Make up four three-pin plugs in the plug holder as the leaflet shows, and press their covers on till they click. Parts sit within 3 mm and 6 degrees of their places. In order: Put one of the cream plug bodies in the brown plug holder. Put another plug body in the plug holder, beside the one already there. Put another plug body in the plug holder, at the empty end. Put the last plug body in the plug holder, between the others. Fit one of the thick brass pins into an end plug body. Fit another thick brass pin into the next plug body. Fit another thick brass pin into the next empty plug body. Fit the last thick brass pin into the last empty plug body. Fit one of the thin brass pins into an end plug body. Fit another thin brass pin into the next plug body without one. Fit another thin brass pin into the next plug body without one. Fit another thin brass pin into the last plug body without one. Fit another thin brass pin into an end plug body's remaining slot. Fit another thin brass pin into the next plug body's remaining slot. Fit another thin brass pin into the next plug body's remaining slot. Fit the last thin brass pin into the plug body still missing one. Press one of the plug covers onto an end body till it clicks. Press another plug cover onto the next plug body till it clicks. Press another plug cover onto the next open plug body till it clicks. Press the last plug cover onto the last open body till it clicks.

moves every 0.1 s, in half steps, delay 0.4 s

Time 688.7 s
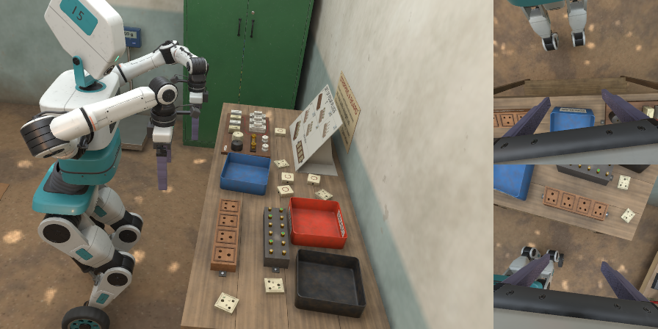C534 R457676483500600500508500400128e395627445 L468697590500600500492500600128e434641656

hold
B504500497
B515500488
B530499477
B543499467
L504502498 B552498459
R500500498 B557498455
L500500498 B558498454
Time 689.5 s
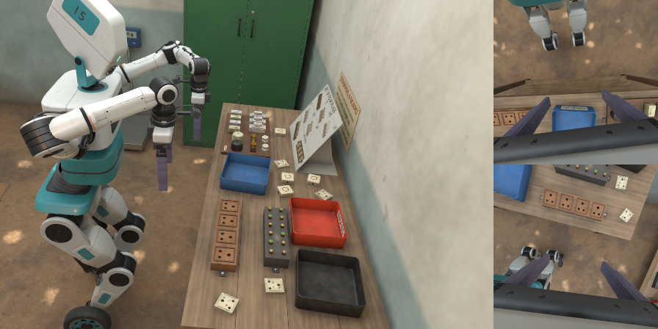C534 R458675481500600500506499400128e396627444 L472696587500600500494500600128e438641655

B555498456
B549498461
R498500500 B538498470
B525499480
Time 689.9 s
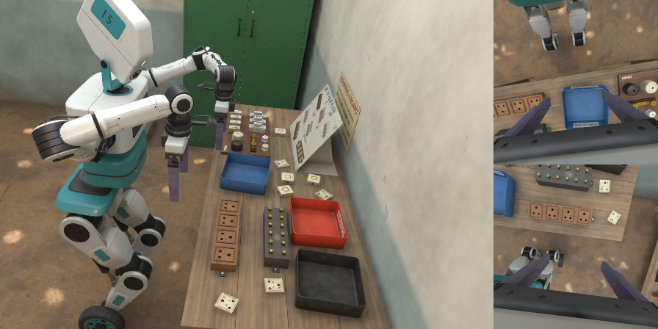C534 R472676468500600500491500400128e405627441 L501697571500600500509500600128e479641642

B510500491
R498498504 B501500493
L498498504 B498500485
B499500472
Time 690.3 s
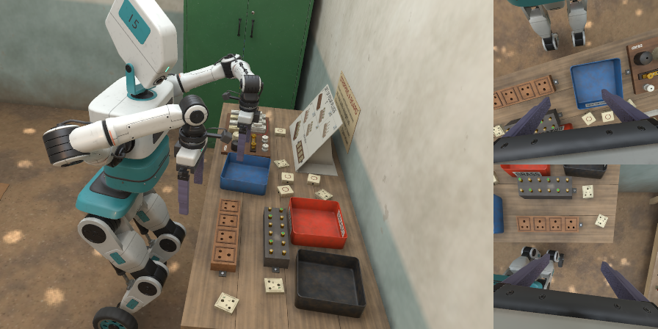C534 R480676458500600500482500402128e410627437 L519697558500600500518500598128e503641630

R500502496 L500500496 B500500459
R498500498 B501500449
B501500440
R498500500 B501500433
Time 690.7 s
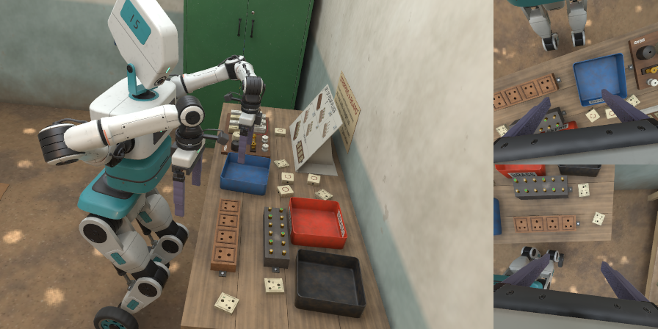C534 R475676455500600500477499403128e404627438 L518697553500600500523500597128e506642626

B500500428
L500500498 B500500425
B500500425
B500500426
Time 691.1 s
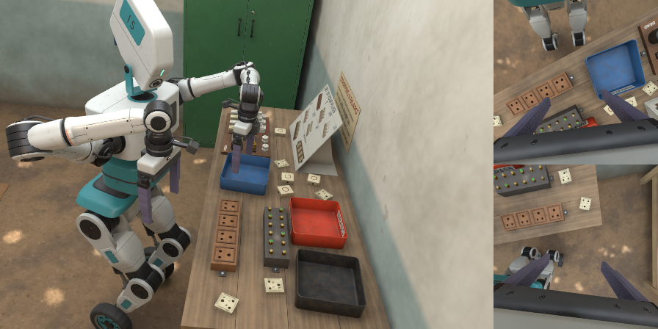C534 R454676445500600500460500408128e382627440 L515696533500600500540500592128e516641607

B500500429
B500500435
B500500443
B500500452
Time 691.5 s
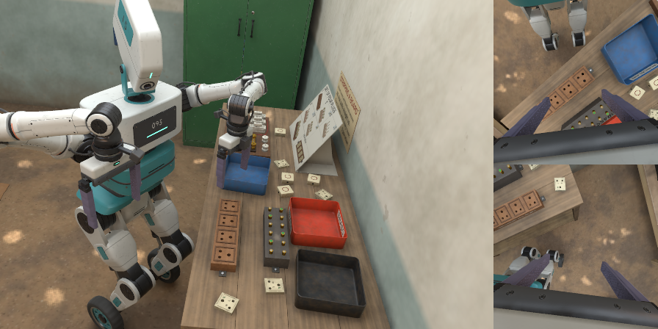C534 R429676438500600500443500418128e361627447 L506696512500600500557500582128e522641588

L502500502 B500500462
B500500473
R502500500 B500500486
R504500500 L502500502
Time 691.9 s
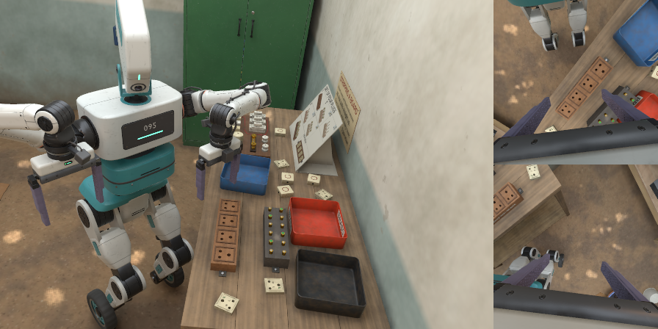C534 R403676436500600500427500432128e335627461 L494696493500600500573500568128e525641560

hold
hold
hold
hold
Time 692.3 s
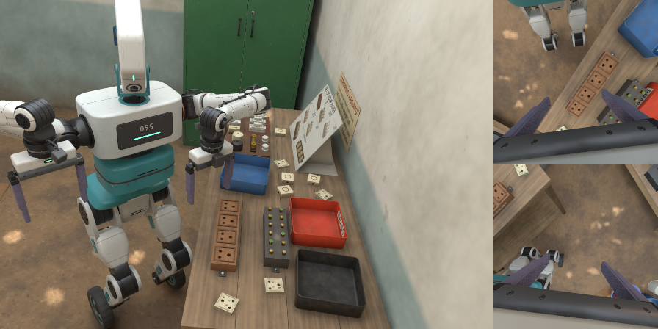C534 R397676437500600500423500436128e330627465 L490696489500600500577500564128e525641555

L529504518500500500460
L560510537500500500460
L587514555500500500460
L604518566
L612518571500500500460e537524592
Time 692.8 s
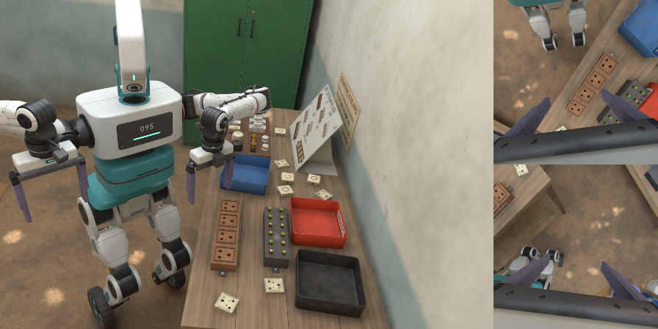C534 R397676437500600500424500436128e330627465 L490696489500600500576500564128e525641555

L612518571502500500467e527520590
L610518570e519522583
L612518571
L612518571500498498500
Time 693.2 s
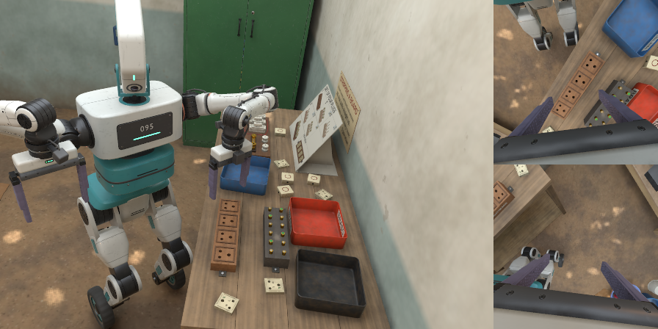C534 R397676437500600500423500436128e330627465 L511700502500600499577501564092e535648576

L612518569
L612518569
L612518571e497510548
L612518571
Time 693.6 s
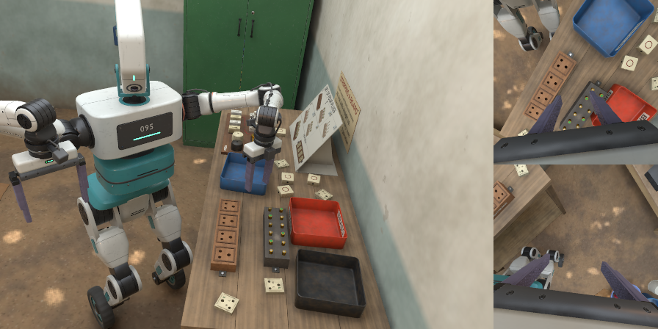C534 R397676437500600500423500436128e330627465 L536704518499600500577501564069e539654593

L612516569
L612518569
L612518569
L612522569
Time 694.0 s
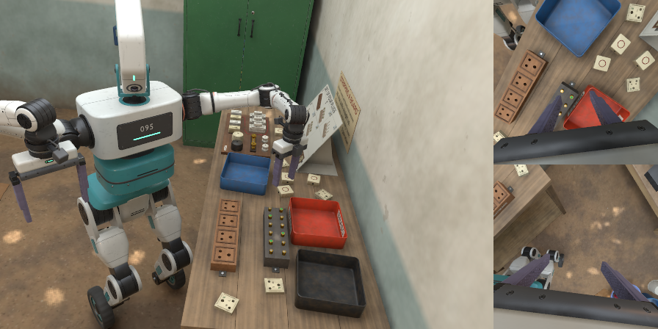C534 R397676437500600500423500436128e330627465 L561708533499600500576501565069e538657604

L608530566e505502478
L595548556
L578566543
L547572523
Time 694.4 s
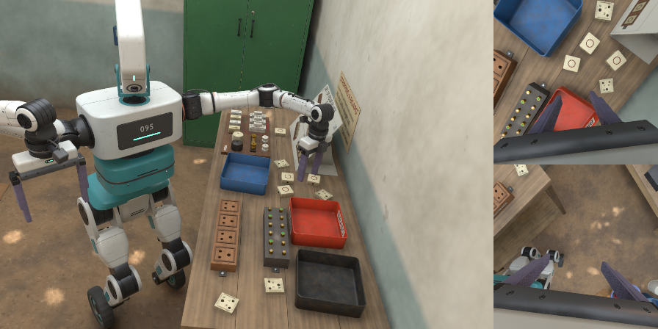C534 R397676437500600500423500436128e330627465 L582711547499600500576501565069e539660606

L518564505
L504538498
L500512498
hold
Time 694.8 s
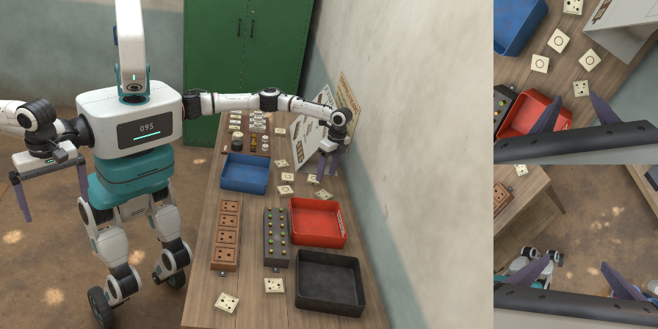C534 R397676437500600500423500436128e330627465 L604724561499600500576501565069e540664599

hold
L500532498
L502560498
L502562500
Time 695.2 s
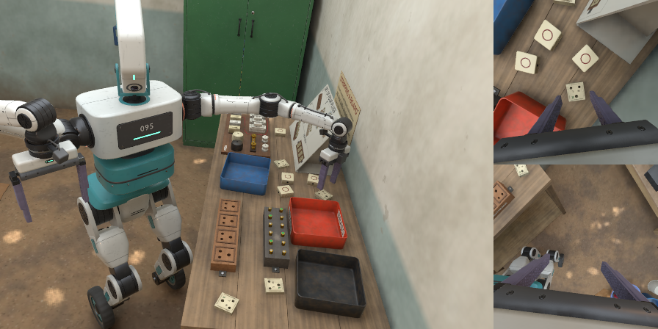C534 R397676437500600500423500436128e330627465 L605731561500600500576500565069e540666600

L500548498
L498526498
L500508500
hold
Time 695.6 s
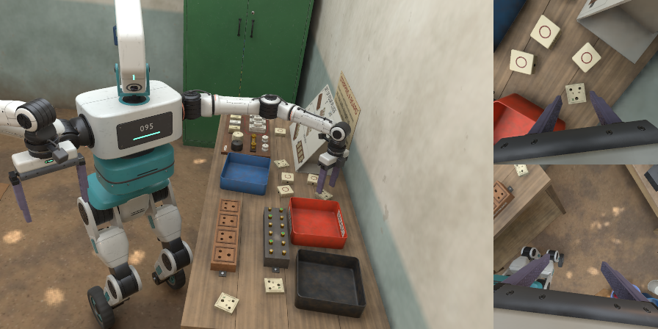C534 R397676437500600500423500436128e330627465 L605737561500600500576500565069e540669600

hold
L500500500500500500460
L500500500500500500460
L500500500500500500460
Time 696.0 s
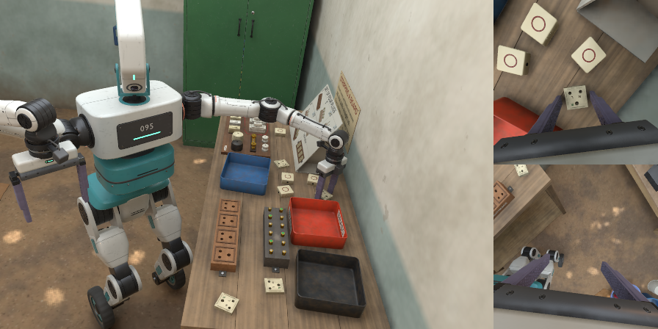C534 R397676437500600500423500436128e330627465 L605744561500600500576500565069e540671599

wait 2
L500500500500500500460
L500494500500500500490
L500464500500500500490
L498432498500498500490e498466502
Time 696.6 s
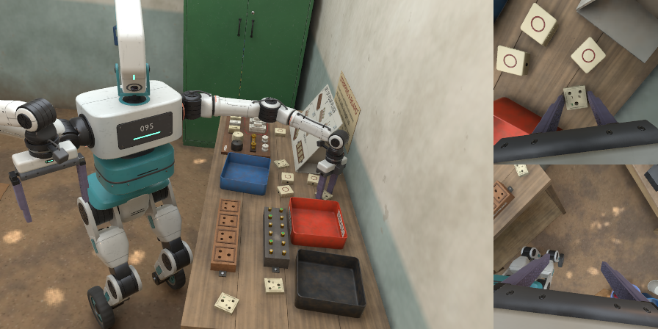C534 R397676437500600500423500436128e330627465 L605744561500600500576500565051e540671599

L486418493500496500500
L469422488500492500500
L439444478500486502500
L412464467500478502500
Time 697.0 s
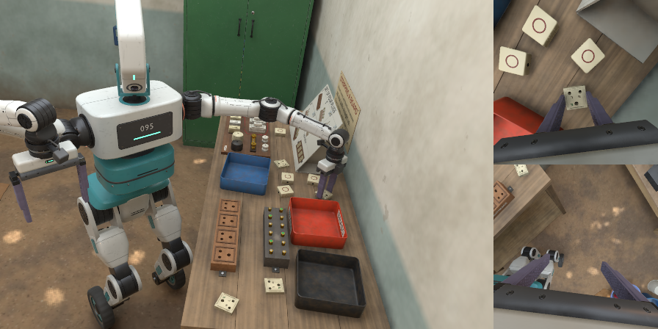C534 R397676437500600500423500436128e330627465 L605741561500600500576500565051e540670600

L394480460500472502500
L382492457500470502500
L378498455500468504500e493498526
L378500455500468504500e495494514
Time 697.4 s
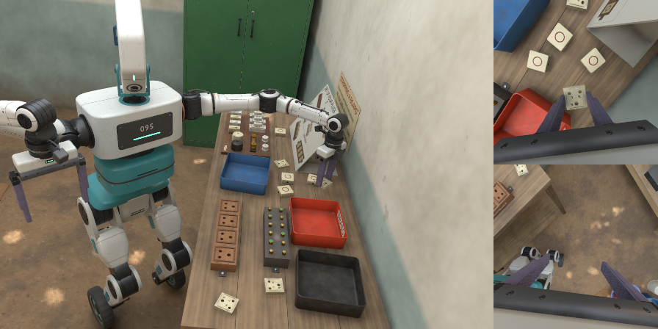C534 R397676437500600500424500436128e330627465 L595724557501600500570500571051e539663609

L378500455500468504500
L378502453500468504500
L378502453500470504500
L378502453500470502500
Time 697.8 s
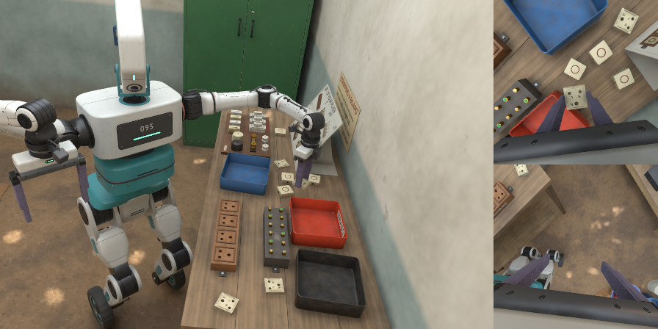C534 R397676437500600500423500436128e330627465 L570722548501600500552499586051e537663615

L378502453500468502500e509484456
L378504453500468504500
L380512455498472504500
L386524457498476502500
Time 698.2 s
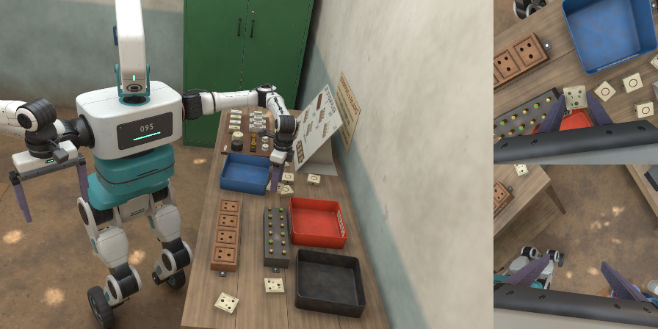C534 R397676437499600500423500436128e330627465 L547722539501600500533500594051e537663613

L414538467500484502500
L449546479
L476534491
hold
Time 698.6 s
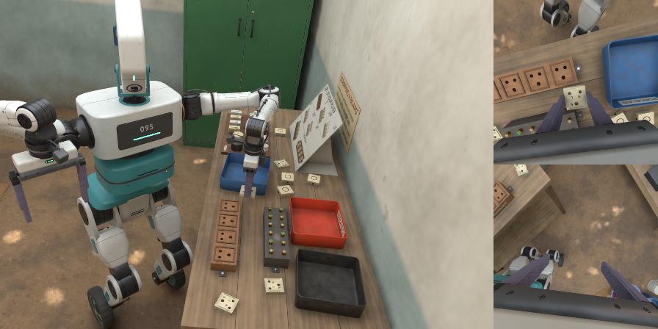C534 R397676437499600500423500436128e330627465 L518724528501600500508500600051e540660598

L498502498
hold
hold
hold
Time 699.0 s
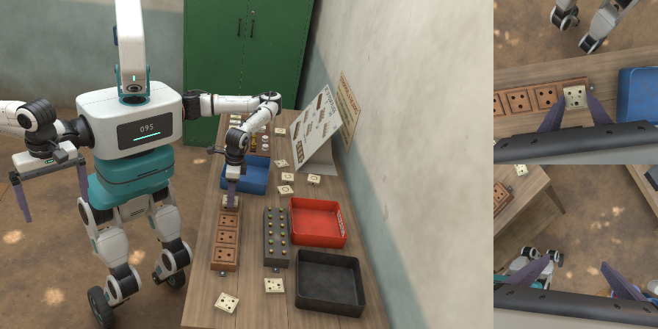C534 R397676437500600500423500436128e330627465 L508731525500600500503500600051e540662593

L502508500494498496500
L504514498490498491500e499500510
L504514500e500496508
L500508500e500498502
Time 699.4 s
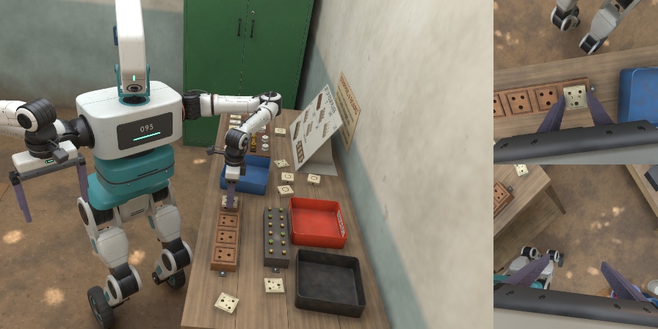C534 R397676437500600500423500436128e330627465 L508731525500600500503500600051e540662592

L496506502
L494504506
L496504504502500502500
L500504502506500506500
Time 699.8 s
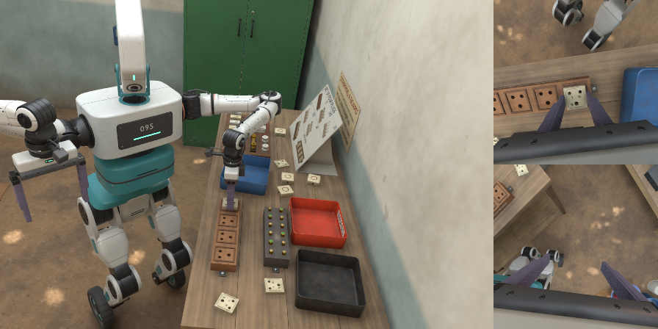C534 R397676437500600500423500436128e330627465 L509734524504600496503504600051e540662594

L500506500508500506500
L502506498506500504500
L502504498
hold
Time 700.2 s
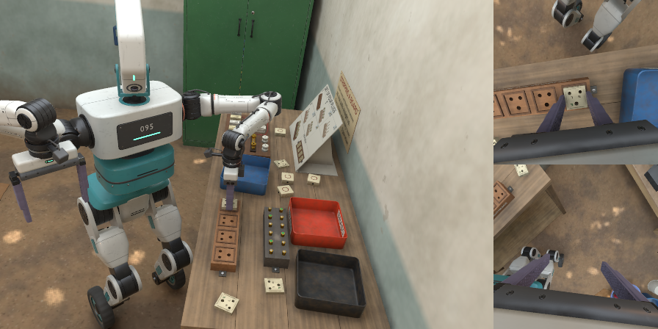C534 R397676437500600500423500436128e330627465 L508735525503600497503503600051e540662594

hold
L500504500500500500519
hold
hold
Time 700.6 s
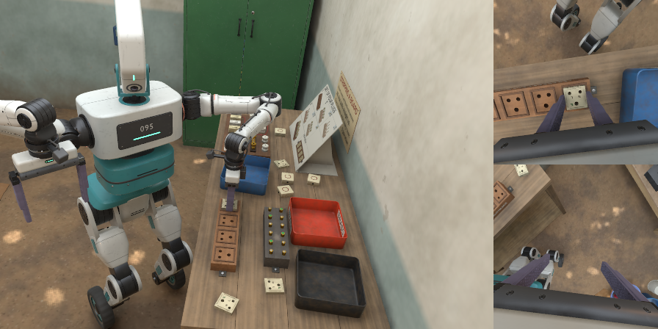C534 R397676437500600500423500436128e330627465 L508735525500600500503500600051e540662592

hold
L502486500
L502462500
L507450512
L520452533
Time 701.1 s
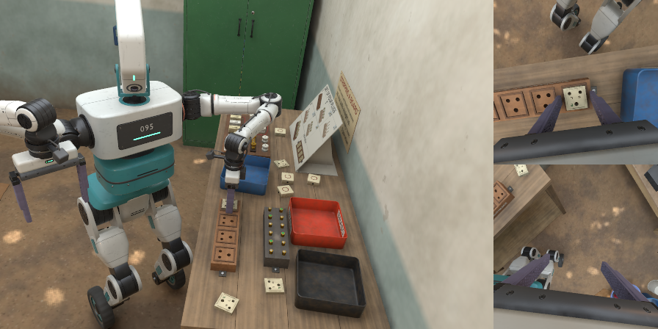C534 R397676437500600500423500436128e330627465 L508736525500600500503500600070e540663592

L537464558500496500500
L553478583500490500500
L562490600500486500500
L566498604502484500500
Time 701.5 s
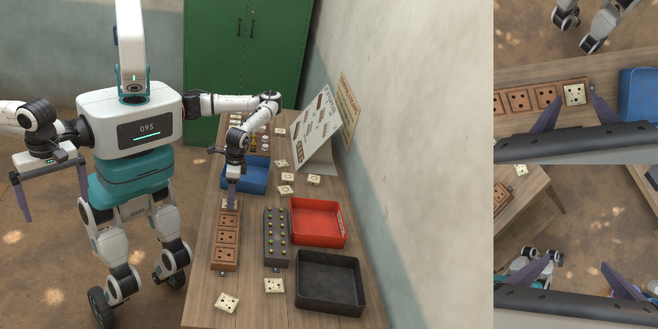C534 R397676437500600500423500436128e330627465 L510728527500600500503500600070e540660597

L566500604502482500500
L566500604502482500500
L566502604502482500500
L568502604502482498500
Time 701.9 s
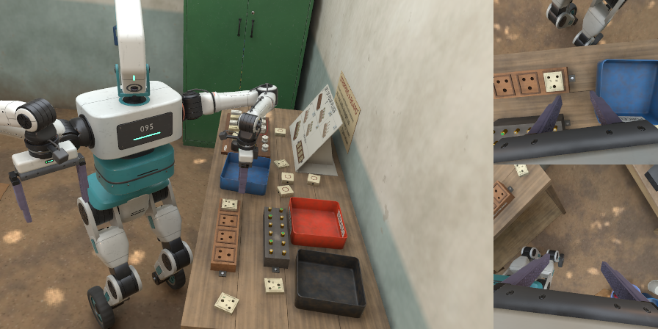C534 R397676437500600500423500436128e330627465 L520724543500600499496501600070e536663616

L568500604502482498500
L568500606502482500500e447526551
L568500604502482500500e454526541
L568502604502482498500e458522534
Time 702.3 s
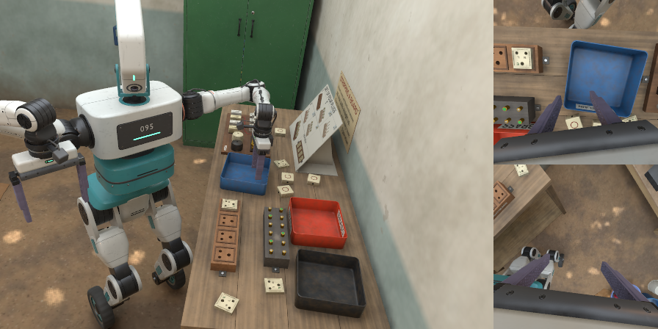C534 R397676437500600500423500436128e330627465 L536724568499600499481501598070e521671643

L566506604502484498500e464514526
L566514602502486498500e473510518
L557524585504488498500
L539536556
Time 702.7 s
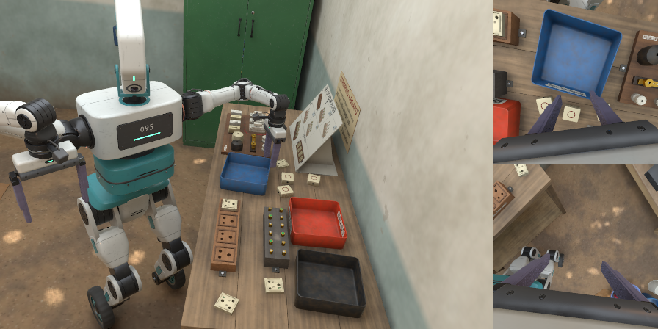C534 R397676437500600500423500436128e330627465 L549724588499600499470501595070e513675652

L520532529
L509514513
hold
hold
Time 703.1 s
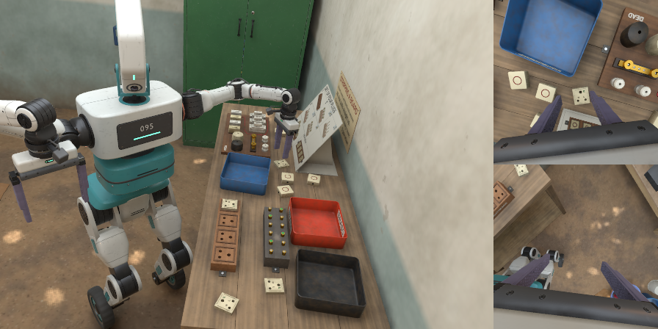C534 R397676437500600500423500436128e330627465 L562727609499600499460501592070e506678656

hold
L500532498
L500562496
L500562498
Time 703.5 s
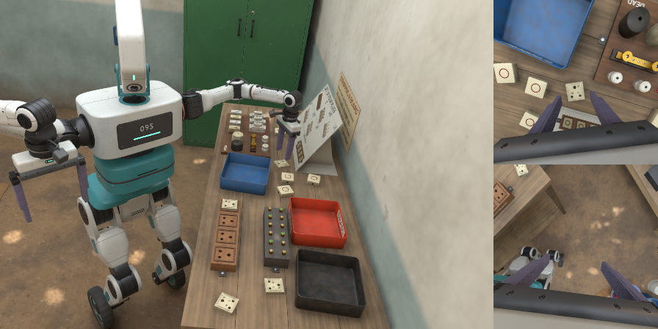C534 R397676437500600500423500436128e330627465 L564731613500600500459500591070e505677657

L500546500e496508502
L500526500
hold
hold
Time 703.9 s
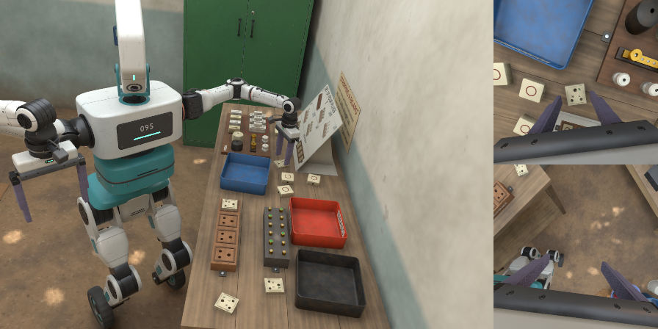C534 R397676437500600500423500436128e330627465 L565740613500600501459499591070e505677658

hold
L500500500498500500460
L500500500498500500460
L500500500500500500460
hold
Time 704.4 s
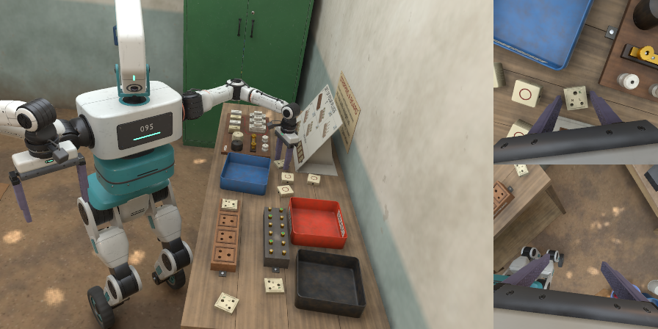C534 R397676437500600500423500436128e330627465 L564744613500600500459500591070e504678658

L500500500500500500460
L500500500500500500490
L500484500500500500490
L500458500500500500490
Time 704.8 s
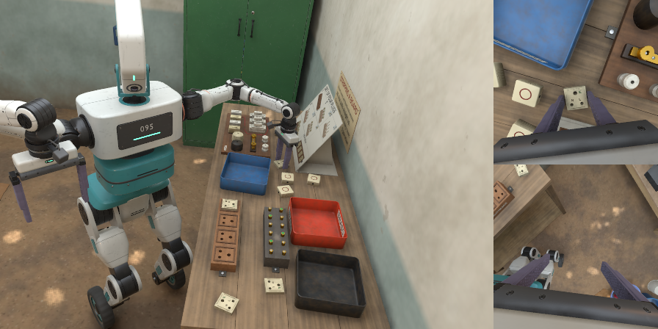C534 R397676437500600500423500436128e330627465 L564744613500600500459500591051e504678658

L500432500
L500416500
L493424486502504500500
L478448461502514502500
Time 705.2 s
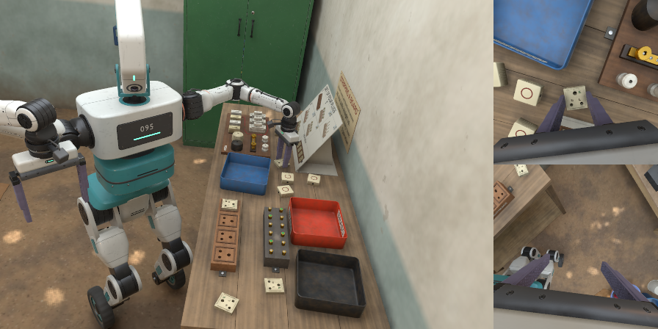C534 R397676437500600500423500436128e330627465 L565741613500600500459500591051e504678658

L466472436500538502500
L457486417500566500500
L453494409500586500500
L453498409500592502500
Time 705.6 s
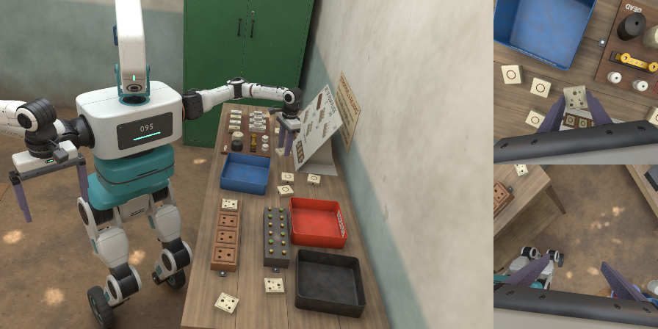C534 R397676437500600500423500436128e330627465 L562724609500600500463500593051e507676656

L453500411500594502500
L453500411498594502500
L453500413498592502500
L455500413498592500500
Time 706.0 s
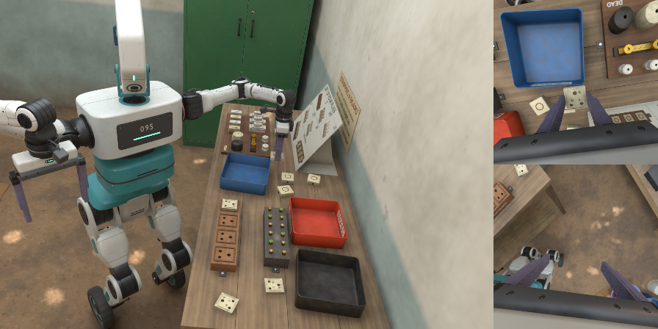C534 R397676437500600500423500436128e330627465 L553722590500600501522499598051e514673651

L455500411498592500500
L453500413500592502500
L453500413500592500500e544478428
L455500413498594500500e538476424
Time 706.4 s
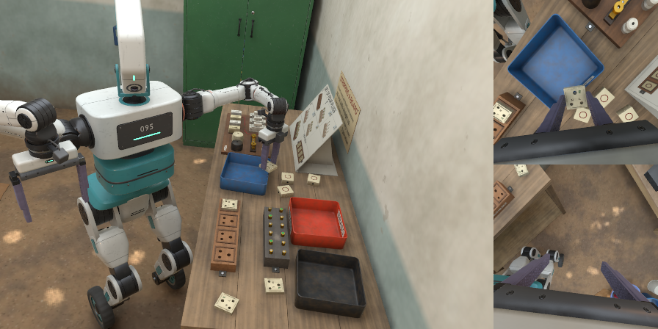C534 R397676437500600500423499436128e330627465 L544722573500600500575500566051e520671644

L455500413498594500500e535472418
L455498413500592500500e531476410
L455498411500592500500
L455500413498592502500
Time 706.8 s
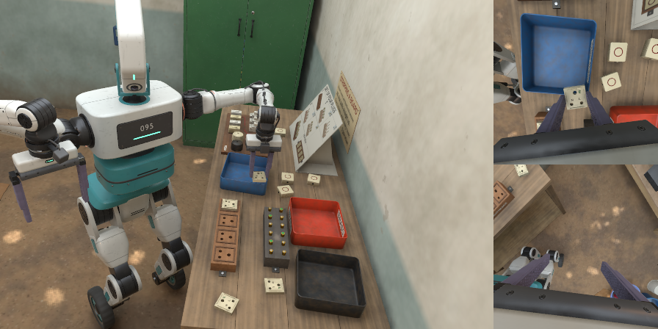C534 R397676437500600500423499436128e330626465 L532722551500600500600500491051e533666626

L455500413498592502500
L453502413498594500500
L453508409498590500500
L451520405498580500500e492500393
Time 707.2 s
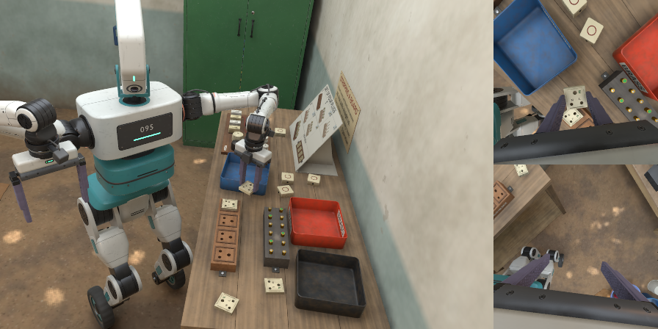C534 R397676437500600500424500436128e330627465 L522722532500600501570501428051e539661605

L457532419498558500500e489502413
L473544448498528500500
L487538475498508502500
L497518490
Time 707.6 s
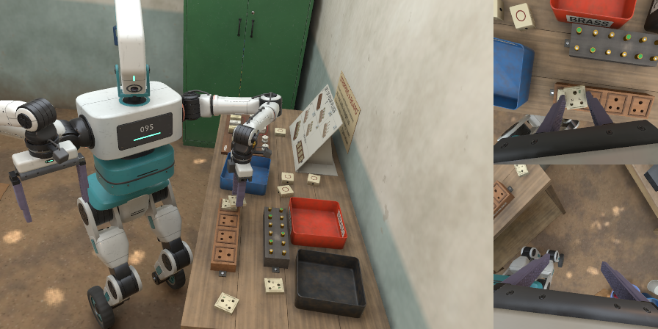C534 R397676437500600500424499436128e330627465 L511724512500600501510501400051e539661581

hold
hold
L502500502
hold
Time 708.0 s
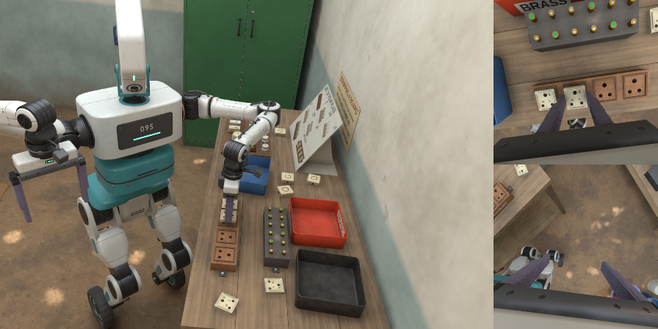C534 R397676437500600500423500436128e330627465 L507731505500600500497500400051e538663573

hold
L500500502
hold
hold
hold
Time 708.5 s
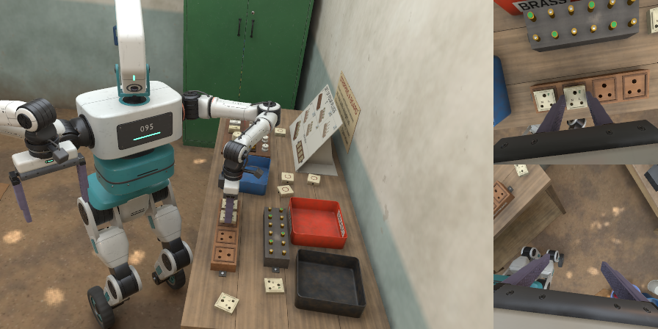C534 R397676437500600500423500436128e330627465 L508731505500600500497500400051e538663573

L498508502504500504500
L496514502510500509500
L496514502
L500510500
L502506498
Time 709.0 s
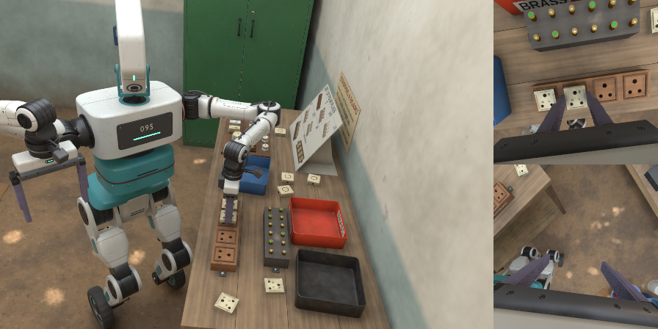C534 R397676437500600500423500436128e330627465 L508732505499600500497500400051e538664573

L506508494
L506510494496500498500
L502512498494500494500
L498510502494500494500
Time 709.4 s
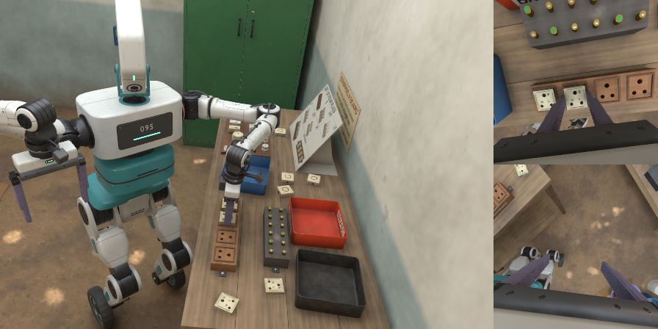C534 R397676437500600500423500436128e330627465 L507734505496600504497504400051e538665572

L498510502496500496500
L498510502
hold
hold
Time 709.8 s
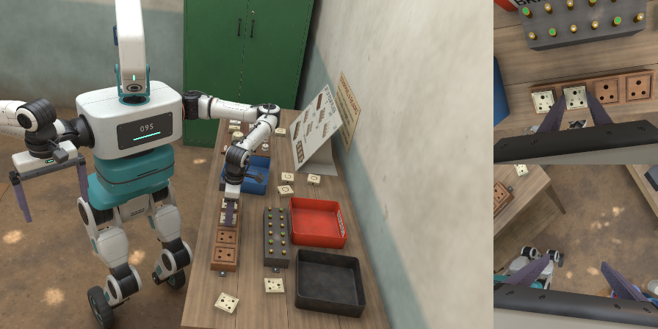C534 R397676437500600500423500436128e330627465 L508735505499600501497501400051e538665573

L498492504
L498478504
L498478500
hold
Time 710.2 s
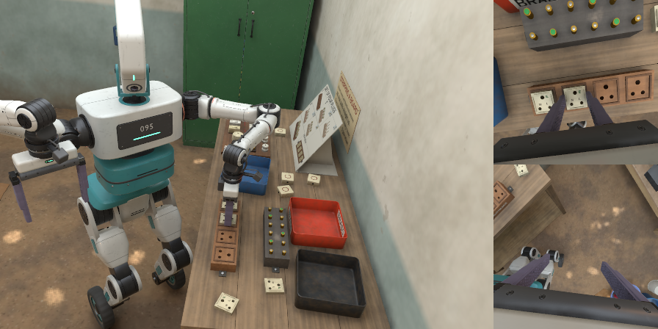C534 R397676437500600500423500436128e330627465 L508735505500600500497500400051e538665573

hold
hold
hold
hold
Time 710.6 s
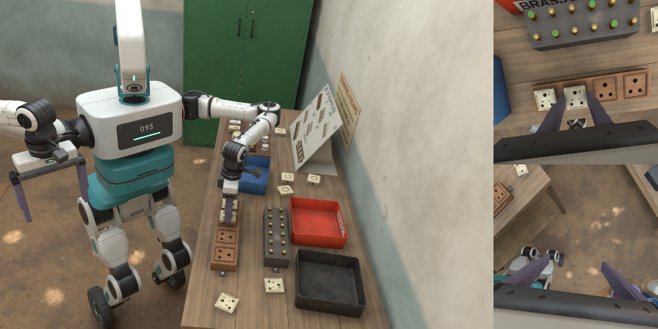C534 R397676437500600500423500436128e330627465 L507731505500600500497500400051e538664573

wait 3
L498506500506500504500
L498514502510498509500
L498514502
L500510500502500502500
L502506496
L504506494
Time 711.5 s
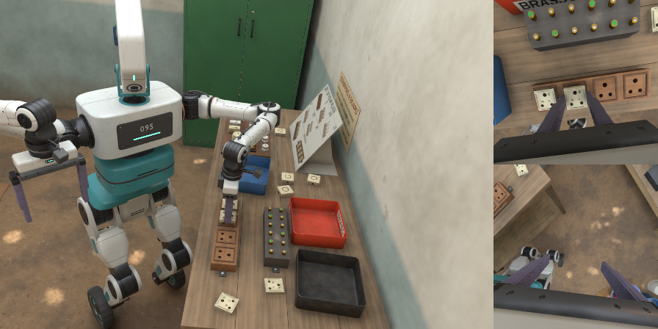C534 R397676437500600500423500436128e330627465 L507732505499600502497502400051e538664573

L504508494496500498500
L502510498492500494500
L500512500492500492500
L500514502496500494500
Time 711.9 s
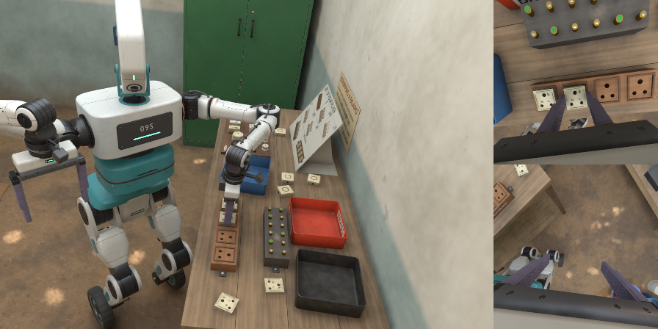C534 R397676437500600500423500436128e330627465 L507734505496600505497505400051e538665571

hold
hold
hold
L498494502
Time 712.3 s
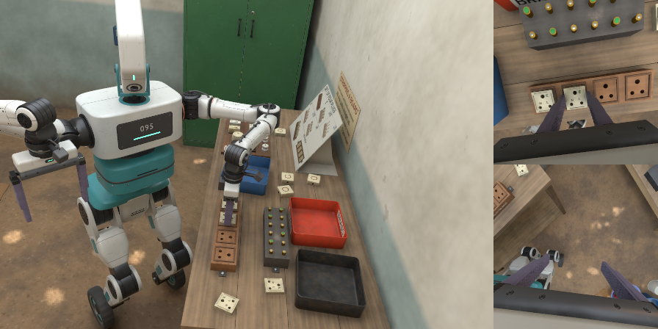C534 R397676437500600500423500436128e330627465 L507734505499600500497500400051e538665573

L498480502e500482504
L500480500
hold
hold
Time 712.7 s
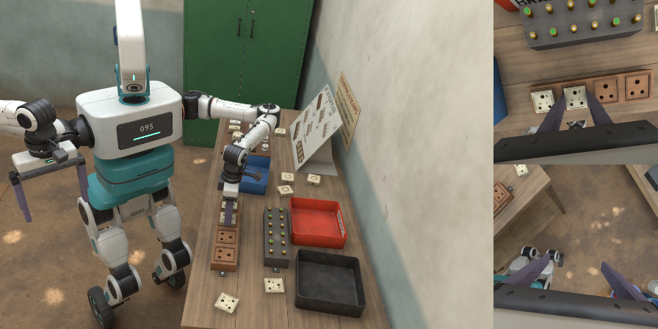C534 R397676437500600500423500436128e330627465 L507734505500600500497500400051e538665573

hold
L500506502506500504500
L498512502510500509500
L500514502
L500510500
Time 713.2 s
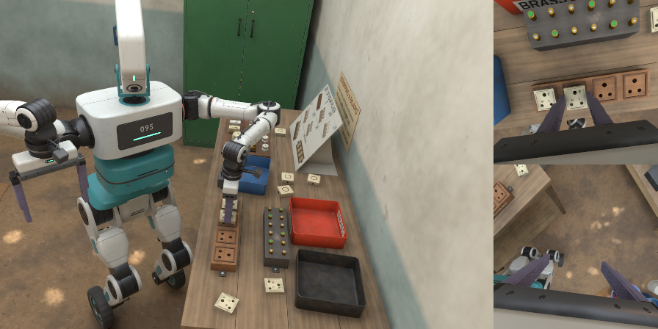C534 R397676437500600500423500436128e330627465 L507732505500600500497500400051e538663573

L502508498
L506508494
L506510494496500500500
L500510498492500496500
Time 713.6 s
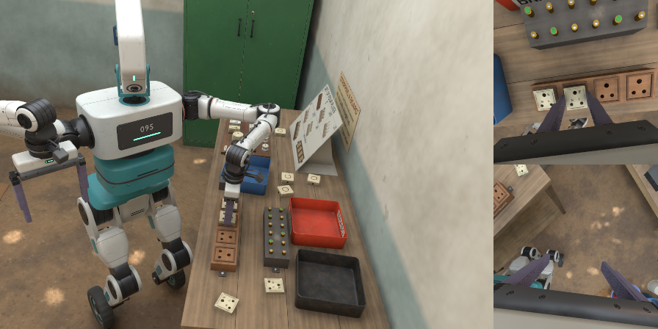C534 R397676437500600500423500436128e330627465 L507733505496600504497504400051e538664572

L498512500494498494500
L498512502496498498500
L498512502498500500500
hold
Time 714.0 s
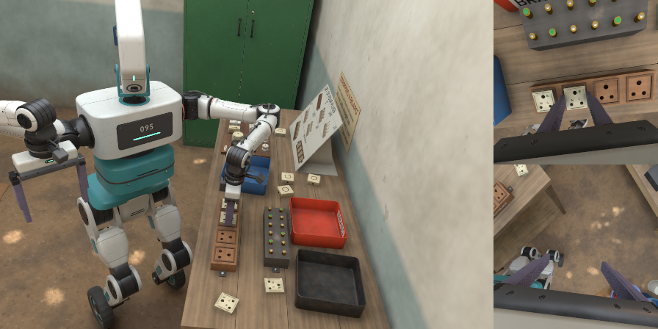C534 R397676437500600500423500436128e330627465 L508734504497600503497502400051e538665573

hold
hold
hold
R498500496500502500500
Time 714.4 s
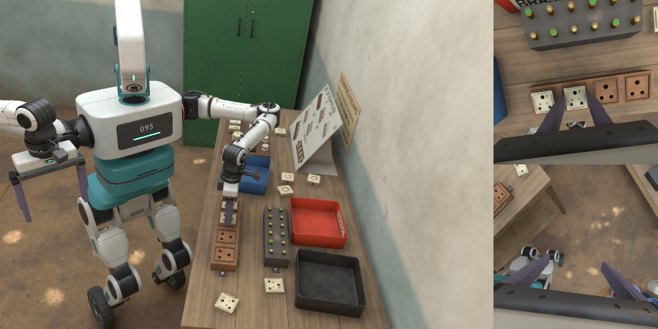C534 R397676437500600500423500436128e330627465 L508734505501600500497500400051e538664573

R492498492500506498500
R487498487500510496500
R481498483500516494500e480510507
R475498479500520492500e475512511
R469500476501522490500e471518510
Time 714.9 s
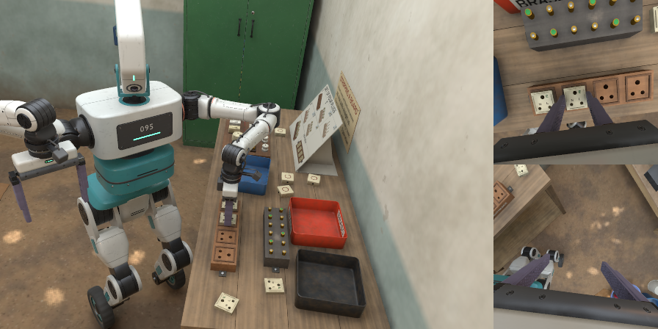C534 R397676437500600500423500436128e330627465 L508735505501600500497500400051e538664573

R466504472503524490500e469524510
R462506470505528488500e469528508
R460510470507532488500e467536508
R458514470507532486500e470540506
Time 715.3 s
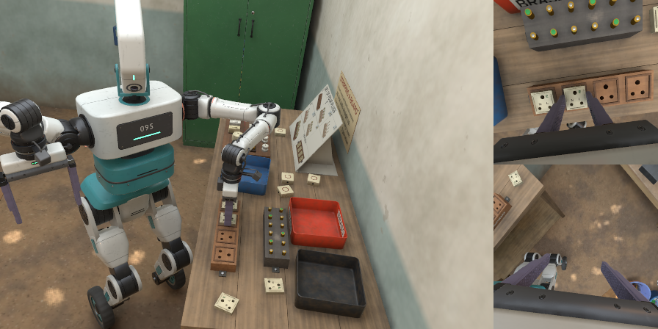C534 R391675432506600500415505447128e324631467 L508735505501600500497500400051e538664573

R460522470509532486500e470546506
R464528470511534485500e472552502
R468536470513534485500e478554497
R476542473517530487500e484556493
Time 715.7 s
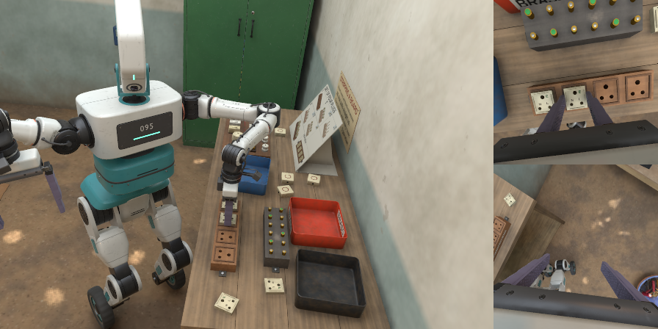C534 R384676427514599501408514464128e318637468 L507735505501600500497500400051e538664573

R484548473519528487500e491560489
R495552474519528487500e497560486
R507554476519526489500e505558478
R521554479521522491500e514558471
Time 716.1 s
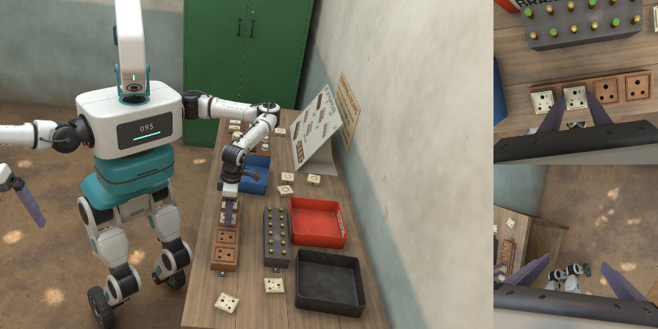C534 R375682420527596504404528491128e312648469 L507735505501600500497500400051e538664573

R531554482520516493500e524554467
R543550484520514497500e532548464 Le500506504
R553544485518512501500e540540460 Le500506504
R561538485516510503500e544530458
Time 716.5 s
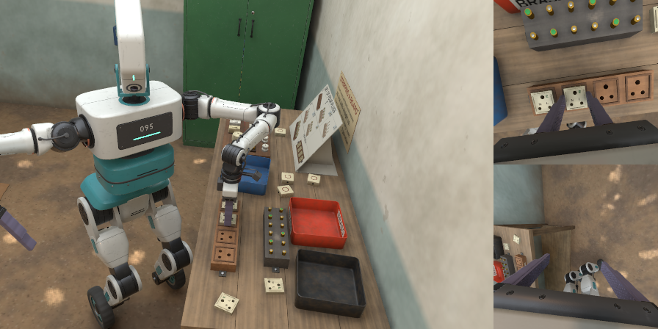C534 R375695414540591512409538518128e312665464 L507735505501600500497500400051e538664573

R565530486514508505500e550522459
R567522486510506509500e554510459
R567514488507504510500e554496463
R565508488503504514500e556486465
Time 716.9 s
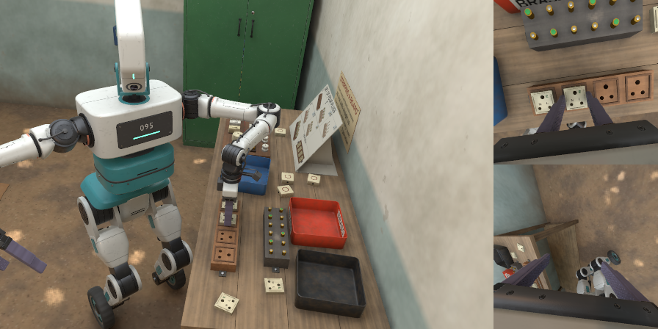C534 R385705411543587522412535533128e321674455 L507735505501600500497500400051e538665573

R559504483501508518500e560480465
R555502481499512520500e560478469
R549498479497514522500e560472475 Le502504506
R543492478493514524500e557464479 Le502504506
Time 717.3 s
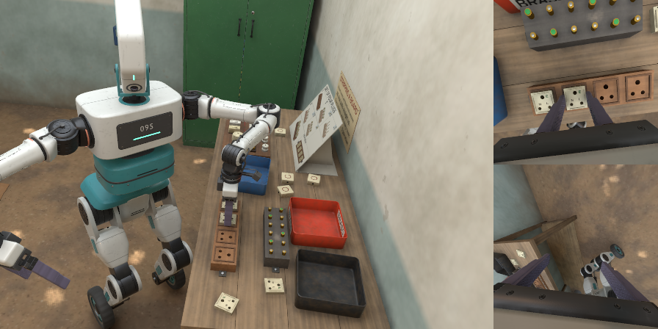C534 R399710408538588527412526539128e334674446 L507735505501600500497500400051e538665573

R535486476491514524500e551458487
R528482474489516521500e549460489
R522480473487516519500e540462494
R515478475485516519500e534462498
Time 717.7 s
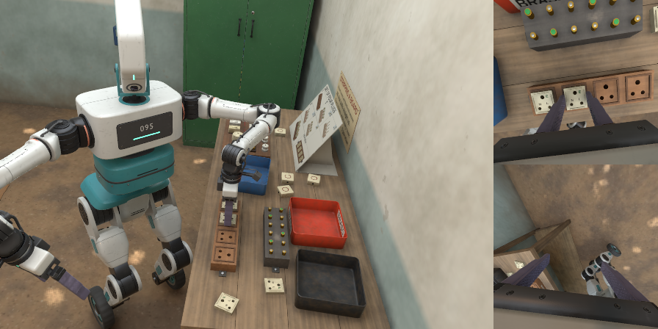C534 R410710404525594524412512547128e348668441 L507735505501600500497500400051e538665573

R511474475485516517500e532464500
R507476476487514513500e524468503
R505478480489510511500e520474505
R503480484489508509500e516480503
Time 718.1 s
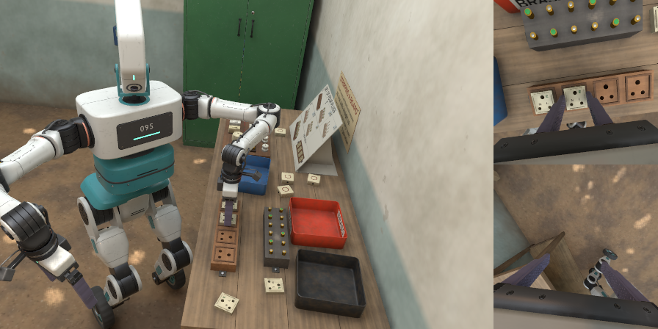C534 R416706399513598515416503555128e355661439 L507735505501600500497500400051e538665573

R501486490492506506500e510482501
R500492494496504504500e504490502
hold
R502500498
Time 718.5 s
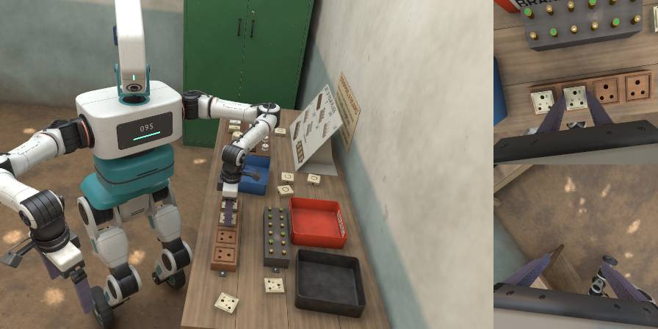C534 R417700393502600503423500564128e363653440 L507735505501600500497500400051e538665573

hold
hold
hold
hold
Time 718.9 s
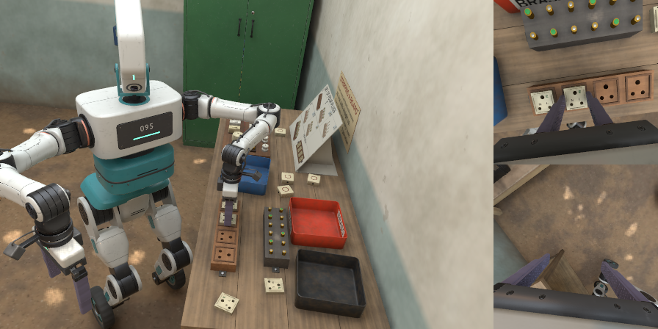C534 R417698392500600500425500566128e363652440 L507735505501600500497500400051e538665573

hold
R502502500
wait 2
R502500500500500500460 L498508502500500504519
R500500500500500500460
R500500500500500500460
hold
R502500498500500500460
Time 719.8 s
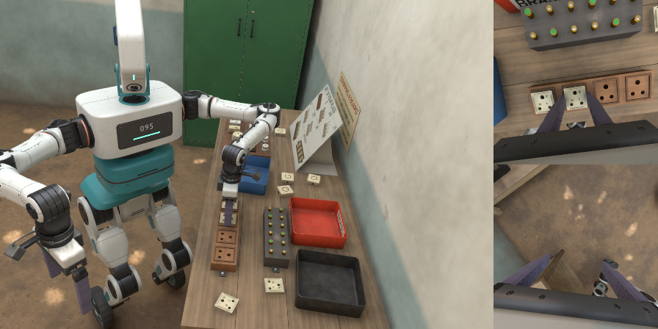C534 R417699392500600500425500566128e363652440 L507735505501600500497500400051e538665573

R500500500500500500470
R500500500
hold
hold
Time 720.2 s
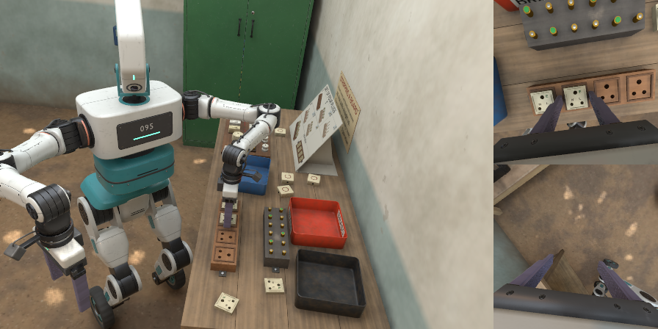C534 R418699392500600500425500566090e363652440 L507736505500600500497500400070e538665573

R500518492 L500484500
R503542480 L500460500
R506570464 L504448504
R507590454 L509450513
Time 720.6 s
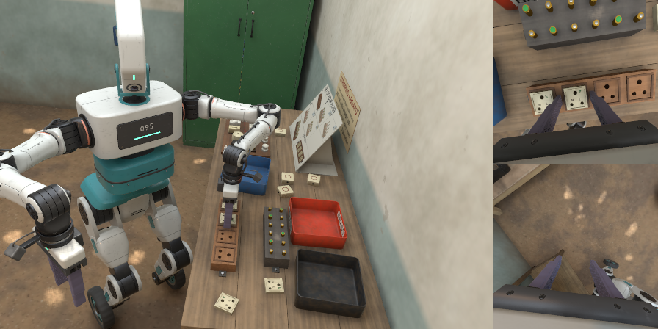C534 R418699392500600500425500566070e364652440 L507736505500600500497500400070e538665574

R506584458 L515458523
R506564468 L520470531
R503536480 L517484525
L507496510
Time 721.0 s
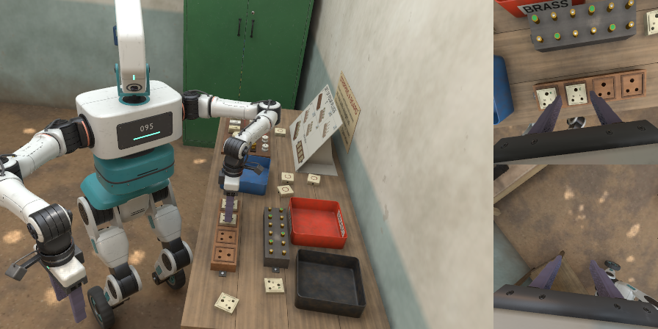C534 R418710387500600501425499566070e366655439 L508727506500600499497499400070e538662574

R500502498
hold
hold
B500500504
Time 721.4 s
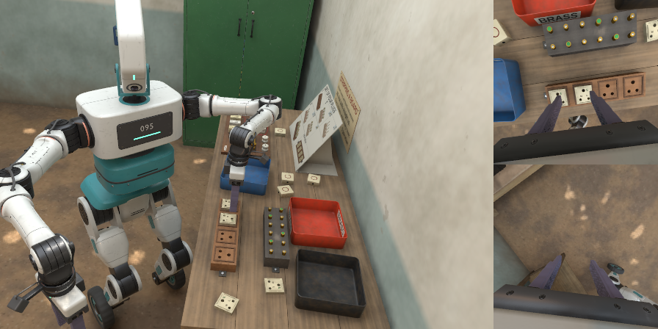C534 R419722381500600501425500566070e372661438 L511722511500600499497499400070e539660581

B500500513
B500500524
R504500500 L502500502 B500500535
R504500500 B500500546
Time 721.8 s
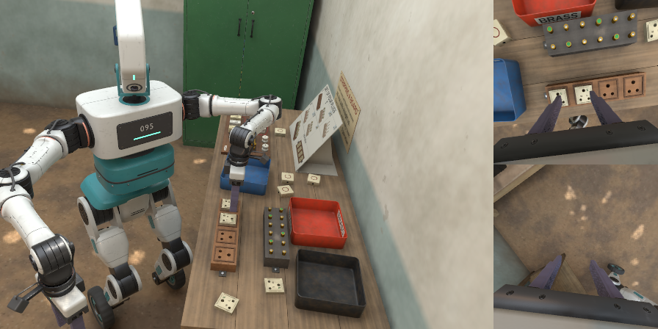C534 R420722381500600500424500565070e372661438 L511722511500600500498500400070e539660581

L500500502500498500500 B500500555
R502500502 B500500562
B500500568
B500500573
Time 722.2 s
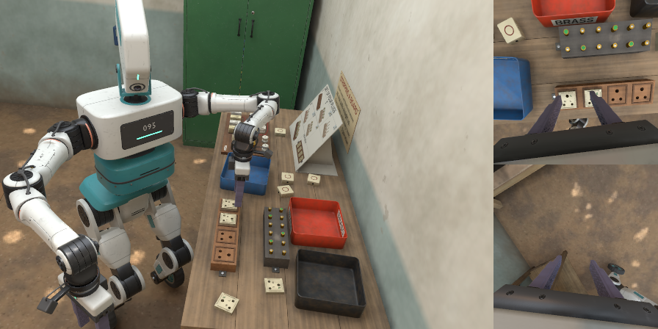C534 R439722383500600500418500557070e385661434 L516722522500600500508500400070e536660594

B500500576
L500500502 B500500577
B500500577
B500500574
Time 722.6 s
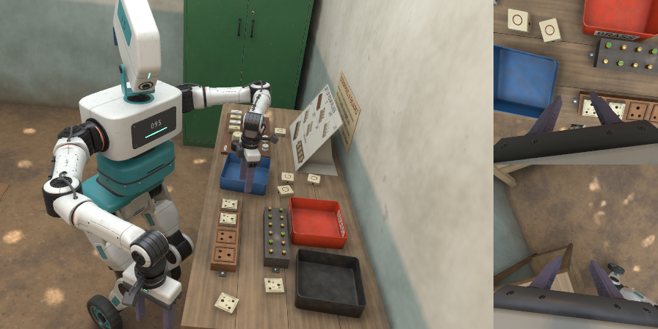C534 R475722393500600500408500539070e412661432 L522722545500600500529500404070e527660620

B500500570
B500500565
B500500558
B500500549
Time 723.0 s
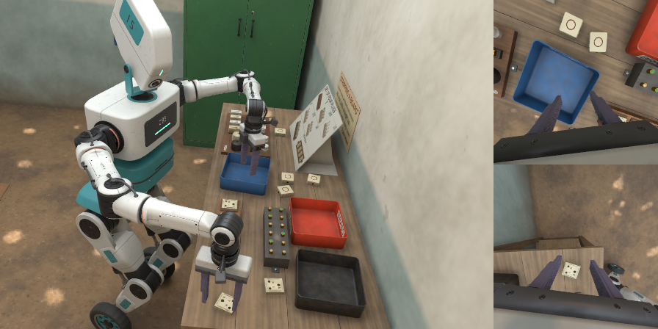C534 R509722410500600500402499520070e436661435 L524722569500600499548500412070e515660641

R500500498 L500500498 B500500539
B500500528
R498500498 B500500517
R498500496 L502500498502502500500
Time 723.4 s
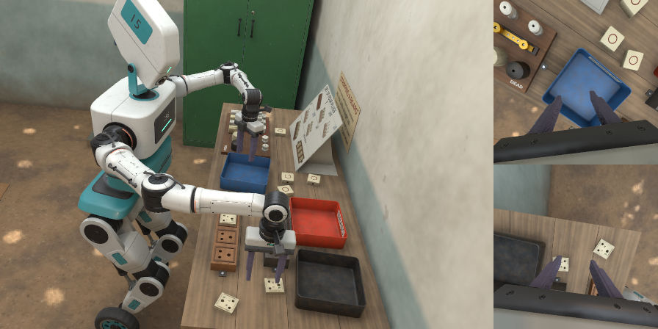C534 R539722435499600500400499499070e465661445 L520722593500600499565499424070e494660663

hold
L500500498
hold
hold
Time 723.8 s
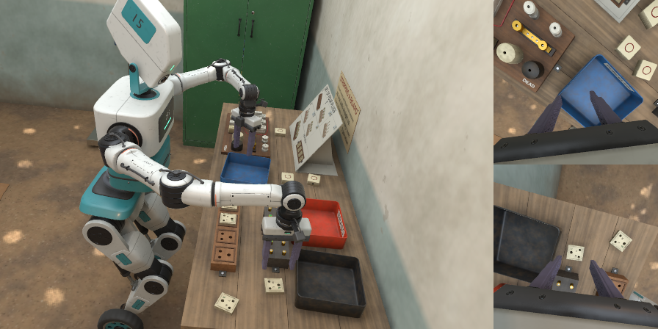C534 R546722442500600500400500493070e471661448 L518722599500600500569500428070e488660668

hold
R500504500
R500528500
R502558502
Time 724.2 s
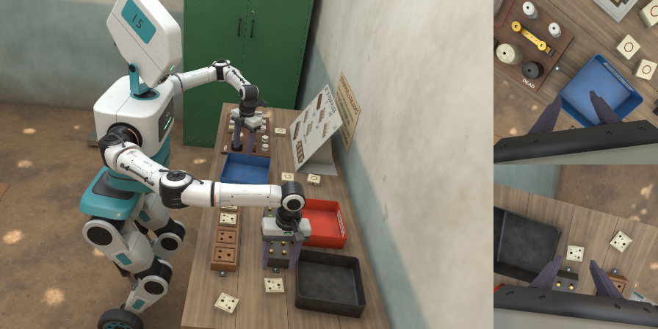C534 R545722442500600500400500493070e471661448 L518722598500600500569500427070e489660667

R504578502
R504584502
R502570502
R500548500
R500522500
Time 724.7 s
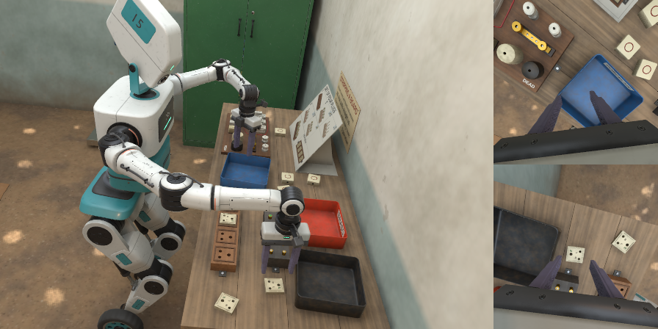C534 R546728442500600500400500493070e471664448 L518722599500600500569500427070e489660667

hold
hold
hold
R500500500
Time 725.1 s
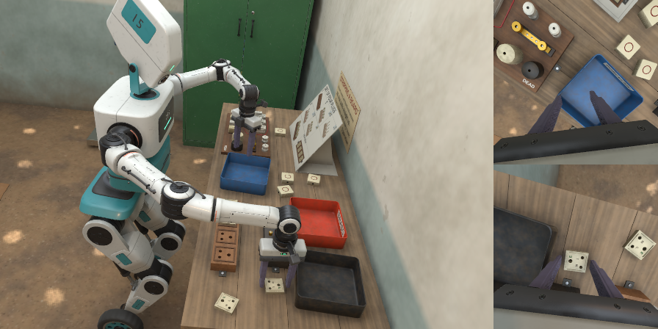C534 R546743442500600500400500493070e472670448 L518722598500600500569500427070e489660667

hold
R498500498
hold
R500500500
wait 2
R500500500500500500460
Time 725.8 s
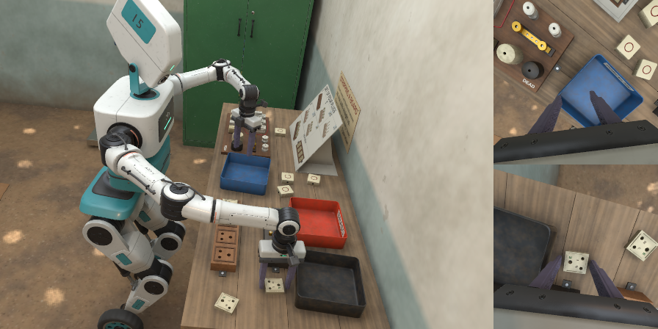C534 R546744442500600500400500493070e471671447 L518722599500600500569500427070e489660667

R500500500500500500460
R500500500500500500460
R500500500500500500460
R500500500500500500490
R500500500500500500490
R500484500500500500490
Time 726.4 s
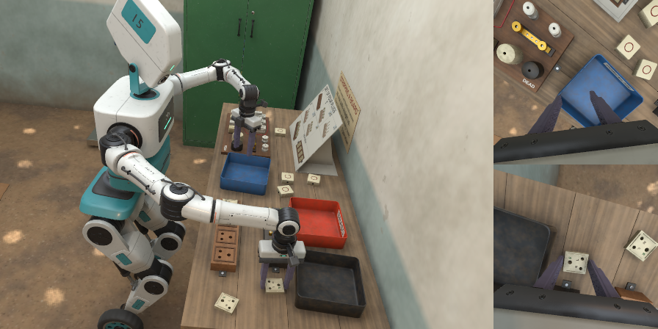C534 R546744442500600500400500493056e471671448 L518722599500600500569500427070e489660667

R500456500
R500430500
R500416500
R488424507
R469448518500502500500
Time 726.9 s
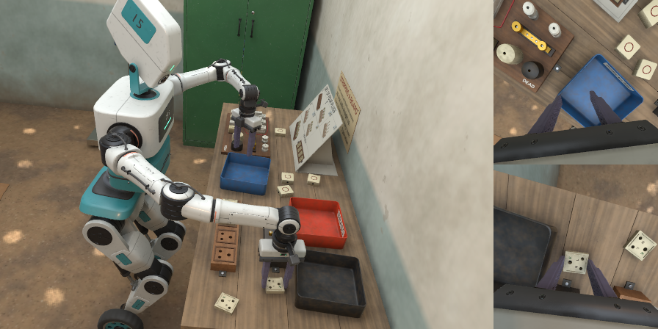C534 R546741442500600500400500493055e471670448 L518722598500600500569500427070e489660667

R444472529500504500500
R419486543500506502500
R405492553502506502500
R397500556502508502500
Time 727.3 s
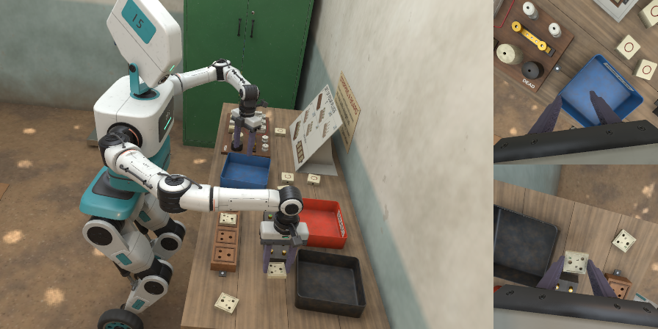C534 R544725443500600500400500493055e470664447 L518722599500600500569500427070e489660667

R399510556502508502500e426506462
R405522553502508502500e436508470
R421532544e451512479
R450542527504504504500e471512488
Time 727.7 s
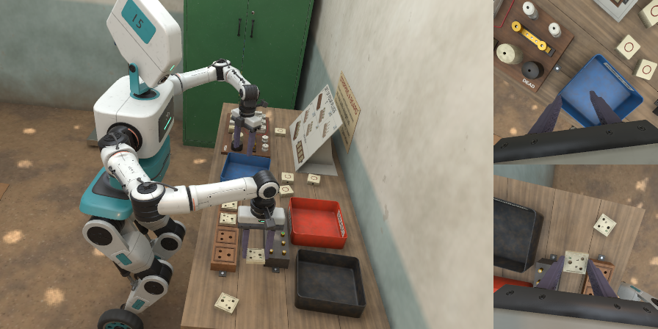C534 R523722454501600499400501499055e452663433 L518722599500600500569500427070e489660667

R477538515
hold
hold
R500500500
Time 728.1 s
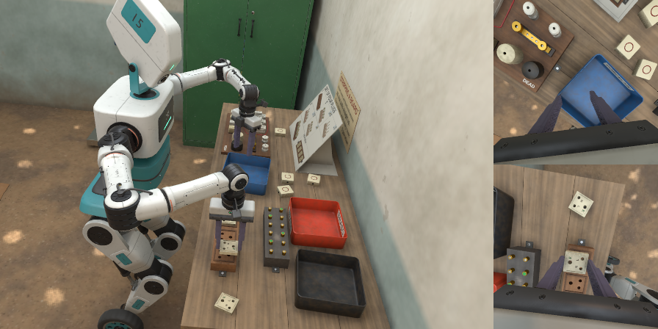C534 R508727463501600499400501502055e442665429 L518721599500600500569500427070e489660667

hold
R500504500498500502500
R498512498492500506500
R498516498492500508500
R500512500
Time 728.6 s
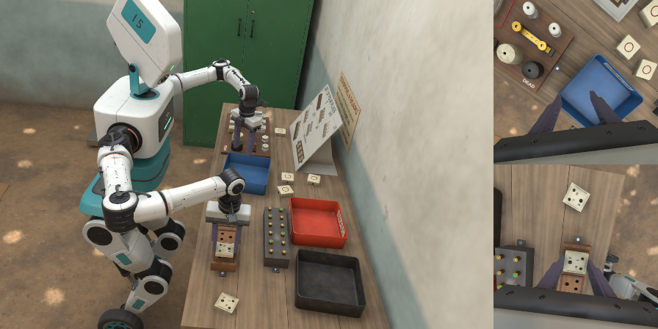C534 R506731464500600500400500503055e440666428 L518722599500600500569500427070e489660667

R502506502
R504504504
R506504504
R504504502504500496500
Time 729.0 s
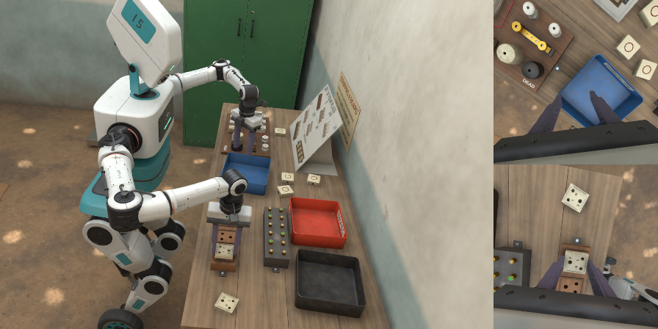C534 R506733464496600496400496503055e443666429 L518722599500600500569500427070e489660667

R500504500506500492500
R500506498504500492500
R498506498502500496500
hold
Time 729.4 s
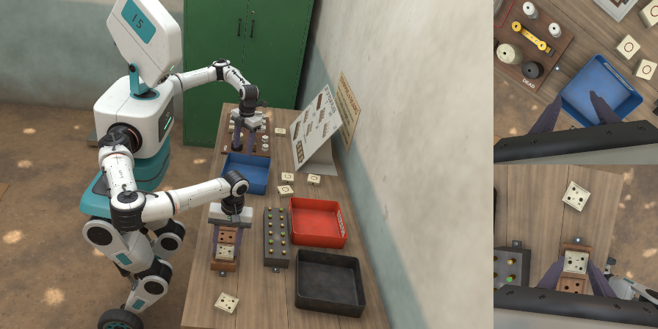C534 R506735465496600496400496503055e444666430 L518722599500600500569500427070e489660667

hold
R500502500500500500514
hold
hold
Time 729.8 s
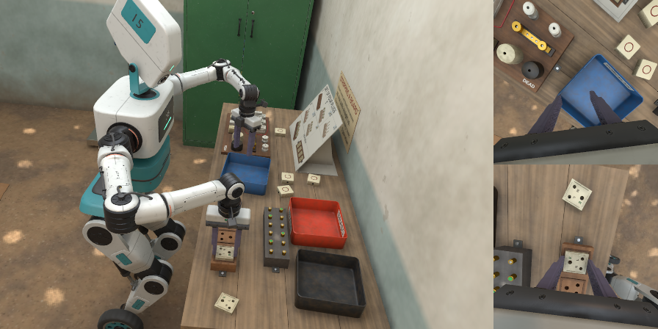C534 R506735464500600500400500504055e440667428 L518722599500600500569500427070e489660667

hold
hold
hold
R500498500
R500478500
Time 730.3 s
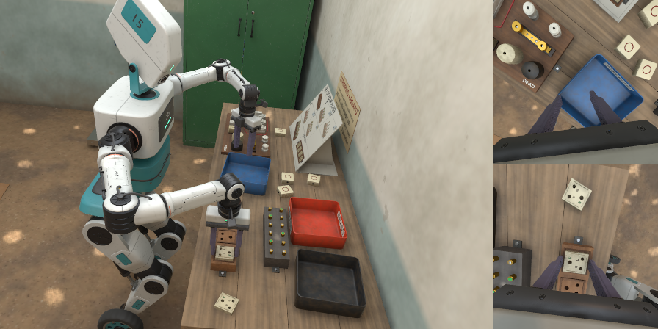C534 R506736464500600500400500504070e440667428 L518722599500600500569500427070e489660667

R500456496
R501448476500502500500
R505454448500508500500
R509470410500522500500
R513486379500534502500
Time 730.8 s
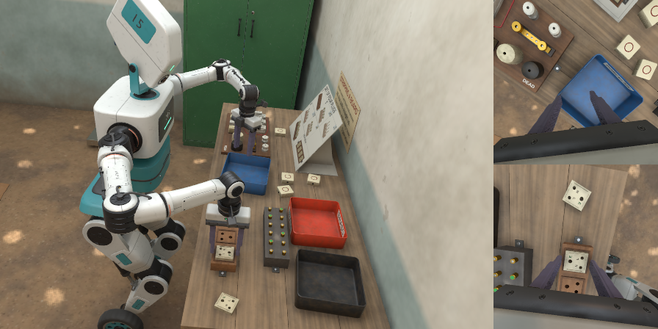C534 R506731464500600500400500504069e440666428 L518722599500600500569500427070e489660667

R514502369500540502500
R511514372500540500500
R509528404498528498500e496498500
R505538440496512500500
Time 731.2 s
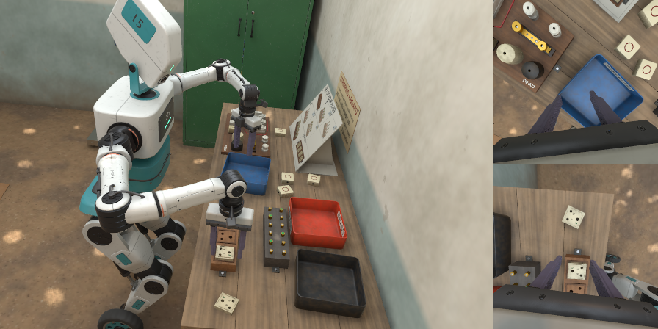C534 R508724446500600500402500519069e436665427 L518722599500600500569500427070e489660667

R504528472496504500500
hold
hold
hold
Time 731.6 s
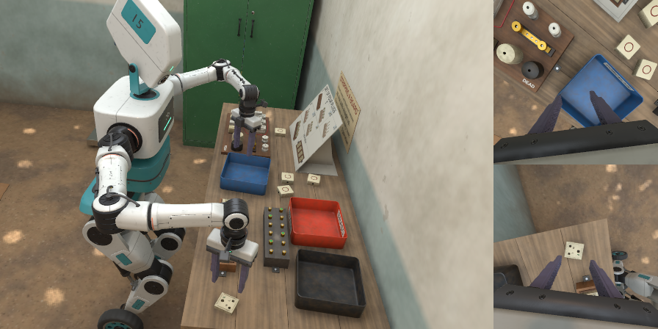C534 R510729425500600501408499539069e435666427 L518722598500600500569500427070e489660667

R502530500
R502560502
R500564502
R500548500
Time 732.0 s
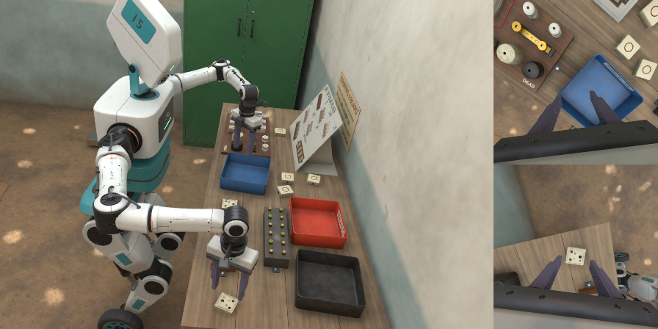C534 R510730424500600500408500539069e435666427 L518722599500600500569500427070e489660667

R500526500
hold
hold
hold
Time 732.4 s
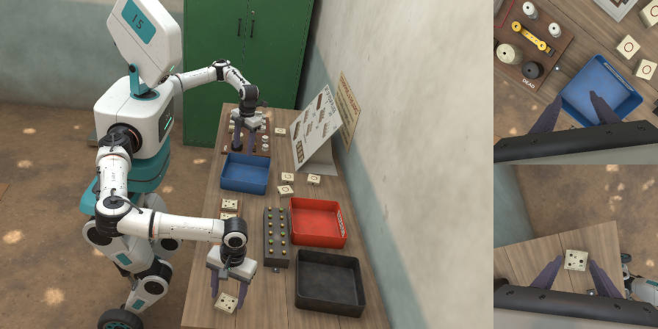C534 R510741424500600500408500539069e436668427 L518722598500600500569500427070e489660667

R500500500502500500460
R500500500500500500460
R500500500500500500460
hold
hold
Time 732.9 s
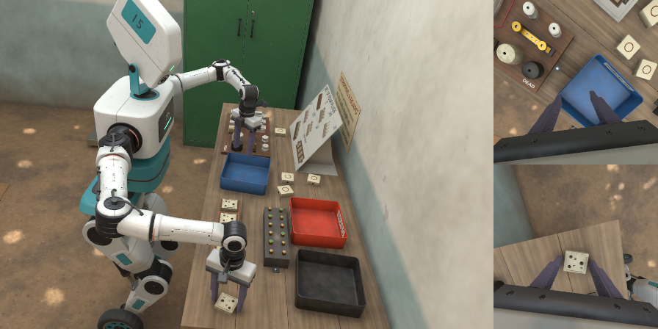C534 R510744424500600500408500539069e436669427 L518722599500600500569500427070e489660667

R500500500
hold
R500500500500500500460
R500500500500500500490
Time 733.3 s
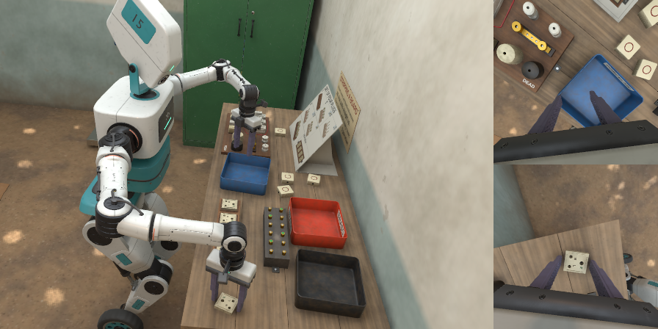C534 R510744424500600500408500539069e436669427 L518722599500600500569500427070e489660667

R500500500500500500490
R500480500500500500490
R500448500
R500426508500512500500
R499422520500534500500
R498434534500560500500
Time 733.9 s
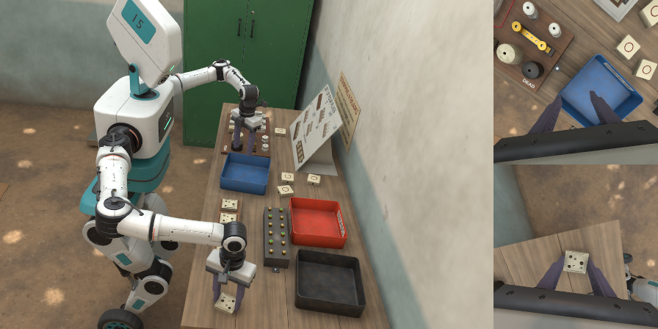C534 R510743424500600500408500539055e436669427 L518722598500600500569500427070e489660667

R497454552500580500500
R496474564500590502500
R496486568502594502500
R496492570502596500500e506490502
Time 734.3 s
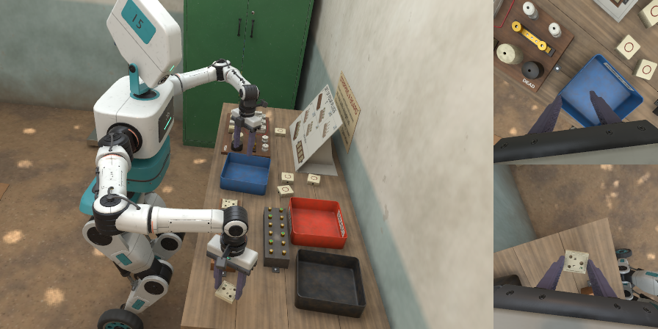C534 R510728427501600500417501555055e435666427 L518722599500600500569500427070e489660667

R496496570502596500500
R496498570502594500500
R496502570500594500500
R496500570500596500500
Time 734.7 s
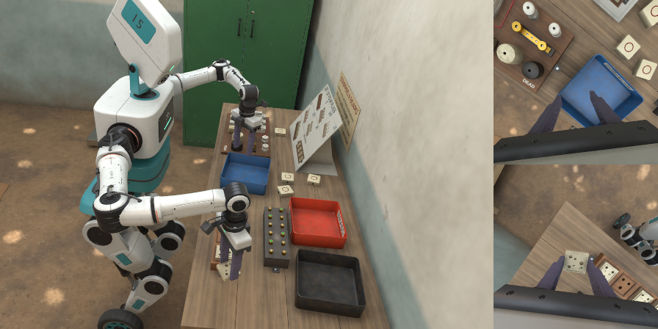C534 R509722441500600500470500595055e437665427 L518722599500600500569500427070e489660667

R494500570502596500500
R494502570502596500500e524490509
R496504570502596500500e527488512
R498508572502594500500e531490514
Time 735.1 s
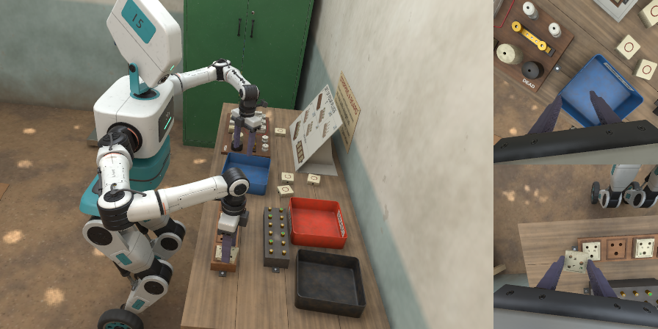C534 R509722456500600499540501591055e440664428 L518722598500600500569500427070e489660667

R496518574502594500500e535496516
R496528564500574500500e531500514
R495540546500540502500e525504511
R496538528502516500500
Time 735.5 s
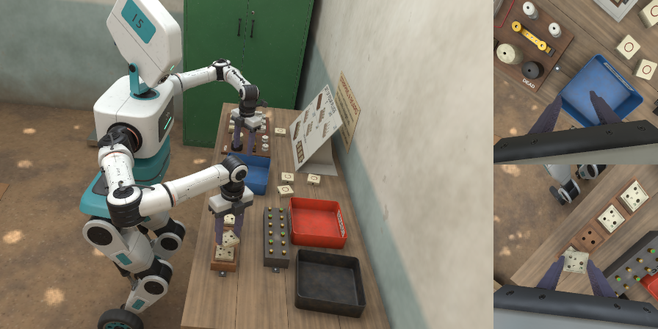C534 R508723471500600500591500541055e446662431 L518722599500600500569500427070e489660667

hold
hold
hold
R502500500
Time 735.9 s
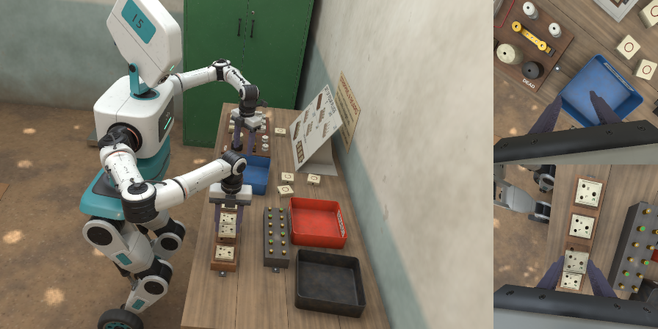C534 R507730484500600499600500498055e452663433 L518722599500600500569500427070e489660667

R502506500502500498500
R504514502506500494500
R502516502508502492500
R502512500
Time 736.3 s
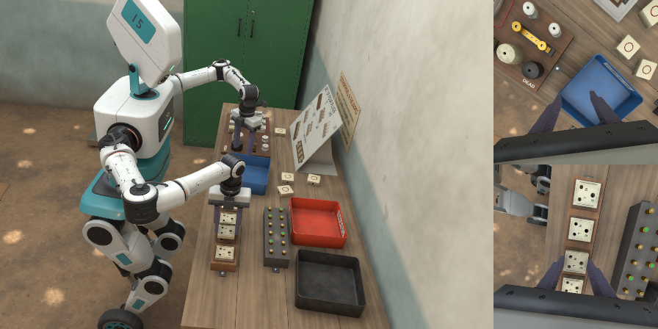C534 R507731484500600500600500497055e451663433 L518722598500600500569500427070e489660667

R500506498
R496502496
R494504494498500502500
R496506496496500506500
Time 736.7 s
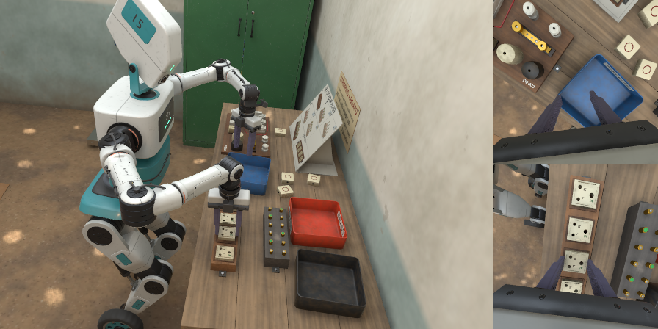C534 R507733485504600504600496497055e449664432 L518722598500600500569500427070e489660667

R500506500494500506500
R502508502494500506500
hold
R502506502
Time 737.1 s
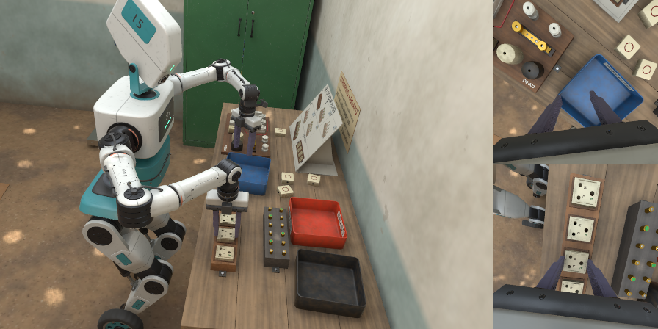C534 R507734484504600504600496497055e449665432 L518722598500600500569500427070e489660667

hold
R500506502500500500500
hold
hold
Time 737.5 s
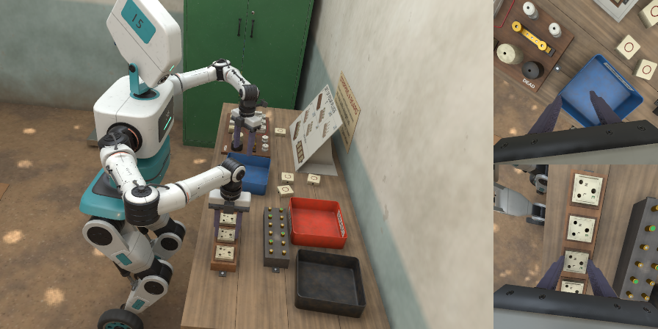C534 R507735484500600500600500497055e452664433 L518722599500600500569500427070e489660667

R500506500500500500514
hold
hold
hold
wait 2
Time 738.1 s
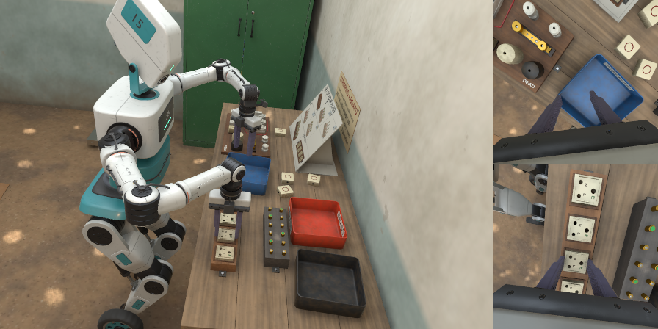C534 R507735484500600500600500497055e452664434 L518722599500600500569500427070e489660667

R500486500
R500464500
R510450507502492500500
R527450518500480500500
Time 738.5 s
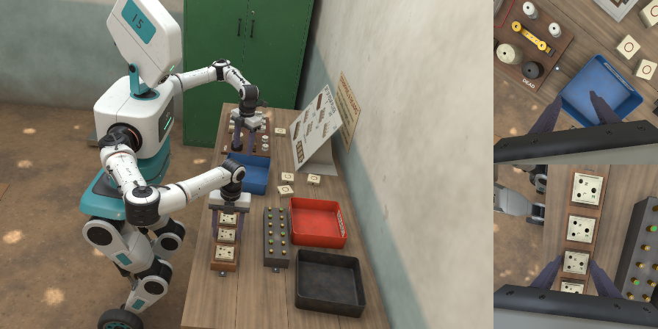C534 R507736484500600500600500497069e452664434 L518722599500600500569500427070e489660667

R537464524500458500500
R539480526500430500500
R537492524500412500500
R537496524500406500500e533494524
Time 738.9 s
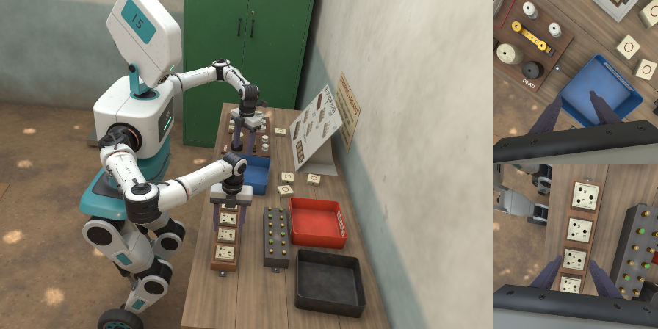C534 R509727486500600500600500504069e454661435 L518721598500600500569500427070e489660667

R537498524500406498500e533494526
R539500524500406498500e531496526
R537500524500406498500
R537500524500406498500
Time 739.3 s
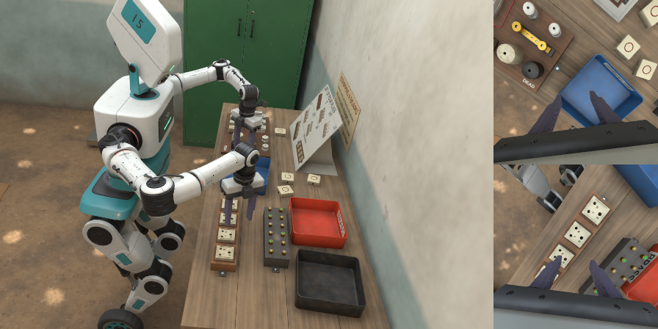C534 R517724491499600500585500553069e461661439 L518722598500600500569500427070e489660667

R537500524500406498500
R539500522500404500500
R537500524500404500500
R537502524500406498500
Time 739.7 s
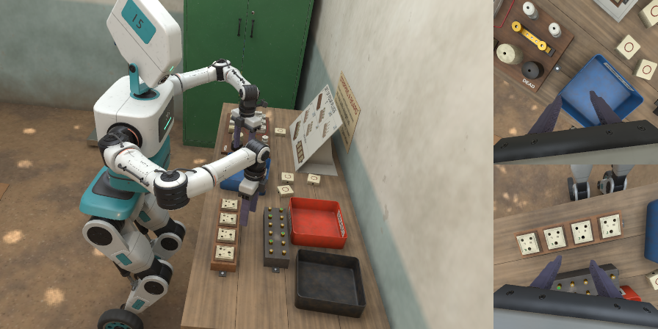C534 R526724497500600500520500598069e470660447 L518722599500600500569500427070e489660667

R537502524500406498500
R539502524500406498500
R541510526500422498500
R541518526500452500500
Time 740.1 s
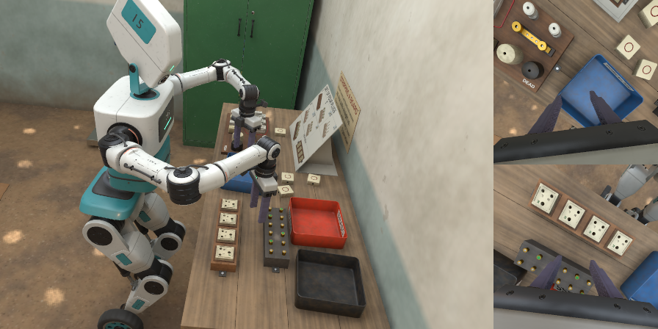C534 R533724501499600500458500591069e475661453 L518722599500600500569500427070e489660667

R531518520500476500500
R514510509
hold
hold
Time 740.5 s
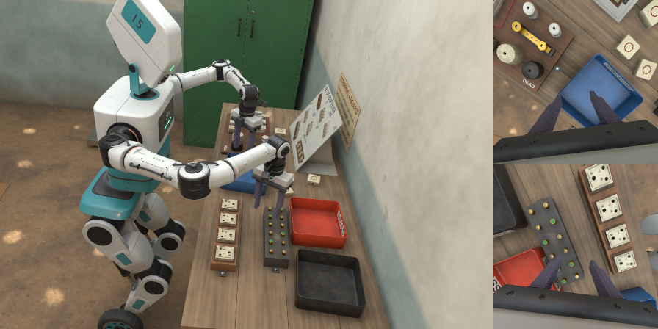C534 R543726508499600500412500547069e483663463 L518722598500600500569500427070e489660667

hold
R502500500500500500460
R500500500500500500460
R500500500500500500460
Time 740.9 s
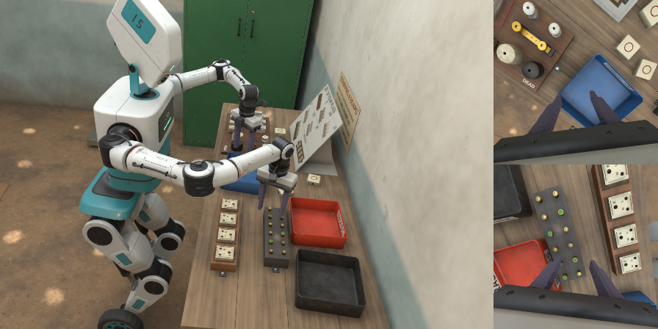C534 R544727509500600500410500544069e484664465 L518722598500600500569500427070e489660667

R500500500
hold
R500500500500500500469
hold
R500500500
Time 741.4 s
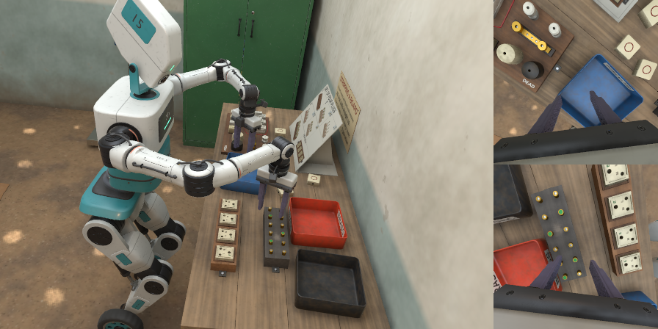C534 R545727509500600500410500544069e484664465 L518722599500600500569500427070e489660667

hold
hold
R500512500
R502534500
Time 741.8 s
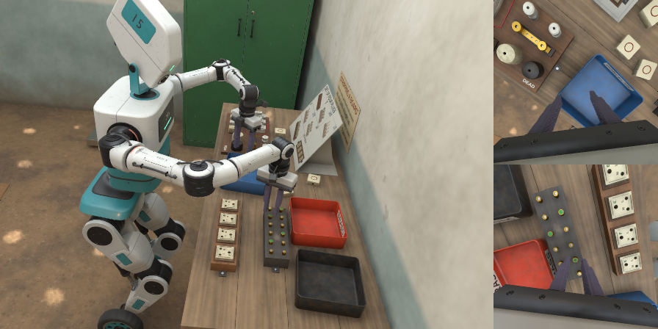C534 R545727509500600500410500544024e484664465 L518722599500600500569500427070e489660667

R502538498
R502520500
hold
hold
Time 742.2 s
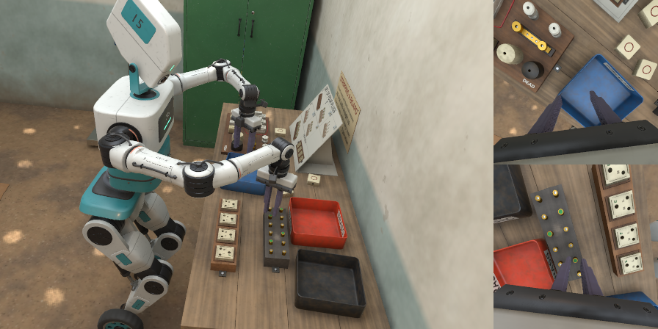C534 R545729509500600500410500544024e484664465 L518722599500600500569500427070e489660667

hold
R500500500500500500476
hold
hold
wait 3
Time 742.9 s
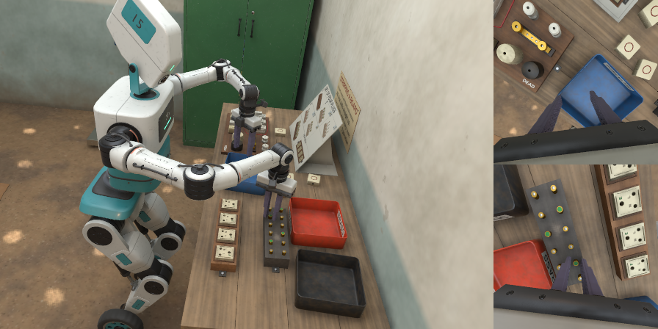C534 R545733509500600500410500544024e484666465 L518722599500600500569500427070e489660667

R500474500
R500430500
R490412503e494452500
R469430512
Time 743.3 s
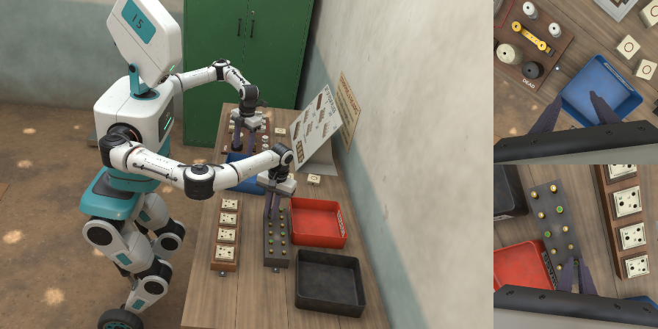C534 R545733509500600500410500544012e484666465 L518722599500600500569500427070e489660667

R440460527500500500500
R410482541
R391494548
R387502550
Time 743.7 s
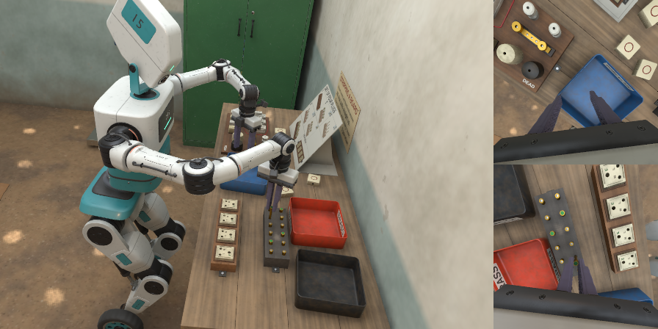C534 R543719509500600500410500544012e483658465 L518722599500600500569500427070e489660667

R405512543
R438526529
R467526516
R488514505
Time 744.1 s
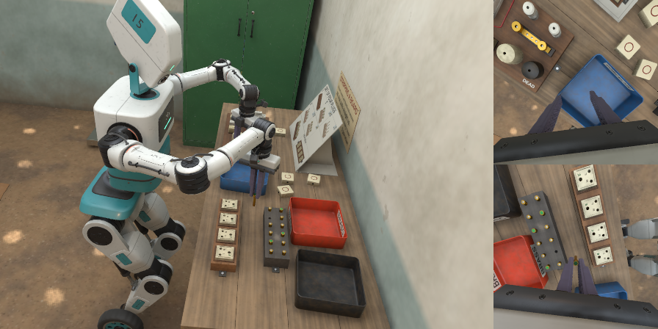C534 R526715517501600500410501544012e479657459 L518722598500600500569500427070e489660667

hold
hold
R500512502
R502526502
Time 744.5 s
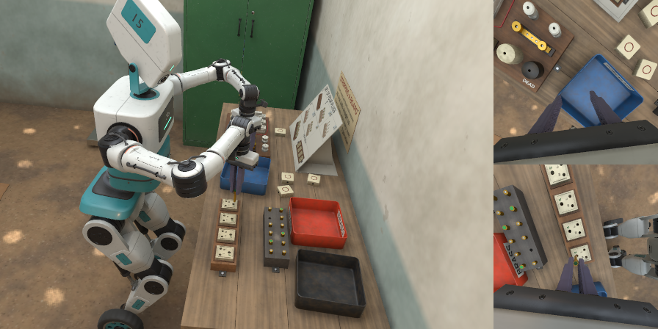C534 R512720524500600500410500544012e478659457 L518722598500600500569500427070e489660667

R500544502
R500556500
R500548500
R500530500
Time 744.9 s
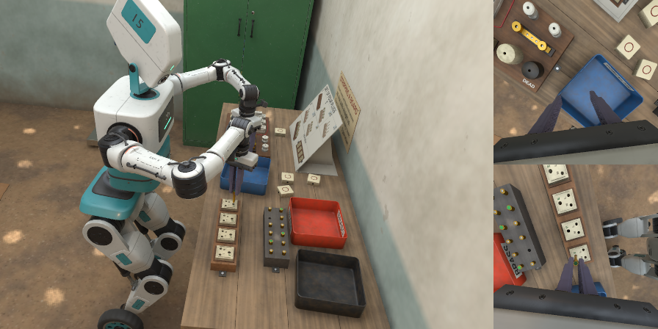C534 R512722524500600500410500544012e478660457 L518722599500600500569500427070e489660667

R500512500
hold
hold
R500502500500500500512
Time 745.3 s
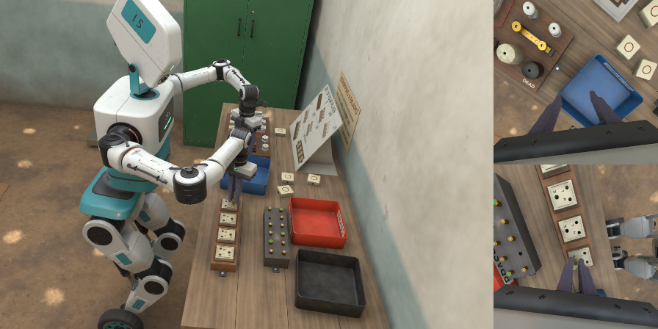C534 R512731524500600500410500544012e479664457 L518722598500600500569500427070e489660667

hold
hold
hold
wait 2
R500488500e500486502
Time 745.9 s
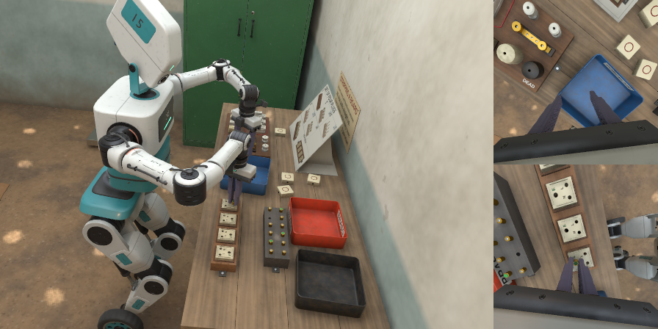C534 R512732524500600500410500544012e479665457 L518722599500600500569500427070e489660667

R500464500
R512452499
R534458496
R564472494
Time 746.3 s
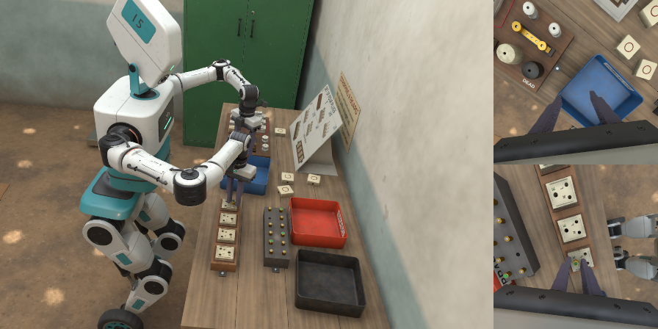C534 R511733524500600500410500544024e479665457 L518722599500600500569500427070e489660667

R593486489
R611496486
R617500487
R613506486
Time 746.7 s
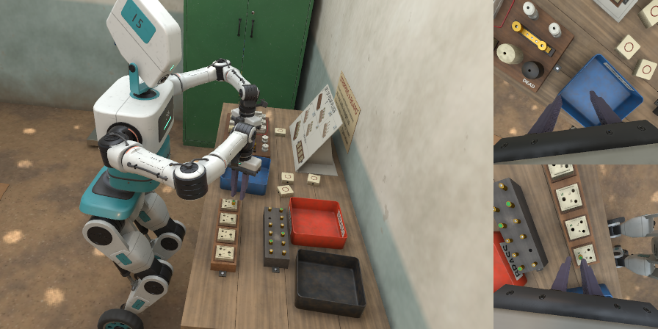C534 R519723523500600500410500544024e480660459 L518722599500600500569500427070e489660667

R605516488
R583528491
R550536495
R522540497
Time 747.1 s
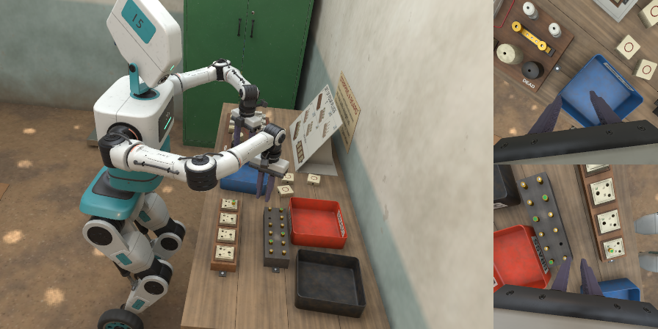C534 R544723520499600500410499544024e487661472 L518722599500600500569500427070e489660667

R508536498
R502524500
R500510500
hold
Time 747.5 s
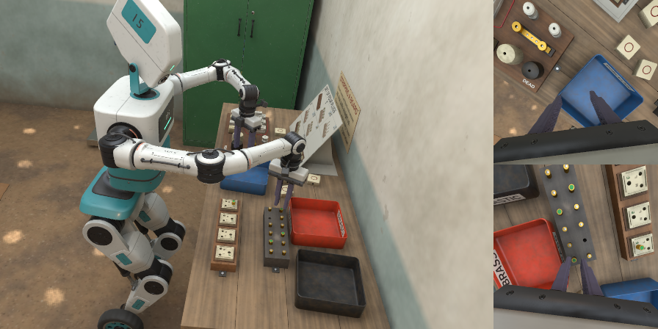C534 R555730519499600500410499544024e491665482 L518722599500600500569500427070e489660667

hold
R500500500500500500476
hold
hold
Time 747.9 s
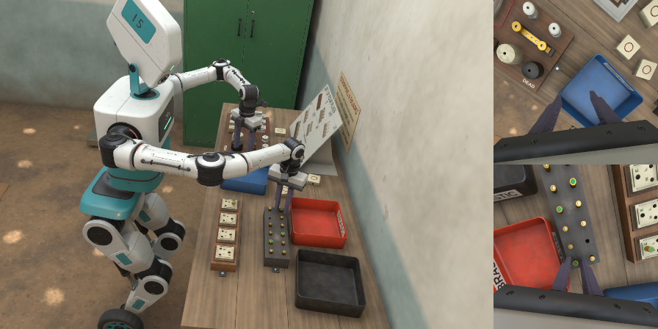C534 R556733519500600500410500544024e491666481 L518722599500600500569500427070e489660667

hold
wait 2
R500476500
R500432500
R490412497
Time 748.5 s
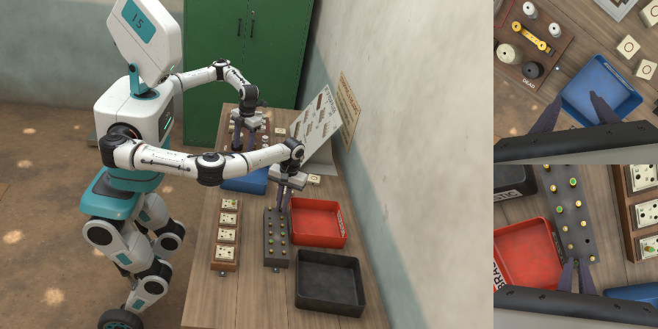C534 R556733519500600500410500544012e491666481 L518722599500600500569500427070e489660667

R471430490
R445460479
R416482471
R396492466
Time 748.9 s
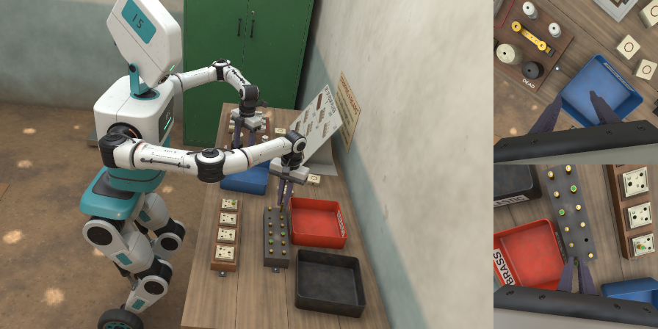C534 R555721519500600500410500544012e490661481 L518722599500600500569500427070e489660667

R386498461e443494407
R386502461
R390506464
R406512469
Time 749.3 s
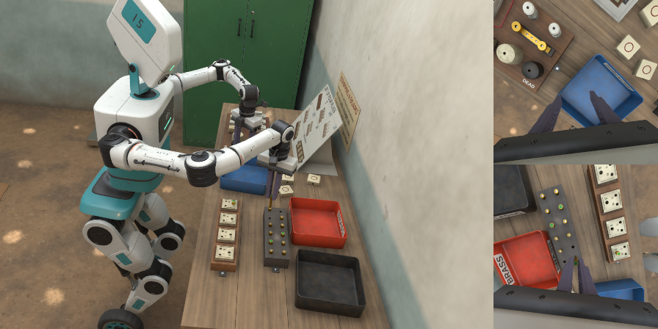C534 R538715513502600500410502544012e482658463 L518722598500600500569500427070e489660667

R437522480
R467524490
hold
R498504500
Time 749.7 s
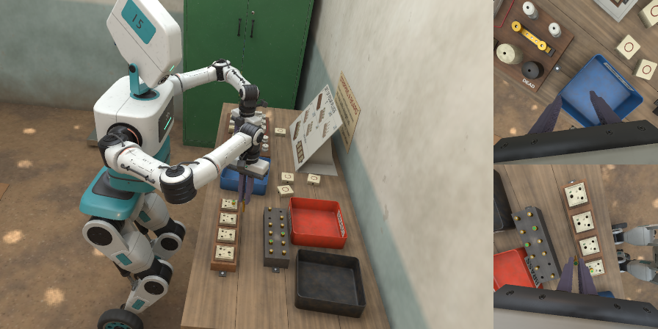C534 R515716505501600500410501544012e469659446 L518722598500600500569500427070e489660667

hold
R500500500
R500506500
R500516500
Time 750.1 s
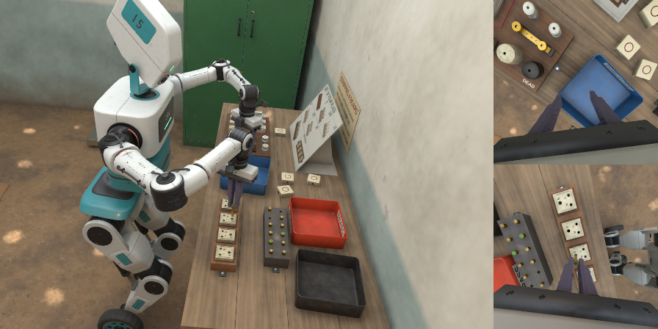C534 R511719504500600500410500544012e467660444 L518722599500600500569500427070e489660667

R500532500
R500550500
R500556500
R500542500
R500522500
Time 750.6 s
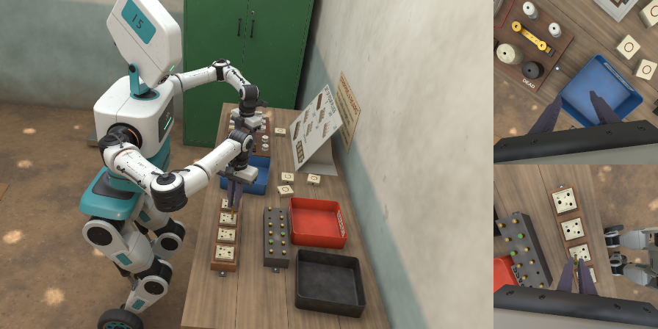C534 R511722504500600500410500544012e467662444 L518722599500600500569500427070e489660667

hold
hold
R500502500500500500512
hold
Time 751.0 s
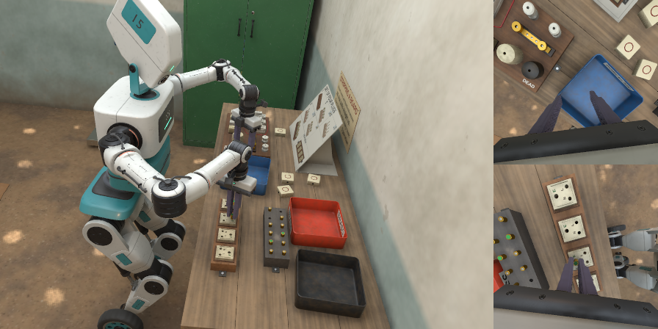C534 R511732504500600500410500544012e467666444 L518722598500600500569500427070e489660667

hold
hold
hold
hold
R500496500
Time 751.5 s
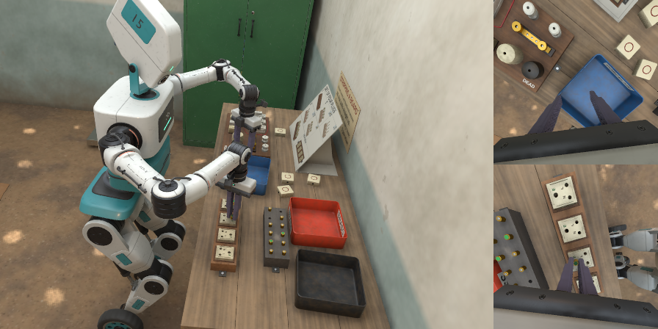C534 R511732504500600500410500544013e467666443 L518722599500600500569500427070e489660667

R500478500
R502456498
R521454491
R545464485e511478513
R576480472
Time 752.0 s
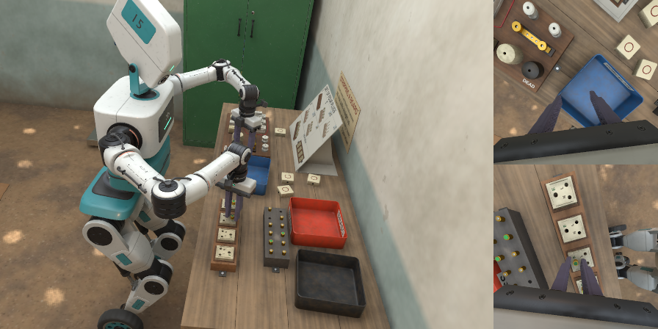C534 R511732504500600500410500544024e467665443 L518722599500600500569500427070e489660667

R600490464
R611498458
R613502458
R608510460
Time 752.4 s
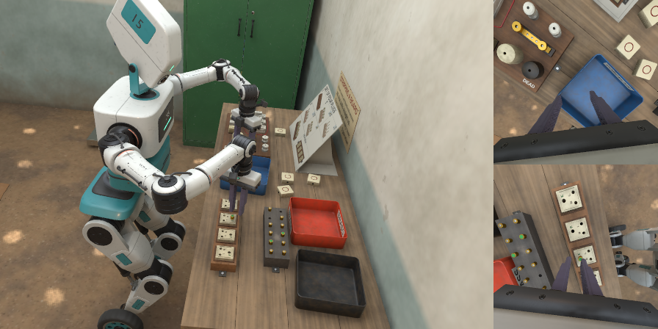C534 R518723501500600500410500544024e469661446 L518721598500600500569500427070e489660667

R600518462
R572530474
R539540486
R516540493
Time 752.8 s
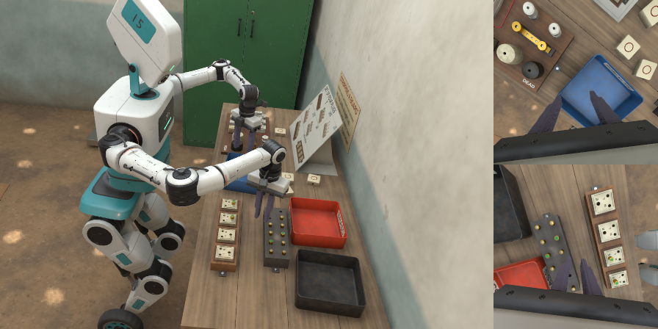C534 R542723493499600501410499544024e479662457 L518722599500600500569500427070e489660667

R504532498
R500520500
hold
hold
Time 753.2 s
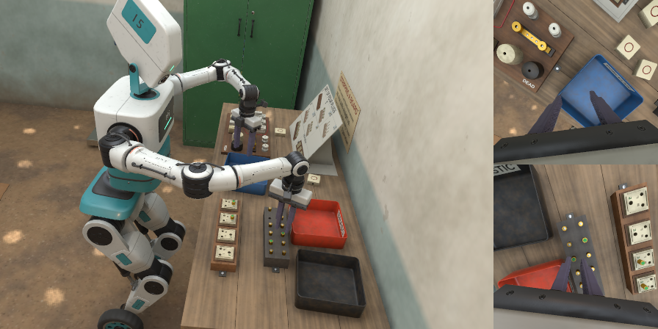C534 R554728488499600500410499544024e484665464 L518722599500600500569500427070e489660667

hold
R502500500500500500476
hold
hold
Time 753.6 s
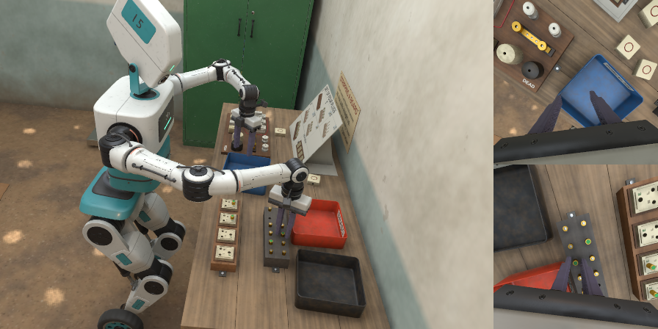C534 R555733488500600500410500544024e484667464 L518722598500600500569500427070e489660667

hold
hold
hold
hold
hold
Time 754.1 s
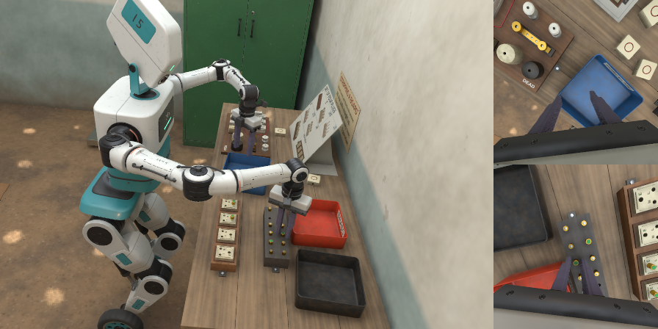C534 R555733488500600500410500544020e484667464 L518722599500600500569500427070e489660667

R500478500
R500434500
R490412499
R472428498
R448458495
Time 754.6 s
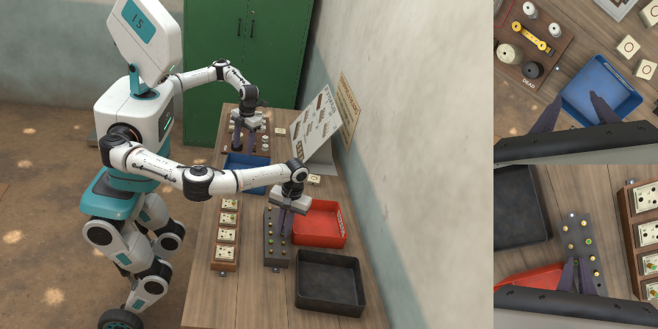C534 R555733488500600500410500544012e484667464 L518722599500600500569500427070e489660667

R416480491
R392492490e433494418
R382498491
R384502491
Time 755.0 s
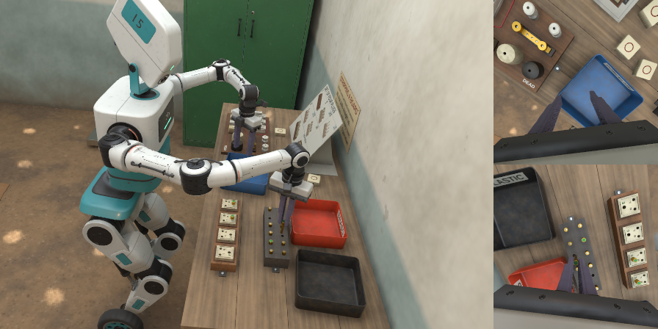C534 R551717487501600500410501544012e480659459 L518722599500600500569500427070e489660667

R390506492
R408512493
R440522497
R468524498
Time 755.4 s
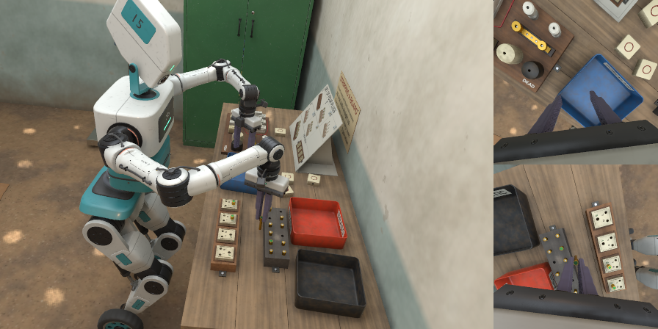C534 R528715485502600500410502544012e464659442 L518722598500600500569500427070e489660667

R488514499
hold
R500500500
hold
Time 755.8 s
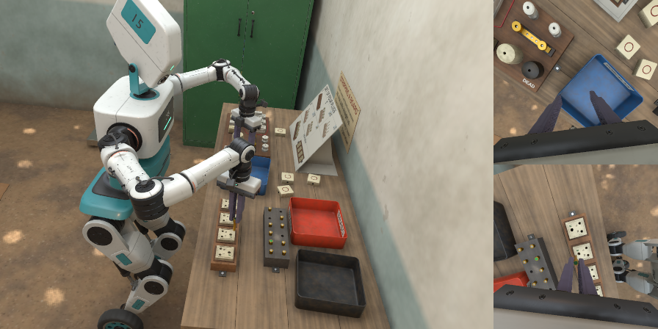C534 R512718484501600500410501544012e455661436 L518722598500600500569500427070e489660667

R500506500
R502516502
R502534502
R500552502
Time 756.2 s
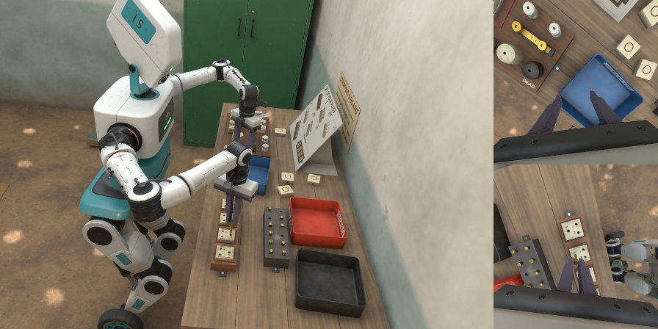C534 R510720484500600500410500544012e454662435 L518722599500600500569500427070e489660667

R500554500
R500540500
R500522500
R500508500
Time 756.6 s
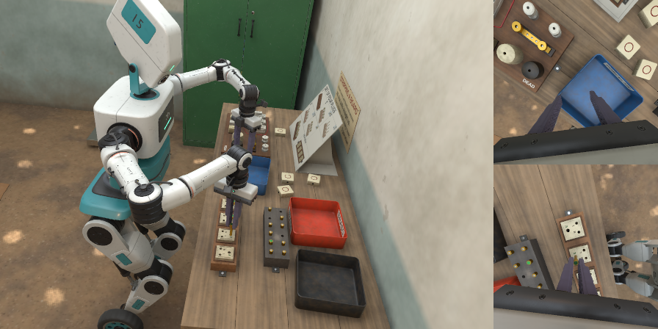C534 R510725484500600500410500544012e455664435 L518722599500600500569500427070e489660667

hold
hold
R500504500500500500512
hold
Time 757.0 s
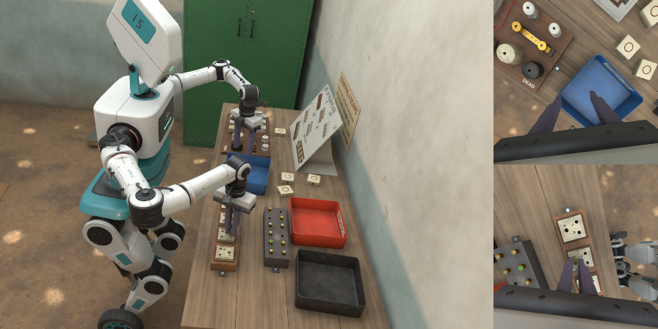C534 R510732484500600500410500544012e454667435 L518722599500600500569500427070e489660667

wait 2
R500488500
R500464500e498480500
R512452497
R534458494
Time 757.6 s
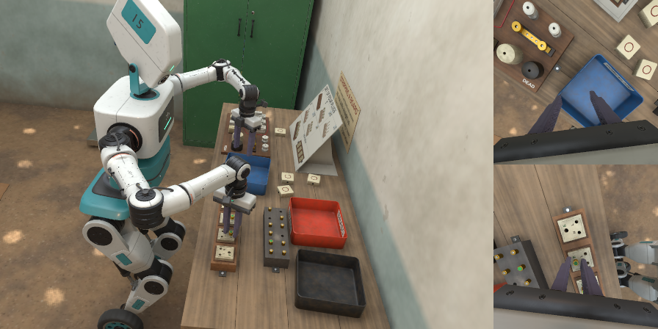C534 R510733484500600500410500544024e454667435 L518722598500600500569500427070e489660667

R563472488
R597484482
R613498478
R611512478
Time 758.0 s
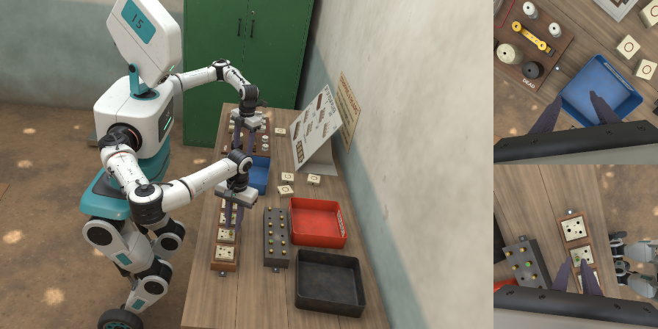C534 R514725484500600500410500544024e456663436 L518722599500600500569500427070e489660667

R591524481
R555536487
R526540494
R510538497
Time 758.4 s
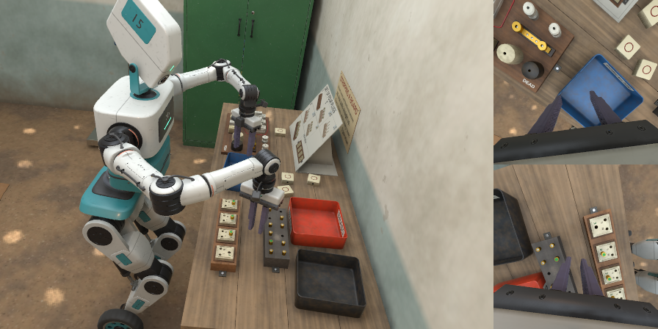C534 R536723479499600501410499544024e470663446 L518722599500600500569500427070e489660667

R504526498
R500512500
hold
hold
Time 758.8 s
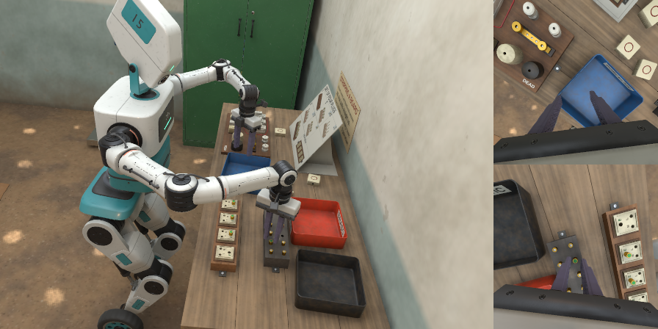C534 R544731477499600500410499544024e474666451 L518722598500600500569500427070e489660667

hold
R500500500500500500476
hold
hold
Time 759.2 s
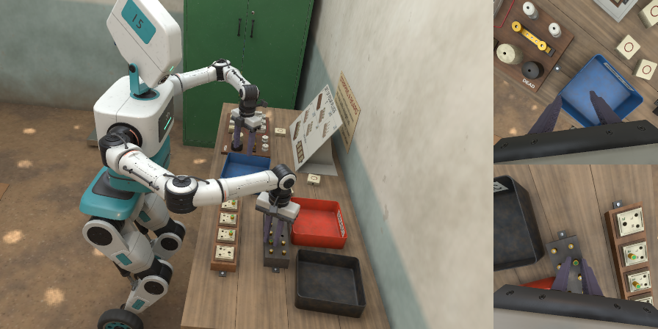C534 R544733477500600500410500544024e474667451 L518722599500600500569500427070e489660667

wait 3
R500480500
R500436500
R490412497
R473426490
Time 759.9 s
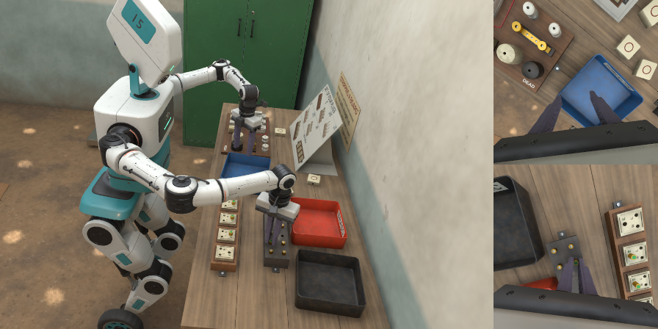C534 R544733477500600500410500544012e474667451 L518722599500600500569500427070e489660667

R443456477e456478459
R410480463e428490436
R388494456
R384502455
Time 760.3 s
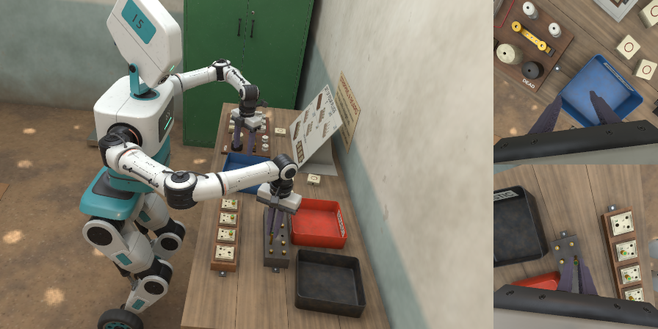C534 R543721477500600500410500544012e473662450 L518722599500600500569500427070e489660667

R400512462
R431524474
R463524486
R486514495
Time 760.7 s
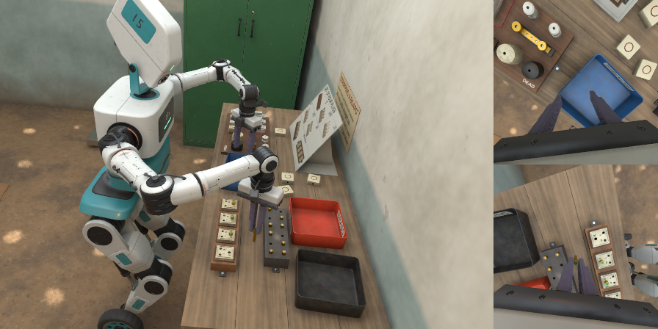C534 R522715469501600500410501544012e453661434 L518722598500600500569500427070e489660667

hold
hold
hold
R500512500
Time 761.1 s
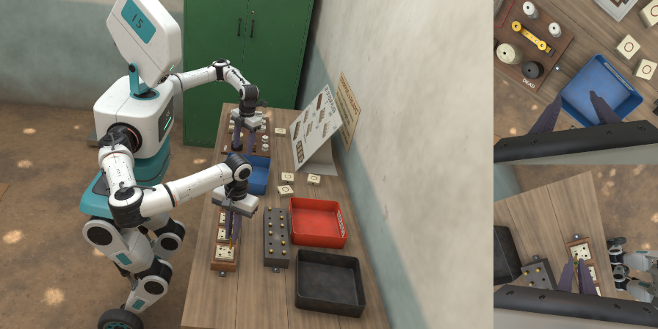C534 R510719464500600500410500544012e444664430 L518722598500600500569500427070e489660667

R502528500
R502546500
R500556500
R500546500
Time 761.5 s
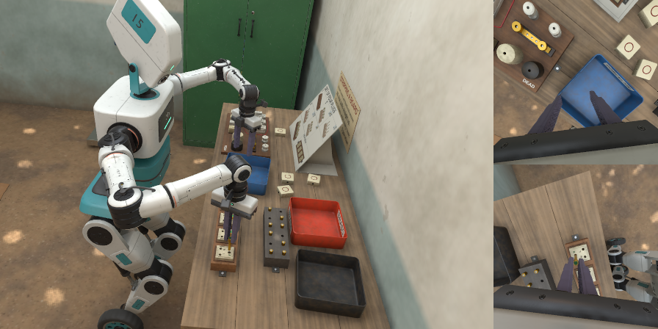C534 R510720464500600500410500544012e444664430 L518722599500600500569500427070e489660667

R500530500
R500514500
hold
hold
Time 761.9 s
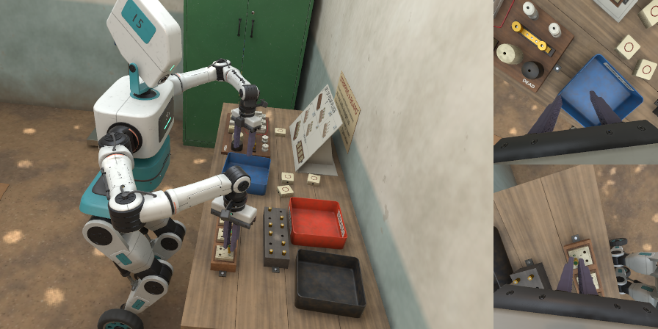C534 R510730464500600500410500544012e444666430 L518722598500600500569500427070e489660667

R500502500500500500512
hold
hold
hold
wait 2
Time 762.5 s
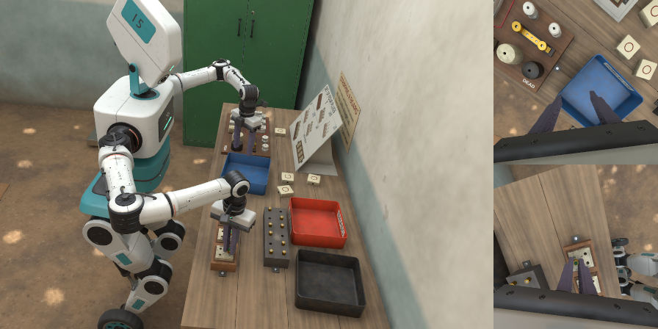C534 R510732464500600500410500544012e443668429 L518722599500600500569500427070e489660667

R500486500
R500464500
R514452503
R536458504e535478516
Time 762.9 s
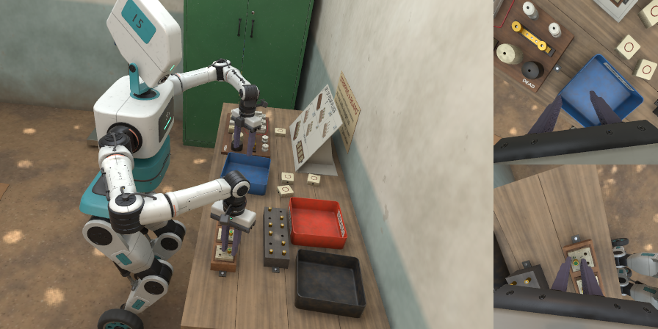C534 R510733464500600500410500544024e443668429 L518722599500600500569500427070e489660667

R568474506
R602488508
R616500511
R612512510
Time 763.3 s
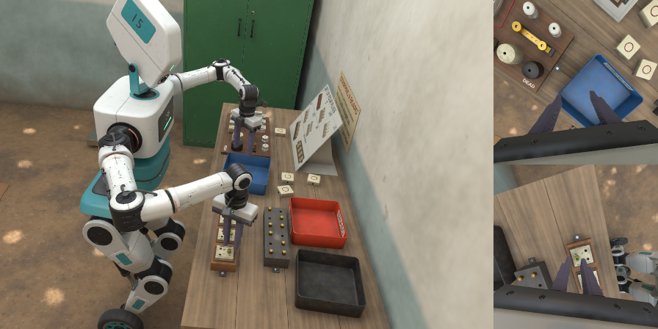C534 R513724465500600500410500544024e447665431 L518721599500600500569500427070e489660667

R588524507
R554538503
R524542501
R508538500
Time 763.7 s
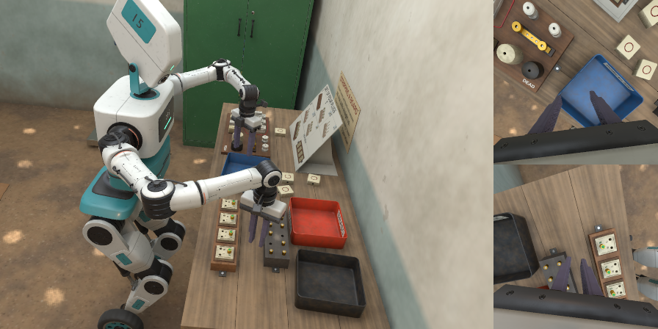C534 R533723466499600500410499544024e461663439 L518722599500600500569500427070e489660667

R502526500
hold
hold
hold
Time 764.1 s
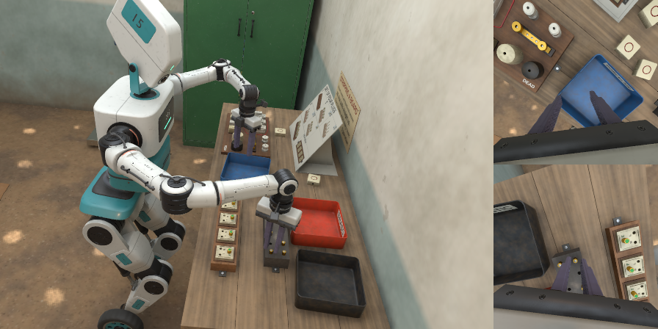C534 R544731467500600500410500544024e472666448 L518722598500600500569500427070e489660667

R500500500500500500476
hold
hold
hold
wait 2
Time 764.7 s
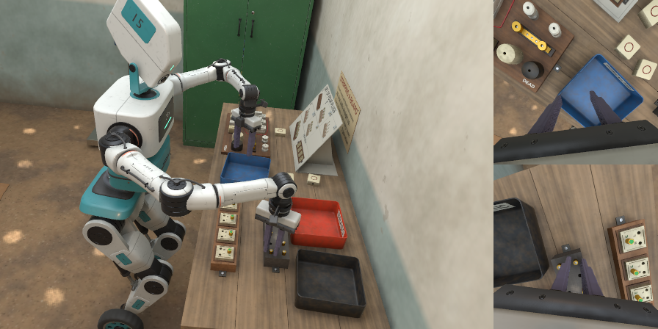C534 R544733467500600500410500544024e471667448 L518722599500600500569500427070e489660667

R500474500
R502430500
R486416497
R456440493
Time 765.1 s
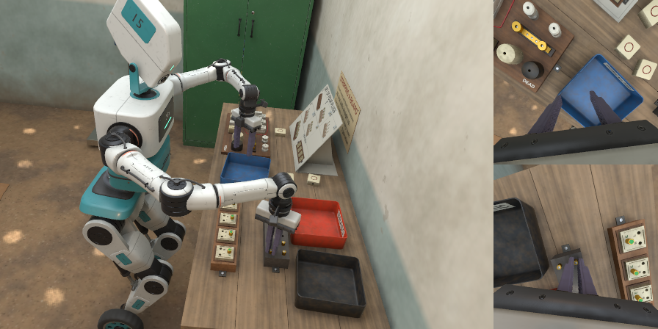C534 R544733467500600500410500544010e471667448 L518722599500600500569500427070e489660667

R421470487e439486448
R387488483e410494433
R369498480
R365504480
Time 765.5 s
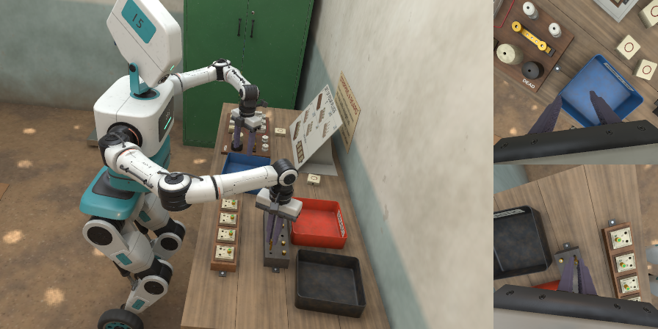C534 R541720467500600500410501544010e471662447 L518722599500600500569500427070e489660667

R389512486
R424524490
R458526494
R484516497
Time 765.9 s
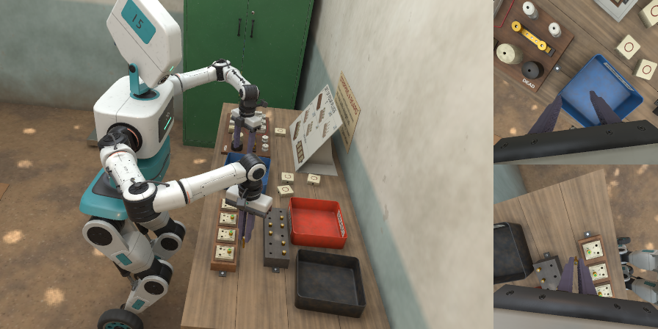C534 R513718463501600499410502544010e446663431 L518722598500600500569500427070e489660667

hold
hold
hold
R500512500
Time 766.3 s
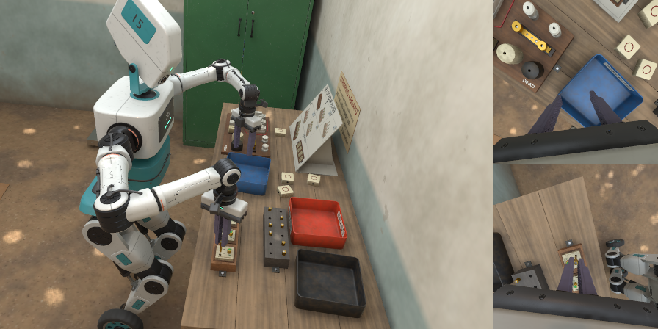C534 R502722461500600500410500544010e437665427 L518722598500600500569500427070e489660667

R502526500
R502538500
R500542500
R500536500
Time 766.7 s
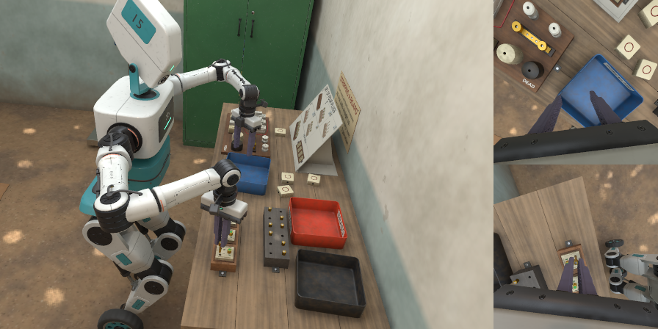C534 R502723461500600500410500544010e437665427 L518722599500600500569500427070e489660667

R500526502
R500514500
R500504500
hold
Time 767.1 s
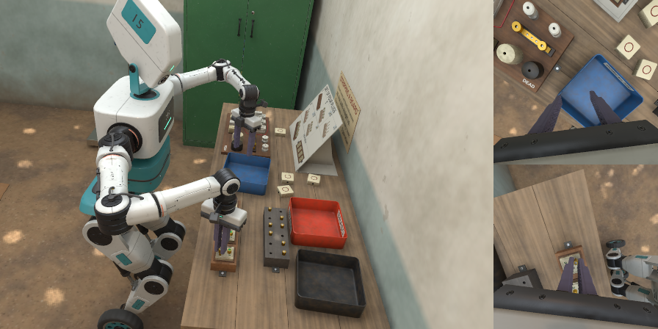C534 R503731461500600500410500544010e436667427 L518722598500600500569500427070e489660667

hold
R500504500500500500514
hold
hold
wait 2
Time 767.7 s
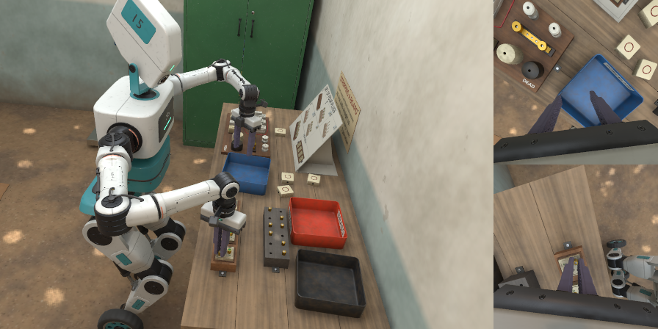C534 R503732461500600500410500544010e436668427 L518722599500600500569500427070e489660667

R500498500
R500486500
R500462500
R514452501
R540456504
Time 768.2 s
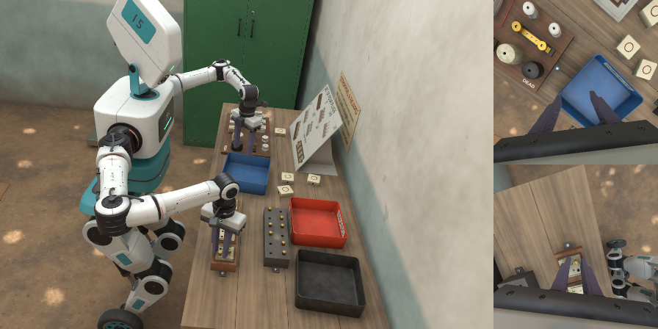C534 R503733461500600500410500544024e436668427 L518722599500600500569500427070e489660667

R574472508e571480526
R605486512e590476539
R623496513e603482554
R629500513e604490566
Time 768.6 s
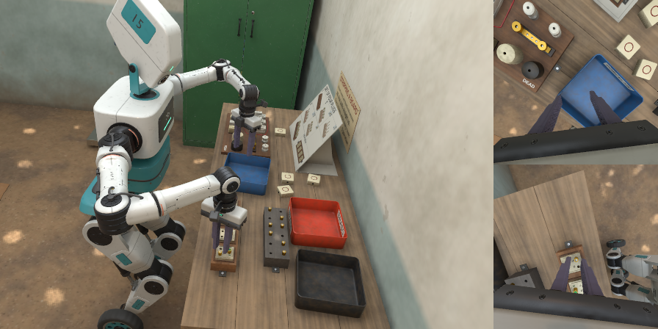C534 R504726461500600500410500544024e437667427 L518722599500600500569500427070e489660667

R625504513e602498576
R617510513
R599522512
R566536506
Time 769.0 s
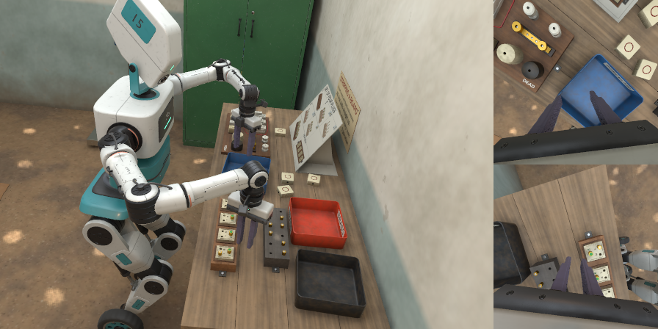C534 R528722464499600500410499544024e462662440 L518722599500600500569500427070e489660667

R536544500
R516540499
R504530500
hold
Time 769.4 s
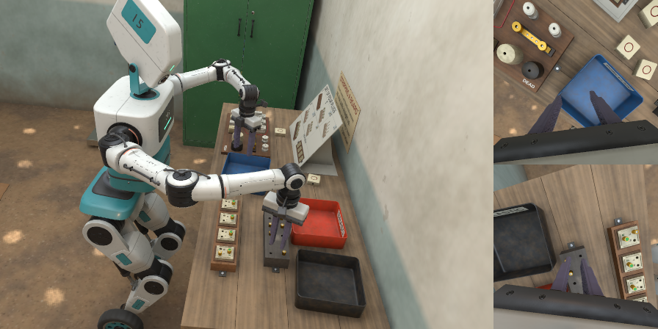C534 R551725467499600501410499544024e479664457 L518722599500600500569500427070e489660667

R500504498
hold
hold
R500500500500500500476
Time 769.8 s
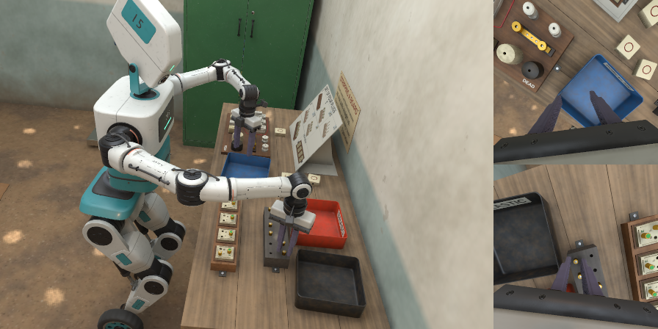C534 R554732467500600500410500544024e480666458 L518722598500600500569500427070e489660667

hold
hold
hold
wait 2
R500482500
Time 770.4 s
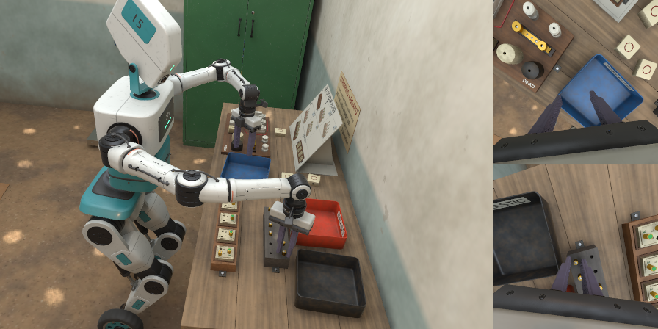C534 R554733467500600500410500544011e480667458 L518722599500600500569500427070e489660667

R500440500
R490416503
R465434510
R437464516
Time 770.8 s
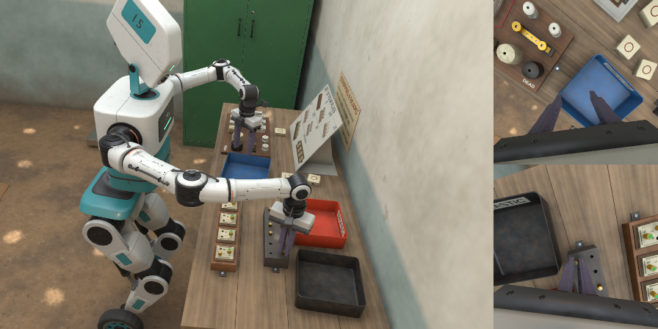C534 R554733467500600500410500544010e480666458 L518722599500600500569500427070e489660667

R413484523
R394494530
R384500533
R378502535e427498446
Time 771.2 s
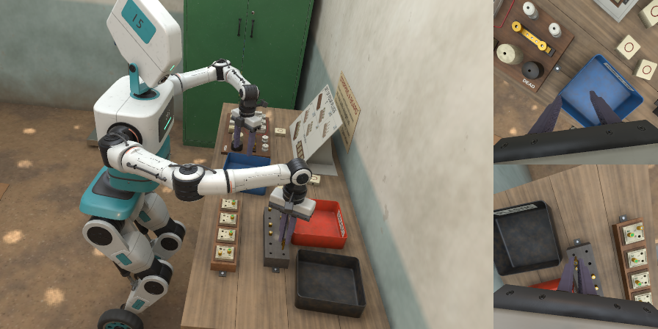C534 R551719468500600499410501544010e477661455 L518722599500600500569500427070e489660667

R376504535e431502454
R384508533e440506465
R414520525
R449528515
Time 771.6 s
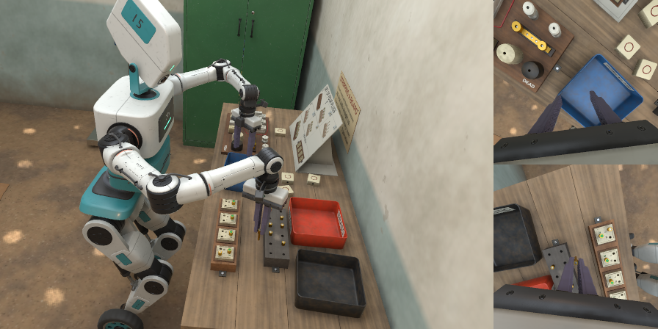C534 R526717475501600499410502544010e458660438 L518722598500600500569500427070e489660667

R476520507
hold
hold
hold
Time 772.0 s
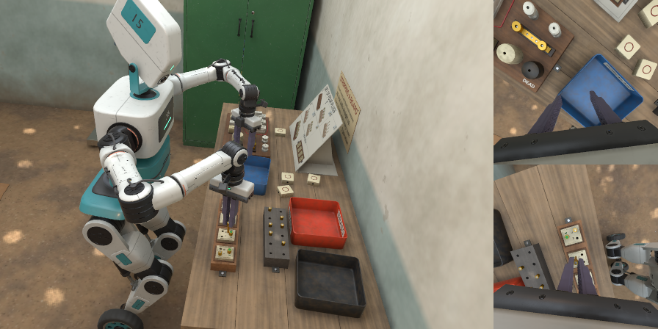C534 R505720481501600500410501544010e448662432 L518722599500600500569500427070e489660667

R502514500
R502528500
R500538500
R500542500
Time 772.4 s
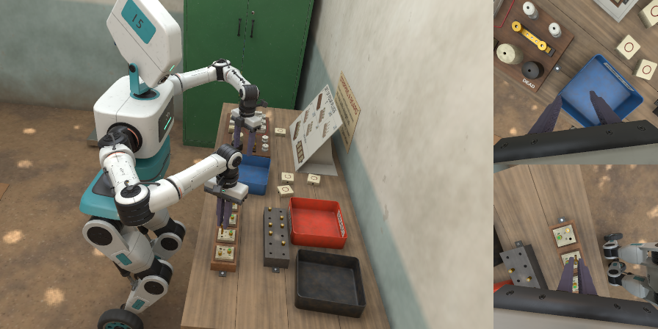C534 R503721481500600500410500544010e448663432 L518722599500600500569500427070e489660667

R500538500
R500526500
R500512500
hold
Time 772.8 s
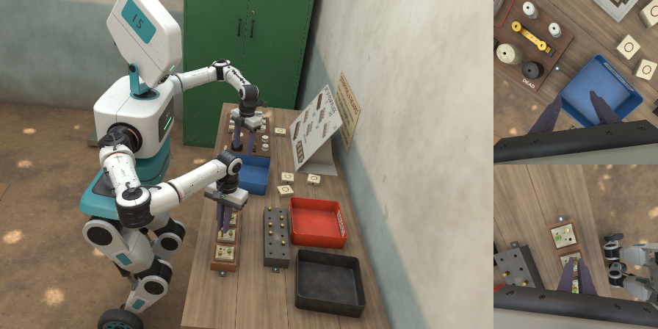C534 R503728481500600500410500544010e448664431 L518722599500600500569500427070e489660667

hold
R500502500500500500514
hold
hold
hold
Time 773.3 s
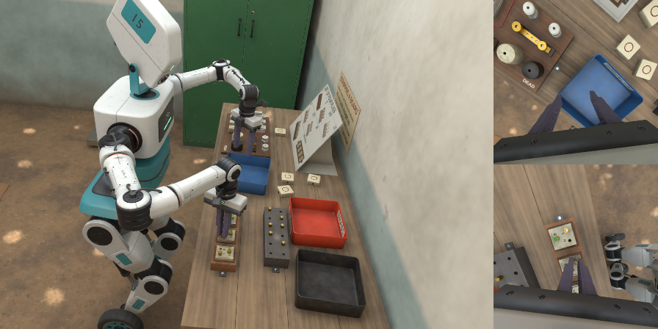C534 R503732481500600500410500544010e448666431 L518722599500600500569500427070e489660667

hold
hold
R500486500
R500464500
R516452503
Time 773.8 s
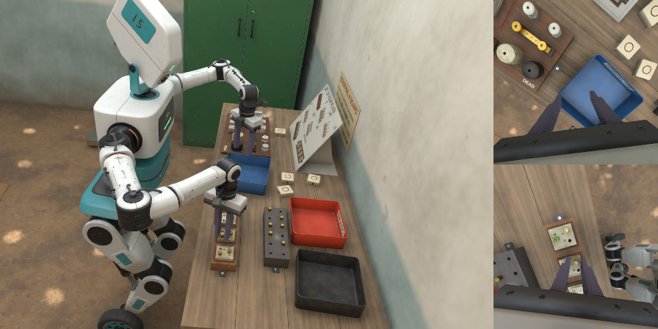C534 R503733481500600500410500544024e448666431 L518722599500600500569500427070e489660667

R544458509
R579472513
R613486519e583484553
R629500521e594488570
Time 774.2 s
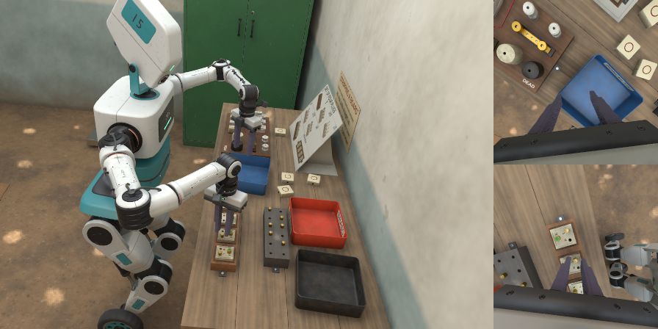C534 R505726481500600500410500544024e449665432 L518722598500600500569500427070e489660667

R633508522e592494579
R609522518
R573536512
R538546504
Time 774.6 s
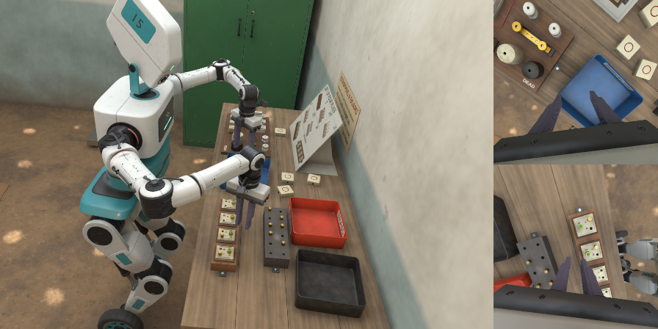C534 R527722485499600500410499544024e466662443 L518722599500600500569500427070e489660667

R514542499
R504530498
hold
hold
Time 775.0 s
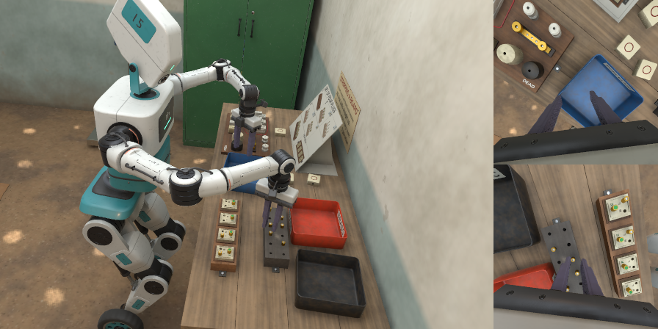C534 R544729488499600500410499544024e477664455 L518722599500600500569500427070e489660667

hold
R500500500500500500476
hold
hold
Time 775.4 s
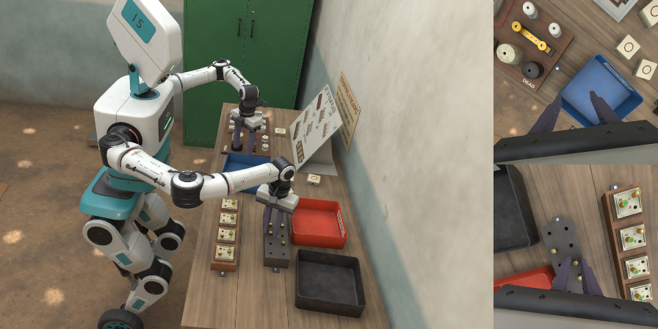C534 R544733488500600500410500544024e477666455 L518722599500600500569500427070e489660667

hold
hold
hold
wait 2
R500476500
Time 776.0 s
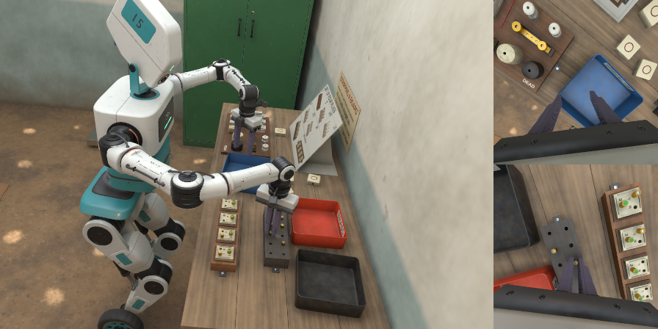C534 R544733488500600500410500544011e477666455 L518722599500600500569500427070e489660667

R500432500
R484416505
R457438514
R423468524
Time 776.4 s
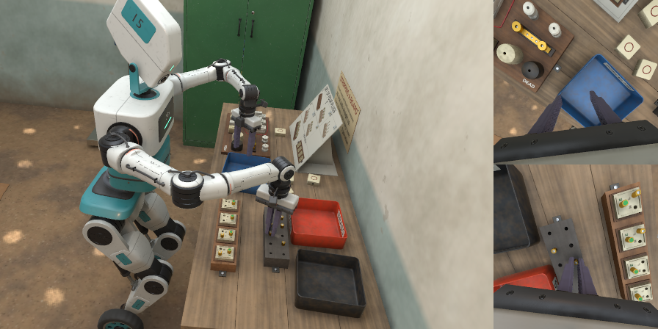C534 R544731488500600500410500544010e477665455 L518722598500600500569500427070e489660667

R392488536
R373498541
R369502541e452496459
R390512536e464500470
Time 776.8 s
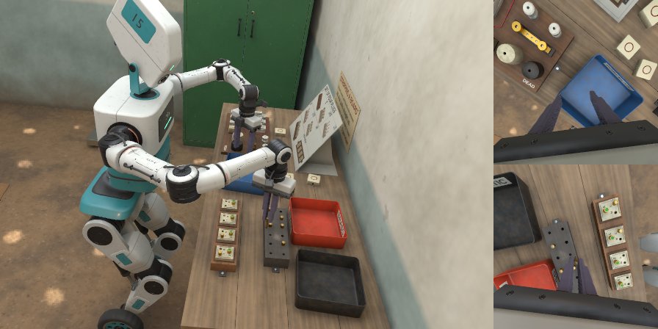C534 R535717491501600500410501544010e473659450 L518722599500600500569500427070e489660667

R424526526e479506483
R459526514
R484514505
hold
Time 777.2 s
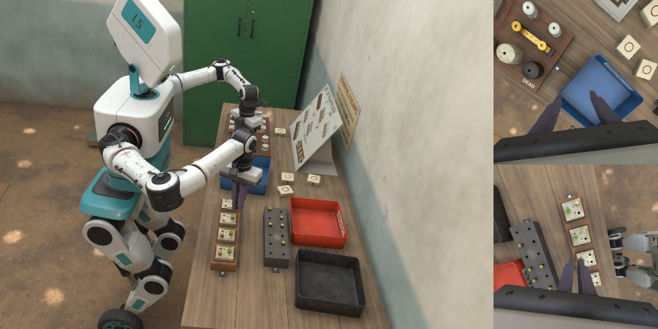C534 R511718499502600499410502544010e464659442 L518722599500600500569500427070e489660667

hold
hold
hold
R502512500
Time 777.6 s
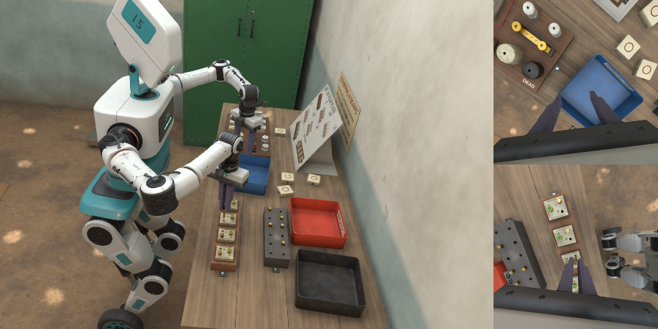C534 R504721501500600500410500544010e461660440 L518722599500600500569500427070e489660667

R502524500
R500538500
R500544500
R500538500
R500526500
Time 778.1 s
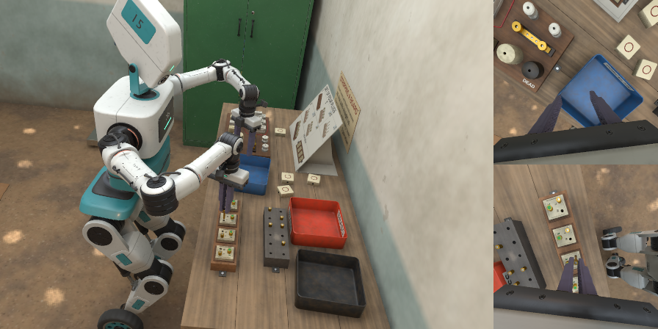C534 R504724501500600500410500544010e462661440 L518722599500600500569500427070e489660667

R500512500
hold
hold
R500502500500500500514
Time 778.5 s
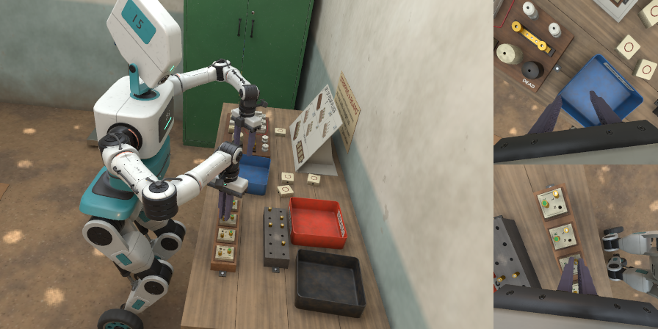C534 R504732501500600500410500544010e462665440 L518722598500600500569500427070e489660667

hold
hold
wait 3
R500486500
R500464500
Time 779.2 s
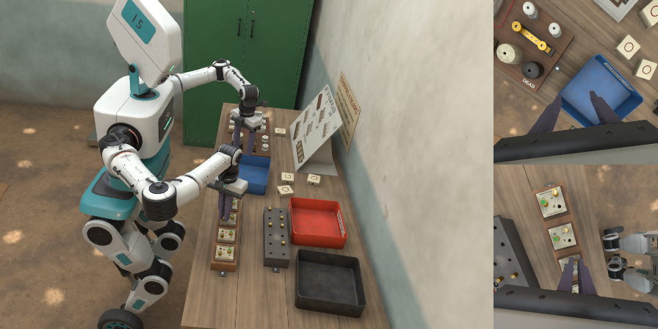C534 R504732501500600500410500544024e462665439 L518722599500600500569500427070e489660667

R516452499
R540458498
R574472496
R605488494
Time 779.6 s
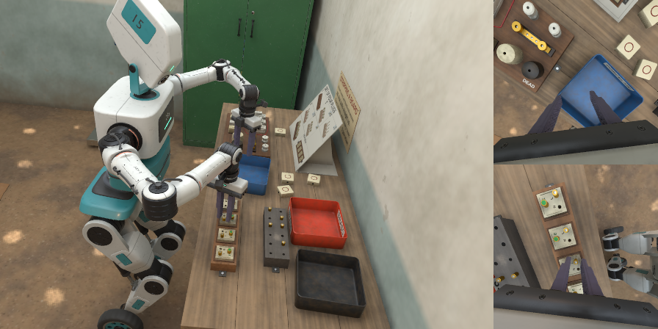C534 R504729501500600500410500544024e462664439 L518722598500600500569500427070e489660667

R623498493e557492555
R629500491
R627504493
R621514493
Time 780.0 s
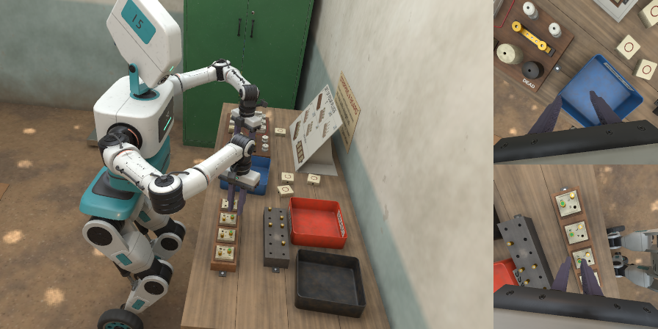C534 R519722500499600500410499544024e469661446 L518722598500600500569500427070e489660667

R601522494
R562536496
R532544498
R512540497
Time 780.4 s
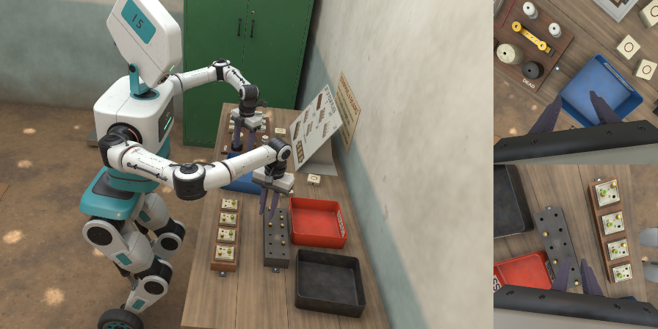C534 R546723499498600501410498544024e482661462 L518722599500600500569500427070e489660667

R504528498
hold
R500504500
hold
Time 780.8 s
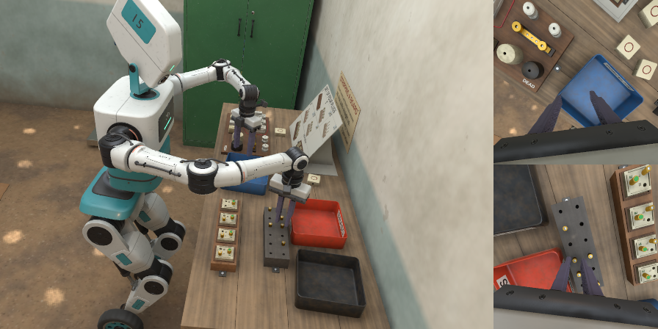C534 R555731498499600500410499544024e486665469 L518722598500600500569500427070e489660667

hold
R500500500500500500476
hold
hold
hold
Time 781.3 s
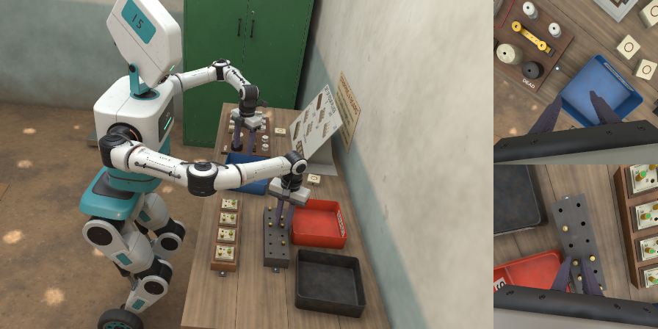C534 R555733498500600500410500544024e486666469 L518722599500600500569500427070e489660667

hold
hold
R500478500
R500434500
R488416507
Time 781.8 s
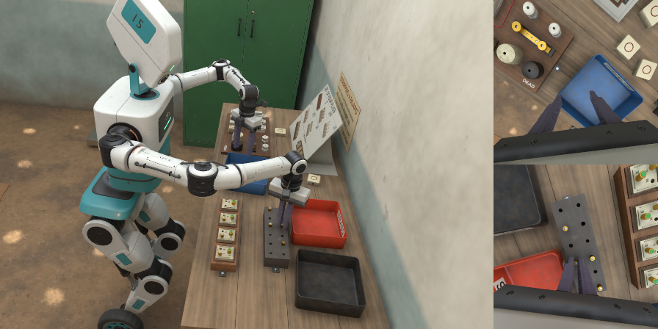C534 R555733498500600500410500544010e486666469 L518722599500600500569500427070e489660667

R463436518
R432466530
R401486542
R383496551
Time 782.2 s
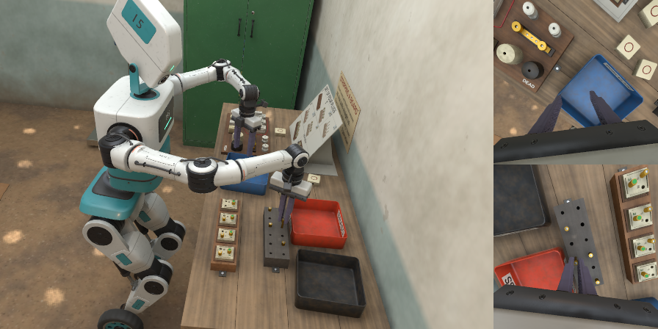C534 R554722499500600500410500544010e486661469 L518722599500600500569500427070e489660667

R377500555e468490458
R377502555
R379504555
R395512546
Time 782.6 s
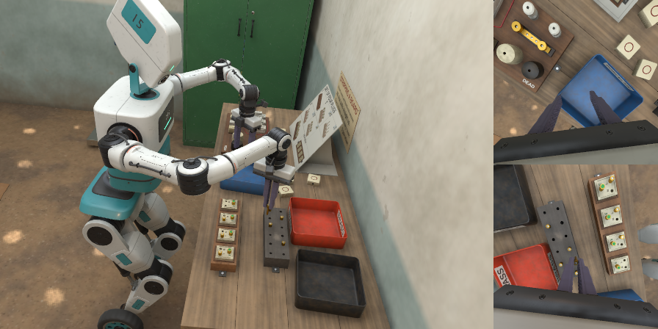C534 R538717506501600499410501544010e481659461 L518722598500600500569500427070e489660667

R428524532
R461526520
R483516509
hold
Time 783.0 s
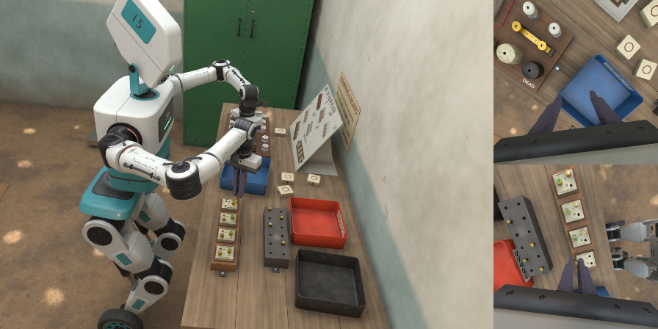C534 R512718518501600499410501543010e475657453 L518722599500600500569500427070e489660667

R500500500
hold
hold
R502512500
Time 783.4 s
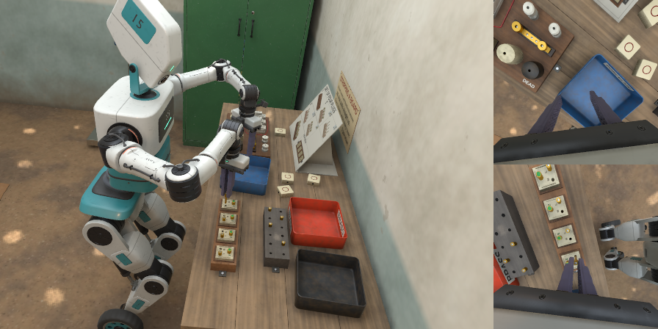C534 R504722521500600500410500544010e475659453 L518722599500600500569500427070e489660667

R502526500
R502538500
R500542500
R500536500
R500526500
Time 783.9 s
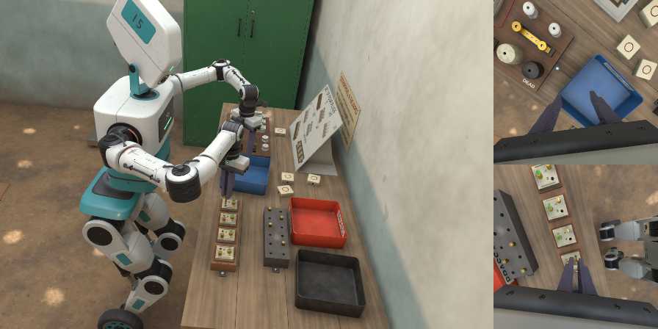C534 R505724521500600500410500544010e475660453 L518722599500600500569500427070e489660667

R500514500
hold
hold
R500502500500500500514
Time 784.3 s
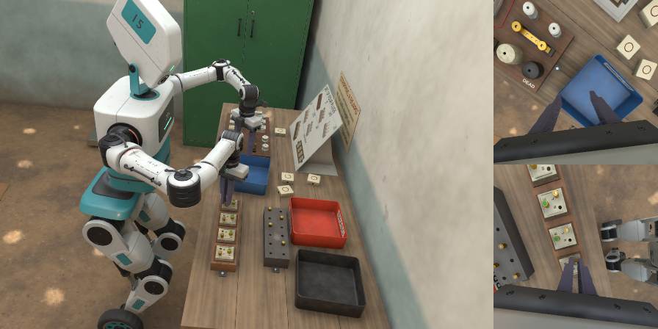C534 R505732521500600500410500544010e475663452 L518722598500600500569500427070e489660667

hold
hold
hold
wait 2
R500486500
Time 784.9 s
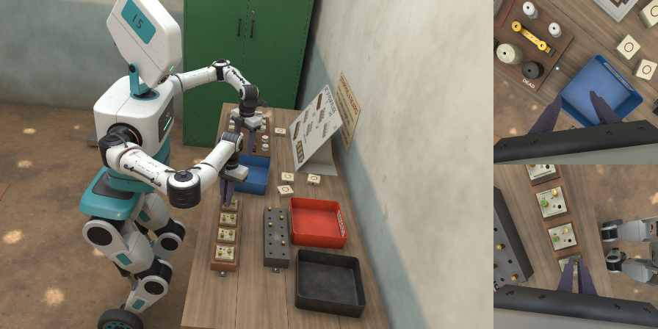C534 R504733521500600500410500544019e475664452 L518722599500600500569500427070e489660667

R500464500
R516452499500492500500
R544456499500476500500
R578472498500456500500e520484529
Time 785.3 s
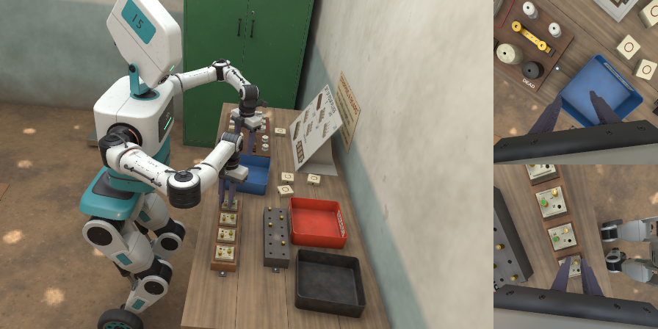C534 R504732521500600500410500544024e475664452 L518722598500600500569500427070e489660667

R612486496500434500500
R630498495500420500500
R632510496500416498500
R609522494500432498500
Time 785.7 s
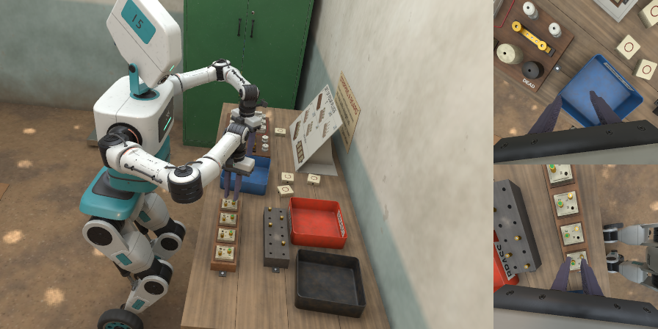C534 R514723521500600500404500527024e477660456 L518722598500600500569500427070e489660667

R570538496498458498500
R538544498498480496500
R514542499
R504530500
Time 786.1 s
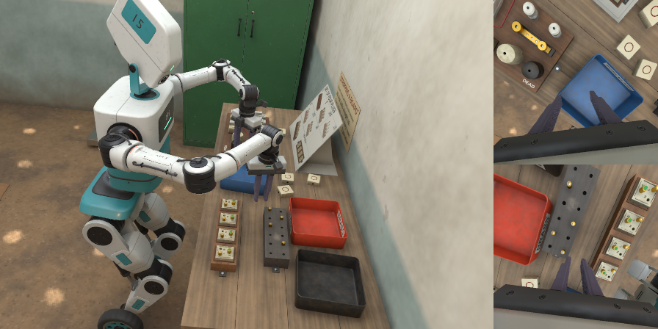C534 R540724520498600501405499470024e486662469 L518722599500600500569500427070e489660667

R500514500500500498500
hold
hold
hold
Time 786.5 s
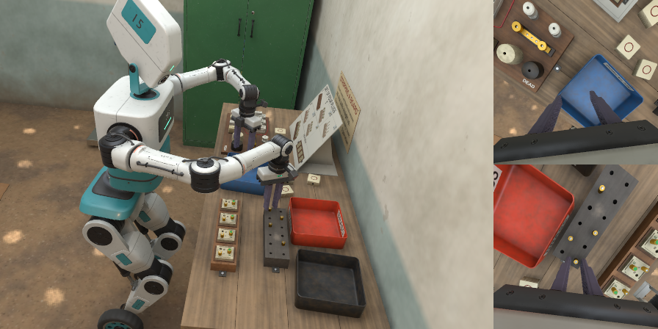C534 R545733519500600500408499462024e488666472 L518722598500600500569500427070e489660667

R500500500500500500476
hold
hold
hold
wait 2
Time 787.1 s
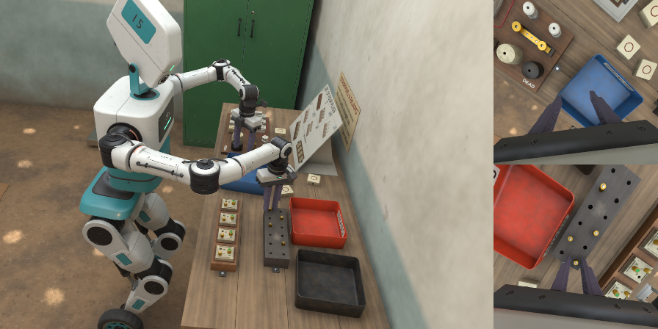C534 R545733519500600500408500462024e487666472 L518722599500600500569500427070e489660667

R500474500
R500430500
R484416503
R455440509
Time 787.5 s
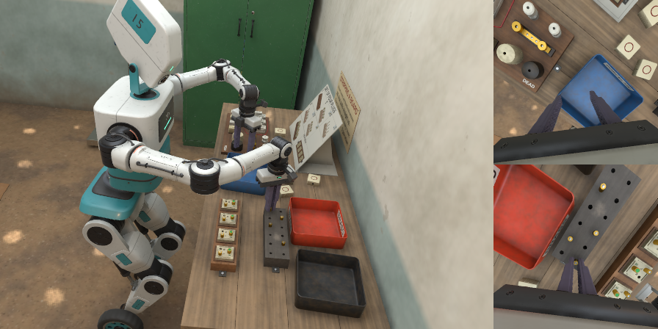C534 R545733519500600500408500462010e487666472 L518722599500600500569500427070e489660667

R423470516
R391488520
R372498523e471492450
R368504525e474492460
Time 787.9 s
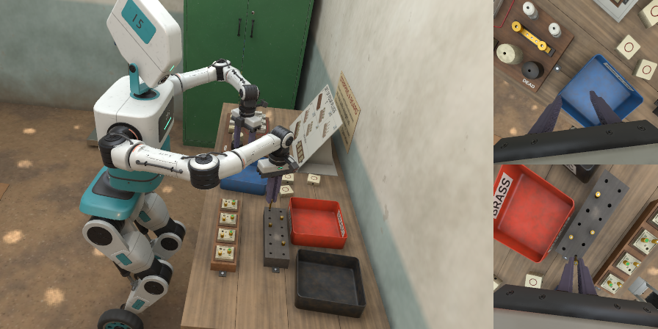C534 R543720520501600500408501462010e486660470 L518722599500600500569500427070e489660667

R389514522
R425524514
R459524508
R484514503
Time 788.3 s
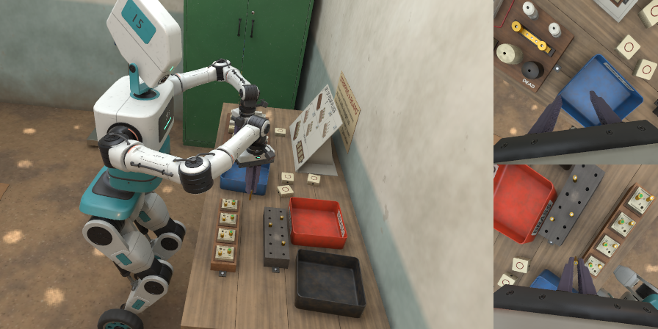C534 R522717524502600500408501462010e481658462 L518722598500600500569500427070e489660667

hold
hold
hold
R502514502
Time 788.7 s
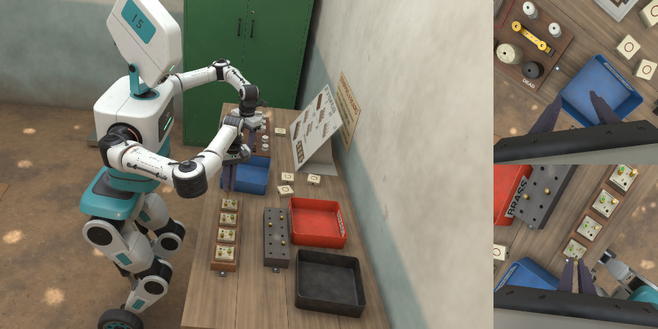C534 R505721527501600500408500462010e479659457 L518722599500600500569500427070e489660667

R502526502
R500538502
R500542500
R500538500
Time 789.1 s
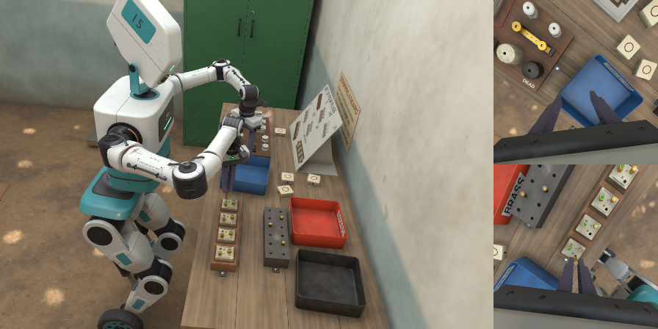C534 R505723528500600500408500462010e479660457 L518722599500600500569500427070e489660667

R500526500
R500514500
hold
hold
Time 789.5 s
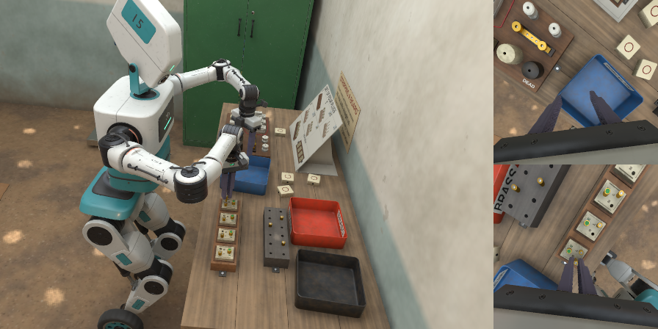C534 R505731528500600500408500462010e479664457 L518722598500600500569500427070e489660667

R500504500500500500514
hold
hold
hold
hold
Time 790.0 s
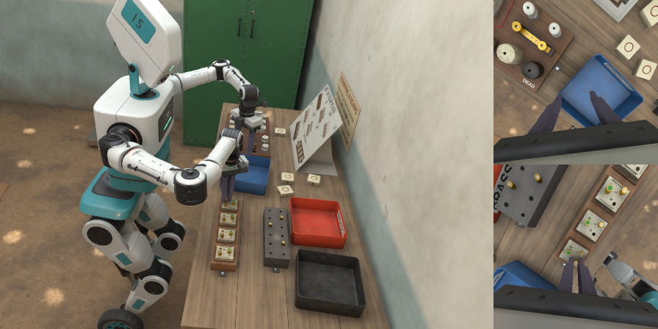C534 R505732528500600500408500462010e479665457 L518722599500600500569500427070e489660667

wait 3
R500494500
R500474500
R506454498
R529454490
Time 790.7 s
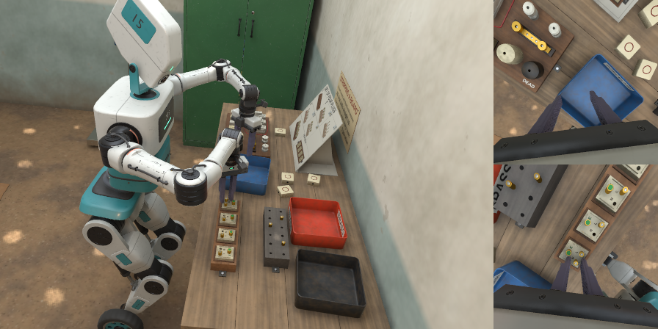C534 R505733528500600500408500462024e479665457 L518722599500600500569500427070e489660667

R555464479
R588478467
R613492458e513492521
R625500455
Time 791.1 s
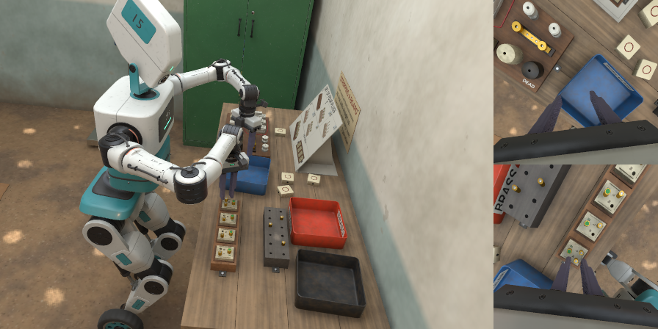C534 R505728528500600500408500462024e479663457 L518722599500600500569500427070e489660667

R627502455
R623508455
R615516456
R582530469
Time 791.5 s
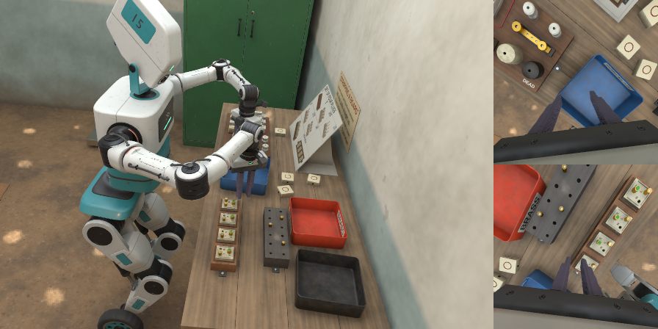C534 R523722521499600500408499462024e480661460 L518722598500600500569500427070e489660667

R547542483
R521544491
R506536498
R502520500
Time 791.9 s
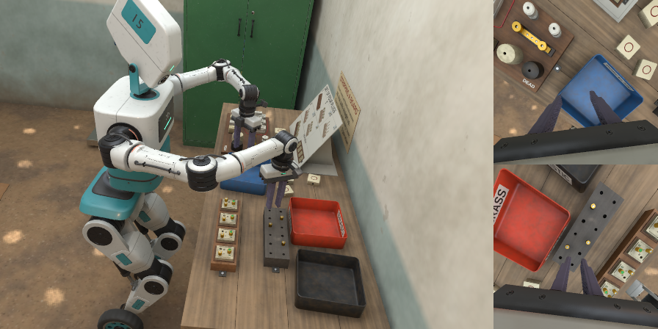C534 R549724511499600500408499462024e487662471 L518722598500600500569500427070e489660667

hold
hold
hold
R500500500500500500476
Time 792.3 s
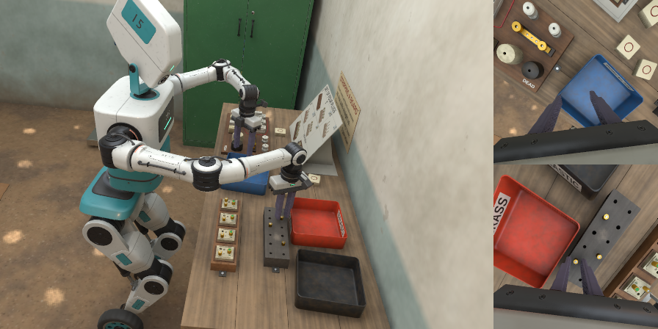C534 R555733509500600500408500462024e489667475 L518722598500600500569500427070e489660667

hold
hold
hold
hold
hold
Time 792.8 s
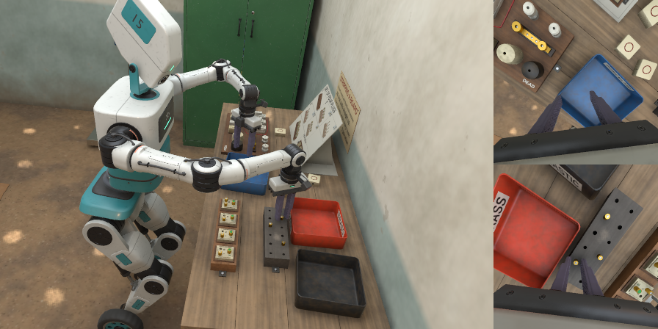C534 R555733509500600500408500462014e489667475 L518722599500600500569500427070e489660667

R500474500
R500430500
R486416499
R460440500
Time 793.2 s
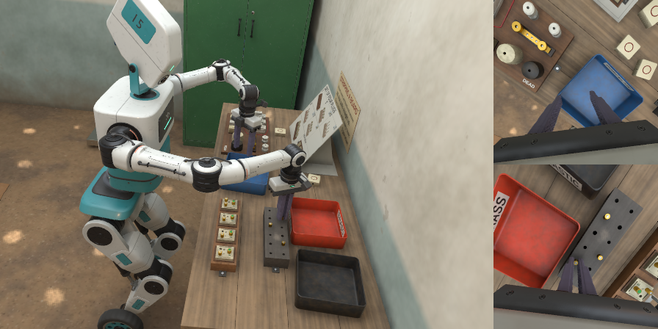C534 R555733509500600500408500462010e489667475 L518722599500600500569500427070e489660667

R428470498
R400488496
R382496495
R374500497
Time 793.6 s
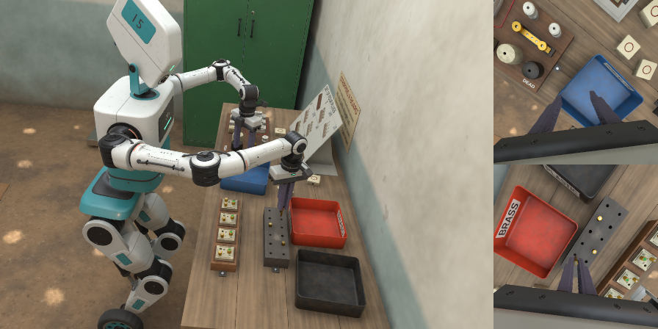C534 R553720509501600500408501462010e488661474 L518722599500600500569500427070e489660667

R374502497e448498435
R376506497e449496445
R394512498
R428524500
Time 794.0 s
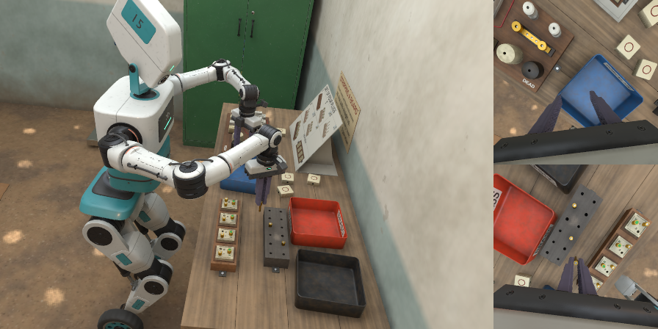C534 R531717508502600500408501462010e479660458 L518722598500600500569500427070e489660667

R462526500
R484514499
R496504500
hold
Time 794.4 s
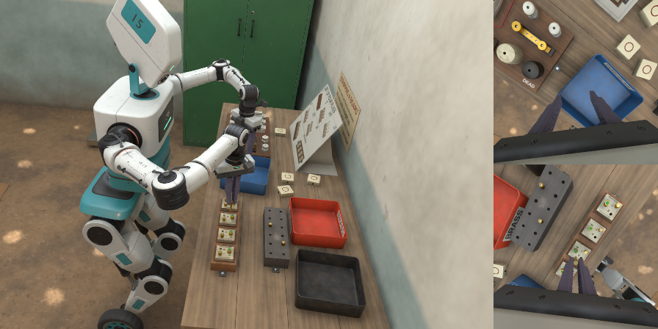C534 R506720508501600500408501462010e467660444 L518722598500600500569500427070e489660667

hold
hold
R500512502
R500526502
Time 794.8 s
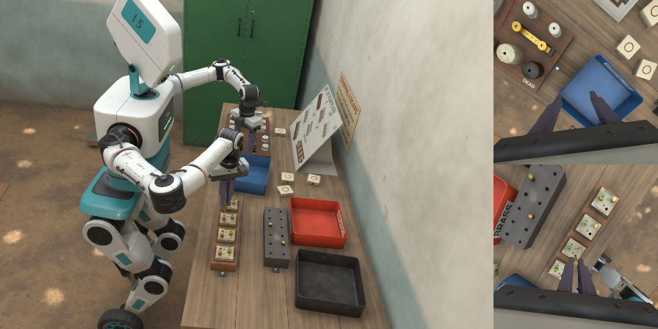C534 R504722507500600500408500462010e466661443 L518722599500600500569500427070e489660667

R500538500
R502542500
R500538500
R500526500
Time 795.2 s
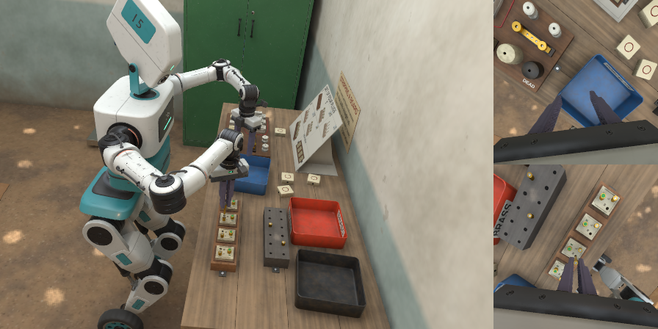C534 R504724508500600500408500462010e466662443 L518722599500600500569500427070e489660667

R500512500
R500504500
hold
hold
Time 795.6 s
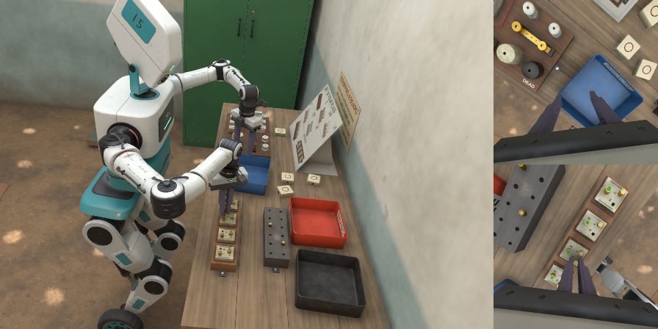C534 R504732508500600500408500462010e466666443 L518722598500600500569500427070e489660667

R500504500500500500514
hold
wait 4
R500486500
R500462500
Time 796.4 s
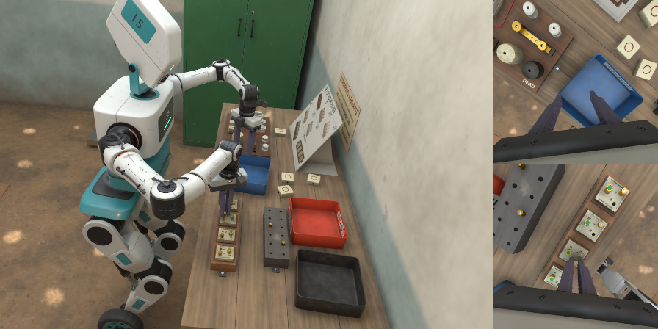C534 R504732508500600500408500462012e466666443 L518722599500600500569500427070e489660667

R516450497
R545456491
R579472483
R612488476e536490536
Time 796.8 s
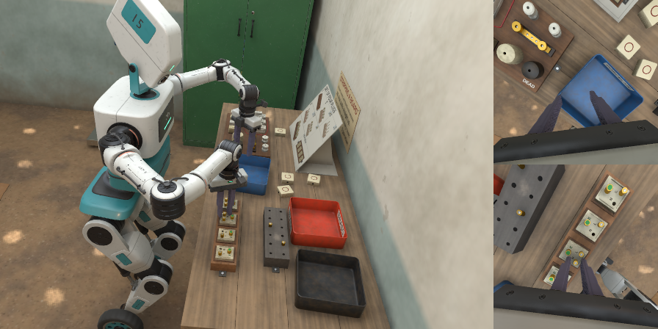C534 R504731508500600500408500462024e466665443 L518722598500600500569500427070e489660667

R628500471e543492547
R632506470
R610520474
R571538482
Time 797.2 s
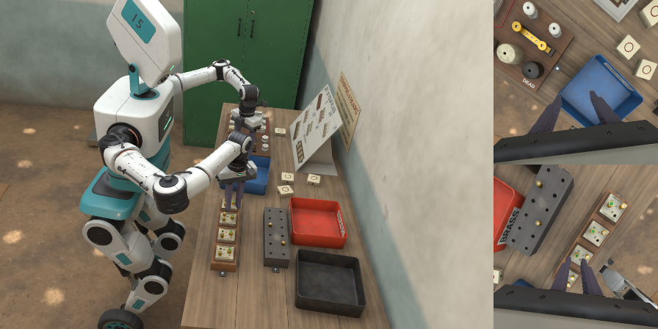C534 R513723506500600500408500462024e469663446 L518722599500600500569500427070e489660667

R537546490
R514542497
R504530500
hold
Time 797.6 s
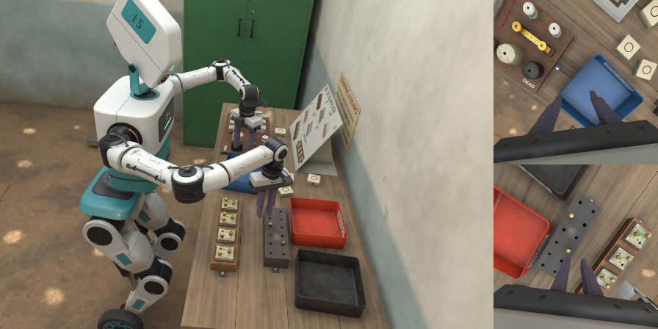C534 R541725499499600500408499462024e480664459 L518722599500600500569500427070e489660667

hold
hold
R500500500500500500476
hold
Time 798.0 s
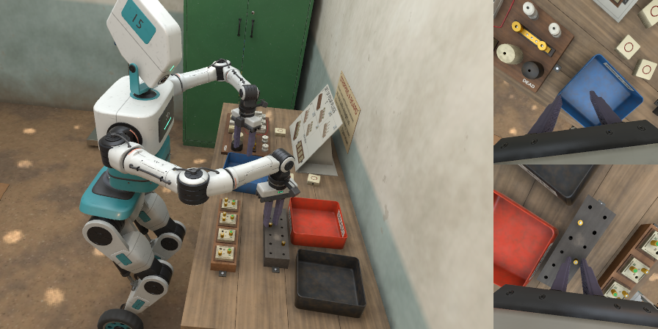C534 R544733498500600500408500462024e481667459 L518722598500600500569500427070e489660667

hold
hold
hold
hold
R500474500
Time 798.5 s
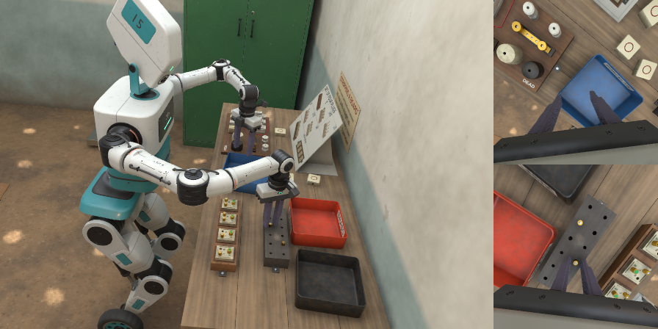C534 R544733498500600500408500462023e481667459 L518722599500600500569500427070e489660667

R500430500
R484416495
R455440489
R421470477
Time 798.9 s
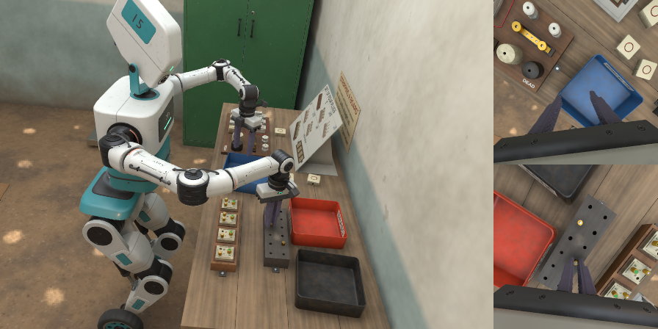C534 R544733498500600500408500462010e481666459 L518722599500600500569500427070e489660667

R390488470
R370498464
R366504462e406504423
R388512470
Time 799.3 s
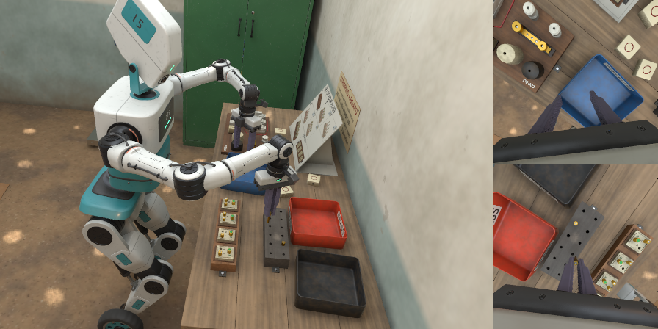C534 R540719497501600500408500462010e478661456 L518722599500600500569500427070e489660667

R423526482
R459528490
hold
R496504500
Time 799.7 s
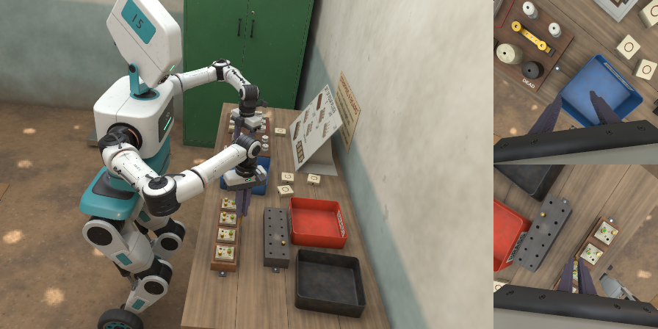C534 R514718490502600500408501462010e460661439 L518722598500600500569500427070e489660667

hold
hold
R502512500
R502526500
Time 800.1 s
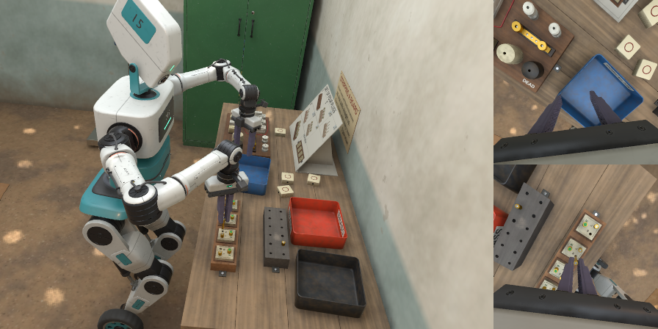C534 R503722487500600500408500462010e452663434 L518722599500600500569500427070e489660667

R500538500
R498542500
R500538500
R500526500
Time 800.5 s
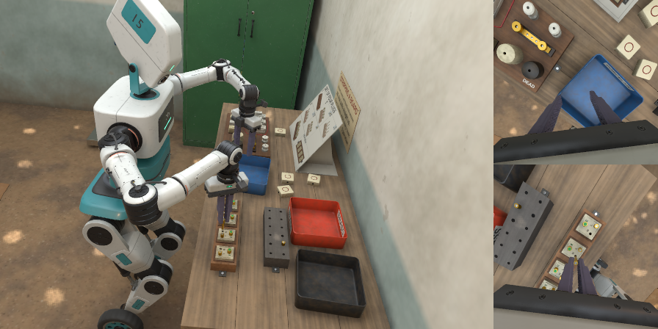C534 R503723487500600500408500462010e452664434 L518722599500600500569500427070e489660667

R500512500
R500504500
hold
hold
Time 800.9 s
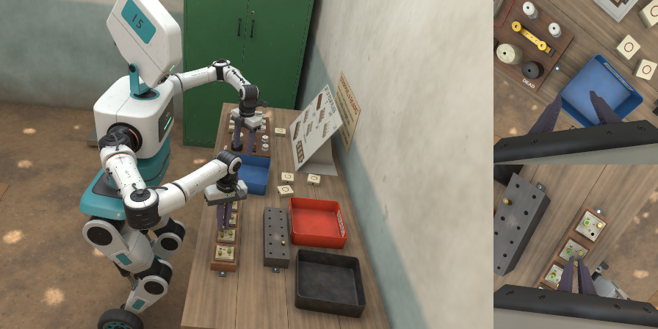C534 R503732487500600500408500462010e452667433 L518722598500600500569500427070e489660667

R500504500500500500514
hold
hold
hold
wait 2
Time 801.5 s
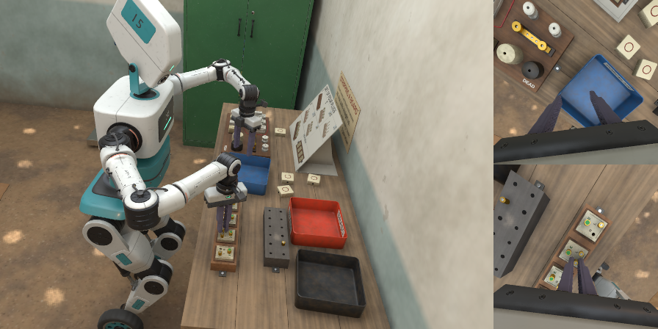C534 R503732488500600500408500462010e452667433 L518722599500600500569500427070e489660667

R500486500
R500464500
R514452497
R541456492
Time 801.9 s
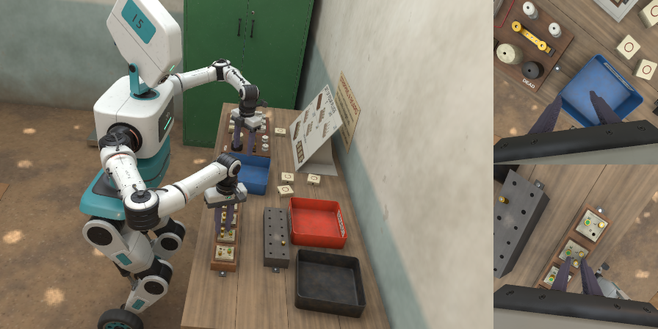C534 R503733488500600500408500462024e452667433 L518722599500600500569500427070e489660667

R573470486e539482524
R605486480e556484537
R624496475
R628500473
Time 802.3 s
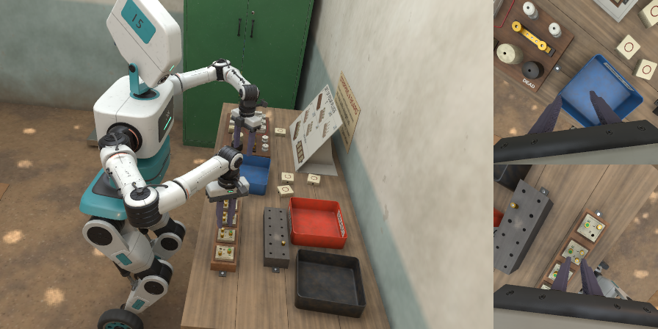C534 R507724487500600500408500462024e454665434 L518722599500600500569500427070e489660667

R624504475
R615510479
R599520480
R567536486
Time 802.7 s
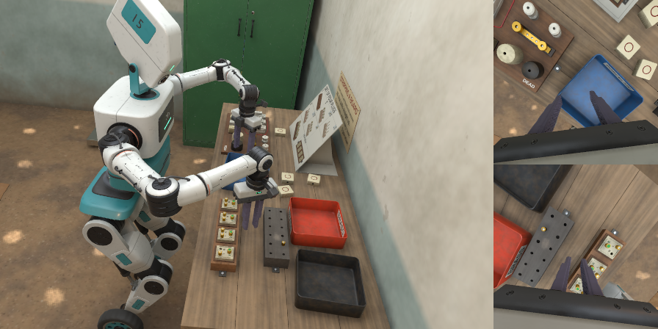C534 R529722482499600500408499462024e464663441 L518722599500600500569500427070e489660667

R535544492
R514542495
R506530498
R502516500
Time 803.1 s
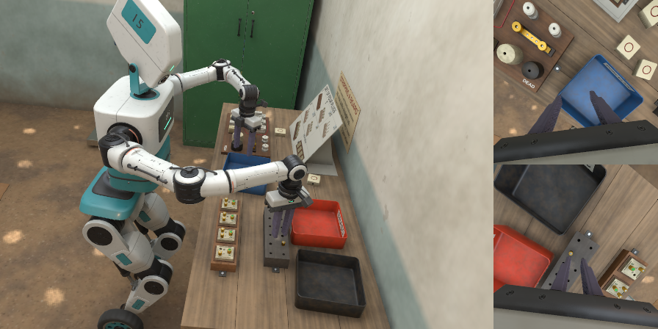C534 R551725478499600501408499462024e479663457 L518722599500600500569500427070e489660667

hold
hold
R500500500500500500476
hold
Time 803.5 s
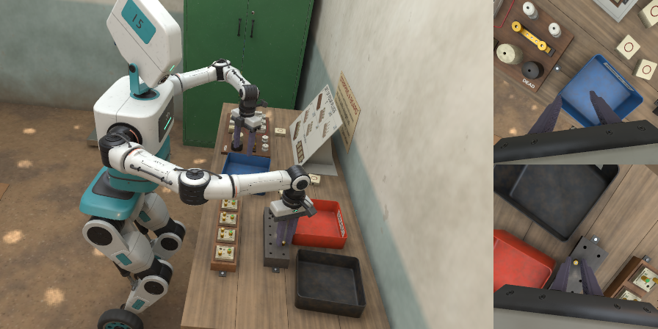C534 R554733477500600500408500462024e482667461 L518722598500600500569500427070e489660667

hold
hold
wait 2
R500496500
R500462500
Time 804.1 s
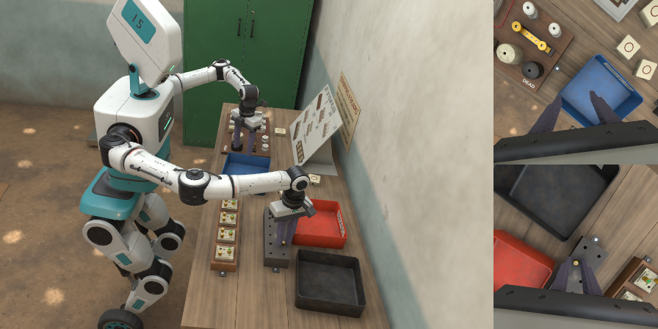C534 R554733477500600500408500462014e481667460 L518722599500600500569500427070e489660667

R498420500
R478420497
R450450491
R417476481
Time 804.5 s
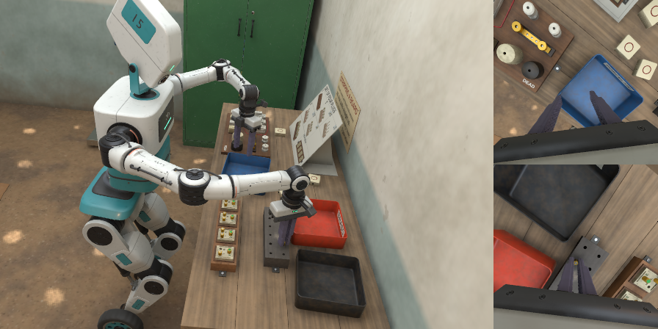C534 R554733477500600500408500462010e481667460 L518722599500600500569500427070e489660667

R389490478
R375498477e403500412
R371502477
R373504477
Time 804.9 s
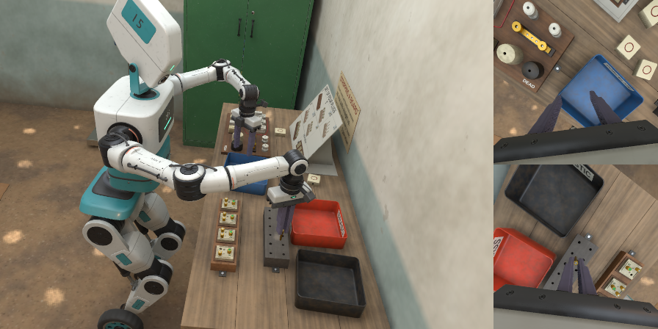C534 R547718476501600499408500462010e474661451 L518722599500600500569500427070e489660667

R379506477
R407516483
R443528489
R472524496
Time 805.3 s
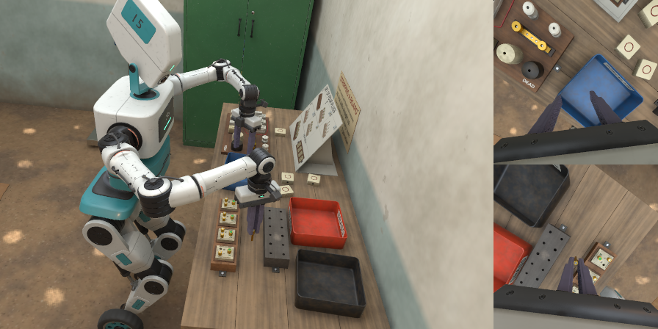C534 R520717471502600499408501462010e452662434 L518722599500600500569500427070e489660667

hold
hold
hold
R500512498
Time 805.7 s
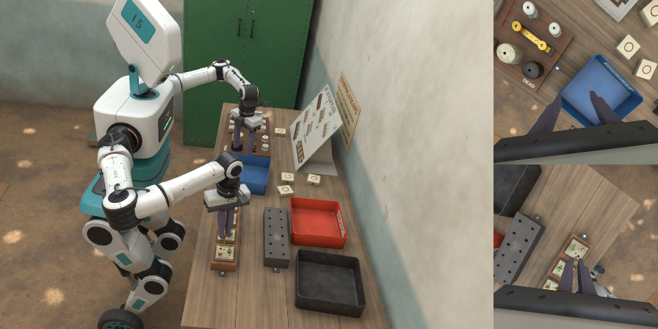C534 R503721467500600500408500462010e440665428 L518722599500600500569500427070e489660667

R500526500
R500538500
R500542500
R500538500
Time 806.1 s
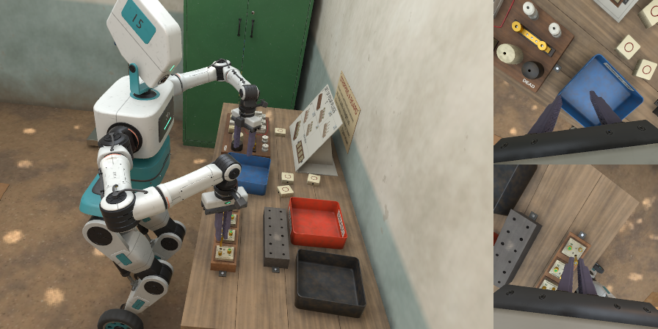C534 R503723467500600500408500462010e440666428 L518722599500600500569500427070e489660667

R500526500
R500514500
hold
hold
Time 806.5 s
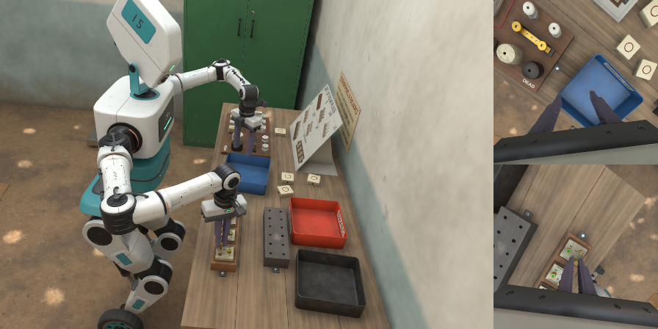C534 R503731468500600500408500462010e439668428 L518722598500600500569500427070e489660667

R500502500500500500540
R500502500500500500540
R500502500500500500540
R500502500500500500540
R500502500500500500540
R500500500500500500530
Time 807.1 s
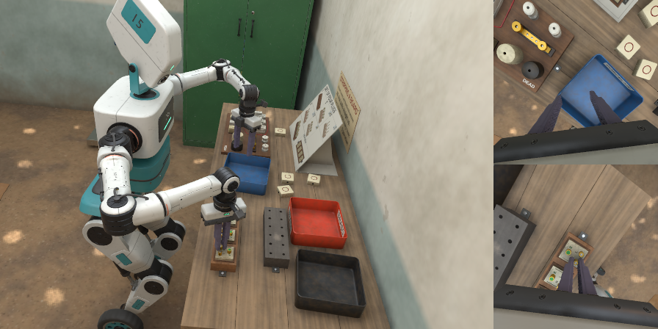C534 R503732468500600500408500462010e439668428 L518722599500600500569500427070e489660667

hold
hold
R500496500 L502500506
R500476500 L506500532500492500500
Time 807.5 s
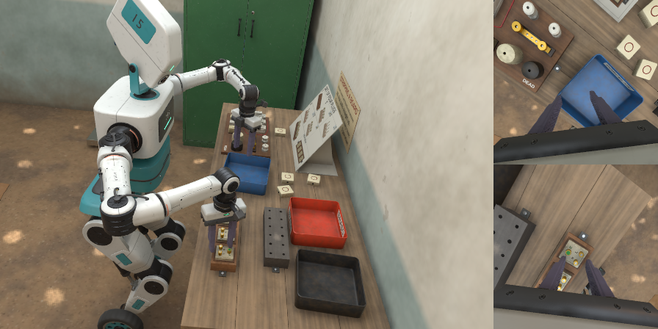C534 R503733467500600500408500462050e439668428 L518722599500600500569500427070e489660667

R500456500 L510500567500480500500
R500448502 L516500601500454500500
R500452502 L521500621500428500500
R500472500 L525500630500414500500e432504560
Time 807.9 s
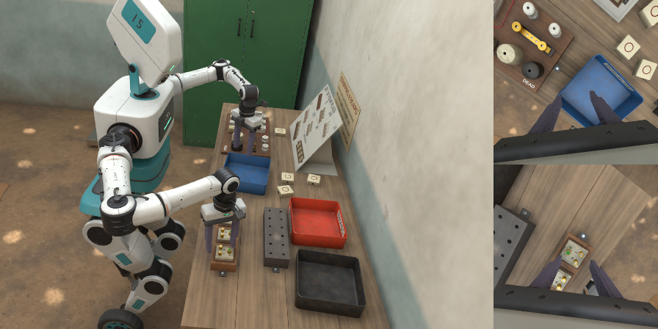C534 R502732467500600500408500462070e439668428 L519722600500600500569500428070e487661669

Re498488500 L523500632500410500500
L523500632502408500500
L523500632502408500500
L525500632502410500500
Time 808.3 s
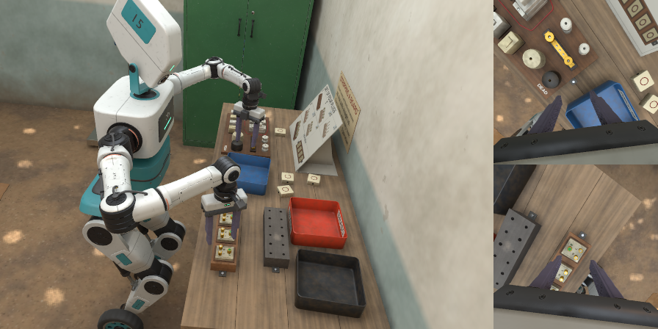C534 R503722468500600500408500462070e440666428 L522722619500600500589500454070e478663680

L525500632502410500500
L523500632502408500500
L523500632502408500500
L525500630502410500500
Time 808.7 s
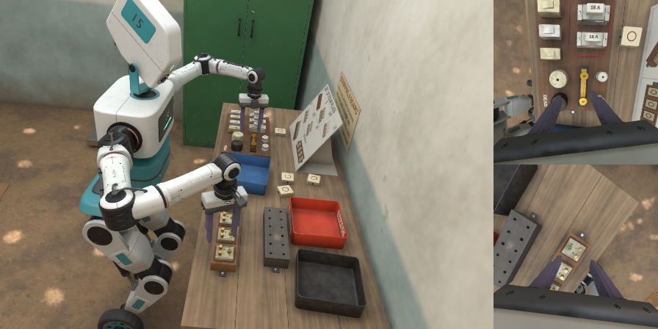C534 R502721468500600500408500462070e440664428 L527722648500600499597500523070e465664689

L525500630502410498500e506492496
L525500632502414498500
L525498628502422500500
L522500603502450500500
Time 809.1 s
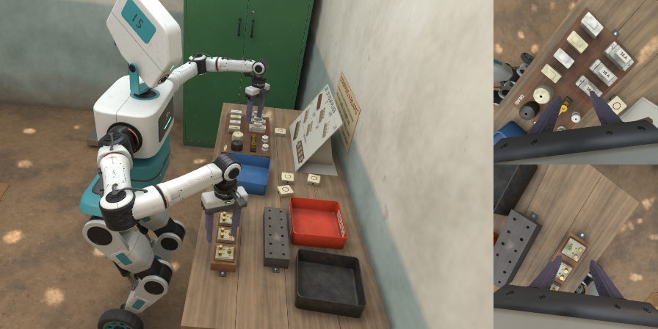C534 R503721468500600500408500462070e440664428 L532722681499600499552501585070e460666692

L518500573504478498500
L510500539504492498500
L507500512
hold
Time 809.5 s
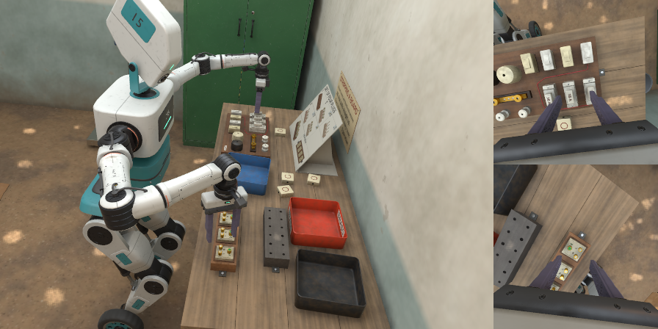C534 R502721468500600500408500462070e440664428 L537722706499600498498502600070e465664690

hold
hold
hold
L500498498
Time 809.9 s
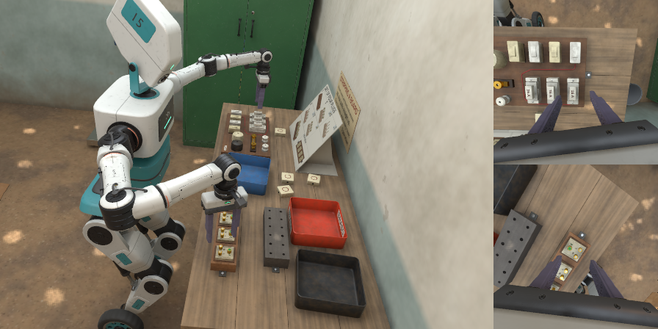C534 R502722468500600500408500462070e440664428 L539722716500600499487501599070e471663685

L502498498
hold
hold
hold
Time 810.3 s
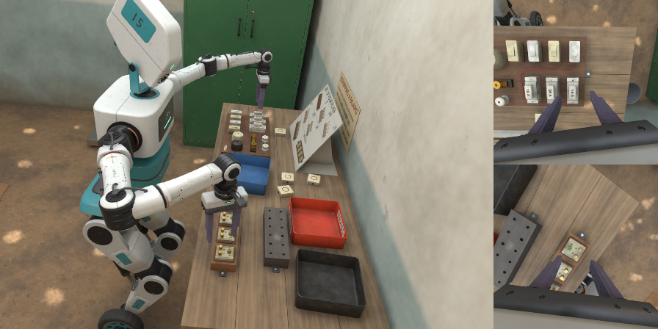C534 R503721468500600500408500462070e440664428 L539722716500600500487500599070e471663686

B500500499
B500500489
B500500472
R500500498 L502500496 B500500455
R498500496 B500500445
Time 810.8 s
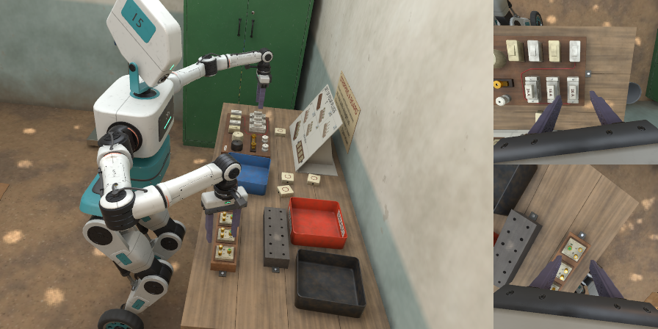C534 R502721467500600500408500462070e439664428 L539721716500600500487500599070e471663685

B500500445
L500500500 B500500454
B500500469
R502500502 L500500502
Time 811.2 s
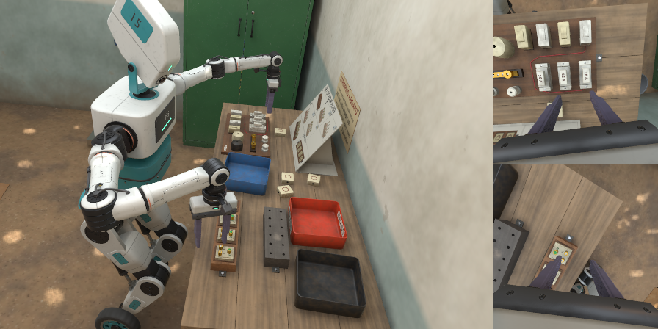C534 R490721457500600500404500473070e423664425 L557722699500600500500500600070e486663677

L498500506
R502500502
L500500500
hold
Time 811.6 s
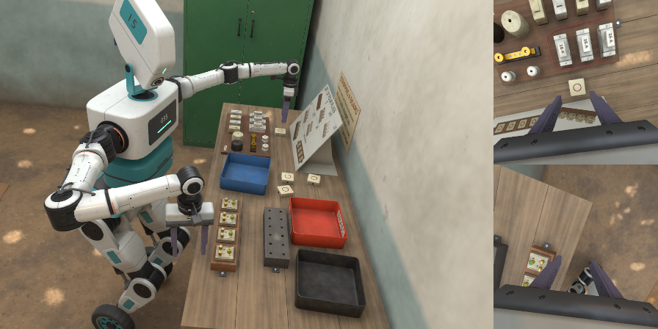C534 R479721449500600500401500483070e409664425 L570722683500600500510500600070e496663669

hold
hold
L498528502
L496558504
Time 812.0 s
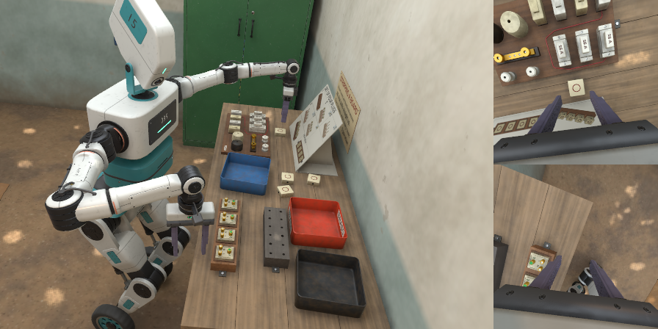C534 R480721449500600500402500483070e410664425 L569722684500600500509500600070e496663669

L496578506
L496582506500498500500
L496566502
L498546500
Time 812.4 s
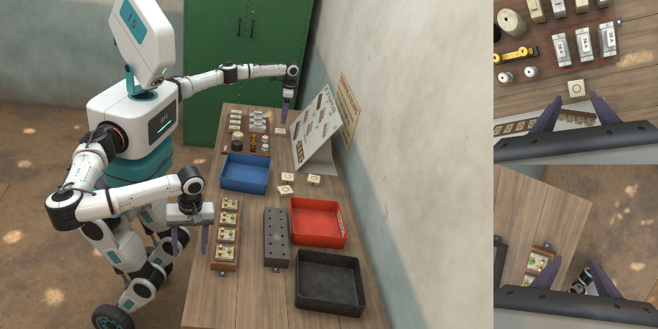C534 R480722449500600500402500483070e410664425 L569726684500600500509500600070e496664669

L500522500
hold
L500500500
hold
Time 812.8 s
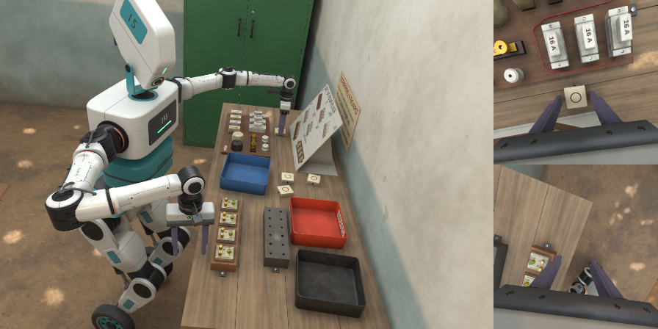C534 R480721449500600500402500483070e410664425 L568742685500600500508500600070e494672671

hold
hold
hold
L500500502
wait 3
L498500500500500500460
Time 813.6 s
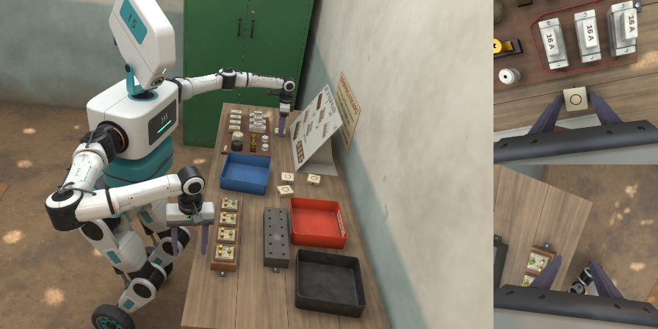C534 R480721449500600500402500483070e410664425 L568743685500600500508500600070e494672671

L498500500500500500460
L500500502500500500460
hold
L500500498500500500460
L500500498500500500490
L500484500500500500490
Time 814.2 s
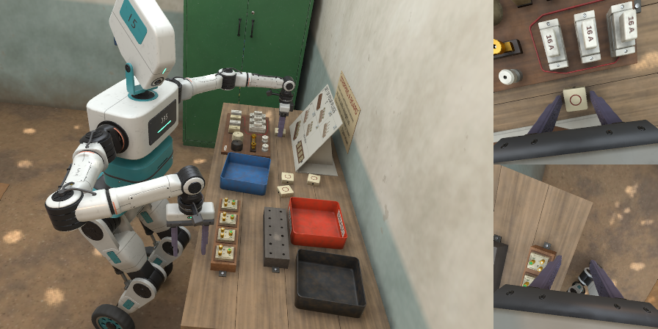C534 R480721449500600500402500483070e410664425 L568743685500600500508500600068e494672671

L500458500500500500490
L500432500
L500416500
L493424486e494468504
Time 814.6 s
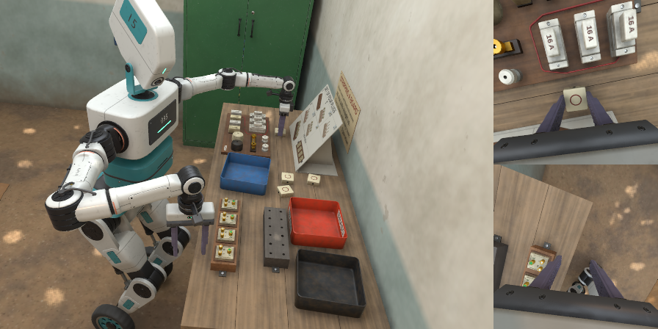C534 R480721449500600500402500483070e410664425 L568743685500600500508500600051e494672671

L478448459500498502500
L462470430500492502500
L449484403500486500500
L442492389498482500500
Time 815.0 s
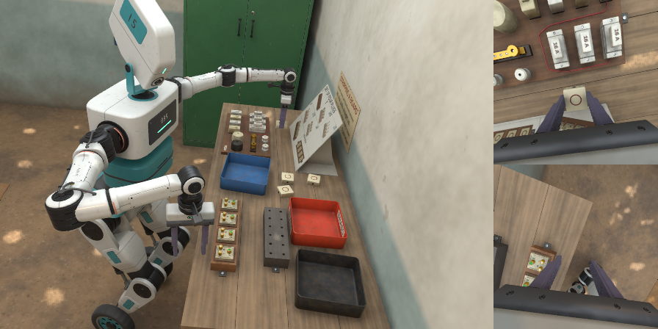C534 R480721449500600500402500483070e410664425 L568730685501600500508500600051e494668672

L439496382496480502500
L439498378496478504500
L437500378498478504500
L437500378498480502500e504494496
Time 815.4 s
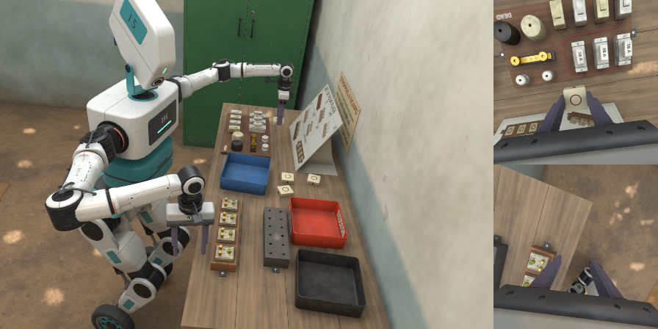C534 R480721449500600500402500483070e410664425 L561722671501600501502499600051e486665678

L439498378498480502500e515490489
L439498378496478502500e525492481
L439500378498478502500e536494472
L437500378498478502500e544492462
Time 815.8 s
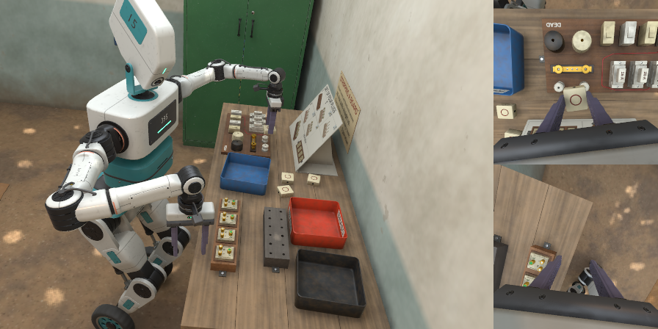C534 R480721449500600500402500483070e410664425 L546721642501600501485499599051e483666681

L437498378498480502500e551490453
L439498376498480502500e555482443
L439498378498480502500
L444498391498484502500
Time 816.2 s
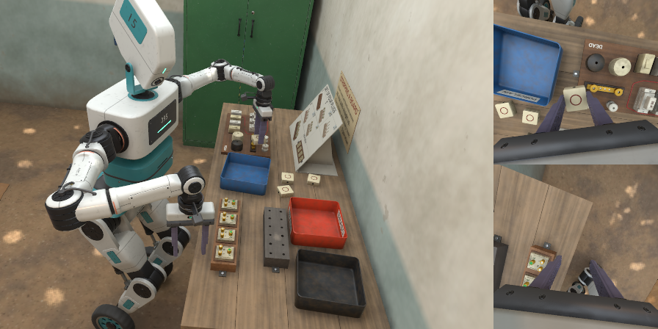C534 R480721449500600500402500483070e410664425 L534720619501600501471499596051e488665677

L455500411496490502500
L471500440
L488500473
L496500494
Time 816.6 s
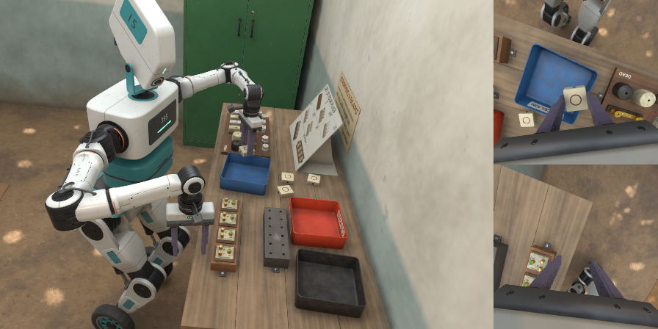C534 R480721449500600500402500483070e410664425 L519720590501600501455499589051e503660660

hold
hold
B500500497
B500500488
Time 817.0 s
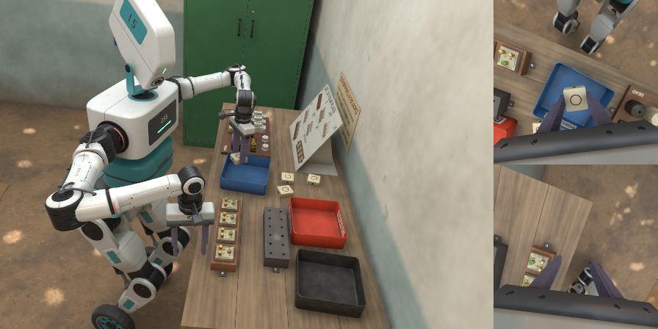C534 R480721449500600500402500483070e410664425 L514720580500600500452500588051e506660654

B500500474
R498500498 L500500498 B500500460
B500500448
L500500498 B500500439
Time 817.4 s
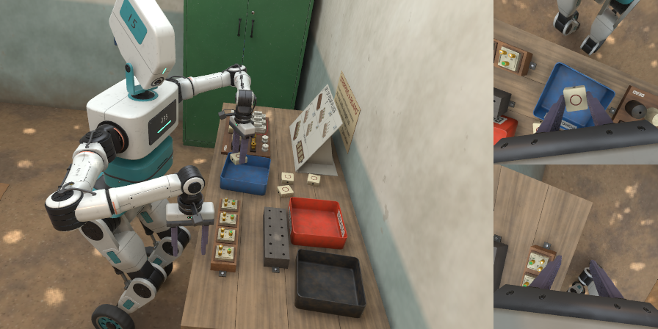C534 R479721449500600500401500483070e408664425 L514720579500600499453500588051e507660653

R498500500 L500500498 B500500432
B500500429
B500500428
B500500431
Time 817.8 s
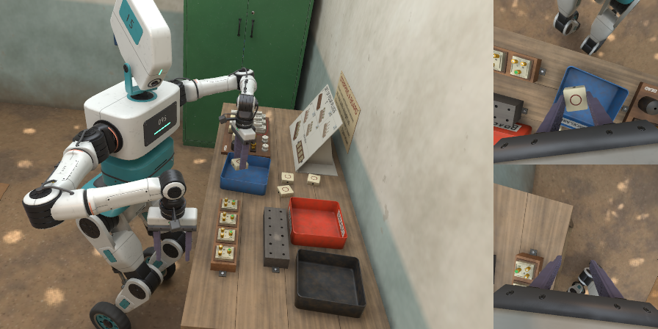C534 R466721442500600500400500494070e393664426 L515720568500600499463500593051e516660643

B500500438
B500500447
B500500458
R502500500 B500500471
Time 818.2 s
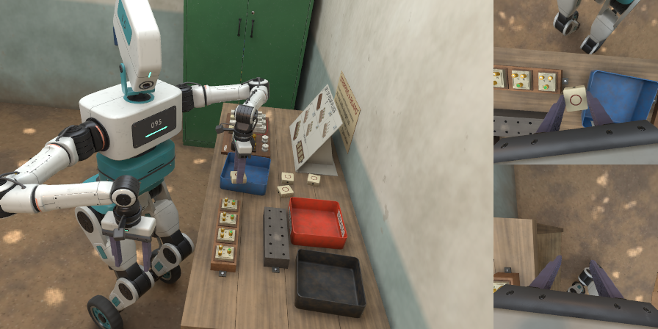C534 R435721432500600500402500518070e357664435 L513720542500600500486500599051e533660611

L500500502 B500500485
R504500500
L502500502
hold
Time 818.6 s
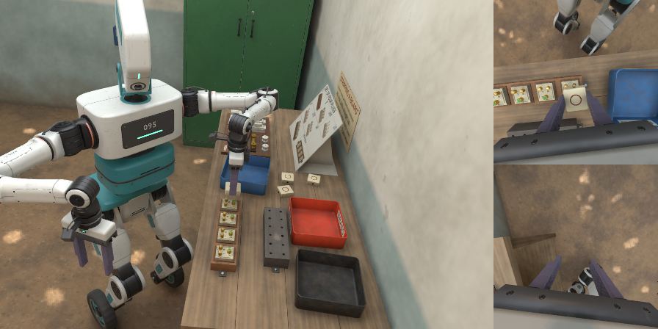C534 R416721429500600500405500532070e343664441 L509720527500600500500500600051e538660596

hold
L500502500
L498516500
L498532498
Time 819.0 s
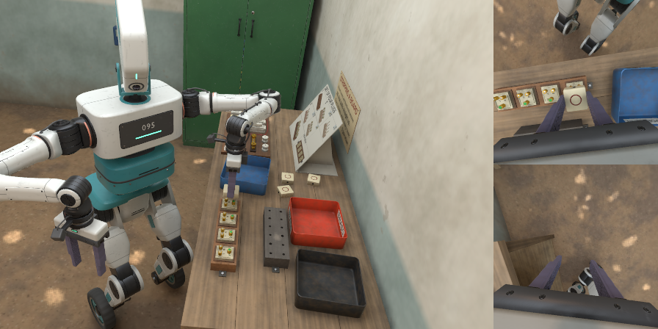C534 R413721429500600500406500534070e340664443 L508720525500600500503500600051e539660594

L498536498
L498532498
L498518498
hold
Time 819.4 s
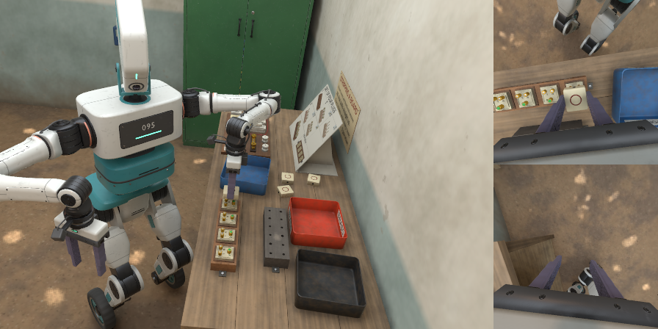C534 R413721429500600500406500534070e340664443 L508723525500600500503500600051e539662593

hold
L500500500
L500502500
L500510500
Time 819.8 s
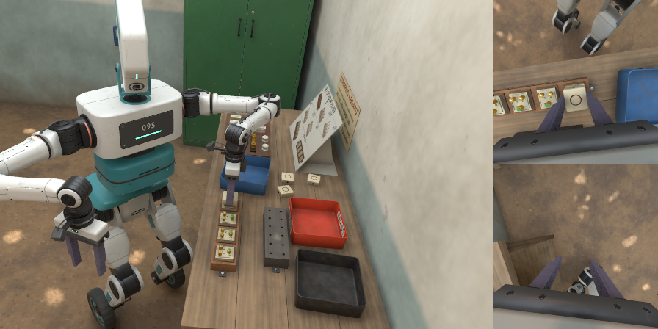C534 R413721429500600500406500534070e340664443 L508728524500600500503500600051e539664593

L500518500
L500520502
L500518502
L500522500
L500526500500502500500
L500528500
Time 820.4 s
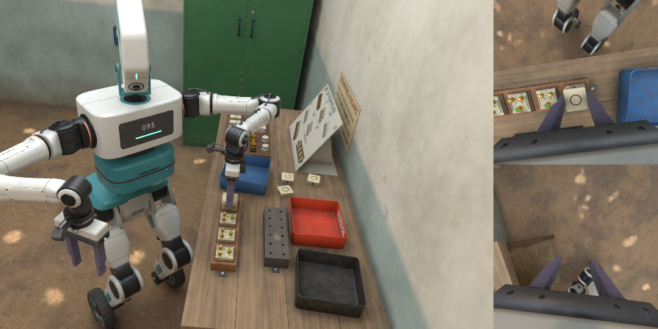C534 R413721429500600500406500534070e340664443 L508730524500600500503500600051e539665593

L500524500
L500510500
L500494500
L500480500
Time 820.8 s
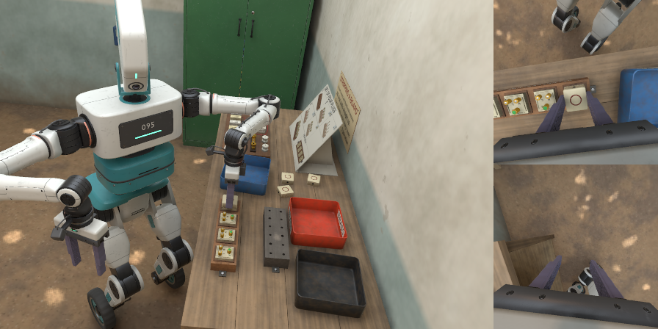C534 R413721429500600500406500534070e340664443 L508732525500600500503500600051e539666593

L498470500500500500500
L500480500
hold
L500498500
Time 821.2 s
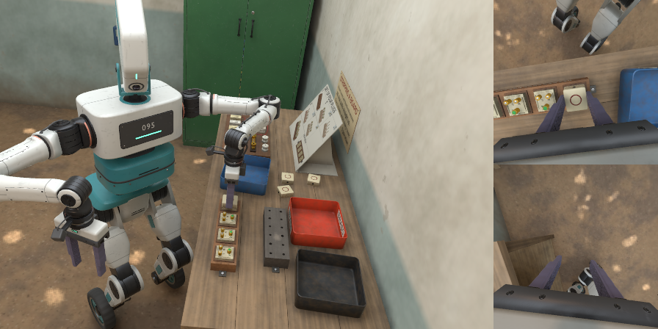C534 R413722429500600500406500534070e340664443 L508731525500600500504500600051e539665593

hold
hold
hold
L502508498496500496500
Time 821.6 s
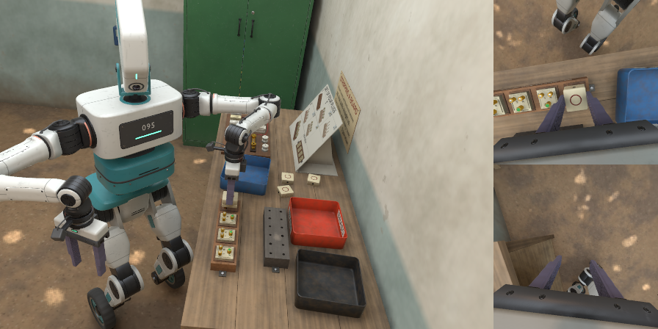C534 R413721429500600500406500534070e340664443 L508728525500600500504500600051e539664593

L502514498490500491500
L500514498492500494500
L498510500
L496506502
L496502506e498494500
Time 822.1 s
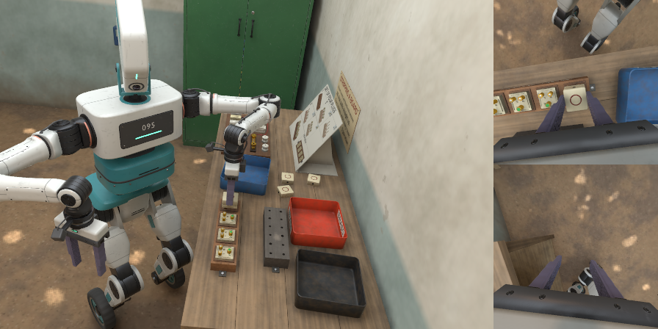C534 R413721429500600500406500534070e340664443 L508729524503600497504503600051e539665594

L498502504504500502500
L498504502506500506500
L498506498506500506500
L500506496504500506500
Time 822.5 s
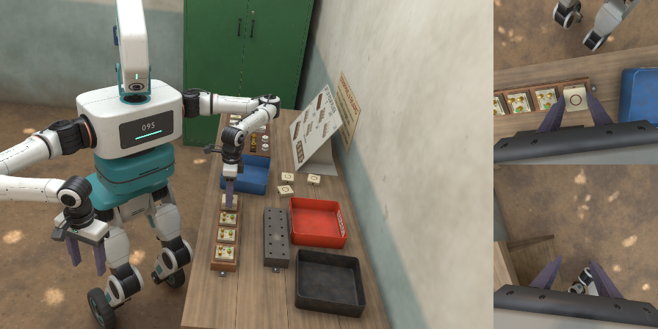C534 R413721429500600500406500534070e340664443 L508731524504600496503504600051e539665594

hold
hold
L500502498500500500500
hold
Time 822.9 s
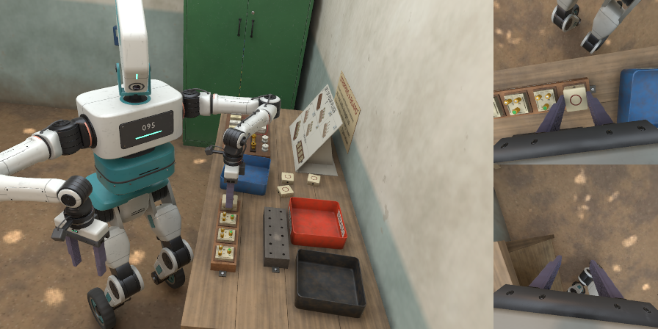C534 R413721429500600500406500534070e340664443 L508732525501600499503501600051e539665593

L500504498500500500519
hold
hold
hold
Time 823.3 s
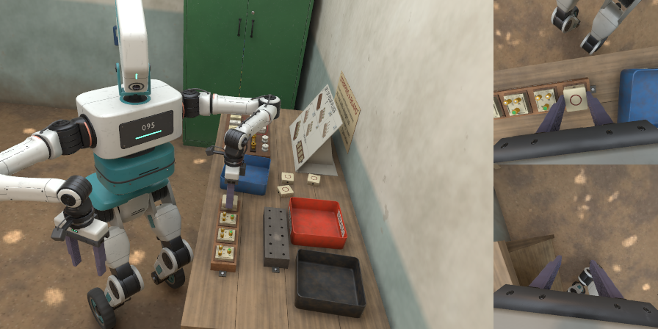C534 R413721429500600500406500534070e340664443 L508732524500600500503500600051e539665593

L500502500
hold
L500496500
L500476500
L504456502
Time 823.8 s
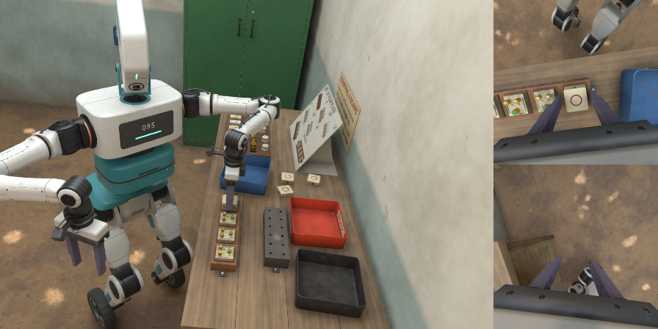C534 R413722429500600500406500534070e340664443 L508732524500600500503500600070e539665592

L527460518
L552476535500494500500
L577488553500478500500
L594494566500464500500
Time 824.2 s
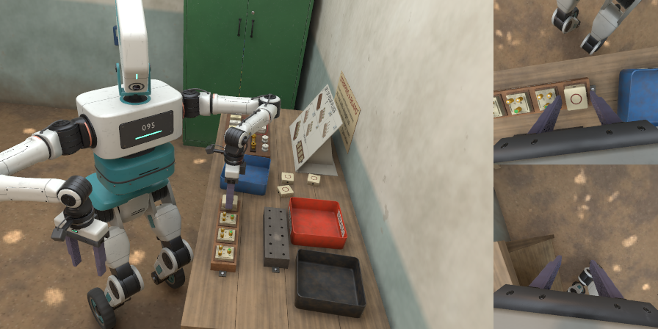C534 R413721429500600500406500534070e340664443 L508727524500600500503500600070e539663593

L604498570502454500500e485506589
L604500570502448500500e482504577
L604502570502448500500e480506565
L604502570500448498500e479508557
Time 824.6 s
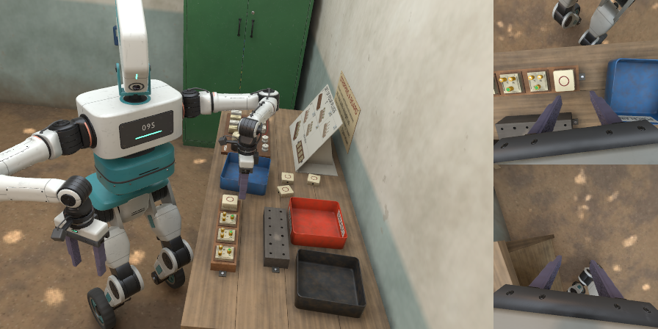C534 R413721429500600500406500534070e340664443 L524723535500600499488501599070e538664609

L604500570500448498500e481506545
L604498570500448498500
L604500570502446498500
L604500570502446498500
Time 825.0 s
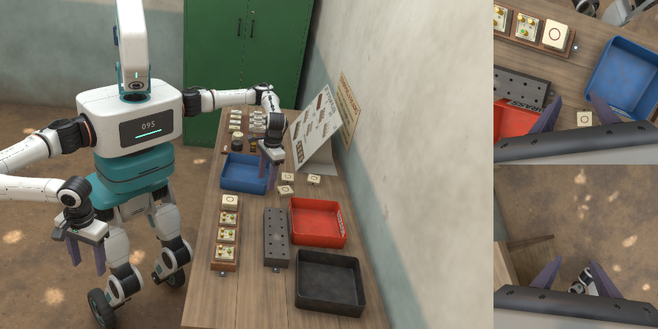C534 R413722429500600500406500534070e340663443 L544724549499600500455500589070e535665621

L604500568500448498500
L604502568500450498500
L602510568502454498500
L597518562502460498500
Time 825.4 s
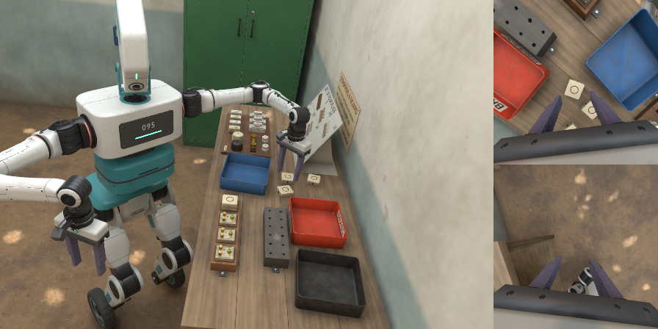C534 R413721429500600500406500534070e340664443 L570723566499600500420499560070e531667630

L572530544500476498500e509500476
L545536527e507498484
L521522511502500496500
L508508500
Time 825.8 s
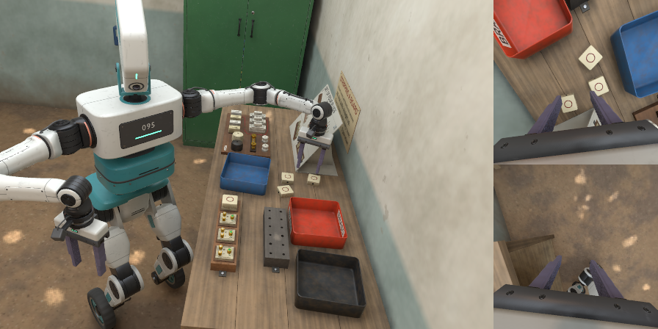C534 R413721429500600500406500534070e340664443 L592726581498600500404499528070e533667626

hold
hold
L498530500
L498558500
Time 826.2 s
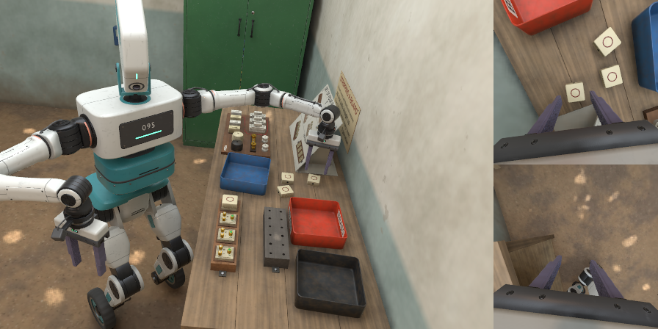C534 R413721429500600500406500534070e340664443 L597730585499600500403499525070e534667624

L500560502
L502544500
L500524500
hold
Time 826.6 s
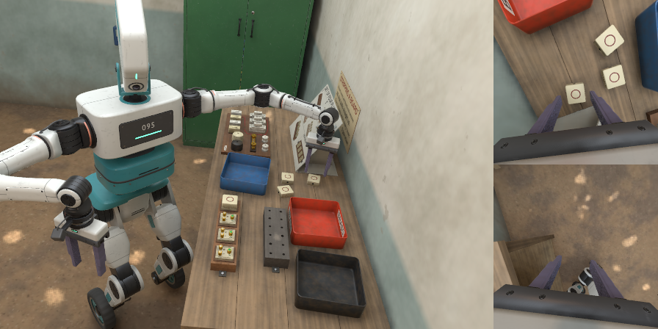C534 R413721429500600500406500534070e340664443 L597737585500600501403500525070e533669624

L500500500
hold
L500500498500500500460
L500500500500500500460
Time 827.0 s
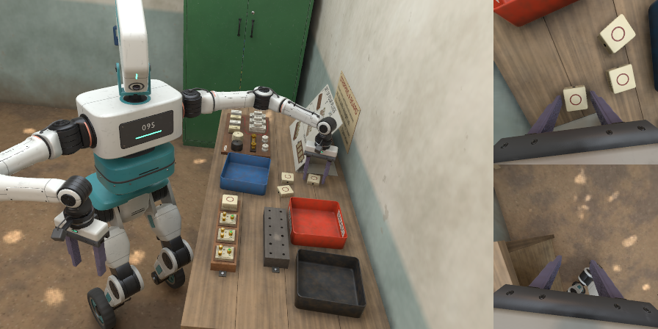C534 R413721429500600500406500534070e340664443 L597743585500600500403500525070e533670624

L500500500500500500460
hold
hold
L500500500500500500460
L500494500500500500490
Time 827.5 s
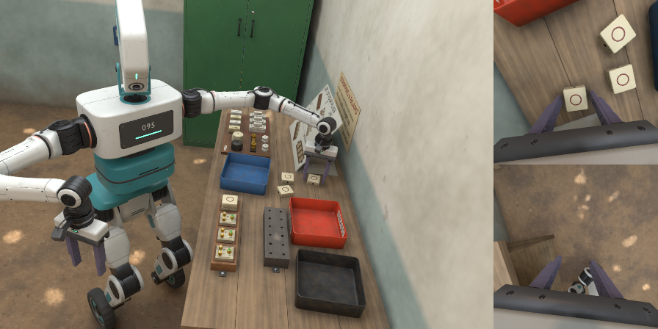C534 R413721429500600500406500534070e340664443 L598743585500600500403500525070e534670624

L500470500500500500490
L500444500500500500490
L500424500
L496416496
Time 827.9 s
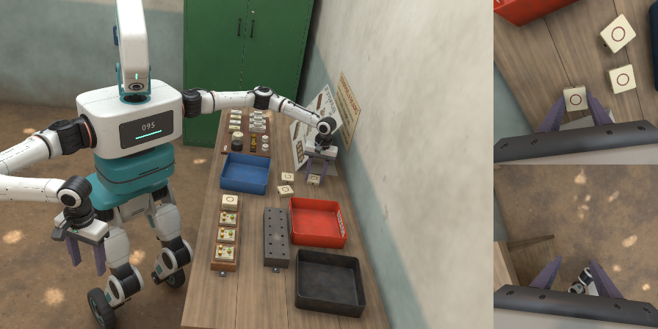C534 R413721429500600500406500534070e340664443 L597743585500600500403500525051e534670624

L479434481500504500500
L456462461500510500500
L433480440500522502500
L416490425500534502500e496496508
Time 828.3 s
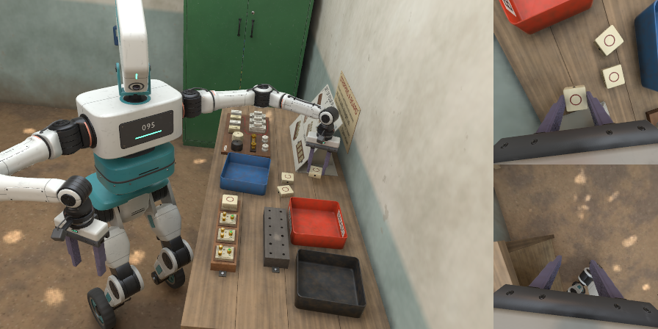C534 R413721429500600500406500534070e340664443 L597727585500600500403500525051e533667624

L409496419500542502500e500496500
L407500417500544502500e505494488
L405502414500546502500
L405502416500546502500
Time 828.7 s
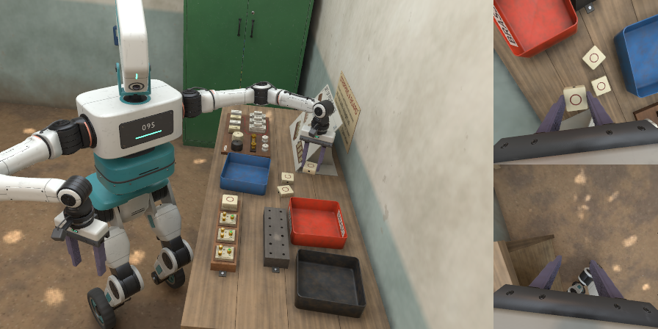C534 R413721429500600500406500534070e340664443 L586722575501600500407500537051e533666626

L405500416498546504500
L407500417498546504500
L407500415500546502500e517492441
L407502417500544500500e516486433
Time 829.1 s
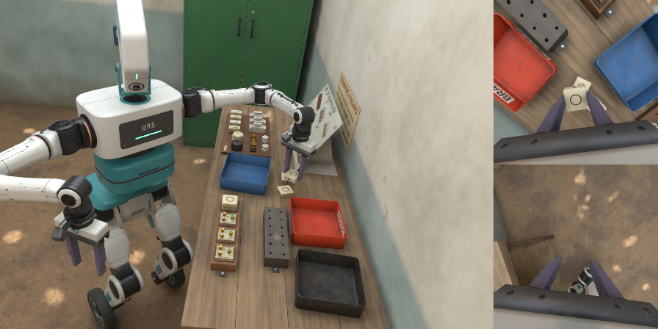C534 R413721429500600500406500534070e340664443 L563721555501600501427500569051e534665623

L407502417500544500500
L409500417498544502500
L409500417500546502500
L407502417500544502500e500490404
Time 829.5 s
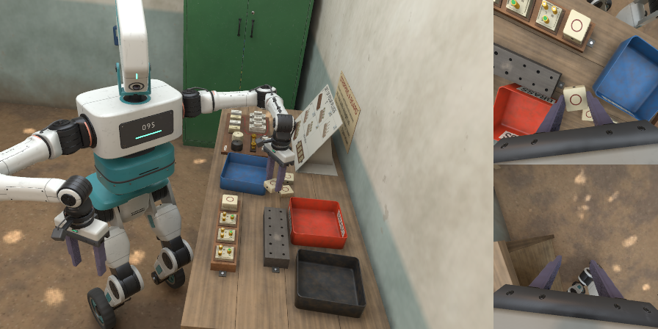C534 R413721429500600500406500534070e340664443 L543722536501600501455500589051e537663610

L409508419498538502500e493490407
L414514423498532502500
L435524442498518500500
L460530464498506500500
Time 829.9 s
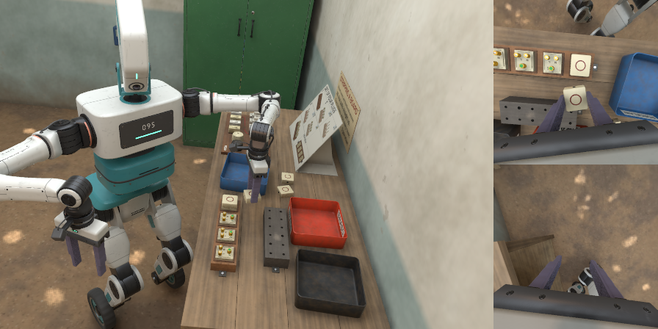C534 R413721429500600500406500534070e340664443 L525722520500600501484499599051e539662596

L483522485
hold
L500500500
hold
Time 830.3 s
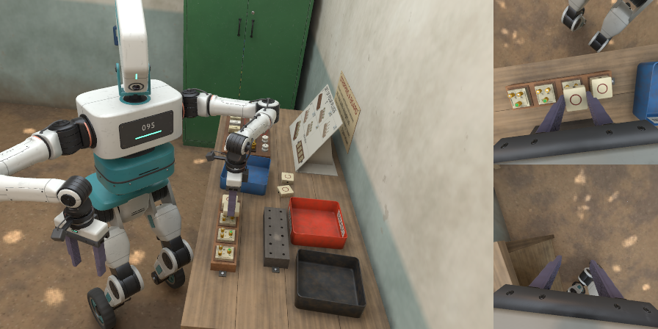C534 R413722429500600500406500534070e340664443 L508726506501600500503499600051e537662576

L500502500
L500510500
L500518500
L502518498
L500518500
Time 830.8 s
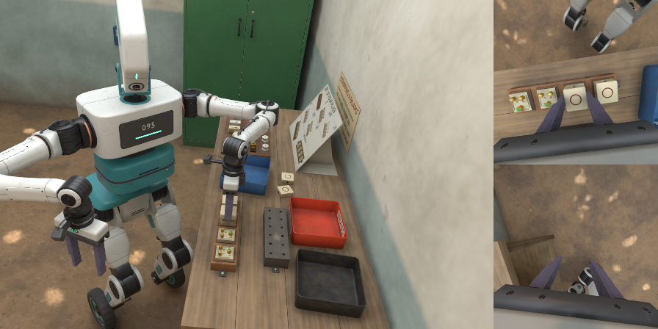C534 R413721429500600500406500534070e340664443 L507728504500600500503500600051e536663574

L500522500
L500526500
L500528500
L500524500
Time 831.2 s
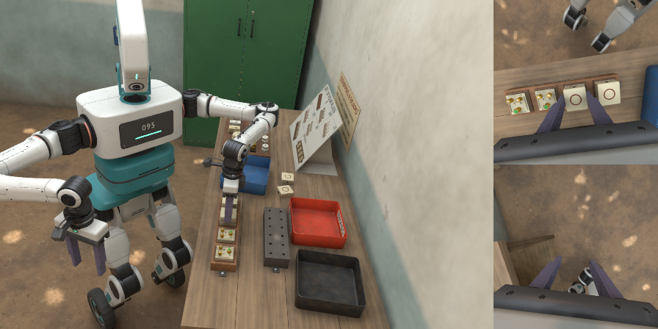C534 R413721429500600500406500534070e340664443 L507731504500600500503500600051e536665574

L500510500
L500494500
L500480498
L498470498
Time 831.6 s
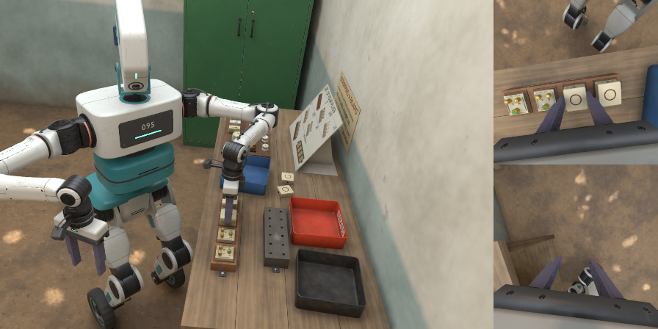C534 R413721429500600500406500534070e340664443 L507732504501600500503500600051e536665574

L498478500
hold
hold
hold
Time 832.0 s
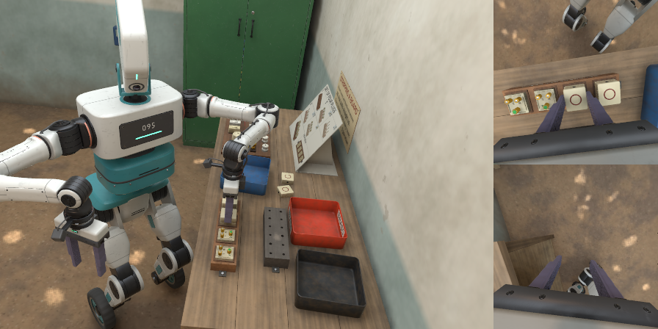C534 R413722429500600500406500534070e340664443 L507730504500600500503500600051e536665574

L502508498496500496500
L502516498490500491500
L500514500
L500510500
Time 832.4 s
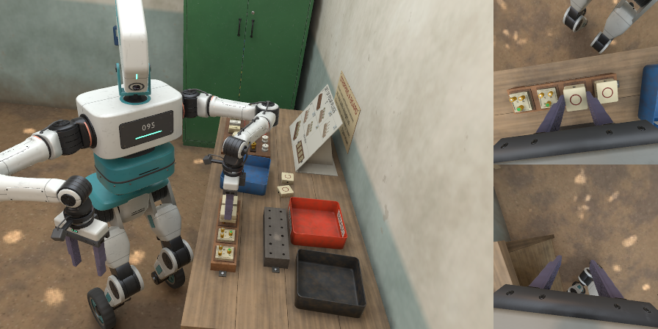C534 R413721429500600500406500534070e340664443 L507727504500600500503500600051e536664574

L498506502
L494502506
L496502506502500502500e498492498
L498504500506500506500
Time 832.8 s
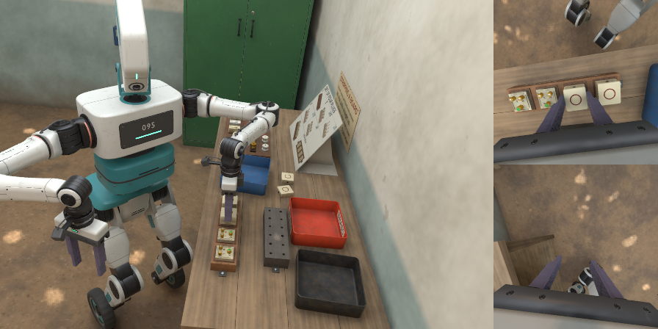C534 R413721429500600500406500534070e340664443 L508730504504600496503504600051e537665575

L500504496508500506500
L500506496506500504500
hold
hold
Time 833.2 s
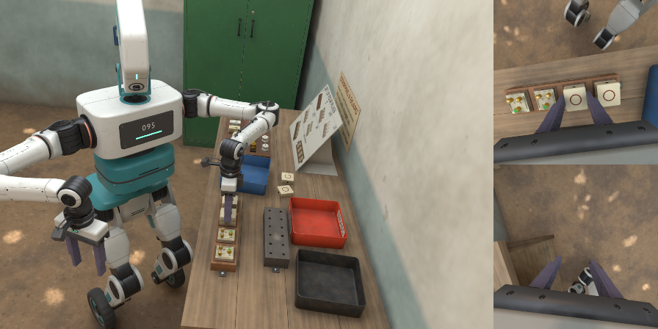C534 R413721429500600500406500534070e340664443 L507731505502600498503502600051e537664575

L500504498500500502519
hold
hold
hold
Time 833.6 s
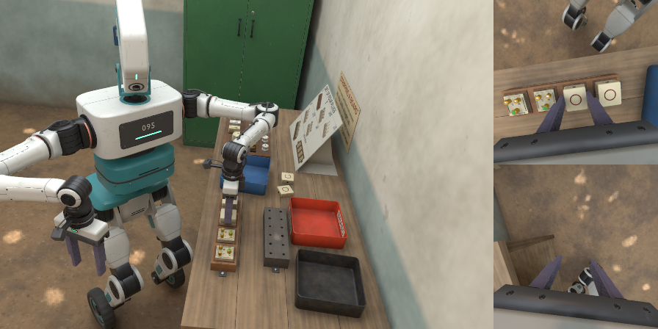C534 R413721429500600500406500534070e340664443 L507732505500600500503500600051e536664573

hold
hold
L500496502
L500476502
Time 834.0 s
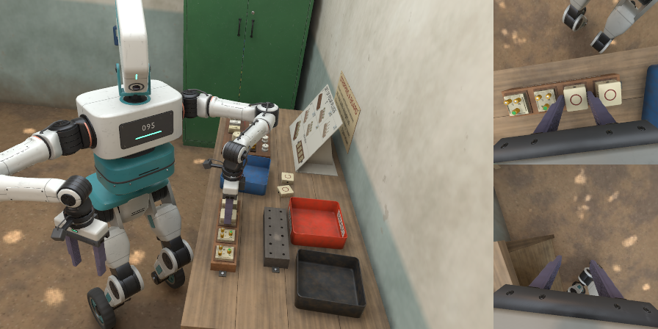C534 R413721429500600500406500534070e340664443 L507732504500600500503500600067e536665573

L504456504
L521460519
L542476540500498500500
L566488564500492500500
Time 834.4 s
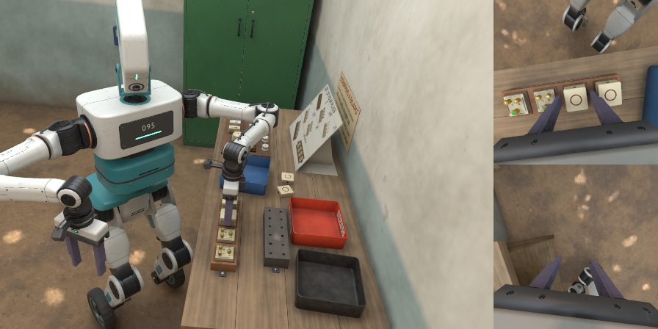C534 R413721429500600500406500534070e340664443 L507731504499600500503500600070e536665574

L582494581500486500500
L587498589500482500500e504502602
L589500589502482498500e498504602
L589500589502482498500e491504594
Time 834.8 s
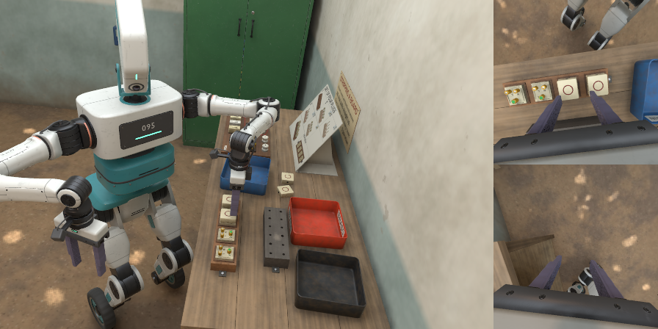C534 R413721429500600500406500534070e340664443 L514724511500600500502500600070e537662579

L589502589502482500500
L589500587500482500500
L589502587500482500500
L587510587502484500500
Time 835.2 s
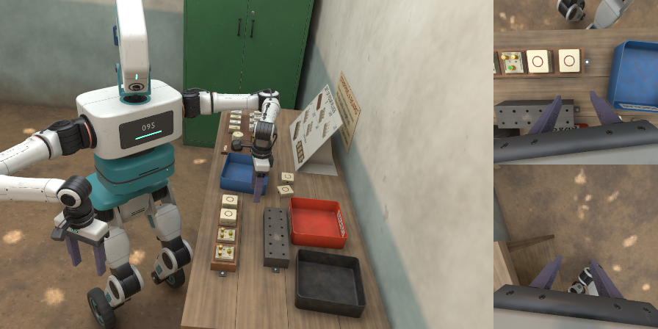C534 R413721429500600500406500534070e340664443 L536723532500600500487500599070e538663607

L582518581502486498500
L561530560502490498500
L536536536
L517524515
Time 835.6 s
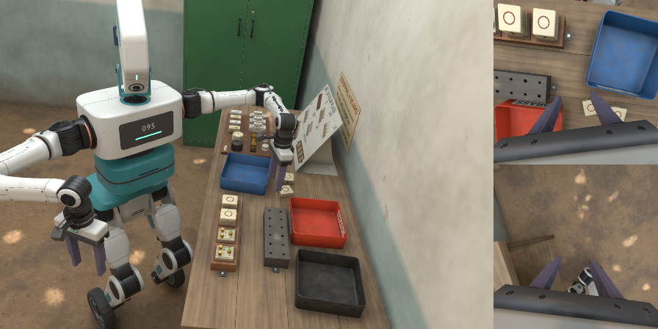C534 R413721429500600500406500534070e340665443 L555724552499600499474500597070e534666623

L504508504
hold
hold
L500528500e498498504
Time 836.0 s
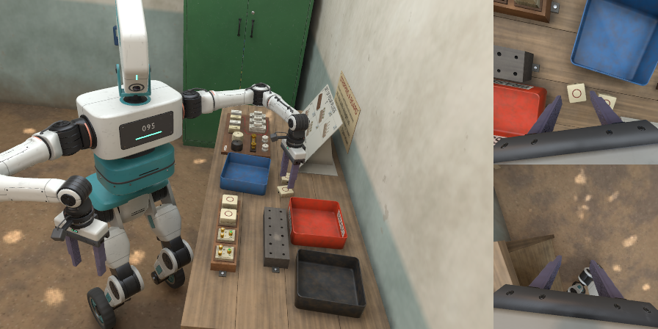C534 R413721429500600500406500534070e340665443 L564731561499600500470500595070e532668628

L500558500
L500560502
L500546500
L500524500
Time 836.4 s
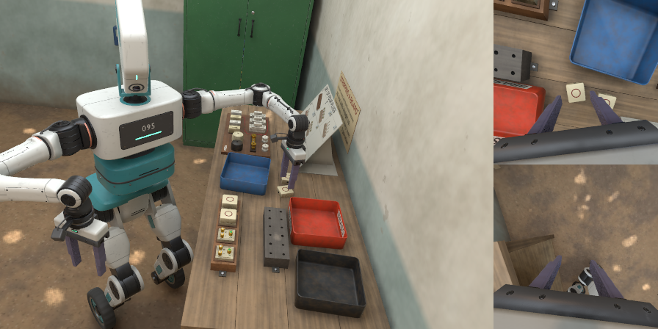C534 R413721429500600500406500534070e340664443 L564733561500600500470500595070e532668628

L500508500
hold
hold
L500500500500500500460
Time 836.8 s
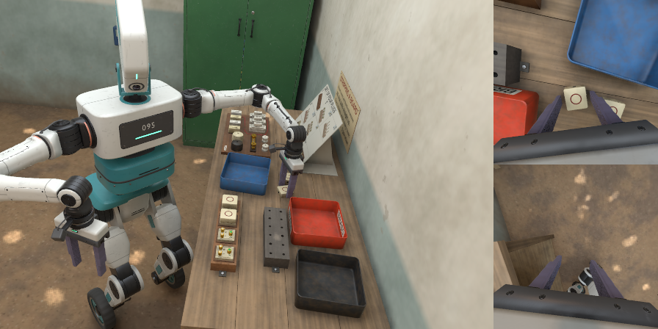C534 R413722429500600500406500534070e340664443 L564743561500600501470499595070e532670628

L500500500500500500460
L500500500500500500460
hold
L500500500500500500460
L500500500500500500460
L500500500500500500490
L500500500500500500490
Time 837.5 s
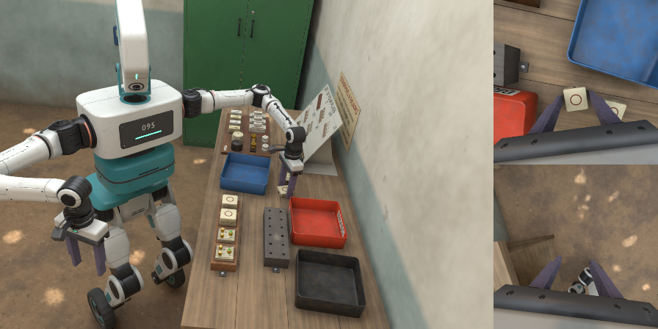C534 R413721429500600500406500534070e340664443 L564743561500600500470500595051e532670628

L500484500500500500490
L500456500
L500432500
L500418500
L491424487
L474448464500502500500
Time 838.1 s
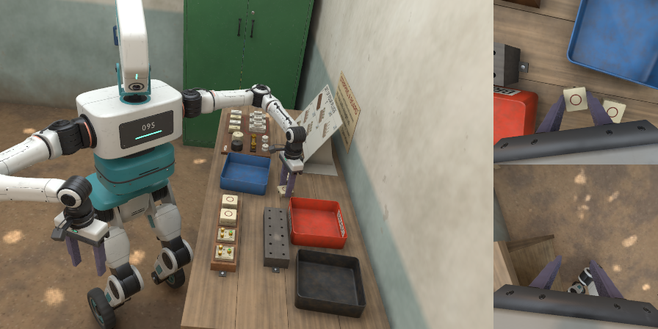C534 R413721429500600500406500534070e340664443 L564741561500600500470500595051e531669629

L453472439500506500500e516484459
L437486414500510500500
L426492402500514500500
L424498397500514500500
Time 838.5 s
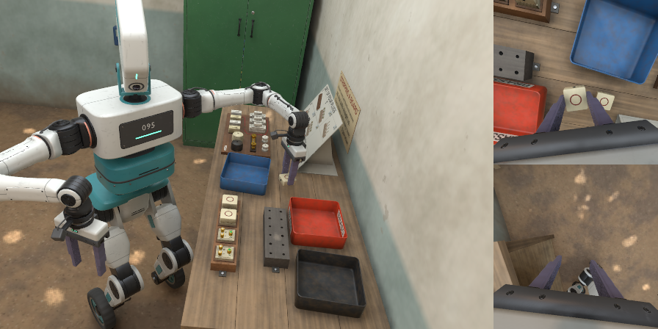C534 R413721429500600500406500534070e340664443 L564726560500600500470500595051e532667628

L424500397500514502500e517486413
L424502399498514502500
L424500399498516500500
L424500399498516500500
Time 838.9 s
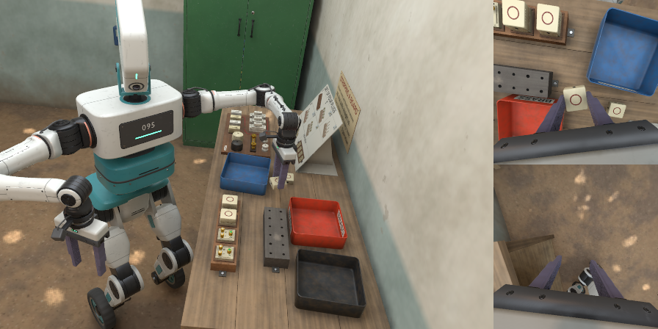C534 R413721429500600500406500534070e340664443 L551721543500600501477500597051e536664616

L424500397498514502500
L424500397498514502500e482490395
L424504399498514500500
L426508400498512500500
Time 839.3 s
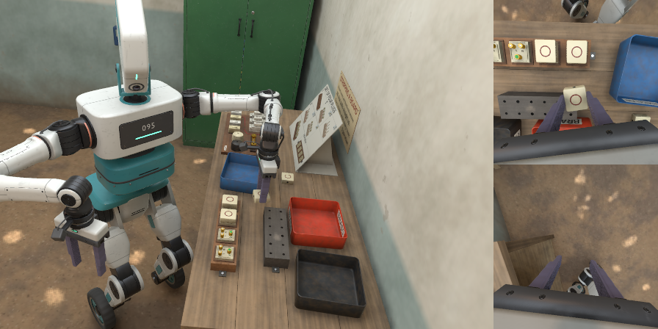C534 R413721429500600500406500534070e340664443 L534722521500600501488499599051e539662595

L437520416498510500500
L457530441
L478528469
L493514488
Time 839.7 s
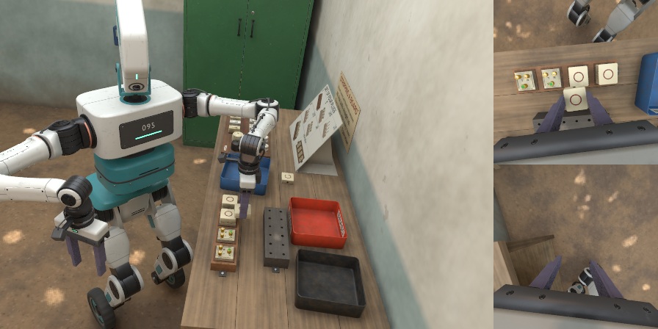C534 R413721429500600500406500534070e340664443 L515722496500600501500499600051e533661565

hold
hold
hold
L500510502
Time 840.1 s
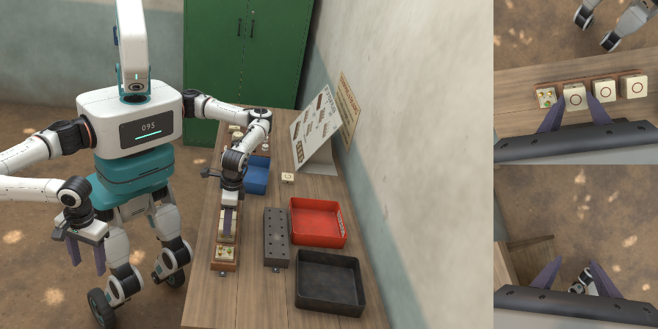C534 R413721429500600500406500534070e340664443 L506728485500600500503500600051e529663556

L500520502500502500500
L502522500
L502518500
L500522500
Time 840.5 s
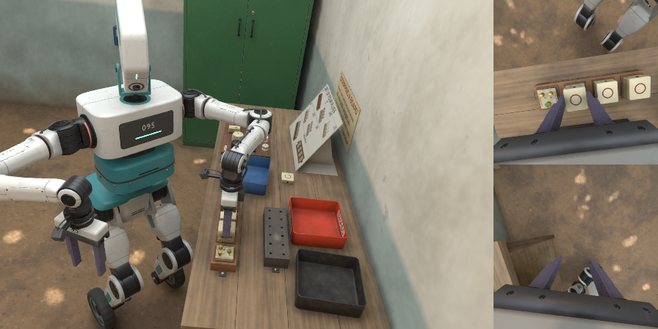C534 R413721429500600500406500534070e340664443 L506728484500600500503500600051e529664556

L500526500
L500528500
L500524500
L500510500e500494500
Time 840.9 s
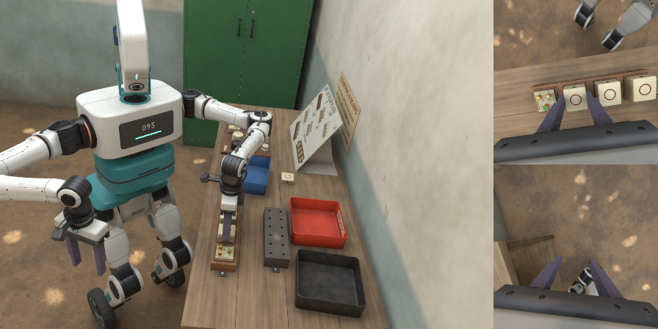C534 R413721429500600500406500534070e340664443 L507731485500600500504500600051e529666556

L500494500e500490500
L500480500500500500500e500486502
L500470500e498486498
L498478500e498490498
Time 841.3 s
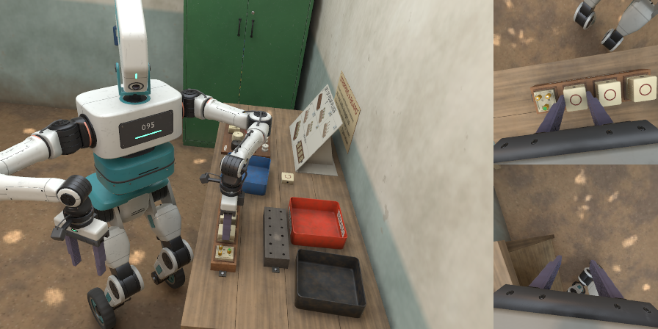C534 R413722429500600500406500534070e340664443 L507732485500600500504500600051e529665556

hold
hold
hold
L502508498494500496500
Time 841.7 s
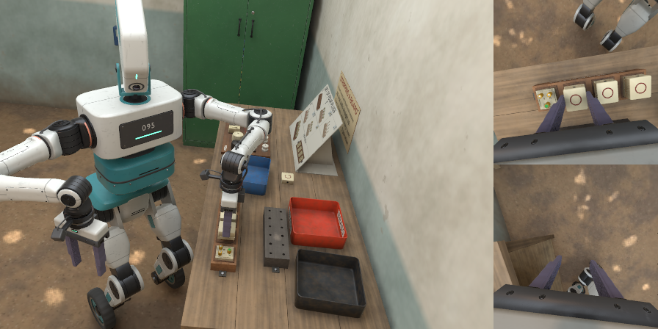C534 R413721429500600500406500534070e340664443 L507727485500600500504500600051e529663556

L502514498490498491500
L500514500494498494500
L500508500
L498504502
L496502506
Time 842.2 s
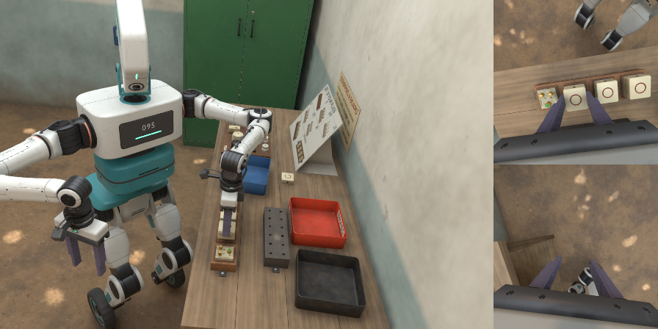C534 R413721429500600500406500534070e340664443 L507728484501600498504502600051e529663557

L496504504502500502500
L498506502506500506500
L498506498508500508500
L500506496
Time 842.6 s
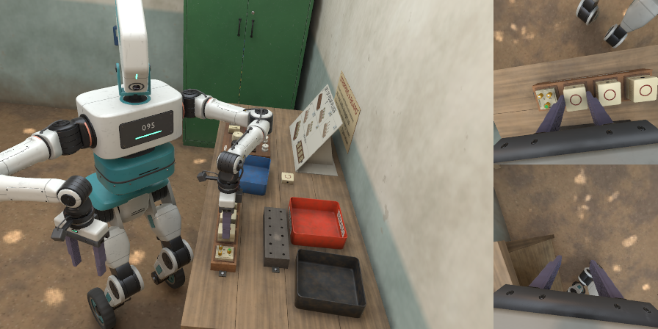C534 R413721429500600500406500534070e340664443 L506730484504600496503504600051e530664558

L500502496502500502500
L500502498
hold
hold
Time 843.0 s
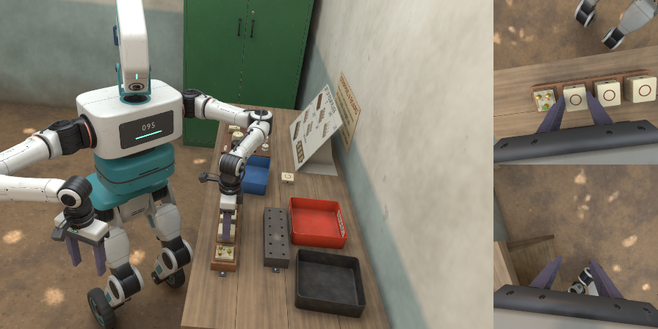C534 R413721429500600500406500534070e340664443 L507732485501600500503500600051e529665556

L500502500500500500519
hold
hold
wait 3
L500488500
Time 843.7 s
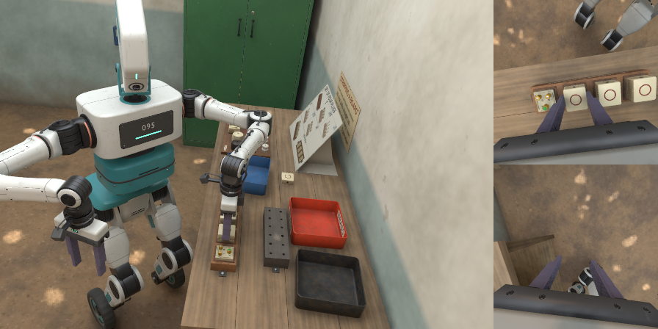C534 R413721429500600500406500534070e340664443 L507732485500600500503500600051e529665556

L500464500
L509456515
L528468544
L548482577
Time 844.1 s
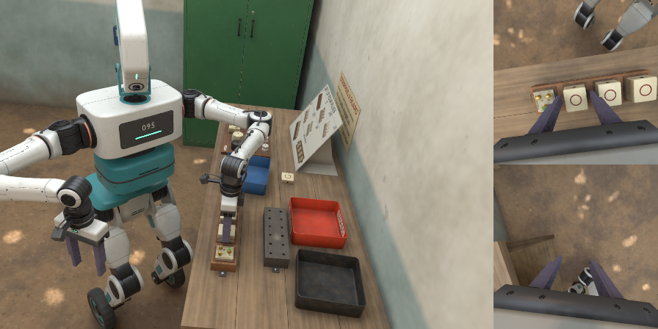C534 R413721429500600500406500534070e340664443 L507732485500600500503500600070e529665556

L562492600e540496606
L570498610500502500500e535500620
L572500614e525506624
L572500614502502500500e513506621
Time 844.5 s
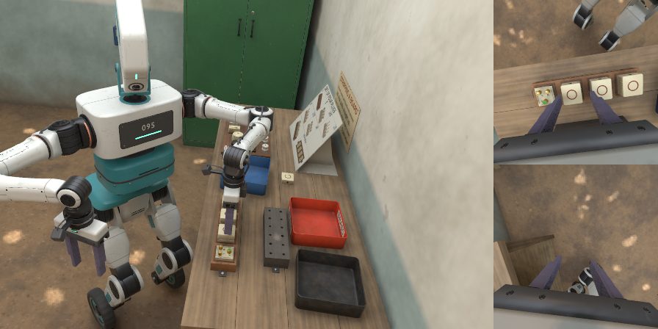C534 R413722429500600500406500534070e340664443 L509725489500600500503500600070e531662561

L570500614e503510620
L570500614502502500500e493510616
L571502616e484510609
L572502614502502500500e474510607
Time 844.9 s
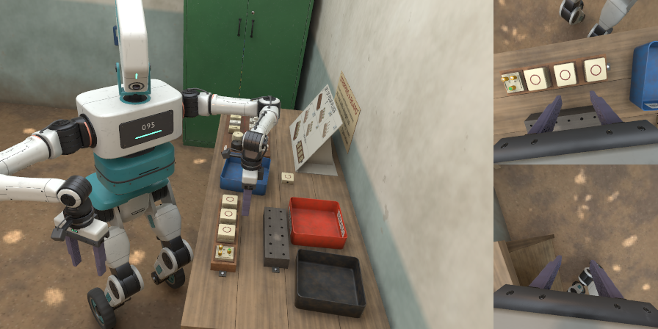C534 R413722429500600500406500534070e340664443 L526724515500600499504501600070e539663593

L572500614e468510598
L572498614502502500500e465510586
L572500614
L570506612
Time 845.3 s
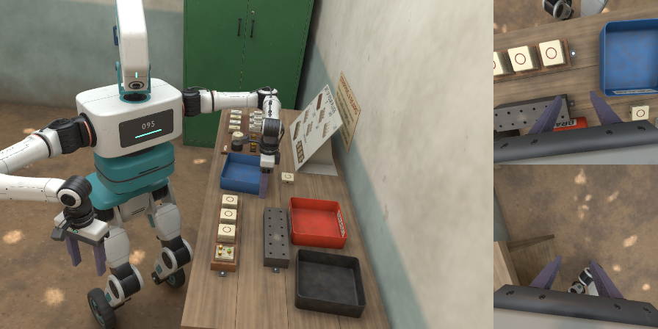C534 R413722429500600500406500534070e340664443 L541724540500600499506501600070e535665618

L570512612502502500500
L559522596
L540536564
L522534533
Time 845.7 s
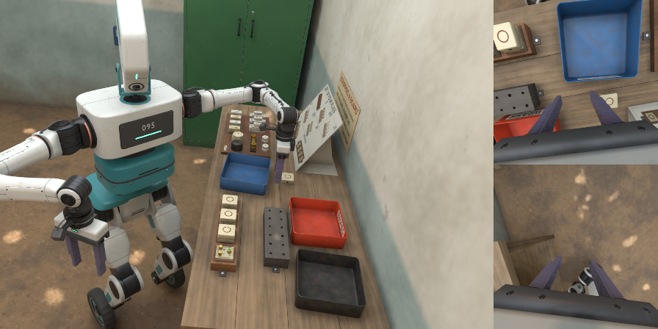C534 R413721429500600500406500534070e340664443 L555723562500600499507501600070e529667633

L509516513
hold
hold
hold
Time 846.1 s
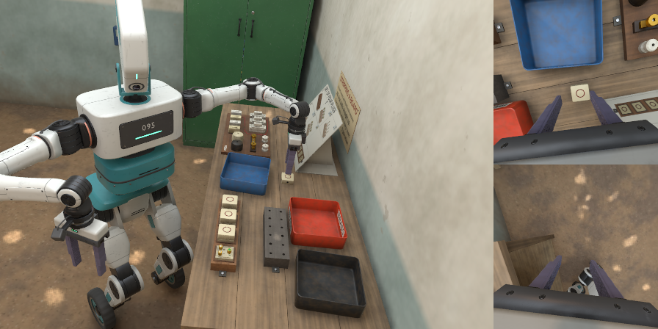C534 R413721429500600500406500534070e340664443 L567728582499600499508501600070e523669642

L500500500
L500516500
L500544502
L500558502
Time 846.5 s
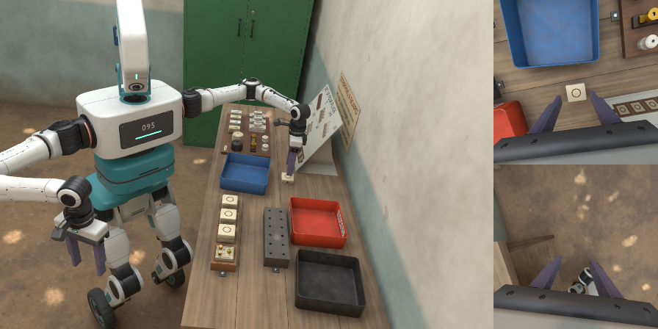C534 R413721429500600500406500534070e340664443 L569731584500600500508500600070e522669643

L500554500
L500536500
L500514500
hold
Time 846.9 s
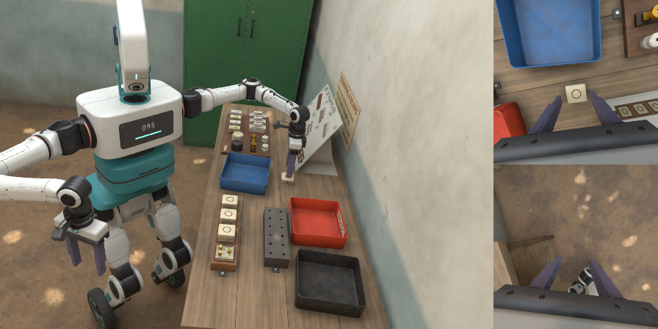C534 R413721429500600500406500534070e340664443 L569737584500600500508500600070e522670643

L500500500
hold
L500500500500500500460
L500500500500500500460
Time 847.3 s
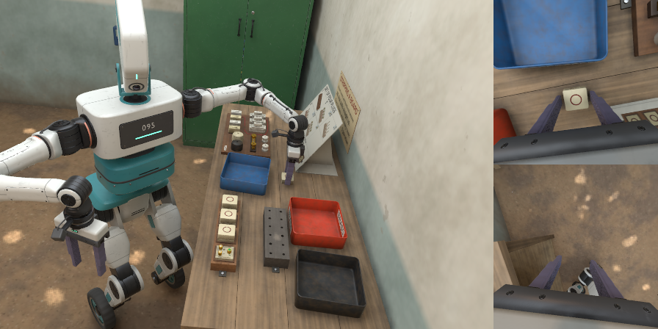C534 R413721429500600500406500534070e340664443 L569743584500600500508500600070e522670643

L500500500500500500460
L500500500500500500460
L500500500500500500490
L500500500500500500490
L500480500500500500490
L500448500
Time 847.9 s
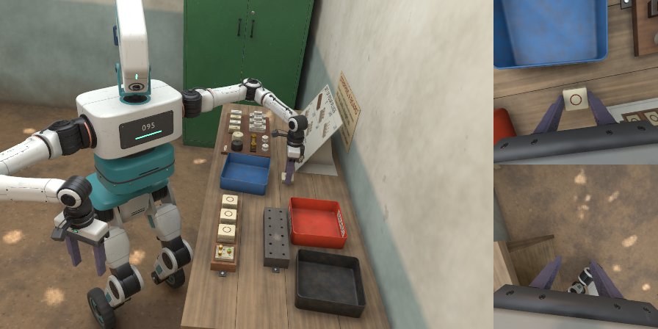C534 R413721429500600500406500534070e340664443 L569743584500600500508500600055e522670643

L496424492500502500500
L489418479500506500500
L475430452502516500500
L459452419502528500500
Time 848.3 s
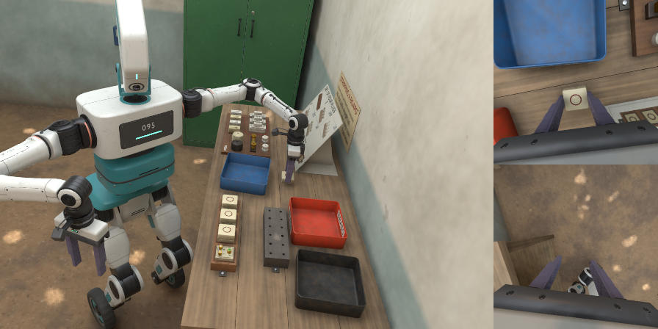C534 R413721429500600500406500534070e340664443 L569740584500600500508500600055e522670643

L446474395500538500500e535486442
L440490388500544502500e538486434
L440496386500546502500e538488424
L440500386498544500500e535490418
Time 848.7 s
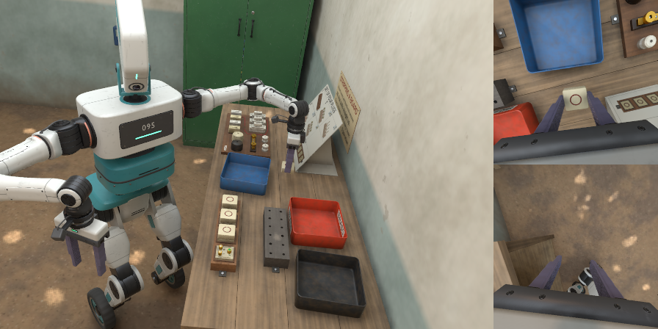C534 R413721429500600500406500534070e340664443 L563723574501600500520500598055e526668638

L440500386498544500500e531488410
L440500386498546502500e526486403
L442500387498546502500
L442500387498544500500
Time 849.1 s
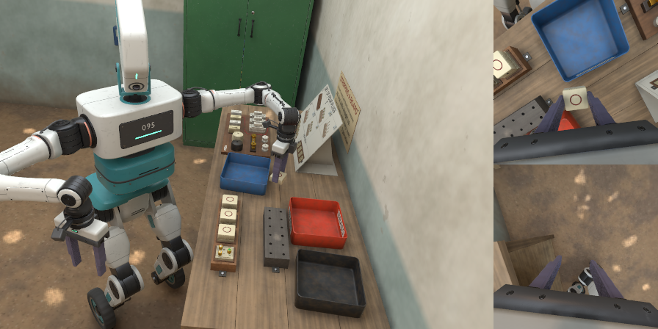C534 R413722429500600500406500534070e340664443 L550721549500600501551499586055e534665621

L440500386498544500500
L440500386498546500500
L440500386498546500500e484490387
L440500386498544500500
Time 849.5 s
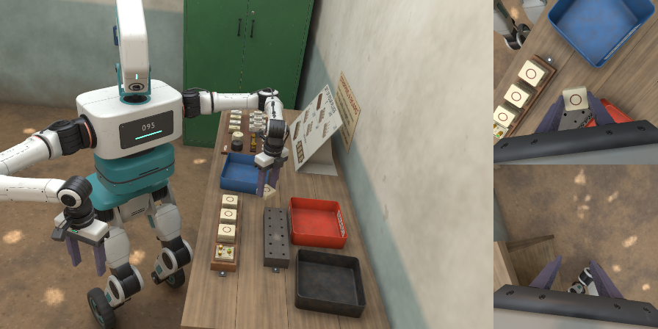C534 R413722429500600500406500534070e340664443 L539721527500600500575500566055e538663605

L442498387498544500500
L442500387498546500500
L442504387498542498500
L442510389498534498500e432496396
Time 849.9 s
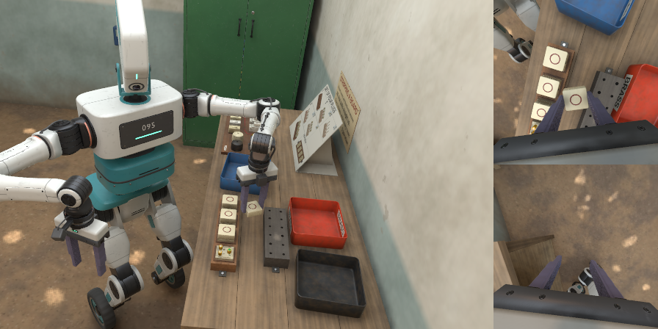C534 R413721429500600500406500534070e340664443 L524722499500600501595500533055e536662572

L451518405498522500500
L468528432496510500500
L484528463
L497514486498500498500
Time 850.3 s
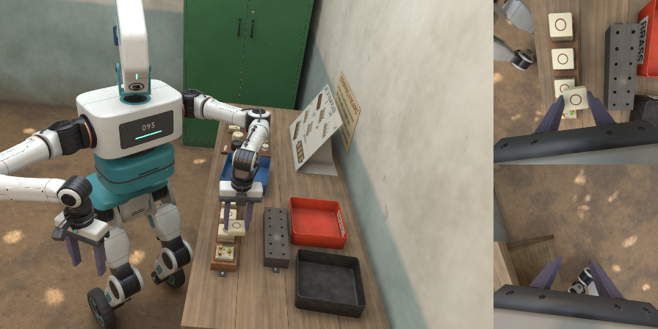C534 R413721429500600500406500534070e340664443 L511723474500600501600500502055e523662547

hold
hold
hold
hold
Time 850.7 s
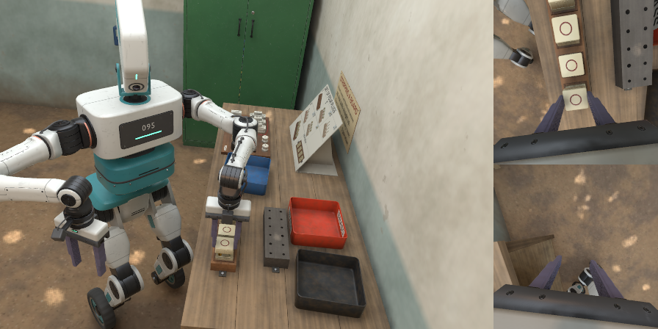C534 R413721429500600500406500534070e340664443 L506727465500600500600500497055e516664539

L502510502
L504520502
L504522502
L500518500
L500522500
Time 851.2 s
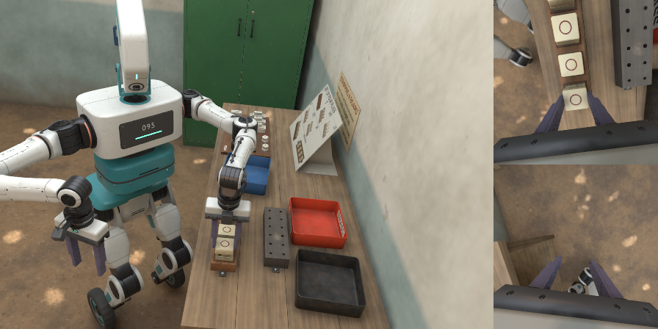C534 R413721429500600500406500534070e340664443 L506727464500600500600500497055e516664539

L498526500
L500528500
L500524500
L500510500
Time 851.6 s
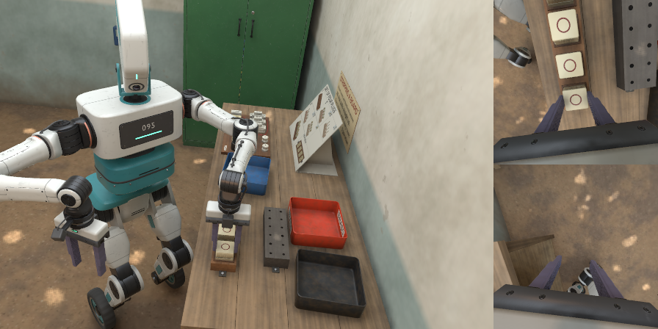C534 R413721429500600500406500534070e340664443 L506731465500600500600500497055e516666539

L500494500
L500480500500500500500
L500470500
L500478500
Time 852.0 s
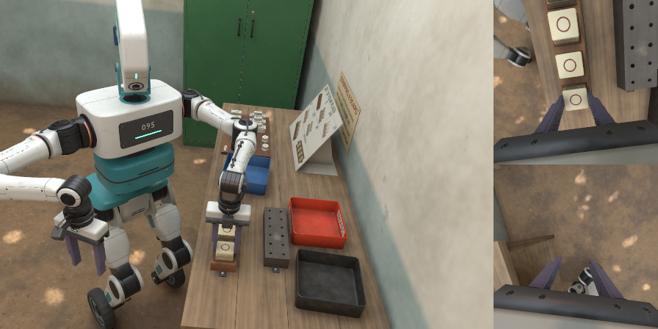C534 R413721429500600500406500534070e340664443 L506732465500600500600500497055e516667539

hold
L498498500
hold
hold
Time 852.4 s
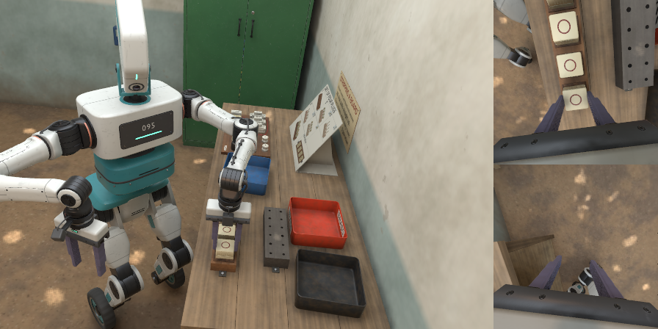C534 R413721429500600500406500534070e340664443 L506728465500600500600500497055e516665539

hold
L500508500496500506500
L498514500491500510500
L500514500494500508500
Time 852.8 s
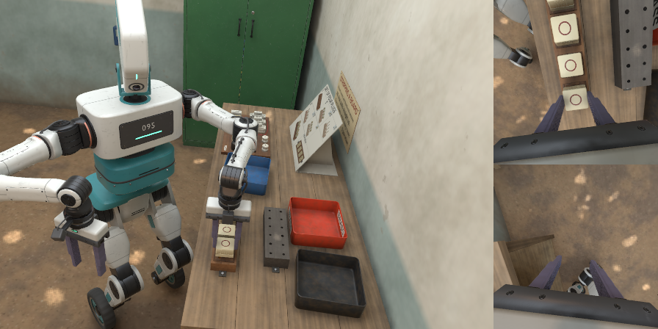C534 R413721429500600500406500534070e340664443 L506727465500600500600500497055e516665539

L500508500
L502506502
L506502504
L504502504502500496500
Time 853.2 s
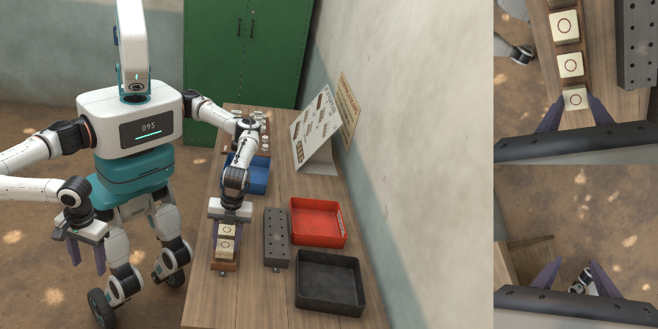C534 R413721429500600500406500534070e340664443 L506729465496600496600504497055e518666541

L500504500506500492500e487490489
L498506498506498492500
L498506498504498496500
L498502500502500498500
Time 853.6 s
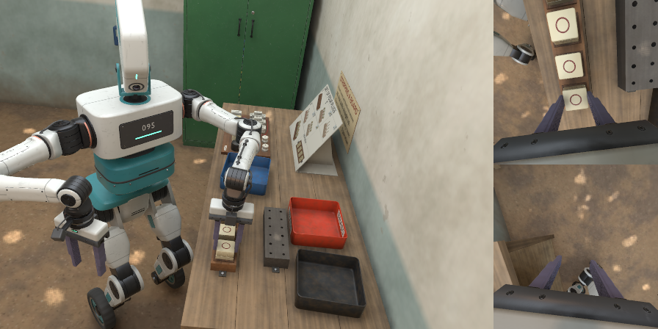C534 R413721429500600500406500534070e340664443 L507731465495600496600505497055e519667542

hold
hold
hold
hold
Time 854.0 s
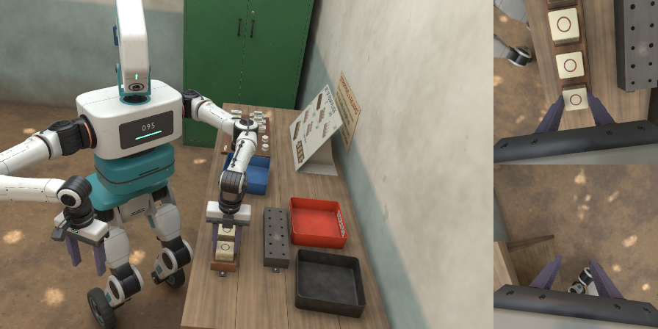C534 R413721429500600500406500534070e340664443 L506732465500600500600500498055e516666540

L500502500500500500515
hold
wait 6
L500496500
L500476498
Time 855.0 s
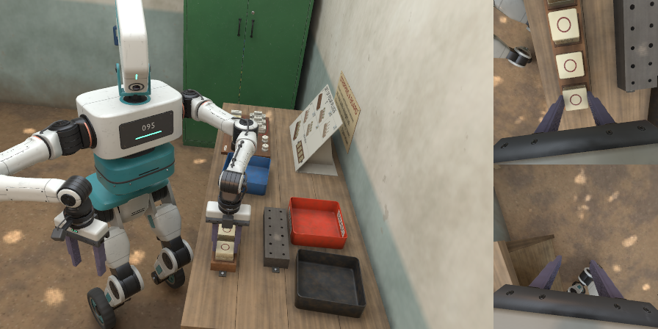C534 R413721429500600500406500534070e340664443 L506732465500600500600500497061e516666539

L500452500
L503430512
L508420529
L517414551e530454540
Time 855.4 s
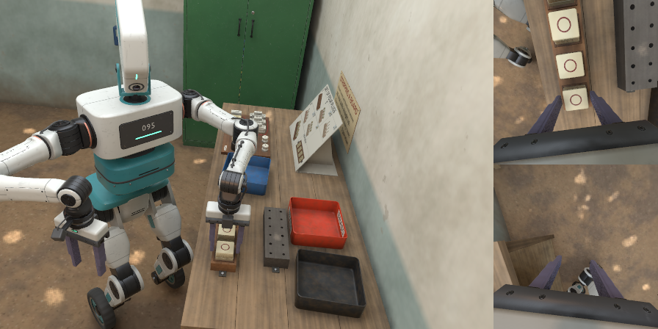C534 R413721429500600500406500534070e340664443 L506730465500600500600500498070e516665539

L522416565e537454554
L520432563
L515456549
L508478527
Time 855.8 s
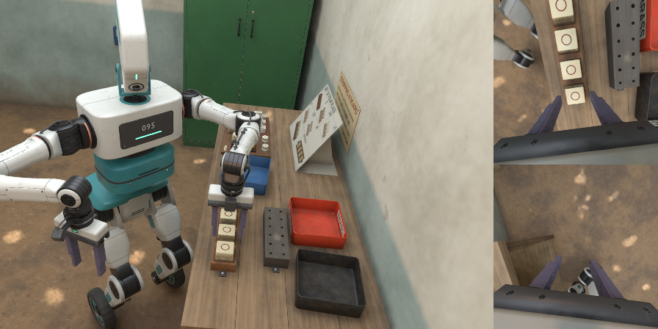C534 R413721429500600500406500534070e340664443 L507715469500600500600500497070e518660542

hold
hold
L498502500
hold
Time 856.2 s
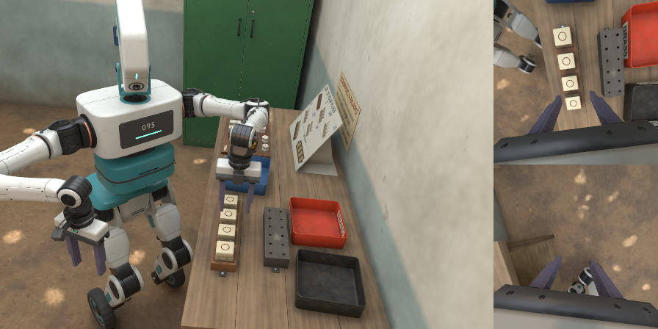C534 R413721429500600500406500534070e340664443 L512702481500600499600500498070e525652554

hold
hold
hold
hold
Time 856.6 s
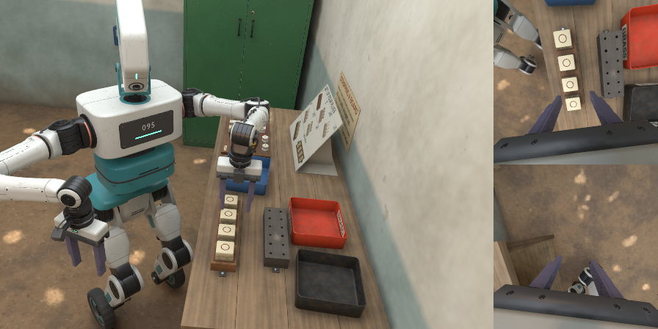C534 R413721429500600500406500534070e340664443 L511702482500600500600500497070e525652553

hold
hold
hold
hold
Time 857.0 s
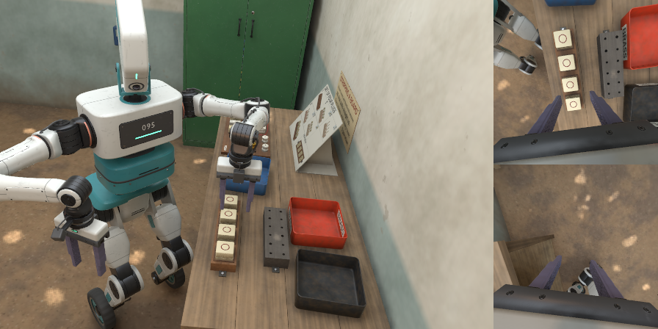C534 R413721429500600500406500534070e340664443 L511702482500600500600500497070e525652553

hold
hold
hold
hold
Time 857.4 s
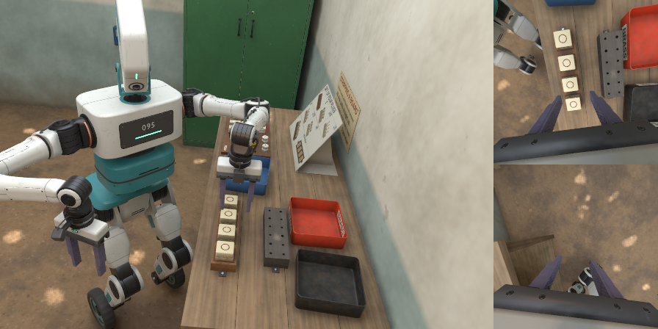C534 R413721429500600500406500534070e340664443 L511702482500600500600500497070e525652553

done
